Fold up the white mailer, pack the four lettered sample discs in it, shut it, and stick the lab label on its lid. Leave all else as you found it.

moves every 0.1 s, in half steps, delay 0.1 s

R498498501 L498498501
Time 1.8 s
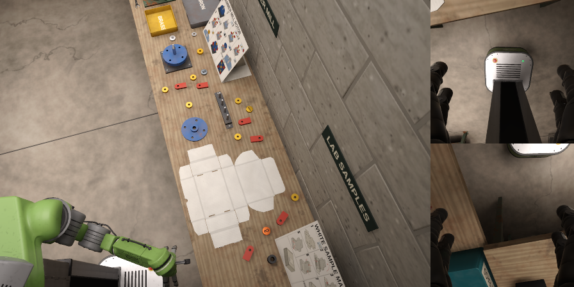C567 R448872182500600500490500599126t518426647i518574647m482574647r482426647e376833193 L443866267500600500510500400126t518574647i518426647m482426647r482574647e372824289

hold
L497500500
R497500500 L497500500
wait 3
B500502501
B499509504
B497520508
B494531512
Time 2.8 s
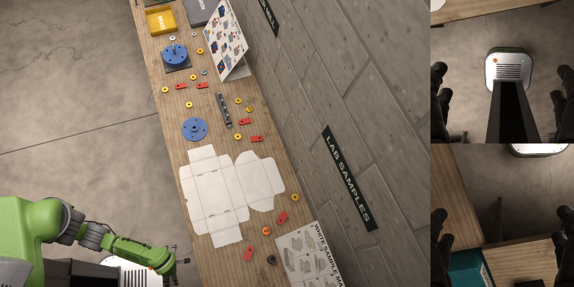C567 R448873185500600501489499599126t518426647i518574647m482574647r482426647e375833197 L442866270500600501511501401126t518574647i518426647m482426647r482574647e371824293

B493541515
B491549519
B490556521
B489561524
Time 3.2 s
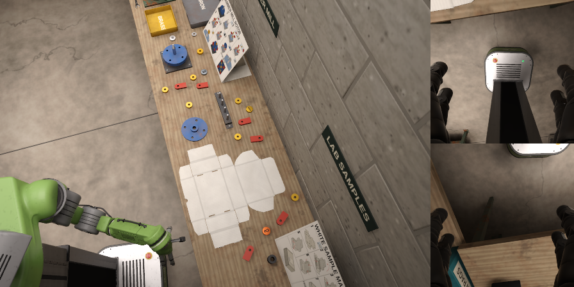C567 R445872210500600500484500599126t518426647i518574647m482574647r482426647e372833217 L434866295500600500516500401126t518574647i518426647m482426647r482574647e362824312

B489564525
B488565525
B488564524
B489562524
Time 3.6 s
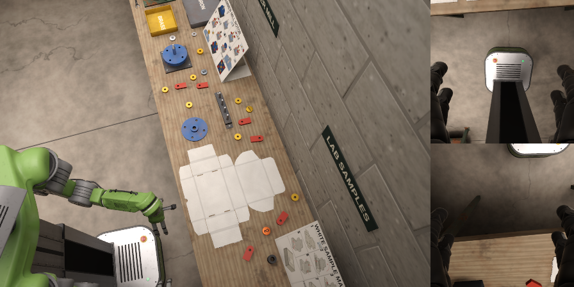C567 R439872242500600500477500597126t518426647i518574647m482574647r482426647e366833244 L423866326500600500523500403126t518574647i518426647m482426647r482574647e350824339

B490558523
B491551520
B492543517
B494534513
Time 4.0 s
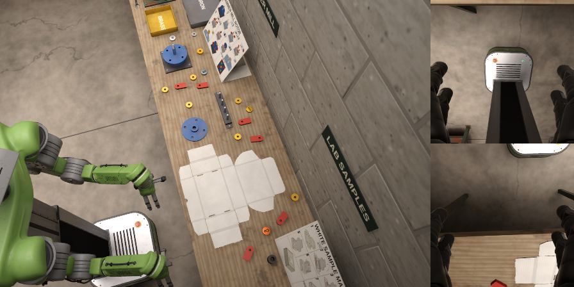C567 R433872267500600499472501596126t518426647i518574647m482574647r482426647e361833262 L412866349500600500528500404126t518574647i518426647m482426647r482574647e340824355

B496524509
B498513505
hold
hold
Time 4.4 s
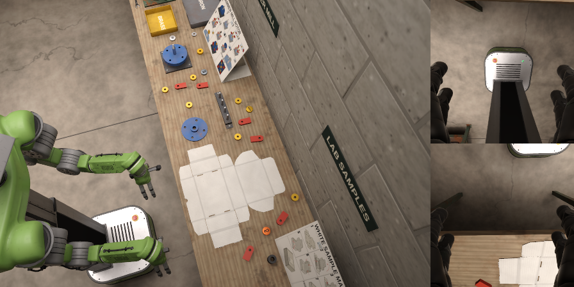C567 R430872277500600500470500595126t518426647i518574647m482574647r482426647e357833273 L407866359500600500530500405126t518574647i518426647m482426647r482574647e334824366

hold
hold
hold
hold
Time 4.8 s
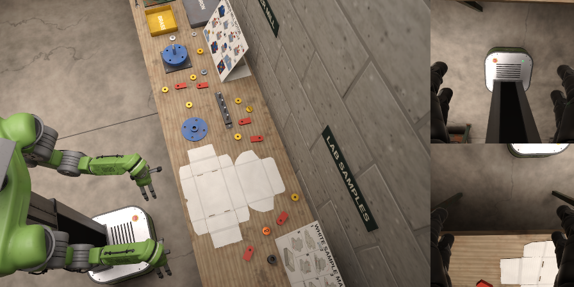C567 R431872276500600500470500595126t518426647i518574647m482574647r482426647e357833272 L408866358500600500530500405126t518574647i518426647m482426647r482574647e334824366

hold
hold
hold
hold
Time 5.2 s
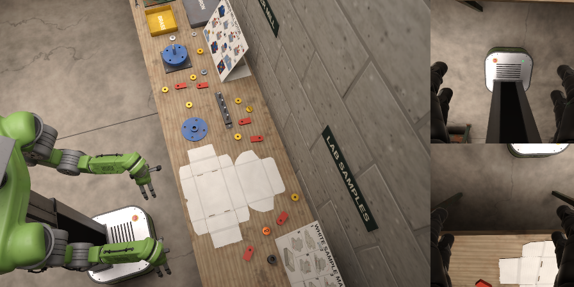C567 R430872276500600500470500595126t518426647i518574647m482574647r482426647e357833272 L408866359500600500530500405126t518574647i518426647m482426647r482574647e334824366

R523498528512510493500e508496501 L513496558522502493500e503508500
R549496559524518485500e508494501 L528494619542506486500e502514503
R566492573529524479500 L532484651554508485500
R572488571531524477500 L529474653558506487500
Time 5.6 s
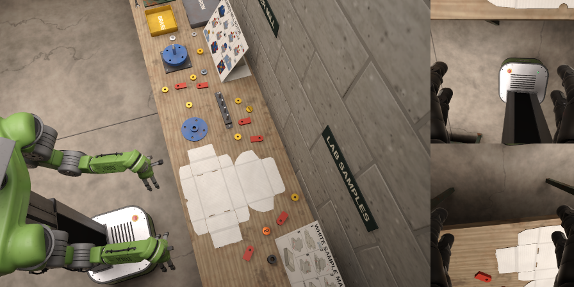C567 R437872284506599510477492597126t518426647i518574647m482574647r482426647e359832273 L412865373506598518528515405126t518574647i518426647m482426647r482574647e334825366

R578484564529526476500 L525460651560504490500
R579480559529526476500 L520450647562504493500
R581474552528528474500 L513438642564504495500
R583470545528528474500 L509426636565502497500
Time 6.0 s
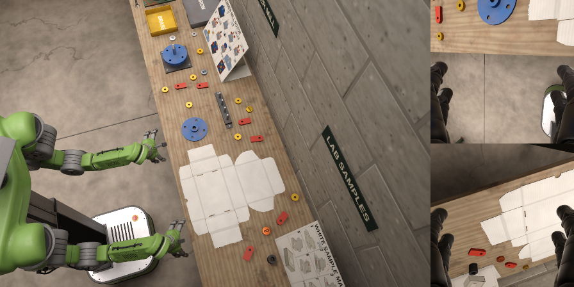C567 R453869297524593526492475596126t518426647i518574647m482574647r482426647e364834273 L417857405512583555527550418126t518574647i518426647m482426647r482574647e335826367

R585464541527528473500 L507412630566500498500
R586460538527528473500 L503404625567500500500
R584456532529528471500 L503394615569500499500
R582454526529530471500 L503384605569500499500
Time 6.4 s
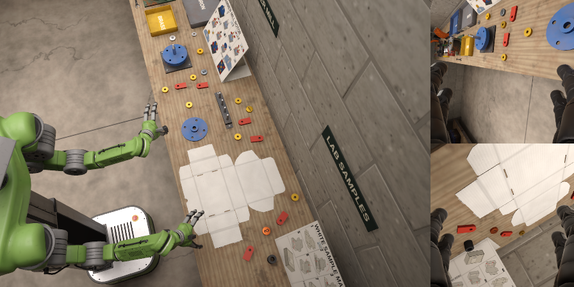C567 R472862306546581536505458590126t518426647i518574647m482574647r482426647e370836274 L419839432513551585527581447126t518574647i518426647m482426647r482574647e337828368

R580448520529530471500 L505374591572502499500
R579444516529528471500 L510366580573502501500
R576442511529528471500 L518364561573506498500
R572440509530528473500 L529364549573512498500
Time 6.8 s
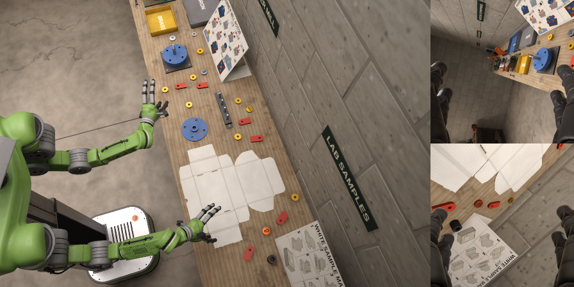C567 R491850310569561539513437577126t518426647i518574647m482574647r482426647e376838275 L421809452514500599527596496126t518574647i518426647m482426647r482574647e341830371

R568436507531526472500 L543372531572520499500
R562434503531524472500 L559382516570528503500
R559432499531524472500 L578406502563538508500
R550434497531522475500 L588432494554542512500
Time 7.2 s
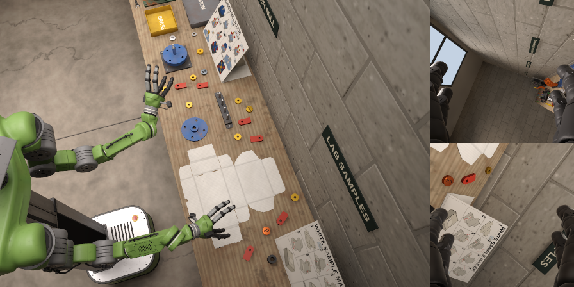C567 R503838311583542537512422561126t518426647i518574647m482574647r482426647e379838276 L431786456527461588528591532126t518574647i518426647m482426647r482574647e344832373

R530456497521514482500 L562464493533530511500
R512480499
L502496496504506502500
hold
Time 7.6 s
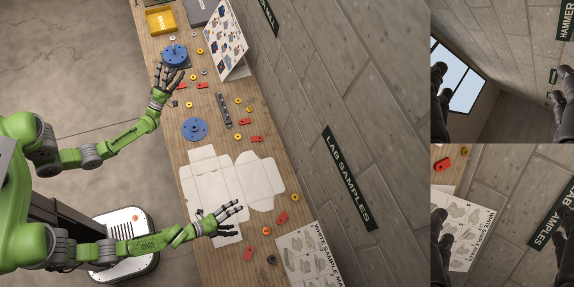C567 R509831311589529534509414551126t518426647i518574647m482574647r482426647e381838277 L443780455543447573529585544126t518574647i518426647m482426647r482574647e348833377

hold
hold
hold
L500500497
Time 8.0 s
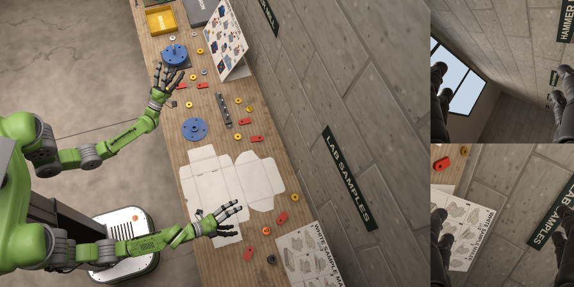C567 R509831311589529534508414551126t518426647i518574647m482574647r482426647e381838277 L442779454544447572529585544126t518574647i518426647m482426647r482574647e348834377

L507498492504502505500
L522494479510508510500
L538494464516516518500
L557500450520524527500
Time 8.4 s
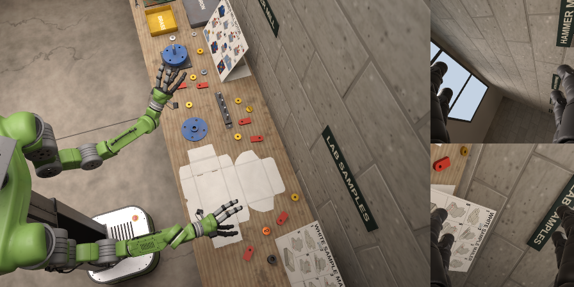C567 R509831311589529534508414551126t518426647i518574647m482574647r482426647e381838277 L446779452549446569527584547126t518574647i518426647m482426647r482574647e348834377

L570514440525528537500
L579530432526530545500
L581552428527532553500
Re506510501 L573572431524530559500
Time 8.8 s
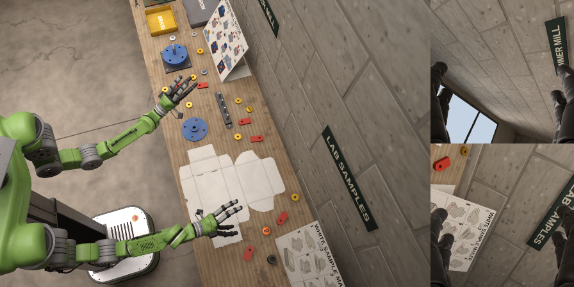C567 R509831311589529534508414551126t518426647i518574647m482574647r482426647e381838277 L464785437577455545512580558126t518574647i518426647m482426647r482574647e348834377

Re506508501 L562592439521528564500e498494501
L545604449518522564500e501500502
L528610467515516564500e501504502
L513602478511512559500e501498502
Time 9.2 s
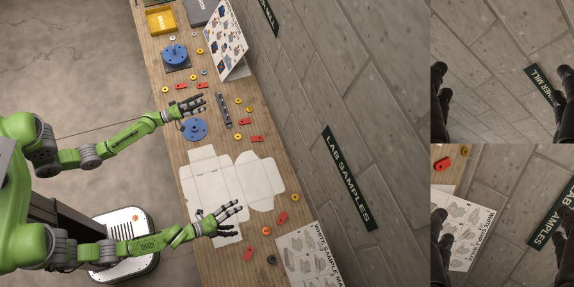C567 R509831311589529534509414551126t518426647i518574647m482574647r482426647e381839277 L474803427594484530491574567126t518574647i518426647m482426647r482574647e347833377

L502590489507506550500e502498503
L494572495504502539500e501498502
L492546499503502528500
L493522500
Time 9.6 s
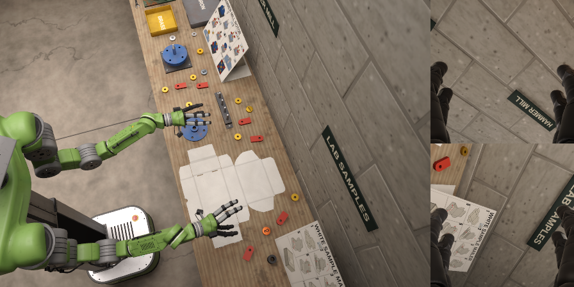C567 R509831311589529534508414551126t518426647i518574647m482574647r482426647e381839277 L475822425595515526471563571126t518574647i518426647m482426647r482574647e347833377

L494508499501500504500
hold
hold
hold
R497498500
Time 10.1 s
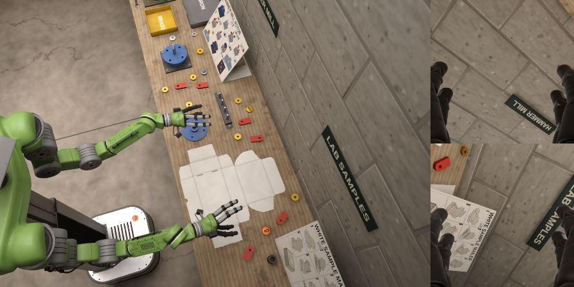C567 R509831311589529534508414551126t518426647i518574647m482574647r482426647e381839277 L474824425595517526469563572126t518574647i518426647m482426647r482574647e347833377

hold
L497496500
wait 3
R497502500 L496500498
R497512500e503518500 L496512498e503514500
R497528500e504534502 L497526500e504530502
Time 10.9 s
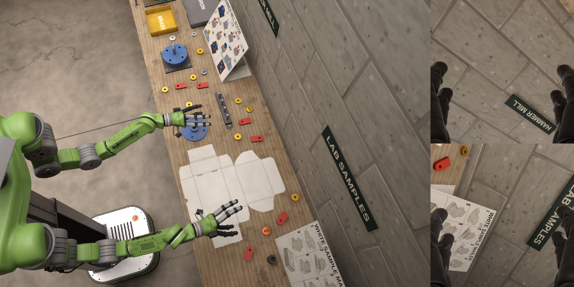C567 R509831311589529534508414551126t518426647i518574647m482574647r482426647e381839277 L474823425595517526469563572126t518574647i518426647m482426647r482574647e347833377

R499542498e504548502 L497544500e504546502
R499552498e503550500 L498550501500500500500e503550500
R497562500e497554500 L497562500e500554500
R497556500e498552501 L497556500e501552502
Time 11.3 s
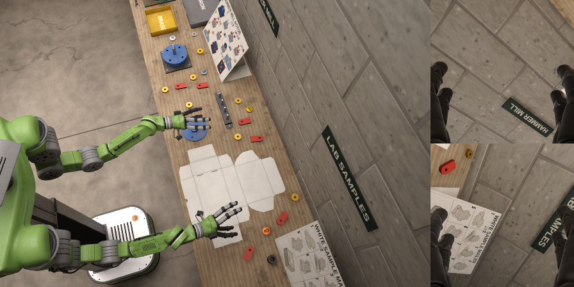C567 R509839311589529534508414551126t518426647i518574647m482574647r482426647e381847277 L474832425595517526469563572126t518574647i518426647m482426647r482574647e347841377

R497548500e501548502 L497550500e503550500
R497544500e503546500 L499544498e503546500
R497546500e503546500 L499544498e503544500
R497542500e503546500 L497542500e503544500
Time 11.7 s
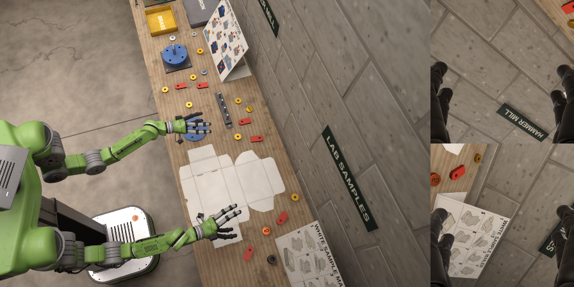C567 R509850311589529534508414551126t518426647i518574647m482574647r482426647e381858277 L474843425595518526469563572126t518574647i518426647m482426647r482574647e347851377

R499536498e506544501 L497536500e504544502
R499522498e506532501 L497522500e504534502
hold
hold
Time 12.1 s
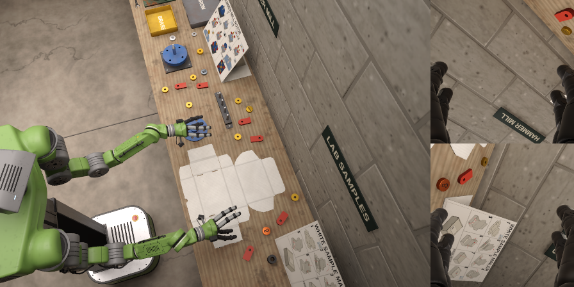C567 R509858311589529534508414551126t518426647i518574647m482574647r482426647e381866277 L474851425595518526469563572126t518574647i518426647m482426647r482574647e347860377

hold
hold
hold
R497512510490490503500 L506518485504508512500
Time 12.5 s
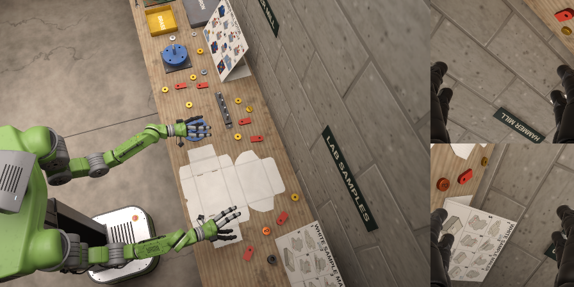C567 R509858311589529534508414551126t518426647i518574647m482574647r482426647e381867277 L474850425595517526469563572126t518574647i518426647m482426647r482574647e347860377

R498524517478480507500 L513538470509518526500
R498532521473476507500 L517548462509522533500
R498532521473476507500 L517548462509522533500
R498532521472474509500 L519548461509522533500
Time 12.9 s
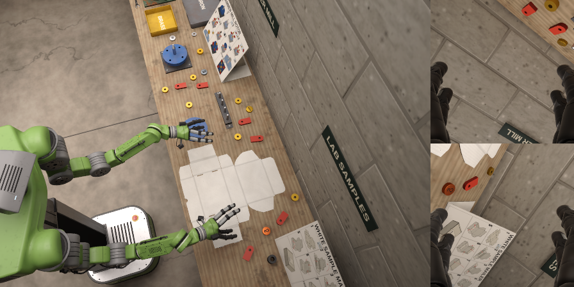C567 R509862314585536539505421561126t518426647i518574647m482574647r482426647e384866277 L476857420594530518468555577126t518574647i518426647m482426647r482574647e350859378

R498530521472474509500 L517548462509522533500
R497530522473474507500 L516546461509522533500
R497532522474476509500 L516546461509522533500
R498530524473476510500 L517548462509522533500
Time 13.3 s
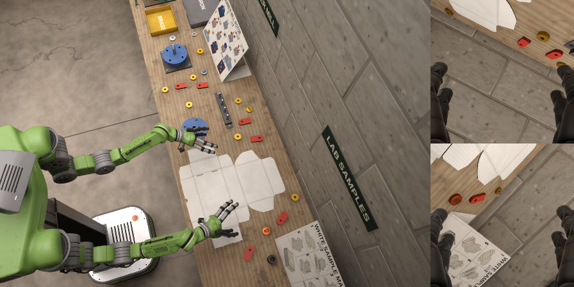C567 R508870319573550546495437577126t518426647i518574647m482574647r482426647e391863278 L481869411585552506470540586126t518574647i518426647m482426647r482574647e358854380

R499530523472476509500 L517548462509522533500
R498530524473474507500 L520548463509520533500
R498530524473474507500 L520546463509520533500
R497530522472476509500 L519548461509522533500
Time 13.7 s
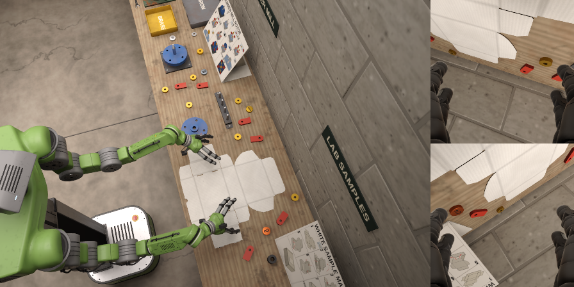C567 R508877324562563547484452586126t518426647i518574647m482574647r482426647e397859281 L485880403571570498475528593126t518574647i518426647m482426647r482574647e369849380

R497532522472476509500 L519548461511522532500
R498530524474476509500 L521550467510520530500
R499530523474476509500 L525552474507518527500
R498530524472476509500 L536560491506512518500
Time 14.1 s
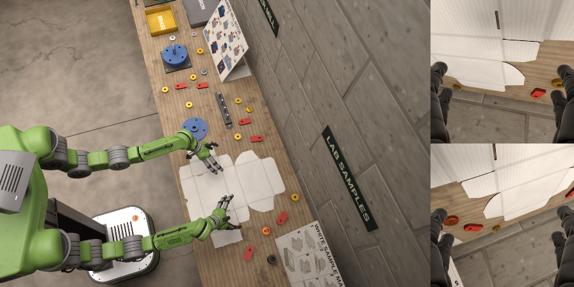C567 R508883328551574543473466590126t518426647i518574647m482574647r482426647e402856284 L488889397556583495483518597126t518574647i518426647m482426647r482574647e378844380

R499532526472476509500 L544566505
R503536525475478506500 L529544509501500502500
R509540523479480506500 L509516506
R526550518486488505500
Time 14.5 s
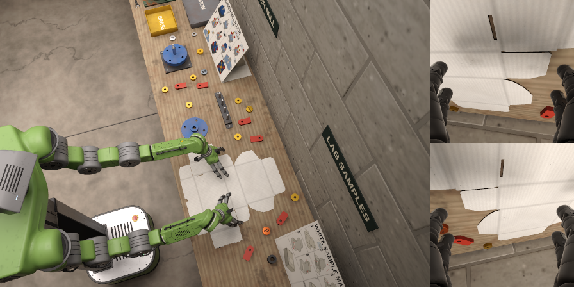C567 R508891333540584536459481589126t518426647i518574647m482574647r482426647e409850289 L496902396548588494487514598126t518574647i518426647m482426647r482574647e390838382

R538556514494494502500
R528540507
R511516502
hold
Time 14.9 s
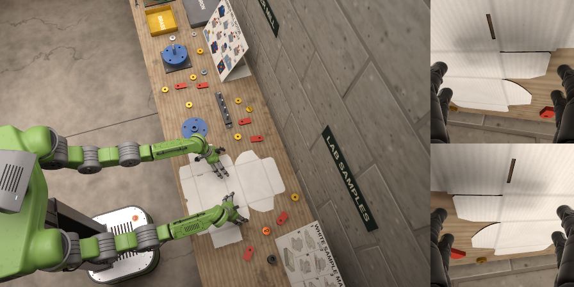C567 R514901336536588533454486588126t518426647i518574647m482574647r482426647e418845292 L496902396548587494487514598126t518574647i518426647m482426647r482574647e390838382

hold
hold
hold
R497498500
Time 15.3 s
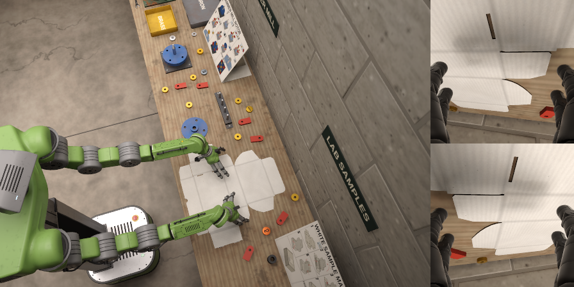C567 R515902336536587533454486588126t518426647i518574647m482574647r482426647e418845292 L496902396548587494487514598126t518574647i518426647m482426647r482574647e390838382

R494496499
R494496499
hold
hold
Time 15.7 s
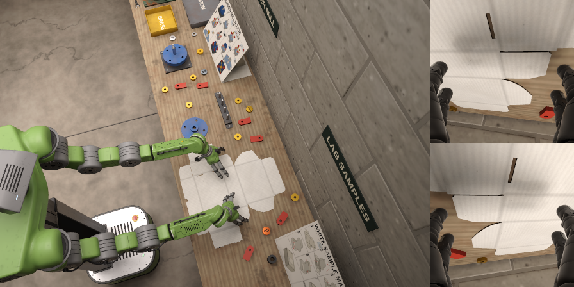C567 R514902336536587533454486588126t518426647i518574647m482574647r482426647e417845292 L496902396548587494487514598126t518574647i518426647m482426647r482574647e390838382

R500514500 L500514500
R502528499 L502528499
R500532500 L500532500
R497524500 L498524497
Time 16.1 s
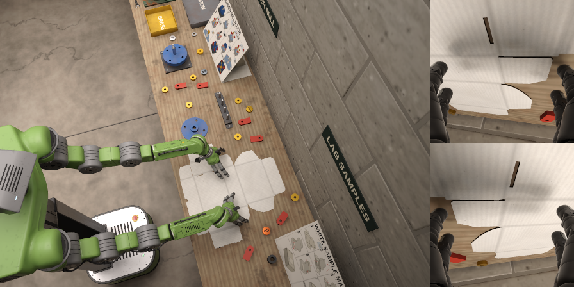C567 R515905336536587533454486588126t518426647i518574647m482574647r482426647e418845292 L496905396548587494487514598126t518574647i518426647m482426647r482574647e391838382

R488516501 L491514492
R478508501 L484510485
R466506498500502500500 L475508483498502501500
R460506493500504503500 L465506483t502497501
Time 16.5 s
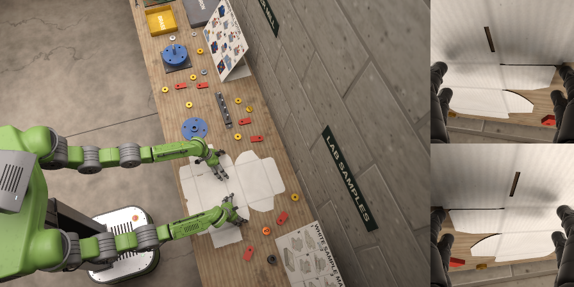C567 R513907337537587532454487588126t517424646i518574647m482574647r482426647e417847292 L495908395549587495487513598126t517576646i518426647m482426647r482574647e390840381

R452506486t502502501 L457506482497504502500
R445504483502504503500t502503501 L453506480t502496502
R438504481 L449506478496504501500t502496502
R436504478501506502500 L446506478497504500500t502495502
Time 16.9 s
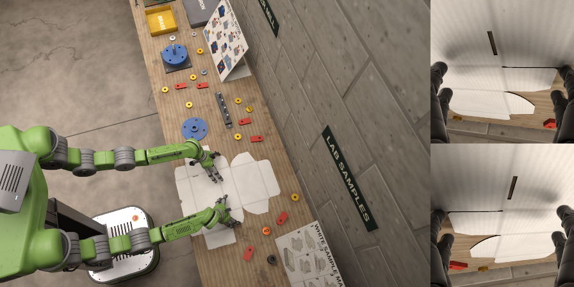C567 R504907334537587531456487589126t518424646i518574647m482574647r482426647e408854290 L488908392548588494490512599126t517576646i518426647m482426647r482574647e383845379

R436504478501506502500t502504502 L444506479497504500500t503494502
R437504479501506502500 L444506479496504501500
R438504481502504503500t502504502 L447506479496504501500
R441506481502504503500 L450508480497504502500t502495502
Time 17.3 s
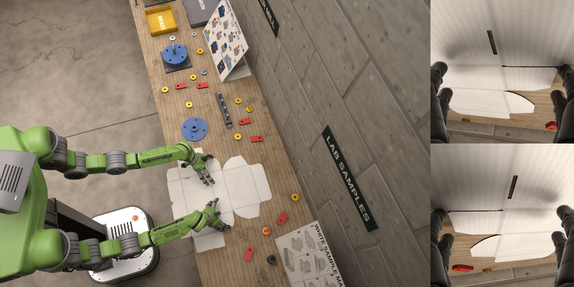C567 R492907330539587529459488590126t518425646i518574647m482574647r482426647e396861286 L477907388548587492493512599126t518575646i518426647m482426647r482574647e373851377

R441506481502506503500t502504501 L450508480497504502500t502495502
R441506481 L450508480496504501500t502494502
R448506484502504503500t501505501 L457506482
R462506489 L468506487494502502500
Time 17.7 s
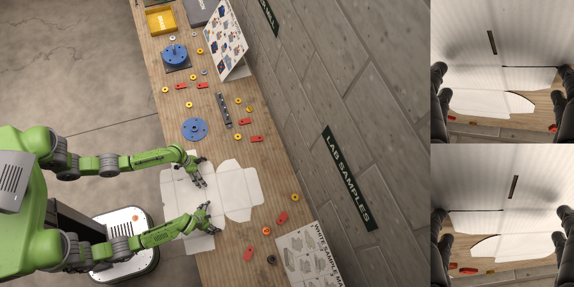C567 R481907326539587528462488591126t519425646i518574647m482574647r482426647e385865283 L468907385548587491496512599126t518575646i518426647m482426647r482574647e364854374

R479506496 L481508492
R492504499 L492506496
R504498499 L502500503t502494502
R512486496 L506490505497498502500
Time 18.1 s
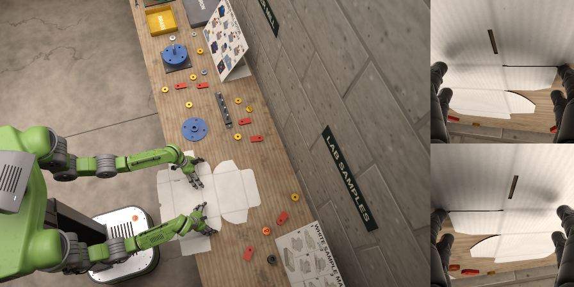C567 R478907325539588528462487592126t518426646i518574647m482574647r482426647e381866282 L466907384547588490497512599126t519574646i518426647m482426647r482574647e360855374

R512460493504502502500t501504502 L502470496496494505500
R510436490506502501500t500500501 L493454480496490508500
R515440476514504505500t499497499 L482464459498482514500t499503499
R525456459523506508500 L473488440498474521500t498505498
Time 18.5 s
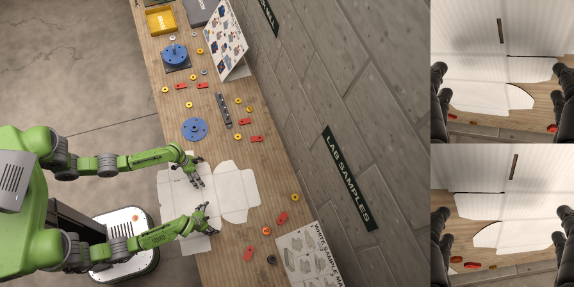C567 R480899323538587530463484592126t519429648i518574647m482574647r482426647e384864282 L466901382544589491492514599126t520569648i518426647m482426647r482574647e362853374

R538470447528508511500 L470504433497470527500
R541478442531508512500t500499500 L472506431499470528500
R544480442531508512500t500499500 L474506432499470528500
R543480443531508512500 L473506433497470527500
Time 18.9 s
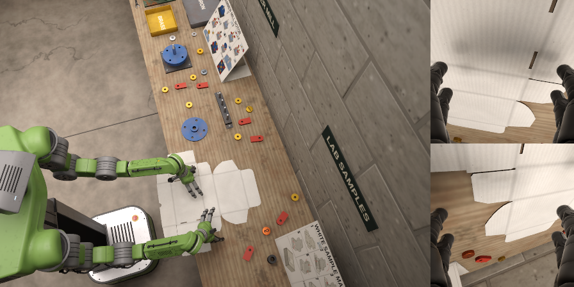C567 R488893313534582546470463588126t519426647i518574647m482574647r482426647e391860277 L460902368528596498469511594126t518574646i518426647m482426647r482574647e364849368

R541478445531508512500 L471506434497470527500
R538478444531508512500 L468506434496470528500
R538478444531510512500 L468506434496470528500
R536478448528508511500 L470506440497472527500
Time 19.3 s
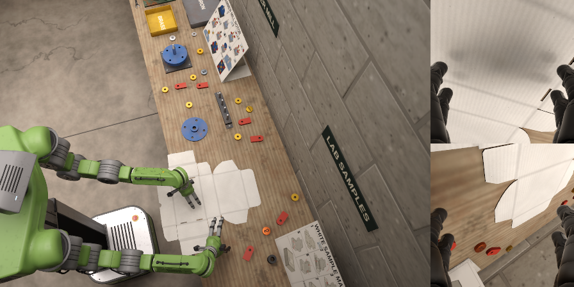C567 R497889302529573561479442579126t519426647i518574647m482574647r482426647e401855270 L454904355510600500448505585126t518574646i518426647m482426647r482574647e370843363

R523486468518506507500 L481504462498482517500
R508494487 L492500486
R497498502
hold
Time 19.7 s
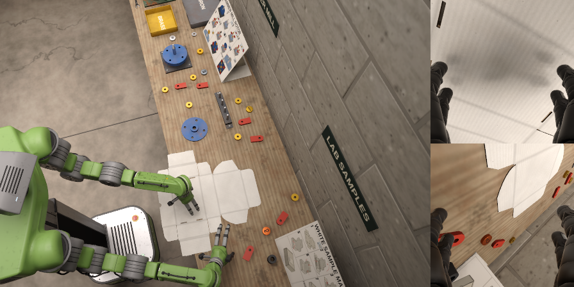C567 R501887296529568568485433573126t519426647i518574647m482574647r482426647e407852265 L451905348500600500439500579126t518574646i518426647m482426647r482574647e374839359

hold
hold
hold
R498500501 L498500501
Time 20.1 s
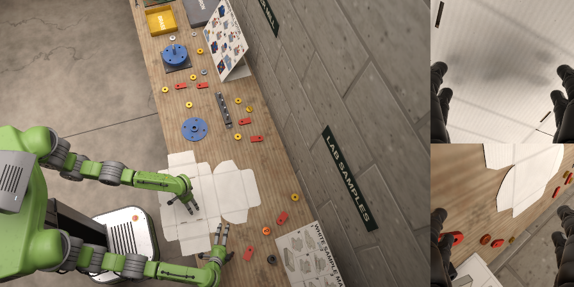C567 R501887297529568568485433573126t519426647i518574647m482574647r482426647e407852265 L450905348500600500439500579126t518574646i518426647m482426647r482574647e374839360

hold
L498500504
R497498502
hold
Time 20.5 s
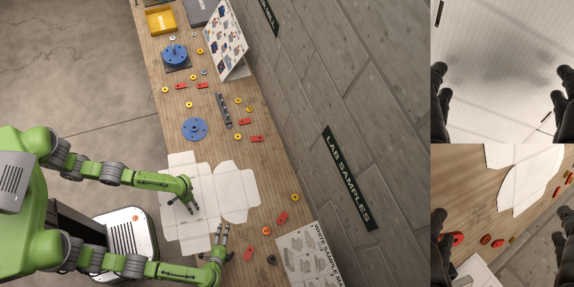C567 R501887297529568568485433573126t519426647i518574647m482574647r482426647e407852265 L451905348500600500439500579126t518574646i518426647m482426647r482574647e374839360

Rt500506503i500497501m500497501r500503501
Rt500534510i500484506m500484506r500516506
Rt500566508i500462510m500462510r500538510
Rt500590492i500450509m500450509r500550509
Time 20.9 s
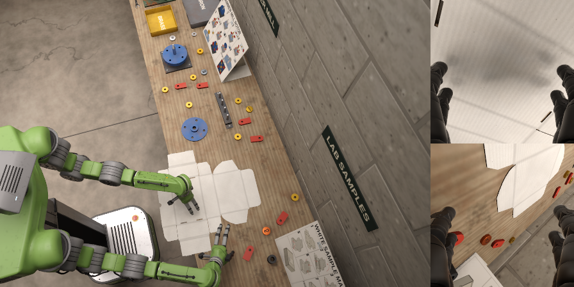C567 R501887297529568568485433573088t519457656i518560652m482560652r482440652e407852265 L451905348500600500439500579126t518574646i518426647m482426647r482574647e374839360

Rt500584475i500453504m500453504r500547504
hold
hold
Rt500514490m500492499r500508499
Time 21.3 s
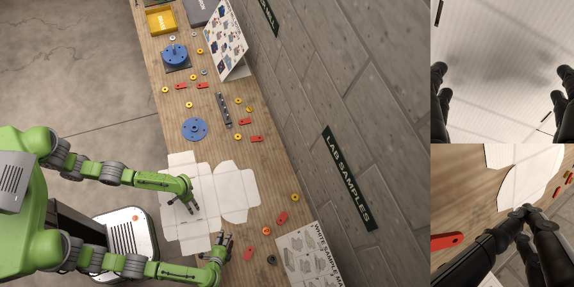C567 R501887297529568568485433573000t519525643i518533658m482516656r482484656e407852265 L451905348500600500439500579126t518574646i518426647m482426647r482574647e374839360

Rt500513490i500481499m500494499r500506499
R498500501503500500500t500512490i500481499 L497508502
R501504502506500501500t500514487i500482499 L495526504
R504508502508500501500i500483499m500498500r500502500 L496538505
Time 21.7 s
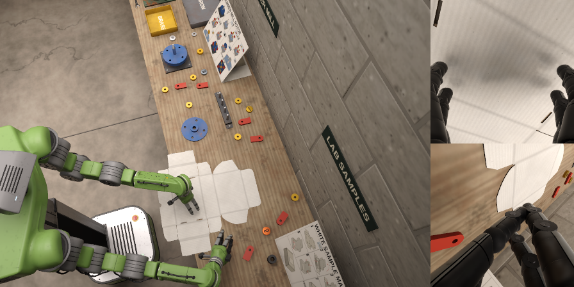C567 R501887297529567569485432572000t519523644i518533658m482511655r482489655e407852265 L451906348500600500439500579126t518574646i518426647m482426647r482574647e374839360

R506508501508500501500t500516485i500486499 L497536502
R504508499507500502500t500517484i500485499 L498522501502500493500
R504508499506500501500t500515486i500486500 L494508499507500482500
R504510502507500500500t500516484 L490504500508500474500t500499501
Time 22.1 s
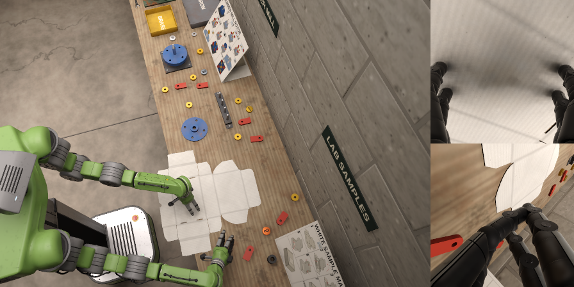C567 R503889297528563572486428568000t519524642i518534658m482509656r482491656e409851264 L451911349505600502439501579126t519575646i518426647m482426647r482575646e371843359

R505508504508500501500t500513486 L487504500507500470500
R505508504508500501500t500513486i500485500 L488506501507502470500
R504508502507500502500t500513486i500486500 L488506501507502470500t500497501
R506516511507500502500t500512487i500488500 L488508501506500468500
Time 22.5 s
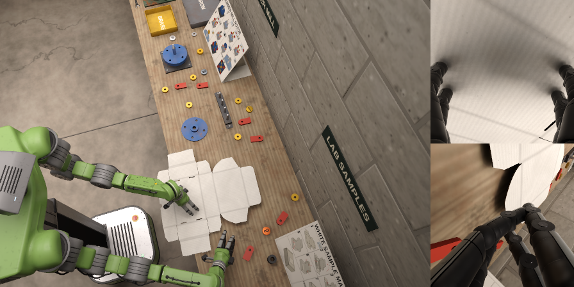C567 R504891297527559576486425564000t519522641i518533658m482509656r482491656e411851263 L450910348521597508440507580126t519576646i518426647m482426647r482575646e362847359

R510526527508500501500t500514485i500489500 L488508501508500467500t499497502
R511538542508500501500t500512487i500490500 L490508503505502474500t500496502
R513538548508502501500t500513486 L492510503501502484500t500496502
R510532550508502501500i500491500
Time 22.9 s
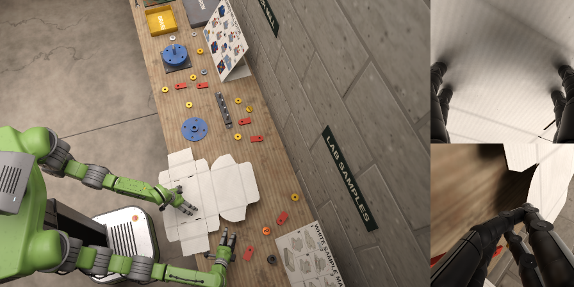C567 R506898304526554580487420559000t519521641i518532658m482509656r482491656e415850264 L449908348539591514442513580126t518575647i518425646m482426647r482574646e350853360

R505524554t500516484
R499514556503500500500t500512488 L498514504
R495506561t500513487i500493500 Lt500496501
R494502562t500512489 Li500501501
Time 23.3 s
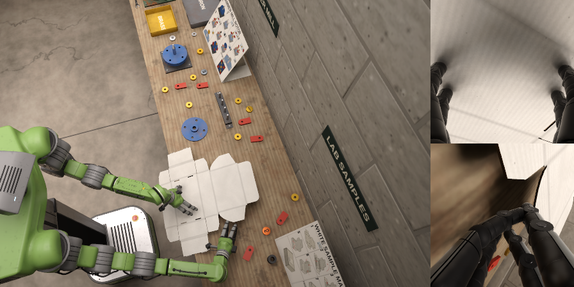C567 R507902313526552581488418556000t519520640i518531658m482509656r482491656e416851267 L449909348539591514442513580126t518575646i518425646m482426647r482574646e350853360

R493500565t500512489 Lt500495502
R493500565t500512490 L501514504495502504500i500502501
R495500564t500512490 L504518505494502515500
R495500551i500493500 L505522504492502526500i500503501
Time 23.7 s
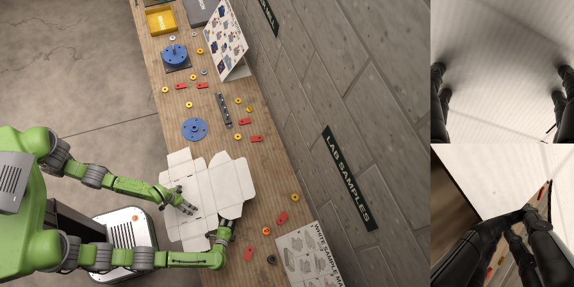C567 R506902326526552581488418556000t519520641i518531658m482509656r482491656e415852273 L449908348537592512441514580126t519575646i518425646m482426646r482576646e350853360

R497500530t500515487i500490499 L507524502490502530500r500497501
Rt500513489i500487499 L505526504490502530500t499494502
Ri500491500 L505526504491504532500t499493502i500503501m500501501r500496502
Rt500511490i500493500 L502528503491504532500r500495502
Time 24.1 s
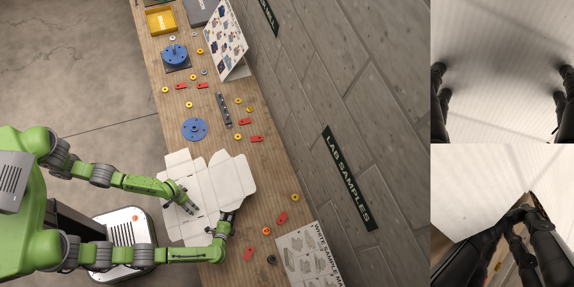C567 R505902331526552581488418556000t519521641i518530658m482509656r482491656e414853276 L450910349519598505439508579126t519576646i518425646m482425646r482577645e361848360

Rt500513488i500490500 L501530502491504532500t499493502i500504501m500502501
R496486501499500498500t500511489i500488499 L498528501493502525500t499492503r500494503
R487470500498496497500i500485499 L496524501496504515500r500493502
R479460498494490492500i500484499 Lr500492503
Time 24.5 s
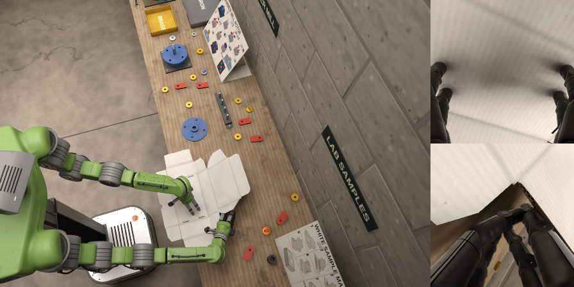C567 R505901330526552581487419557000t519520641i518529658m482509656r482491656e413853276 L451912349502600500438501579126t519576645i518426646m482426647r482577645e373842360

R476460498488482484500t500514487i500481498 Lt499490504i500504502
R477468499484476479500t500513488i500479497 Lm500502501
R477472499484472479500t500515487i500477497 Lt498491503r500492503
R477476502484470479500t500516486i500476496 Lt498491503m500503501
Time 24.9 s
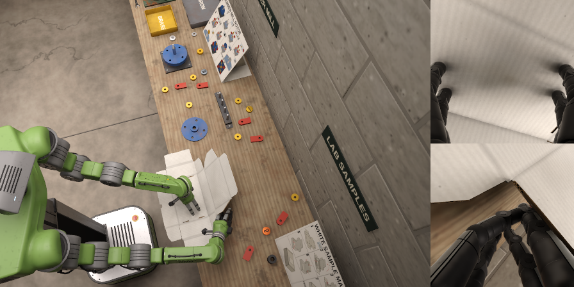C567 R501894329522556580471425560000t519519641i518527658m482509656r482491656e410854275 L451911349500600500438500579126t519575646i518425646m482425646r482575646e375841360

R475480503483470478500t500515486i500474495 Lt498490503i500505502
R471484504482470479500t500515487i500472495 L494520499500502500500r500492503
R471488504481468477500t500515486i500470493 L492520499502504496500i500506502
R471490504482468479500i500467492 L490518497507504492500
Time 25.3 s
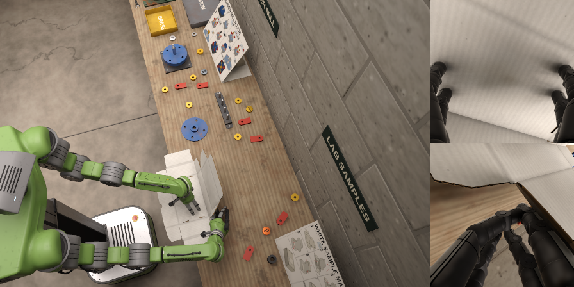C567 R496891329514562577448439559000t519518641i518526658m482509656r482491656e410853276 L451911349501600501438500579126t518575646i518425646m482426646r482575646e375841360

R471492504482468479500t500514487i500466491 L490518497510504487500t499490504i500506503
R469494505483466480500i500464490 L489518496512502483500r500495502
R470498507483466480500i500462489 L488518497514502482500t499490504m500501501
R473500507483466480500i500461488 L488520497514502482500m500499499r500503499
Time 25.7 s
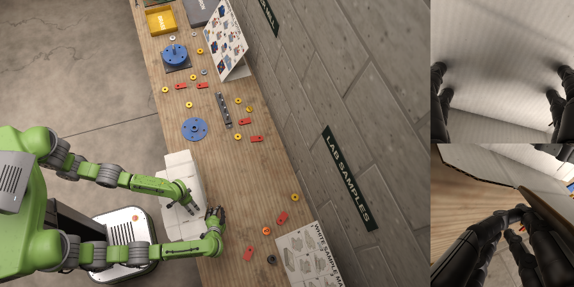C567 R490889330507569572427454551000t519517641i518524657m482509656r482491656e409853277 L451911349510599508438500579126t518574647i518425647m482428647r482568649e370844358

R473504507482466483500i500460487 L488520497515504484500t500490503i500506502m500498499r500506498
R473506507482466483500i500458486 L488522497515504484500
R474508509482466483500i500457485 L489522496516504481500t500490503i500507502m500499500
R474510509482468486500 L486522495517504480500
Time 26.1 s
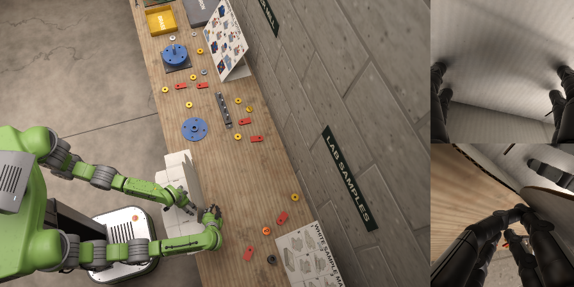C567 R484890331499578563410472534000t519517641i518523657m482509656r482491656e409852281 L450910348524595519438500579126t517574647i518425646m482426646r482573647e361848357

R477512509482468486500t500519483 L486524495518504481500
R479514508482470486500t500517485 L486524495518504481500t501490503
R479516508483470488500t500516486i500458486 L486526495520504480500i500508503
R479516506483472488500i500486499 L486526495520504480500t502489503
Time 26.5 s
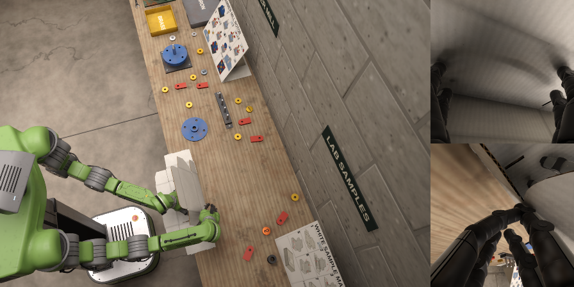C567 R480892333495584553403483518000t519516641i518522657m482509656r482491656e409852283 L449909348536589528438500579126t517574647i518425646m482426647r482573647e355851356

R481516504485474486500i500495500 L489526496516504485500
R480516503488478487500i500497500 L490526497511504492500
R480516500489480488500 Lt503489503i500509503
R482518499490482490500t500516486
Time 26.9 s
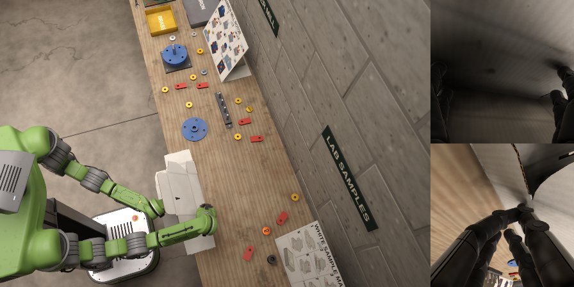C567 R476895334495590544400493502000t519517641i518527658m482509656r482491656e407853286 L449909347546582535439500579126t517574646i518425646m482426647r482573647e350854356

R483518498492486493500 Li500509504
R485518494495490496500t500516486i500491499 Lt503489504
Ri500490499 Lt504489504i500510504
R502508493500498497500i500488499
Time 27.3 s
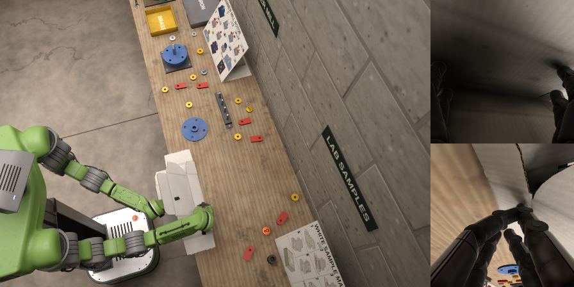C567 R474896334496592540400499493000t519516642i518525658m482509656r482491656e404854287 L449909347546582535439500579126t517574646i518425646m482426647r482573647e350854356

R525486494506500491500t500519484i500486498 Li500511504
R548470494512504483500t500517485i500487499
R565464497517508480500t500516487i500493499
R570474493521512477500i500495500
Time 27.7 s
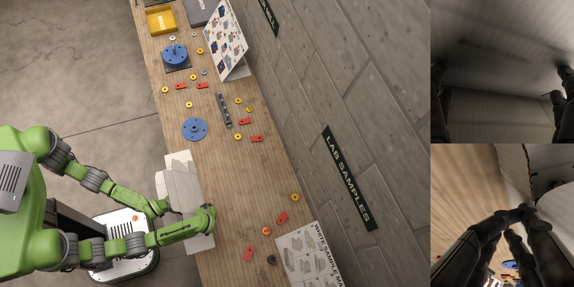C567 R480892333503590544400506494000t519519640i518528658m482509656r482491656e406854286 L449909347546582535439500580126t518575646i518425647m482426647r482573647e350854356

R574484485523516473500t500514488i500495500
R569490466519516476500t500512489i500494500
R557490440512514479500i500495500 Li500511503
R545486419504510485500i500484499
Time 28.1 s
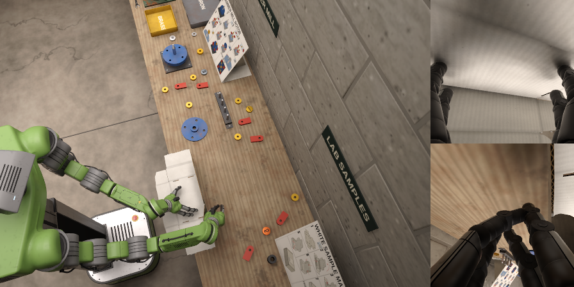C567 R494889329521581554403522505000t519522639i518534658m482509656r482491656e407855283 L449909347546582535439500580126t518575646i518426647m482426647r482573647e350854356

R532484412498508487500t500511490 Lt504488504
R510476416495506486500t500514487i500484499
R475472426489506486500t500513489
R447464435486506485500t500515488i500492500
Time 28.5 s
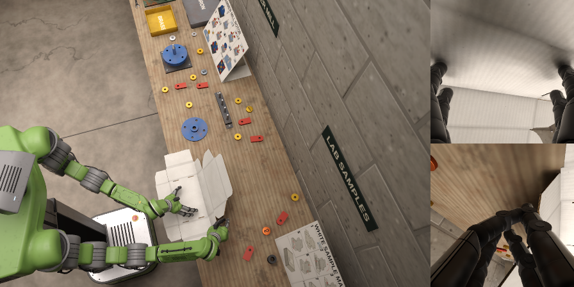C567 R499885312532579552406532510000t519520640i518532658m482509656r482491656e407857276 L449909347546582535440500580126t519575646i518426646m482426647r482573647e350854356

R430462442482508483500t500512491i500486499
R441468457488506487500i500492499
R467484479492502493500t500511491i500485498 Li500511504
Rt500511490i500488498
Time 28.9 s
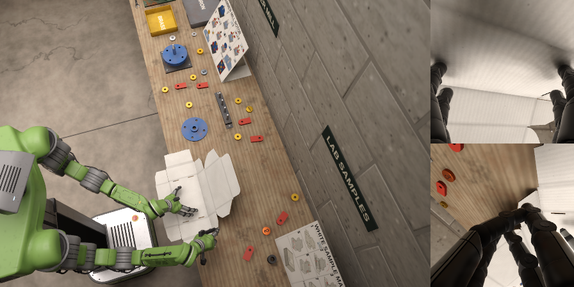C567 R487878301543580542410543510000t519523639i518532657m482509656r482491656e392863273 L449909347546581535440500580126t519575647i518425646m482426647r482573647e350854356

Rt500509493i500486498 Lt503488503
Rt500510492i500486498
Ri500484498
Rt500507493i500486499
R503502500i500482498
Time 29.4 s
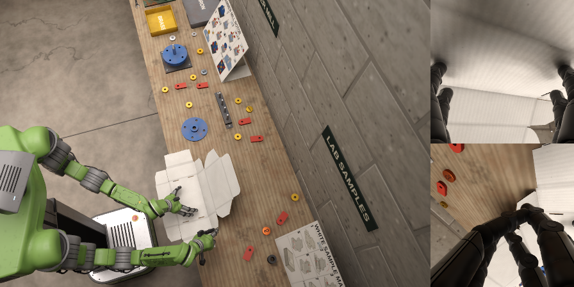C567 R487878301542580542410542510000t519525638i518532657m482509656r482491656e392863273 L449909347546582535440500580126t519575646i518425646m482426647r482573647e350854356

Rt500508492i500486500 Lt503488504i500512505
Rt500509491i500483499
Rt500508492i500486500
Ri500486499 Li500512504
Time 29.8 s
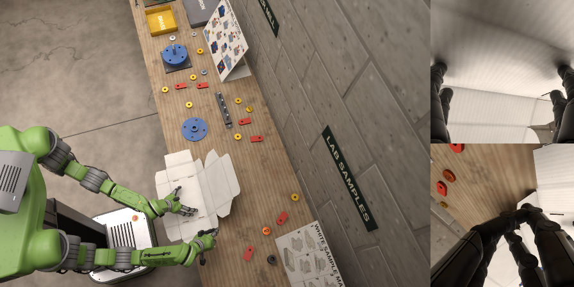C567 R487878301542580542410542510000t519523638i518532658m482509656r482491656e393863273 L449909347546582535440500580126t519575646i518426647m482426647r482573647e350854356

Ri500491500m500501500r500499500
Rt500497501i500499500m500510501r500490501
Rt500472513i500520498m500532501r500468501
Rt500438518i500538492m500552496r500448496
Rt500411507i500543488m500550492r500450492
Rt500425495i500532489m500540489r500460489 Li500512503
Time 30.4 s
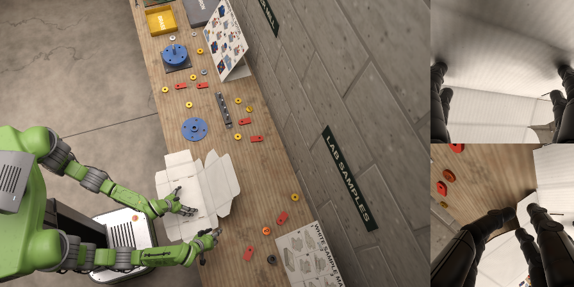C567 R487879301542580542410542510034t519497651i518547656m482534657r482466657e392863273 L449909347546582535440500580126t519575646i518426647m482426647r482573647e350854356

Rt500456490i500516494m500522492r500478492
Ri500506498
Rt500497499i500500499
R494502502t500504500i500495501m500498500r500502500 L491526502t501490503i500510502m500502500r500498500
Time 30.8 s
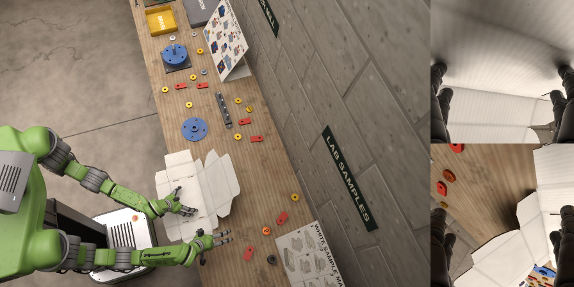C567 R488879301542580542410542510126t519423647i518578646m482572647r482428647e392863273 L449909347546582535440500580126t519575646i518426646m482426647r482573647e350854356

R460510513495500496500t500510500i500490500m500492500r500508500 L491508502t500492501i500508501m500505500r500496500
R422518526490498493500t500513500i500488500m500488500r500512500e421538511 L492488503501502504500t500494501i500507501
R399522535487498490500t500509499m500489499r500511499e398544511 L500480513496506511500t500495500i500508501m500504499r500497499
R393520537486496488500t500508499i500491499m500490499r500510499 L509478526492512519500t500498499i500507500m500504499r500497499
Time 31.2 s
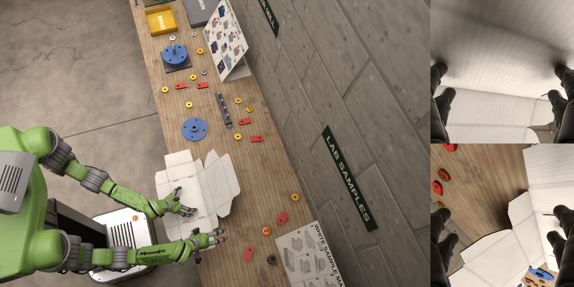C567 R478881304545581539411546507116t519434647i518566647m482563647r482437647e379869275 L449908347544583535440498580122t518569647i518431646m482431647r482569647e350854356

R393520537487496490500t500506499i500491499m500489499r500511499 L517488532488516524500t500498499i500504500r500496499
R393524537487496490500t500506500i500490500m500488500r500512500 L519498536486518528500t500497500m500502500r500497500
R396526538487496490500t500507500i500489500m500487500r500513500 L521502534484518529500t500497502i500507502m500508502r500493502
R399528535489496488500t500508500i500488500m500487500r500513500 L522502533484518529500t500487503i500522503m500522503r500479503
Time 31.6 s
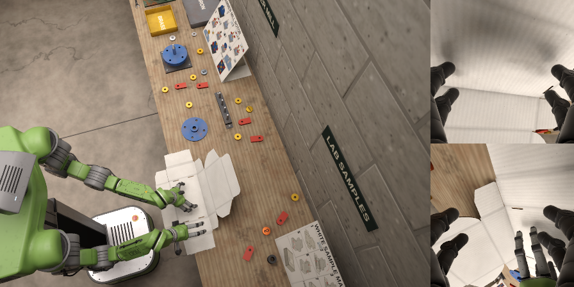C567 R459885310550580533415553502099t519441646i518556647m482552646r482448646e363873274 L451906353534591524448496586115t518566646i518436646m482435646r482565646e356851358

R404532532488496484500t500509500i500489500m500495500r500506500 L522502533484518529500t500499500i500503501m500503501r500497501
R407536526489498478500t500509500i500489500m500495500r500505500 L522502536484518529500i500493499m500494499r500505499
R414542522490498473500t500509500i500495500m500496500r500504500 L521500534484518529500t500506498i500487498
R420546517491496467500t500509500i500495500 L519502533485518526500r500507498
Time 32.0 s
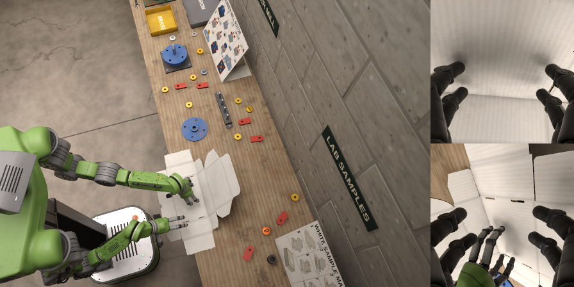C567 R440891317559576527422562495076t519451647i518543647m482542646r482458646e342874264 L456907359516598510461497592103t518562648i518443648m482443648r482558648e369845362

R425550513491494464500t500499500i500496500m500496500r500504500 L516508528488514521500m500497499
R427550512491494464500t500509499i500482497m500483498r500517498 L510514520491510514500
R440550513493496468500t500504500i500499500m500500501r500500501 L504522509496506508500
R458548514494496472500t500509499i500492499m500492499r500508499e531494457 L500528503e510518503
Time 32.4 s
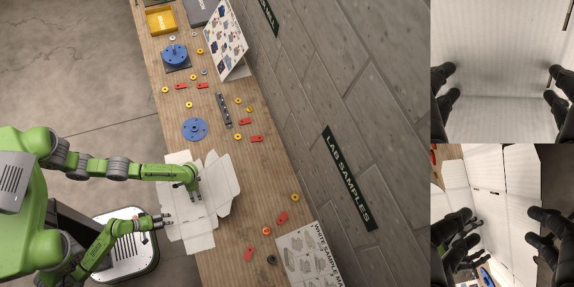C567 R425901320574563524438578488062t519457647i518536646m482535646r482465646e335870242 L459909364501600501471500596112t518564647i518436647m482436647r482564647e381839366

R490544513497498482500t500500501i500508501m500508501r500492501e526496481 L498532501500500500500e503524500
R518538514t500499500 L497534502
R545522517 L494536502
R556504518500500503500t500499500e483526550 Le496512498
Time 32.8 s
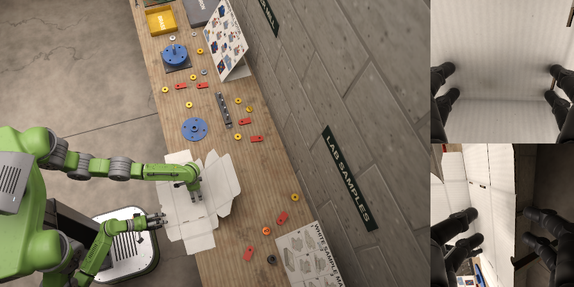C567 R421909322582552524450585485056t519463647i518535646m482535647r482465647e341869237 L459911365501600500472500596113t519565647i518436646m482436647r482565646e383841366

R545472514497500510500e489518543 Lr500499501
R528448507495500516500e499510538
R526438508492500526500e511508554 Lr500498501
R534444512489500533500e528518579 Le496520501
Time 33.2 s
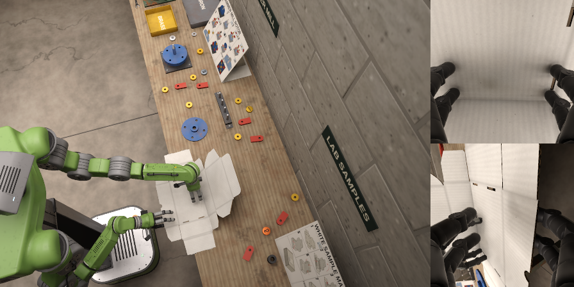C567 R430904324577559522443581484063t519462647i518541647m482540647r482463647e339873249 L459911365501600500472500596113t519565646i518436646m482436646r482565646e383840366

R546452518489500536500i500496500m500496499
R554460519490500537500i500494500m500494499
R563470521490500537500i500493500m500493499
R567480523489500536500i500492499m500492499
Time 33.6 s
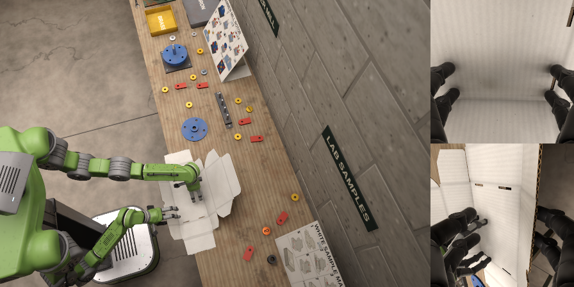C567 R436897326563575518428566479065t519462647i518543647m482543647r482462647e347876263 L459911365501600500472500596113t519565646i518436646m482436646r482565646e383841366

R572494524491500532500i500491499m500491499 L494536502t500499500r500497501
R575506524493500528500i500491499m500491499
R571520522494500522500m500491500
R563530521495502516500i500492500 Lt500499501
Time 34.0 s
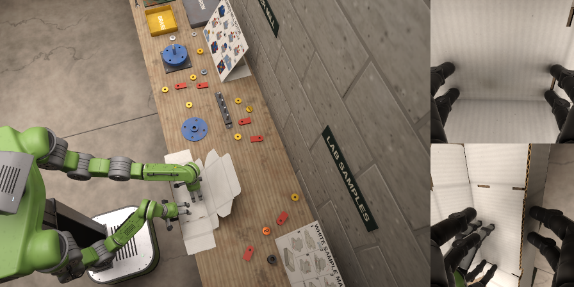C567 R449895330545588513415547475062t519462647i518540646m482540646r482462647e366873280 L459911365501600500472500596113t519565646i518435646m482435646r482565646e383841366

R549536516497502512500m500492500 Lr500497502
R533532511498502507500
R508502501
R491474494498502501500i500493500 Li500500501
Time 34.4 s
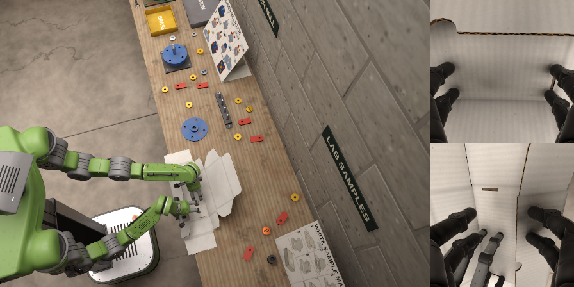C567 R457899332536593511411537473060t519462647i518538646m482539646r482462647e377870286 L460911365501600500471500596113t519565647i518435646m482435646r482565647e383840366

R484450485500500503500
R482442479498500504500i500497500 Lr500496501
R488462484i500499500m500498500 Lt499498500
R496486495i500503500m500502500
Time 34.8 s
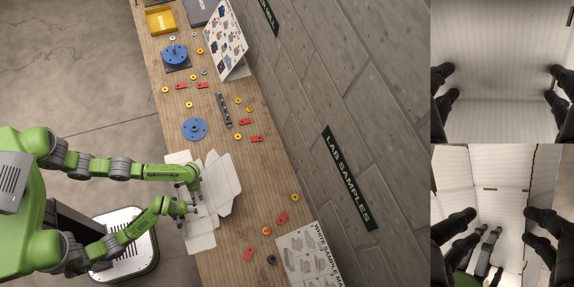C567 R454890330534594510410535473055t519462647i518533646m482533646r482462647e377868286 L460911365501600500471500596113t519565647i518435646m482435646r482565647e383841366

Ri500505500m500505500 Li500501502m500501501
Ri500505500m500506500
R503504500 Lt499499501
hold
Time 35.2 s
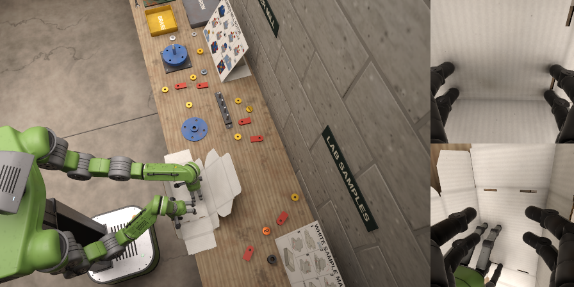C567 R453888329533594510410535473058t519462647i518536646m482536646r482462647e377867286 L460911365501600500471500596113t518564646i518435647m482435647r482565646e383841366

Li500502501
R509502498502500503500 L493524500t500495500i500504500m500504500r500494500
R518504491505500506500 L493502500
R525502484504498509500 L490486500501508502500
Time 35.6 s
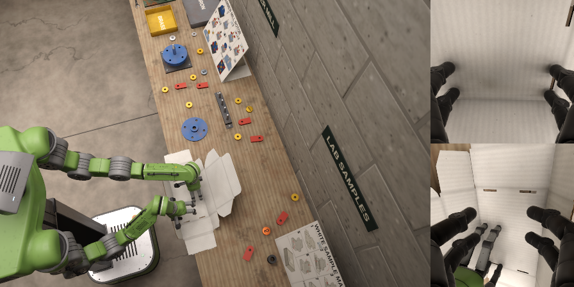C567 R454889328532594510410534473059t519462647i518537646m482538646r482462647e378867286 L460911365500600500471500596113t518564647i518435647m482435647r482564646e383840366

R524500482504498509500 L489476498500516500500i500505500m500505500
R520498480506498508500 L487476500499526498500t500499500i500504500m500504500r500498500
R519498478506500508500 L483486500499534498500t500499500
R520500480506498508500 L483494500500538500500t500497501i500507501m500508501r500490501
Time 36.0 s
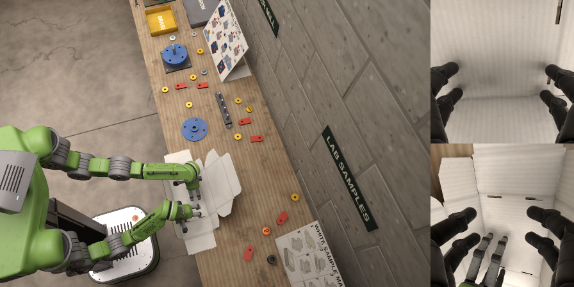C567 R460889325526596514408529474059t519462647i518537646m482538646r482462647e382864285 L458908365500600499484500599102t518559647i518441647m482441647r482559646e380841366

R524502482507498510500 L486498501500538500500t500486501i500523501m500523501r500476501
R527504483507498510500 L487498502500538500500t500499500i500503500m500503500r500497500
R526502481506500508500 L487500502500538500500t500503499i500494499m500494499r500508499
R523502481506498508500 L486498501500538500500
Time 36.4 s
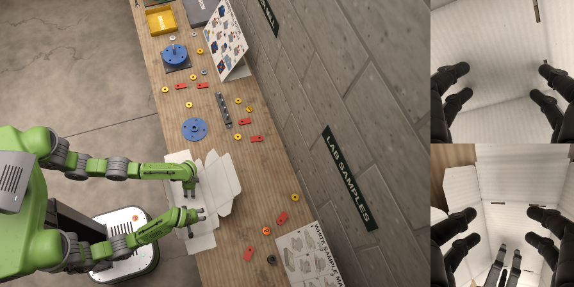C567 R465890321519596519406523474059t519462647i518537646m482538646r482462647e388862284 L455907365500600500511500599084t518552647i518453648m482453648r482546647e377843366

R521500482506498508500 L483498500500538500500
R521502482506498508500 L484496502502538499500r500503500
R524500482506498508500 L487498502500538500500
R524500482504498509500 L488500504500540500500
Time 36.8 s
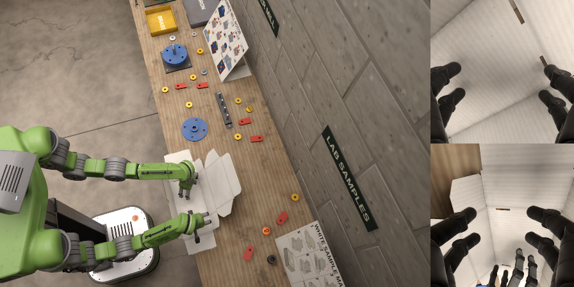C567 R469890318513596523406519473059t519462647i518537646m482538646r482462647e392860283 L453907365500600500535500594100t518558647i518442647m482443647r482558646e375844366

R524500482504500509500 L488502504500538500500
R524502482506500508500 L490502503500538500500
R522502483506498508500 L491500504500538500500
R523500481506498508500 L489500506500538500500
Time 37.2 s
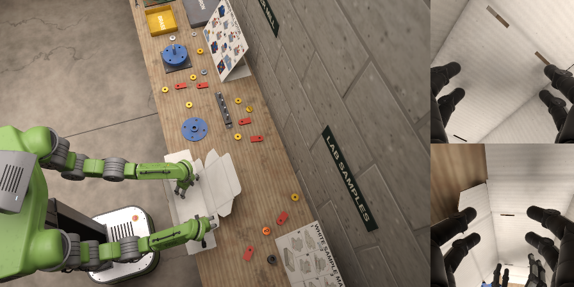C567 R475891314506596527405513473059t519462647i518537646m482538646r482462647e401856282 L451907366500600500562500579100t518558647i518442647m482443647r482558647e373846366

R523500481506498508500 L491500504500538500500
R523500481506498508500 L491500504500538500500
R522502483506498508500 L491502504500538500500
R524500482506500508500 L491502504500538500500
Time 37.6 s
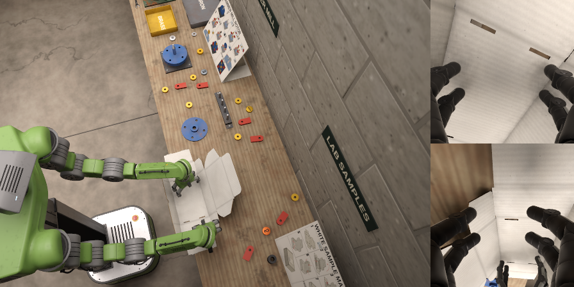C567 R479891311500595531404509472059t519462647i518537646m482538646r482462647e406853280 L450907367500600500579500562100t518558647i518442647m482443647r482558647e372847367

R522500483506500508500 L491502504500538500500
R521500482506498508500 L491502504500536500500
R522500483506498508500 L494506505500530500500
R524500482506498508500 L495516504500520500500
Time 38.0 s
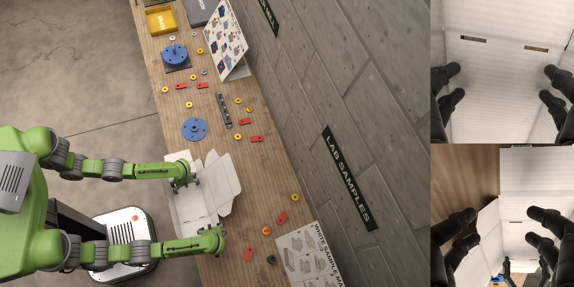C567 R484892307493593535404504471059t519462647i518537646m482538646r482462647e413848278 L448908368500600500592500539100t518558647i518442647m482443647r482558647e371849367

R524500482506498508500 L497524502
R519522488505500506500 L496528501500502500500
R513558500 L496530501
R502580516503500500500 L494534502i500501500
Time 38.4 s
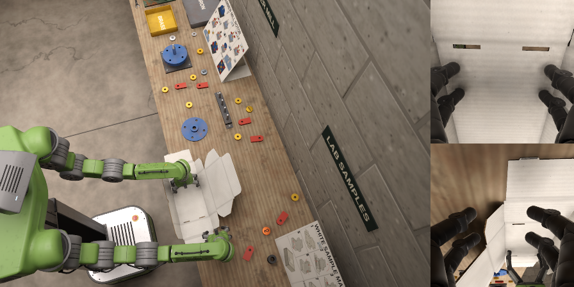C567 R489893304487591539405499470059t519462647i518537646m482538646r482462647e420843276 L448911368500600500595500530101t518558647i518441646m482442646r482557647e371851367

R493570530 L493536500
R480544540 L493534500501500502500i500503501r500502500
R466516545497502500500 Li500504501m500502501
R452496536494504499500 L490534500r500503501
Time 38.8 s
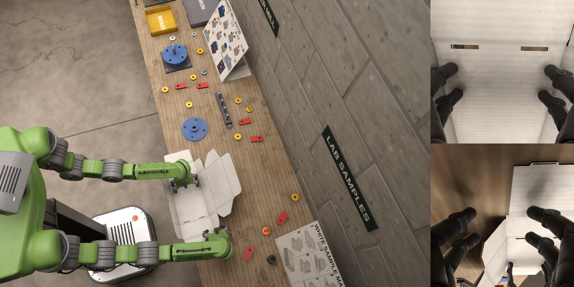C567 R488906309487591540405499470060t519462647i518537646m482538646r482462647e420848278 L449911368501600500595500530103t518558647i518439646m482440646r482556646e372851367

R443480520490508497500 Li500506502m500504502r500504501
R440476517488512497500
R440478527483514498500e440530517 Li500507502r500505501
R448488544482514499500e451522524 Li500507502m500504502
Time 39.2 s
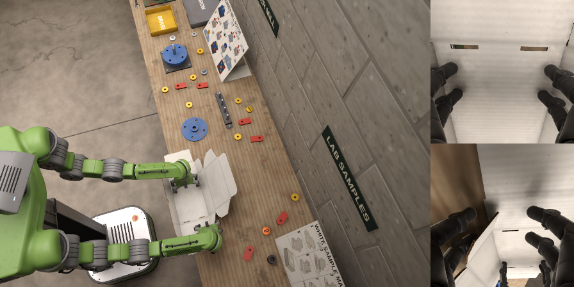C567 R477903313491593535403500476060t519462647i518537646m482538646r482461647e408855280 L449911368501600500595500530103t518558646i518439646m482440646r482556646e372851367

R460498557482514499500e464514529 Li500507502m500504502r500505501
R472506566483514498500r500502500e477506532 Li500507502
R480510567484514499500r500502500e486502535 Li500507502
R488516564486512501500e495498534 Lm500504501r500505500
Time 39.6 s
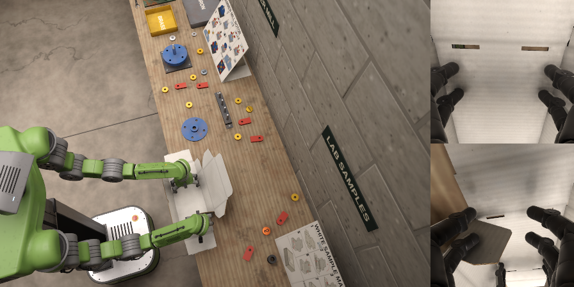C567 R467902325497597523401500488060t519462647i518537646m482538646r482461647e399859288 L448911368500600499595500530102t518558646i518440646m482441647r482557647e372851367

R496520558490510500500r500502500e503496530 Li500508502
R501518544493506500500e506498525 Lr500506500e492514499
R503512528 Li500508502m500504501
R504498492503496500500r500499500
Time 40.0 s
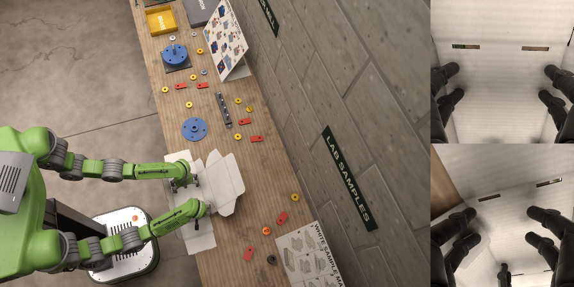C567 R466906335498599516400499494060t519462647i518537646m482538646r482464647e399858293 L448911368500600500595500530101t518558646i518441646m482442647r482557647e372851367

R506480448511488502500 Li500509502
R513472413517482502500
R523476401520478503500r500498500
R519490401518480504500 Li500509502m500504501r500506500
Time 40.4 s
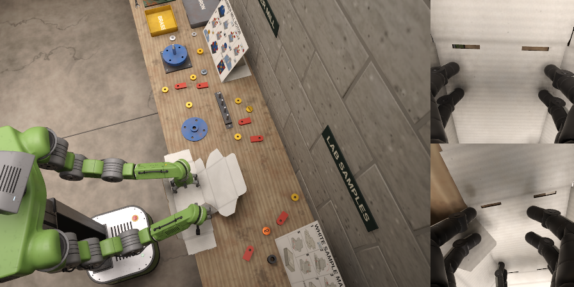C567 R467901324496597524401500485060t519462647i518537646m482538646r482463647e400858285 L448911368500600500595500530101t518558646i518441646m482442647r482557647e372851367

R500502406515484504500 Li500509502r500506500
R476510408511486504500
R460516410510488503500
R450522423510492503500 Li500510501
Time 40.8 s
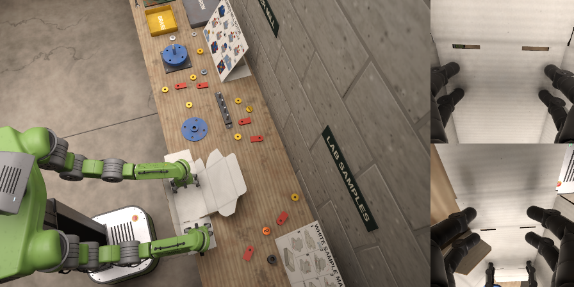C567 R466901307491594532403500475060t519462647i518537646m482538646r482462647e398859278 L448911368500600500595500530101t518558646i518441647m482442647r482557647e372851367

R437528442511494504500 Lr500507499
R441526477509496506500
R458520517506498505500 Li500510502
R486508548
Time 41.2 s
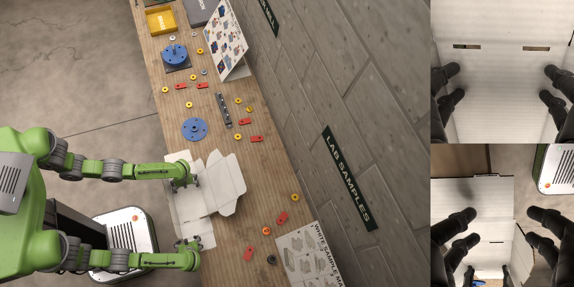C567 R454905295488591539404500471060t519462647i518537646m482538646r482462647e387863272 L448911368500600500595500530100t518558646i518442646m482443646r482559647e372851367

R509498558498498501500
R529488556492494499500
R543482551488490497500
R544482552485488494500
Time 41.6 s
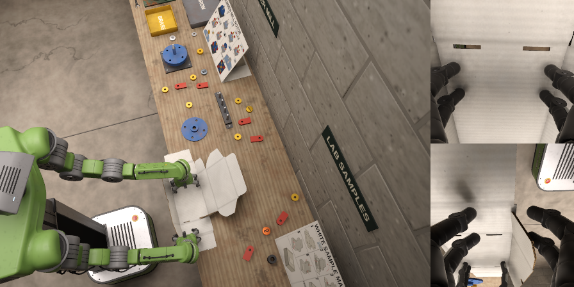C567 R454905304487592538405499468060t519462647i518537646m482539646r482462647e388863275 L448911368500600500595500530100t518558646i518442646m482443646r482559646e372851367

R534488562482486493500 Li500510502r500505500
R517496570482486493500m500497500 Lm500503502
R502502573484484492500
R490508570487486492500m500497501 Lm500502502
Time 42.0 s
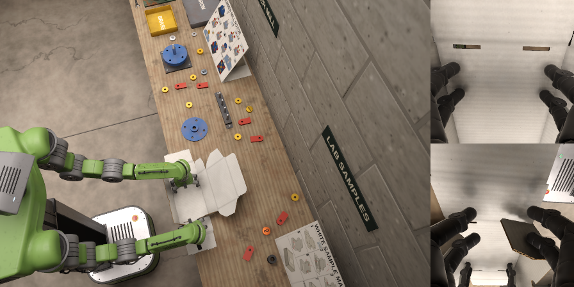C567 R460902315488596526409499459060t519462647i518537646m482539646r482462647e396859282 L448911368500600500595500530101t518558646i518441646m482442646r482558646e372851367

R483510565487486492500 Li500511502
R477514557489488496500
R473518547492490496500
R481514529
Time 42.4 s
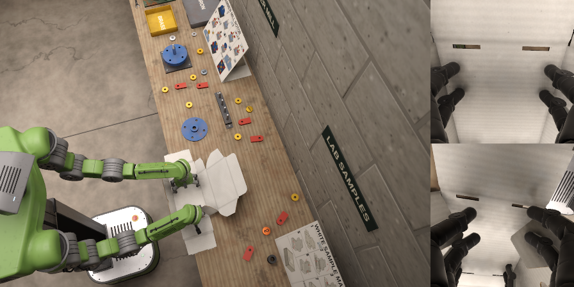C567 R456904329490598515414499449060t519462647i518537646m482536647r482462647e394860290 L448911368500600499595500530101t518558646i518441647m482442647r482558646e372850367

R500504503500502500500
R521490472507510502500m500501500 Li500512502m500502501
R540482440512516506500m500502500
R545482417516520508500
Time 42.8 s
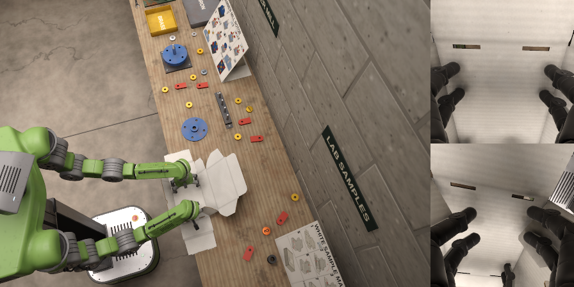C567 R456905329491598515413500451059t519462647i518537646m482536647r482462647e394860289 L448911368500600499595500530101t518558646i518441647m482442647r482558646e372850367

R541486405517522510500
R526494421514518509500 Lm500502500
R513498460
R506500491
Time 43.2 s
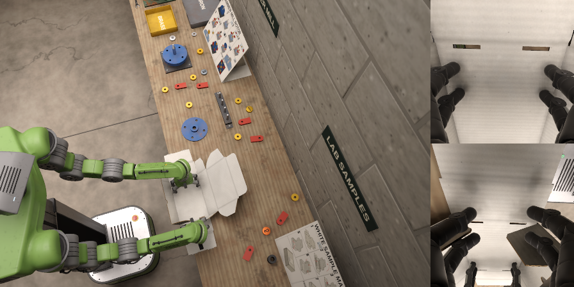C567 R463901311488595529407499464059t519462647i518537646m482537647r482462647e397858280 L448911368500600499595500530101t518558646i518441647m482442647r482558646e372851367

Re500510500 Lr500505501
Li500512502
R502502503
Lm500501501
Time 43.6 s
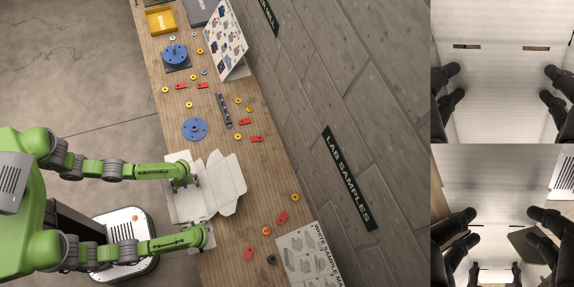C567 R463901311488595529407499464059t519462647i518537646m482537647r482462647e398859280 L448911368500600500595500530100t518558646i518442647m482442646r482558647e372851367

hold
R502502503500500500500
R506504505 Lr500505499
Li500513501
hold
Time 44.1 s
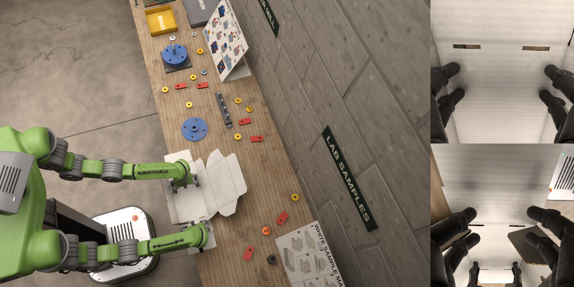C567 R464901311488595529407499464059t519462647i518537646m482538647r482462647e398859280 L448911368500600500595500530100t518558646i518441647m482442647r482558647e372851367

hold
hold
R499500496502512509500t500505500i500495500m500495499r500505500 Lr500504500
R496498488503524518500t500511500i500490500m500489500r500511500
R495498484502530523500t500512500i500489500m500489500r500512500
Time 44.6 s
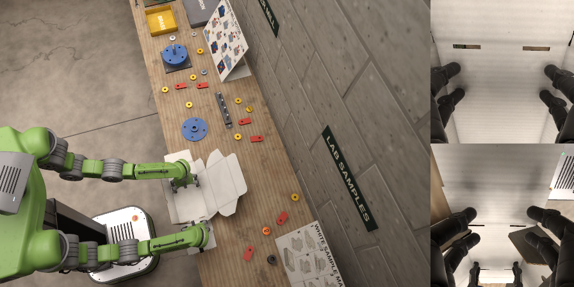C567 R463901311487595529406498466058t519463647i518537646m482537647r482463647e398858280 L448911368500600499595500530100t518558646i518442646m482442647r482558646e372851367

R495498484502530523500t500507498i500490498m500490498r500510498 Li500512502m500500501
R494496485502530523500t500501500i500499500m500499500r500501500
R494496485503532525500t500502500i500498500m500497500r500502500
R494498485503530525500t500511498i500487497m500486497r500514497
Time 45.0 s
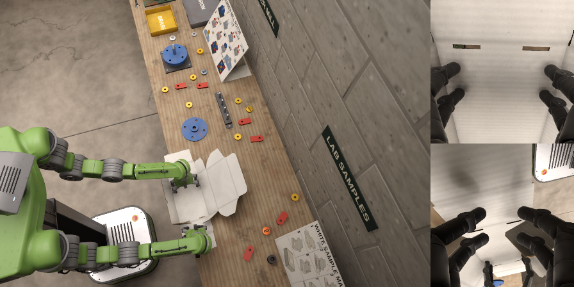C567 R461900308479591535402483487036t519473646i518526645m482525646r482474646e399854277 L448911368500600499595500530100t518558646i518442646m482442647r482558646e372851367

R494498485502530523500t500501500i500499500m500499500r500501500 Li500513502
R494498485502530523500i500501501
R494496485502530523500
R495496486504530522500t500498501r500497501
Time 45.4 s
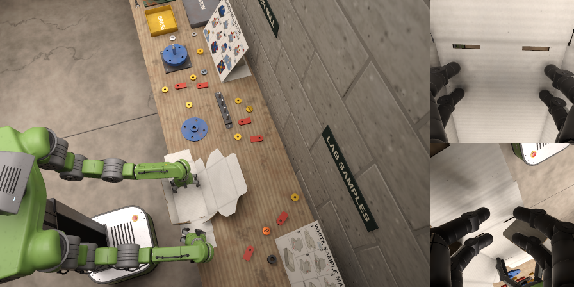C567 R459899304472586543407465510033t519475646i518524646m482523646r482476646e400849274 L448911368500600499595500530100t518558646i518442646m482442647r482558646e372851367

R494498485504530522500
R492498486503530525500
R494498485503530525500
R494496485502530523500
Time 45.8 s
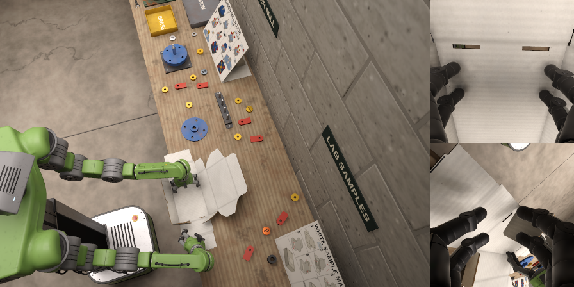C567 R457898301469581551416452526035t519474647i518525647m482525646r482475646e400847271 L448911368500600499595500530100t518558646i518442646m482442647r482558646e372851367

R494496485502530523500
R492498486502530523500
R492498486502530523500
R491498484502530523500
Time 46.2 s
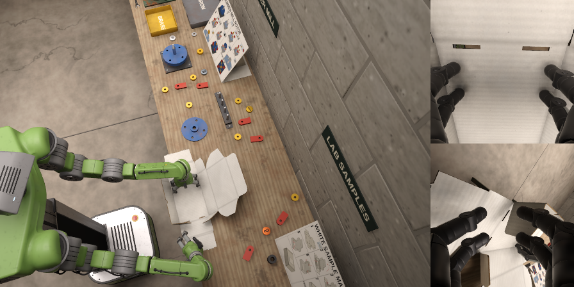C567 R456897298469574559432439541035t519474647i518525647m482525646r482475646e399845268 L448911368500600499595500530100t518558646i518442646m482442647r482558646e372851367

R494496485504530522500
R492498486505530524500 Li500513502
R492498486502530523500
R492496486502530523500 Li500513503
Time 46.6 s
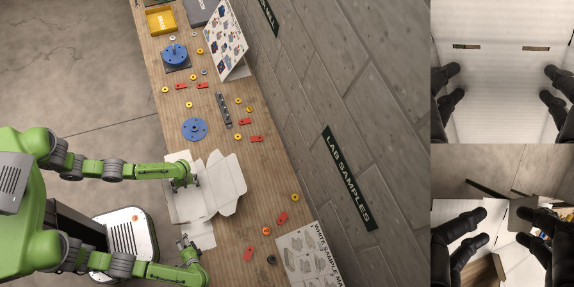C567 R453896295471568568453428552035t519474647i518525647m482525646r482475646e397843265 L448911368500600499595500530100t518558646i518442646m482442647r482558646e372851367

R491500484502530523500e483504488 Le492512499
R489512478506526521500
R484528472508518517500
R478550464512510513500
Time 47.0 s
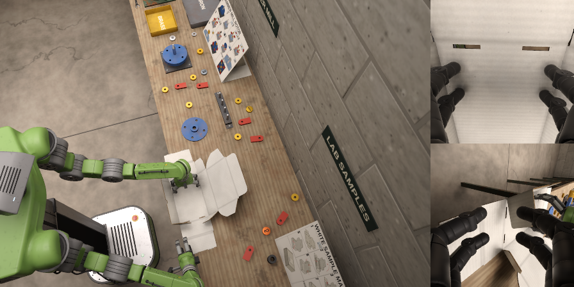C567 R451895291476562575476422557035t519474647i518525647m482525646r482475646e394843263 L448911368500600500595500530100t518558646i518442647m482442647r482558646e372850367

R476568461514504509500 Li500513502
R482574476 Lm500499500
R496568498
R512546516
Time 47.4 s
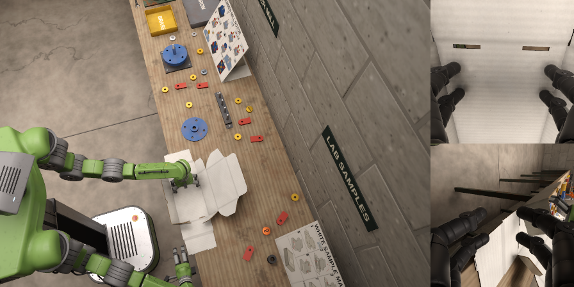C567 R446909284475553581485415551035t519474647i518525647m482525646r482475646e395850258 L448911368500600500595500530100t518558646i518442647m482442647r482558646e372850367

R524524522 Lr500503501
R533510525
R535500524
R531478512
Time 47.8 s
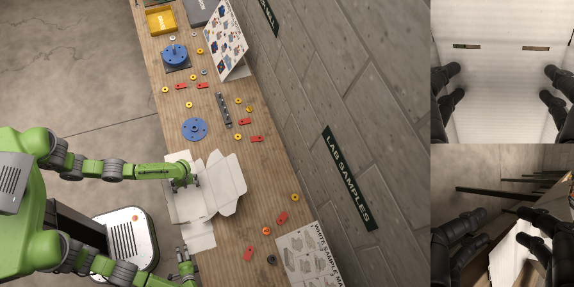C567 R451914288475554580484416551035t519474647i518525647m482525646r482475646e399852259 L448911368500600500595500530100t518558646i518442647m482442647r482558647e372850367

R523456501496502498500 Li500513501m500499499
R520442503489500496500 Lr500504500
R519442516482500496500
R523446528478500494500
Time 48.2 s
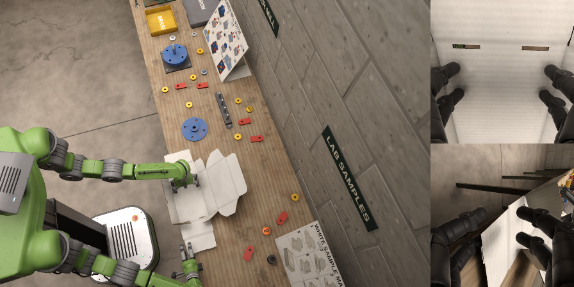C567 R455906288476557579483418554035t519474647i518525647m482525646r482474647e399848260 L448911368500600500595499530100t518558646i518442646m482442646r482558647e371850367

R526452535475500493500
R528456541475500493500 Lm500499501
R529456546475500493500 Lr500503500
R526460548477500492500r500502500 Li500513503
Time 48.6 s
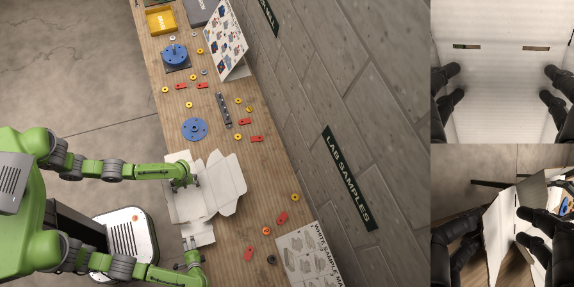C567 R459896294479570568480429567036t519474647i518525647m482525646r482474647e398844265 L448911368501600500595499530100t518558646i518442646m482442646r482558647e371850367

R521462549481502492500
R509464548501506494500t500501499
R493466548520508497500t500502499
R487470550519508496500r500502499 Lr500504500
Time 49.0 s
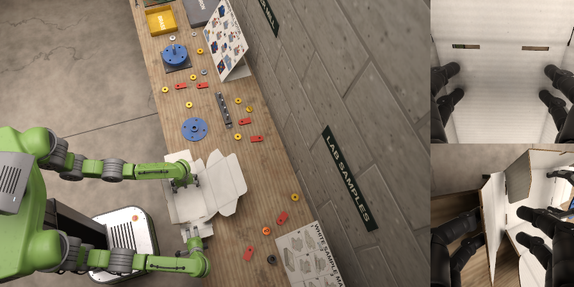C567 R463888303484578560478438575035t519474647i518525647m482525646r482474647e397841270 L448911368500600500595500530101t518558646i518441646m482441646r482558647e372850367

R485472554506504495500
R484474559494502495500r500500499 Li500514502
R487478562484500495500r500499500 Lm500500501
R491486564478500494500
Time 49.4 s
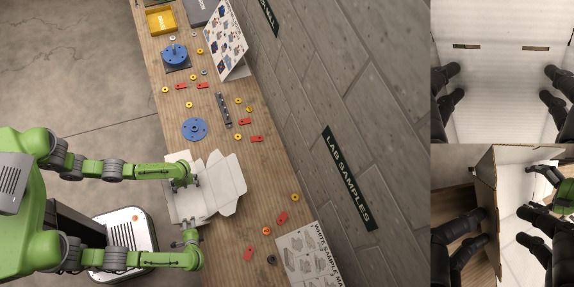C567 R460882313489575565478434572035t519475646i518525647m482525646r482476646e390841273 L448911368500600500595500530100t518558646i518442647m482442647r482558646e372850367

R495494566478500494500
R496500565481500494500
R496504565484500495500
R491516562t499501500
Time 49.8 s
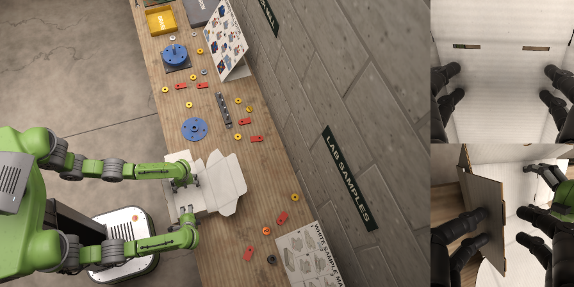C567 R458880326493584553475447581035t519475646i518525647m482525646r482475646e388841279 L448911368500600500595500530100t518558646i518442647m482442647r482558646e372850367

R488518554498500501500
R491492524495498504500t499501501
R496456495489496506500 Lm500499500
R500434480485494506500t501501500
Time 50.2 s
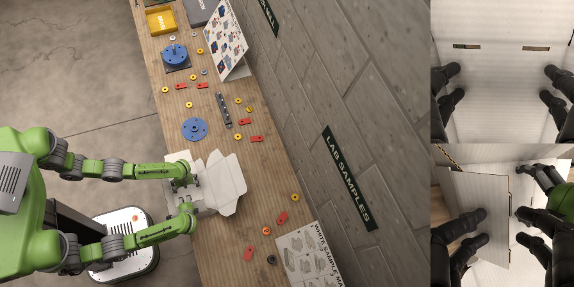C567 R455881335493587549475451584035t518474647i518525647m482525646r482475646e388841282 L448911368500600500595500530100t518558646i518442647m482442647r482558646e372850367

R501438477485494506500
R502460486489496506500
R504484495
R503500500498500501500
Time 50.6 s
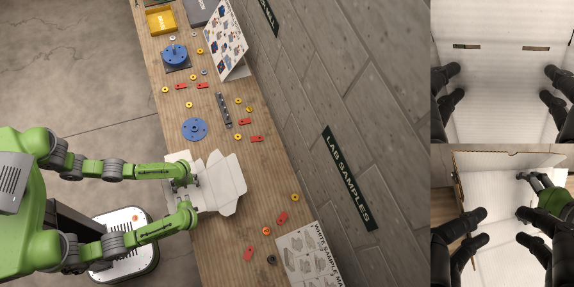C567 R454869331489591540473458587034t518475647i518525647m482525646r482475646e391831284 L448911368500600500595500530100t518558646i518442647m482442647r482558646e372850367

hold
hold
hold
hold
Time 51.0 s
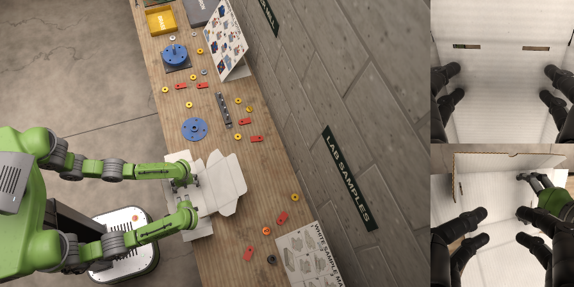C567 R454869330488591540474459587034t519475647i518525647m482525646r482475646e391831284 L448911368500600500595500530100t518558646i518442647m482442647r482558646e372850367

R506506505496486495500t500497500i500503500m500503500r500497500e510510507 Le492514499
R506510508491472492500t500491500i500509500m500508500r500492500e518516514 Le492512499
R507514510490464490500t500486500i500514500m500514500r500486500 Lr500503501
R506512508490462490500t500483500i500517500m500517500r500483500
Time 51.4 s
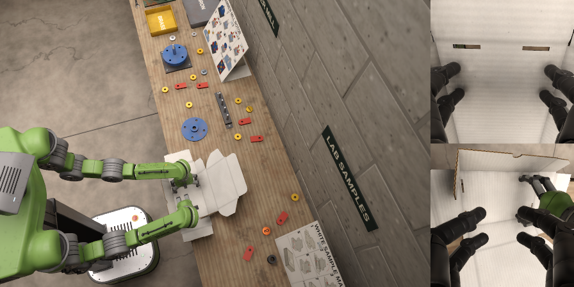C567 R455870331487592536464462585040t519472647i518528647m482528646r482472646e393832285 L448911368500600500595500530100t518558646i518442647m482442647r482558646e372850367

R506512508490462490500t500482500i500518500m500519500r500481500
R506514508490464490500t500485500i500516500m500516500r500484500
R506514508492464489500 Lr500503500
R506512508492464489500
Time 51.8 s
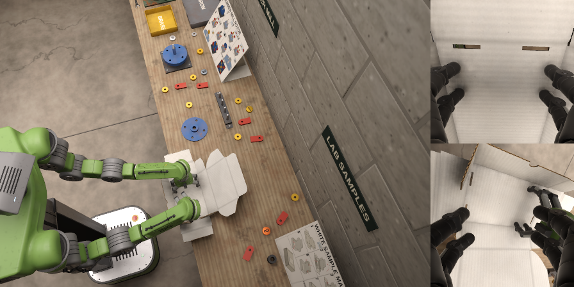C567 R455872332486596526440471575081t519451647i518548647m482548647r482452647e396833288 L448911368500600500595500530100t518558646i518442647m482442647r482558647e372850367

R506512508490464490500e502498513
R506512508490464490500e500494513
R506514508492464489500e497498512
R503514508490464487500e496502511
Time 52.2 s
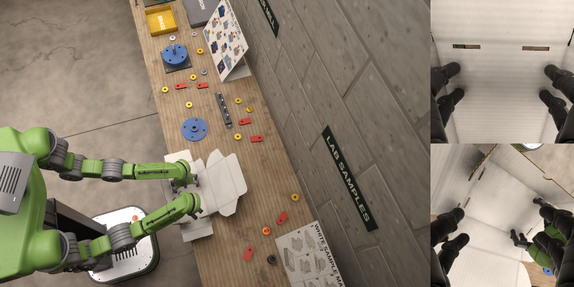C567 R456874333488598517421480558090t519447647i518553647m482553646r482447646e397833291 L448911368500600500595500530100t518558646i518442646m482442646r482558647e372849367

R505512506489466488500e494502512
R505512506490464490500e494502512
R506514508491464492500e494506509
R506516508493464490500
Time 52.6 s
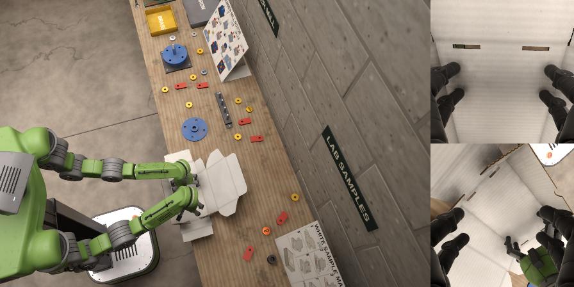C567 R457876333493599507408491537090t519447647i518553647m482553646r482447646e396833294 L448911368500600500595500530100t518558646i518442646m482442646r482558647e372849367

R505518506493462490500
R505522506494462492500
R506526505496462495500
R505528504498462497500
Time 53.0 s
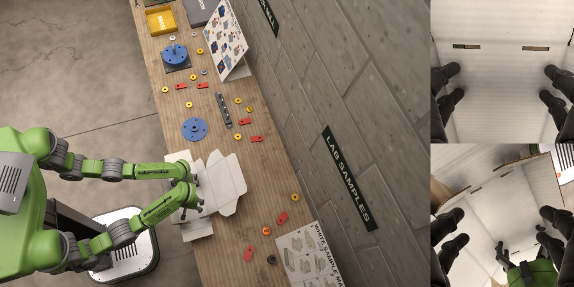C567 R457880334498600501401498512090t519447647i518553647m482553646r482447646e395837296 L448911368500600500595500530100t518558646i518442646m482442646r482558647e372850367

R507530502499462498500 Li500514502
R507534502500464500500 Lm500499501
R507540502500468500500
R504548502500472500500
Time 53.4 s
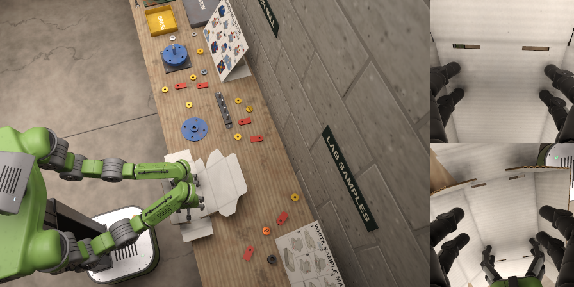C567 R458886335499600500401499485090t519447647i518553647m482553646r482447646e395842296 L448911368500600500595500530100t518558646i518442647m482442647r482558647e372849367

R504562502500482500500
R504574502500490500500
R503582500
R501582502
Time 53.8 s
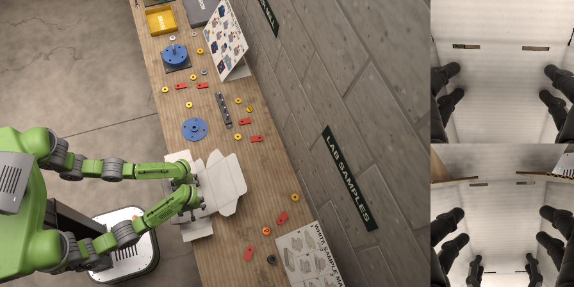C567 R459899335499600500404499470090t519447647i518553647m482553646r482447646e395851296 L448911368500600499595500530100t518558646i518442647m482442647r482558647e372849367

R503562500
R503540500
R503526500
R501528502 Li500515502
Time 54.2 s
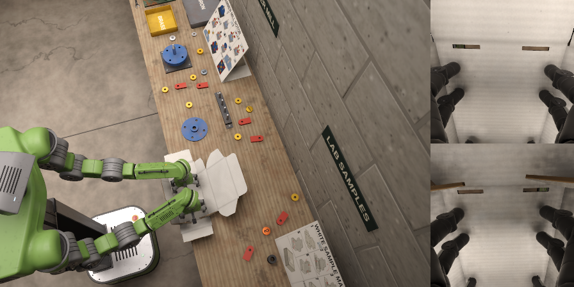C567 R459910335499600500404499470090t519447647i518553647m482553646r482447646e394855296 L448911368500600499595500530100t518558646i518442647m482442647r482558647e372849367

R501530502
R498538501 Lm500499500
R497540500i500498501r500497501
Ri500497501m500498501 Lr500501500
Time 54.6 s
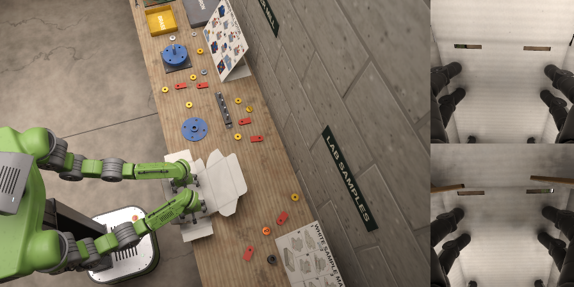C567 R459911335500600501404500471093t519447647i518556646m482555646r482450646e395855296 L448911368500600499595501530098t518558646i518444647m482444647r482560646e372849367

Ri500496501r500496501 Li500512501
Ri500495502m500497502 Li500511502m500496500r500499501
Rr500495502 L500530503t500497500i500509501m500501500r500497501
Ri500494502r500494501 L498496504t500491500i500510500m500507500r500491500
Rm500496502 L496458508t500488500i500512500m500511500r500487500
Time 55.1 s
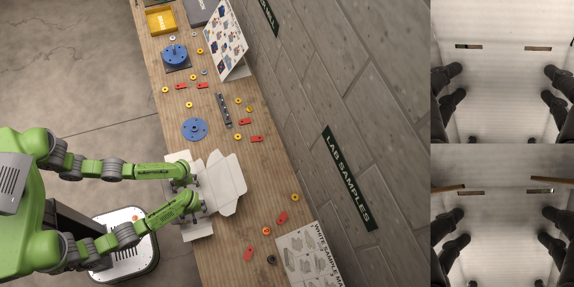C567 R459911335500600501404500471093t519447647i518556646m482555646r482450646e395855296 L447911368499600500595501530096t518557646i518445647m482445647r482561646e372849367

Ri500493502m500495501r500492501 L496426515498500497500t500490500i500511500m500511500
Ri500491502r500491501 L488420524495500496500t500494500i500505500m500512500r500488500
Rm500493501r500490501 L468444541488500497500t500496500i500505500m500505500r500488500
Ri500490502m500493501r500489501 L451468559479500496500t500496500i500505500m500505500r500495500
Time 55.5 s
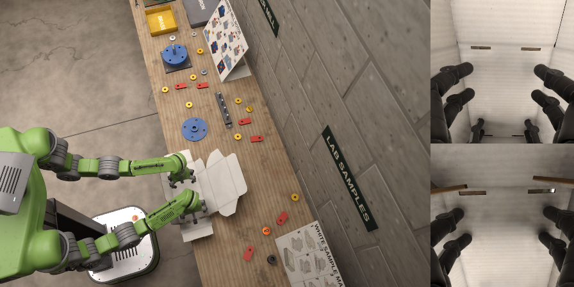C567 R460911335500600501404500470094t519447647i518557646m482556646r482451646e395855296 L445897371502600497595499530072t518545647i518457647m482458647r482545646e369846368

R494540499i500489502m500493501r500489501 L441484571474500495500t500494500m500503500r500495500
Rm500493501r500488501e493512498 L438490578472500493500t500497500i500510499m500512499r500490499e441514534
Ri500489502m500492501 L437494579472500493500t500486498i500525495m500526495r500474495
Ri500488502r500487500 L436496578472500493500t500498500i500502500m500503500r500498500
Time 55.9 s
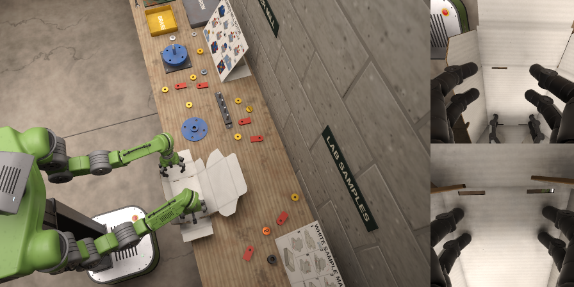C567 R459911335500600501404500470093t519447647i518556646m482555646r482450647e394855296 L432893385507598480595499530059t518540647i518465646m482465646r482536646e358847375

Rm500492501 L437494577472500493500i500493501m500492501r500507501
Ri500488502r500487500 L441502571474500495500
Rr500486499 L461540541483500498500r500507501
Ri500488502m500492501 L485578506493500500500m500497500
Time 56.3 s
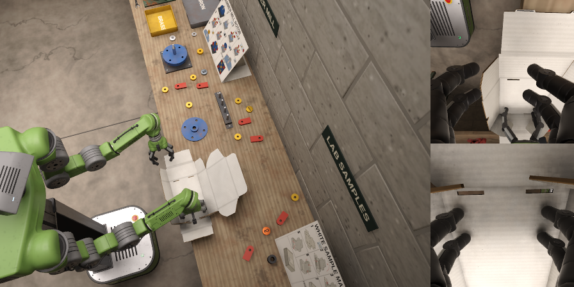C567 R459911335500600501404500470092t519447647i518555646m482554647r482449647e394855296 L418892399513592462595499530058t518538646i518464647m482463647r482537646e349847381

Rr500486499 L507582480497500502500
Ri500488501 L523558468
Rr500486499 L540528460501502502500
Ri500487501 L549506459503502500500
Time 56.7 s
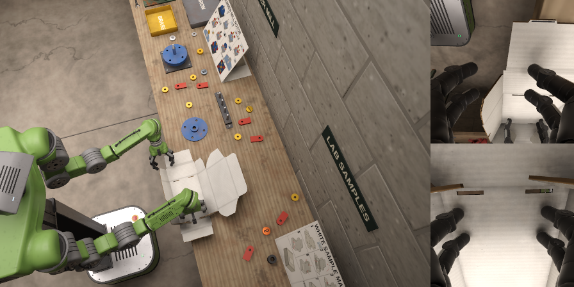C567 R459911335500600501405500470092t519447647i518554646m482553646r482448647e394855296 L419905394512591460595500530059t518538647i518462647m482462647r482538647e347853380

Rr500486499 L561488472508506501500
Ri500487502 L566482485512510503500
L570482483516514505500m500501500
L563488468519514506500
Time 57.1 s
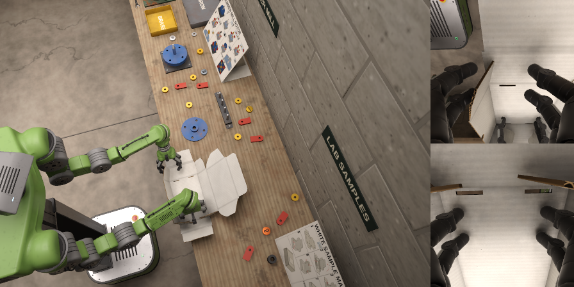C567 R459911335500600501405500470091t519447647i518554646m482553646r482447647e394855296 L431902389508594466597500523059t518538647i518462647m482460647r482538647e357851380

L555498449520516503500m500503500
L545504439517514502500m500504500
Ri500486502 L532510436517514502500
L524516435514514502500
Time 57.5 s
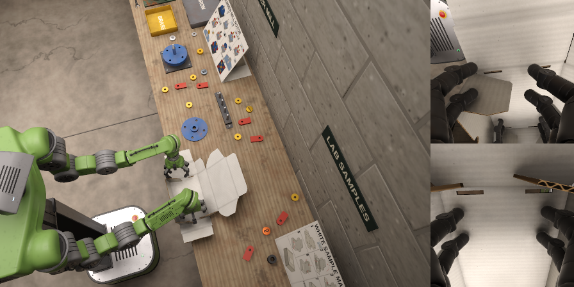C567 R459911335500600501405500470092t519447647i518554646m482553646r482447647e394855296 L439902378503598479599500512059t518538647i518462647m482462647r482538647e364850375

L513522440511512502500
L507522452508508501500
Ri500485502r500486499 L503514478503502500500
L505502506497496500500
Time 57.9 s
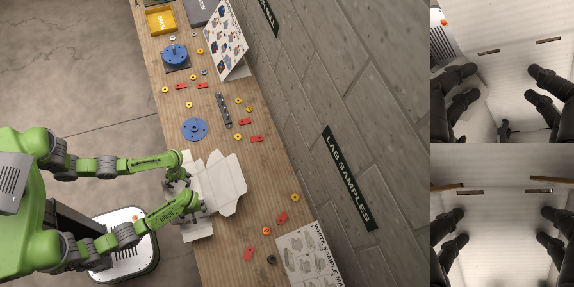C567 R459911335500600501405500470092t519447647i518554646m482553646r482447647e394855296 L440905368501599485600500506059t518538647i518462647m482464647r482538647e365851371

L503490548490488500500m500499500
L499480583484482499500
Ri500485502 L491482602480478497500m500498500
Ri500484502 L488490604480480497500
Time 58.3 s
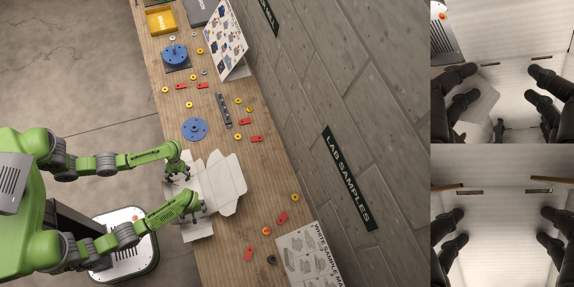C567 R459911335500600501405500470091t519447647i518554646m482553647r482447647e394855296 L439901379504597477599500515059t518538647i518462647m482464647r482538647e364850374

Rm500493502 L508504598483484498500
L536512593489488498500
L557520590492490499500
Rt500501500i500489501m500495501r500494499 L564522587492490499500
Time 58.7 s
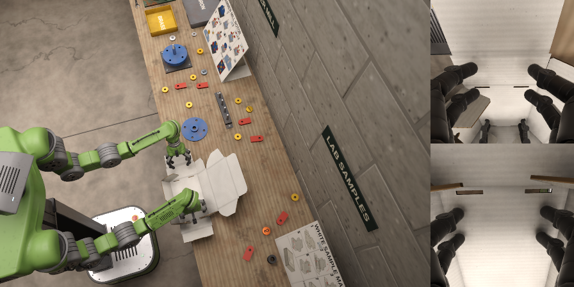C567 R459911335499600500405499470091t519447647i518554647m482553647r482441646e395855296 L443902400509594467596500526059t518538647i518462647m482463647r482538647e369847388

Rt500505500i500490500m500491500r500506501 L576524568490492497500
Rt500509500i500485500m500486500r500513501 L582524544490496497500
Rt500511500i500481500m500482500r500517501 L566518505493498498500
Ri500482501m500482501r500515502 L540510470498498497500
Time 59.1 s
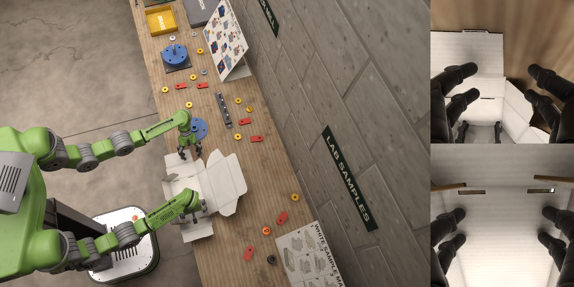C567 R460911336500600500405500470088t519450646i518554646m482554646r482445646e395855296 L457906410511591460595501530059t518538647i518462647m482463647r482538647e383840398

Rt500506500i500485501m500485501r500512501 L509502446
Rt500502500i500490501m500490501r500508501 L487492440504498499500
Rt500499500i500493501m500493501r500505501 L469486445510494503500
Rt500498500i500495501m500495501r500504501 L460480453514490505500
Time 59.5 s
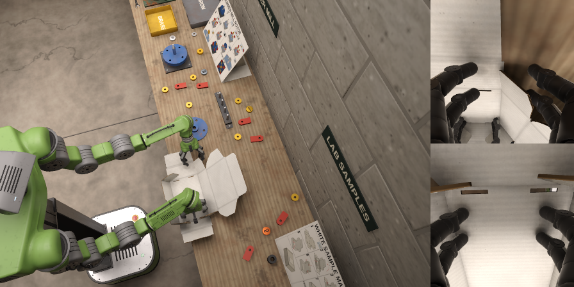C567 R460911336500600501404500471084t519453646i518552646m482552646r482446646e395855296 L456905400513592462595500531059t518538647i518462647m482463647r482539647e380843393

Ri500497501m500497501r500504501 L463480447515486506500
Rt500497500r500503501 L478484437516486508500r500498500
Ri500498501m500498501r500502501 L495494429517486510500
Rt500497500i500499501m500499501 L511504427516486508500r500497500
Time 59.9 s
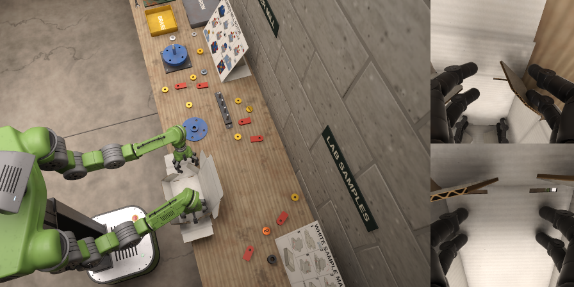C567 R460911336500600500404500471084t519452646i518552645m482552646r482445646e395855296 L450901390512596474591499541059t518538647i518462647m482463647r482540647e370847383

Rt500496500r500502501 L520514430513486508500r500497500
Ri500500501m500500501 L524518435512486509500
Rr500501501 L527522445509490508500
L528522457506492505500
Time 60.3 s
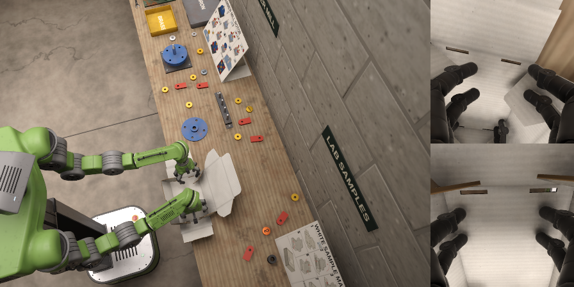C567 R460911336500600501404500471087t519449646i518552645m482552646r482445646e395855296 L453903377509598485587500550059t518538647i518462647m482463647r482537647e371847375

L516514481501498502500
L499498508498504497500
L479482546491512494500r500501500
L468474574485518494500r500502500
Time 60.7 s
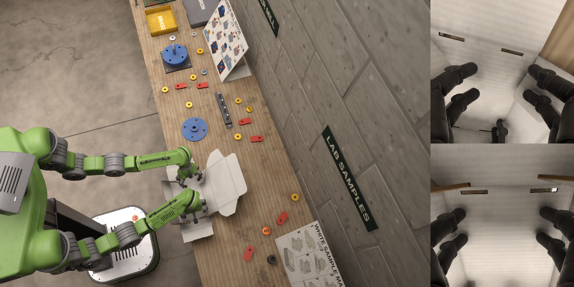C567 R460911336500600501404500471087t519449646i518552645m482552646r482446646e395855296 L454904375509598485587500550059t518538647i518462647m482463647r482536647e374847373

Rm500500501 L465478593482522493500
L471488599480522493500
L482510593476520491500
L492528580473518490500
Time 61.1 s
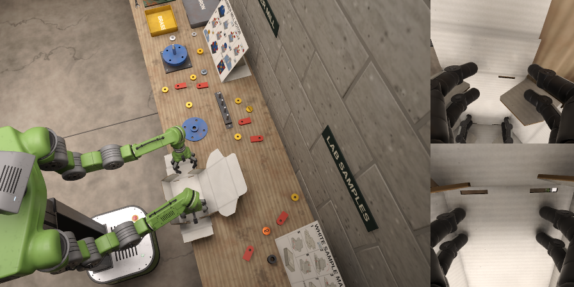C567 R460911336500600501404500471087t519449646i518552645m482552646r482446646e395855296 L447901395512594468594500535059t518538647i518462647m482462647r482537647e370846385

L497526547482512493500
L500510517
hold
L502500499500500500500
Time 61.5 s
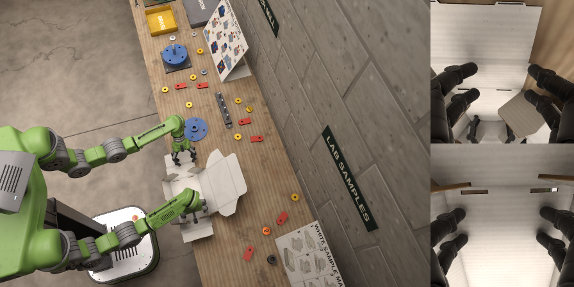C567 R460911336500600501404500471088t519449646i518553645m482553645r482446646e395855296 L447904401513591460595500530059t518538647i518462647m482462647r482538647e371847390

hold
L503502500
Lt500501500i500499500m500499500r500501500
Lt500510501i500490501m500489501r500511501
Lt500531499i500468499m500468499r500532499
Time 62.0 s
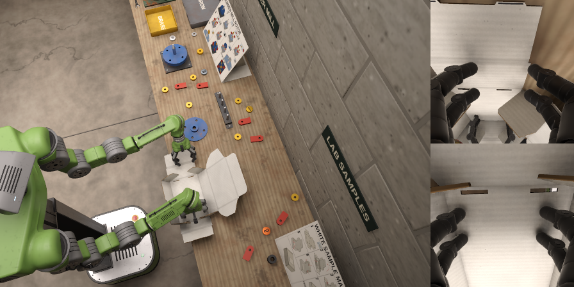C567 R460911336500600501404500471088t519449646i518552645m482552645r482446646e395855296 L447904401513591460595500530060t518538647i518462647m482462647r482538647e371847390

Lt500548490i500450490m500450490r500552489
Lt500549482i500450484m500451484r500552483
Lt500532483i500463482m500463482r500537482
Lt500517488i500480487
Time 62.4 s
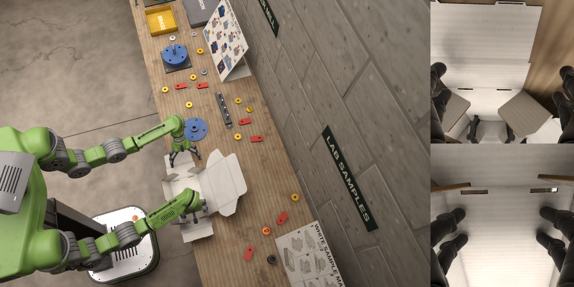C567 R460911336500600501404500471088t519449646i518552645m482552645r482446646e395855296 L447904401513591460595500530126t518589636i518411638m482412638r482591637e371847390

hold
hold
Lt500503497
L502504496500502500500t500501499
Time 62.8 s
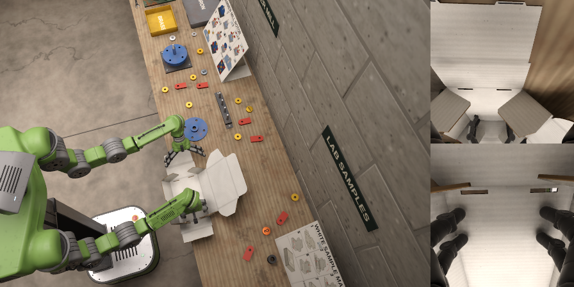C567 R460911336500600501404500471088t519449646i518552645m482552645r482446646e395855296 L447904401513591460595500530126t518600627i518399629m482398629r482602629e371847390

L508524481497514500500
L515542464492524499500
L519540451483526498500
L515522446476522495500
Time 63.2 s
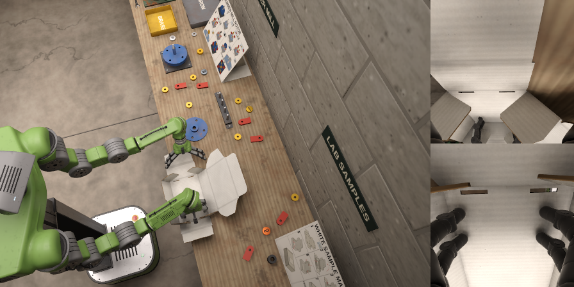C567 R460911336500600501404500471088t519448646i518552645m482552645r482446646e395855296 L448908397509589456598500521126t518601627i518399629m482398629r482602629e374847390

L499512451474514492500
L481512457475504486500
L465512463478494484500
L461512464480488483500
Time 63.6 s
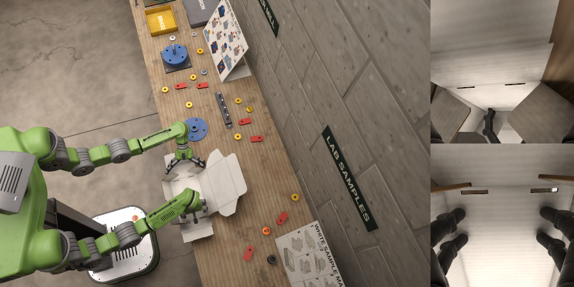C567 R460911336500600501404500471088t519449646i518553645m482553645r482446646e395855296 L448911387509580441599497511126t518601627i518399629m482398629r482604627e374849390

L474512462483480488500
L492506466485474494500r500497502
L502502476492480499500
Lr500497502
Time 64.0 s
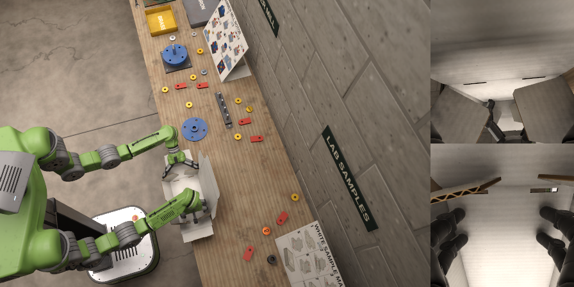C567 R460911336500600501404500471088t519448646i518552645m482552645r482446646e395855296 L443912380525572435596490526126t518601627i518399629m482398629r482604627e361857385

L502504496
Lr500498501
Lt500497502i500503502r500499501
L502500496498502504500t500491507i500510506r500501500
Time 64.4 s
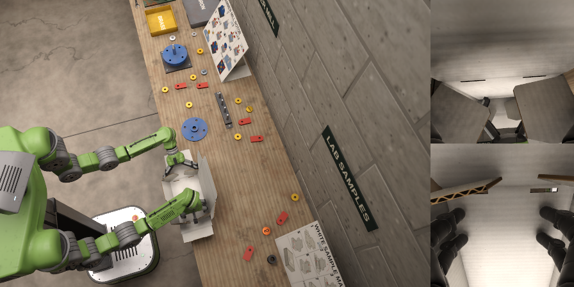C567 R460911336500600501404500470088t519448646i518552645m482552645r482446646e395855296 L443912379528570435595490530126t518601627i518399629m482398629r482602629e359858384

L503498498498500507500t500498501i500502502m500503502r500497502
L506494498497500510500t500494504i500510507m500512509r500486510
L506492498497500510500t500489506i500521512m500525515r500473517
L506492498496500511500t500481510i500534515m500535518r500463519
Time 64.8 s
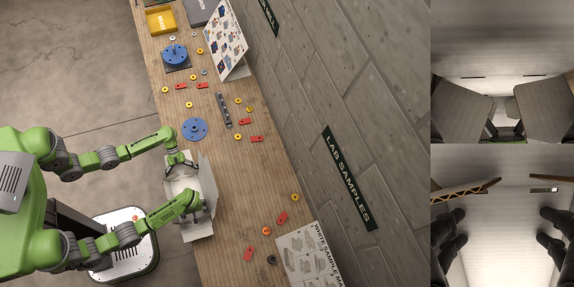C567 R460911336500600501404500470088t519448646i518552645m482552645r482446646e395855296 L444911379525570433595495530126t518595631i518407635m482402632r482600630e360857385

L505494496496500511500t500484508i500530512m500532515r500465517
Rt500499500i500501501m500501501r500501500 L505496494496500511500t500481509i500532507m500535510r500459514
Ri500502501r500502500 L508496491497500512500t500491505i500523505m500523506r500468512
Ri500503502 L512496493497498512500t500513495i500484491m500489493r500499500
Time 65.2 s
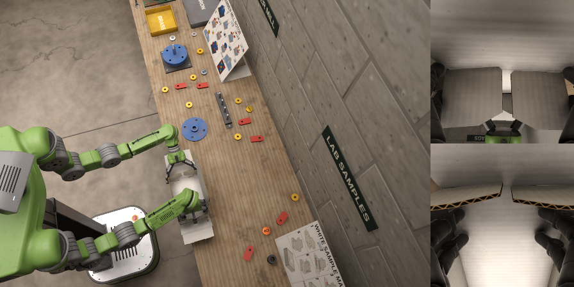C567 R460911335500600501404501470086t519448646i518550645m482550645r482447646e394855296 L443909380522569431595500531126t518577641i518429645m482421642r482589637e363855387

Ri500505502m500505501 L512496493497498512500t500515493i500473487m500486492
Rt500498500m500505502 L511494494495500514500t500517492i500473487m500486492
Rt500499500i500504502m500504502r500499501 L506494495495500514500t500505497i500491495m500491494
Ri500503502 Lt500499501i500501501m500496497r500498502
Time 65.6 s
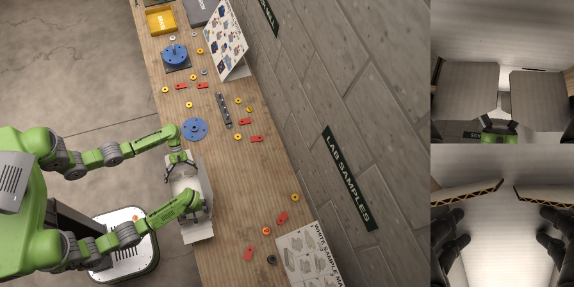C567 R460911336499600501404500471091t519447646i518553646m482553646r482450646e395854296 L445908379518568429594509532126t518593635i518406634m482406633r482591635e367852388

L502498499m500499500r500497502
Ri500502502r500495502 Lt500498501i500503502m500501500
Rm500503501 Lm500502501
Rr500494501 Lt500499500m500504502r500496502
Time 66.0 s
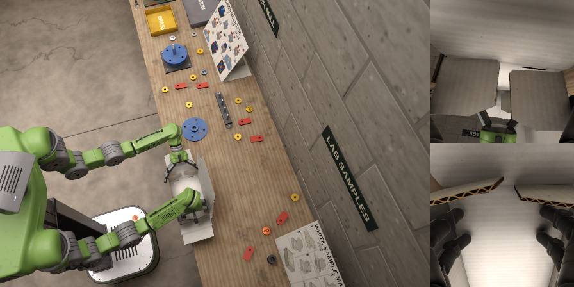C567 R460911336499600500404500471090t519447646i518553647m482553647r482450647e395854296 L445907379517568429594510532126t518590636i518410636m482406634r482591636e367852388

Lm500503502r500496503
Ri500503501r500493501 Lm500503502r500496503
Rr500492501 Lm500504503r500496503
Rm500504500
Rr500491500 Lm500505504r500495503
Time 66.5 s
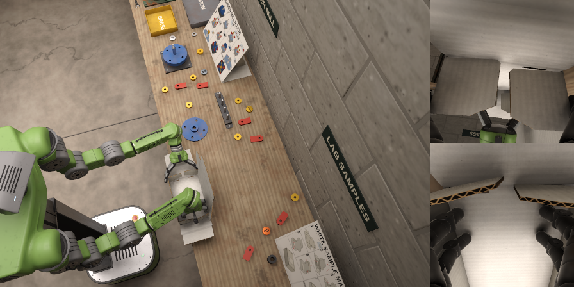C567 R460911336499600500404500471090t519447646i518553647m482552647r482450647e395854296 L445907379517568429594510532126t518589637i518410637m482407634r482591636e367852388

hold
Ri500504500m500504499r500490500 Lm500506504
Rr500489500
Lm500506503
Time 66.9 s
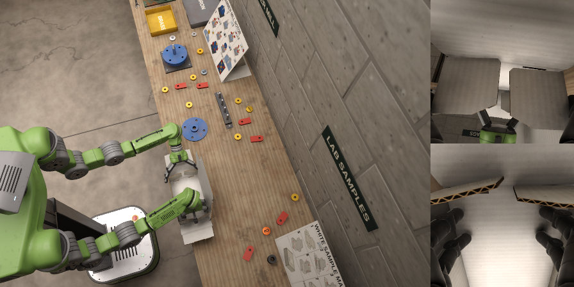C567 R460911336500600500404500471090t519447646i518552647m482552647r482450647e395854296 L445907379517568429594510532126t518589637i518410637m482408636r482590636e367851389

Rr500488499 Lm500506503
Lr500495502
Rm500505500r500488499 Lm500505503
R489534496t500504500i500499501m500499500r500497500
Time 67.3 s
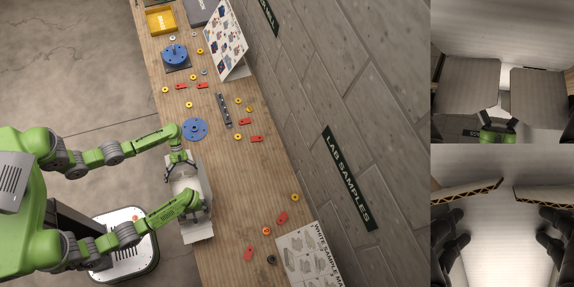C567 R460911336500600500404500470090t519447646i518552646m482552646r482449647e395855296 L444907379517568429594510532126t518589637i518410637m482411636r482590637e367851389

R489496496498502501500t500510500i500492500m500492500r500507500 Lr500495503
R489456496501506502500t500513500i500488500m500488500r500512500
R494426495504514499500i500488500m500488500r500513500
R491420492507524500500t500506500i500488500m500488500r500512500 Lr500497502
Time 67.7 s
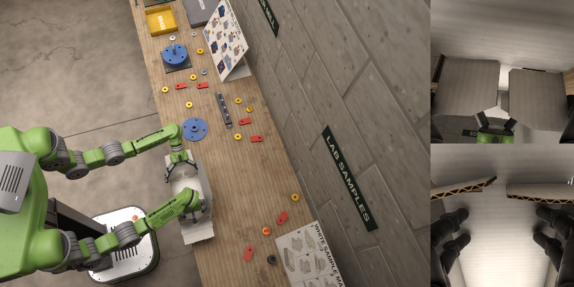C567 R459908335499600500404499472075t519455646i518546647m482546646r482453647e394854296 L445908379517568428594510532126t518589637i518410637m482410636r482588637e367852388

R487434490507532500500t500503500i500488500m500488500r500512500 L493498498500500500500
R487444490510536500500t500504500i500490500m500489500r500512500 Lm500505503r500497502
R487452490511538502500t500509500i500495500m500495500r500505500 Lm500504503r500497502
R490454490511540502500t500503500i500499500m500499500
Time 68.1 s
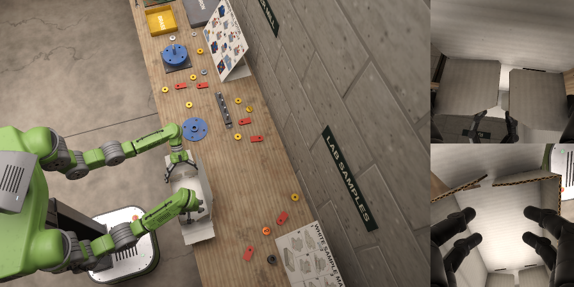C567 R457894334500600506400501492055t519462646i518532647m482533647r482467647e392848293 L445907379517568428594511532126t518589637i518410637m482412637r482589637e367851388

R492456489510540503500t500507499i500489498m500490498r500510498 Lm500503502
R492458486510538503500t500502500i500498500m500498500r500502500
R492462483511538504500t500503499i500496499m500496499r500504499
R496468481512538506500t500511498i500488497m500487497r500514497 Lr500497501
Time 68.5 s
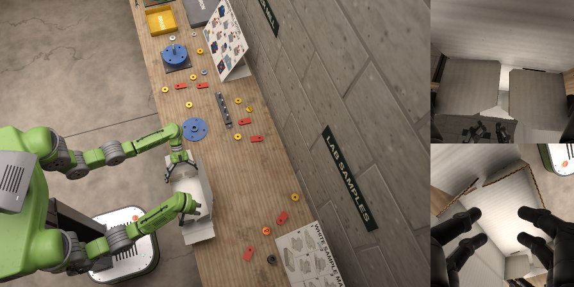C567 R456885332502599513402499520040t519469646i518525646m482526646r482474646e389844290 L445907379517568428594511532126t518589637i518410637m482411637r482589637e367851388

R499474478512536509500t500502501i500503501m500503501r500498501e501488484
R502478476510536510500i500505501m500505501e505490486 Lm500503501r500498501
R505484474511536512500
R507488472512536513500t500498500 Lm500502501
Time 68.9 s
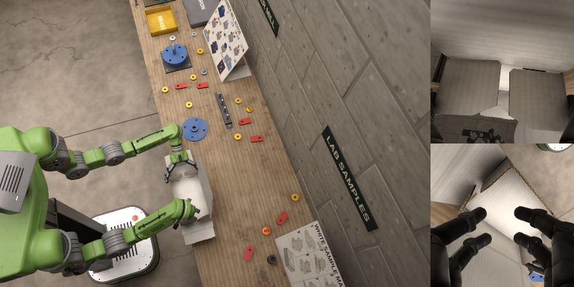C567 R456879328501598521411492544036t519473646i518525646m482525646r482475646e388842286 L445907379516568428594511532126t518589637i518410637m482411637r482589637e367851388

R506490471512536513500e508498484
R506488471512536513500e507500482
R506488471512536513500e508506484 Le503498500
R506486471512536513500e504500482 L499498498
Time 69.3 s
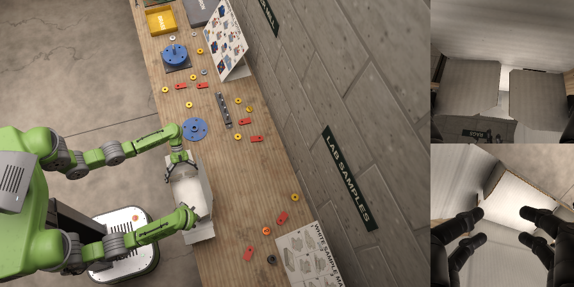C567 R458876322498595530429478567042t519471646i518529646m482529646r482471647e388841282 L445907379517568428594511532126t518589637i518410637m482411637r482589637e367851388

R506490471512536513500e502500483 Lm500502501
R506488471512536513500e502502483
R506488471512536513500e504508485 Lm500501501e503500500
R506488471512536513500e504510485 Le503498500
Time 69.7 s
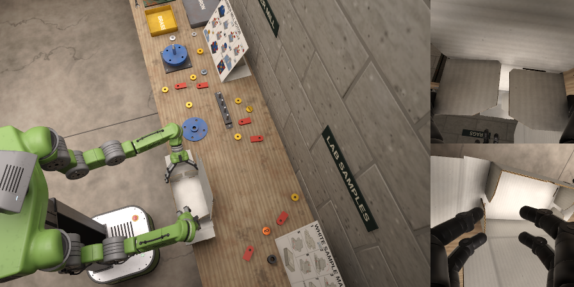C567 R459874318498593538448467579042t519471646i518529646m482529646r482471647e388841279 L445907379517568428594511532126t518589637i518410637m482411637r482589637e367851388

R509494466512532513500e502506483
R514502455514528512500e504502479
R525518437518518511500e517504470 Lm500502501r500499501
R534532418522508509500e530502463
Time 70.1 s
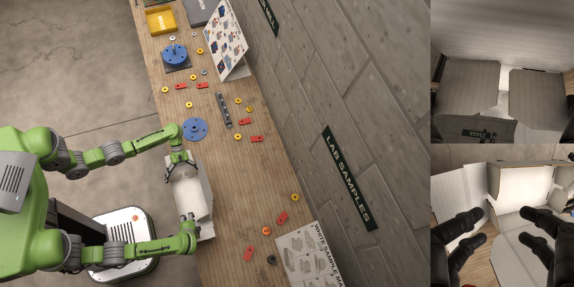C567 R461873311500589546470455585042t519471646i518529646m482529646r482471647e389842275 L445907379517568428594511532126t518589637i518410637m482410637r482589637e367850388

R540544406526502508500e543504453
R541548405526500508500
R539558411526500508500 Lm500501500
R532564429526502505500
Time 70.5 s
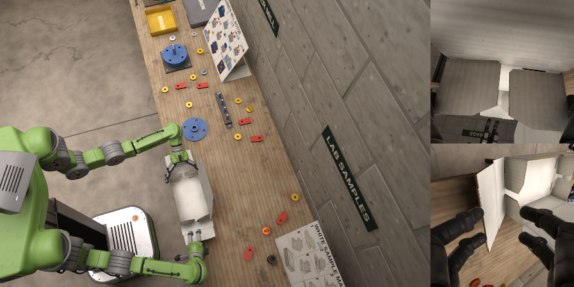C567 R469881293495579561477439576042t519471646i518529646m482529646r482471647e397842266 L445908379517568428594511532126t518589637i518410637m482411637r482589637e367850388

R518584457530502507500
R504594485529500509500
R492562516522500506500
R486518535511502502500
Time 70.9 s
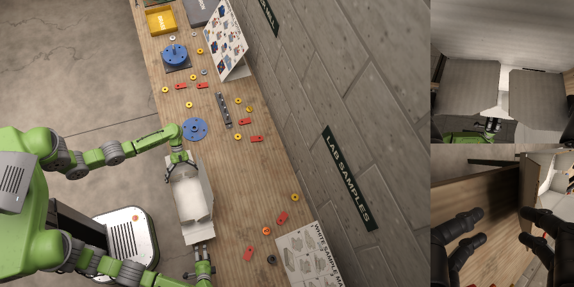C567 R474896284491564577482423562042t519471646i518529646m482529646r482471647e406846257 L445907379517568429594510532126t518589637i518410637m482411637r482589637e367850388

R483492548507500500500
R481486549506500501500
R483486548507500502500 Lm500501501
R485488544507500502500
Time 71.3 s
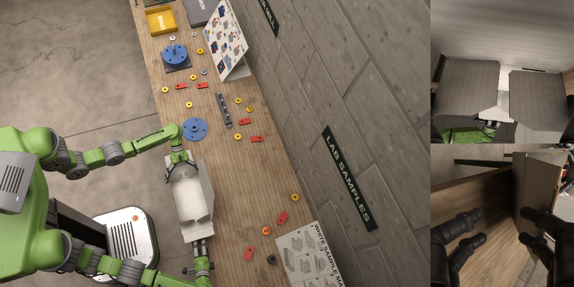C567 R471897293490558581483419556042t519471646i518529646m482529646r482471647e403849261 L445907379517568428594511532126t518589637i518410637m482411636r482590637e367850388

R490492527
R494496512503500500500
hold
hold
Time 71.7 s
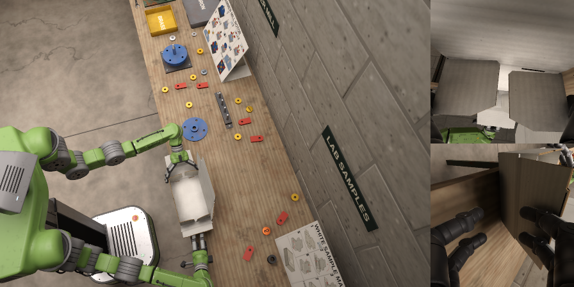C567 R470896298489555583484417553042t519471646i518529646m482529646r482471647e402850262 L445908379517568428594511532126t518589637i518410637m482410636r482590637e367850388

Lm500502502
hold
R496498498 Lm500503502
R493496498 Lr500498500
R493494498
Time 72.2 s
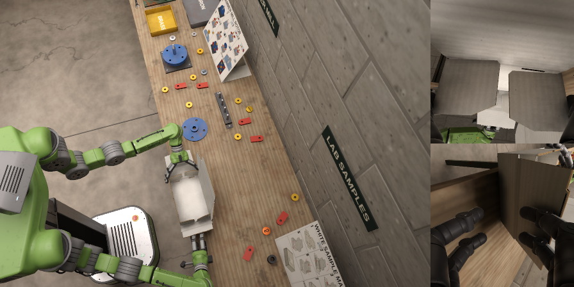C567 R469896297489555583484417553042t519471646i518529646m482529646r482471647e401850262 L445907379517568428594511532126t518589637i518410637m482410637r482589637e367850388

hold
Lr500498501
hold
Lt500502499i500499499m500501500r500499500
Lm500500499r500501500
Lr500501500
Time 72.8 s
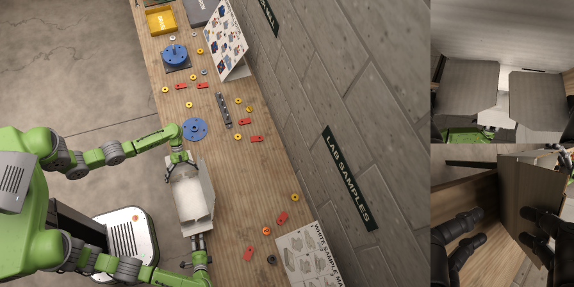C567 R469896297489555583484417553042t519471646i518529646m482529646r482471647e401850262 L445908379517568428594511532126t518590636i518410636m482411637r482589636e367850388

Lt500501499i500499499m500499499r500502499
L500498500m500499499
hold
hold
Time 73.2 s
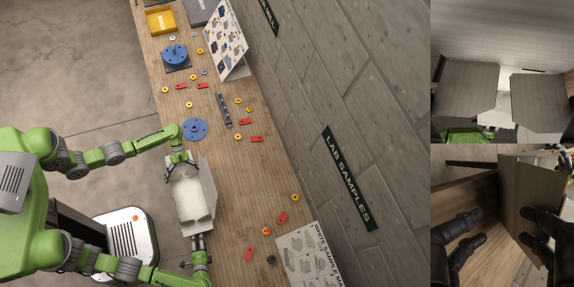C567 R469896297489555583484417553042t519471646i518529646m482529646r482471647e401850262 L445907379517568429594511532126t518591635i518409635m482409635r482592635e367850388

L498500501
Lr500499501
hold
hold
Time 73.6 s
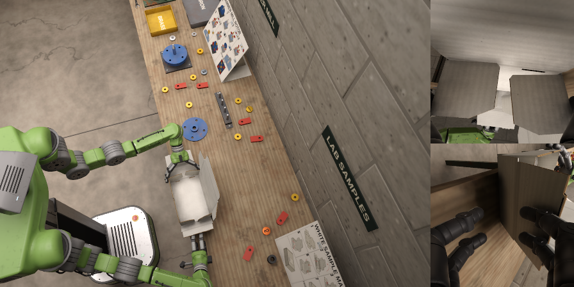C567 R469896297489555583484417553042t519471646i518529646m482529646r482471647e401850262 L446908379517568428594511532126t518591635i518409635m482409635r482592634e368850389

R494496512 Lr500498501
R491494532500498500500
R487492547
R485490551499498498500
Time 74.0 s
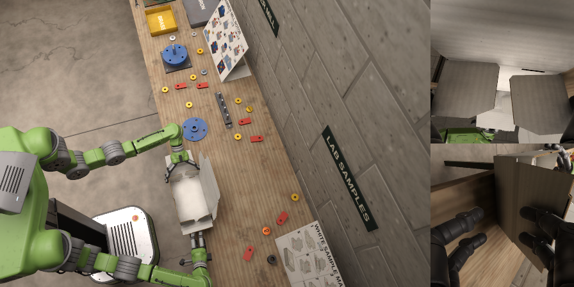C567 R468895301489555583484417553042t519471646i518529646m482529646r482471647e400850263 L446908379517568429594511532126t518591635i518409635m482409635r482592635e368850389

R483492550496500498500 Lm500500501
R483492550494500499500 Lr500498502
R486494538496500498500
R492496519
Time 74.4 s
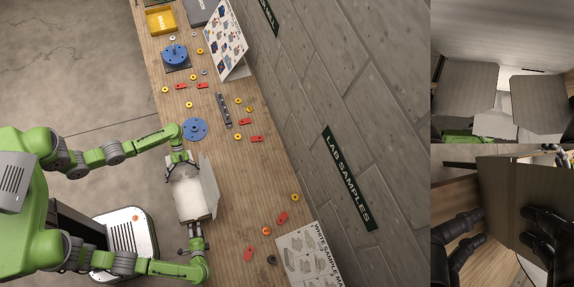C567 R465894311489557581483418555042t519471646i518529646m482529646r482471647e396851268 L446908379517568428594511532126t518591635i518409635m482407635r482592635e368850389

hold
L499498498m500502501r500497501
Ri500501501
hold
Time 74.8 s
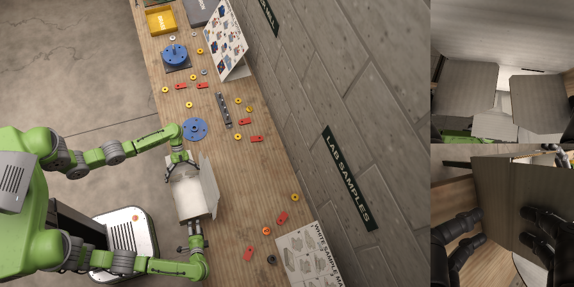C567 R465894313489558581482419556042t519471646i518529646m482529646r482471647e395852269 L446908379517568428594511532126t518591635i518409635m482407635r482591635e368850389

hold
Lm500503501
L498496497
hold
L497498500
Ri500501500
Lt500497502i500503502m500500501r500500501
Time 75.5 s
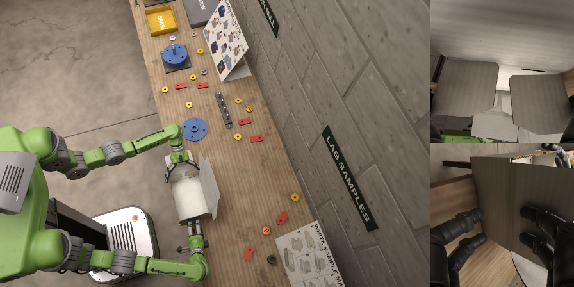C567 R465894313489558581482419555042t519471646i518529647m482529646r482471647e395852269 L446907379517568428594511532126t518591635i518409635m482409635r482591635e368850388

L496498498t500496504i500505504m500499500r500501500
Lt500496504
L493498498t500499500i500504502m500506503r500494503
Lt500492502i500513505m500517508r500483508
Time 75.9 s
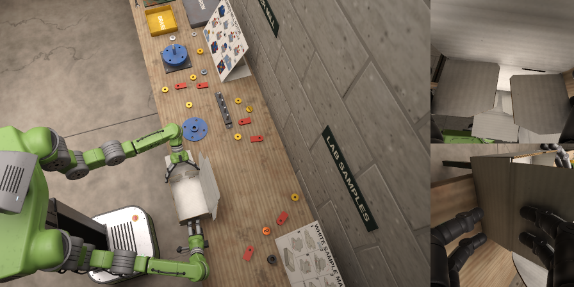C567 R465894313489558581482419555042t519471646i518529647m482529646r482471647e395852269 L445907379517568428594511532126t518588639i518413638m482407635r482593634e367850388

Ri500501499 L493498498t500486505i500523508m500527511r500473511
L494498499i500521507m500524510r500475510
Lt500488505i500521506m500528510r500473510
Lt500511496i500482494m500497500r500503500
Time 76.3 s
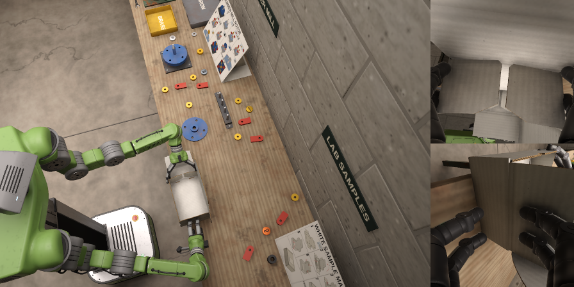C567 R465894313489558581482419555041t519471646i518528646m482529646r482471647e395852269 L444907379517568429594510532126t518577642i518434646m482416639r482583639e366851388

Ri500502501 Lt500513495r500505500
Lt500515494m500497500r500505499
Lt500506498
Lt500499500
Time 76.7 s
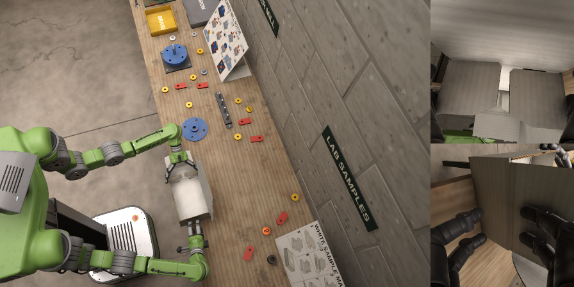C567 R465894313489558581482419555042t519471646i518529646m482529646r482471647e395852269 L444907379517568428594510532126t518590638i518415640m482411638r482590638e366851388

Lr500497501
R495498504497500500500i500501501 Lt500497501m500502502
R492492519485500496500 Lm500503502r500496502
R487490537475500493500 Lm500504502r500496502
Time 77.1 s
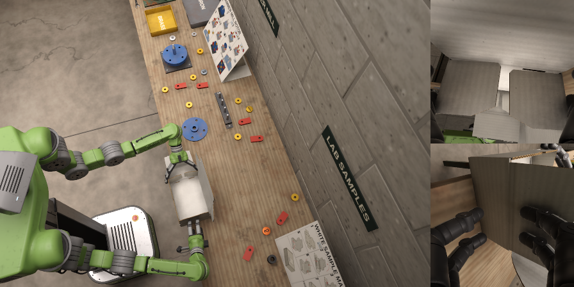C567 R465893314490561579482421559042t519471646i518529647m482529646r482471647e394852270 L444907379517568428594511532126t518587639i518414639m482410638r482589637e366851388

R484490542470500490500 Lr500496502
R484498539470502490500 Lm500505503r500495503
R487504537468502491500i500506501
R489506533471500491500i500508502 Lm500505503r500492504
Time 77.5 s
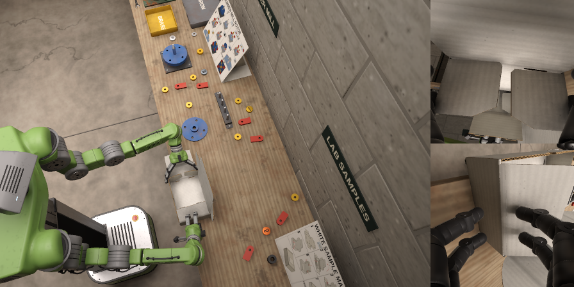C567 R462893320494575566478434572036t519471646i518523645m482529646r482471647e390851274 L444907379517568428594511532126t518587639i518414639m482411638r482591636e366851388

R493506520481500494500i500510502 Lm500506503r500491505
Ri500509502 Lr500491505
Lm500506503r500492505
Lr500492504
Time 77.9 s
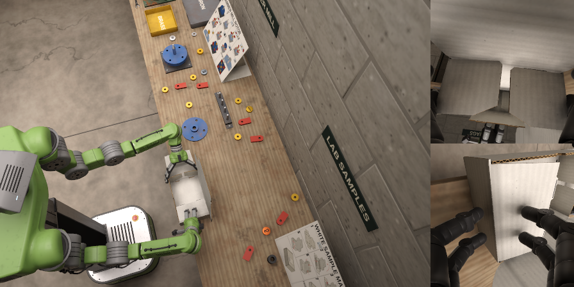C567 R462893323496582557476444579045t519471646i518531647m482529646r482471647e388852277 L444907379517568428594511532126t518587639i518414639m482413639r482588638e366851388

Ri500502501 Lm500505502r500491504
R497500500i500501501 Lr500491504
R496502501496500498500t500503500i500498500m500497500r500504499
R495510504484500495500t500505500i500494499m500496500r500506499
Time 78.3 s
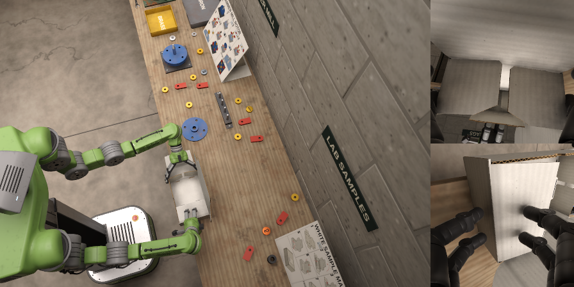C567 R462894323496582557476443579046t519471646i518533647m482529646r482471647e388852277 L444907379517568428594510532126t518587639i518414639m482414639r482587638e366851388

R492518506470500490500m500496500r500505500 Lr500492504
R494522505463500487500t500505500m500496500r500504500 Lr500493504
R494526502460500487500t500505500m500496500r500504500 Lr500494504
R496528501460500487500i500499500m500496500r500505500
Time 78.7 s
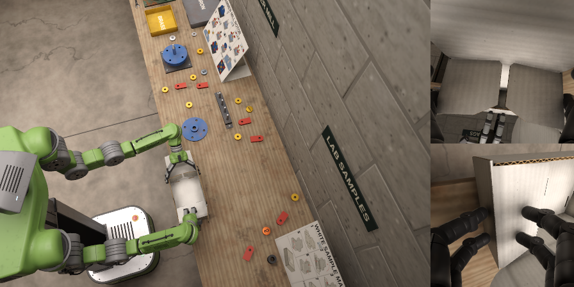C567 R461897324502591541473461588038t519477646i518531646m482525646r482477646e386852279 L444907379517568428594510532126t518587639i518414639m482414639r482585639e366851388

R497530500462500489500t500504500i500501500m500501500 Lr500495503
R497530500463500490500t500504500r500504500 Lr500495503
R498530501464500489500t500504500r500505500
R499526498473500490500t500504500m500500501 Lr500496503
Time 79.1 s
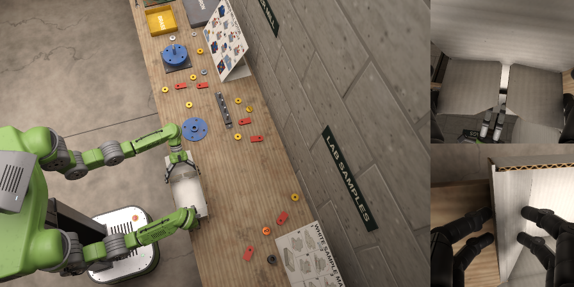C567 R461903323509598516471487595033t519482646i518531646m482527646r482481646e385853284 L444907379517568429594510532126t518587639i518414639m482414639r482585640e366851388

R499520498482500493500t500499500m500500501r500504500 L498500497m500503503r500496502
R498512497490500497500t500504499i500493499m500493499r500507498
R499504496t500514494i500478494m500477493r500520491
Rt500523489i500465487m500465485r500531483
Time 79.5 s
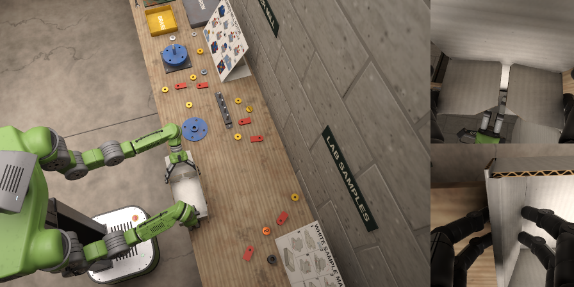C567 R461906323513599504471500596023t519487645i518525645m482524646r482487646e384855286 L444907379517568428594510532126t518587639i518414639m482413639r482585640e366851388

Rt500522488i500468486m500466484r500532481 Lr500497501
R498496504t500519490i500479491m500475488r500529483
Rt500518491i500481492 Lm500506502
hold
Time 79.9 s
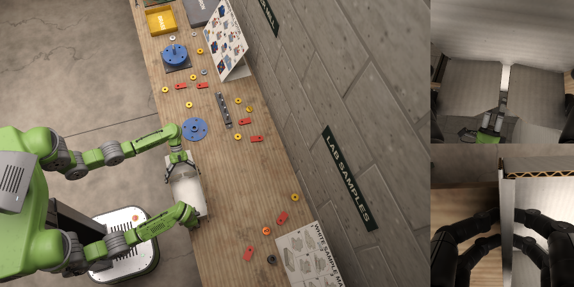C567 R461907322513599504471500596003t519494643i518513642m482513643r482494643e384855286 L444907379517568428594511532126t518587639i518414639m482412639r482587639e366851388

Ri500480491
Rt500515492i500481492m500477488r500525485 Lt500499500i500502501m500503501r500498501
R500502503t500513493i500484494m500479490r500522487 Lt500494503i500509504m500508504r500492504
R498508504t500512494i500487495m500482492r500520489 Lt500489505i500518507m500516507r500484507
R497510502t500511494i500488496m500483493r500518490 Lt500484507i500525509m500525510r500474510
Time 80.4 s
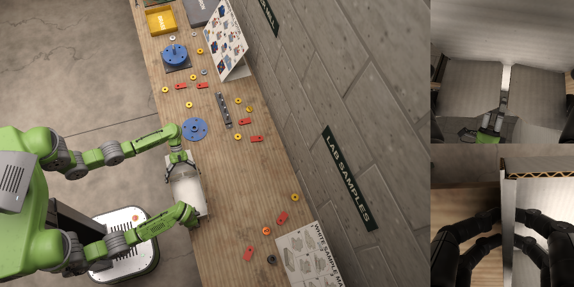C567 R461907322513599504471500596004t519495643i518514643m482514644r482495643e384855286 L444907379517568428594511532126t518586639i518416640m482414639r482587638e366851388

R497514502t500511495i500489497m500485494r500517491 Lt500485506i500521507
R497520502t500510495i500490497 Lt501492503i500510503m500520508r500480508
R497524502i500491497m500486494 Lt501498501i500497499m500513506r500486506
R497530502t500509496i500488496m500485494r500516492 Lt501500500i500492498m500509505r500490505
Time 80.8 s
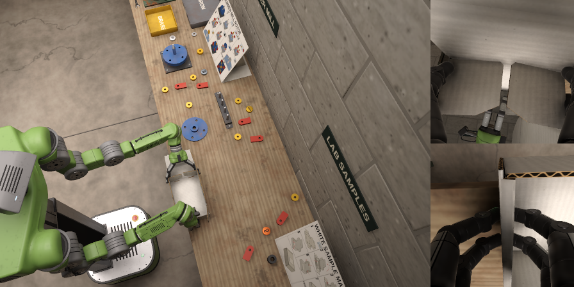C567 R461907322514599505471500596004t519494643i518514643m482514644r482494643e384855286 L444907379517568429594510532126t518578643i518434647m482416640r482585639e366851388

R497534502 Lt500502499i500488496m500506504r500493504
R497534502i500489496r500515493 Lt500503499m500504503r500495503
Rm500486495 Lt500504498i500493496m500503501r500496502
Lt501504498i500495497m500502501r500496502
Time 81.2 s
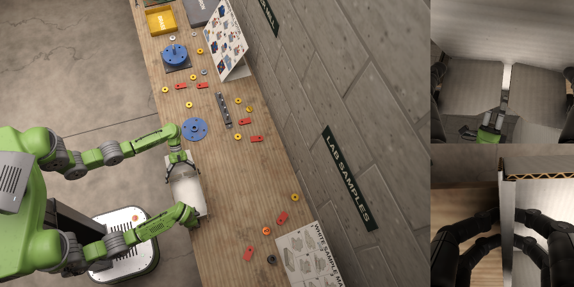C567 R461908322515599505470500596004t519494643i518514643m482514643r482494643e384856286 L443907379517568428594510532126t518580642i518424644m482415640r482587638e367851388

Lt501504498i500495498m500501501r500496502
Rt500508496i500490497m500487495r500514494 Lm500501501r500497502
R497536502t500507497i500492498m500488496r500513495 Lt500499500i500503501m500507503r500491504
R497538502m500489497 Lt500497501i500507503m500509504r500489505
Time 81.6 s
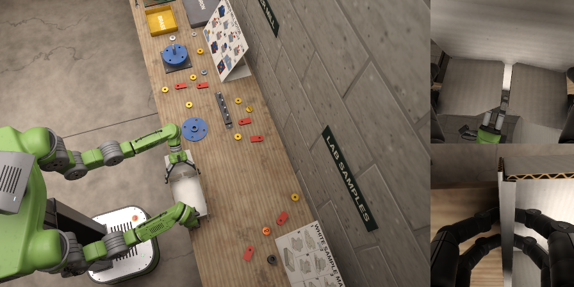C567 R461908322515599505470500596004t519494643i518514642m482514643r482494643e384856286 L443907379517568428594510532126t518583641i518418642m482414639r482589638e367851388

R496538501t500507497i500493498m500490497r500512495
R496530501r500512495 Lt501495503i500508504m500513506r500486507
R496526501i500494498m500490497 Lt501495503i500508503r500486507
Rt500506498r500511496 Lt501498501i500502501m500510505r500490505
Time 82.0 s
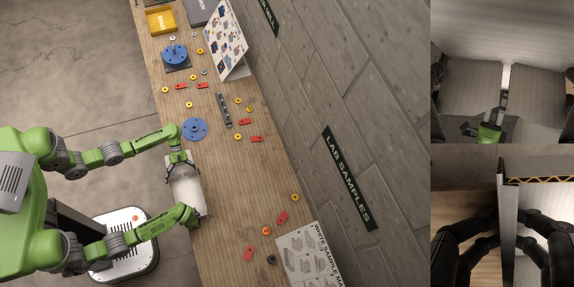C567 R462910323515599505471500596004t519494643i518514642m482514643r482494643e384857286 L444907379517568428594510532126t518581641i518425645m482415639r482586639e366851388

Ri500494499 Lt500501500i500496499m500507504r500493504
Rm500491497 Lt500502499i500493497m500505503r500495503
Rt500509496i500490497m500487495r500515493 Lt500503499i500492497m500503502r500497502
R496524501t500513494i500485494m500482493r500520490 Lt501503498i500493496m500502501r500497501
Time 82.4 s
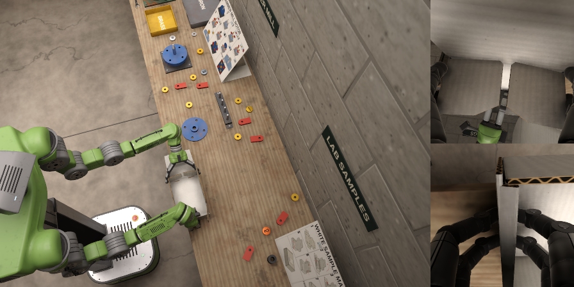C567 R462911323515599505471500596005t519494644i518514643m482514643r482494643e384857286 L444907379517568428594510532126t518581642i518425645m482414639r482587639e366851388

R496526501t500513493i500484493m500481492r500521489 Lt501503498r500498501
R494528499 Li500496498m500502501
R494530499 Lt500501500i500501500m500504502r500495503
Lt500497502i500507503m500509505r500489506
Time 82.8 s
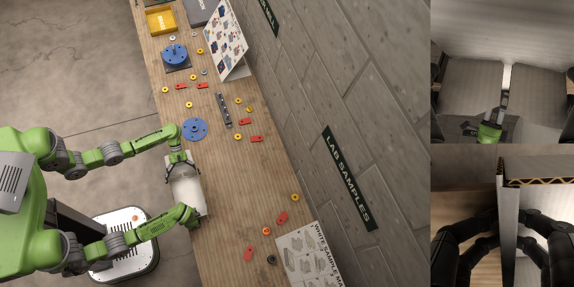C567 R462911323515599505471499596004t519494643i518514642m482514643r482494642e384857286 L444907379517568428594510532126t518583640i518418641m482414639r482588638e367851388

Lt500493503i500513505m500515506r500484507
Lt500493503i500512505m500516507r500483508
Lm500514506r500485507
Lt500498501i500501501m500510505r500488506
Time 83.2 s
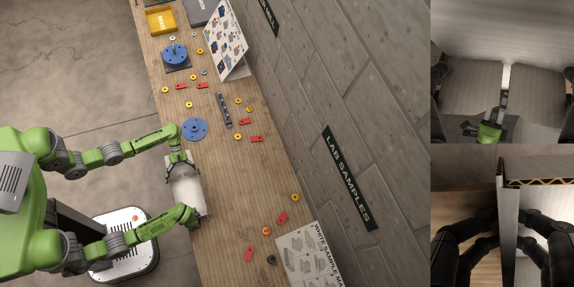C567 R462911323515599505471499596003t519494643i518514642m482514643r482494642e384857286 L444907379517568428594510532126t518578643i518430646m482416640r482586639e367851388

L503502500505502496500t501503499i500493497m500506503r500493504
L501504504508502491500t501509495i500484493m500498499r500499500
L500506507509504488500t501512493i500481490m500494496r500504497
L498504511509504488500t500510494i500485492m500494496r500504497
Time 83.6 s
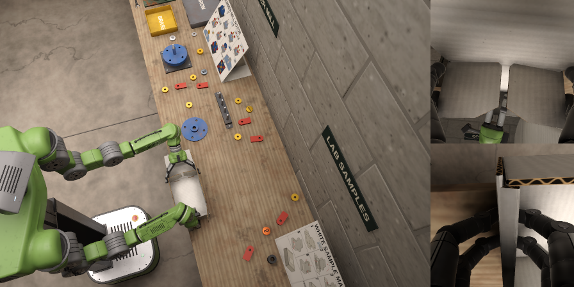C567 R462911323515599505471499596003t519494643i518514642m482514643r482495642e384857286 L444908380519570431595505531126t519583640i518421643m482415639r482587639e366851388

L494500522t500505497r500504497
L487496530502500496500
L486494535r500501500
L487494532
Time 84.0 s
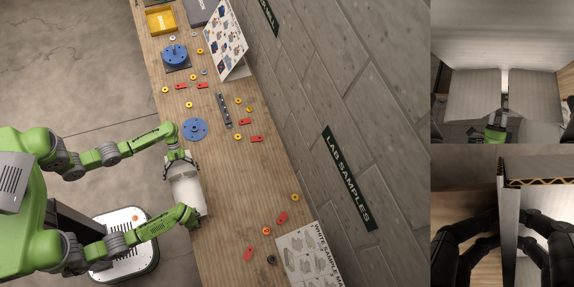C567 R462911323515599505470499596003t519494643i518514642m482514643r482495642e384857286 L441907385521571432595500530126t519591636i518410637m482409636r482591635e363852389

L492496519
hold
L502502499
hold
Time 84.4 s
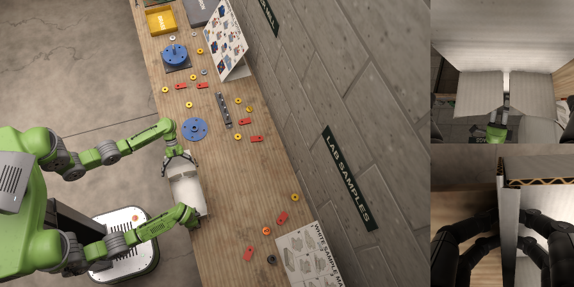C567 R462911323515599505470499596003t519494643i518514642m482514643r482495642e384857286 L440907388521571432595500530126t519591636i518410636m482409636r482591636e362852390

L498496501501500502500t500495503i500505503m500503502r500494504
L486480505507500502500t500490507i500510507m500508506r500489507
L476462511514500505500t500487508i500513508m500511508r500486509
L470452510516500505500t500489507i500512507m500511507r500487507
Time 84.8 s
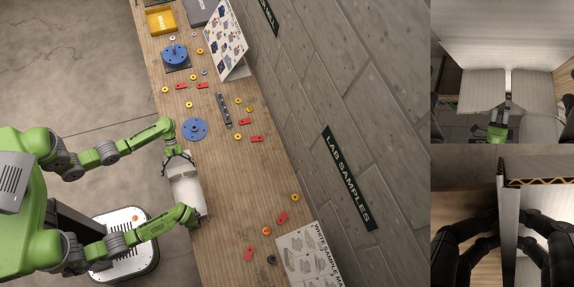C567 R462911323515599505470499596003t519494643i518514642m482514643r482494642e384857286 L437903389520574436595500530126t519582642i518417642m482415640r482582642e360851388

L473450507518500507500t500491505i500512505m500512507r500488505
L482450503520502507500t500493503i500511503m500512504r500488502
L492446499520502507500t500494501i500510501m500511502r500490501
L499446496522500509500t500494500i500512500m500511501r500488500
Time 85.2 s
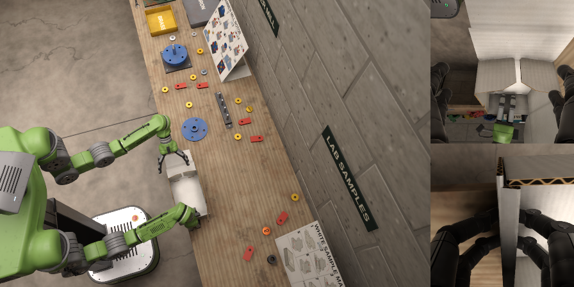C567 R462911323515599505470499596003t519494643i518514642m482514643r482495642e384857286 L433894390518582445595499530126t519573647i518430646m482428646r482569647e357848385

L504448489523500508500t500495500i500512500m500512500r500488500
L511458482524500509500t500494500i500512500m500512500r500488500
L517472472523498511500t500490500i500512500m500512500r500488500
L526486461522494509500t500490500i500512500m500512500r500490500
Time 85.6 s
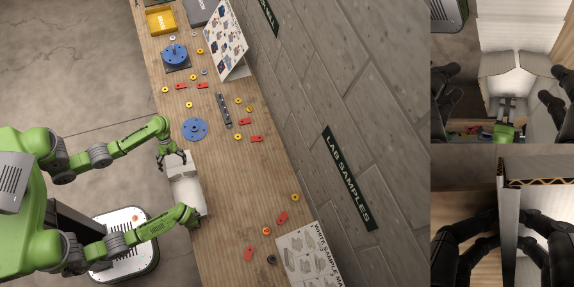C567 R462911323515599505471499596003t519494643i518514642m482514643r482495642e384857286 L434884388513591460595500531105t519565647i518444647m482442646r482555647e357842382

L529500451522492509500t500491500i500505500m500505500r500495500
L532508446522492509500t500492500i500504500m500505500r500496500
L534508445522492509500t500491500i500502500m500504500
L535508447522492509500t500498500m500502500
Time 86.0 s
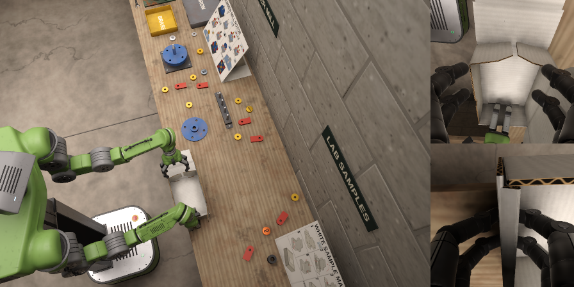C567 R462911323515599505470499596003t519494643i518514642m482514643r482495642e384857286 L439884378509596475593501536085t519553647i518452646m482450646r482547647e361841376

L535508447522492509500t500494500i500514499m500514499r500486499
L533510448522492509500t500499500i500501500m500502500r500499500
L531512447522492509500t500497500i500503500m500504500r500498500
L528518454519494506500t500498500i500494501m500495501r500506501
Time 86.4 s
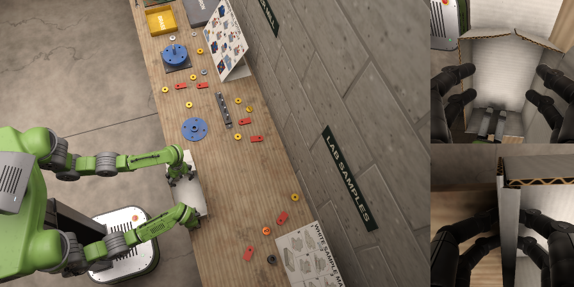C567 R462911323515599505470499596003t519494643i518514642m482514643r482495642e384857286 L446886368503600491591501541073t519548647i518459646m482458646r482541646e368839370

L523526463515494504500i500496500m500497500r500504500
L513540478510496503500
L507550490
L503558498
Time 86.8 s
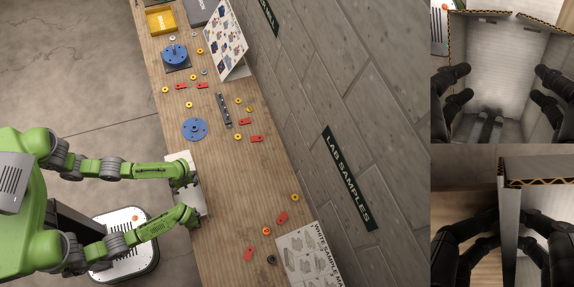C567 R462911323515599506470499596003t519494643i518514642m482514643r482495642e384857286 L449892362500600500590500544076t519546647i518454647m482454647r482545647e373839365

L501560502
L501562502
L501558502
L501546502
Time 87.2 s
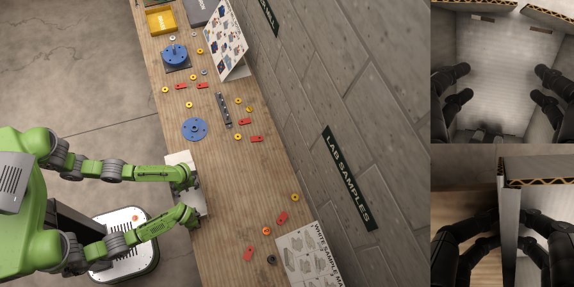C567 R462911323515599505470499596003t519494643i518514642m482514643r482495642e384857286 L450904361500600500590500544076t519546647i518454646m482454646r482546647e373845365

L501534502
L503526500
L500526500
L501526502
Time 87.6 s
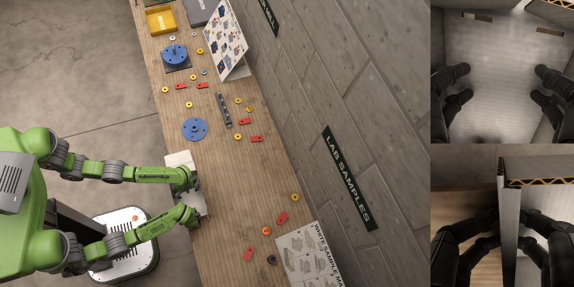C567 R462911323515599506470499596003t519494643i518514642m482514643r482495642e384857286 L450911361500600500590500544077t519546647i518453646m482454646r482545646e373848365

L500534500
Li500502501
Lr500503501
Li500504502m500503502
Lm500504502r500504501
R496526501498500501500t500511495i500487496m500484494r500518492 Li500505502
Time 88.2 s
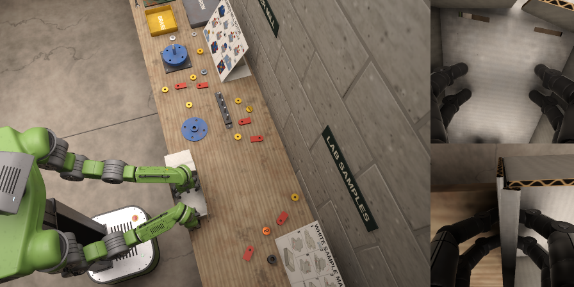C567 R462911323515599505471499596003t519494643i518514642m482514643r482495642e384857286 L450911362501600500590500544078t519546647i518451645m482452646r482544646e374848365

R495516504500498487500t500507497i500492498m500488496r500513495e492506499 L497534500i500505502e492522499
R495506504503498473500t500505498i500495499m500492498r500510496 Lm500505502r500505502
R496494505504496465500t500504499i500498500m500494499r500508497 Li500506502
R499484506503496460500t500503499i500500501m500496499r500507497 Lt500501499m500506501r500506501
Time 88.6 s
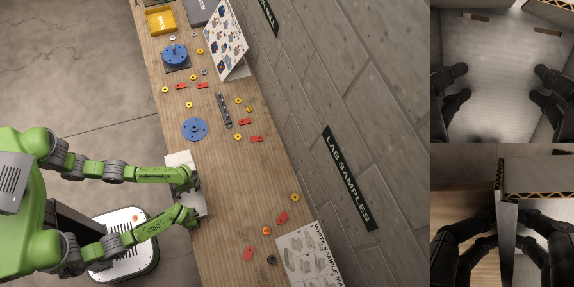C567 R461911323524597506470501595004t519493644i518514642m482514644r482493644e379858284 L450911362500600499590500544078t519546647i518451646m482452646r482544646e374849365

R502474509505496459500t500502499i500501501m500497499r500507497 Li500508501r500507501
R504466509506496458500t500502499i500501501m500498499r500507497 Lm500507501r500508501
R506464511506496458500m500499500r500507497 Lt500500501i500509501r500508501
R506466511505496459500t500501499m500501500 Li500509501m500508500r500509501
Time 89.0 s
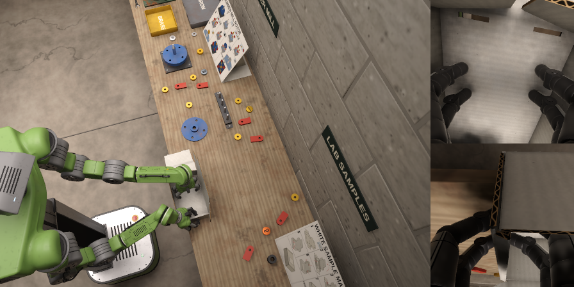C567 R462907323548587509469507595007t519492644i518516644m482514644r482491645e366863279 L450911362500600499590500544079t519546646i518451647m482452647r482544646e374849365

R506466511505496459500t500501500 Li500509501
R506466511506496458500r500507496 Li500509501r500509501
R506468511506496458500t500501500i500498499 Li500509501
R507470512504496462500i500498499r500508496 Li500510501m500508500r500509501
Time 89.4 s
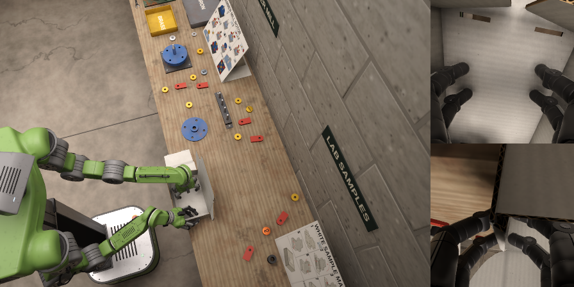C567 R463899324572568513470514594011t519491645i518519645m482514644r482489646e355867272 L450911362500600500590500544078t519546647i518453646m482453646r482545646e374849365

R506482511502496476500t500503499i500496499m500498500r500509497 Lm500508501
R506494505r500503500
R507498502500500497500t499506498
R507500502 Lr500508501
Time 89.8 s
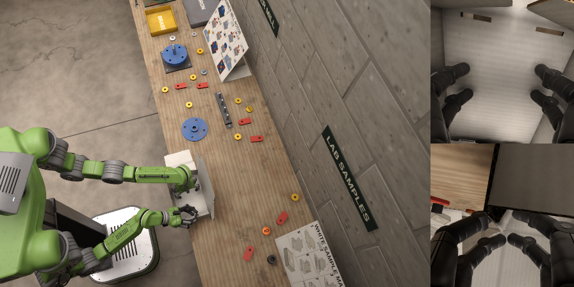C567 R463896325581557516470517594014t519489646i518519645m482513644r482498643e352868270 L450911361500600500590500544077t519546647i518453646m482454646r482546646e374849365

hold
Rt499508496i500491497m500496498r500504498 Li500510502
Rt500516492i500480492m500484493r500515492
Rt500524486i500469484m500474485r500525483
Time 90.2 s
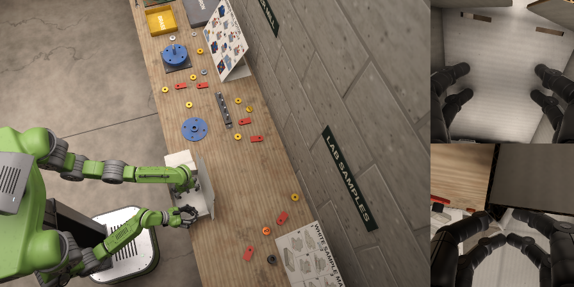C567 R463895325581556515471517594011t519490646i518517644m482511643r482499642e352868269 L450911361500600500590500544077t519546647i518453647m482454647r482546647e374849365

Rt500524486m500475486
Rt499525486i500475487m500474485r500524483 Li500510501
Ri500477488m500474486r500524484
hold
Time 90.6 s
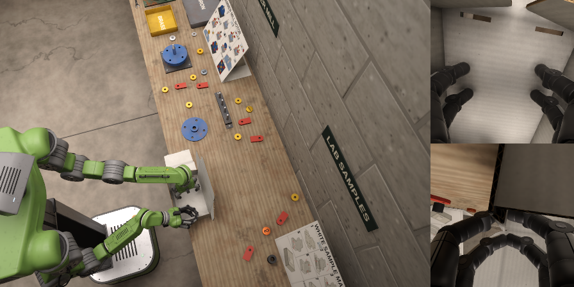C567 R463896324581556515471517594003t518493645i518512643m482510643r482500642e352868269 L450911361500600500590500544077t519546647i518453647m482454647r482546647e374849365

Rt500523487
R503500508i500476487
R503502508
R503508508 Li500511501
R503514508 Lm500507500
R503518508
R503524508 Lm500506500
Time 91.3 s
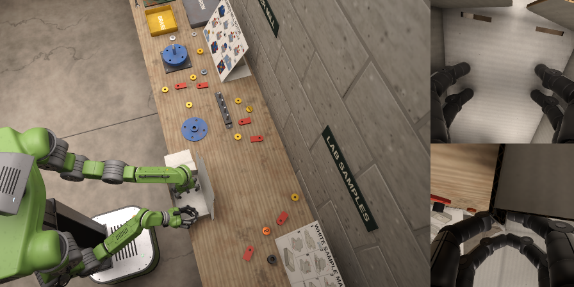C567 R463896324582556515471517594003t518493645i518512643m482510643r482500642e352868269 L450911361500600500590500544076t519546647i518454647m482455647r482547647e374849365

R503530508
R503534508
L501536502i500509501
Lm500504501r500506501
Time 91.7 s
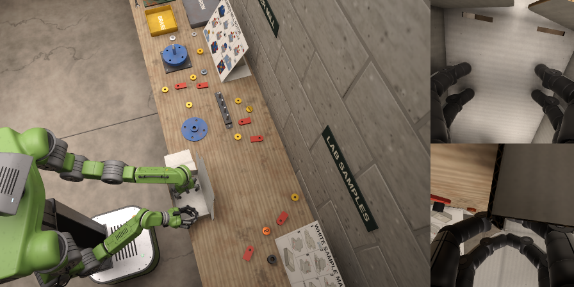C567 R463896325582555515471517594003t518493645i518511642m482510643r482500642e352869269 L450911361500600500590500544075t519546647i518455647m482456646r482548647e374849365

hold
Li500508501m500503501r500505501
R504534505t501522488i500479490m500476487r500522486 Lr500505500
R505540506t501520490i500482492m500480490r500519489 Lr500504500
R505544506501498504500t501518491i500485493m500482491r500517490 Li500508501m500503501
R505548506t501517491i500487494m500484492r500516491 Lm500502501
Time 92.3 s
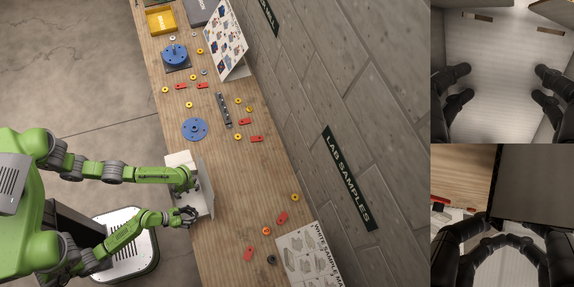C567 R463897325582555515471517594003t518492645i518510642m482510643r482500642e352869270 L450911361500600500590500544075t519546647i518455647m482456647r482548647e374849365

R504548505t501517492i500489496m500485493r500514492 Li500507501
R504548505t500517492i500490497r500513493 Lr500503501
R505548504t500517492i500491497m500486494 Lm500501500r500503500
Rt500516492m500487494 Lr500502500
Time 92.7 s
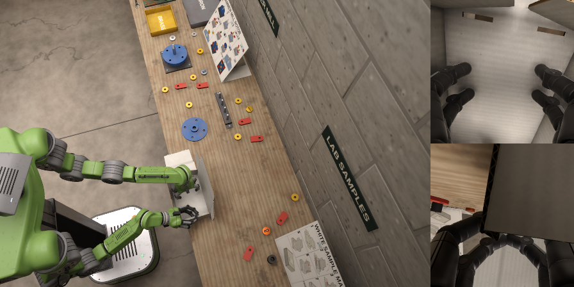C567 R463897325583554516471516594003t518490646i518509641m482510643r482500642e352869269 L450911361500600500590500544075t519546647i518455646m482456647r482548647e375849365

Ri500492497r500512494
R505548504t501515493i500493498m500488495r500511495 Lm500500501
R504554502t501514494i500495499m500490496r500509496 Lt500500499i500506501r500501501
R504558502i500496499m500491496r500508496 Lm500499501
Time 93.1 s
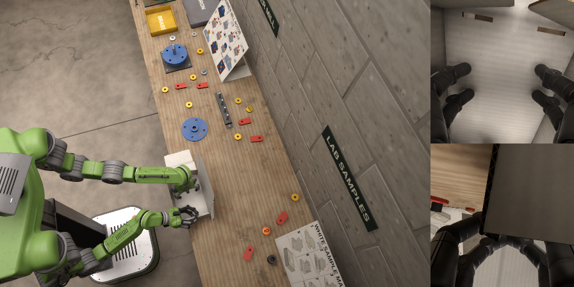C567 R463897325583554516471516594004t518490646i518509641m482511644r482500642e352869269 L450911361500600500590500544075t519546647i518455646m482456646r482548646e375849365

R504558502t500513495i500497500m500492497r500507497
Rr500507498 Li500505501r500500501
Rt500512495i500497500m500493497r500506499
Ri500497500 Lm500498501r500500501
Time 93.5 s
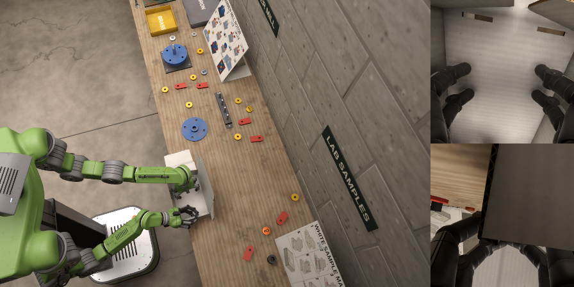C567 R464898325583553517471516594004t518490646i518510642m482511644r482500641e352869269 L450911361500600500590500544076t519546646i518455646m482455646r482548646e375849365

hold
R503560500i500498500m500494498r500505500 Li500505502r500500501
R502562499t500511496 Lm500498501r500499501
R500566497i500499500r500504500
R502568496
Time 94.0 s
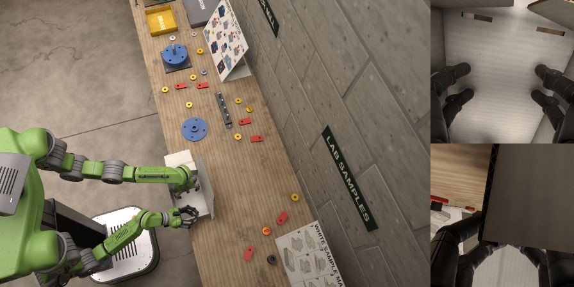C567 R464898325584552517471516594005t518490646i518511643m482511644r482500641e352870269 L450911361500600500590500544076t519546646i518454646m482455647r482547647e375849365

Rm500494498 Lm500498501
hold
Rr500503501 Lm500497501r500499501
Rt500510496
R499566498 L500530500t500503501i500502502m500493501r500502501
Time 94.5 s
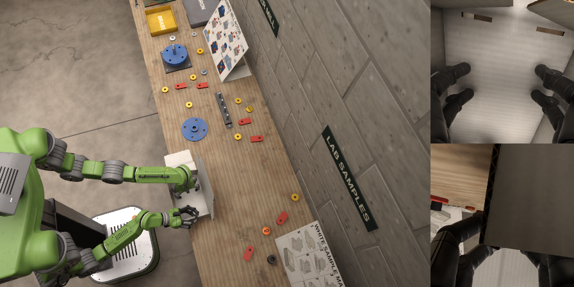C567 R464898325584551517471516594005t518490646i518511643m482512645r482501640e351870269 L450911361500600500590500544076t519546646i518454647m482455647r482547647e375849365

R499560498t500511496i500497499m500493497r500504501 L498508501t500509501i500495502m500486500r500509501
R499554498 L500484503t500514500i500486501m500478499r500517500
R499546498 L502460503t500516499i500476499m500477497r500524498
R500540500 L507440502t500517500i500476498m500484499r500520498
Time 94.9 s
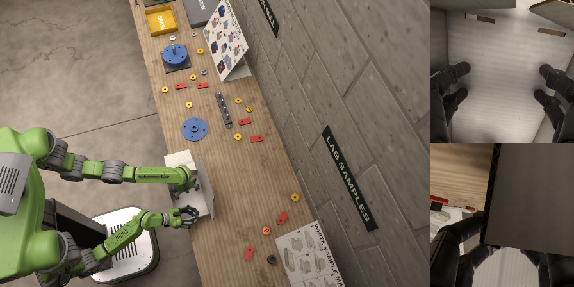C567 R464898325584552517471516594005t518491646i518512643m482512645r482501640e351870269 L449910361499600500590501544088t519554647i518450649m482443647r482554648e374848365

R498534501 L502438503500498500500t500514499i500480496m500487498r500516497
R498530501 L502440503t500517496i500482494m500487496r500514495
R500528503 L502448503t500515493i500475487m500485492r500517491
L502454503t500517489i500467479m500478485r500525484
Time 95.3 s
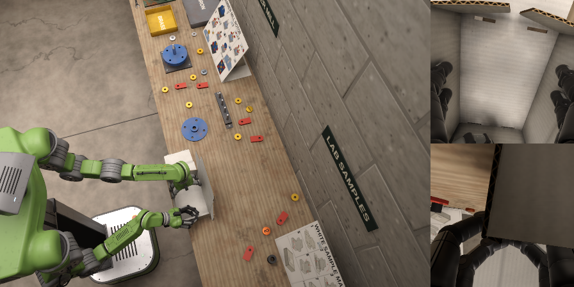C567 R464898325583554517470516594005t518491647i518512644m482512645r482502640e351869269 L449897362501600500589499545126t519574646i518431648m482425645r482574646e373843365

L498460507498502501500t500519486i500461473m500472481r500532479
L491466512496502501500t500521485i500457470m500469479r500535476
L485474524490504500500t500521484i500453465m500466476r500538472
L479482536486506498500t500525482i500450460m500463473r500541469
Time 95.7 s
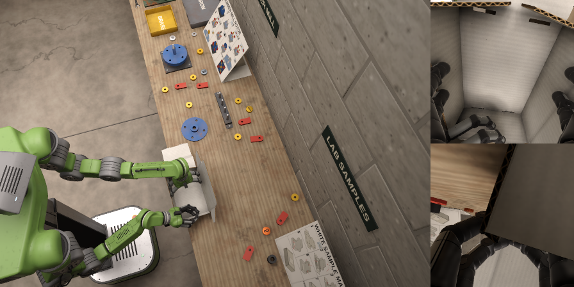C567 R464898326582554517470515594005t519495646i518516644m482513645r482503640e351869269 L449888362502600499589499545126t518580640i518429647m482422643r482575644e372839366

Rm500491496 L473488547485508496500t500526480i500446453m500478481r500542465
Ri500489498 L472492553485508494500t500525481m500504503r500542460
Ri500489497 L472492556485506494500t501523483m500508507r500540460
R498530484 L471494554486506495500i500442451m500506505r500534464
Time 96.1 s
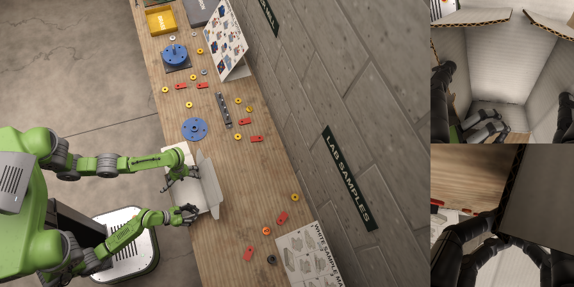C567 R464898327582555518469514594006t518498644i518519644m482516645r482506639e352869269 L446886368505599488591500541126t518591632i518435651m482393625r482586642e368840370

Rt500506497i500488497m500486495r500500501 L472496546483506498500t501512491i500464466m500502501r500517478
L475498541483506498500t500500501i500506506m500499498r500504492
L477498539485506496500t500497503i500511511m500498497r500501494
L479496538484506495500t500495504i500512511m500497496r500498496
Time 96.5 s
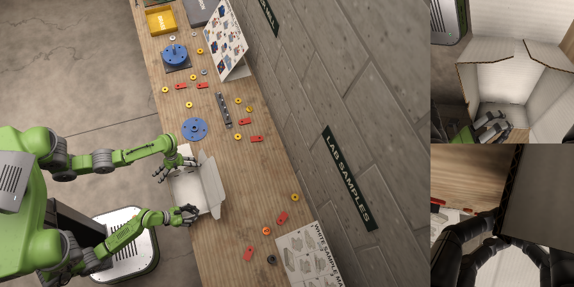C567 R464898326582554517470515594006t518496645i518518645m482514645r482504640e352869269 L439884378509597476593500536126t519601627i518390622m482404635r482613618e361841376

L479496538484506495500i500506505m500499497r500496498
L480498540484506495500m500500499r500492505
L482504536484506495500i500498497r500488509
L485514531484504495500i500497496r500489508
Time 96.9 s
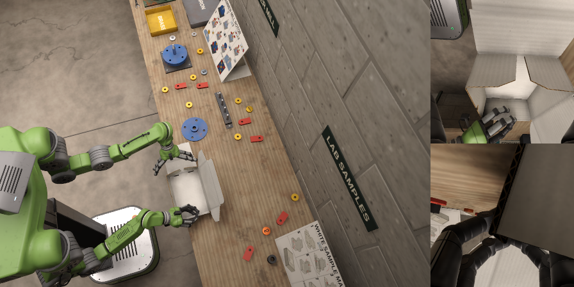C567 R464898326582554517470515594006t518496645i518517645m482514645r482503640e352869269 L436883385512593466595500533126t519597630i518403634m482402632r482608623e359841379

L492524526481502494500i500497496
L497532520481500494500i500497496r500497501
L502540516481500494500i500497496
L504544512482500493500i500496495
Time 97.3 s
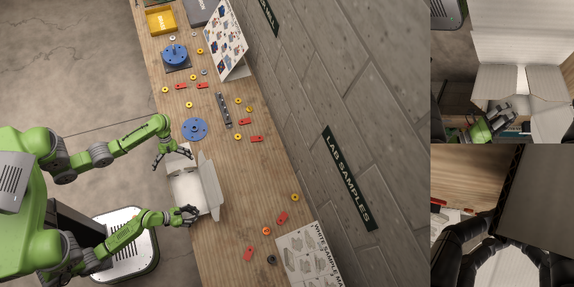C567 R464898326582554517470515594006t518496645i518517645m482514645r482503640e352869269 L433887390515587454595500531126t519597631i518404635m482402632r482596633e357843383

L506546511482500493500i500496495r500502499
L509544508482500496500i500496495
L513542500482498499500i500496495
L519538488484496502500i500496495
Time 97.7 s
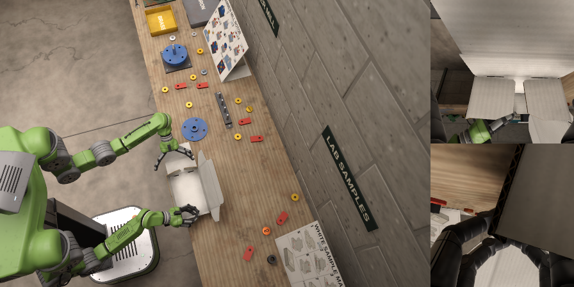C567 R464898326582554517470515594006t518496645i518517645m482514645r482503640e352869269 L434896393518580442595500530126t519596631i518405635m482403632r482597632e359848387

L522536483484496505500i500496495
L523534481484496505500i500496495
L522534479485496504500i500496495
L521530474488498504500i500496495
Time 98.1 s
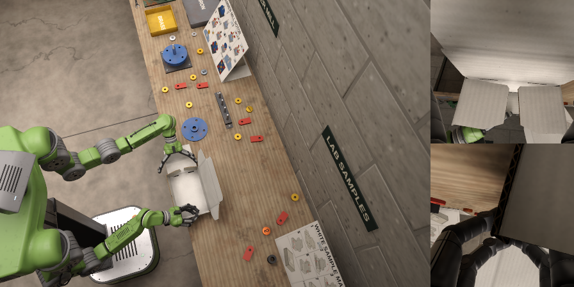C567 R464898327582554517470515594005t518496645i518517645m482515645r482505640e352869269 L438903390518572433595506532126t519597630i518405635m482403632r482597632e363849390

L518520467491498504500i500496495
L517510462i500496495
L513504458t499498501i500496495
L512502459500500500500i500496495
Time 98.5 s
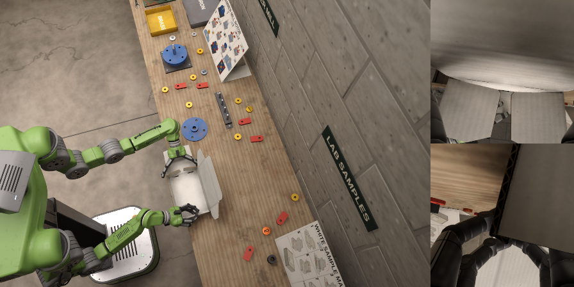C567 R464898327582554517470515594005t518496645i518517645m482515646r482505639e352869269 L442907384517568429594511533126t519598630i518405635m482403632r482597632e366851389

L508500474t500498502i500496495
Lt500498502i500496495
L504500495t501500500i500496495m500501500
Lt500497502i500498498m500505504r500495504
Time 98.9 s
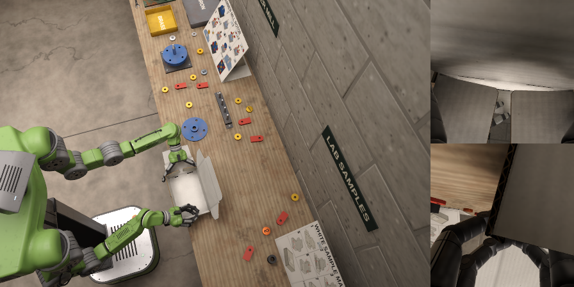C567 R464898327582554517470516594005t518495645i518516645m482515646r482505640e352869269 L443907380517568429594510533126t518597630i518405635m482401631r482598632e366852388

R497528490496500505500 L502502496i500500499
R497528492 L500502500t500499501m500501501r500499501
R496528495 L498502504t500501499m500499499r500502499
R496528498496500505500 L498500507t500503498m500497498r500503498
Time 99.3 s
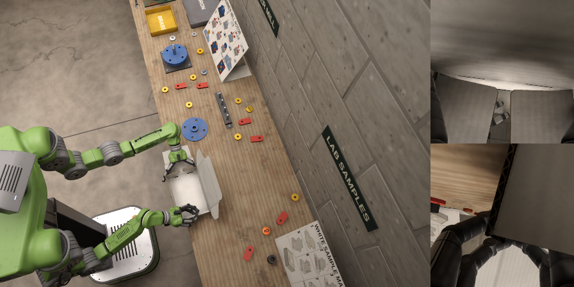C567 R464898327582554517470516594005t518495645i518516645m482515646r482505640e352869269 L443907380517568429594510533126t518596631i518408638m482401631r482597632e366852388

R497528500 L497500510500498500500t500504498i500496497r500503498
R497528500 L497500512t500503498r500503498
R497526500 L497500512t500503497i500492494r500503497
R498526501 Li500491492r500502498
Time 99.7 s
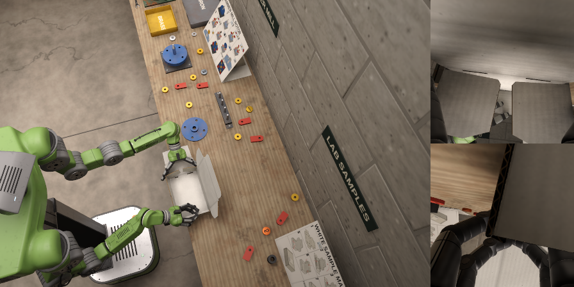C567 R464898327582555517469516594005t518494646i518516645m482515646r482505640e352869270 L442907382518568429594510533126t518600629i518408638m482398629r482601630e366852389

R498526501498500504500 Lt500501499
Li500494495
R499526496 Li500495495
Li500495495
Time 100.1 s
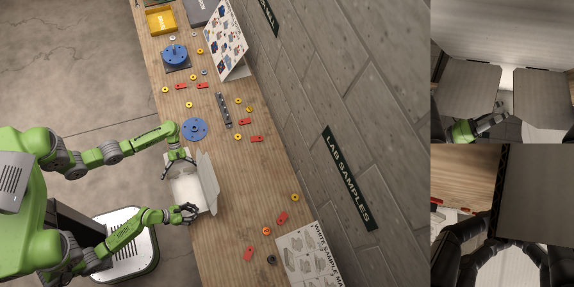C567 R464898328582554518469517594005t518494646i518515644m482515646r482506639e352869270 L442907383518568429594510533126t518601627i518402633m482398629r482601630e365851389

Li500497496
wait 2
L503502500
L506504501
hold
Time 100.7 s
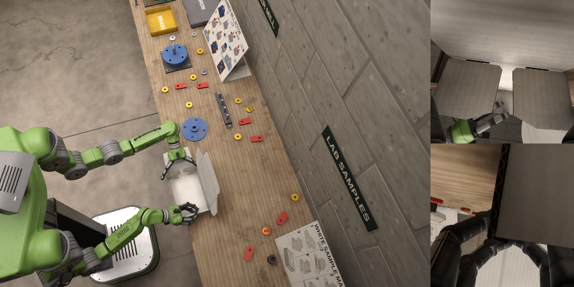C567 R464898328582554518469517594005t518494646i518515644m482515646r482506639e352869270 L442907383518568429594510533126t518601627i518402633m482398629r482601630e366851389

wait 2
Lt500497502i500499498m500503502r500497502
Lt500491507i500505501m500509505r500490506
L500500500t500488510i500509504m500513508r500487509
Lt500488509m500506504r500489507
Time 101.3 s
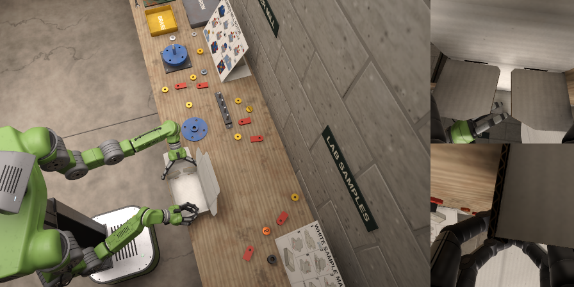C567 R464898328582554518469517594005t518494646i518515644m482515646r482506639e352869270 L443907383518568429594510533126t518598629i518403634m482401631r482598632e366851390

Lt500496504i500505502m500496498r500501499
Lt500499501i500504502m500498499r500503498
L502502499t500497501i500512506m500510505r500495502
Lt500488505i500524510m500524512r500481509
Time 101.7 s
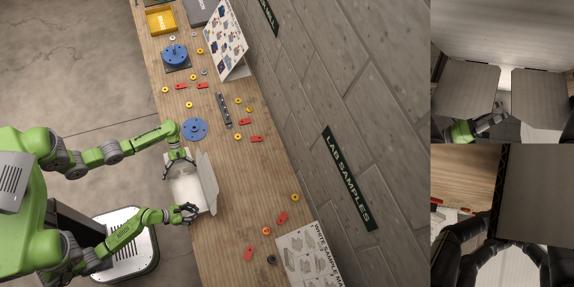C567 R464898328582554517469517594005t518494646i518515644m482515646r482506639e352869270 L443907383518568429594510533126t518589637i518412638m482403632r482593635e366851390

Lt500479508i500538511m500536515r500467514
Lt500481507i500534508m500534513r500468513
Lt500509497i500481492m500498500r500500501
R499526496499500506500 Lt501513495i500467487r500504499
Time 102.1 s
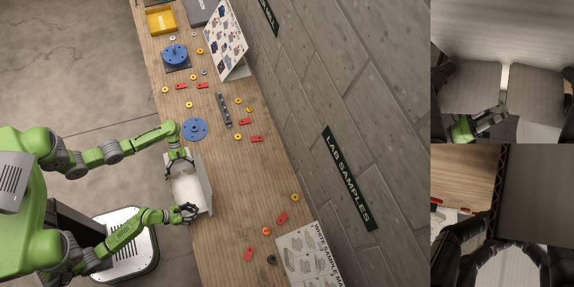C567 R464898329582554517469517594005t518493646i518514644m482515646r482505639e352869270 L443907383518568429594510533118t518576643i518442649m482416639r482583640e366851390

L500504497500498503500t501515494i500463486m500498500r500504499
Lt500506497i500486494
Lt500499500i500499499
Lr500499500
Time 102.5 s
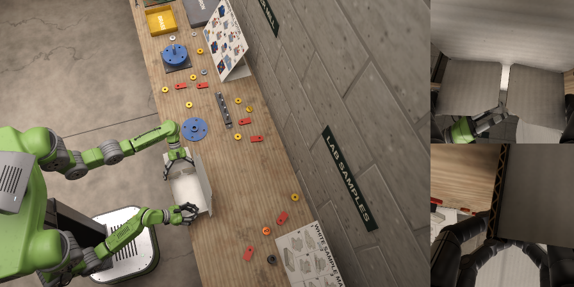C567 R464898328582555518469516594005t518493646i518514644m482515646r482505639e352869270 L442907383518568429594510534126t519590638i518410637m482412638r482588639e366852390

Lm500502501
Lt500499501m500502502
Lm500503502
Lr500499501
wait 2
Lm500503502
hold
Lm500504502
hold
Lr500498501
Lt500502498i500498499m500502499r500500499
L501502502505502496500t500504497i500496498m500499498r500502497
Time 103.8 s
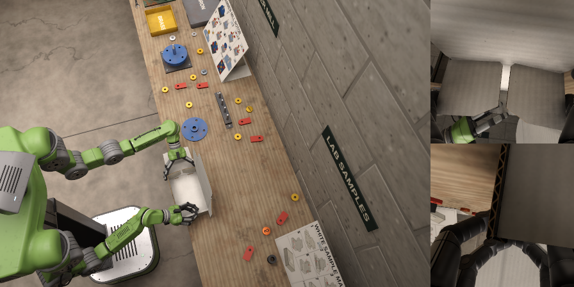C567 R464898328582555518469516594005t518493646i518514644m482515646r482505639e352869270 L442907383518568429594510534126t519587639i518414638m482413639r482587639e366851390

L501504504508502491500i500496497m500498497r500503496
L502506506509502488500m500497497r500503497
L500506510509502488500i500499499m500497498r500502499
L496502518
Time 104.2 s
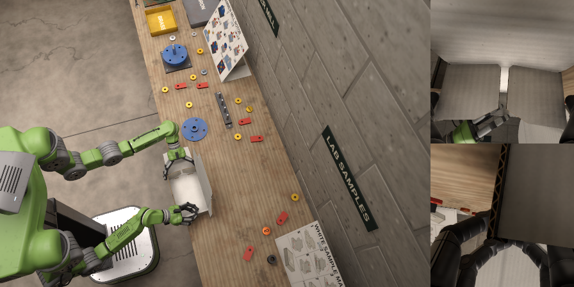C567 R464898329582554518469516594005t518493646i518514644m482515646r482505639e352869270 L442908384521570432594504533126t519590636i518410636m482412636r482589636e364853389

L487498527
L484494532
L484494532
L490496520500502500500
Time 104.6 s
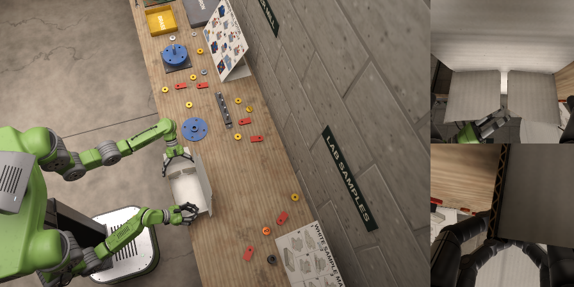C567 R464898329582555518469516594005t518493646i518514644m482515646r482505639e352869270 L440908389523571433595500532126t519591636i518410636m482410635r482590636e362853390

hold
hold
hold
hold
R499522496t500507497i500494498m500490497 L488482504507500502500t500495504i500502502m500501502r500499502
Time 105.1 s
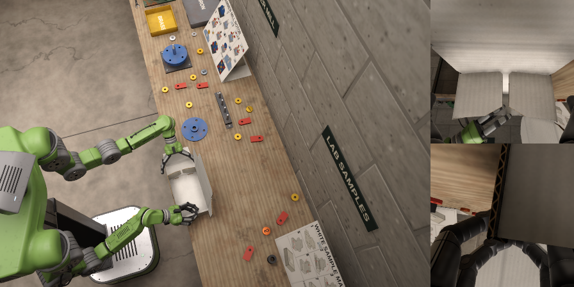C567 R464898329582555518469516594005t518493646i518514644m482515646r482505639e352869270 L439907392522571433595500532126t519591636i518410636m482410635r482590636e362853391

R499518496t500502499i500498499m500497499r500501500 L474462509514500505500t500489507i500508506m500507506r500493506
R500514497t500499500i500501500m500501500r500499500 L470450510516500505500t500486509i500512508m500510508r500488508
R500510497t500499500i500501500m500501500 L472448506516500505500t500487507i500513508m500513508r500486509
R499506498t500498500i500502500m500501500r500497501 L481446502519500506500t500490504i500513506m500513507r500486507
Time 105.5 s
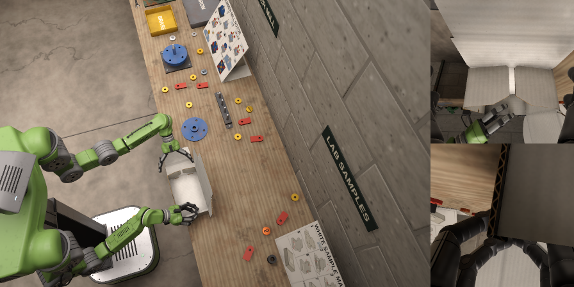C567 R464898329581555518469516594008t518492646i518515645m482517646r482505639e353869270 L434900394521577440595500532126t519579644i518418642m482416641r482583641e357850388

R499502498t500498500i500502500m500502500r500496501 L489446498522500509500t500493502i500512504m500513505r500488504
R499500498t500492500i500506501m500505500r500489504 L497444492522502509500t500495501i500510502m500511503r500488502
R499496498t500486500i500511501m500509500r500474506 L502444489523502508500i500511501m500510501r500488500
R499492498t500488500r500468507 L507454480524500509500t500497500i500512500m500512500r500489500
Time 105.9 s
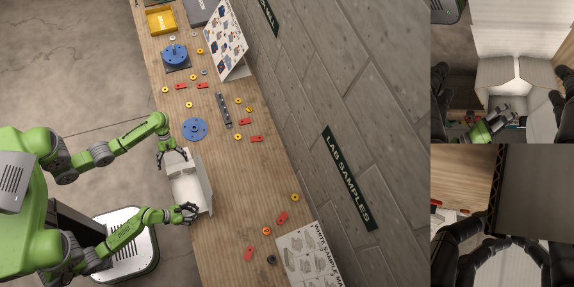C567 R464898329581556517469516594013t518489646i518518645m482519646r482503639e353869270 L432891394517585450595500532124t519570647i518430647m482429647r482569647e356846385

R497490500t500493500i500506501m500504500r500469505 L511468472523496511500t500495500i500511500m500511500r500489500
R498490501i500501501m500499500r500483503 L520484460522494509500t500490500i500511500m500511500r500488500
R498490501500500503500i500498501m500497500r500499501 L527496453522494509500t500490500i500511500m500511500r500489500
R496486498499502516500i500496500r500507500 L531504447522494509500t500491500i500510500m500511500r500491500
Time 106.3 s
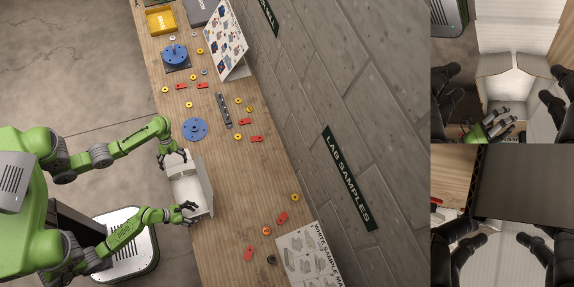C567 R464896329581556517469516594034t518477646i518527646m482526646r482470646e353869270 L435884389512593465594500534104t519564647i518444647m482443647r482555647e358842381

R492480496500502530500i500497500 L531508445522492509500t500492500i500504500m500504500r500496500
R491478494499502538500 L531508445522492509500t500492500i500504500m500504500r500497500
R489476496497502540500r500502500 L531506445522492509500t500491500i500502500
R489478496497504540500 L531508447522492509500t500499500i500507500m500507500r500493500
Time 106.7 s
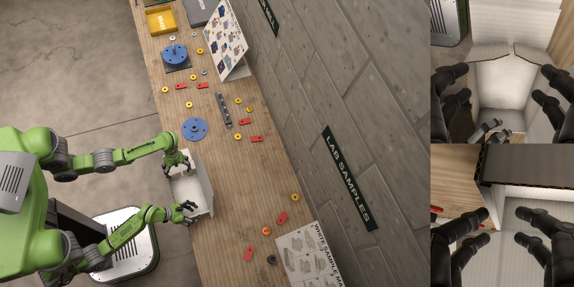C567 R462893328568572516467511594030t518477646i518523646m482523646r482476646e360864275 L442886377506598482592501540083t519551647i518453647m482452647r482547647e365841373

R489478496498504541500 L531508447522492509500t500491500i500520498m500520498r500480498
R492478493500504540500 L525514454519492506500t500498500i500499500m500501500r500501500
R496478491502502536500 L521522462515494504500i500495500r500505500
R507480480509502523500 L511538477510496503500t500501499m500490500
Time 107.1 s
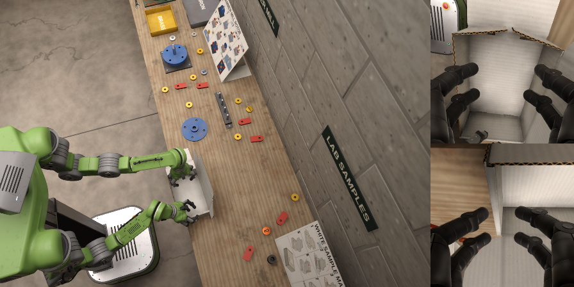C567 R460889327546588514468502595030t518477646i518523646m482523646r482477646e369857281 L448888368501600497589501545067t519545647i518462647m482462647r482538647e372840367

R522482469518502507500 L503548488
R535488459525502494500 L498556497
R542490456526498485500 L497558500m500499500
R541492465522490483500 L497560500
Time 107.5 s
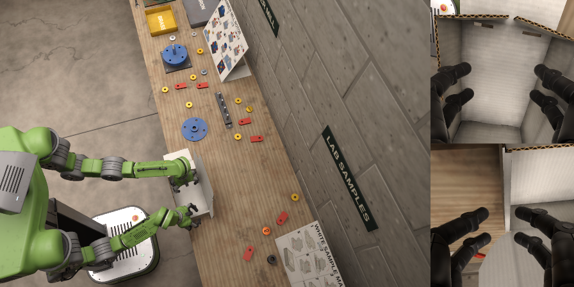C567 R465886321543587525469488594030t518477646i518523646m482523646r482477646e370857278 L449898366499600500589500546075t519546646i518455647m482454646r482545647e373844366

R533496478514480485500 L497558500
R524500489503470488500 L498546501
R522500496499464488500 L498532501
R519500498497462490500 L498524501
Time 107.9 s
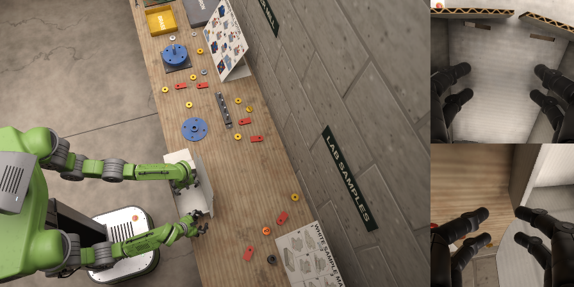C567 R472885317546580538456484588030t518477646i518523646m482523646r482477646e371859276 L449909365499600500589501546075t519546646i518455647m482454646r482545647e372848366

R517500500497462490500 L497524500
R517500500497462490500 L496528498
R520502500497462492500 L494536499r500502500
R524504499497462492500 L494538499
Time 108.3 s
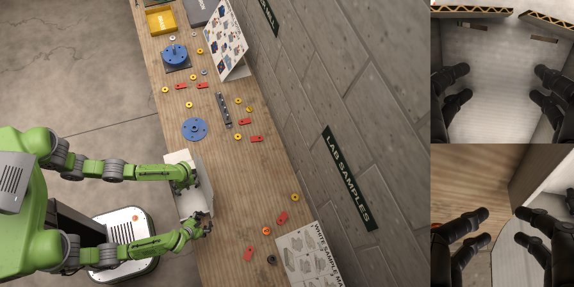C567 R475885317540578548433490573030t518477646i518523646m482523646r482477646e378859276 L450911366500600500589500546076t519546646i518453646m482453646r482545646e373849366

R526504501497462492500
R524504502497462490500 Li500502502m500502501r500503501
R522504506497464490500 Lm500502502
R514502519498474494500 Lt500501501m500503502r500504502
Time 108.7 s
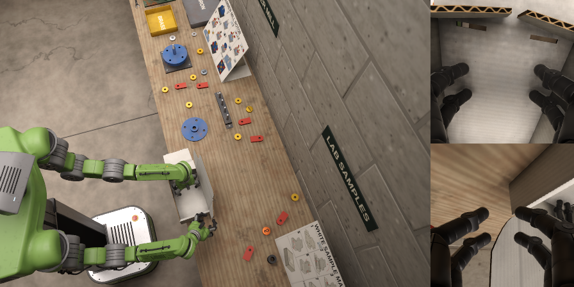C567 R479886318531577556415496552030t518477646i518523646m482523646r482477646e386857275 L450911366500600499589500546077t519545646i518452645m482452646r482544645e373849367

R505500534498484497500
R495502546 Lt500502501i500503502r500505502
R487502550500502500500 Lt500502500m500504502
R472502533500516500500 Li500504502r500506502
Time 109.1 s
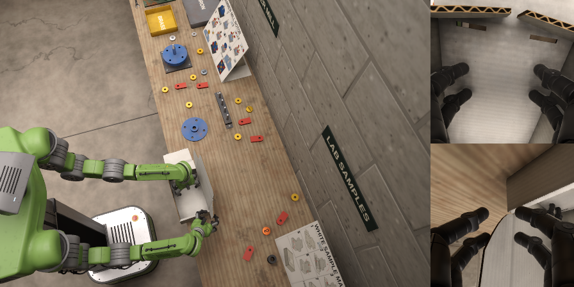C567 R480886325525577559408499540030t518477646i518523646m482523646r482477646e390857278 L450911366500600499589500546076t519545647i518453646m482452646r482544646e373849367

R458502514500530500500 Lt500502500
R447502512500536500500 L493538498t500500499m500505501r500507502
R445502523501538502500 Lt500499500i500505502r500508501
R454502542501534502500r500505499 Lr500508501
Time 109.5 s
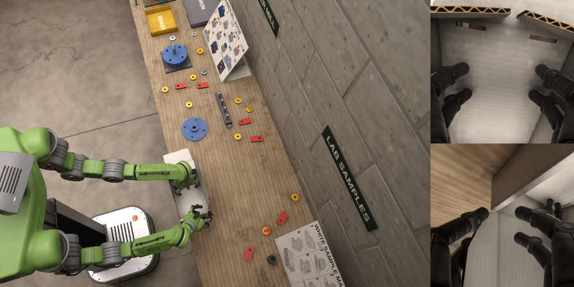C567 R472886328536576554417500555030t518477646i518523646m482523646r482473647e379860278 L450911366500600499589500546078t519547647i518453647m482452647r482544647e373849367

R467502557500532500500r500510498 Lm500505501r500508501
R486500568500526500500r500514497 Li500505502m500505501r500508501
R504502572500522500500r500516497 Lr500509501
R526502568501522502500r500518496
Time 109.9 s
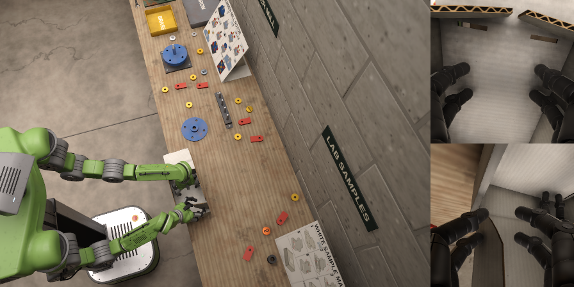C567 R465886336547576544432500573030t518477646i518523646m482523646r482466648e370862279 L450911366500600500589500546076t519546647i518454647m482454647r482545647e373849366

R539504556501522502500r500515497
R535502534500516500500 Li500504501
Lm500504500r500509500
Rr500501500 Li500504501
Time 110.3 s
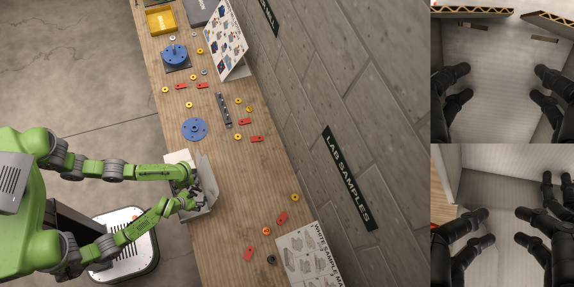C567 R470885347553576537443499582030t518477646i518523646m482523646r482485644e375860285 L450911366500600499589500546076t519546647i518454647m482454647r482545647e373849366

Rr500498501
Rr500495501
Rr500494502
Rr500492502
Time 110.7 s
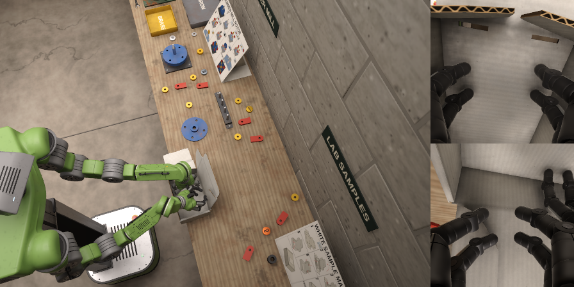C567 R470885347553576537443500582030t518477646i518523646m482523646r482485644e375860285 L449911366500600499589500546075t519546647i518454646m482454647r482546646e373849366

Rr500491502e508514504 Lr500509501
Rr500491502e508514504
R504504499501498502500r500491502 Lr500510501
R488504484501490502500r500493502 Li500503502
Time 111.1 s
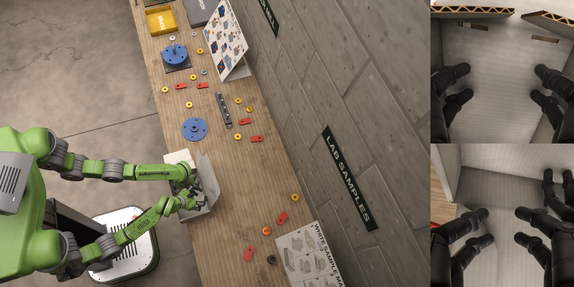C567 R470885347553576537443500582030t518477646i518523646m482523646r482480645e376861285 L449911366500600499589500546076t519546647i518454646m482454647r482546646e373849366

R474506465498480501500r500494502
R475506449498476501500
R489504441500480500500r500498501
R510504440500484500500r500501500 Lr500511500
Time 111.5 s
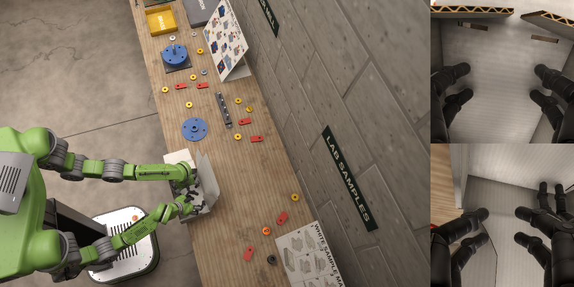C567 R465885339548576544433499575030t518477646i518523646m482523646r482473648e370863279 L450911366500600500589500546076t519546647i518454646m482454647r482545647e373849366

R526504448498490501500r500503499
R525504469500494503500r500504499
R514504489
hold
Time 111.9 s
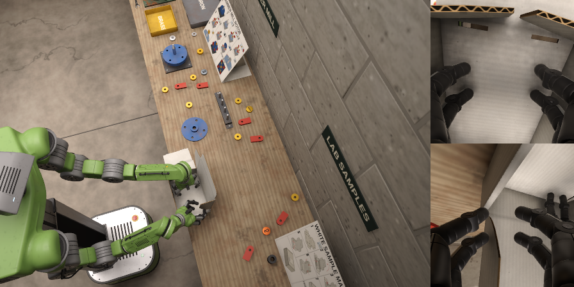C567 R467886330545576547429499570030t518477646i518523646m482523646r482475647e371863278 L450911366500600500589500546076t519546647i518454647m482454647r482546646e373849366

R504502502
hold
hold
R507506502
R510508503
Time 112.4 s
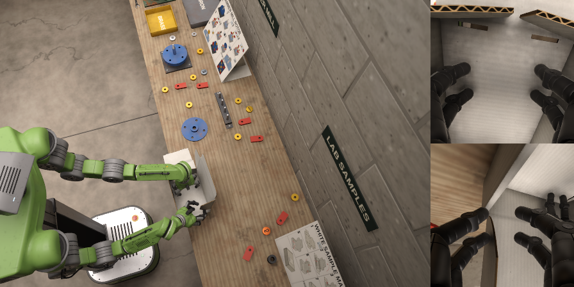C567 R468885330545576547429499570030t518477646i518523646m482523646r482476647e371863278 L450911366500600500589500546076t519546647i518454647m482454647r482546646e373849366

R511508504 Lm500503500r500511500
hold
hold
Li500502502
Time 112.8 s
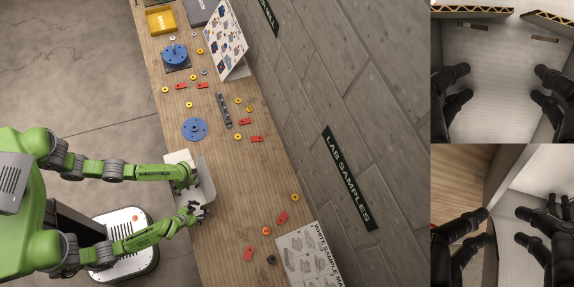C567 R468886330545576547429499570030t518477646i518523646m482523646r482476647e372863278 L450911366500600500589500546076t519546647i518454646m482454646r482546646e374849366

hold
R498500494498508501500t500494500i500505500m500506500r500495499 L496520498t500496500i500506501m500506501r500498501
R484494482497522502500t500489500i500511500m500511500r500490499 L498482497500498500500t500490500i500511500m500511500r500490501
R470490473496534505500t500484500i500516500m500516500r500484500 L501440494t500488500i500512500m500512500r500488501
R459484468496538505500t500483500i500518500m500518500r500482500 L502402493500498497500t500488500i500512500m500512500r500488500
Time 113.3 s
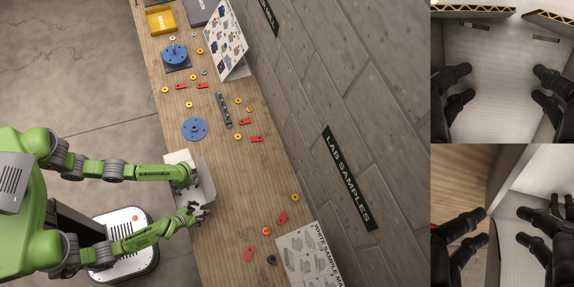C567 R468886329547577543433499575039t518472646i518527647m482527646r482473646e370863277 L449910365499600500589501546068t519542647i518458647m482459647r482546647e373849366

R455482466496538505500t500487500i500514500m500514500r500486500 L496398495499496498500t500488500i500512500m500512500r500489500
R456484471496536505500 L490412500497492500500t500495500i500505500m500505500r500489500
R463488477494526505500 L488436511493484500500t500495500i500506500m500505500r500494500
R473494490489510506500 L482462523486476501500t500499500i500501500m500501500
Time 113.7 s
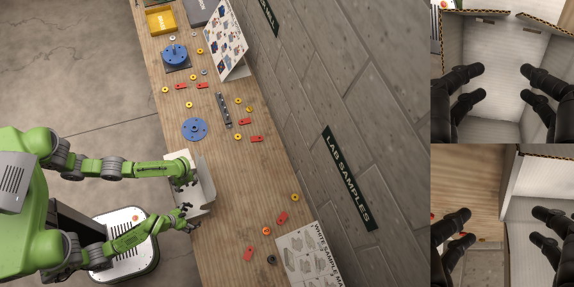C567 R460883322553580528455499589074t518455647i518544647m482544646r482456646e361862275 L450891364500600499587500549040t519528647i518472647m482472647r482531647e373840366

R480498503486494508500 L477482532481470502500t500495498i500507498m500507498r500495498
R485498516483480510500 L473490537478468501500t500499500i500501500m500501500r500498500
R486500521481472512500 L470492537477468499500r500498500
R485500524478468511500 L469490535479466498500
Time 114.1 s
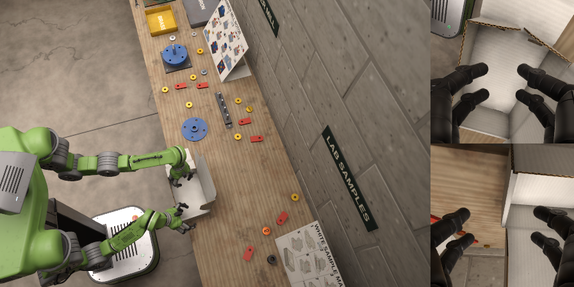C567 R455882321549585521454505589075t518454646i518546647m482546646r482454646e362860275 L446886370501599487576507564033t519525646i518476646m482476646r482525646e369837371

R485500524478466511500 L471490534480466500500e472504523
R487500522481466512500e534490522 L471492534478468501500e475512523
R487500522481468512500 L471494534478468501500e477514522
R488500524481468512500 L471498534478468504500e478516521
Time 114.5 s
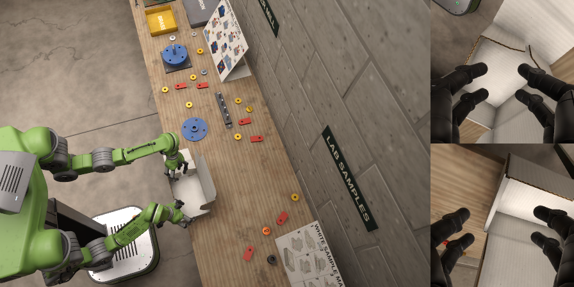C567 R452883326536591518432513572075t518454646i518546647m482546646r482454646e369856280 L439884377508596472557519580035t519526647i518474647m482474647r482525647e361839376

R489498523480468510500 L472500533478470507500e481514522
R491504522483466510500 L469508533476472508500e483516520
R493504520483466510500 L470510530476472508500e483514520
R496504521486466511500 L470514530476472511500
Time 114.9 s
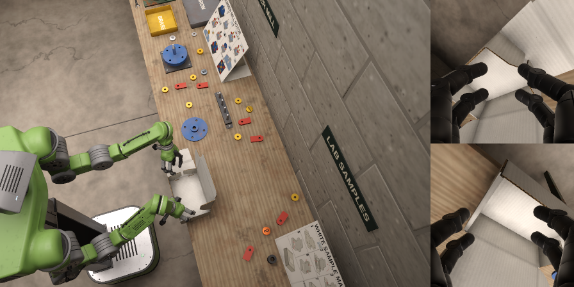C567 R450883331526596512416516553075t518454646i518546647m482546646r482454646e375852285 L434884384511590458538535586035t519526647i518474647m482474647r482525647e356842380

R498504521486466511500 L469516528474472512500
R502506519488464511500 L467518529474474512500
R505508516490464510500 L469518528474474512500
R508510517491464512500 L469518528474474512500
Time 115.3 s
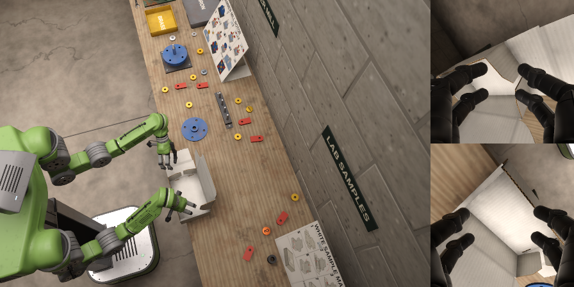C567 R450884335516598508405513529075t518454646i518546647m482546646r482454646e381849290 L428887390514582445518553583035t519526647i518474647m482474647r482525647e353842384

R510510517491464512500 L469518528474474512500
R510508517491464512500 L469518528475474513500
R509510516493464510500 L469518528475474513500
R510510517493464510500 L467518527474474512500
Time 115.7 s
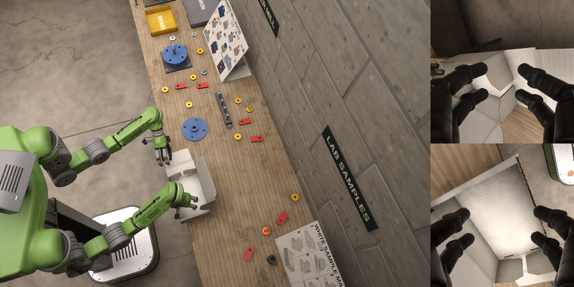C567 R452887339506600504400506503075t518454646i518546647m482546646r482454646e388846295 L422891395518572434498568573035t519526647i518474647m482474647r482525647e351842388

R514520515492470509500e522490516 L465522526474476509500e487516520
R521536514495480506500e515490514 L462532526476480508500e487524520
R524554512498488504500e514492509 L456546525479486506500e488528521
R523568508 L448562524481492502500
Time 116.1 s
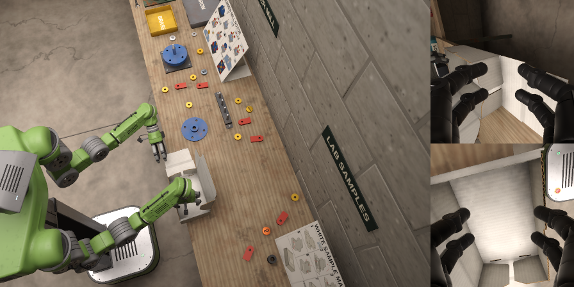C567 R455891342500600500401500485075t518454646i518546647m482546646r482454646e393844298 L416895400525562426483578560035t519526647i518474647m482474647r482525647e348844391

R515574504 L454572515486498498500
R507574500 L475570503493500498500
R500564497 L501556494
R498548497 L520534493
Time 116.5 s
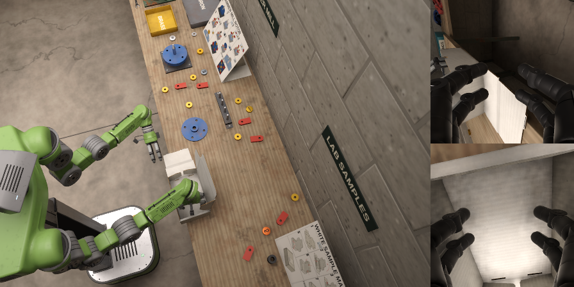C567 R458905344498600500402498482076t518454646i518546647m482546646r482454646e395847300 L408908404527554420482584551035t519526647i518474647m482474647r482525647e347850395

R498536497 L532514496
R498534497 L539504499
R496540495r500498501 L535490504
R495540496 L526466511
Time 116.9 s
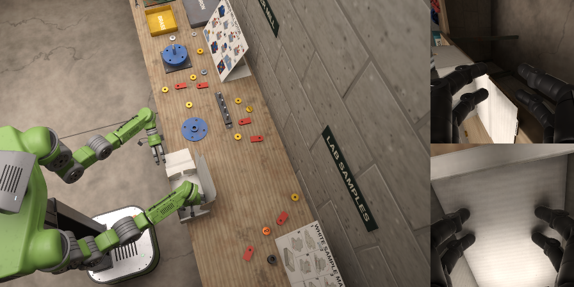C567 R459911344500600501402500483077t518454646i518547645m482547646r482456646e396849300 L414913403527554421482584551035t519526647i518474647m482474647r482525647e352853398

Rm500499501r500496501 L520446513507500502500
Ri500498502r500496502 L524440505516500505500
R494540495i500497502m500498502r500495502 L534440495523500508500
L542444486524500509500
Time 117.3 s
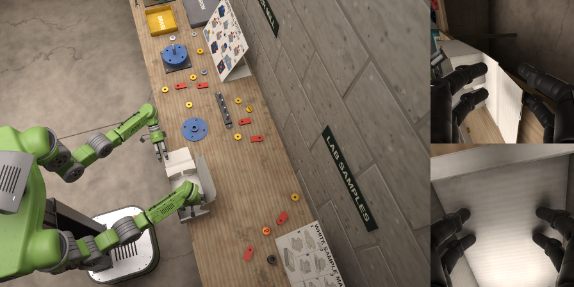C567 R459911344500600501402500483077t518455646i518548645m482548646r482457646e396849300 L418904405527559424481581556035t519526647i518474647m482474647r482526647e352849397

Ri500496502m500497502r500494502 L548450484526500511500
Rr500493502 L553454481527500510500r500498499
Rm500497502r500492502 L552456476523498508500
Ri500495502 L546458468514498502500t500498499r500498499
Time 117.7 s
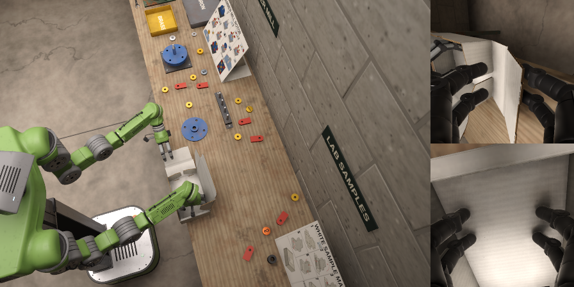C567 R459911344500600501402500482078t518454646i518548646m482547646r482457646e396849300 L426894402522574436476568570036t519527647i518474647m482474647r482527647e355844392

Rm500496501r500491501 L538460464502494493500
Rm500496501r500490501 L528464457489492486500
Ri500494502 L523468451488492487500r500498500
Rm500496501r500489501e490516497 L523472443501496494500e487512472
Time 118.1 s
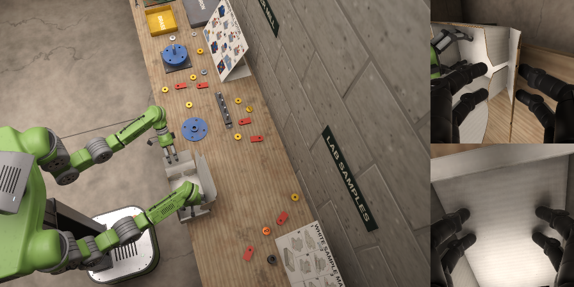C567 R459911344499600501402500482077t518454646i518548646m482547647r482457646e396849300 L433885395527575440475566571035t519526646i518474647m482474647r482526646e355842388

Rm500496501 L527476440514498502500r500500501
Rr500489501 L532482439520500507500r500501500
R495542496m500496501 L537488440522500509500r500501500
Ri500495502r500489501 L541494442522500509500
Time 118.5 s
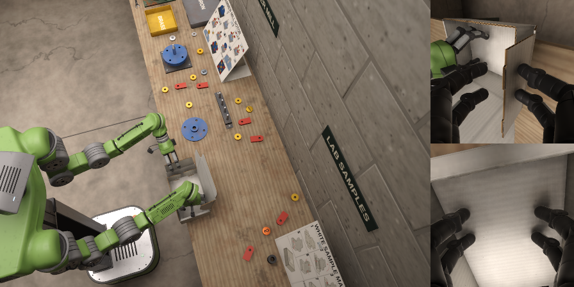C567 R459911344499600501402499482076t518454646i518546647m482546647r482456646e396849300 L438880382528580447474559576035t519525646i518474647m482474647r482525647e355843380

Rr500488501 L539502441519500508500
Ri500495502 L533514441512500506500
L527528445503500500500t499499501
Rr500487501 L523542453489500496500
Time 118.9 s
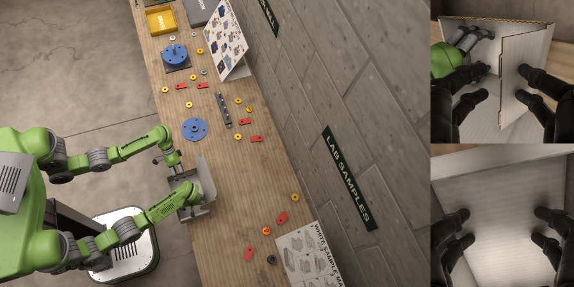C567 R458911344499600501402499482076t518454646i518546647m482546647r482455646e396849300 L444881370524587457471549582036t519527647i518474647m482474647r482526647e358843376

L514528475485500496500
Rm500497500 L498480507491502504500e504494509
Rr500487501 L486436535499504508500e515472516
L480422550503506510500e518460521
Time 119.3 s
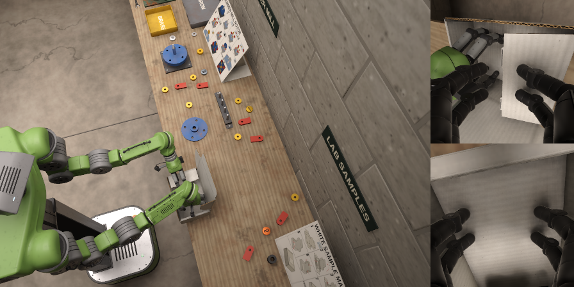C567 R458911344499600501402499482076t518454646i518546647m482545647r482455647e396849300 L445882366524584451472554579034t518524647i518474647m482474647r482526647e358844376

Rm500498500r500486501e492514496 L478432561503506510500t501500499e516464525
L476452572500504507500
L476470585497502502500
Rr500485500 L473478595493502500500t500501500
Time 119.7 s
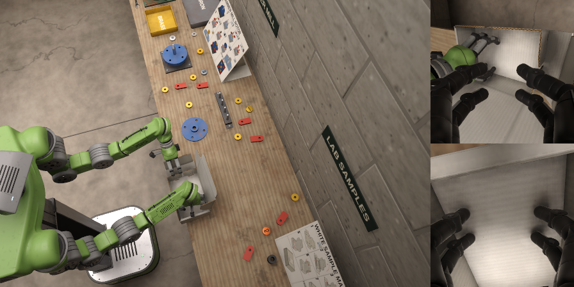C567 R458911344500600501402500482076t518454646i518546647m482545647r482455647e396848300 L439868378518586452472552581034t518524646i518474647m482474647r482526647e361837381

L478486581
Ri500496501 L491494544497500500500
hold
Rr500484500
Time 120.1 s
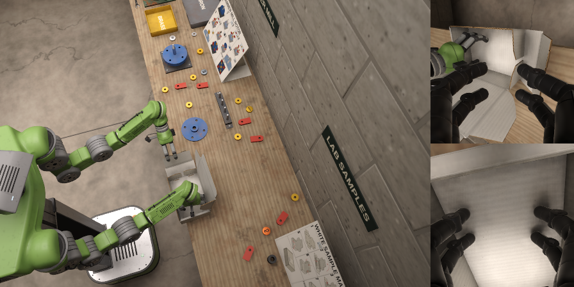C567 R458911344500600500402500482076t518454646i518546647m482545647r482455647e396848300 L434865393518584448473555579035t518525646i518474647m482474647r482526647e360832387

hold
Rm500499500
hold
L510504503
Rr500483500 L512506503
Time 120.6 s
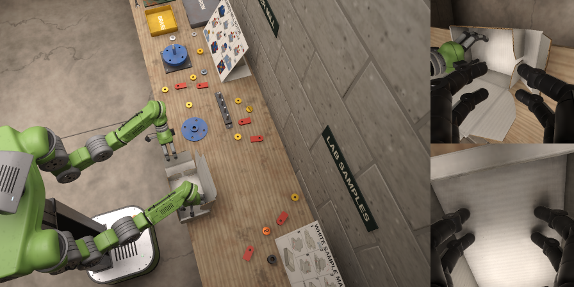C567 R458911344500600501402500482076t518454646i518546646m482546646r482455647e396848300 L434865392519584449472555579035t518525646i518474647m482474647r482526647e360832387

Ri500496502r500483499
Rm500499501
Rr500483499
hold
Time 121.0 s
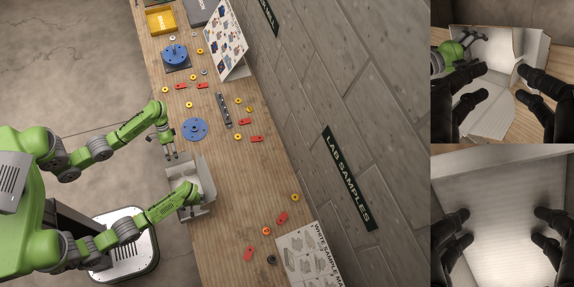C567 R458911344500600501402500482076t518454646i518546646m482546646r482452646e396848300 L435865393518584449472555579035t518525646i518474647m482474647r482526647e360832387

Rm500499501r500487500 L504512512499498498500t500504500i500497500m500497500r500503500
Rr500488500 L497534540494496492500
Rr500489500 L493554565489492486500m500497500r500503500
L491564579485490484500
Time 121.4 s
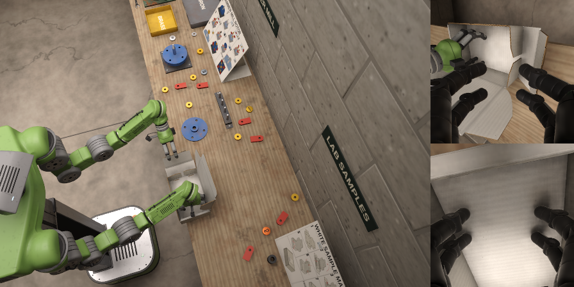C567 R458911344499600501402500482076t518454646i518546646m482546646r482451646e396848300 L434867396521583448473556578039t518528646i518473647m482472647r482527647e359835388

Rr500490500 L492568573485490484500
Rr500491501 L495576556484492485500
L499584536480494487500
Ri500495502r500492501 L503594518477496489500
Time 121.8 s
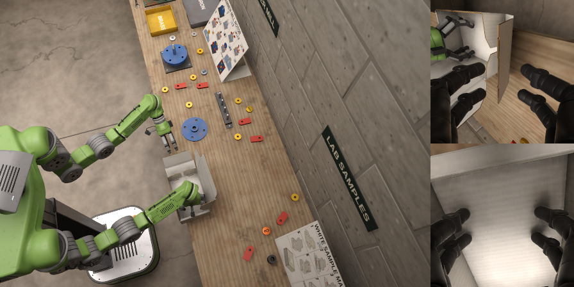C567 R458911344499600501402500482076t518454646i518546646m482546646r482451646e396848300 L432880410534573440476568569041t518529646i518472647m482471647r482529647e356844395

Rm500499501r500492501 L508584497478498491500
Rr500493501 L514550472482498493500
Rm500499501 L521518454488498497500
Ri500494502r500493501 L523504448490500497500
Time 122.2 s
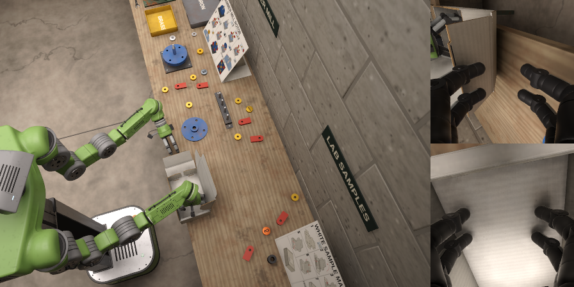C567 R459911344500600501402500482077t518454646i518547646m482546647r482452647e396848300 L433895409539561431480579558042t518529646i518472647m482471647r482529647e356851398

Rr500494501 L522500446493500498500
L523498448
L522498446500500500500i500499500
Ri500493502r500495501 L523496448503500500500
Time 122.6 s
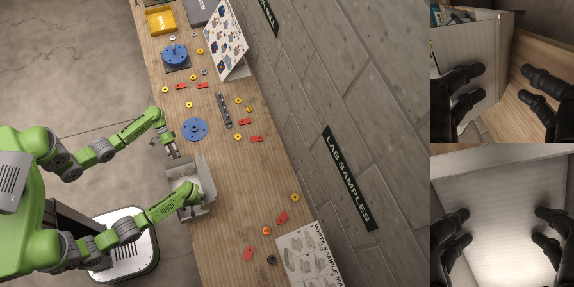C567 R459911344500600501402500482077t518454646i518547647m482546647r482452647e396848300 L436895399540556428481582554041t518529646i518472647m482471647r482529647e355853393

L523494448508500504500
Rr500496501 L525492449519500508500i500499500
L523492453526500511500
Rm500498500r500497501 L519496458530500510500
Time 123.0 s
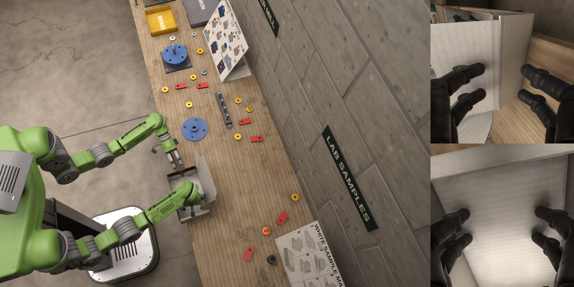C567 R459911344500600500402500482077t518454646i518547647m482546647r482452647e396848300 L441893387538564434478576561041t518529646i518472647m482471647r482529647e354854385

L517502465531500512500i500498500
Ri500492502 L516508468531500512500
Rr500498500 L515508474526500511500
L511508484515500506500i500496501
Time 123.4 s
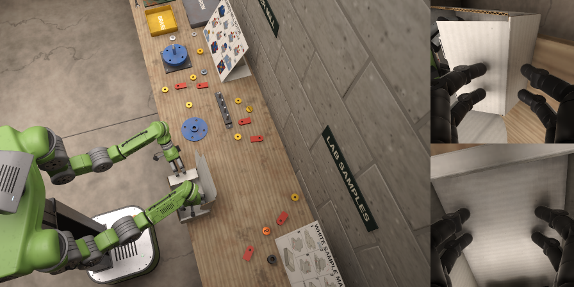C567 R459911344500600500402500482077t518454646i518547647m482546647r482452647e396848300 L443893381534578447474562574040t518529646i518473646m482471647r482529647e354853381

Rr500499500 Li500496501
Rr500500501 Li500496501
Ri500492501
Rr500501502 L504508499507500502500t500496500i500503501m500505500r500496500
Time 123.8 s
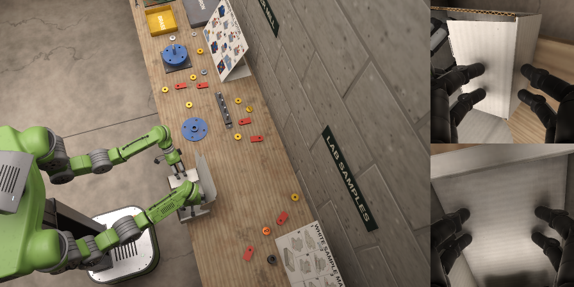C567 R459911344499600500402499482077t518454646i518547647m482546647r482451646e397848300 L443893379532582452472556578042t518529646i518471646m482471647r482529647e355853379

Ri500491501 L505516496520500507500t500495500r500495500
Rr500502502 L506524495531500512500m500505500r500495500
L506528498537500513500t500495500i500506500m500505500r500495500
Rr500503502 L506530498538500514500t500495500i500503499m500505500r500495500
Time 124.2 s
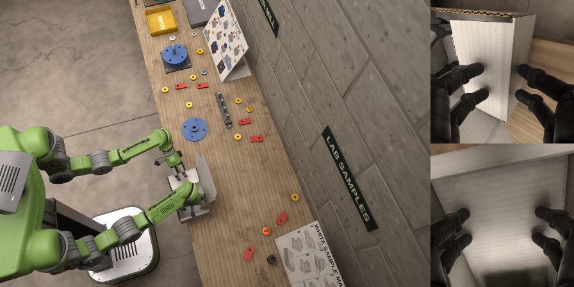C567 R459911344500600501402500482077t518454646i518547646m482546646r482452646e396848300 L443896379528588462470546584038t518525646i518470647m482475647r482525647e355853377

Rm500497501 L504530499538500514500i500501499m500505500r500495500
Ri500490502 L504532499538500514500t500495500m500501500r500495500
Rr500504502 L504536499535500514500t500496500r500495500
L504534499531500512500t500496500r500495500
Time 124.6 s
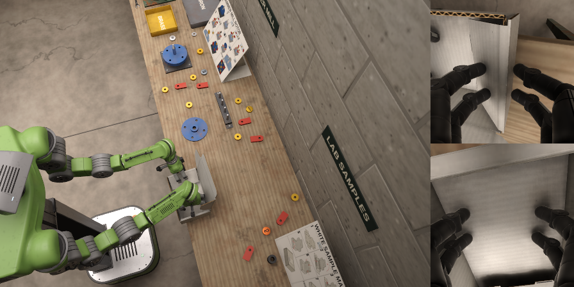C567 R459911344500600501402500482077t518454646i518547646m482546646r482452647e396848300 L443901379519598489467516593030t518519646i518472646m482477647r482519647e358854372

Rr500505501 L504530502524500509500t500496500m500501500r500495500
L502524503518500507500t500496500r500495500
Rr500505501 Lt500496500r500495500
Ri500489501m500496500 Lt500495500m500501500r500501500
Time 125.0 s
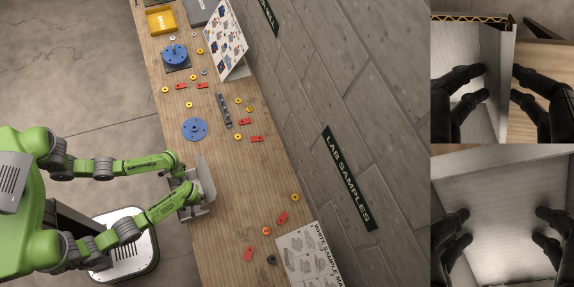C567 R459911344500600501402500482078t518454646i518548646m482547647r482452647e396848300 L443906380514599505467500594026t518514646i518472646m482476647r482514647e360854370

Ri500488501 Lt500498499i500504499m500506498r500495498
Rr500506501 Lt500489495i500519495m500521493r500482492
Lt500480489i500532488m500534485r500469483
Rr500507501 Lt500477487i500534485m500537482r500466479
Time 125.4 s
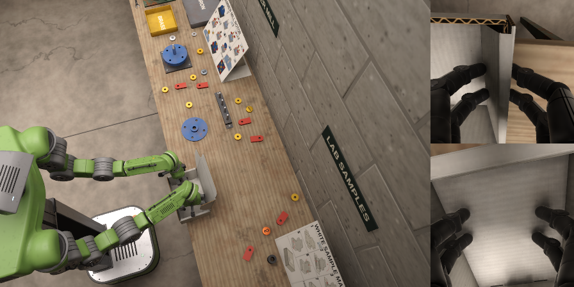C567 R459911344500600501402500482077t518454646i518547646m482547646r482452646e396848300 L443906380514599505467500594021t518512646i518475646m482477646r482512646e360854370

Ri500487501m500495500
Ri500487502m500495501 Li500526488m500530485
Rr500508502 L506498495i500517492m500523488
Ri500486502
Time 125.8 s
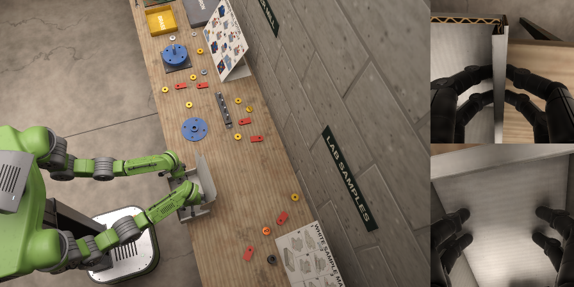C567 R459911344500600500402500482078t518454646i518548646m482547646r482452646e396848300 L443906381513599505467499594003t518507644i518487642m482487643r482507644e360855370

hold
Ri500485501m500494500
Rr500508501
Rr500509501
hold
Ri500484501
Rr500510501
hold
Ri500483501 L506500495t500485492i500513495m500520491r500475485
L506506495t500487493i500510497m500517493r500477487
Rr500511501 L506512495t500488493i500508497m500515493r500479488
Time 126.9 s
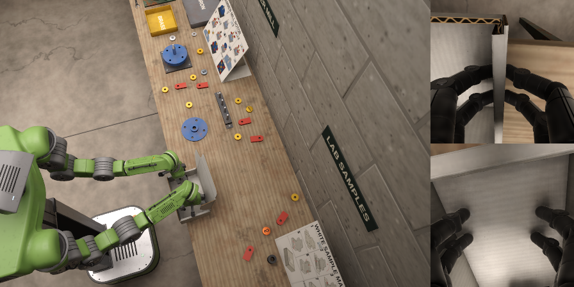C567 R459911344500600500402500482078t518454646i518548647m482545646r482452647e396848300 L443906381513599505467499594004t518507644i518487643m482487643r482507644e360855370

Rm500497501 L505516494i500507497m500514494r500480489
Ri500483500 L505522494t500489494i500506498m500513495r500481490
L506526495t500490495r500482491
Ri500483500m500499500r500513500 L505532494t500491496i500510497m500515494r500483492
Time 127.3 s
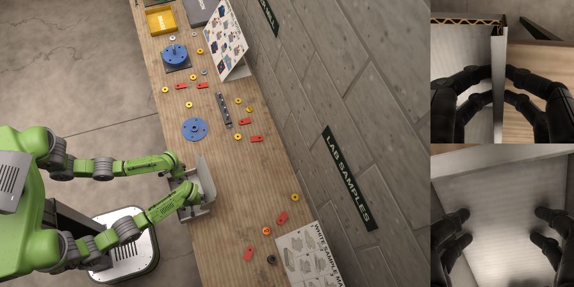C567 R459911344500600500402500482077t518454646i518547647m482544647r482452647e396848300 L443907381514599505467499594004t518506643i518486642m482487644r482506644e359855370

L505536494m500514494
Rm500500501r500515500 L505540494
Rm500501501 Li500509497
Rm500502501r500515500 Lt500492497r500484493
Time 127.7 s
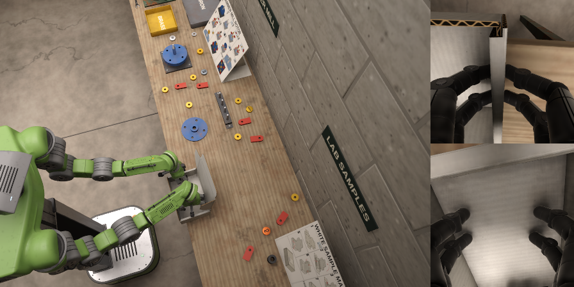C567 R458911344500600501402500482075t518454647i518545646m482543646r482452646e396848300 L443908381515599506467500594004t518506643i518486642m482487643r482506643e359855370

Ri500485501m500503501
Rr500515500 Lm500513496
R498538497m500504501 L505532494
R498526497m500504501 L505526494
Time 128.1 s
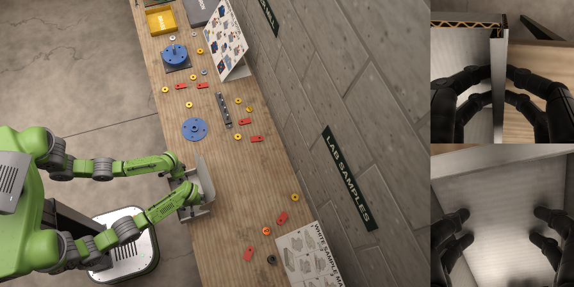C567 R458911344500600501402500482076t518454647i518546646m482543646r482454646e397848300 L443908381515599506467500594004t518507644i518487642m482487642r482507643e359855370

R498514497m500505501 L505520494
R499500496i500486501 L505516494
R508492497m500504500r500507501 L512512496
R525492504i500496500m500500499r500500501 L527512503
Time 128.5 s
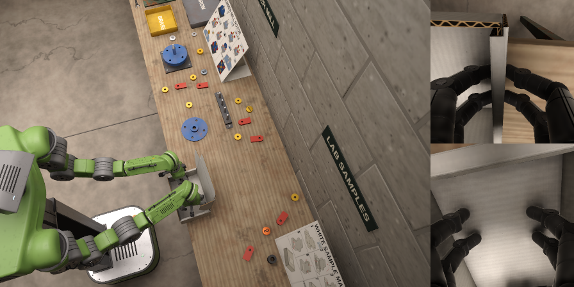C567 R458910343499600500402499483063t518454647i518533648m482548647r482466647e396848300 L444908380514599505467500594004t518507644i518486643m482486643r482506643e360855370

R537494510502502499500i500509499m500498499r500491500 L540512510500502503500
R542498513500504500500i500513499r500489499 L546512515500504503500
R544500515499504498500i500512499r500490499 L548512517498504501500
R544500515499504498500 L546512518498504501500
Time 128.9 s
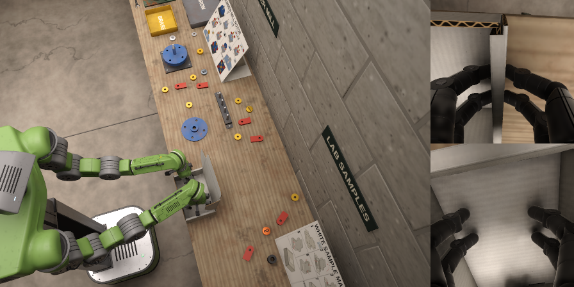C567 R467909345499600500401499485073t518454647i518542647m482546646r482457646e403844304 L453907383513599504469500595004t518507644i518486643m482486643r482506643e369852371

R536500511 L538512514
R519500506502502499500i500502500 L520512507
R506500501
L497512500
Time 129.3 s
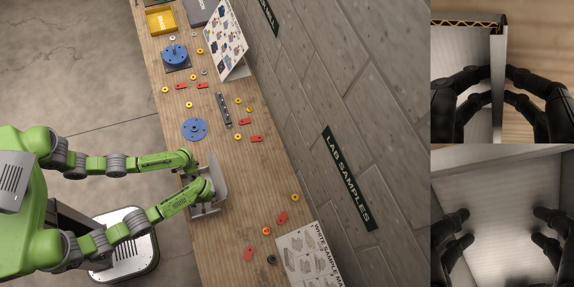C567 R472910347499600500401499486075t518454647i518545646m482546646r482454646e407841306 L459907385514599504470500595004t518506644i518486643m482486643r482506643e374850373

hold
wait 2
R497500500
R494500499
hold
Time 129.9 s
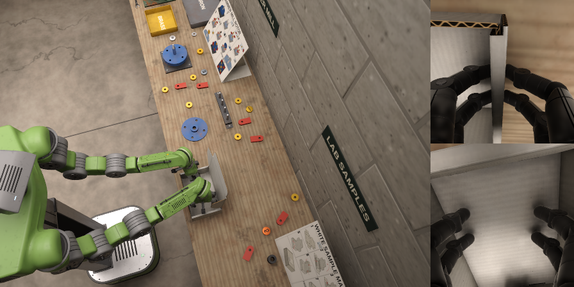C567 R472909347499600500401499486076t518454646i518546647m482546646r482454646e407841305 L459907385514599504470500595004t518506644i518486643m482486643r482506643e374850373

hold
hold
R500510497 L499508498t500496498i500505498m500507498r500492497
R502518496 L502504496t500501500i500501500m500501500r500499500
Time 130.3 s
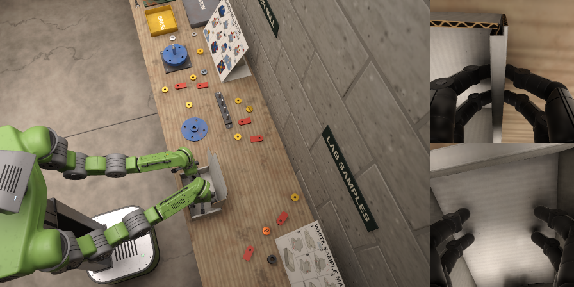C567 R471910347499600500401499486076t518454646i518546647m482546646r482454646e407842305 L459907385514599504470500595005t518507644i518486643m482486643r482506643e374850373

R502524496 L504500495501502502500i500499500m500499500r500501500
R502526496 L505490494502502499500t500501500i500498500m500498500r500501500
R501534494r500498501 L501460494503502488500t500501500i500497500m500498500r500501500
R500542493i500496501r500496501 L496428495507500475500t500502499i500497500m500497500r500501499
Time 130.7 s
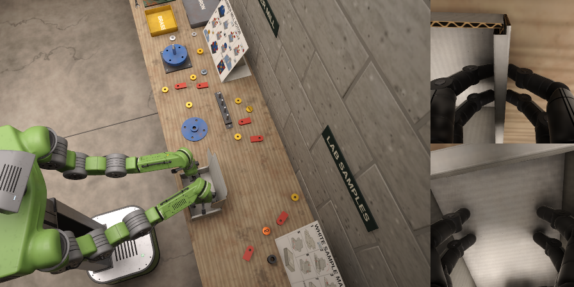C567 R472911347500600501401500486079t518455646i518550646m482549646r482457646e408842305 L459906384514599505471500596009t518510645i518485643m482485643r482510645e374849372

R497544492i500494501m500495501 L493414498507500470500t500510500i500492501m500492501r500510500e444520492
Ri500492502r500493502e496520498 L496420505506500468500t500514501i500492503m500493502r500513501e449522495
Rt500497501i500492502m500493502r500492502 L505444526501498467500t500511502r500513502
Ri500491502m500493502r500491502 L514466549492498466500t500505501i500498502m500499502r500506501
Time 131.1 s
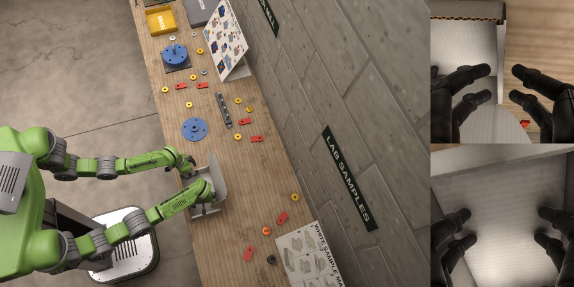C567 R472911347500600501401500486079t518456646i518551645m482550646r482458646e409842306 L458889384536593509471502596028t518521645i518477645m482478645r482519645e364853371

Ri500490502m500492502 L517486562488500467500i500501501r500502501
Rt501496500i500489502m500491501r500489501 L519492563489504471500t500500501m500500501
Ri500489502m500491501r500489501 L520498547493514478500
Ri500488502m500490501r500488501 L524502532501524484500
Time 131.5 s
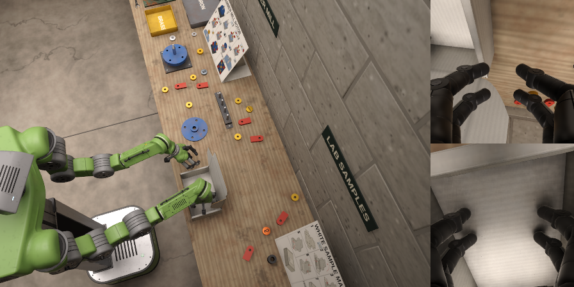C567 R472911347500600501401500486080t519454647i518550646m482549646r482458646e409842306 L460885396555583502474515595031t518523646i518477646m482477646r482523646e357857375

Rt500499500i500488502r500488501 L524506519504532489500
Rt499501500i500487502m500490501r500487501 L524506515507536492500
Rt499502500i500486501m500489500r500486501 L522506513508538494500
L524504512509538496500
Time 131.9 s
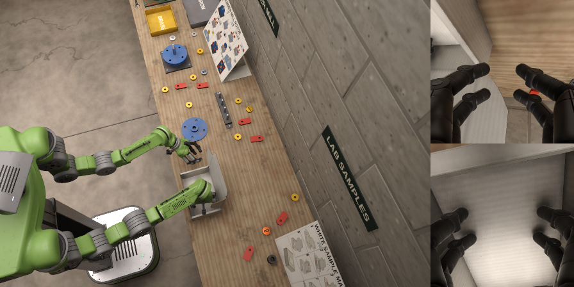C567 R472911347499600501401499486080t518453647i518549646m482548647r482457646e409841306 L464885400561579490501512599030t518523647i518477646m482477646r482523646e359858380

Rt500501500i500491501m500494500r500492501 L524506512508538497500
Rt500505500i500490501m500493500r500503501 L525506514506536495500
Rt500506500i500490500r500505500 L525506514506536495500
Rt500504500i500491500m500495500r500503500 L524506512508538494500
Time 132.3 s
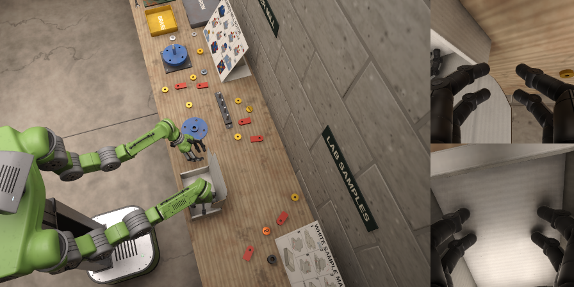C567 R472911347500600501401500486080t518455647i518550646m482546646r482458646e409842306 L468886402560577479524508597030t518523647i518477646m482477646r482523646e363856383

Rt500502500i500491501m500495501r500500501 L523504511508536494500
Ri500491501r500498501 L522504506506534495500
Rt500500501i500491501m500495501 L524504489506524498500
Rt500499500i500492501r500497501 L526504471503514498500
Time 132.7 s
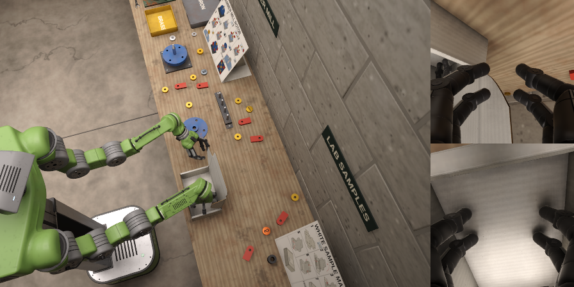C567 R473911347500600501401500486080t518456646i518552645m482548646r482460645e409841306 L471886404556577468548502588030t518523647i518477646m482477646r482523646e369853389

Rm500496501r500496501 L524504455
L517502452500498500500
Ri500493501 L495502456501484502500
L474504465501470502500
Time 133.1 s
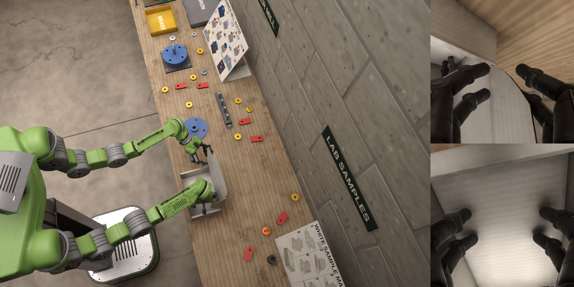C567 R473911347500600501401500486080t518456646i518552645m482548646r482460645e409841306 L475886395556577468550500587030t518523647i518477646m482477646r482523646e371853386

Rm500496501 L465504459500462500500
Rt500498501r500495501 L472502449500462500500
Rm500497501 L489502438500466500500
L508502430500470500500r500492499
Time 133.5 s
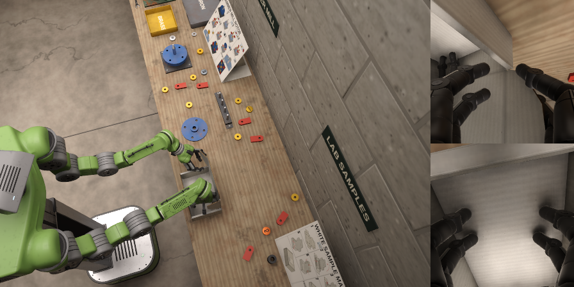C567 R473911347500600501401500486080t518456646i518552645m482548645r482459645e409842306 L468886386563576486523500597030t518523647i518477646m482477646r482533648e358860375

L529504431498474501500r500487498
L546504441498478501500r500484498
L561506457501478502500r500482497
L566506471501480502500r500479496
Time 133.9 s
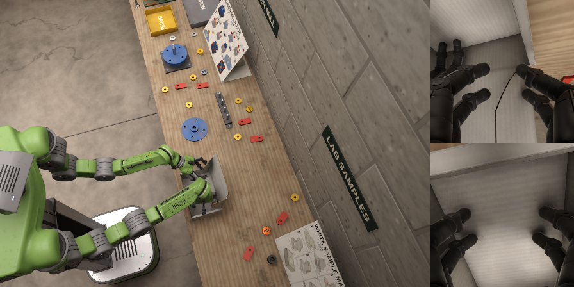C567 R473911347500600501401500486080t518455646i518551645m482547645r482459645e409842306 L474886376564577497504500600030t518523647i518477646m482477646r482531648e361859370

L551504485500486500500r500481495
Lr500489497
Lr500495499
Lr500500501
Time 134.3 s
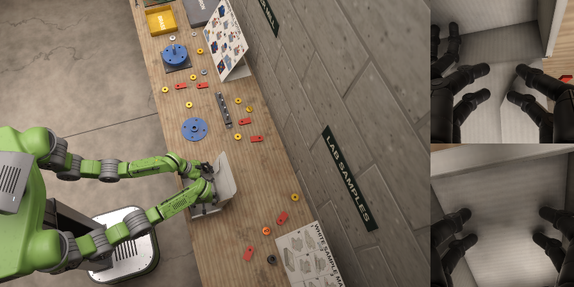C567 R473911347500600501401500486080t518456646i518552645m482548645r482459645e409842306 L480886374564576502498500600030t518523647i518477646m482477646r482513643e366858369

Lr500503502
Lr500506502
Lr500508503
Lr500510503
Lr500511503
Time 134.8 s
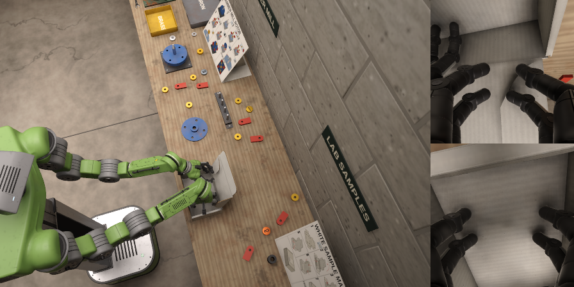C567 R473911347500600501401500486080t518456646i518551645m482548645r482459645e409842306 L480886374565576501498500600030t518523647i518477646m482477646r482514644e366858369

L507504502r500512503
Lr500512503
Lr500511503
Lr500510503
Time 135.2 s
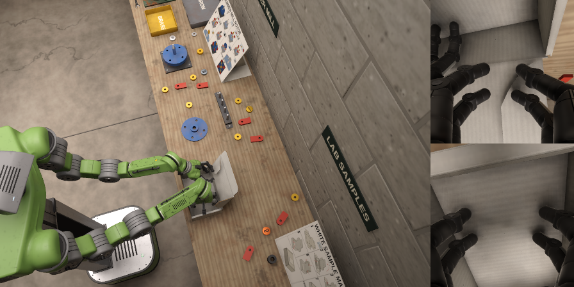C567 R473911347500600501401500486080t518456646i518551645m482548645r482459645e409842306 L480885374565576501498500600030t518523647i518477646m482477646r482521646e366858369

L502506503500502503500
L480506507500510503500r500508502
L458506514500520500500
L450506527500524500500
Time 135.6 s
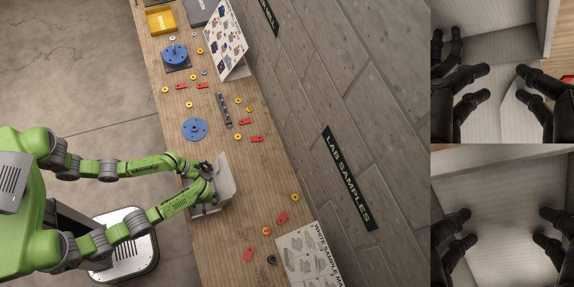C567 R473911347500600501401500486080t518456646i518552645m482548645r482459645e409842306 L477886375564577498503500600030t518523647i518477646m482477646r482527648e364858369

L458506541498520501500r500502500
L475504553500516503500r500499499
L490504557501512502500r500495499
L499504538r500494499
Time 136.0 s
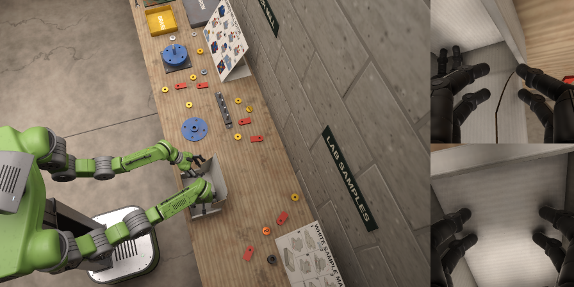C567 R473911347500600501401500486080t518456646i518551645m482548645r482459645e409842306 L468886383564576490516500599030t518523647i518477646m482477646r482529648e357860373

Lr500495499
L506504501
hold
hold
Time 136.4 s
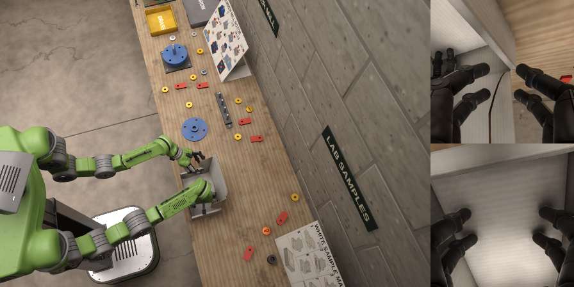C567 R473911347500600501401500486080t518456646i518552645m482548645r482459645e409842306 L468886386564576489517500598030t518523647i518477646m482477646r482524647e358860375

hold
R494510492t500502500i500490501m500494501r500506501 L488482501500486503500t500502500i500497500m500497500r500502500
R494476492t500511499i500478500m500482500r500518499 L473460500499470506500t500508500i500492500m500492500r500508500
R498444494t500522497i500466496m500469496r500533494 L463446497499462506500t500513500i500486500m500486500r500513500
R498414497t500530493i500459489m500460489r500540487 L458440497499462506500
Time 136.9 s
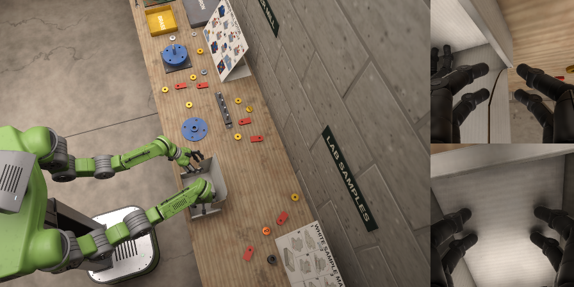C567 R472910346499600500401499486068t518458646i518542646m482542646r482463646e408842305 L466883387563578495508500600035t518526647i518475646m482475647r482525647e356860374

R492408496500502500500t500497501i500505501m500505501r500489502 L452438496501462504500
R492426499 L462450499501468504500m500497500
R497464500i500524506r500472507 L480476500
Lr500501500
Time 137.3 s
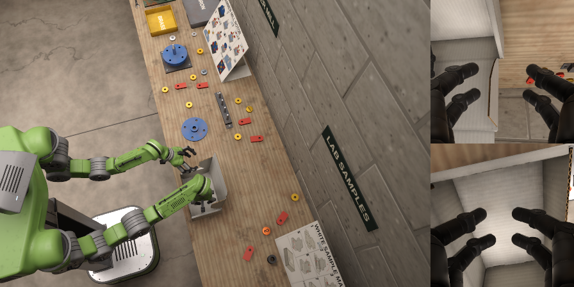C567 R472893346500600500401500487041t518469646i518526645m482526645r482476645e407835305 L458871387560579510483500599057t518536647i518464646m482463646r482536647e352856370

R502504499
hold
hold
hold
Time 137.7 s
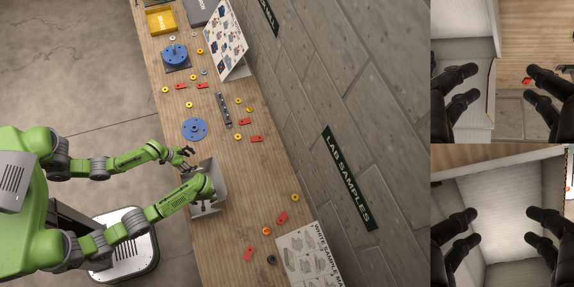C567 R473893346499600500401499487058t518463647i518537647m482537646r482464646e407834305 L458871387559580511481500598057t518536647i518463646m482463647r482537647e353856370

R493486498 L488490497500496500500
R489476496500500497500 L479480496500492500500
R483460490504508492500 L470466497502480499500
R474450485504516489500 L466454498504470499500
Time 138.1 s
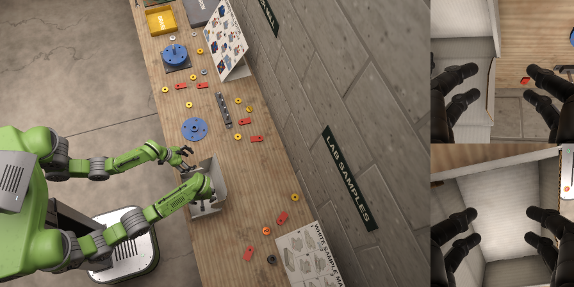C567 R472890346500600500401500487058t518463647i518537647m482537646r482463646e406834305 L456869387559580513478500598057t518536647i518463646m482463647r482537647e352856370

R464446479506526485500 L463446497505464496500
R459452475508532484500 L466444498505464496500
R457456472510534483500 L467446499506464495500
R460458473511532484500 L468446501506464495500
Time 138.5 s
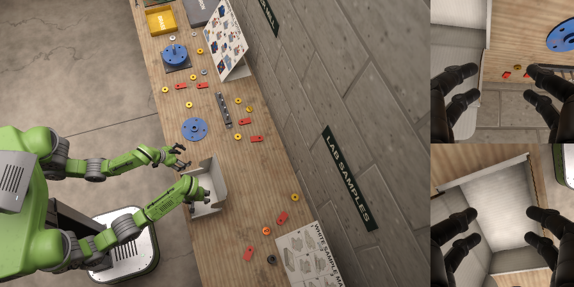C567 R466880342510599504401510504058t518463647i518537647m482537646r482463646e396836299 L449859387556578528457499590057t518536647i518463646m482463647r482537647e350853367

R461460471514532485500e444518465 L468448501507464492500
R461460471514532485500e448526467 L470446500507462492500
R463462470516532485500 L470448500508462494500
R463462470519532488500 L468444501508464494500
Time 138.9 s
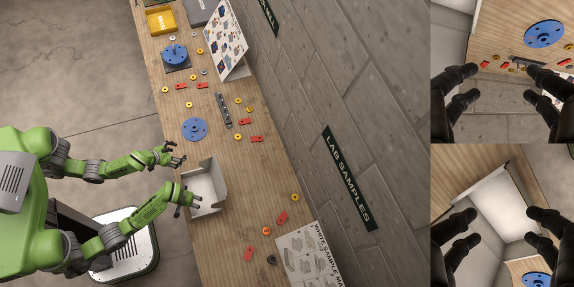C567 R458872337524597510406520527058t518463647i518537647m482537646r482463646e384840291 L443848388550574545435497576057t518536647i518463646m482463647r482537647e351849364

R463462467522530489500e472502479 L468446501507464492500e525482484
R464462465522528489500 L468446501507464492500
R465466463522528486500 L471448501505464494500
R465466463522530486500 L470448503506462495500
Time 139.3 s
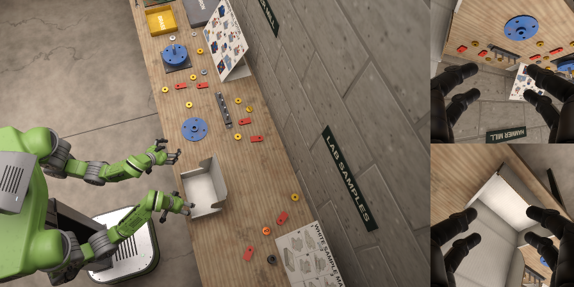C567 R452863331535592517416523550058t518463647i518537647m482537646r482463646e373843284 L436837389540569560418498557057t518536647i518463646m482463647r482537647e355845361

R465464466523530488500 L470446503508462494500
R463464467523528488500 L471448501508466494500
R465466466523528488500 L481466502504478495500
R466464468523528488500
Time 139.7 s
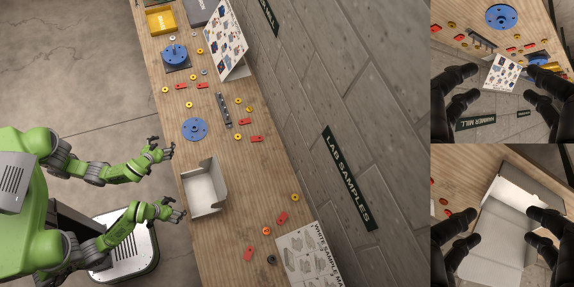C567 R444855323550584524433519571058t518463647i518537647m482537646r482463646e359849274 L430825390524564573405499532057t518536647i518463646m482463647r482537647e359836358

R465464469523530488500e480550487 Le514518495
R465464469522530489500
R467466469522528489500 Le509516496
R466466468522528489500
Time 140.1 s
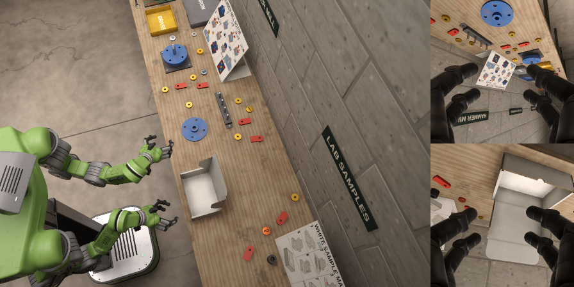C567 R439848317561575526448513585058t518463647i518537647m482537646r482463646e355856272 L429825390523564573405500530057t518536647i518463646m482463647r482537647e360837358

R463464467522530486500
R465464469520528487500
R477478479514516492500
hold
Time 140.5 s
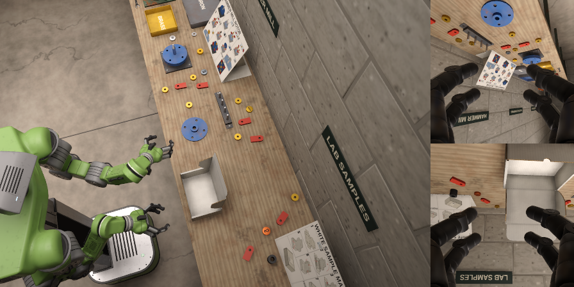C567 R432840310573565523469501595058t518463647i518537647m482537646r482463646e346858265 L429824390523564573405500530057t518536647i518463646m482463647r482537647e361837358

R500500500500502500500 L498500501
hold
hold
hold
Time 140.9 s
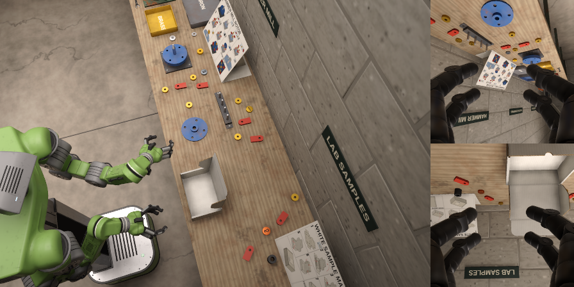C567 R432840309573564523470500595058t518463647i518537647m482537646r482463646e346858265 L430825390523564573405500530057t518536647i518463646m482463647r482537647e361837358

hold
R496498501 L494498499
L492498499
R496496501 L490496500
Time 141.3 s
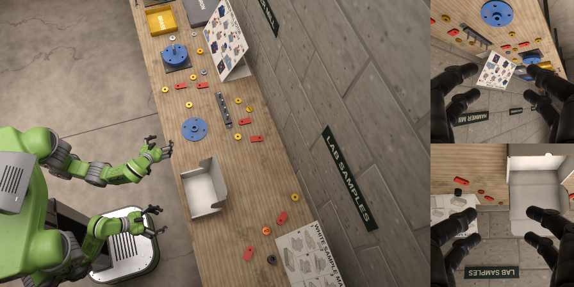C567 R431840309573564523470500595058t518463647i518537647m482537646r482463646e346858265 L429825390523564573405500530057t518536647i518463646m482463647r482537647e361837358

L492496499
hold
hold
hold
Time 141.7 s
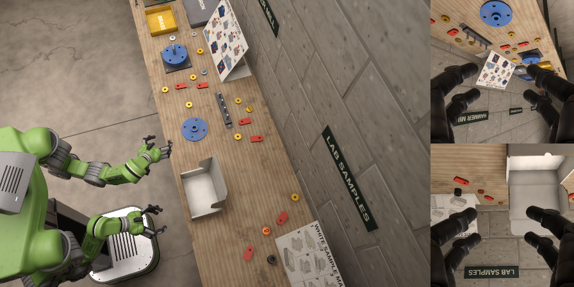C567 R431840309573564523470500595058t518463647i518537647m482537646r482463646e346858265 L428824389523564573405500530057t518536647i518463646m482463647r482537647e360837358

B503501498
B511505491
B524510481
B536515471
B546518463
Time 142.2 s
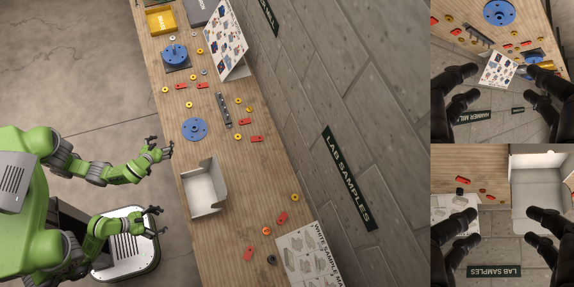C567 R433839308574564521472500596058t518463647i518537647m482537646r482463646e348858267 L432823388526564573406501533057t518536647i518463646m482463647r482537647e364837360

Re508514507 B553521458
B557522455
B558523455
B554521457
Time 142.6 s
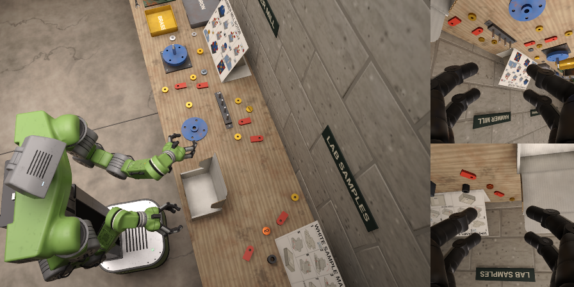C567 R451840311576564512483500599058t518463647i518537647m482537646r482463646e361858278 L459824391533564569410500543057t518536647i518463646m482463647r482537647e387837368

B547518462
B537514469
B526510479
B513506489
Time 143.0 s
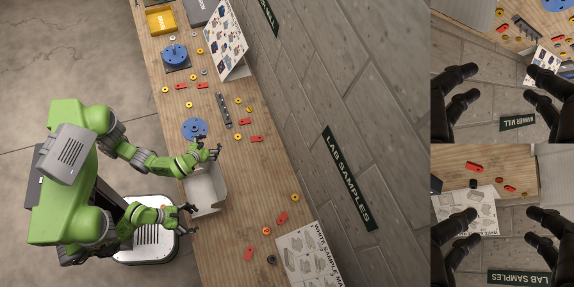C567 R467840310576565504494501600058t518463647i518537647m482537646r482463646e373858287 L484825388540565565415500553057t518536647i518463646m482463647r482537647e409837374

Re509510506
hold
hold
hold
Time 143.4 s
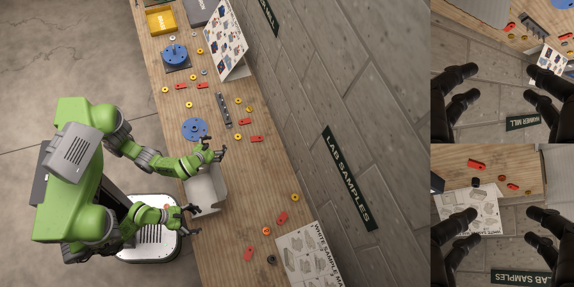C567 R468839309577564503496500600058t518463647i518537647m482537646r482463646e376859289 L486824387542564564416500554057t518536647i518463646m482463647r482537647e412837375

hold
L505502504
hold
hold
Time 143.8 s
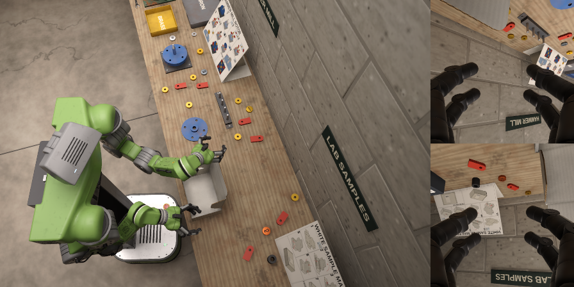C567 R469840309577564503496500600058t518463647i518537647m482537646r482463646e376859289 L487824387542564564416500554057t518536647i518463646m482463647r482537647e413837375

hold
hold
R534526502500498503500e525514514 L505522536e500498500
R571554502499498506500 L515546574
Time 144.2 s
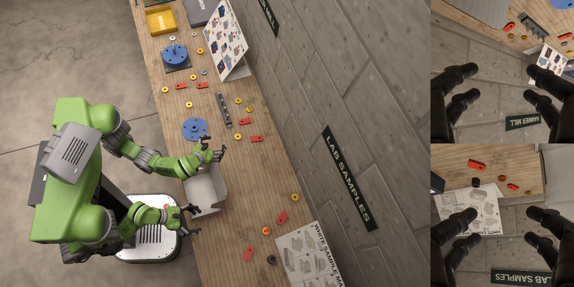C567 R469839309577564503496500600058t518463647i518537647m482537646r482463646e376859289 L487824387542564564416500554057t518536647i518463646m482463647r482537647e413837375

R592568504500498507500 L519560596
R594566505500496507500 L517558597498500501500
R591566502499496506500 L514558592498500501500
R587564500499496506500 L512556590
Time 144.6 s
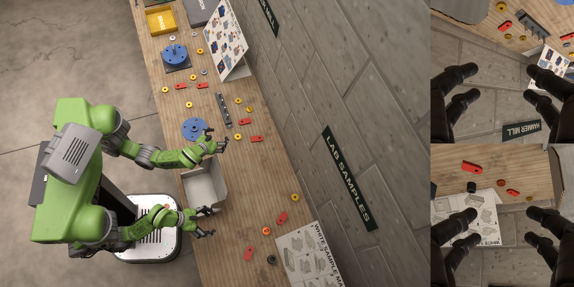C567 R488854310572569504494500600058t518463647i518537647m482537646r482463646e388863294 L491836406541565564416500554057t518536647i518463646m482463647r482537647e410847384

R587566500499498506500 L511554589
R587566500499498506500 L513554588500500500500
R590568500499496506500 L514558589
R591568502499496506500 L518558591
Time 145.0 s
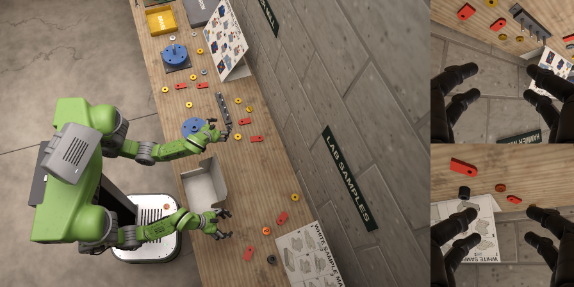C567 R506867310569572505492500600058t518463647i518537647m482537646r482463646e401865296 L494848424541566563416500554057t518536647i518463646m482463647r482537647e407853391

R591568502499496506500 L523558588500500500500
R588566502499498506500 L528556584
R587566500499498506500 L534556579498500501500
R588566502499496506500 L542556576
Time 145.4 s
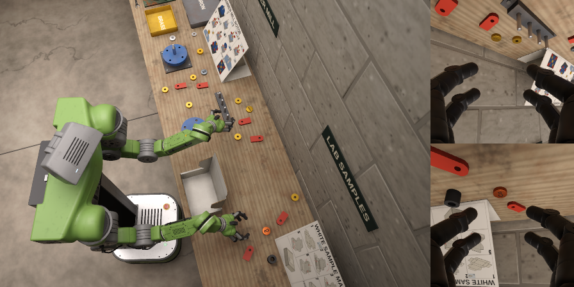C567 R524882310565576507490500599058t518463647i518537647m482537646r482463646e415864297 L499860442540566563416500554057t518536647i518463646m482463647r482537647e408857396

R590566500499496506500 L551556572499500498500
R584562500499498506500 L556556568499500498500
R553538501500498503500 L559556566
R520514500 L560556567
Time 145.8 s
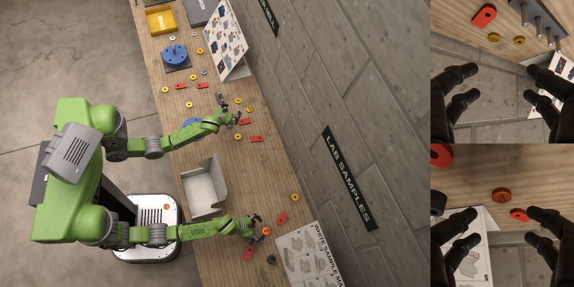C567 R540894310561579507488500599058t518463647i518537647m482537646r482463646e427862298 L508870455540567563416500554057t518536647i518463646m482463647r482537647e414857400

L557554567
L557554567499500498500
L559556566
L562556566
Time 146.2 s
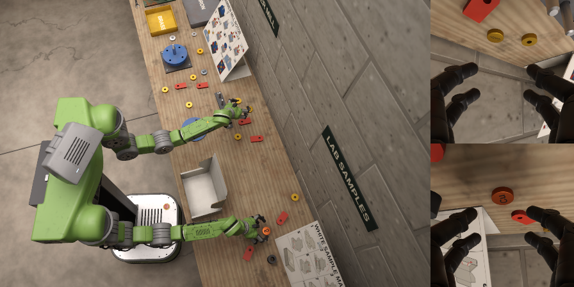C567 R543895310561579508487500599058t518463647i518537647m482537646r482463646e429861298 L522883472540567562416500554057t518536647i518463646m482463647r482537647e427855408

L563556565498502501500
L559552559
L536530538
hold
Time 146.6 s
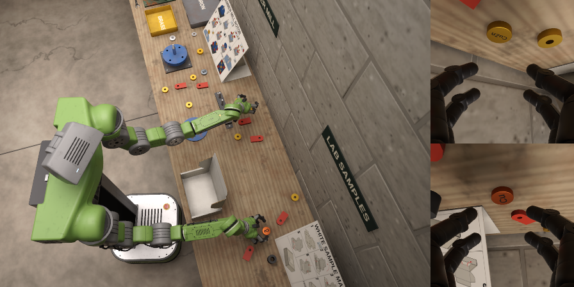C567 R543896311561579508487500599058t518463647i518537647m482537646r482463646e429861298 L533894484539568562416500554057t518536647i518463646m482463647r482537647e437849415

hold
hold
hold
hold
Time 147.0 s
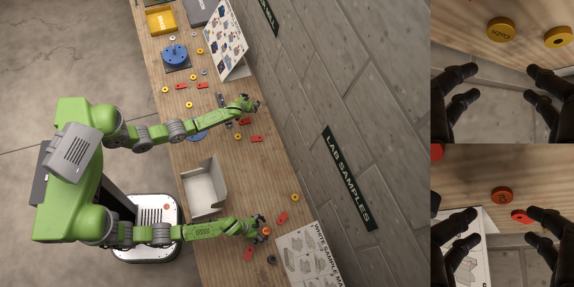C567 R543895310561579508487500599058t518463647i518537647m482537646r482463646e429861298 L535895486540568561416500554057t518536647i518463646m482463647r482537647e439848416

R502500499 L503500498
R500500497 L505500496
hold
hold
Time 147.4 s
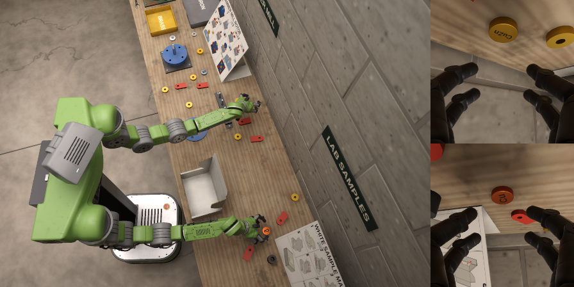C567 R543896310561579508487500599058t518463647i518537647m482537646r482463646e429861298 L536895485540568561416500554057t518536647i518463646m482463647r482537647e439848416

R499498498
hold
R504502499 L497504500
R518516501 L499526498
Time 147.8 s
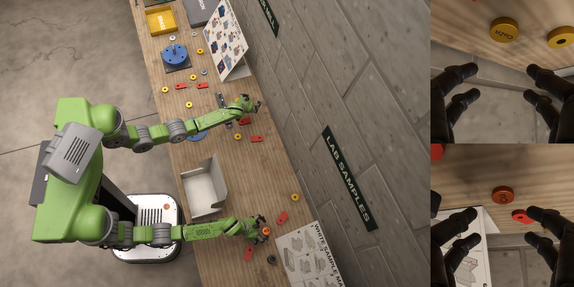C567 R543896310561579508487500599058t518463647i518537647m482537646r482463646e429861298 L536895485540568561416500554057t518536647i518463646m482463647r482537647e439848416

R532528503 L499544498
R539534506 L499548498
R536532505 L497542500
R522532503 L497534500
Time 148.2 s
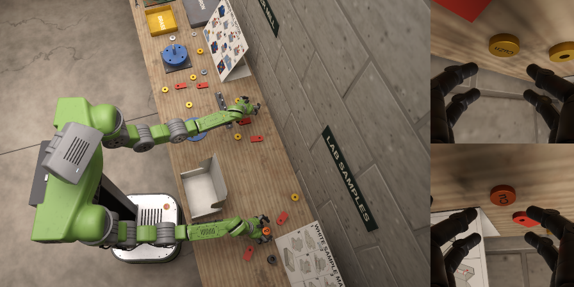C567 R551902311561579508487500599058t518463647i518537647m482537646r482463646e436859299 L536904485540568561416500554057t518536647i518463646m482463647r482537647e440849417

R510530500 L496528498
R502530499 L495514496
R502526499
Lt500501500
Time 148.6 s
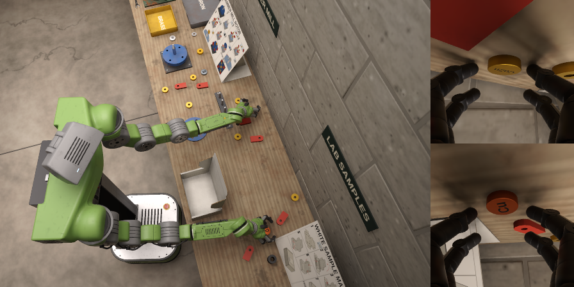C567 R553907312561579508487500599058t518463647i518537647m482537646r482463646e438859299 L536908485540568561416500554057t518536647i518463646m482463647r482537647e441849417

hold
R499504498
Li500500501
Rt500504500i500496500m500496500r500504500 Lt501496500i500504501m500504500r500496500
Rt500509500i500491500m500491500r500509500 Lt500490499i500509500m500509500r500491500
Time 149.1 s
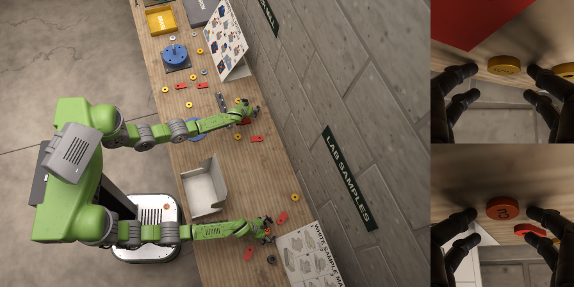C567 R554909312561579508487500599057t518463647i518537646m482537646r482464646e438859299 L536908485540568561416500554057t518536647i518463647m482464647r482536647e441849417

Rt500512500i500488500m500488500r500512500 Lt500488500i500512500m500512500r500488500
Rt500512500i500488500m500488500r500512500 Lt500488500i500512500m500512500r500488500
R496504498t500511500i500488500m500488500r500511500 Li500512500m500511500r500489500
Rt500505500i500490500m500495500r500505500 Lt500503500i500507500m500505500r500495500
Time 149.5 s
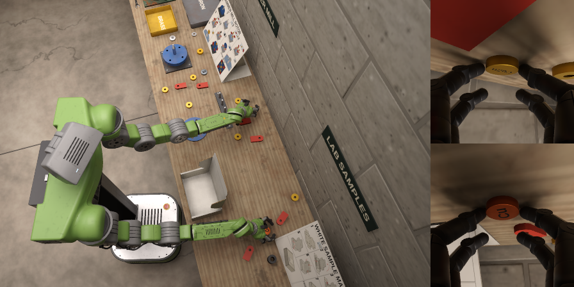C567 R554909312561578508487500599037t518475647i518528646m482525647r482475646e438859299 L536908485540568561416501554037t518525647i518472647m482475647r482525647e441849417

Rt500499500i500501500m500495500r500505500 Li500501499m500505500r500495500
Rt500505498i500493498m500496498r500504498 Lt500493498i500508497m500505498r500495498
Rt500512496i500485496m500488496r500512496 Lt500485496i500515495m500512495r500488495
Rt500517494i500478493m500483493r500517493 Lt500481495i500522493m500517493r500483493
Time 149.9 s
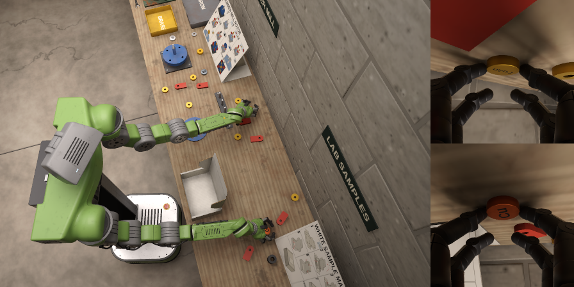C567 R554909312561578508487500599036t518476647i518528647m482518646r482482646e438859299 L536908485540568561416500554035t518526647i518474646m482482646r482518646e441849417

Ri500478493
Rt500515495i500477493m500490496r500510496 Li500523493
Rm500495499r500505499 Li500522493m500504499r500496499
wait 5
R496500498 L496496498
R496486498 L496474498
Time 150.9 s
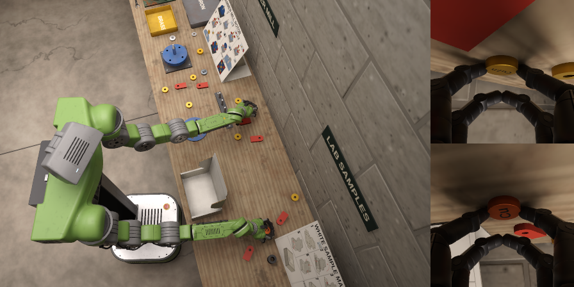C567 R554909312562578508487500599033t518478646i518527646m482506642r482494642e438859299 L536908485540568561416500554033t518523647i518474646m482494642r482506642e441849417

R493468498 L497448500i500521494m500503499r500497499
R488450497t500513496i500479494m500498499r500502499 L499416498t500489496i500517495m500499500r500501500
R474444495t500511497i500483496m500501500r500499500 L490406493t500490497i500515496m500497501r500503501
R460442493t500510497m500502500r500498500 L474404482499502496500t500489497i500518495m500499500r500501500
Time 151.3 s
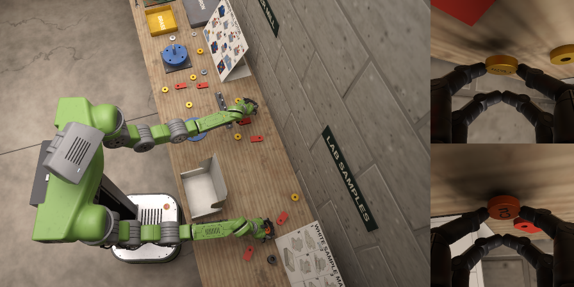C567 R553904312561579508487500599033t518478647i518527646m482506642r482494642e437859299 L536900485540568561416500554033t518523647i518474646m482493642r482507642e440849417

R458448494t500512496i500482494m500499499r500501499 L456414471497506492500t500487496i500520494m500502499r500498499
R472468496t500514496i500479494m500497499r500503499 L437424459496510491500t500485495i500522493m500504498r500496498
Rt500515495i500477493m500494498r500505498 L427428452494512489500t500484495i500522493m500505498r500495498
Rt500516495r500505498 L425434449493512490500
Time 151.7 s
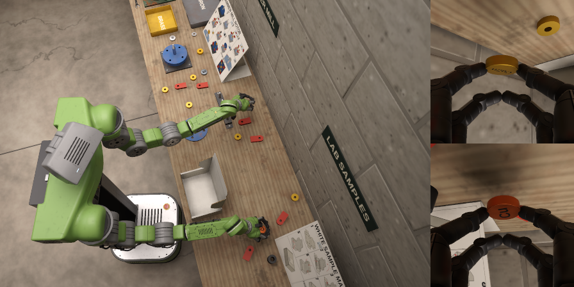C567 R546894311561579508487500599033t518477647i518527647m482507642r482493642e432859298 L526881479546567558419506559033t518524647i518474646m482493642r482507642e425853411

R500498497t500515495i500478493m500496498 L425434446493512490500
Rr500504498 L427434442494514492500
Rt500514496i500479494m500498499r500503499 L431436437498516497500
L437436432501518502500
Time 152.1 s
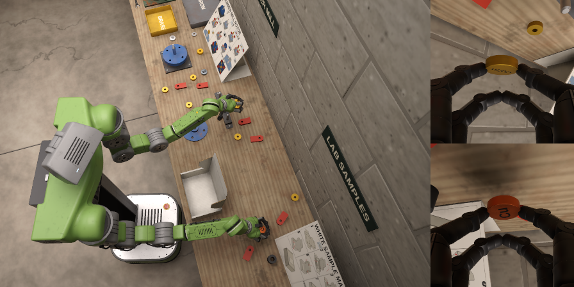C567 R546894311561579508487500599033t518478647i518527647m482506642r482493642e432859298 L514869469555566551425513565033t518523647i518474646m482494641r482506642e414856407

L442438426504520505500
Rt500513495i500481494m500499499r500501499 L450438420507522510500
Rt500512496i500482495 L452440416508524514500
Rm500501500r500499500 L454440415508524514500
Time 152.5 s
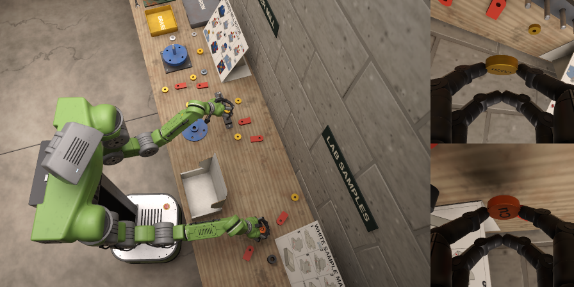C567 R546894311561579508487500599033t518478647i518527647m482507642r482493642e432859298 L502857454560567545434509575033t518523647i518474646m482494641r482506642e404855401

R497498500m500499500r500501500 L454442415508524514500
Ri500481494 L456440413511524514500
L456440413511524514500
L453444413508524514500
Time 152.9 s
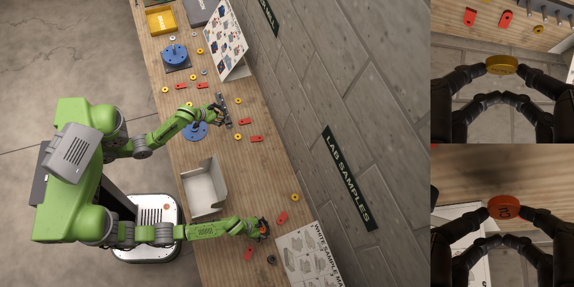C567 R546894311561579508487500599034t518478647i518527647m482507642r482493642e432859298 L493845437560569539447498585033t518523647i518474646m482494642r482506642e399851397

L454452412506524511500
L453464410503526508500
L453478410502526503500
L451496407499528498500
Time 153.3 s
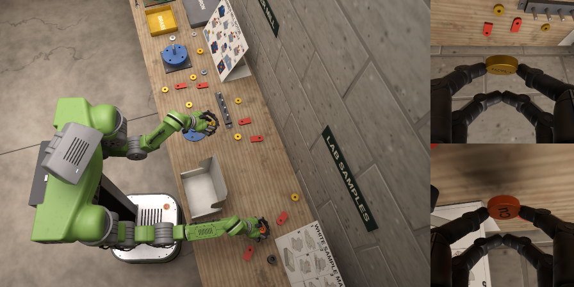C567 R546894311561579508487500599034t518478647i518527647m482507642r482493642e432859298 L483835417562572532465490593033t518523647i518474646m482494642r482506642e393848393

Ri500482495 L450512405494528492500
L450524405490528490500
L450530405489528488500
L450532403489528488500
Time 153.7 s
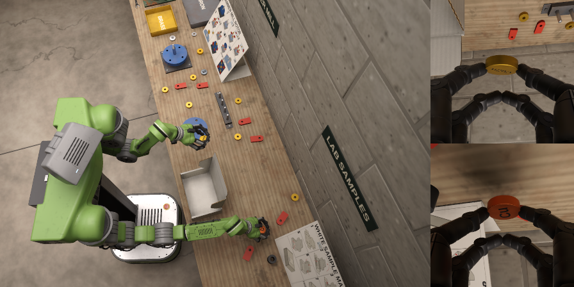C567 R546894311561579508487500599034t518478647i518527647m482507642r482493642e432859298 L475836400570569519480493598033t518523647i518474646m482494642r482506642e383853392

L456530413490524487500
L472518449494516492500
L488508481
hold
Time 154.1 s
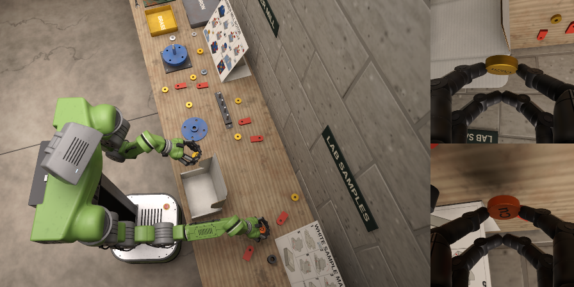C567 R546894311561579508487500599034t518478647i518527647m482507642r482493642e432859298 L467841384577564504495499600033t518523647i518474646m482494642r482506642e370859396

hold
L497498500498500501500
L497498500
R496496501
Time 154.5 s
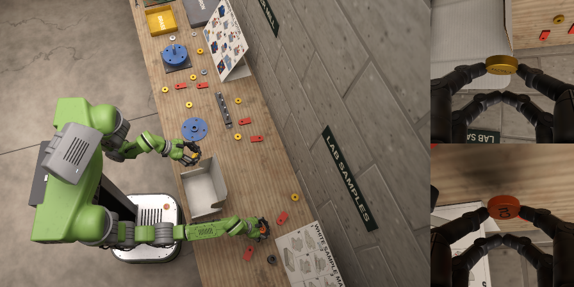C567 R546895311561579508487500599034t518478647i518527647m482507642r482493642e432859298 L467842383577564503496500600033t518523647i518474646m482494642r482506642e370859396

R496496501
hold
hold
R457476492500500503500
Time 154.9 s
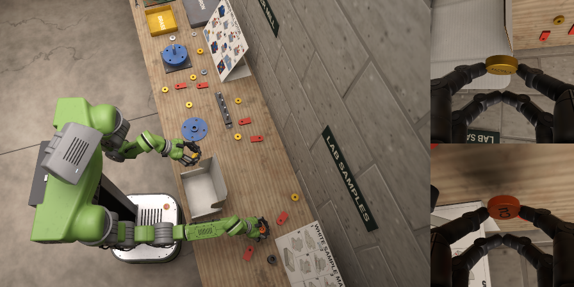C567 R546894311561579508487500599034t518478647i518527647m482507642r482493642e432859298 L467842383577564503496500600033t518523647i518474646m482494642r482506642e370859396

R418456484
R394444479500498503500
R393444480500498503500
R394444479499498506500
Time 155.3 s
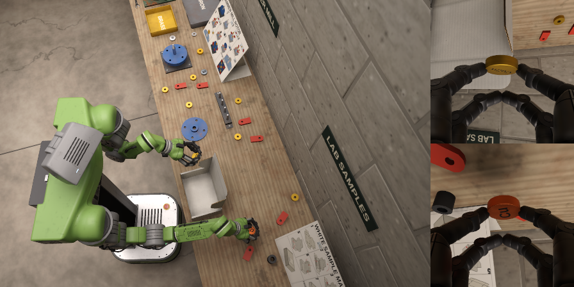C567 R527885307560580508486500599034t518478647i518527647m482507642r482493642e418862296 L467842383577564503496500600033t518523647i518474646m482494642r482506642e370859396

R398448481499498506500
R399454485499496506500
R397462492499496506500
R396474505499496508500
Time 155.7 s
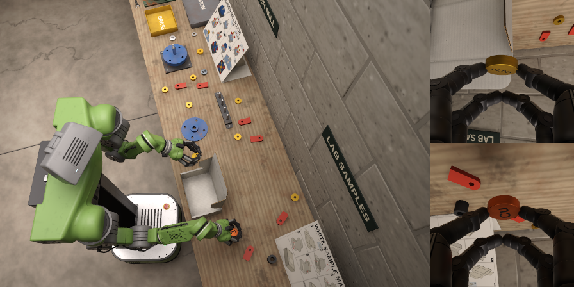C567 R510877304558581509484501599034t518478647i518527647m482507642r482493642e408862295 L467842383576564503496500600033t518523647i518474646m482494642r482506642e370859396

R394486519499496508500
R395502533498494511500
R395516540498494511500
R397524546498494511500
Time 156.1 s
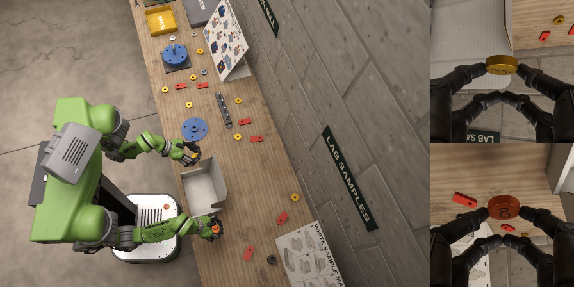C567 R486876310552585509481501598034t518478647i518527647m482507642r482493642e388862294 L467842383577564503496500600033t518523647i518474646m482494642r482506642e370859396

R399526548498494511500
R401526551498494514500e439498475
R406526555498494514500e457508472 Le502500499
R428520561498494511500e481506477
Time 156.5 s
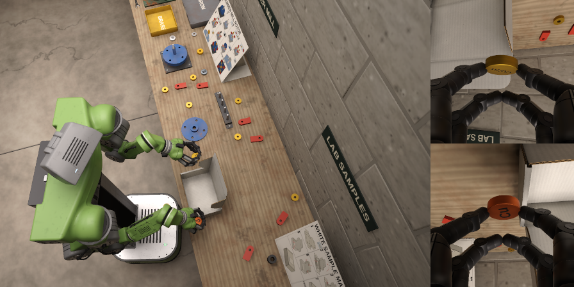C567 R466881320545589510477501597034t518478647i518527647m482507642r482493642e375862289 L467842383577564503496500600033t518523647i518474646m482494642r482506642e370859395

R456512568500494510500e510498490
R490504580500494510500e544494512
R518500591500494510500e570492538
R540492597499496508500
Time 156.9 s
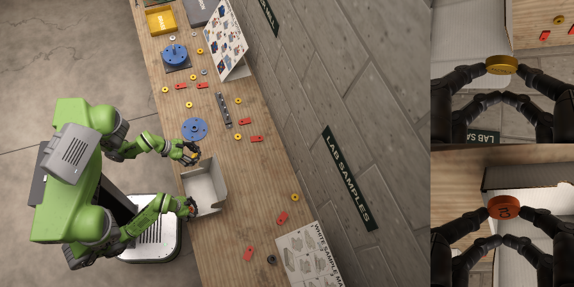C567 R462883336539591510473501596034t518478647i518527647m482507642r482493642e382862290 L467842383577564503496500600033t518523647i518474646m482494642r482506642e370859396

R550492595499496508500
R552514566499496508500
R551538535498498511500
R548554514498500511500
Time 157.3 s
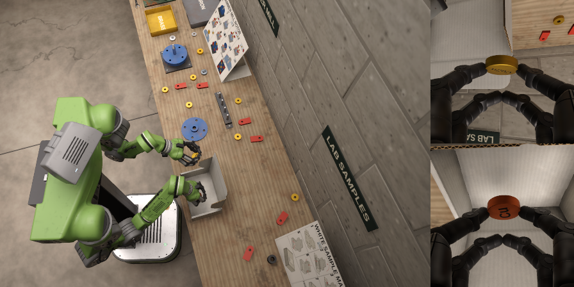C567 R472884349534594509472501596034t518478647i518527647m482507642r482493642e395859300 L467842384577564503496500600033t518523647i518474646m482494642r482506642e369858396

R543558511498500511500
R531562505499500508500
R517566502
R506566498
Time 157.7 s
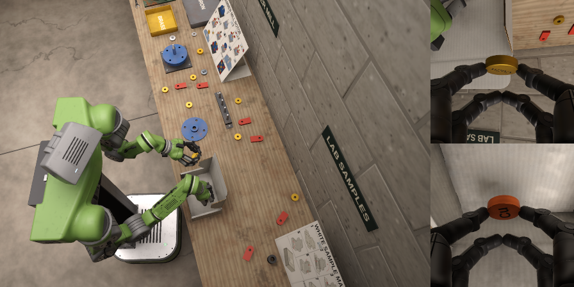C567 R479897352526596508472500596034t518478647i518527647m482507642r482493642e403860305 L467842384577564503496500600033t518523647i518474646m482494642r482506642e369858396

R499560498
R498546497500500500500
R496532498
R499516498
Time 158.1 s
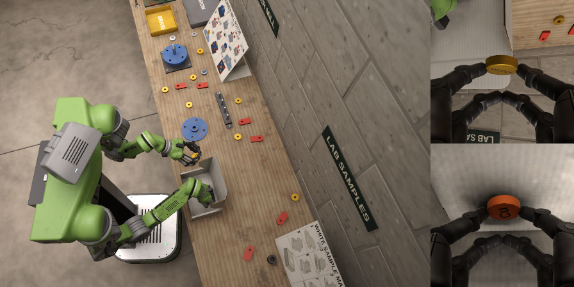C567 R480908352526596508472500596034t518478647i518527647m482507642r482493642e402864304 L467842384577564503496500600033t518523647i518474646m482494642r482506642e369858396

hold
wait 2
R499502498t500506498i500491498m500500499r500500499
Rt501500500i500499500m500499500r500501500
Rt500499500i500501500m500501500r500499500
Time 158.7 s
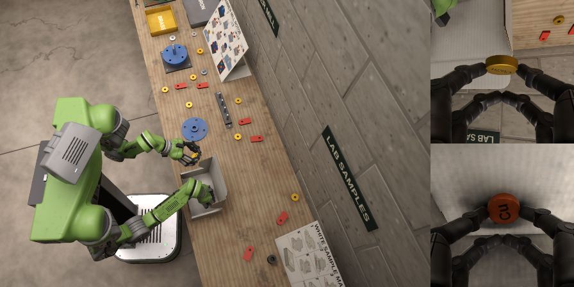C567 R480909352526596508472500596034t518478647i518527647m482507642r482493642e402865304 L467842384577564503496500600033t518523647i518474646m482494642r482506642e369858396

Rt500499500i500502500m500502501r500498501
Rt500498500i500502500m500503500r500497500
Rt500497500i500503500m500504500r500496500
Rt500491499i500509500m500516502r500484502
Rt500488499i500513499m500520503r500480503
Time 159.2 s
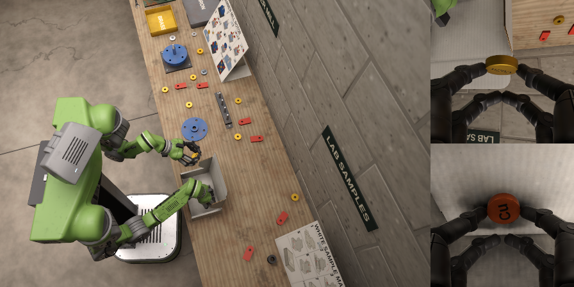C567 R480909352526596508472500596039t518475647i518529647m482511642r482489642e402865304 L467842384577564503496500600033t518523647i518474646m482494642r482506642e369858396

Rt500488499i500514499m500519503r500481503
Rt500497500i500512500m500512502r500488502
R497500500t500502500i500508500
Rm500503501r500497501
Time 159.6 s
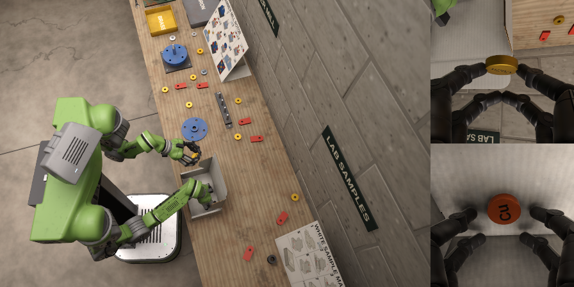C567 R480909352526596508472500596062t518464646i518542646m482531646r482469646e402865304 L467842383577564503496500600033t518523647i518474646m482494642r482506642e369858396

hold
Rt500501500i500501500
Ri500492501
Rt500503499i500495500m500496499r500504499
Rt500508499i500486500m500488498r500512498
Rt500514497i500480497m500481495r500519495
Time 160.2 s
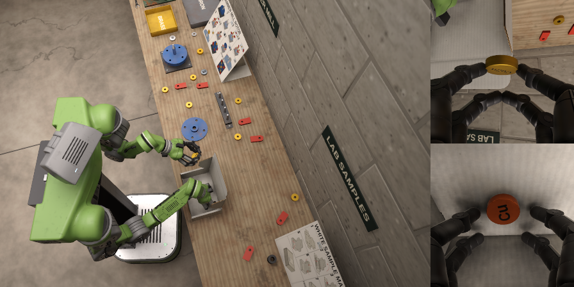C567 R480909352526596508472500596057t518468646i518541646m482531646r482469646e401865304 L467842384577564503496500600033t518523647i518474646m482494642r482506642e369858396

Rt500498501i500493501m500504501r500496501
Ri500499501
R497484500t500490502i500504502
R494460499t500496501i500504502
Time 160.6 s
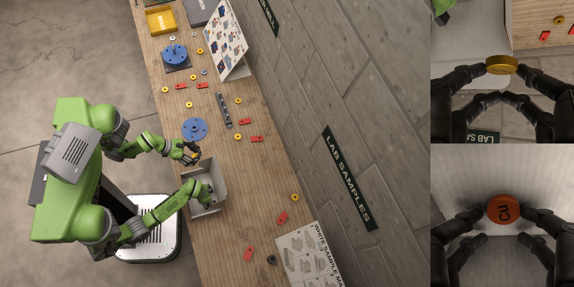C567 R480909352526596508472500596045t518469646i518530646m482529646r482471646e401865304 L467842384577564503496500600033t518523647i518474646m482494642r482506642e369858396

R488434497t500499500i500503500
R474416492i500501500
R460412487502500496500
R448412484504500489500
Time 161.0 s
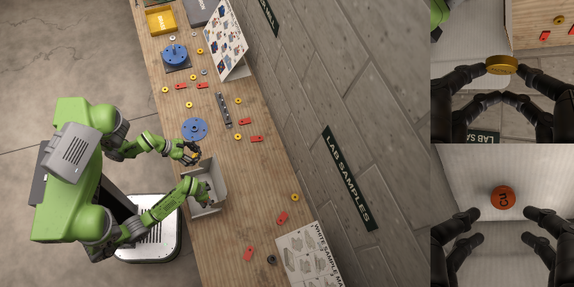C567 R476896351527596508472500596051t518467647i518533647m482533647r482467647e401861304 L467842384577564503496500600033t518523647i518474646m482494642r482506642e369858396

R444418479504500482500 L496510488500496507500e519506498
R447422472504502479500 L496532468497490520500e541504495
R462426459505506476500e469498478 L497550452495484531500e550494490
R481428444505510476500 L498556447493482535500e546480488
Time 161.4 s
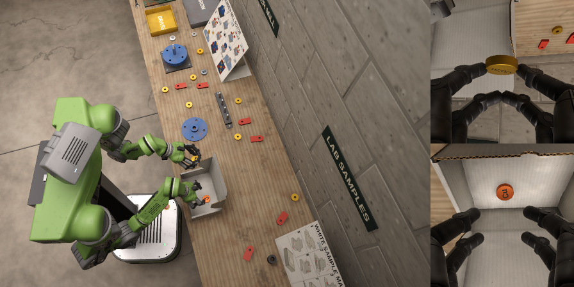C567 R466879346539592511472500596050t518467647i518533647m482533647r482467647e391859297 L467846380571571505492501600033t518523647i518474646m482494642r482506642e373859395

R497432432505512476500e478508481 L497558450495482534500e541480485
R505430429505512476500 L496560451494484532500e535480484
R506430428504512475500 L497568455494486529500e526490485
R505430426502514476500 L497578462495488526500e517498490
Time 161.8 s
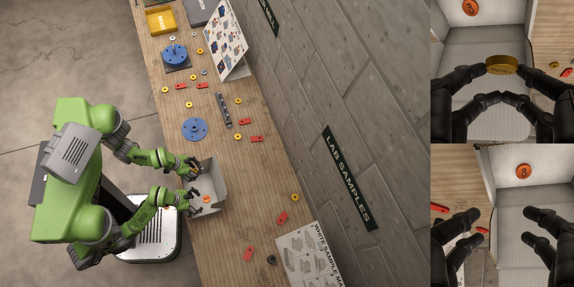C567 R466865333555583511480500598050t518467647i518533647m482533647r482467647e385861292 L466859370551585510479501598033t518523647i518474646m482494642r482506642e382856392

R506432428502514476500e472494486 L497592470496490521500
R508430430502514476500e476496491 L497600475496492518500
R508430430504514475500e486506498 L508594487496494515500e500516500
R506430428504514475500 L526576501495496514500
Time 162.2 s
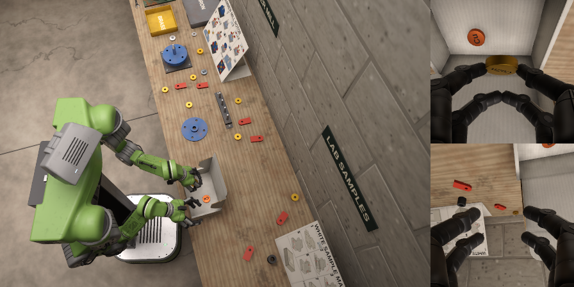C567 R468850318568573507489501599050t518467647i518533647m482533647r482467647e379861289 L465879364537592511472500596033t518523647i518474646m482494642r482506642e384858391

R505444444502512479500 L541560512497500512500
R503472470 L546556515496500511500
L540558513497500510500
L527562510496500505500
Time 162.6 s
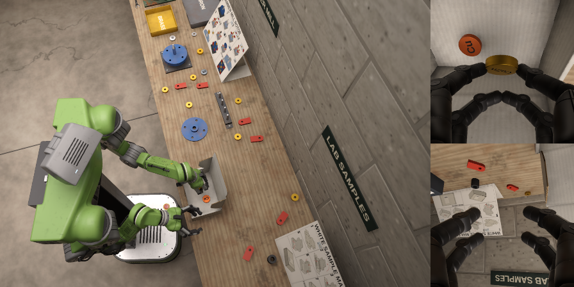C567 R470841308577564503496500600050t518467647i518533647m482533647r482467647e378862290 L474894366528596509471500596033t518523647i518474646m482494642r482506642e390860389

L512564506
L502562503
L498550501
L497538500500502500500
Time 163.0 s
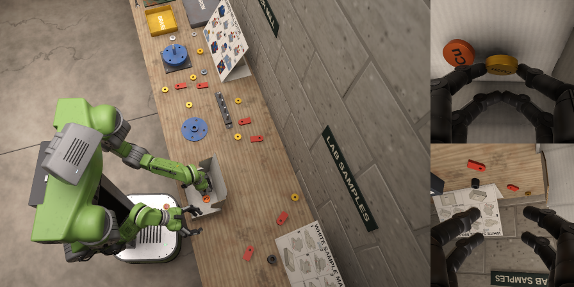C567 R470841309577564503496500600050t518467647i518533647m482533647r482467647e378862290 L476906366527596508471500596033t518523647i518474646m482494642r482506642e390865389

L497522500
L498510501500500500500
hold
hold
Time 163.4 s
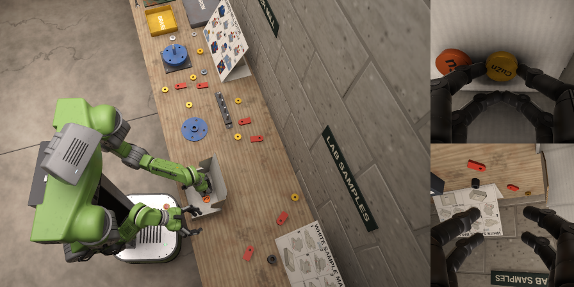C567 R470841308577564503496500600050t518467647i518533647m482533647r482467647e378862290 L476909366527596508471500596033t518523647i518474646m482494642r482506642e389865389

hold
L498502501i499521493
R501500502
hold
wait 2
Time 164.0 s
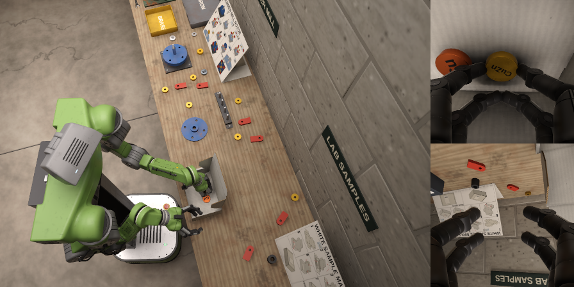C567 R470841309577564503496500600050t518467647i518533647m482533647r482467647e378862290 L476909366527596508471500596033t518523647i518474646m482494642r482506642e389865389

L498498501
hold
hold
hold
L500500500t501486495i499519494
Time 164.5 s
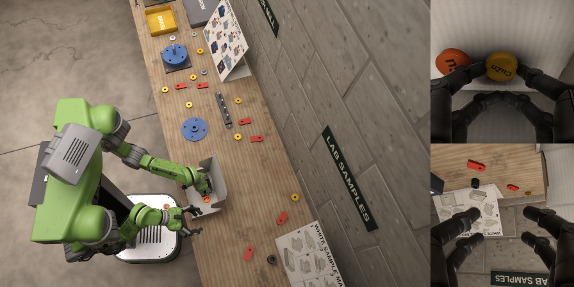C567 R470841309577564503496500600050t518467647i518533647m482533647r482467647e378862290 L476909366527596508471500596033t518523647i518474646m482494642r482506642e389865389

Lt500494498i500509498m500501499r500498499
Lt500501500i500500501m500499500r500501500
Li500499500
Lt500501500i500498500m500498500r500502500
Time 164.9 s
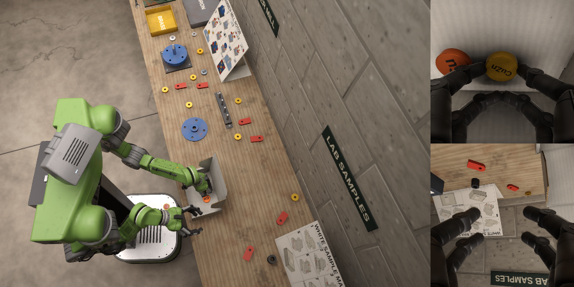C567 R470841309577564503496500600050t518467647i518533647m482533647r482467647e378862290 L476909366527596508471500596035t518524647i518474647m482493642r482507642e389865389

Lt500501500i500497500m500498500r500503500
Lt500503500i500496500m500496501r500504501
Lt500510499i500489499m500482503r500518503
Lt500511499i500487499m500480504r500520504
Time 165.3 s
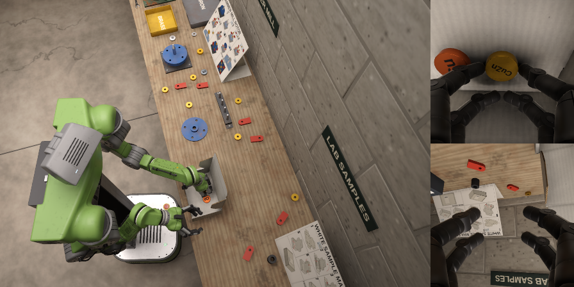C567 R470841309577564503496500600050t518467647i518533647m482533647r482467647e378862290 L476909366527596508471500596043t518529647i518470647m482487643r482513643e389865389

Lt500506500i500487500m500481504r500519504
Lt500499500i500491500m500489502
Lm500494501r500506501
Li500498500
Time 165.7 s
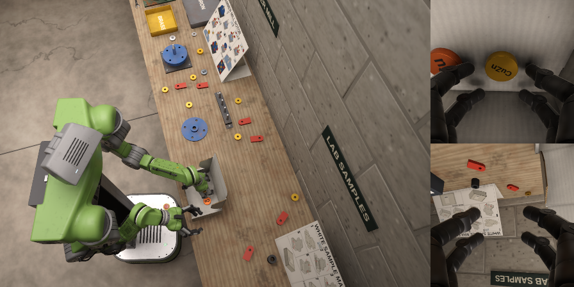C567 R470841309577564503496500600050t518467647i518533647m482533647r482467647e378862290 L476909366527596508471500596060t518534647i518458646m482469646r482531647e389865389

Li500500501
Li500501500r500501500
L496482501i500502500
L493458498i500503500
L484432495i500504500
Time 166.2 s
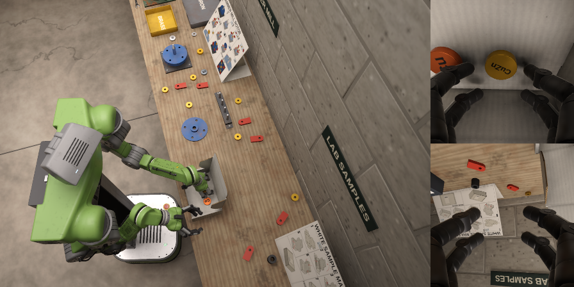C567 R470842309577564503496500600050t518467647i518533647m482533647r482467647e378862290 L475905366527596508471500596058t518533647i518459646m482468646r482533647e389864389

L471418491i500505500
L457414489502500496500i500506500
L448416487504500489500i500505500
L444420489504502482500
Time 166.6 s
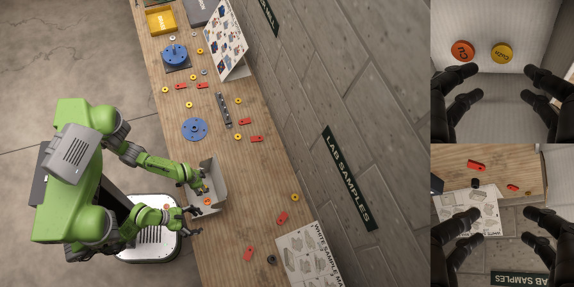C567 R470842309577564503496500600050t518467647i518533647m482533647r482467647e378862290 L468889364530595509471500596052t518533647i518465647m482468646r482533647e385859390

L451420494506504478500i500502500
L467420512507506475500
L487420530507510472500
L503420545506514471500
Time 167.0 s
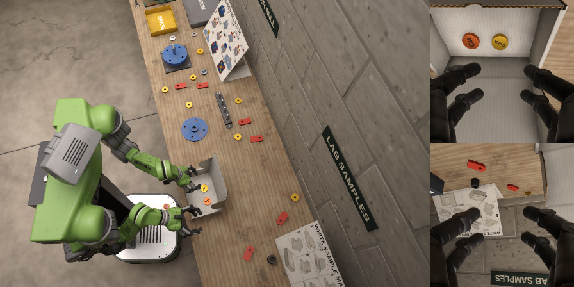C567 R470841309577564503496500600050t518467647i518533647m482533647r482467647e378862290 L461874365545589511475501597050t518533647i518466647m482468646r482533647e379857394

L511418549505516469500
Re500498500 L514416552505516469500e485520504
L512416553507516470500
L511418552507516470500
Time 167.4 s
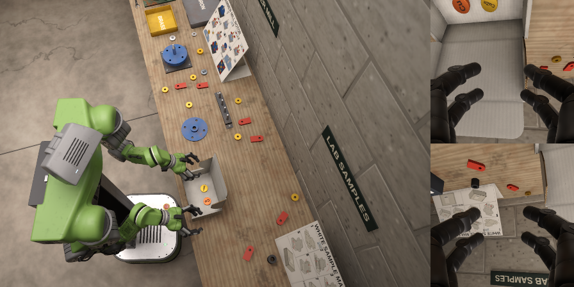C567 R470841309577564503496500600050t518467647i518533647m482533647r482467647e378862290 L464857375564577507486502599050t518533647i518467647m482468646r482533647e374860397

L513418550506516471500
L510440537503512478500
L505472516
L501494502502500496500
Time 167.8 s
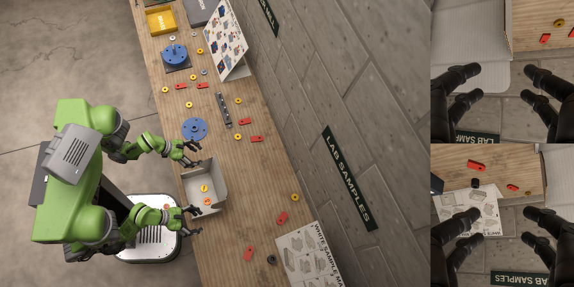C567 R470841309577564503496500600050t518467647i518533647m482533647r482467647e378862290 L467843383576564502496501600050t518533647i518467647m482468646r482533647e373862395

hold
L500500500
hold
B497503504
B491511512
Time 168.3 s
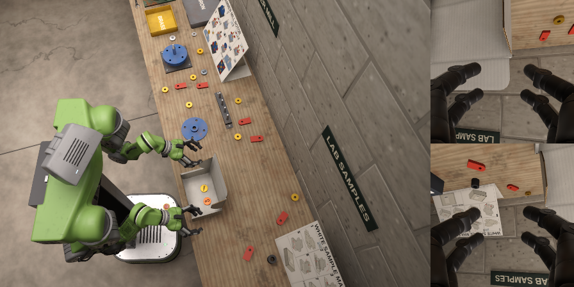C567 R470841309577564503496500600050t518467647i518533647m482533647r482467647e378862290 L467842383577564503496500600050t518533647i518467647m482468646r482533647e372862395

B482521524
B473531535
B465539545
B460545552
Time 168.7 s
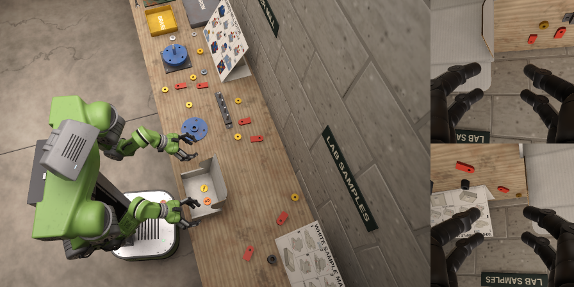C567 R466842320576565508490500599050t518467647i518533647m482533647r482467647e375862298 L459843395576564508490499599050t518533647i518467647m482468646r482533647e363862402

B456548556
B454549558
B454549558
B457546556
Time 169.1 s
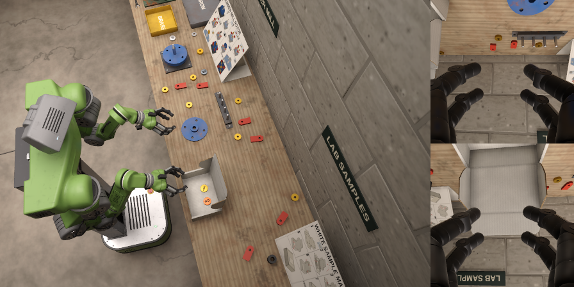C567 R448841356574564519475500597050t518467647i518533647m482533647r482467647e362862318 L429843429574564519475500597050t518533647i518467647m482468646r482533647e335862419

B462542551
B468536543
B475528532
B483519522
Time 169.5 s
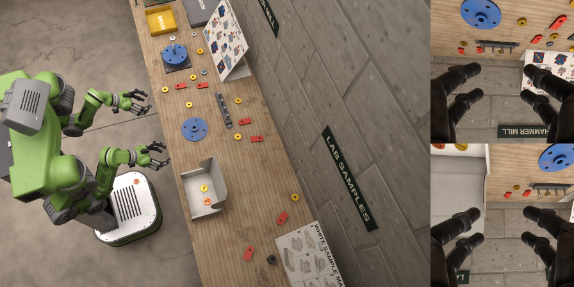C567 R427841385571564530461501592050t518467647i518533647m482533647r482467647e349862334 L398842454571564530461500592050t518533647i518467647m482468646r482533647e307862430

B493509511
B504505508
B514510513
B525519526
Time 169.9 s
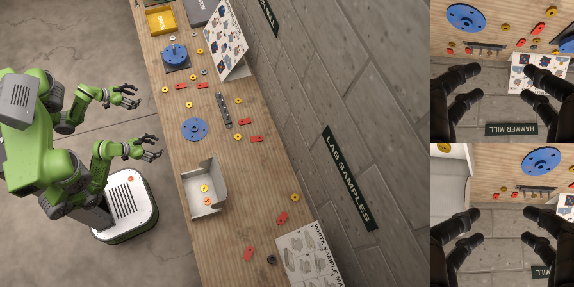C567 R422841393569564533457500590050t518467647i518533647m482533647r482467647e347862341 L389842460570563534457500590050t518533647i518467647m482468646r482533647e300862435

B534529538
B541536547
B546542553
B549544557
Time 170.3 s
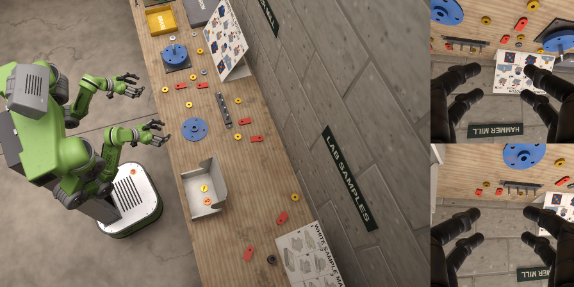C567 R427841417566564540448500586050t518467647i518533647m482533647r482467647e356862358 L389842481566564540448500586050t518533647i518467647m482468646r482533647e301862446

B550544558
B548542555
B544538551
B538533544
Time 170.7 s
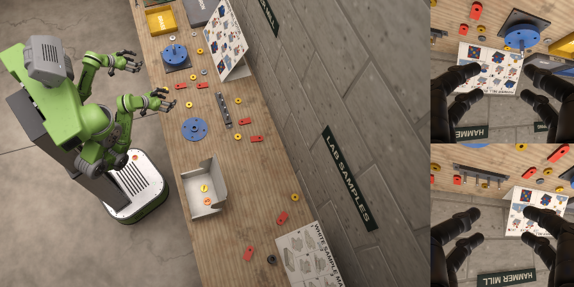C567 R430842466558564550434500575050t518467647i518533647m482533647r482467647e371862397 L381843522558564551434500575050t518533647i518467647m482468646r482533647e299862474

B530526535
B521517523
B510508511
R500498487
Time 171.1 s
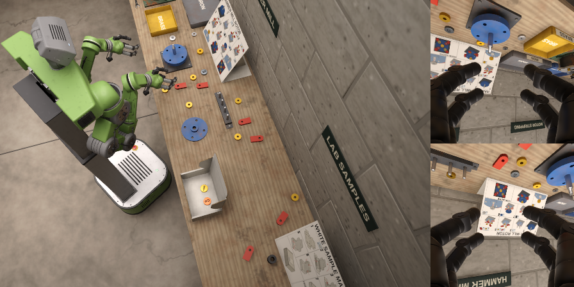C567 R427842490553564555428501569050t518467647i518533647m482533647r482467647e374862411 L373843542553564555428501569050t518533647i518467647m482468646r482533647e297862483

hold
hold
hold
hold
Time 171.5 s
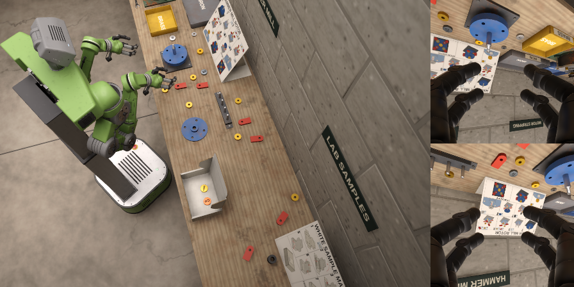C567 R427841488553564556427500569050t518467647i518533647m482533647r482467647e374862412 L373842540553564556428500569050t518533647i518467647m482468646r482533647e297862483

hold
hold
hold
hold
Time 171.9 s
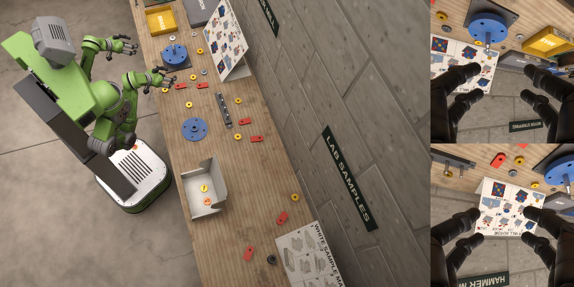C567 R427841490553564555427500569050t518467647i518533647m482533647r482467647e375862412 L373843541553564556428500569050t518533647i518467647m482468646r482533647e298862483

B500502498
B501509490
B503520477
B506532463
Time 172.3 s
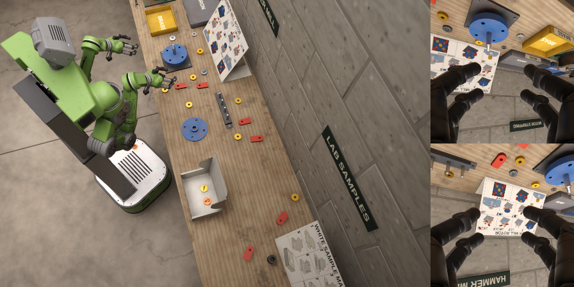C567 R427841488554564555429500570050t518467647i518533647m482533647r482467647e372862414 L374842541554564555429500570050t518533647i518467647m482468646r482533647e297862487

B508543451
B510552441
B511558434
B512561429
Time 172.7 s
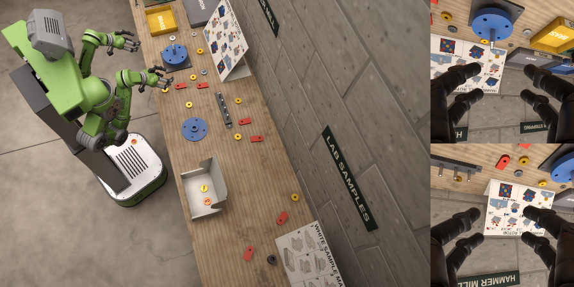C567 R422841490561564546439500580050t518467647i518533647m482533647r482467647e356862424 L377842549561564547439500580050t518533647i518467647m482468646r482533647e293862508

B513562427
B513561428
B512557434
B510551442
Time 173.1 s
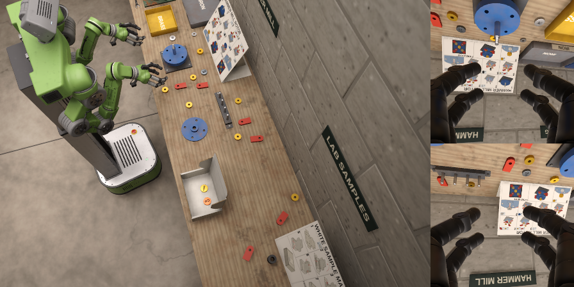C567 R417841491569564535455500589050t518467647i518533647m482533647r482467647e342862436 L383842558569564535455500589050t518533647i518467647m482468646r482533647e293862529

B508542452
B505531463
B503520476
hold
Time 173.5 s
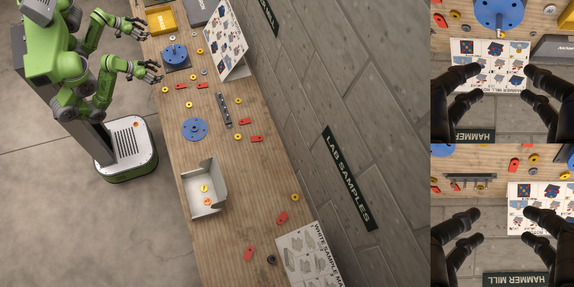C567 R413841494573564524468501595050t518467647i518533647m482533647r482467647e331862449 L390843565573564524468501595050t518533647i518467647m482468646r482533647e296862548

hold
hold
hold
hold
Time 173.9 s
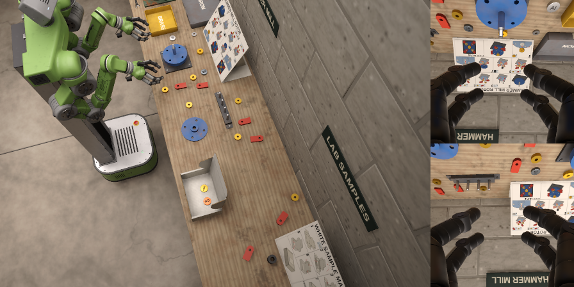C567 R413841492573564523470500595050t518467647i518533647m482533647r482467647e330862451 L391842564573564523470500595050t518533647i518467647m482468646r482533647e297862550

hold
R523526531496496505500t500497500i500503500m500504500r500496500 L513514520509512506500t500503500i500497500m500496500r500504500
R547552553494490512500t500496500i500504500 L528526531520524513500t500504500i500496500m500495500
R562566563492488516500t500497500 L540532537525528517500m500496500r500504500
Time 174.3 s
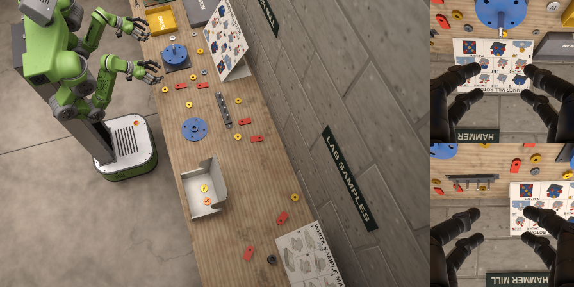C567 R416845496571566523468501595053t518465647i518534647m482534647r482466647e333862453 L392844566573565522475495597052t518534647i518466647m482466646r482534647e299863550

R564566562492488516500 L543532538525528517500i500498500
R562566563492488516500 L539534539522530516500
R559566566492488516500 L534532539522530516500
R557564567492488516500 L530530537521530514500
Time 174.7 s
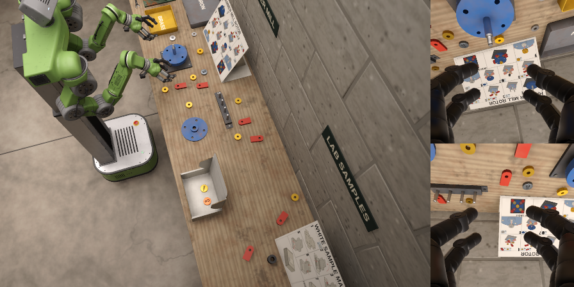C567 R427857507562575524461502592057t518463647i518537647m482536647r482464647e342862459 L400850573569569519494479598057t518537647i518463647m482464646r482537646e305864550

R557564567494486515500 L527530537518530511500
R558564564494486515500 L525532537514532509500
R558566564494488515500 L522532536509534508500
R558564564494488515500 L516532535502536506500
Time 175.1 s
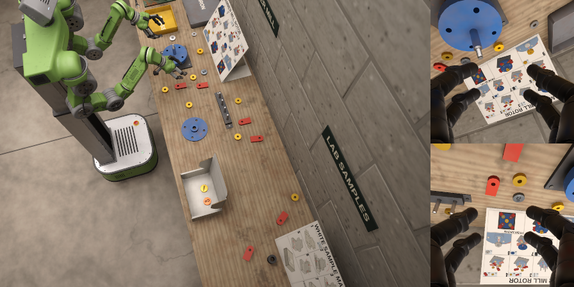C567 R439871521551583525453503588057t518463647i518537647m482536647r482464647e354861468 L406857581566574513517468593057t518537647i518463647m482463646r482537646e312864552

R559564566494488515500 L511532534496536505500
R559564566494488515500 L506534535494538505500
R559564566492488516500 L505534536492538506500
R558564564494488515500 L506538538493534508500
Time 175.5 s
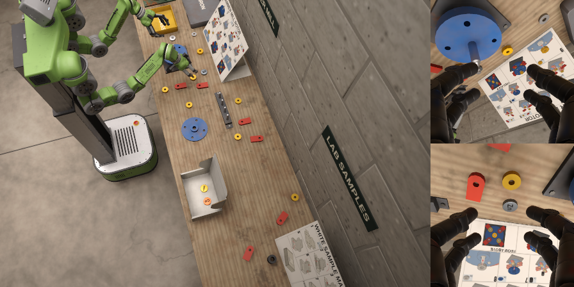C567 R452886536537590523445501584057t518463647i518537647m482536647r482464647e372856481 L409865588564577492546471584057t518537647i518463647m482463646r482537646e319863559

R555560561494488512500 L509542538497532512500
R534538539496492508500 L509546538500530517500
L509550538503528520500
R499498498 L509554538506526525500
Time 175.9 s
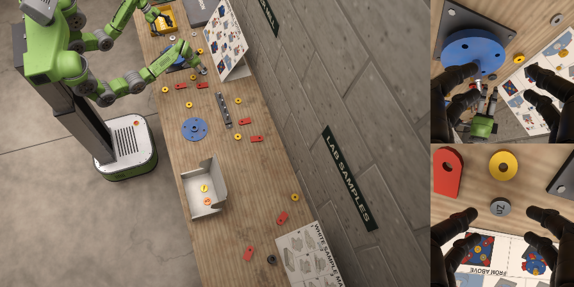C567 R461897546528594521440500580057t518463647i518537647m482536647r482464647e381851488 L411873595554581478564477574057t518537647i518463647m482463646r482537646e325861566

L510554540511526529500
L513558540513524530500
L515562541513522530500
L515564541514522532500
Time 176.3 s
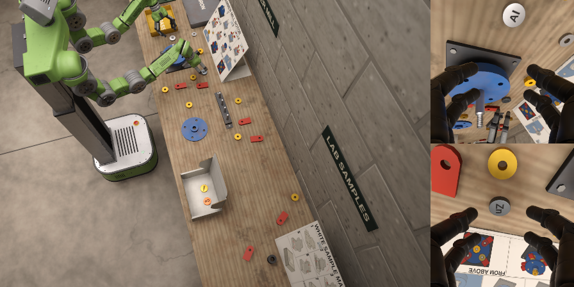C567 R461896546529593521440500580057t518463647i518537647m482536647r482464647e381851488 L412885604533591474580488559057t518537647i518463647m482463646r482537646e336856574

L513558540514522529500
L506534525509514518500
hold
L498498497
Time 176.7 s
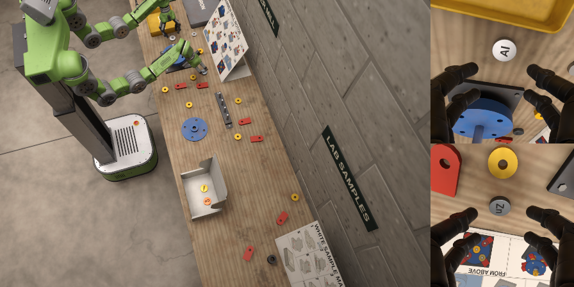C567 R461897546529593521440500580057t518463647i518537647m482536647r482464647e381851488 L415897612511597477589501546057t518537647i518463647m482463646r482537646e347853581

hold
R499498498 L498498497502500499500
hold
R508508504 L502512496
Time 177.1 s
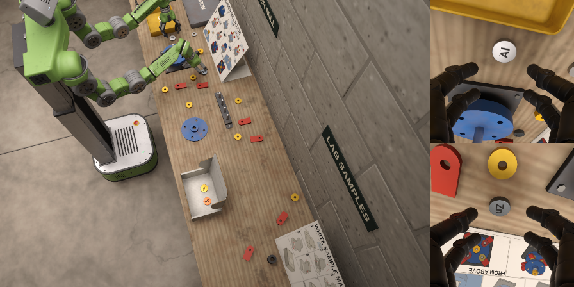C567 R461896546529593521440500580057t518463647i518537647m482536647r482464647e381851488 L414897612511597478589500546057t518537647i518463647m482463646r482537646e347853580

R520520510 L505532494503500500500
R532530516 L506546491
R535534517 L502546493
R528532514 L501538494
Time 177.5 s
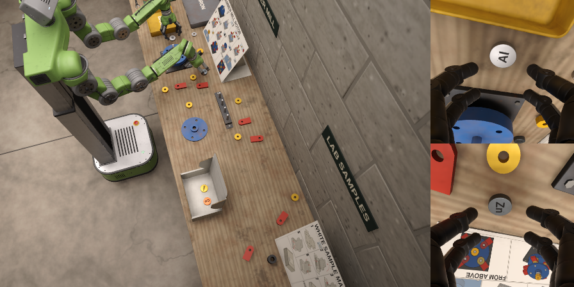C567 R465900548528594521440500580057t518463647i518537647m482536647r482464647e384850490 L415903611511597479589500546057t518537647i518463647m482463646r482537646e347856580

R516530508502500499500 L499534496
R508530504 L498524497
R503530500 L498510497
R502522499
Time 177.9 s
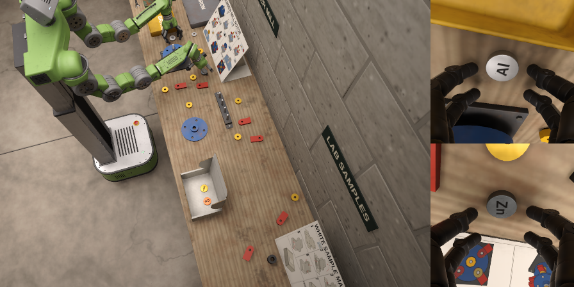C567 R469907551528593522440500580057t518463647i518537647m482536647r482464647e388848492 L416910611511597479589500546058t518537647i518463646m482463646r482537646e347859579

R499512498
L499502498
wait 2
Rt500506500i500494500m500494500r500506500 Lt500494500i500505501m500505500r500494500
Rt500511500i500489500m500489500r500511500 Lt500489500i500511500m500511500r500489500
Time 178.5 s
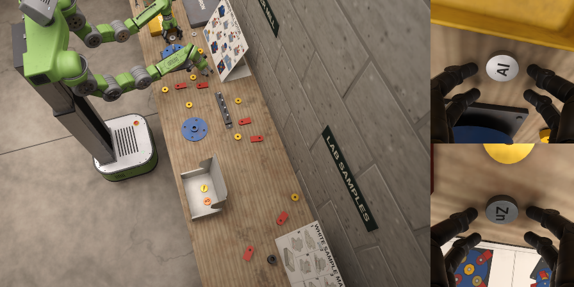C567 R470910551528593522440499580057t518463647i518537646m482536647r482464647e389849493 L416910611511597479589500546057t518537647i518463646m482463646r482537646e347859579

Rt500512500i500488500m500488500r500512500 Lt500488500i500512500m500512500r500488500
Rt500512500i500488500m500487500r500512500 Lt500488500i500512500m500512500r500488500
Rt500505500i500488500m500494500r500506500 Lt500495500i500512500m500510500r500493500
Rt500499500i500499500m500494500r500506500 Lt500495500i500507500m500505500r500495500
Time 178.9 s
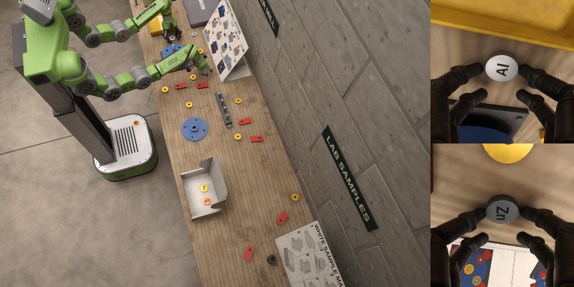C567 R470910551529593522440500580037t518475647i518528647m482525647r482475647e389848493 L416910611511597479589500546038t518525647i518471646m482475647r482525647e347859579

Rt500504499i500495499m500496499r500504499 Lt500498500i500502500m500501500r500499500
Rt500510497i500488496m500489496r500511496 L499504498t500492498i500509498m500506498r500492498
Rt500516495i500480494m500483493r500517493 Lt500487496i500517495m500514495r500485495
Rt500516494i500479493m500484493r500516493 Lt500485494i500522493m500518493r500482493
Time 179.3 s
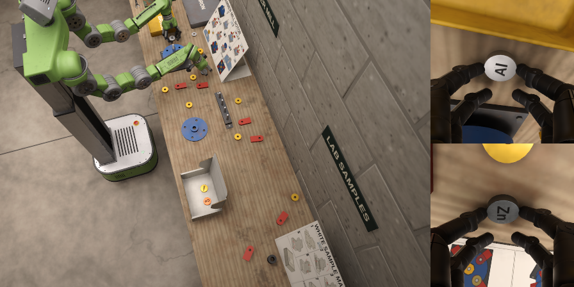C567 R470910551529593522440500580035t518476647i518527647m482518646r482482646e389848493 L416910611511597479589500546036t518523647i518471647m482480646r482520646e347859579

Rt500516495i500478493m500489496r500511496
Lt500484495i500524493m500509497r500492497
Lt500485495m500505498
hold
hold
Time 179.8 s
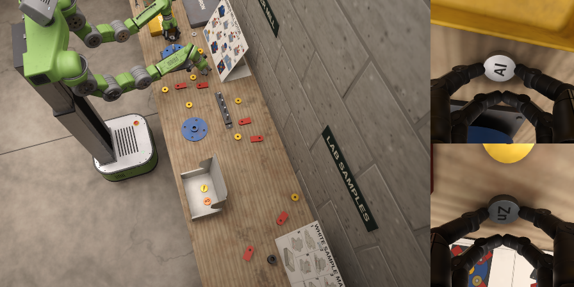C567 R470910551529593522440500580033t518478646i518527646m482506642r482494642e389849493 L416910611511597479589500546033t518521647i518472646m482494642r482506642e347859579

Li500522493m500504498r500496498
hold
Lt500486495i500522494m500503499r500497499
R498492497 L499490498
R496470495 L498470497i500521494
R487444490t500513495i500480494m500498499r500502499 L499440498t500488496i500518495m500501500r500499500
R469426475t500512496i500482495m500499500r500500501 L498418497t500492498i500513498m500495502r500504502
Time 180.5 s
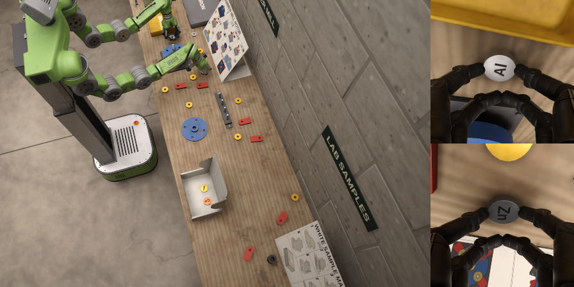C567 R470906551529593522440500580033t518478647i518527646m482506642r482494642e388848492 L416907611511597479589500546033t518521647i518472646m482494642r482507642e347858579

R449424458502502496500t500510497i500485496m500502501r500498501e460528470 L494406495499498496500t500493498i500512498m500494502r500505502
R439426445504506492500t500512496i500482495m500499500r500501500 L488406494500492493500
R435430436506508488500t500513495i500480494m500497498r500503498e465526473 L482410493499482488500t500491497i500514496m500499500r500501500e480478497
R434434432508510487500t500515495i500478493m500495497r500505497 L477418492498474484500t500490497i500516496m500502499r500498499
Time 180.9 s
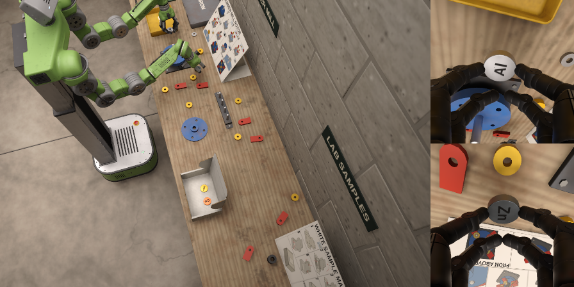C567 R458890541534591523442501582033t518477647i518527646m482507642r482493642e376855484 L414887610517597480586495551034t518522647i518472647m482488644r482511644e345850579

R433436430508512484500i500477493m500494497r500506497 L476420491497470480500t500488496i500519495m500505498r500495498
R432438428508514484500m500495498r500505498 L476422488499470478500t500487495i500521494m500507497r500494497
R433434430508512484500 L478422481498468481500t500485495i500522493m500507497r500493497
R433434430508512484500 L485426469498468484500t500486495i500521493m500504498r500496498
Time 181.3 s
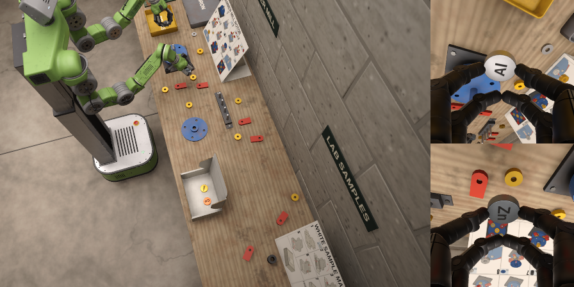C567 R447878529545586525449502586033t518477647i518527646m482506642r482494642e364860475 L411872609533593484573485566033t518521647i518472647m482493642r482507642e338850576

R433436430506512485500 L493428453498466487500i500520494m500503499r500497499
R435436429506514485500 L499430436497466490500m500502499r500498499
R435436429508512484500 L501434427497466492500t500488496i500518495m500500501r500500501e487490462
R433434430508512484500 L500440423495466494500t500487496i500519495m500502500r500499500e492496466
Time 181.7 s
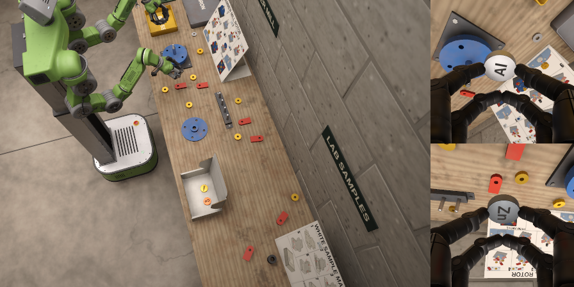C567 R434865515557579525456502590033t518477647i518527646m482506642r482493642e350863465 L410858599544589493553480582033t518521647i518472647m482493642r482506642e332848569

R433436430509512486500e433496453 L495450426494464492500e492506469
R433436430508514484500e431490451 L488462434493466490500t500488496m500502499e481510467
R432436431508514484500 L477474445490468487500i500518495m500500499r500499499
R432434431508512484500 L467484452490468483500t500490497i500515496m500498501r500502501
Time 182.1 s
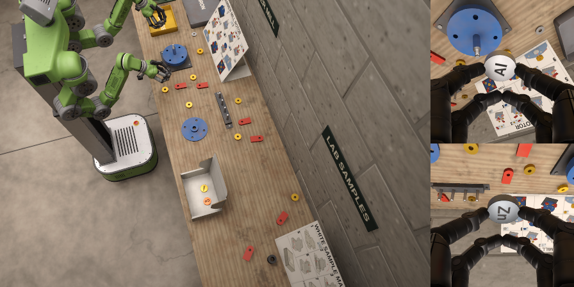C567 R421852501567570525465501593033t518477647i518527646m482506642r482493642e336863456 L409849585550586501531481593033t518521647i518472647m482493642r482507643e329849562

R445448446506510488500 L463488457490468480500t500492497i500513496m500496501r500504501
R471474471 L462494459490470480500t500492498i500512497m500496502r500504502
L463496460488470481500t500493498i500511497m500495501r500504501
L464496462488470481500m500497501
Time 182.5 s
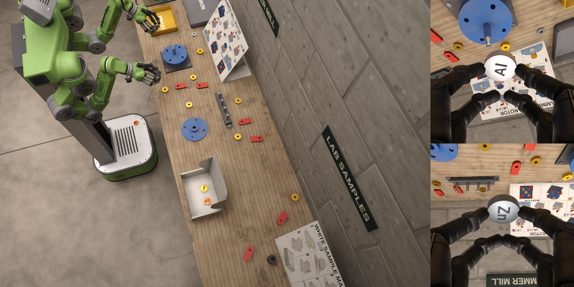C567 R412844492573564524469500595033t518477647i518527646m482506642r482493642e327862449 L402846577561579508506485599034t518522647i518472647m482490644r482510644e319855555

L466494461488470481500t500491497i500513497m500501500r500499500
L462492459490470480500t500489497i500516496m500504499r500496499
L462492459490470480500t500487495i500519494m500507497r500493497
L460494460490470480500t500488496i500517495m500504498r500497498
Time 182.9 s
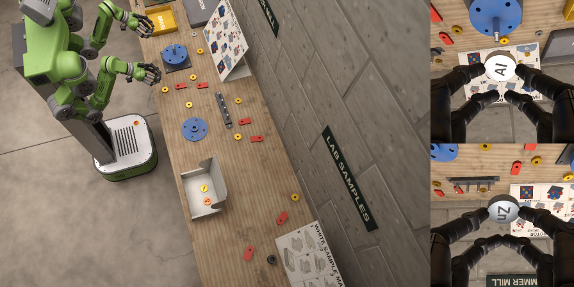C567 R413844493573564523470500595033t518477647i518527646m482506642r482493642e327862449 L395845569569570517483493598034t518522647i518472647m482490644r482510644e307861550

L469494468492476486500r500498499
L484496485495488494500t500488496i500519495m500502500r500498500
Lt500489496i500517495m500500501r500500501
Re510512507 Lt500493498i500511497m500495502r500505502e500496500
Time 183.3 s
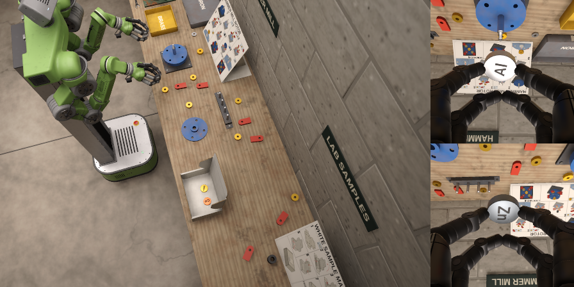C567 R413844493573564523470500595033t518477647i518527646m482506642r482493642e327862449 L390843564573565523469500595033t518522647i518472647m482493642r482507642e299865550

Li500510498m500494502r500506502
Lt500494498
hold
Lt500493498i500512497r500501500
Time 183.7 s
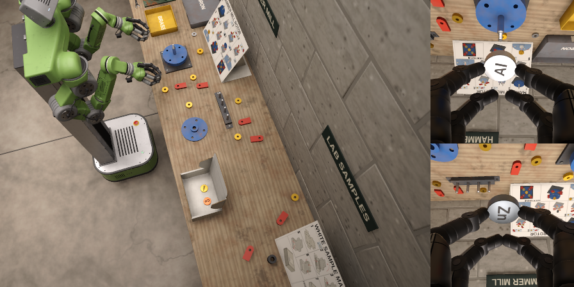C567 R413844493573564523470500595033t518477647i518527646m482506642r482493642e328863450 L390843564572565523470500595034t518522647i518472647m482487644r482513644e299865550

Lt500492498m500501500r500499500
R499498498 L497500500i500513497m500502499
Lr500498499
Lr500499499
Li500512497
Lm500499500r500501500
B500499500
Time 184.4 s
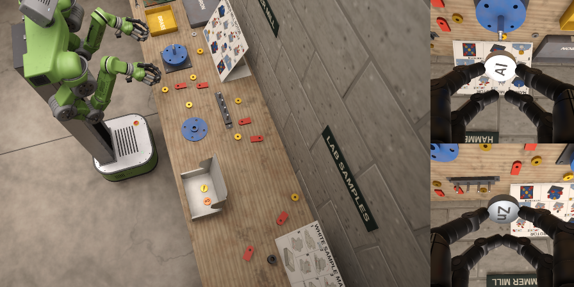C567 R413844492573564523470500595033t518477647i518527646m482506642r482493642e328863450 L390844564572565523470500595034t518522647i518472647m482489644r482511644e299865550

B500497500
R499500498 B500492500
B499486500
B499480500
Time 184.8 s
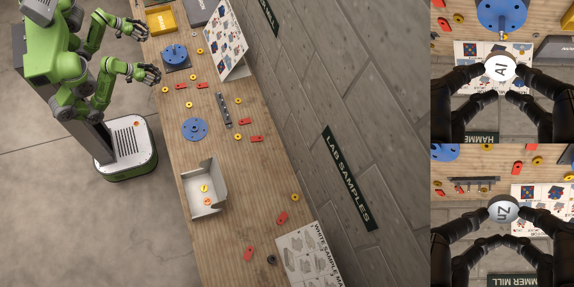C567 R413844491573564523470500595033t518477647i518527646m482506642r482493642e328863449 L390844563572565523470500595034t518522647i518472647m482488644r482512644e299865549

L500498493502500499500 B499475499
L500498493 B499469499
B499463499
B499458500
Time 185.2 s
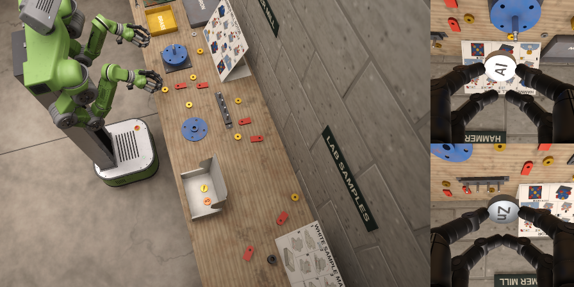C567 R417844478573564523470500595033t518477647i518527646m482506642r482493642e332863435 L394844550573565523470500595034t518522647i518472647m482488644r482512644e303865536

B498454499
B498450499
B498446499
B498442499
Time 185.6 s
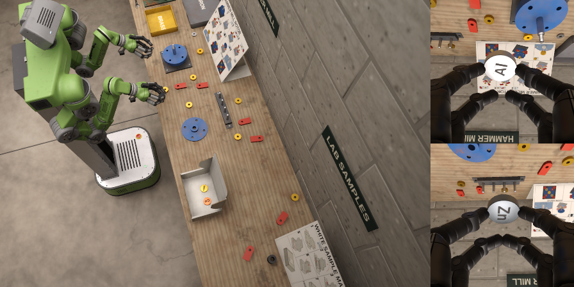C567 R421844461573564523470500595033t518477647i518527646m482506642r482493642e336863421 L398844533573565523470500595034t518522647i518472647m482488644r482512644e307865522

B497438499
B497435499
B498432499
B498431499
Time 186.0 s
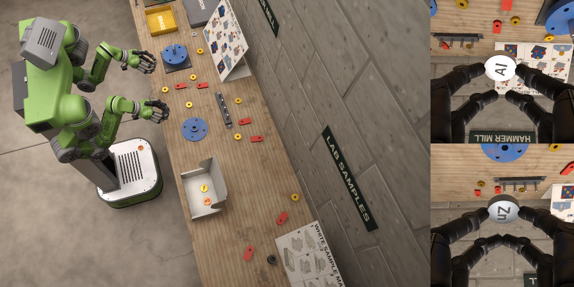C567 R428844436573564523470500595033t518477647i518527646m482506642r482493642e342863397 L405844508573565523470500596034t518522647i518472647m482488644r482512644e313865498

B497430499
B497428498
B497427498
B497427499
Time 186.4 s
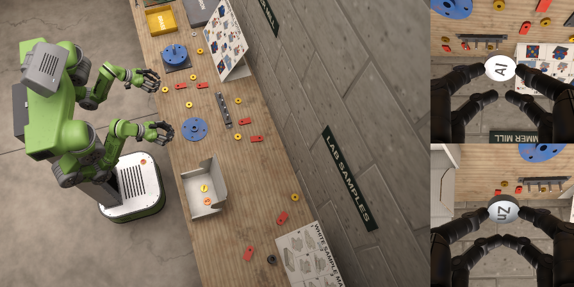C567 R436844404573564522471500596033t518477647i518527646m482506642r482493642e351863362 L414844476573565522471500596034t518522647i518472647m482488644r482512644e323865463

B497427499
B498428499
B498430499
B497431499
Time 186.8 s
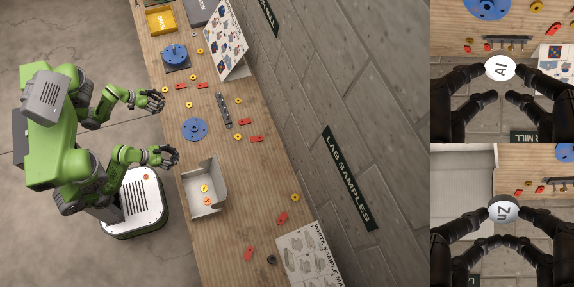C567 R443844378573564522471500596033t518477647i518527646m482506642r482493642e357863340 L421843450573565522471499596034t518522647i518472647m482488644r482512644e329865441

B497433498
B498436498
B498440499
B498442499
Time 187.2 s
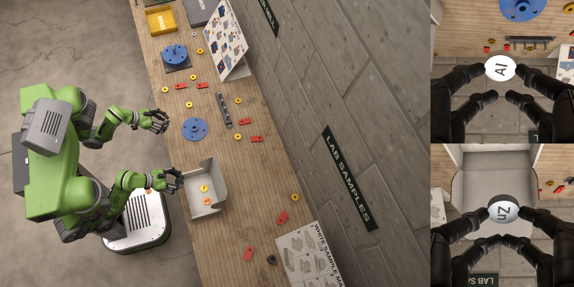C567 R451844348573564522471500596033t518477647i518527646m482506642r482493642e365863308 L429843420573565522472499596034t518522647i518472647m482488644r482512644e338865409

B498446499
B498451499
B498456500
B498460500
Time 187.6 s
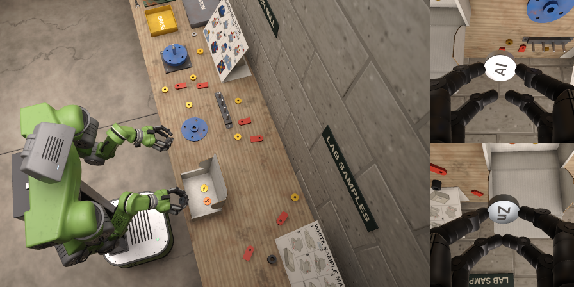C567 R455844330573564522472500596033t518477647i518527646m482506642r482493642e369863292 L434844402573565522472499596034t518522647i518472647m482488644r482512644e342865393

B499465499
B499470499
B499476499
B499482500
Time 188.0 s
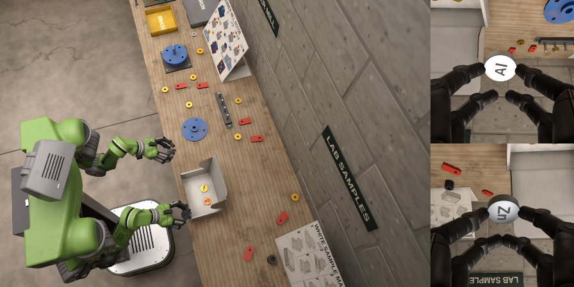C567 R459844317573564522472500596033t518477647i518527646m482506642r482493642e373863278 L437843389573565522472499596034t518522647i518472647m482488644r482512644e346865379

B500488500
B500494500
hold
hold
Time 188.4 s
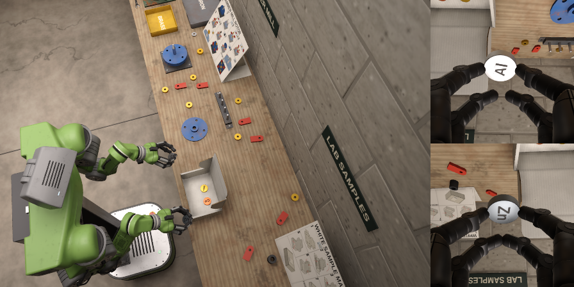C567 R460844312573564522472500596033t518477647i518527646m482506642r482493642e374863272 L438844385573565522472499596034t518522647i518472647m482488644r482512644e347865373

hold
hold
hold
L502504493500500503500
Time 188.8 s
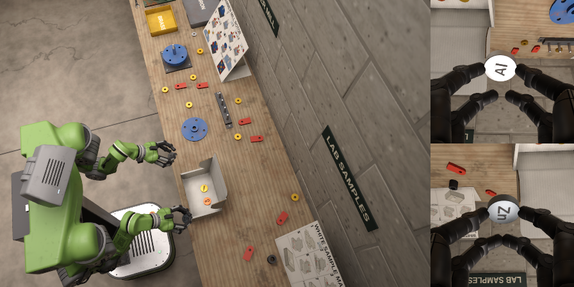C567 R460844313573564522472500596033t518477647i518527646m482506642r482493642e374863272 L438844385573565522472500596034t518522647i518472647m482488644r482512644e347865374

L517534475497500510500
L531568455494500519500
L540588443492500526500
L540590440490500527500t500490496i499514496m500503499r500497499
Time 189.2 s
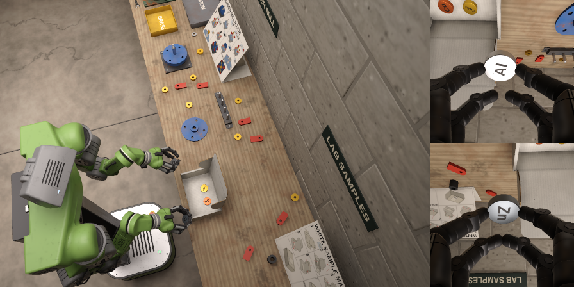C567 R460844313573564522472500596033t518477647i518527646m482506642r482493642e374863272 L442853379567572520472499596034t518522647i518472647m482488644r482512644e349865374

L540590440490500527500t500488496i499516495m500505498r500495498
L540590440492500526500t500487496i499519495m500507498r500494498
L542590439492500526500t500486496i499521494m500507498r500494498
L541588445491500524500t500485495i499523493m500506498r500494498
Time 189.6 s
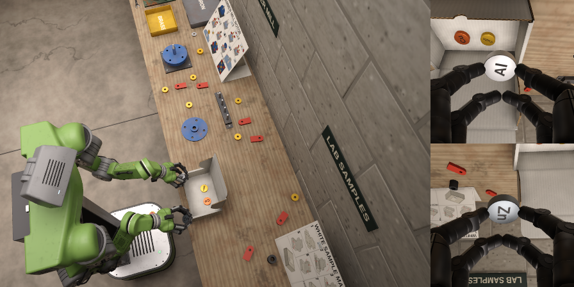C567 R460844313573564521472500596033t518477647i518527646m482506642r482493642e374863272 L451872367552584516471499596033t518522647i518472647m482493642r482507642e356864373

L542576469491500522500i499522493
L541564495493500518500t500486495i499520494m500503499r500497499
L538558511495500514500t500487496i499519495m500501500r500499500
L535560514496500511500t501488496i499518495m500500499
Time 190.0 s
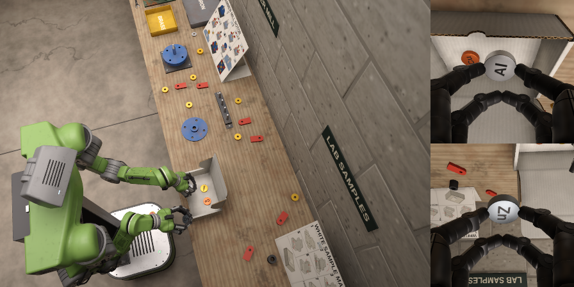C567 R460844313573564522472500596033t518477647i518527646m482506642r482493642e374863272 L460889362537592512471499596033t518522647i518472647m482493642r482507642e368864370

L524564509i499517496m500499500r500501500
L512566506498502501500t500489496i499516496
L502562503i499516496r500501500
L498554501500500500500
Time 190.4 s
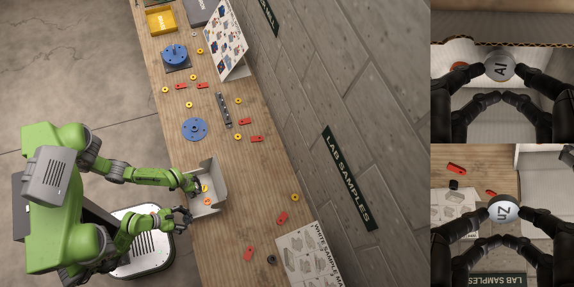C567 R460844313573564522472500596033t518477647i518527646m482506642r482493642e374863272 L463901363534593510472500596033t519521647i518472647m482492642r482508642e370866370

L497542500i499517495r500499500
L497530500t500492497i499513496m500497501r500503501
L498514501t500494498i499509498m500494502r500506502
Li499510498
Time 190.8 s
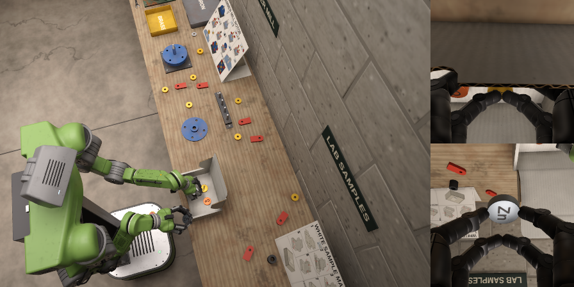C567 R460844313573564522472500596033t518477647i518527646m482506642r482493642e374863272 L464909363534593511471500596034t518522647i518472646m482491643r482509643e369869370

Lt500491497i500513497m500499500r500501500e497510500
Lt500488496i500516496m500505498r500495498
Lt500487496i500519495m500507497r500493497
L498500501t500486495i500521494m500508497r500492497
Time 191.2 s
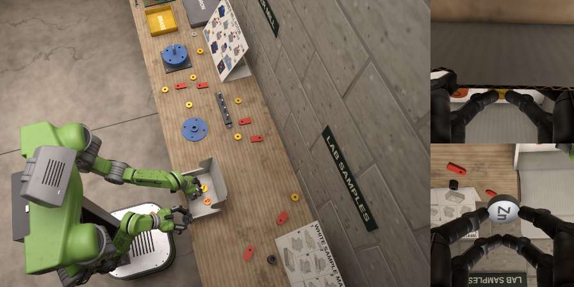C567 R460844313573564522472500596033t518477647i518527646m482506642r482493642e374863272 L464909363534593510471500596034t518522647i518472646m482490643r482510643e369870371

Lr500495498
Lm500503499
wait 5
Lt500487496i500519495
Lt500494498i500509498m500501499r500499499
Lt500501500i500500501m500499500r500501500
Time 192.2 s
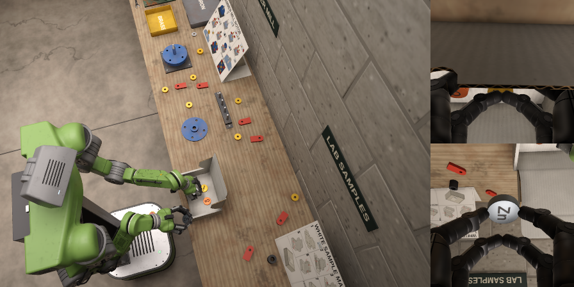C567 R460844313573564522472500596033t518477647i518527646m482506642r482493642e374863272 L464909363534593510471500596033t518522647i518472646m482493642r482507642e369870371

Li500499500
Lt500501500i500498500m500498500r500502500
Lt500501500i500497500m500498500r500502500
Lt500503499i500496500m500496500r500504500
Lt500509499i500489500m500483503r500517503
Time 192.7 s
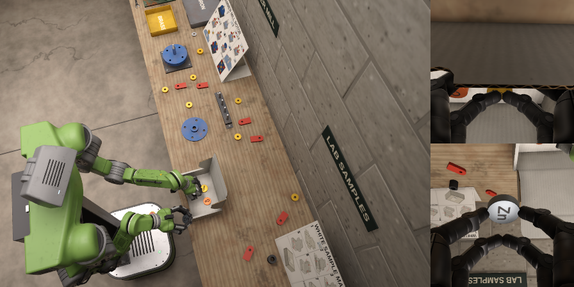C567 R460844313573564522472500596033t518477647i518527646m482506642r482493642e374863272 L464909363534593510471500596037t518524647i518471646m482492642r482508642e369870371

Lt500511500i500486500m500479504r500520504
Lt500506500i500485500m500481504r500519504
Ri499478493 Li500488500r500512502
Ri499478493 Lm500494501
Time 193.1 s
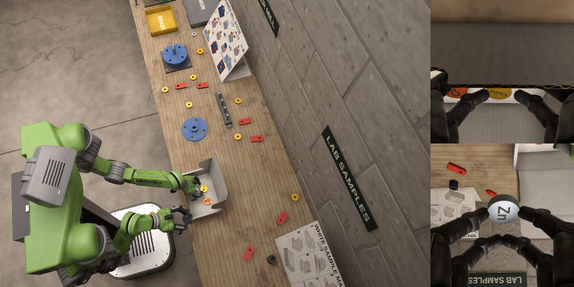C567 R460844313573564522472500596033t518477647i518527646m482506642r482493642e374863272 L463909363534593510471500596057t518534647i518460646m482473645r482526645e369870371

Ri499478493
Ri499477493 Li500498500
Ri499477493 Li500500501
Ri499478493 L497484500i500501500
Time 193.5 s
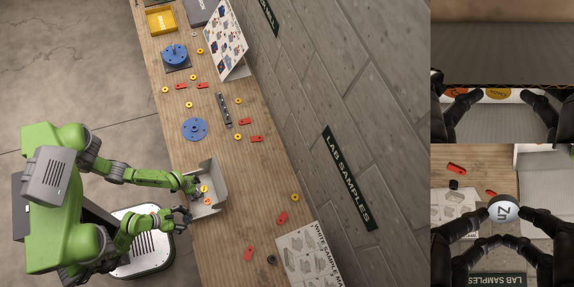C567 R460844313573564522472500596033t518477647i518527646m482506642r482493642e374863272 L464909363534593510471500596063t518533646i518454646m482468646r482532646e369870371

Ri499478493 L494460499i500503500
Ri499478493 L492432499i500505500
Ri499477493 L485416496i500507500
R496516515499500506500i499477493e512508506 L475408493501500494500i500507500
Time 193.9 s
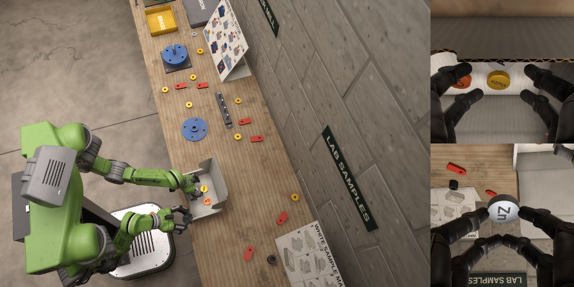C567 R460844313573564522472500596033t518477647i518527647m482506642r482493642e374863272 L462900363534593511471500596060t518533646i518457646m482468646r482532646e370866370

R499544538495500514500i499477493e526510511 L463410490503500488500i500507500
R500564557494500519500i499478493e529508516 L454414495506500481500i500506500
R499570563494500522500i499478493 L452418506508500477500
R499572563494500522500i499478493 L454422522507500475500
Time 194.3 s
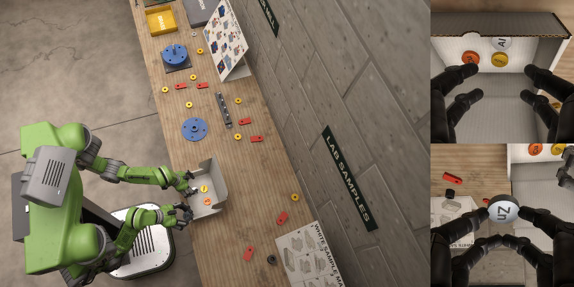C567 R460852319568570520472500596033t518477647i518527647m482506642r482493642e378865274 L457884361542590512472500596053t518533646i518464646m482468646r482532646e365863371

R499570563494500522500i499477493 L459424538508500477500
R499570563494500522500i499477493 L463424550508500477500e458506511
R498570561494500522500i499478493e523492525 L465424556508500477500e464506509
R500570560496498521500i499478493 L465426556506500478500
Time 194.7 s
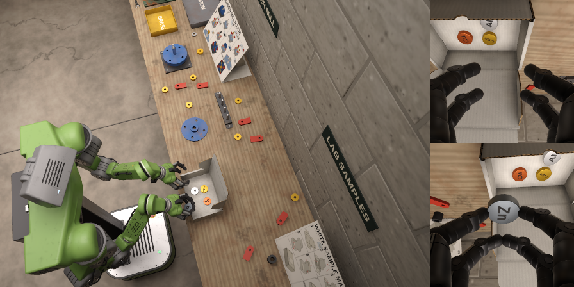C567 R460867332556581516472500596033t518477647i518527647m482506642r482493642e383864279 L449867368557581516472500596051t518533646i518466646m482468646r482532646e354864373

R503568560496498521500i499478493 L463424555506500478500
R511568549494500519500i499477493 L463426555509500478500
R524562529496500515500i499477493 L465426556509500478500
R535558514498500514500i499477493 L474444542505498484500
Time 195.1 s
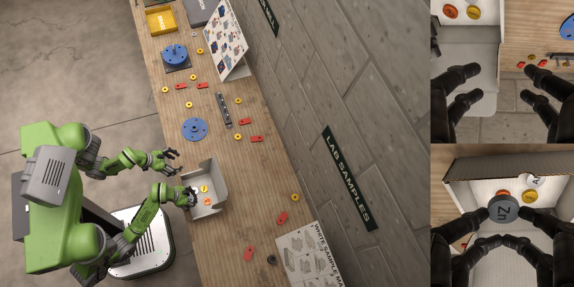C567 R461882344544589512472501596033t518477647i518527647m482506642r482494642e389863286 L442852380569570519472500596051t518533646i518466646m482468646r482532646e347864374

R539558509500498513500i499477493 L487472520
R532560506499500508500i499478493
R520566503499500506500i499478493 L500500497
R507564500i499478493
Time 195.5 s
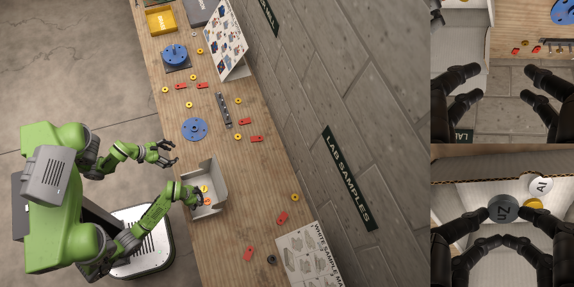C567 R468896347535593510472500596033t518477647i518527647m482506642r482493642e395865290 L439845385573565521472500596051t518533646i518466646m482468646r482532646e345864374

R502558499i498477493
R498546497i498477493
R498534497i498478493
R499520498i498478493
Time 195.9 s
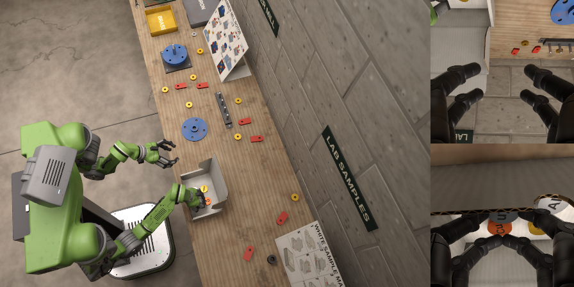C567 R469907347534593510472500596033t518477647i518527647m482506642r482493642e394868289 L439845385573565521472500596051t518533646i518466646m482468646r482532646e345864374

Ri498478493
Ri498478493
Ri498478493
R500498500i498478493
Ri498478493
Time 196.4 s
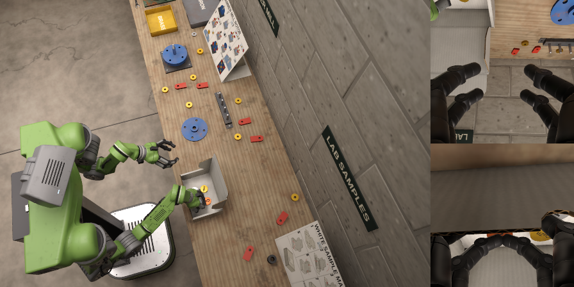C567 R469909347534593510472500596033t518477647i518526647m482506642r482493642e393869288 L439845385573565521472500596051t518533646i518466646m482468646r482532646e345864374

Ri498478493
Ri498478493
Ri498478493
R499500498t500509498i499487497m500497499r500503499
Rt500501500i500499500m500499500r500501500
Rt500499500i500501500m500501500r500499500
Rt500499500i500502500m500502500r500498500
Rt500498500i500502500m500502500r500498500
Rt500497500i500502500m500503500r500497500
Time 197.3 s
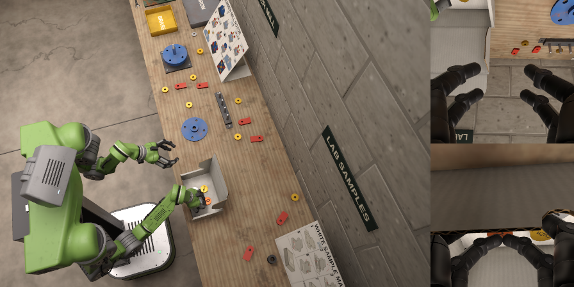C567 R469909347534593510472500596037t518475647i518528647m482508642r482492642e393868289 L439845385573565521472500596051t518533646i518466646m482468646r482532646e345864374

Rt500492499i500508499m500515502r500485502
Rt500488499i500512499m500521503r500480503
Rt500488499i500513500m500520504r500481504
Rt500496500i500510500m500513503r500487503
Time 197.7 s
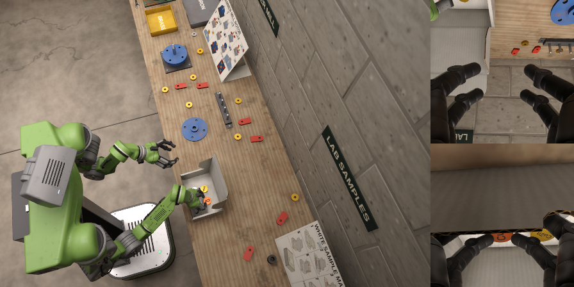C567 R469909347534593510472500596058t518464646i518538646m482525645r482475645e393869289 L439845385573565521472500596051t518533646i518466646m482468646r482532646e345864374

Rt500503500i500507500m500507501
Ri500504500r500496500
Ri500502500m500502500r500498500
Ri500500501
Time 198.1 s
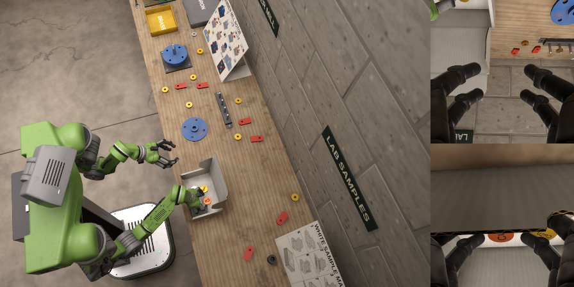C567 R469909347534593510472500596061t518467646i518543646m482532646r482468646e393869289 L439845385573565521472500596051t518533646i518466646m482468646r482532646e345864374

Ri500498500
hold
R497490500i500497500
R496470498i500496500
R493446498i500496500
R489428496i500495500
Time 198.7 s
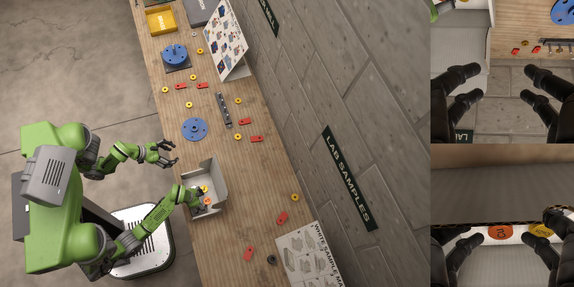C567 R469907347534593510472500596058t518467646i518541646m482533646r482467647e394868289 L439845385573565521472500596051t518533646i518466646m482468646r482532646e345864374

R481418494500500497500i500495500
R474416492502500493500i500495500
R463420487503500488500
R455422486504500482500
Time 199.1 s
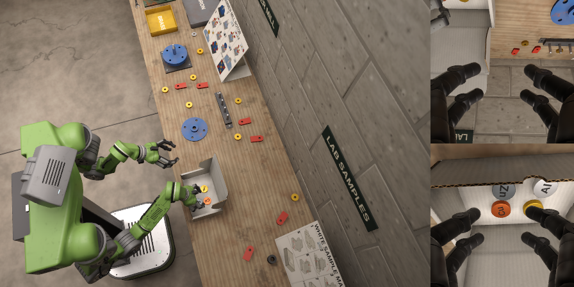C567 R466891346537592511472500596052t518467646i518535646m482533646r482467647e393864288 L439845385573565521472500596051t518533646i518466646m482468646r482532646e345864374

R458438487504500482500
R477466492
R493490498500500497500
hold
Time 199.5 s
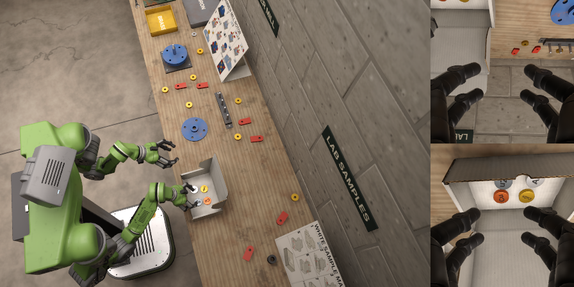C567 R458879344546588514472500596051t518467646i518533646m482533646r482467647e387862284 L438844385573564521472500596051t518533646i518466646m482468646r482532646e345864374

hold
hold
Rt500502500i500498500m500498500r500502500 L512502509488494507500t500502500i500498500m500497500r500504500
Rt500504500i500495500m500495500r500505500 L523504518475488513500t500508500i500492500m500491500r500509500
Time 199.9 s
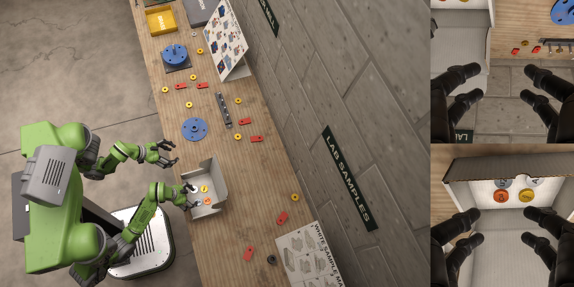C567 R459879344546588514472500596051t518467646i518533646m482533646r482467647e387862284 L439845385573565521472500596051t518533646i518466646m482468646r482532646e345864374

Rt500504500e500502500 L531504525469486518500t500513500i500487500m500486500r500514500e558460497
R503496500499498498500t500504500i500495500m500495500r500505500 L533506525467484519500t500517500i500483500m500482500r500517500
R513476508493486498500t500504500i500495500m500495500r500505500e502502503 L533504525466484518500t500518500i500482500m500481500r500519500e568466512
R522454516486474495500t500504500i500495500 L531506525466484518500t500518500i500481500m500481500r500519500
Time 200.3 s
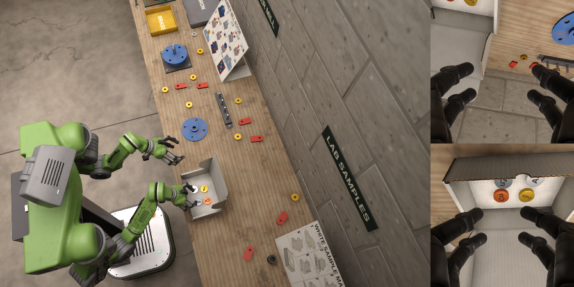C567 R459878344547587514471500596042t518471646i518529646m482528646r482472647e387862284 L444846389564576514462515591074t518546647i518455647m482455647r482545646e355857373

R529438523481466494500t500501500i500499500m500499500r500502500 L531504525468484517500t500516500i500481500m500481500r500519500
R531436525481464494500t500505499i500493498m500493498r500507498 L531506525469484518500t500516500i500482500m500483500r500518500e566476528
R531436522481464494500t500502500i500499500m500499500r500501500 L531506525469484518500
R530438520481464494500t500503499i500495499m500495499r500505499 L533504525469484518500e567482537
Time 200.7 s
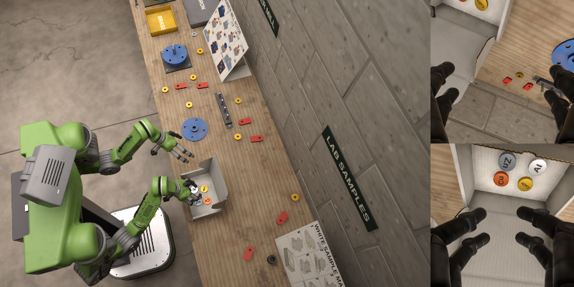C567 R464868348547587514452512587034t518474646i518525646m482524646r482476646e394858292 L450848394552586501449530581120t518567647i518431647m482431647r482568647e367850377

R530438520482464493500t500507499i500490498m500491498r500510498 L532506523466484518500t500503500i500499500
R530440520482464493500t500499501i500501501m500502501r500498501 L532508523468484517500t500501500
R529442519481466492500t500498501 L531510522468484517500
R527446520481466492500 L531508522468484517500
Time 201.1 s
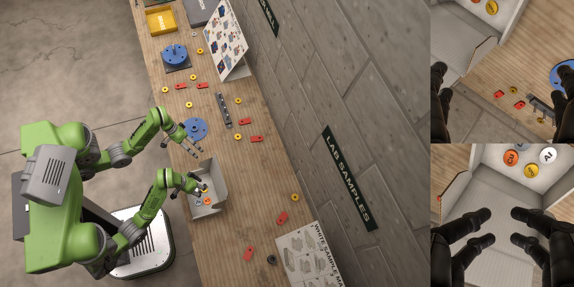C567 R472854353547587514431527567024t518479646i518519645m482519645r482482646e404848302 L458850400540590484434540564126t518574647i518426647m482426647r482574647e381841385

R528452521482464493500 L531508522468484517500
R531458522481464494500 L534510519468482517500e546480538
R532464519481464494500 L545518514469480515500e550494537
R530468520482466493500 L556526508471478511500e551504535
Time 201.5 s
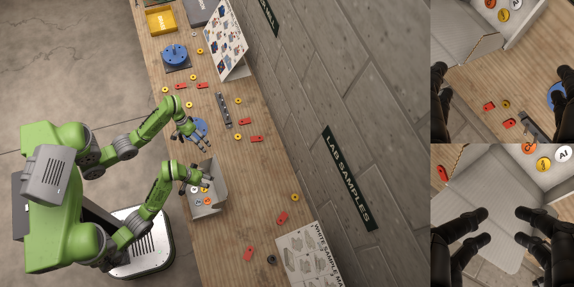C567 R477846357547587514419536547031t518476646i518523647m482524647r482477647e409843307 L464852403532590469424544548126t518574647i518426647m482426647r482574647e387836391

R529474519482466493500e527478523 L566534498473476510500e545504524
R529478519482464493500 L574540492473472507500e544512519
R529480519482464493500 L582544486475470506500
R529482519482464493500 L585552484475468506500
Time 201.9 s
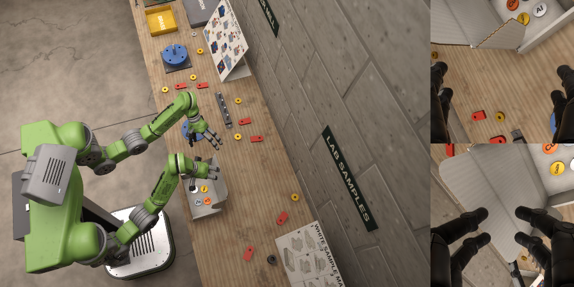C567 R485840362547587514412545516031t518476646i518523647m482524647r482476647e417838313 L480859404531584455413544522126t518574647i518426647m482426647r482574647e399838398

R530480520482466493500 L588550484476468505500
R532482519482466493500 L588552484476468505500
R529482519482464493500 L587550483475470506500
R526484515484466492500 L577552480476470508500
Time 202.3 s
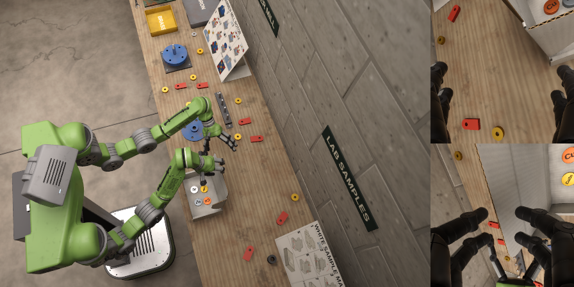C567 R491837366547587514413548492031t518476646i518523647m482524647r482476647e421835317 L496868401536578448409541498126t518574647i518426647m482426647r482574647e407839400

R513504508489478496500 L555554474477474512500
R500526500 L534558465479480518500
R489540496 L509558456478486524500
R489542496502500499500 L491560452479492526500
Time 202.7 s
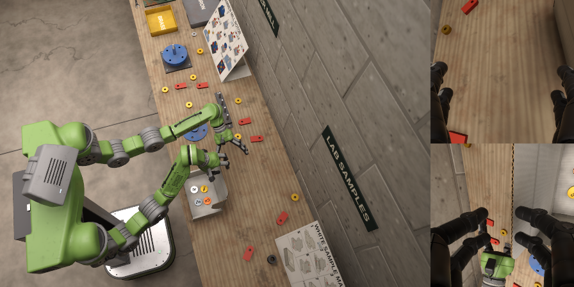C567 R494838369547587515417549474031t518476646i518523647m482524647r482476647e424835319 L508879397537572441407529476126t518574647i518426647m482426647r482574647e414839401

R491542494 L490556453486496518500
R492538496 L495550456
R495524496 L499546458
R496508498 L499544458
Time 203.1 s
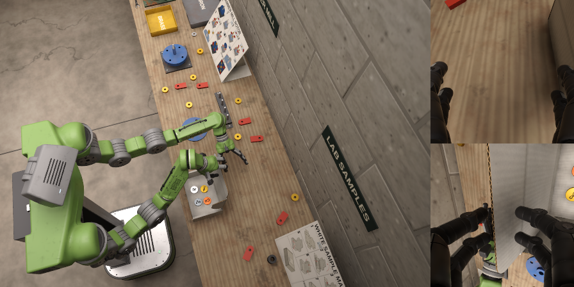C567 R493847368548587515417550474031t518476646i518523647m482524647r482476647e421842317 L508890387530570435405513470126t518574647i518426647m482426647r482574647e417840399

L495538464
L490528470
R498498497 L482516479
L478504487
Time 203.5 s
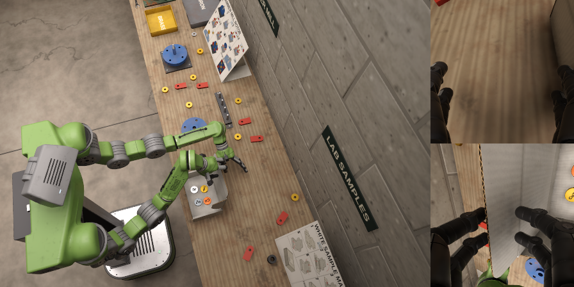C567 R493848368547587515417550474031t518476646i518523647m482524647r482476647e421843317 L507899380530570435405514470126t518574647i518426647m482426647r482574647e415845395

L481500492
hold
hold
L497498500
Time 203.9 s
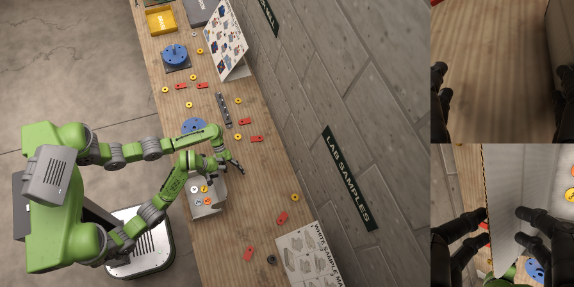C567 R492848368548587515417550474031t518476646i518523647m482524647r482476647e421843317 L504899379531570435406514470126t518573647i518426647m482426647r482574647e412848393

Rt500502500i500497500m500497500r500503500
Rt500505500i500495500m500495500r500506500
Ri500495500m500495500
Rt500505500i500495500m500495500r500506500
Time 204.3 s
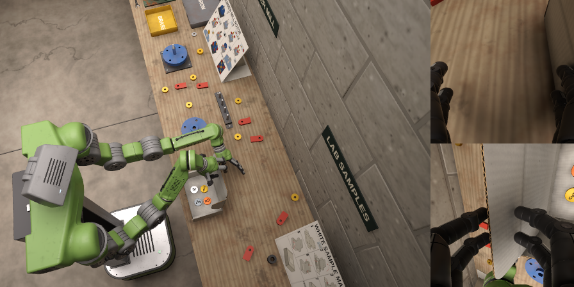C567 R493848368547587515417550474027t518478646i518521647m482522647r482478647e421843317 L504899379531570435406514470126t518573647i518426647m482426647r482574647e412848393

Rt500505500i500495500m500495500r500506500
Rt500505500i500495500m500495500r500506500 Lt501501500
Rt500505500i500495500m500495500r500506500
Rt500505500i500495500m500495500r500506500 Lt501502499
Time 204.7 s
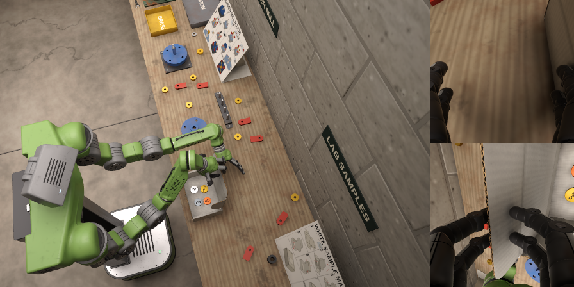C567 R493848368547587515417550474015t518484646i518516647m482516647r482485647e421843317 L504899379531570435406514470126t518573647i518426647m482426647r482574647e412848393

Rt500505500i500495500m500495500r500506500
Rt500499500i500499500m500499500r500506500
Rt500501500i500497499m500498499r500502499 Lt500502499
Rt500506498i500490496m500490496r500508496
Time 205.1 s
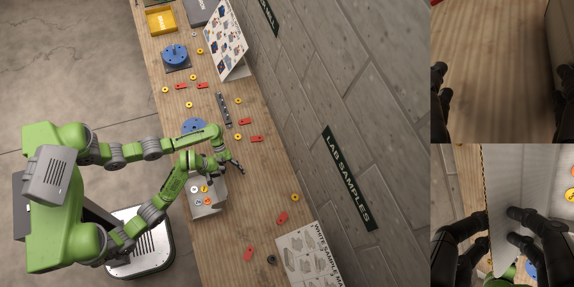C567 R493848368547587515417550474010t518487647i518513647m482513647r482492647e421843317 L504899379531570435406514470126t519573647i518426647m482426647r482574647e412848393

Rt500512495i500483492m500483492r500514492
Rt500514493i500479490m500479490r500519490
hold
Rt500509496i500480490 Lt500503499
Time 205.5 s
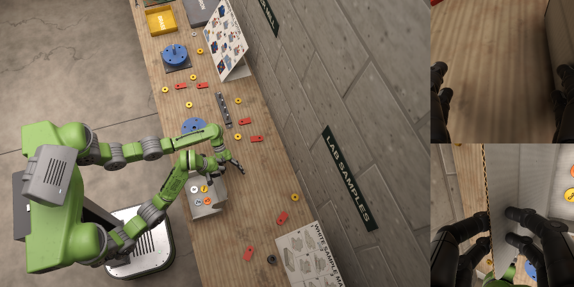C567 R492848368547587515417549474002t518493645i518511646m482511646r482494646e421843317 L504899379531570435406514470126t519573647i518426647m482426647r482574647e412848393

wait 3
Lt499502499
hold
hold
R495496496502500496500
R473498490504500485500
R450500483507500472500
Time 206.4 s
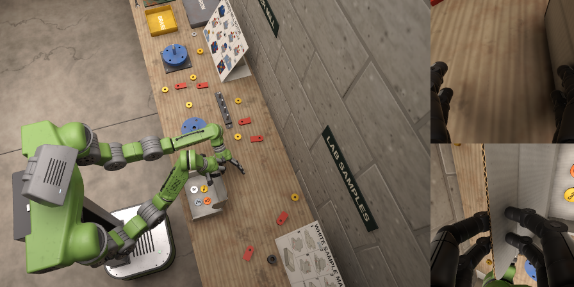C567 R492848368548586515418550474002t518493645i518511646m482511646r482494646e419845316 L504899379531570435406514470126t518574647i518426647m482426647r482574647e412848393

R437502479511500464500
R440506480513500463500 Lt501502499
R450510483513500463500
R460516487511500462500
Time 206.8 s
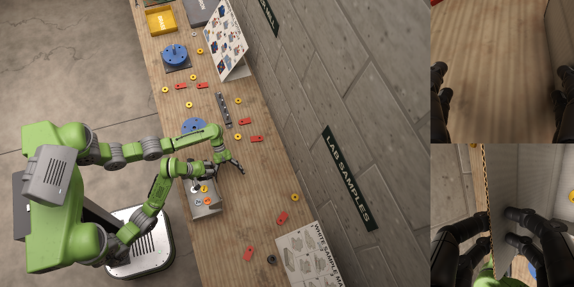C567 R482848365564574521429567478002t518492645i518510646m482510646r482494646e408857310 L504899379531570435406514470126t518574647i518426647m482426647r482574647e412848393

R466518488511500462500
R469522488511500462500
R472528489511500462500
R473532490511502462500
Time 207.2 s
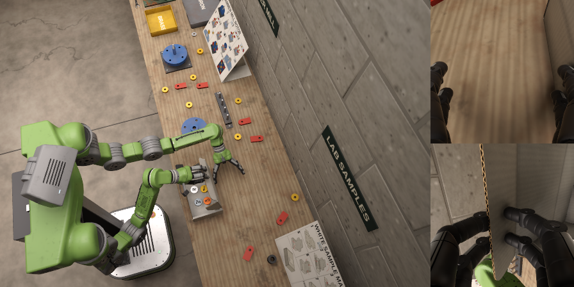C567 R475850363581553526449585485001t518492645i518509645m482510646r482493646e396870299 L504899379531570435405514470126t518574646i518426647m482426647r482574647e412848394

R474536489510502460500i500484492m500483492r500519490
R476538491510500460500
R477540489510500460500i500487494m500486494
R478542491511500462500
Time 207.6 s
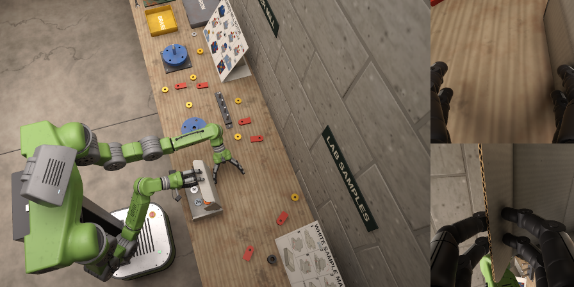C567 R470854361592527529474596493000t518491645i518506644m482507644r482492646e386878284 L504899379531570435406514470126t518574646i518426647m482426647r482574647e412848394

R481552492511500462500
R484562492510500463500
R482570493508500467500
R482566493507500472500
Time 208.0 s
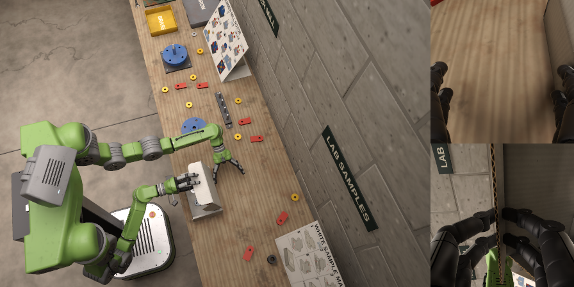C567 R466861360595499530500600501000t518492645i518506645m482507645r482493646e380882271 L504899379531570435406514470126t519574646i518426647m482426647r482574647e412848394

R488548494504500485500
R495526496501500494500i500485492m500485492r500518491 Lt500502500
hold
hold
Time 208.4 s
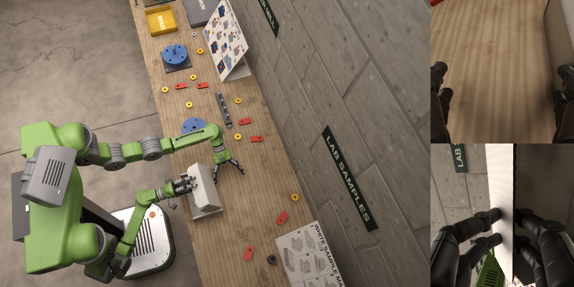C567 R463868359594485530514599506000t518493644i518508646m482508646r482493645e379883268 L504899379531570435406514470126t519574646i518426647m482426647r482574647e412848394

hold
R504494499493502518500t500504498i500492496m500492496r500510496
R507474500488502531500t500501500i500499500m500499500r500501500
R509464498486500538500t500499500i500501500m500501500r500499500 Lt500502499
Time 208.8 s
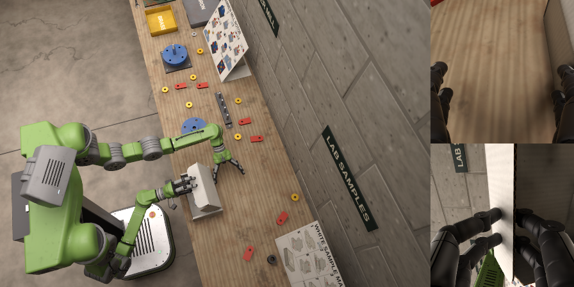C567 R464866359595491530508600504000t518493645i518508646m482508646r482493645e380883269 L504899379531570435406514470126t519574647i518426647m482426647r482574647e413848394

R510460500486500538500t500498500i500502500m500502500r500498500
R511460502487500540500t500498500i500502500m500502500r500498500
R507458502489500538500t500498500i500503500m500503500r500498500
R482458496489500536500t500490500i500510500m500510500r500490500 Lt500501499
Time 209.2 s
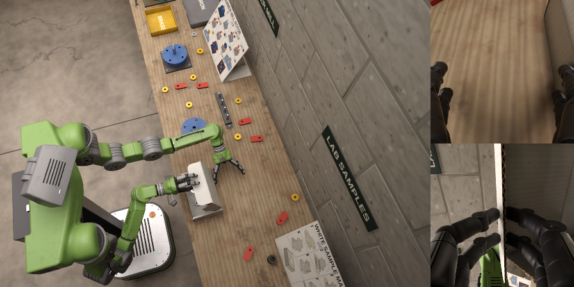C567 R466860359594515529485599495003t518490645i518509646m482510646r482490646e382881275 L504899379531570435406514470126t518575647i518426647m482426647r482574647e412848394

R456458488491500532500t500483501i500515500m500515500r500485500
R445458483491498529500t500486501i500514500
R454454485491500529500t500493501r500492501 Lt500500499
R481448494489502533500m500504500 Lt501500500
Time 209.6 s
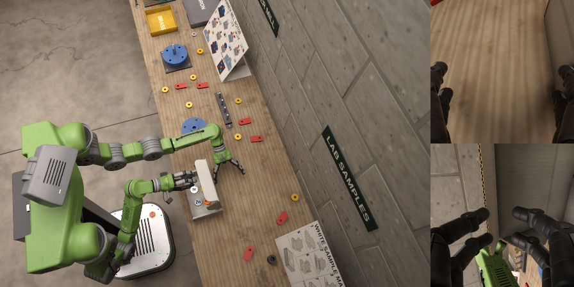C567 R460852358588538528464592489030t518475646i518522646m482522646r482478646e385877283 L504899379531570435406514470126t518575646i518426647m482426647r482574647e412848393

R509442506489502538500 Lt500501500
R527438510487500540500 Lt500501500
R536440511487500540500
R547462513489500538500
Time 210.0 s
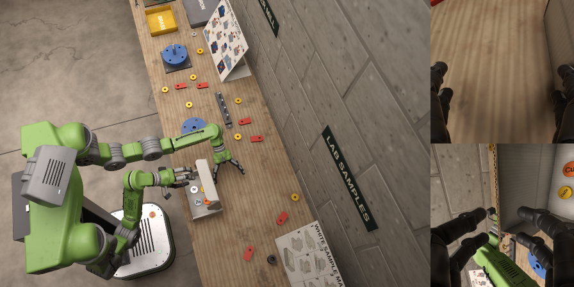C567 R459842358576561524442580482036t518474646i518526646m482526646r482474647e393866301 L504899379531570435406514470126t519575646i518426647m482426647r482574647e412848394

R561490515489500538500 Lt500499501
R572518519489500538500e559414516
R574532520489500536500 Le503506500
R548526514493498525500
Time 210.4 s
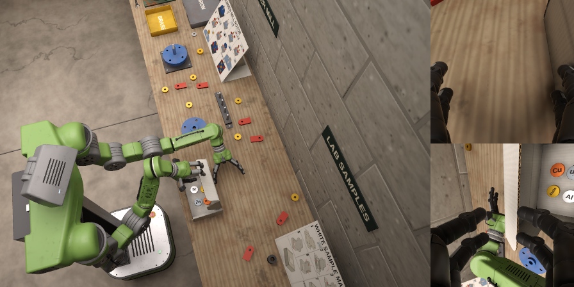C567 R471839361557581517423559476036t518474646i518526646m482526646r482474647e405847310 L504899379531570435406514470126t518574647i518426647m482426647r482574647e412847393

R516516505
L499494498
R493502498
R498504497
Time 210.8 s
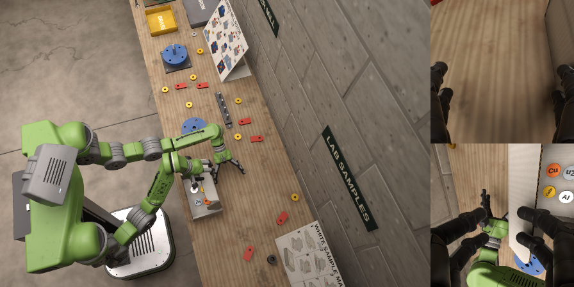C567 R477843363547587515417549474036t518474646i518526646m482526646r482474647e411841311 L504900379531570435406514470126t518574647i518426647m482426647r482574647e412849393

R511518502500500503500
R518532504498500507500
R493538498497500510500
R460536487498500507500
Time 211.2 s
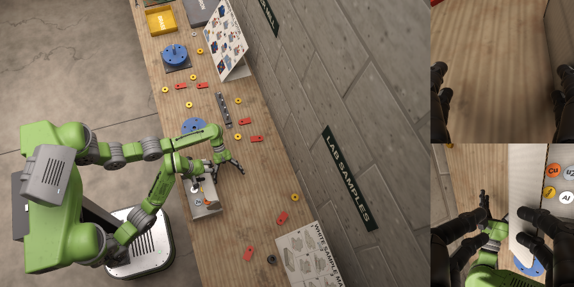C567 R479846364545588514416548473036t518474646i518526646m482526646r482474647e412842312 L504899379531570435406514470126t518574647i518426647m482426647r482574647e412849393

R438536481499500506500i500500501
R437540479498500507500
R441544481496500508500i500501501m500501501
R448550484497500510500
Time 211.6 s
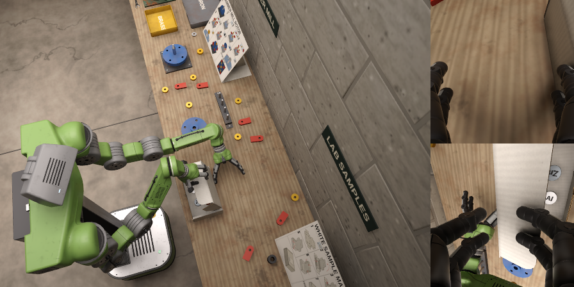C567 R469854361541590513414543473034t518474646i518525646m482525646r482474647e406846306 L504899379531570435406514470126t518574647i518426647m482426647r482574647e412849393

R454554485497500510500i500503501
R459558485497500510500m500502501
R466556488497500510500
R477554492497500510500i500503500m500502500
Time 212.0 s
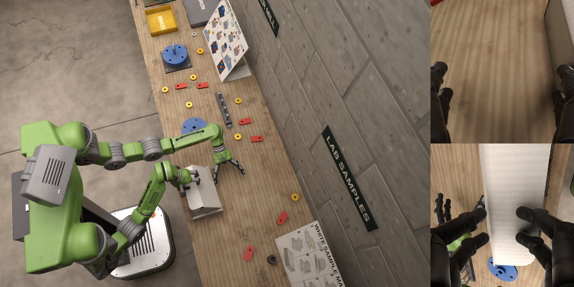C567 R459866357535593511411536472035t518474646i518525647m482525647r482474647e398852299 L504899379531570435406514470126t518574647i518426647m482426647r482574647e412849393

R492548496m500502500
R504542499i500502500
R515538504
R519534506502500496500m500499500
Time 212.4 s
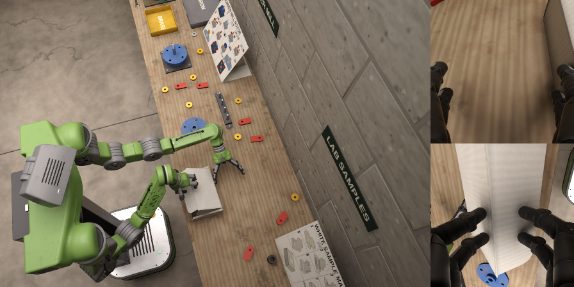C567 R457874357531594510410533471038t518474646i518528647m482528647r482474647e397855298 L504899379531570435406514470126t518574647i518426647m482426647r482574647e412849393

R514534502503500490500i500499500m500498500 Lt500501499
R502534499504500485500i500497500m500497500
R489536496508500477500m500496500 Lt500503498
R482536493511500467500i500496500 Lt500504498
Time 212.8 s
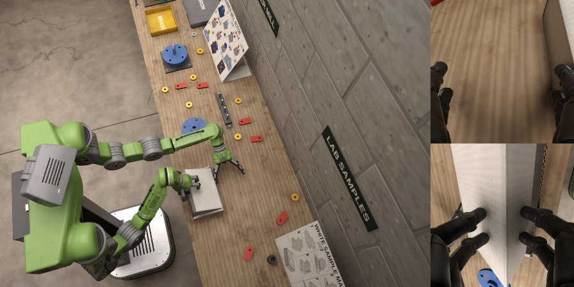C567 R459881358536593511412537472039t518474646i518529647m482529647r482474647e396860296 L504899379531570435406514470126t519571648i518426647m482426647r482574647e412849394

R478532491511500462500i500496500m500495500 Lt500505498
R480526493513500463500i500496499 Lt500506498
R486514495509500476500i500496499m500496499
Rm500496499 Lt500507498
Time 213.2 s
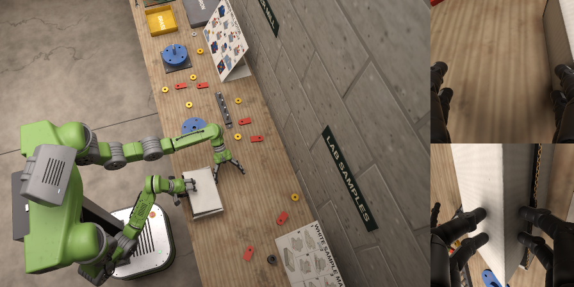C567 R456888356557580518424560476037t518474647i518527647m482527647r482474647e385871283 L504899379531570435406514470126t518571647i518426647m482426647r482574647e412849394

Ri500497500r500501499
Rt501501500i500497500 Lt500507497
R499500498500500500500t501498500i500499500m500499500r500498499 Lt500507497
R496502498496500511500i500501500m500500499 Lt500508497
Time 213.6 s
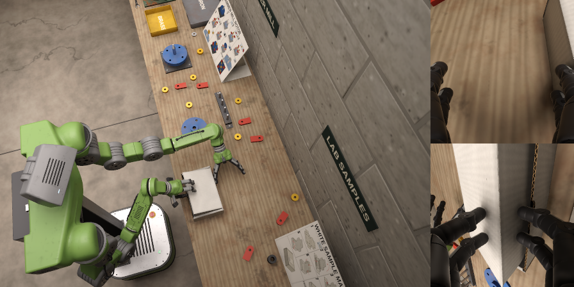C567 R455888356559579519425562476037t518473647i518526647m482526647r482473646e385871283 L504899379531570435406514470126t518572647i518426647m482426647r482574647e412849394

R492504496492500523500t500498500m500501500 Lt500508497
R490504497490500530500t500499500r500499500 Lt500508496
R489504496489500533500
R489504496489500533500i500501500m500501500
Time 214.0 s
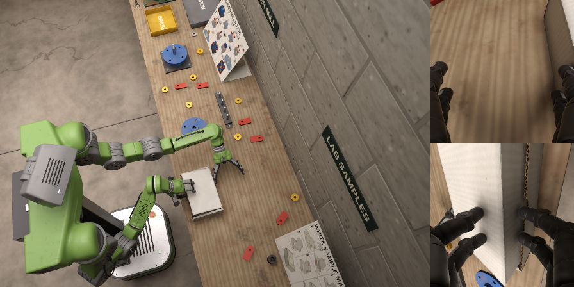C567 R453889356543589514415545473041t519471647i518527647m482527646r482471646e389867288 L504899379531570436406514470126t518576645i518426647m482426647r482574647e412849393

R489506496491500532500
R489512496491500529500 Lt500502499
R489518496492500523500m500501500r500502500
R489522496493500520500t500501499 Lt501500501
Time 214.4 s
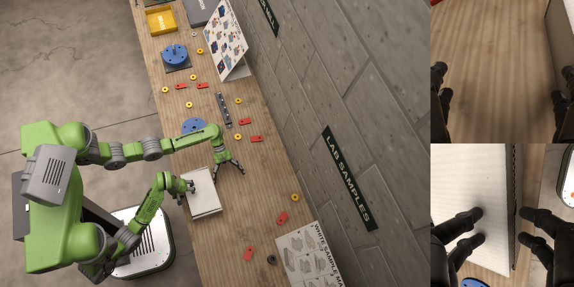C567 R451892355525597508408526471042t519470647i518528647m482528646r482469646e393862293 L504899379531570435406514470126t518578644i518426647m482426647r482574647e412849393

R489522496495500516500t500501500r500504500 Lt501499501
R492514496498500511500 Lt501498501
Lt500497501
R496502498498500501500r500504500 Lt499497501
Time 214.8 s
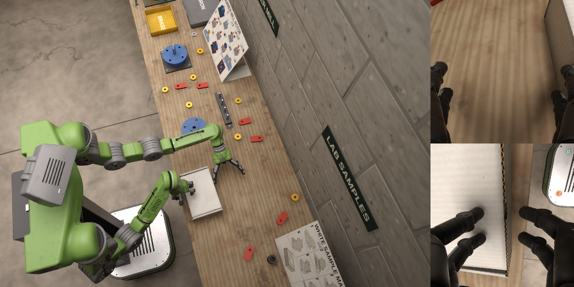C567 R449895354517598506406518470041t519471647i518528647m482528646r482470647e395861294 L504899379531570435406514470126t519576646i518426647m482426647r482574647e412849393

hold
Rr500505500
R499498498500500500500t500503500i500497500m500498500 L500496500t500496501i500503500m500502500r500497500
R506478498502502496500t500505500i500495500m500495500r500506500 L510488507t500491501i500508500m500508500r500491500
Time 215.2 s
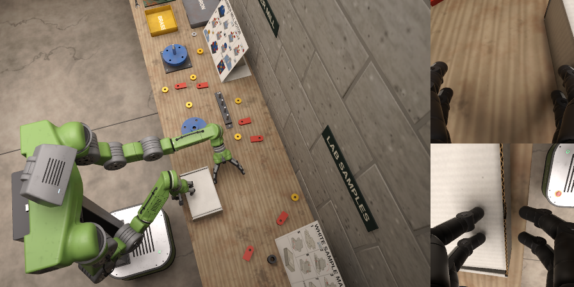C567 R449895354517598505406518470040t519472647i518528647m482528646r482470647e395861294 L504899379531570435406514470126t518574646i518427647m482427647r482573647e412849394

R515454496505504494500t500505500r500506500 L522478519t500487501i500511500m500511500r500489500
R526450488512512489500t500505500i500495500m500495500r500505500 L518460534t500489499i500511499m500511499r500489499
R533464478519522488500t500502499i500497499r500503499 L504448542t500492499i500510499m500510499r500490499
R539476471523528488500t500509497i500488496m500488496r500512496 L491440542504502499500t500495500i500511500m500511500r500489500
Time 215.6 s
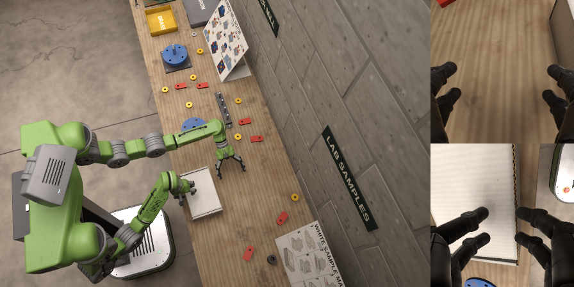C567 R453887353522597510406524477029t519477647i518523647m482523646r482477647e395859293 L508894384531570435406514470106t518561647i518439647m482439647r482561647e416844396

R540480470523530488500t500502499i500498499m500498499r500503499 L481434534509504496500t500495500i500512500m500512500r500488500
R541482467523530488500t500506499i500492498m500492498r500509498 L469430518518512491500t500495500i500512500m500512500r500487500
R541482467523530488500t500497502i500505502m500504502r500496502 L458428504526518488500t500493500i500512500m500512500r500488500
R542482469525530487500i500504502 L454428495530520487500t500492500i500512500m500512500r500488500
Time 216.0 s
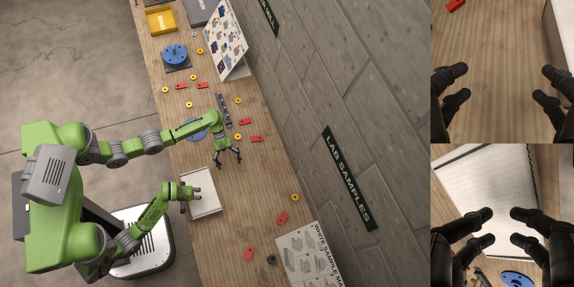C567 R462883347533592520406533502017t519483645i518516644m482516645r482484645e393862289 L503881390530574440405520477086t518554647i518452647m482452647r482547646e414840398

R542482469525530487500e492522483 L453432490532522486500t500491500i500512500m500512500r500488500
R542484469523530488500e492520486 L451438491532522486500t500491500i500512500m500512500r500488500
R542482469523530488500e492518486 L451448491532524486500t500491500i500512500m500512500r500488500
R543482471525530487500 L451458491532524486500t500491500i500512500m500512500r500488500e467494475
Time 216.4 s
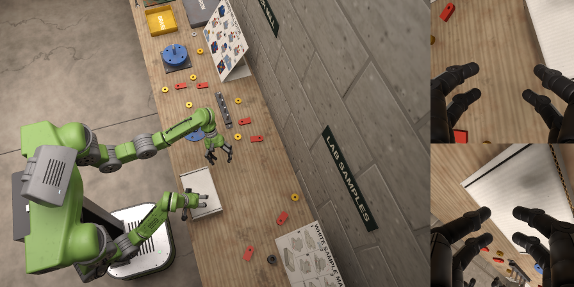C567 R473879341547584527413539531025t519479647i518521646m482520646r482479646e391867284 L493867389531584456406535499059t518542647i518468647m482468647r482532647e405841392

R541482472525530487500 L451468491533524488500t500488500i500512500m500512500r500488500
R540482470523530488500 L450472493533522488500t500488500i500506500m500505500r500495500
R540484470523530488500 L450478493532522486500t500488500i500505500m500505500r500495500
R542484469523530488500 L451480491530522487500t500487500i500504500m500504500r500497500
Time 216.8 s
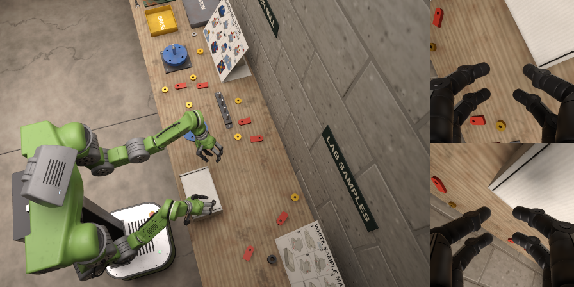C567 R482876335560575530425538555025t519479647i518521646m482520646r482479646e389869282 L483861389535589471412542522035t518528647i518478647m482477647r482522647e397842386

R542482469523530488500 L451482491530522487500t500498499i500506499m500506499r500494499
R539486466523530491500 L450482493533522488500t500494497i500513496m500513496r500487496
R537486463524530492500 L450482493533522488500t500497500i500501500m500501500r500499500
R533488458524530495500 L450480493532522486500t500494500i500504499m500504499r500496499
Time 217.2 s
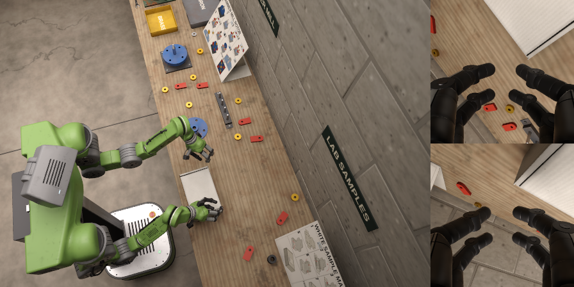C567 R490873329569567528439533572025t519479647i518521646m482520646r482479646e388870281 L475858388539591484419542541020t518522645i518486645m482486645r482514645e390845383

R531488455525530497500 L450482493532522486500t500502502i500494502m500494502r500506502
R530490453524530499500 L450482493532522486500t500501501i500497501m500498501r500503501
R529492449522530503500 L451482494533522488500t500500501i500496501m500496501r500504501
R528494444523528508500 L451482494533522488500t500498500
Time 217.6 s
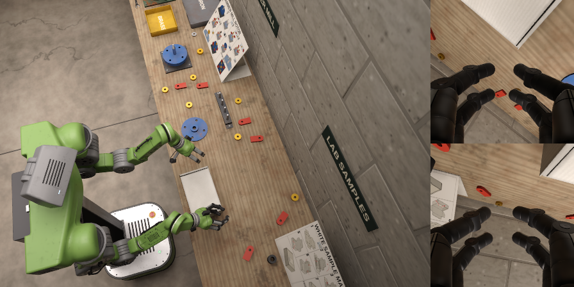C567 R498871319576561523459517589025t519479647i518521646m482520646r482479646e388871280 L464853387548588499433537564022t518520647i518483646m482483646r482518646e379852378

R525496439524528509500 L451484494532522486500
R522496436526528511500 L451484494530522487500
R520496433524528512500 L451484494530522487500e450526487
R520496430525526514500 L451482494532522486500
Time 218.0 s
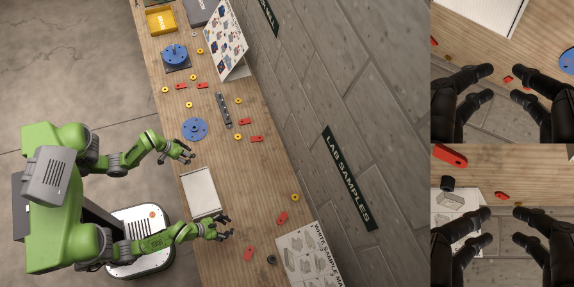C567 R503870307575563520474500597025t519479647i518521646m482520646r482479646e390870280 L455850387556582509446529579021t518519647i518482646m482481646r482519646e373857375

R520498430525526514500 L449482495532522486500
R520498430526528515500 L449482495532520486500
R522498432526528515500 L451484494532520486500
R520498430524528515500 L451484494532520486500
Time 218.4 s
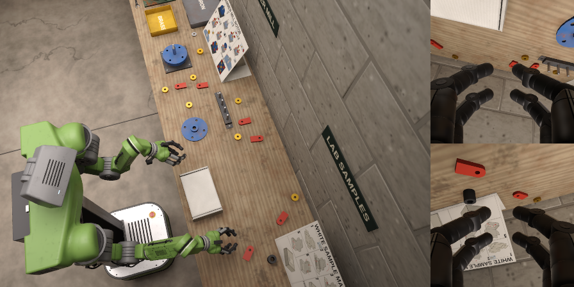C567 R507870293572567518494480598025t519479647i518521646m482520646r482479646e395867279 L446846386567573518461514591021t518519647i518482646m482481646r482519646e363864374

R520496430524526515500 L453484497530520487500
R518498430524526515500 L469490498520512493500
R519498428525528514500
R520500430525528514500
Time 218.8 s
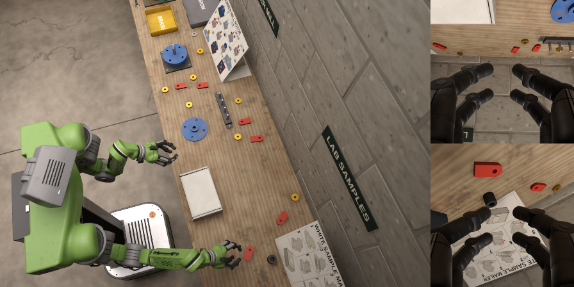C567 R512870277567572517517462591025t519479647i518521646m482520646r482479646e404863275 L438843385574564522472500596021t518519647i518482646m482481646r482519646e356871373

R519502428527526513500
R515506426527524510500
R511508424529524506500 L497498500
R508514424528522501500
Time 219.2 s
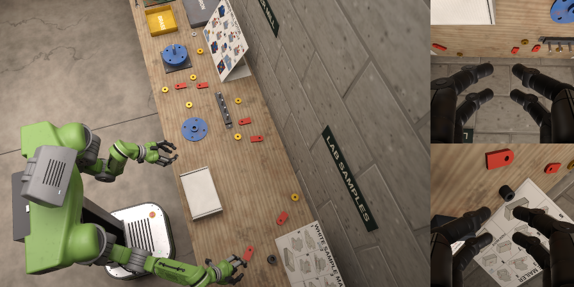C567 R516872262565573520535447577025t519479647i518521646m482520646r482479646e409860270 L439843385573564522472500596021t518519647i518482646m482481646r482519646e356870373

R506520424528520497500
R502526422530520493500
R500530420530520490500
R498534417529518486500
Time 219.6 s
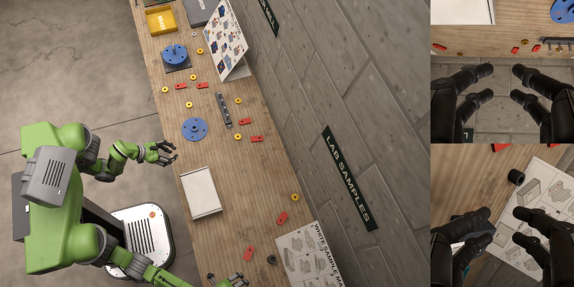C567 R517876248569567525543433561025t519479647i518521646m482520646r482479646e409860266 L439843385573564522472500596021t518519647i518482646m482481646r482519646e356870373

R495538416530518483500
R492542416531518482500
R492542416531518482500
R494540418531518482500
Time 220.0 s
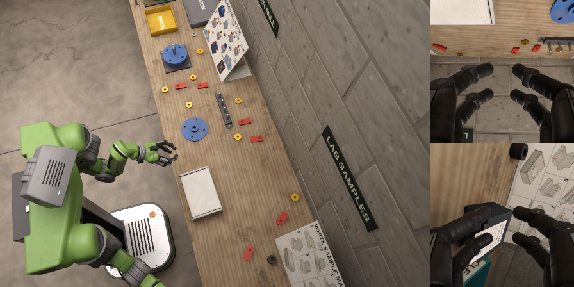C567 R517885229581551530540416537025t519479647i518521646m482520646r482479646e407865258 L439843385573564522472500596021t518519647i518482646m482481646r482519646e356870373

R494540418531518482500
R494540418530518480500
R493538423528516481500
R494524452517512490500
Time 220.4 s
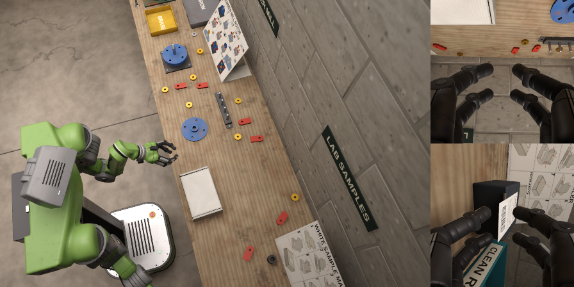C567 R516892214589535530532406515025t519479647i518521646m482520646r482479646e408866253 L439843385573564522472500596021t518519647i518482646m482481646r482519646e356870373

R496508481
R498498501500502500500
R498496504
hold
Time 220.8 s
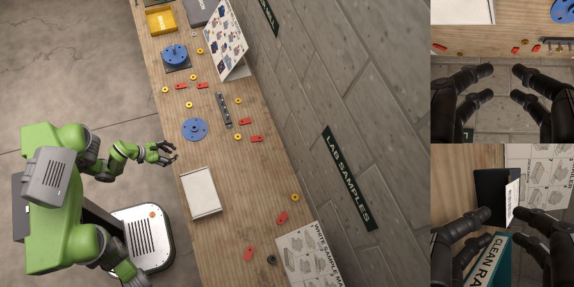C567 R516894209591531528530405509025t519479647i518521646m482520646r482479646e408867249 L439843385573564522472500596021t518519647i518482646m482481646r482519646e356870373

hold
R498498501
R498496504
hold
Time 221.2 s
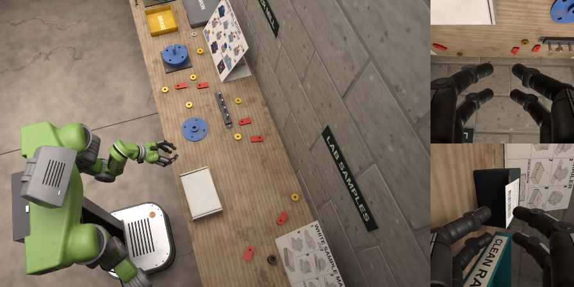C567 R516894209591531528530405509025t519479647i518521646m482520646r482479646e408867249 L439843385573564522472500596021t518519647i518482646m482481646r482519646e356870373

hold
hold
hold
R511502504
R523506511
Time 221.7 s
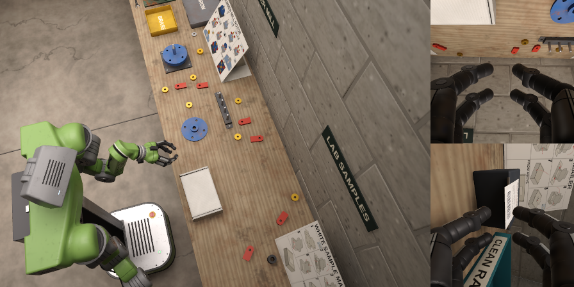C567 R516894210591531528530405509025t519479647i518521646m482520646r482479646e408867250 L439843385573564522472500596021t518519647i518482646m482481646r482519646e356870373

R531508515
R531506515
R532504513
R531502512
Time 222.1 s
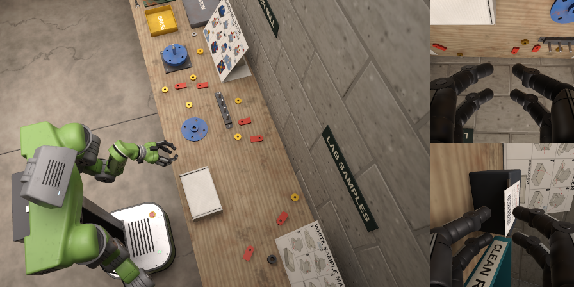C567 R522895212591531528530405509025t519479647i518521646m482520646r482479646e412866249 L439843385573564522472500596021t518519647i518482646m482481646r482519646e356870373

R531498512
R527498510
R516496508
hold
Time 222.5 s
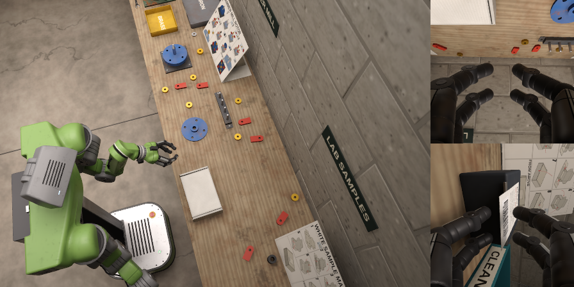C567 R530896214591531528530405509025t519479647i518521646m482520646r482479646e416865248 L439843385573564522472500596021t518519647i518482646m482481646r482519646e356870373

hold
hold
R498498501
hold
Rt500505500i500495500m500496500r500504500
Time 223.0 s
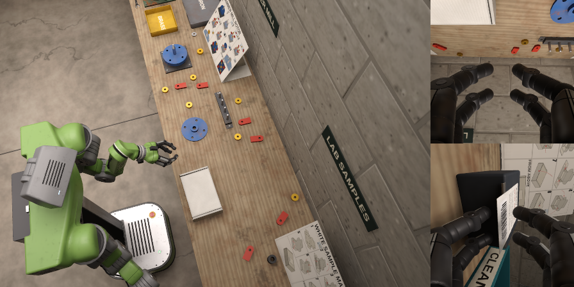C567 R530896214591531528530405509025t519479647i518521646m482520646r482479646e416865248 L439843385573564522472500596021t518519647i518482646m482481646r482519646e356870373

hold
Rt500505500m500496500r500505500
Rt500505500i500495500m500496500r500505500
Rt500505500i500495500m500496500r500505500
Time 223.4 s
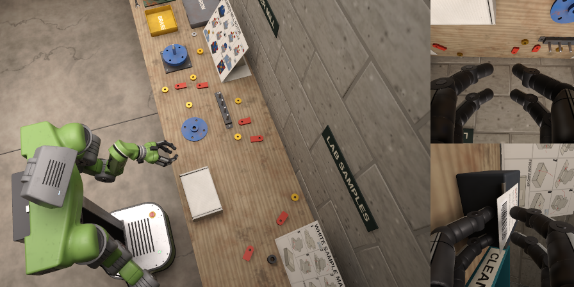C567 R530896214591531528530405509016t519484647i518516646m482517646r482483646e416865248 L439843385573564522472500596021t518519647i518482646m482481646r482519646e356870373

Rt500505500i500495500m500496500r500505500
Rt500505500i500495500m500496500r500505500
Rt500505500i500495500m500496500r500505500
Rt500505500i500495500m500496500r500505500
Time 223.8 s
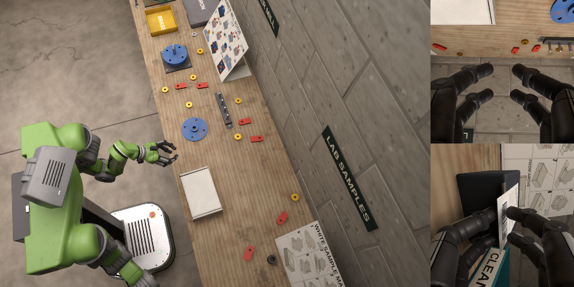C567 R530896214591531528530405509005t519490647i518511647m482513646r482488647e416865248 L439843385573564522472500596021t518519647i518482646m482481646r482519646e356870373

Rt500504500i500495500m500496500r500505500
Ri500499500m500496500r500505500
Rt500500499m500495500
Rt500503499i500496499m500499500r500502500
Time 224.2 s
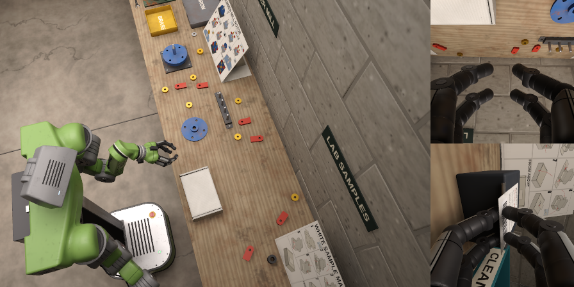C567 R530896214591531528530405509000t519494647i518508647m482509647r482493647e416865248 L439843385573564522472500596021t518519647i518482646m482481646r482519646e356870373

Rt500506497i500490496m500494497r500506497
Rt500510496i500486494m500490495r500511494
Rt500511495i500484493m500487494r500513493
Rm500488494
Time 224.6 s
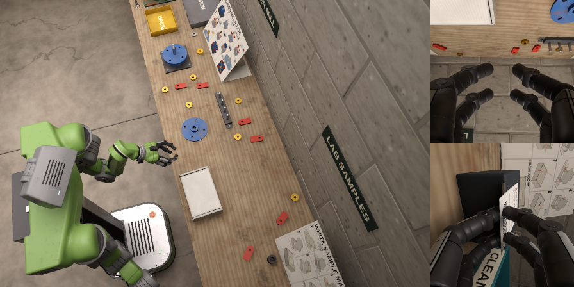C567 R530896214591531528530405509000t519494647i518508647m482508646r482495646e416865248 L439843385573564522472500596021t518519647i518482646m482481646r482519646e356870373

Ri500485493
hold
hold
R496490501
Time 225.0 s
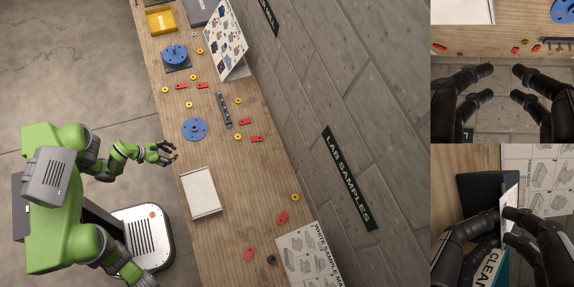C567 R530896214591531528530405509000t519495647i518507647m482507646r482495646e416865248 L439843385573564522472500596021t518519647i518482646m482481646r482519646e356870373

R493478500
R489466498
R486458498
R485450496
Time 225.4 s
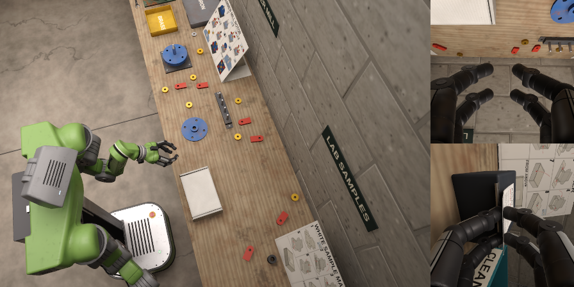C567 R529893214591531528530405509000t519496646i518507647m482507646r482496646e416865249 L439843385573564522471500596021t518519647i518482646m482481646r482519646e356870373

R486446498498500501500
R489438498498500504500 L498500501500502500500
R489436498
R490446500500498503500
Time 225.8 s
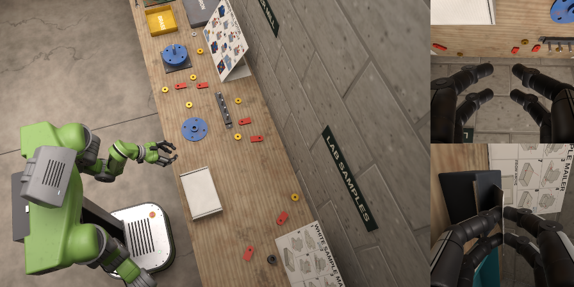C567 R527881213590533527532406510000t519496646i518507647m482507646r482496646e414862249 L439843385574564521472500596021t518519647i518482646m482481646r482519646e356870373

R493472500
hold
R497498500500500500500
hold
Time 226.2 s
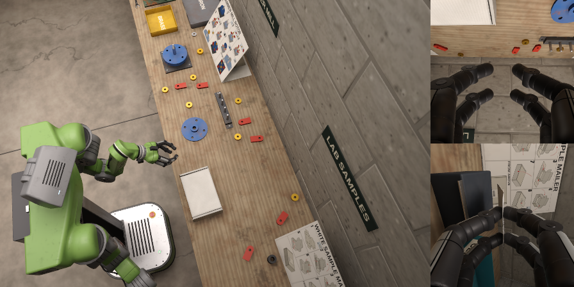C567 R526876213590534528533406510000t519496646i518507647m482507646r482496646e414861249 L439843385574564521472500596021t518519647i518482646m482481646r482519646e356870373

hold
R508492544
R516486585
R521484609
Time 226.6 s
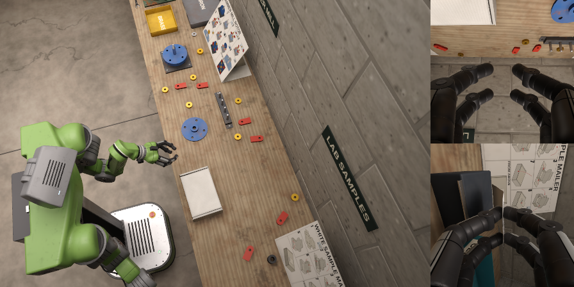C567 R527875218590534528533406510000t519496646i518507647m482507646r482496646e413862253 L439843385574564521472500596021t518519647i518482646m482481646r482519646e356870373

R520482607
R520482607
R520482604
R520484604
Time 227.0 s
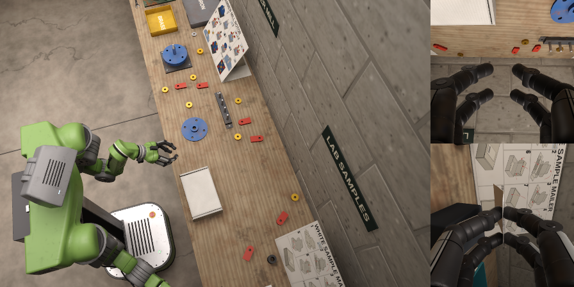C567 R531873237590534528533406510000t519496646i518507647m482507646r482496646e411864261 L439843385573564521472500596021t518519647i518482646m482481646r482519646e356870373

R519484603t500508496i500484492m500488494r500510495
R516486602
R511486602
R504486599
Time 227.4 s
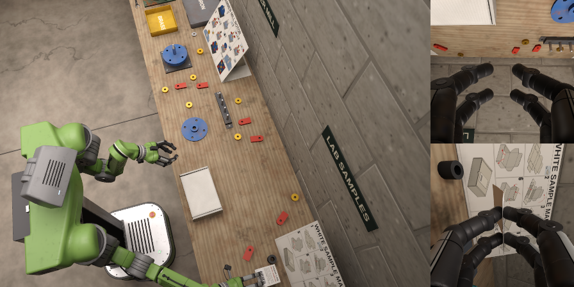C567 R536870258590534528533406510000t519496646i518507647m482507646r482495646e409865268 L439843385573564521472500596021t518519647i518482646m482481646r482519646e356870373

R497488597
R489490593
R484490589
R476494585
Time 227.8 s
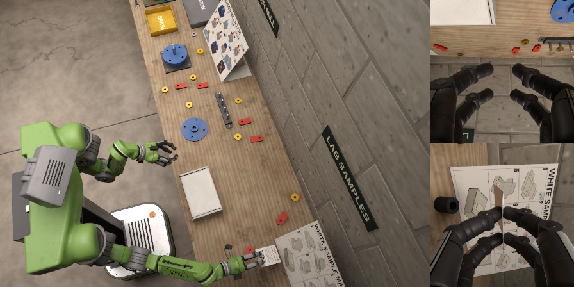C567 R536868278590534528533406510000t519495646i518507647m482507646r482495646e406865274 L439843385574564521472500596021t518519647i518482646m482481646r482519646e356870373

R469494583 L500500500500502500500
R461498581500498500500 L511508502504514502500
R454498579 L524514502505528504500
R447502577 L531518505508536504500
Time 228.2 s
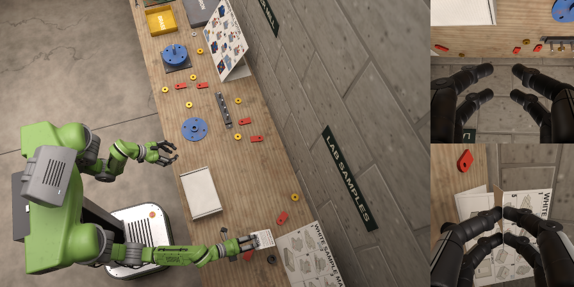C567 R530867295590534528533406510000t519495646i518507647m482507646r482495646e399866278 L440844385574565519476499597021t518519647i518482646m482481646r482519646e356871373

R442502573 L531518505508538504500
R432502570500498500500 L531520505508538504500
R425504566 L530518503508538504500
R418506564 L530518503508538504500
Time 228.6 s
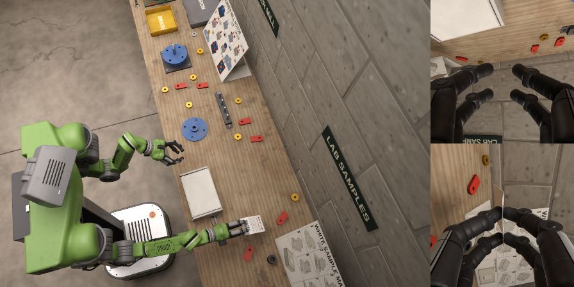C567 R518868310590534528533406510000t519495646i518507647m482507646r482495646e389866279 L447848386574567503502493600021t518519647i518482646m482481646r482519646e360871374

R414506562502498499500 L531516502508538504500
R413506560 L532518503508538507500
R413508560500498500500 L532518503509538506500
R413508560 L532518503508538504500
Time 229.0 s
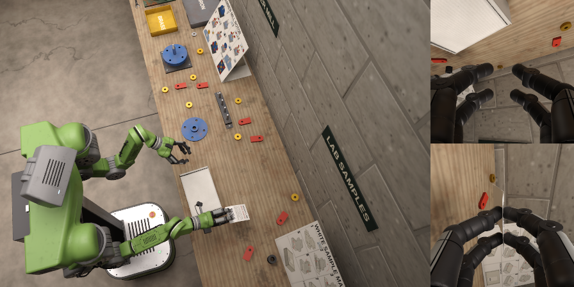C567 R499869324590534529532406510000t519495646i518507647m482507646r482495646e374866274 L454853386569570485532488594021t518519647i518482646m482481646r482519646e368869378

R411510561500498500500 L531518502508536504500
R411510561 L531518502508536504500
R411510561500498500500 L534518502508538504500
R411508561 L534518502508538504500
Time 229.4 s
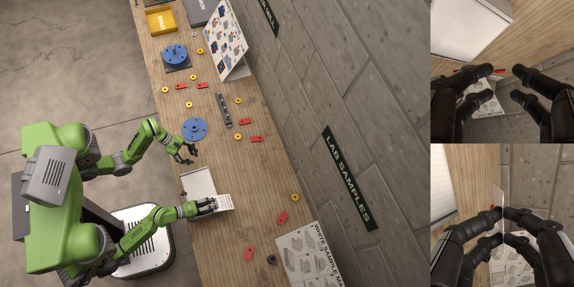C567 R481871337589534529532406511000t519495646i518507647m482507646r482495646e371866266 L461857386561574472556484581021t518519647i518482646m482481646r482519646e376867383

R412510563501498502500 L534518502508536504500
R414510562 L533518501508536504500
R419512558500498500500 L532518496508534504500
R449524538 L530520490506530505500
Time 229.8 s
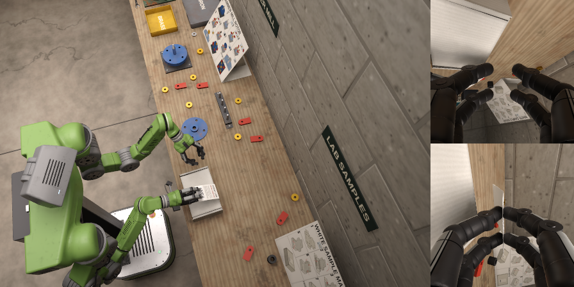C567 R466872348589534530532406510000t519495646i518507647m482507646r482495646e374867262 L467860386551577462574483565021t518519647i518482646m482481646r482519646e383864386

R483536518 L530522480505526504500
R505544504500500503500 L529522469505522504500
R508544501498500504500 L527524460506518501500
R502542499496500511500 L525526449503512500500
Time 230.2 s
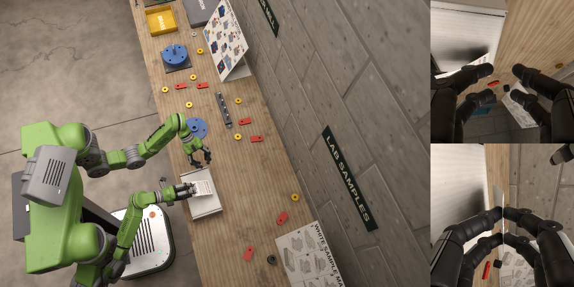C567 R460879353589534531532406511000t519495646i518507647m482507646r482495646e377869263 L474865383541580456586483549021t518519647i518482646m482481646r482519646e391861387

R492540496494500519500 L524528442502506499500
R488532497492500526500 L524528435
R489524496490500527500 L522528429
R493512498494498519500 L522530426500500500500
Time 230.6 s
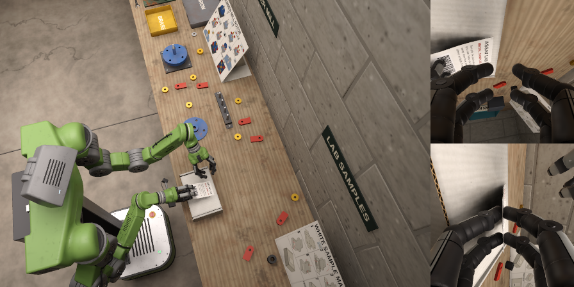C567 R459887353584545529543411514000t519495646i518507647m482507646r482495646e377869264 L479871371538581455589483543021t518519647i518482646m482481646r482519646e394864383

Re502508509 L522528432
L512518456
hold
L499498498
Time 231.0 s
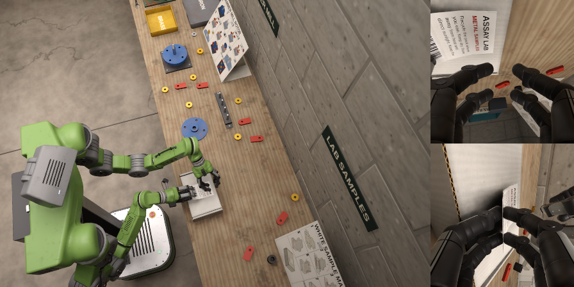C567 R459889352580553528550415517000t519495646i518507647m482507646r482495646e377869265 L483877358537581455589483543021t518519647i518482646m482481646r482519646e395866378

hold
L498502501
L494520499
L493538498
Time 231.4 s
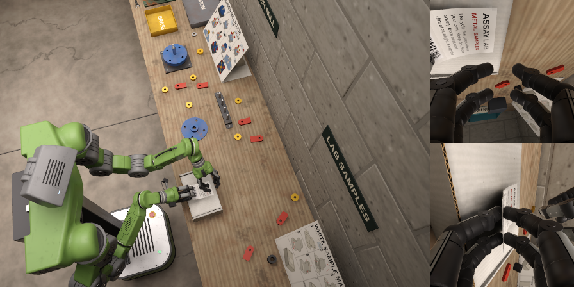C567 R459889352580553528550415517000t519495646i518507647m482507646r482495646e377869265 L484877358538581455589483543021t518519647i518482646m482481646r482519646e395866378

L493550498
L493548498
L493540498
L494530499
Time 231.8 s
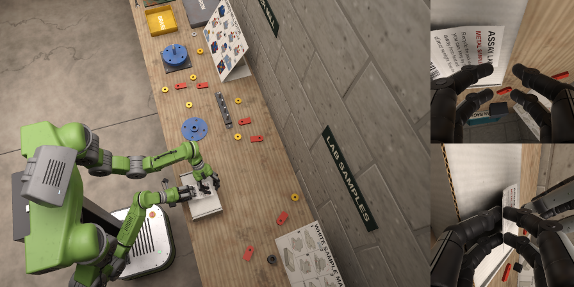C567 R459889352580553528550415517000t519495646i518507647m482507646r482495646e377869265 L483886358537581455589483543021t518519647i518482646m482481646r482519646e391870378

L497522500
Ri500484492m500488494r500509496 L498520501
L498518501
Li500498502
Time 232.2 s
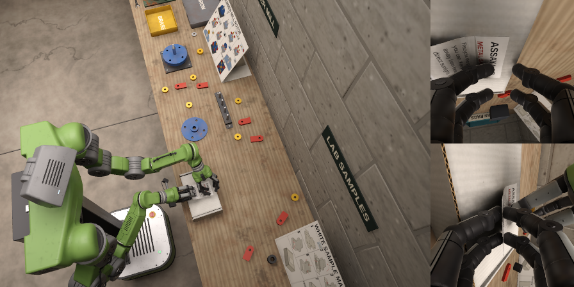C567 R459889352580553528550415517000t519495646i518507647m482507646r482495646e377869266 L482890357538581455589483543020t518519647i518483645m482481646r482519646e389872377

Li500497503
Li500496504
hold
Li500495504
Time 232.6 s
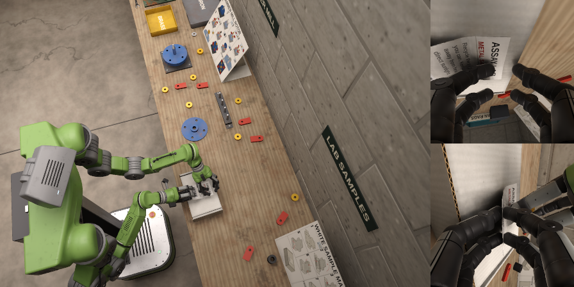C567 R459889352580553528550415517000t519495646i518507647m482507646r482495646e377869266 L482890357538581455589483543020t518519647i518483644m482481646r482519646e389872377

hold
Li500494504
Rt500506497i500488494m500491496r500507497
R500498500t500502499i500496498m500497499r500503499 Li500493505
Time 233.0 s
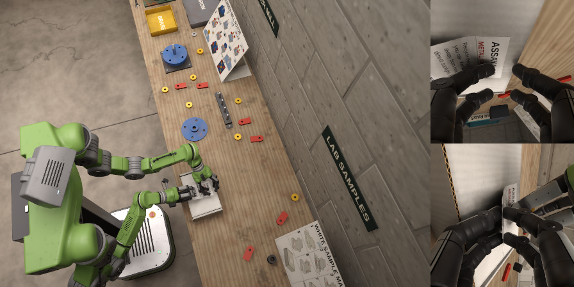C567 R459889352580553528550415517000t519495646i518507647m482507646r482495646e377869266 L482890357538581455589483543020t518519647i518483645m482481646r482519646e390872377

R501496502t500499500i500501500m500501500r500499500
R501494502t500499500m500501500r500499500 Li500492504
Rt500498500i500502500m500502500r500498500 Li500491504
R501496502t500498500i500503500m500503500r500498500
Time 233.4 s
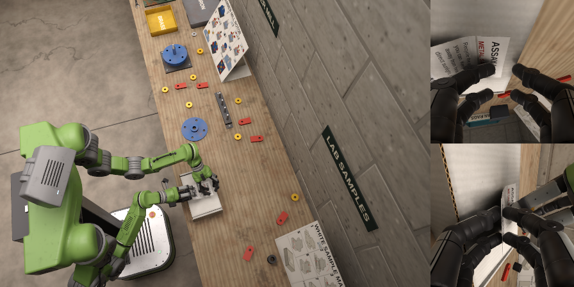C567 R459889352580553528550415517000t519494647i518508647m482508646r482494646e377869266 L482889357538581455589483543019t518519647i518484646m482481646r482519646e390872377

R501496502t500493500i500506500m500506500r500494500 Li500490504
R501496502t500487499i500510500m500512500r500487499
R501496502t500484499i500511500m500512501r500484499 Li500489504
R501496502t500487498i500508500m500508501r500485499
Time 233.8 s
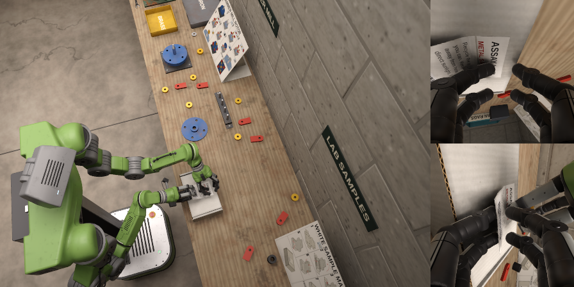C567 R459888352580553528550415517011t519486647i518513647m482513646r482487647e377869266 L482889357538581455589483543020t518519647i518483646m482481646r482519646e390872377

R500496500t499492498m500503500r500490499 Li500489504
R494496499498500501500 Li500489504
R489496498t500502500i500495499m500496499r500502500 Li500489504
R485496496t500508499i500489497m500491497r500510498 Li500489504
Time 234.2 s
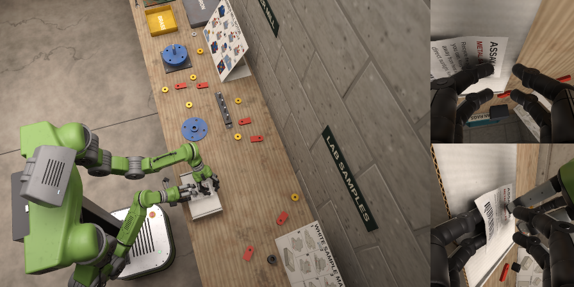C567 R460887353580553528550415517032t518473646i518521647m482521646r482474646e377869267 L482889358538581455589483543021t518519647i518482646m482481646r482519646e390872377

R482494493t501511499i500485495m500486496r500517496 Li500489504
R482494493t501509498
R482494493t501507498i500492497m500492498r500511496
R484494495t500504499i500498500m500498500r500506497
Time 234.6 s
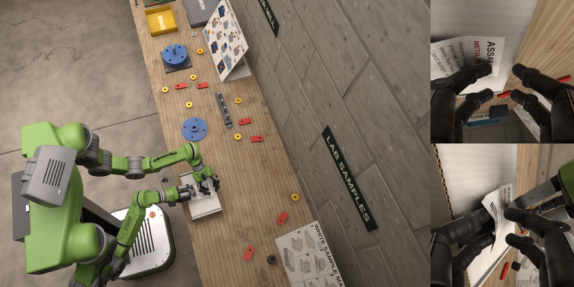C567 R458887352580553528550415517008t518482645i518507642m482508643r482485645e377868265 L482889358538581455589483543024t518519647i518478647m482481646r482519646e390871377

Rt500502500i500501502m500501502r500503499
Rt500500501i500503503m500503503r500501500 Li500494503
Rt500495502i500514504m500512503r500495501 Li500495503
Rt500494502i500514503m500513503r500493501
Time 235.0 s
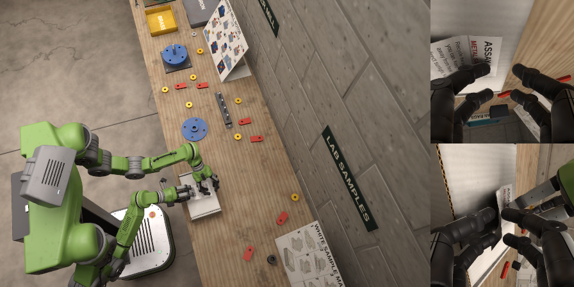C567 R457886352580553528550415517006t518485645i518507644m482509644r482485646e377868265 L482889358537581455589483543025t518519647i518478647m482481646r482519646e390871377

Rr500493501 Li500496503
Rt500498500m500505501r500495500
Rm500502500r500498499 Li500496503
R499502498r500501499
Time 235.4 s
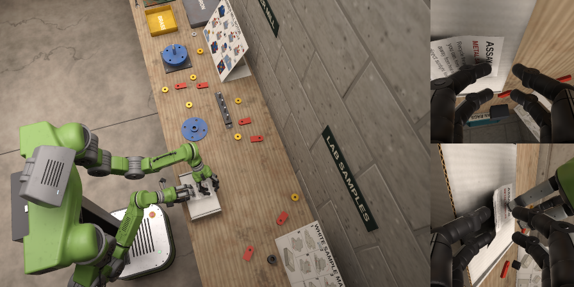C567 R456886352580553528550415517025t518479647i518520647m482520647r482477647e377868265 L482889357537581455589483543023t518519647i518480647m482481646r482519646e390871377

R497502500 Li500495503
R494502499r500502500
R493502498 Li500495503
hold
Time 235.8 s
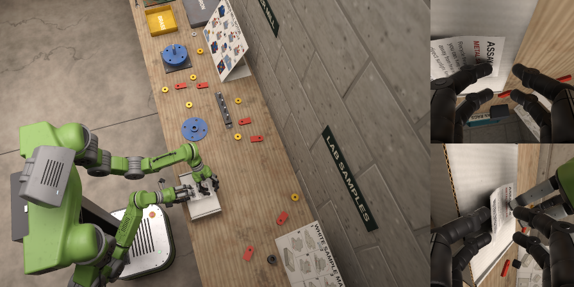C567 R455886351580553528550415517026t518479647i518521647m482521647r482478647e377868264 L482889357538581455589483543023t518519647i518480647m482481646r482519646e390871377

R500500500 Li500496503
hold
hold
hold
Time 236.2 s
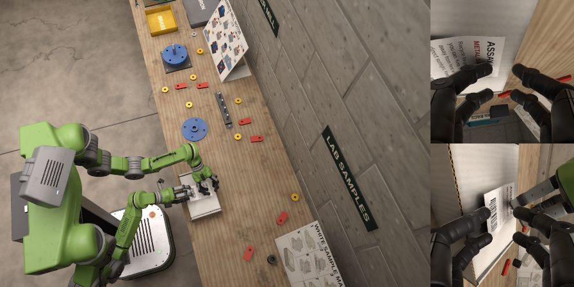C567 R454886351580553528550415517026t518479647i518521647m482521647r482479647e377868263 L482889357538581455589483543022t518519647i518480647m482481646r482519646e390871377

hold
hold
R506504501
R507506502 Li500496503
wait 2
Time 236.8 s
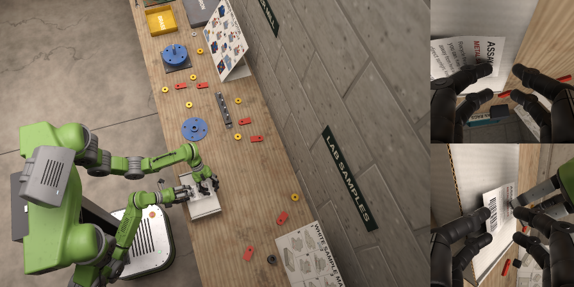C567 R455886351580553528550415517026t518479647i518521647m482521647r482479647e377868263 L482889357538581455589483543022t518519647i518480647m482481646r482519646e390871377

Li500497503
R503500500
R492498496
R478494491
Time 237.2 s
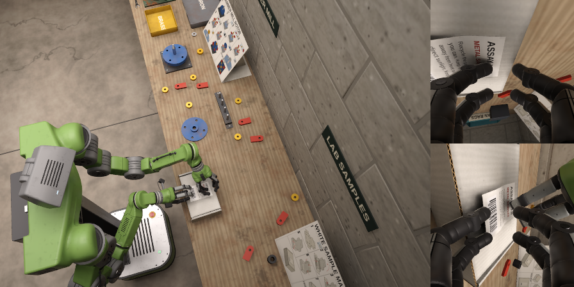C567 R455886351580553528550415517026t518479647i518521647m482521647r482479647e377868263 L482889357538581455589483543022t518519647i518481647m482481646r482519646e390871377

R463488487
R454484485
R446480481 L502516503
R442478479 L502508503
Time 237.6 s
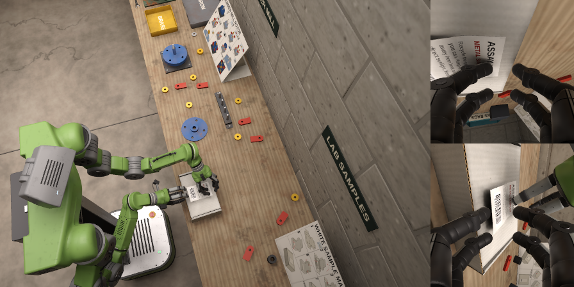C567 R447884348580553528550415517026t518479647i518521647m482521647r482479647e377866258 L482889357538581455589483543022t518519647i518481647m482481646r482519646e390871377

R440476480 L502498503
R438476481 L501492502
R455482486 L490486497498502501500i500498501
R477492492 L476482491498504504500
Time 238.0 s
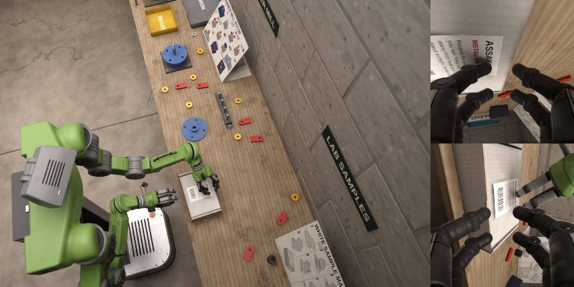C567 R435879344580553528550415517026t518479647i518521647m482521647r482479647e382863252 L482889358537581455589483543024t518519647i518479649m482481646r482519646e390871378

L459484485497508510500i500502498
L451494481495510514500i500503497
L450500483495510514500
R498500501 L450502483495510514500
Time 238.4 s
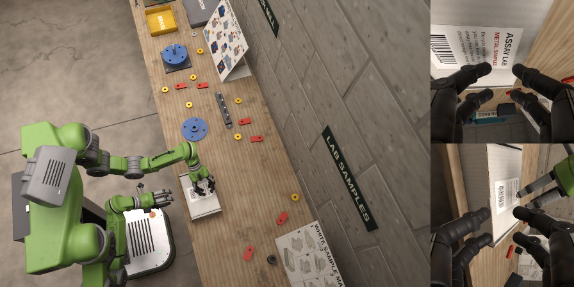C567 R433878343580553528550415517026t518479647i518521647m482521647r482479647e383863251 L474886355529582451592491539022t518519647i518480647m482481646r482519646e388870377

L455508483495510514500
L462516486496508511500
L476522491498506507500
L489522496
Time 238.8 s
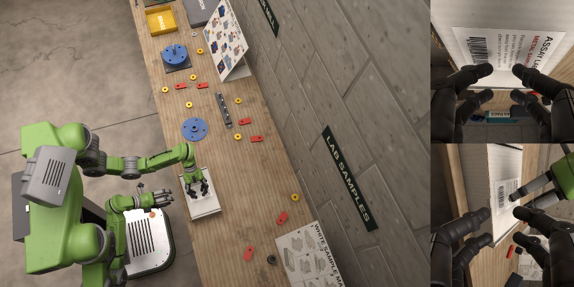C567 R433878343580553528550415517026t518479647i518521647m482521647r482479647e383863251 L466888352520583448594498534022t518519647i518481646m482481646r482519646e385870377

L497522500
L498520501
L497522500
Lt501502501
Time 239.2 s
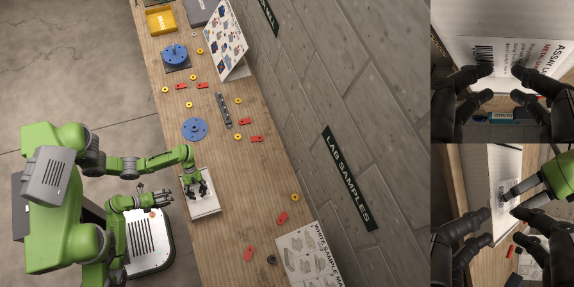C567 R432878343580553528550415517026t518479647i518521647m482521647r482479647e383862251 L465891351519583447594499533021t518518646i518481646m482481646r482519646e384871376

Li500500501
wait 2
Lt502502501
hold
R500498500
Lt502503502i500500502
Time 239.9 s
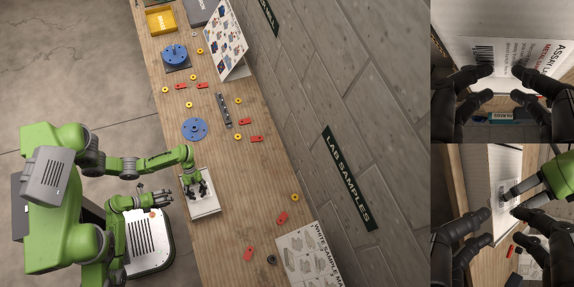C567 R432878343580553528550415517026t518479647i518521647m482521647r482479647e383863251 L465891351520583448594498533021t518518646i518481646m482481646r482519646e384871376

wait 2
R501500502
Li500499501
hold
Li500498501
L498524501t502503502
hold
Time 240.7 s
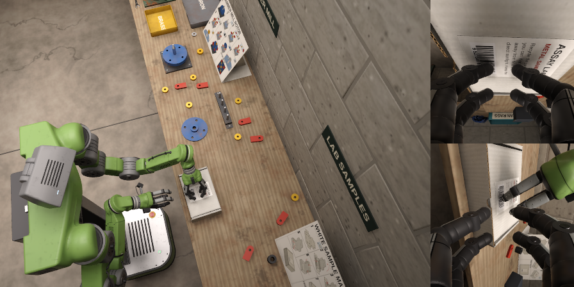C567 R432878343580553528550415517026t518479647i518521647m482521647r482479647e384862251 L465890351520583448595498532021t518518647i518481647m482481646r482519646e384871376

Lt503504502
L497524500
hold
hold
Lt503505501i500498501
hold
hold
Lt502505502
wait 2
Rt500496500i500504500m500504500r500496500 L498504501t502510502i500492501m500495500r500505500
Rt500491500i500510500m500509500r500491500 L497484502t502517502i500485501m500490500r500511500
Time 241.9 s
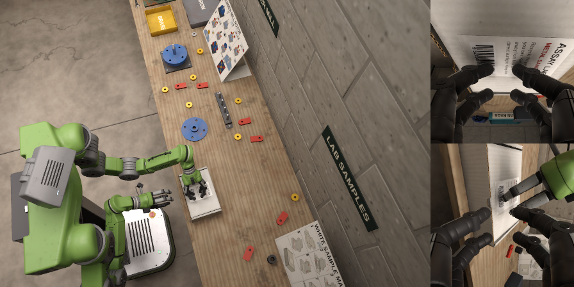C567 R432878343580553528550415517026t518479647i518521647m482521647r482479647e384862251 L465890351520583448595498532021t519519646i518482646m482481646r482519646e384871376

Rt500486500i500515500m500514500r500486500 L498460507500496503500t502524501i500480500m500485500r500515500
Rt500487500i500514500m500514500r500486500 L492440513500494500500t499518499m500485500r500516500
Rt500491500 L474440532506484495500t498506499i500492499m500489500r500511500
L455450551511476492500t498498499
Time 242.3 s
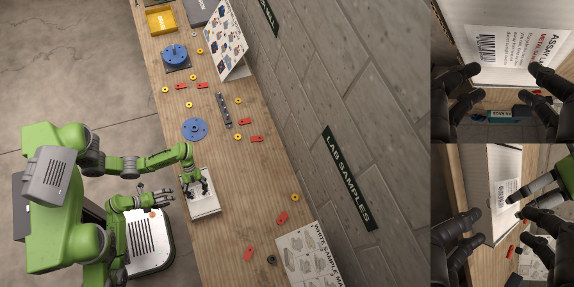C567 R433878343580553528551415518051t518466647i518533647m482533647r482467647e384863251 L465884352520583448594499535061t520541648i518464647m482468647r482532646e385868377

L445460563513468490500
L444464569516466491500t500497500
L446466572516466491500
L446466572516466491500t500499500e434490492
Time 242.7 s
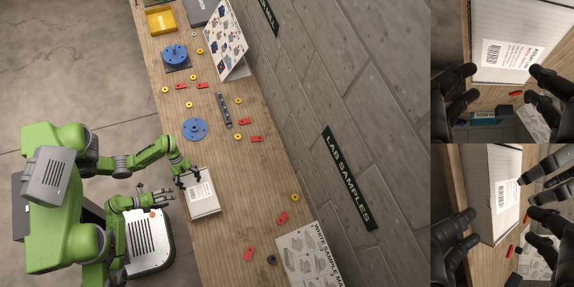C567 R432878343580553528550415518060t518462647i518538647m482538647r482462647e384862251 L454874366536586464583488555061t519539647i518462647m482462647r482538646e370867377

Re500502500 L445468571516466491500e436490491
L449468565517468492500e446494491
L467482542511478494500e471502494
L486490518e489500498
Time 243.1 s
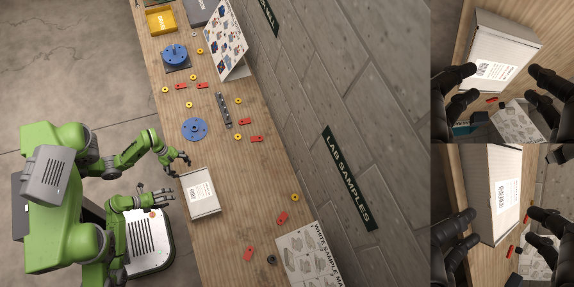C567 R432878343580553528550415518060t518462647i518538647m482538647r482462647e384863251 L445868379547586480569478569060t519538647i518462647m482462647r482538646e361866375

Le497500500
hold
hold
hold
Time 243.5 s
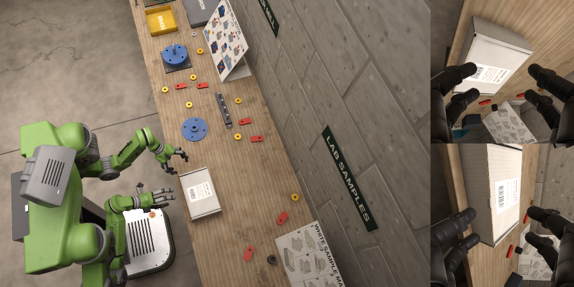C567 R432878343580553528550415518060t518462647i518538647m482538647r482462647e384863251 L444867381549586483566476571060t519538647i518462647m482462647r482538646e360866375

hold
R497500500
R496500498
hold
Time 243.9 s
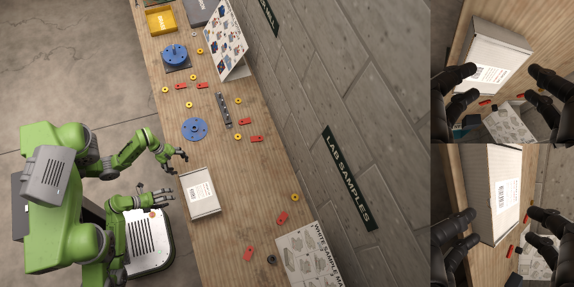C567 R432878343580553528550415517060t518462647i518538647m482538647r482462647e384863251 L444867381549586484566476571060t519538647i518462647m482462647r482538646e360866375

hold
hold
hold
hold
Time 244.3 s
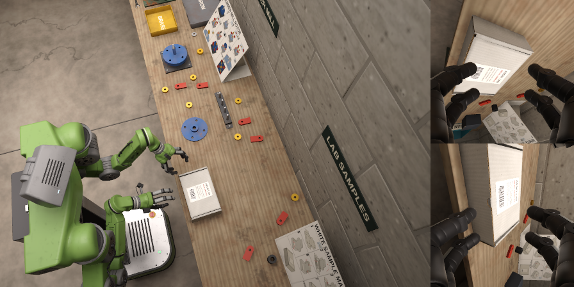C567 R432878343580553528550415517060t518462647i518538647m482538647r482462647e384863251 L444867381549586484566476571060t519538647i518462647m482462647r482538646e360866375

hold
hold
hold
hold
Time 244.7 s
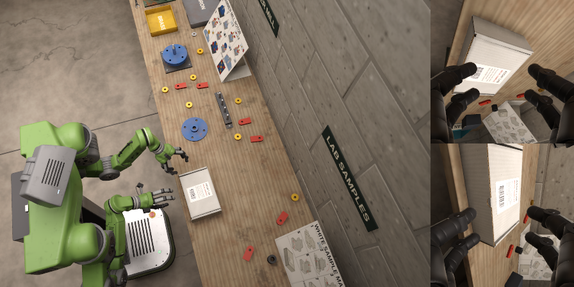C567 R432878343580553528550415517060t518462647i518538647m482538647r482462647e384863251 L444867381549586484566476571060t519538647i518462647m482462647r482538646e360866375

done
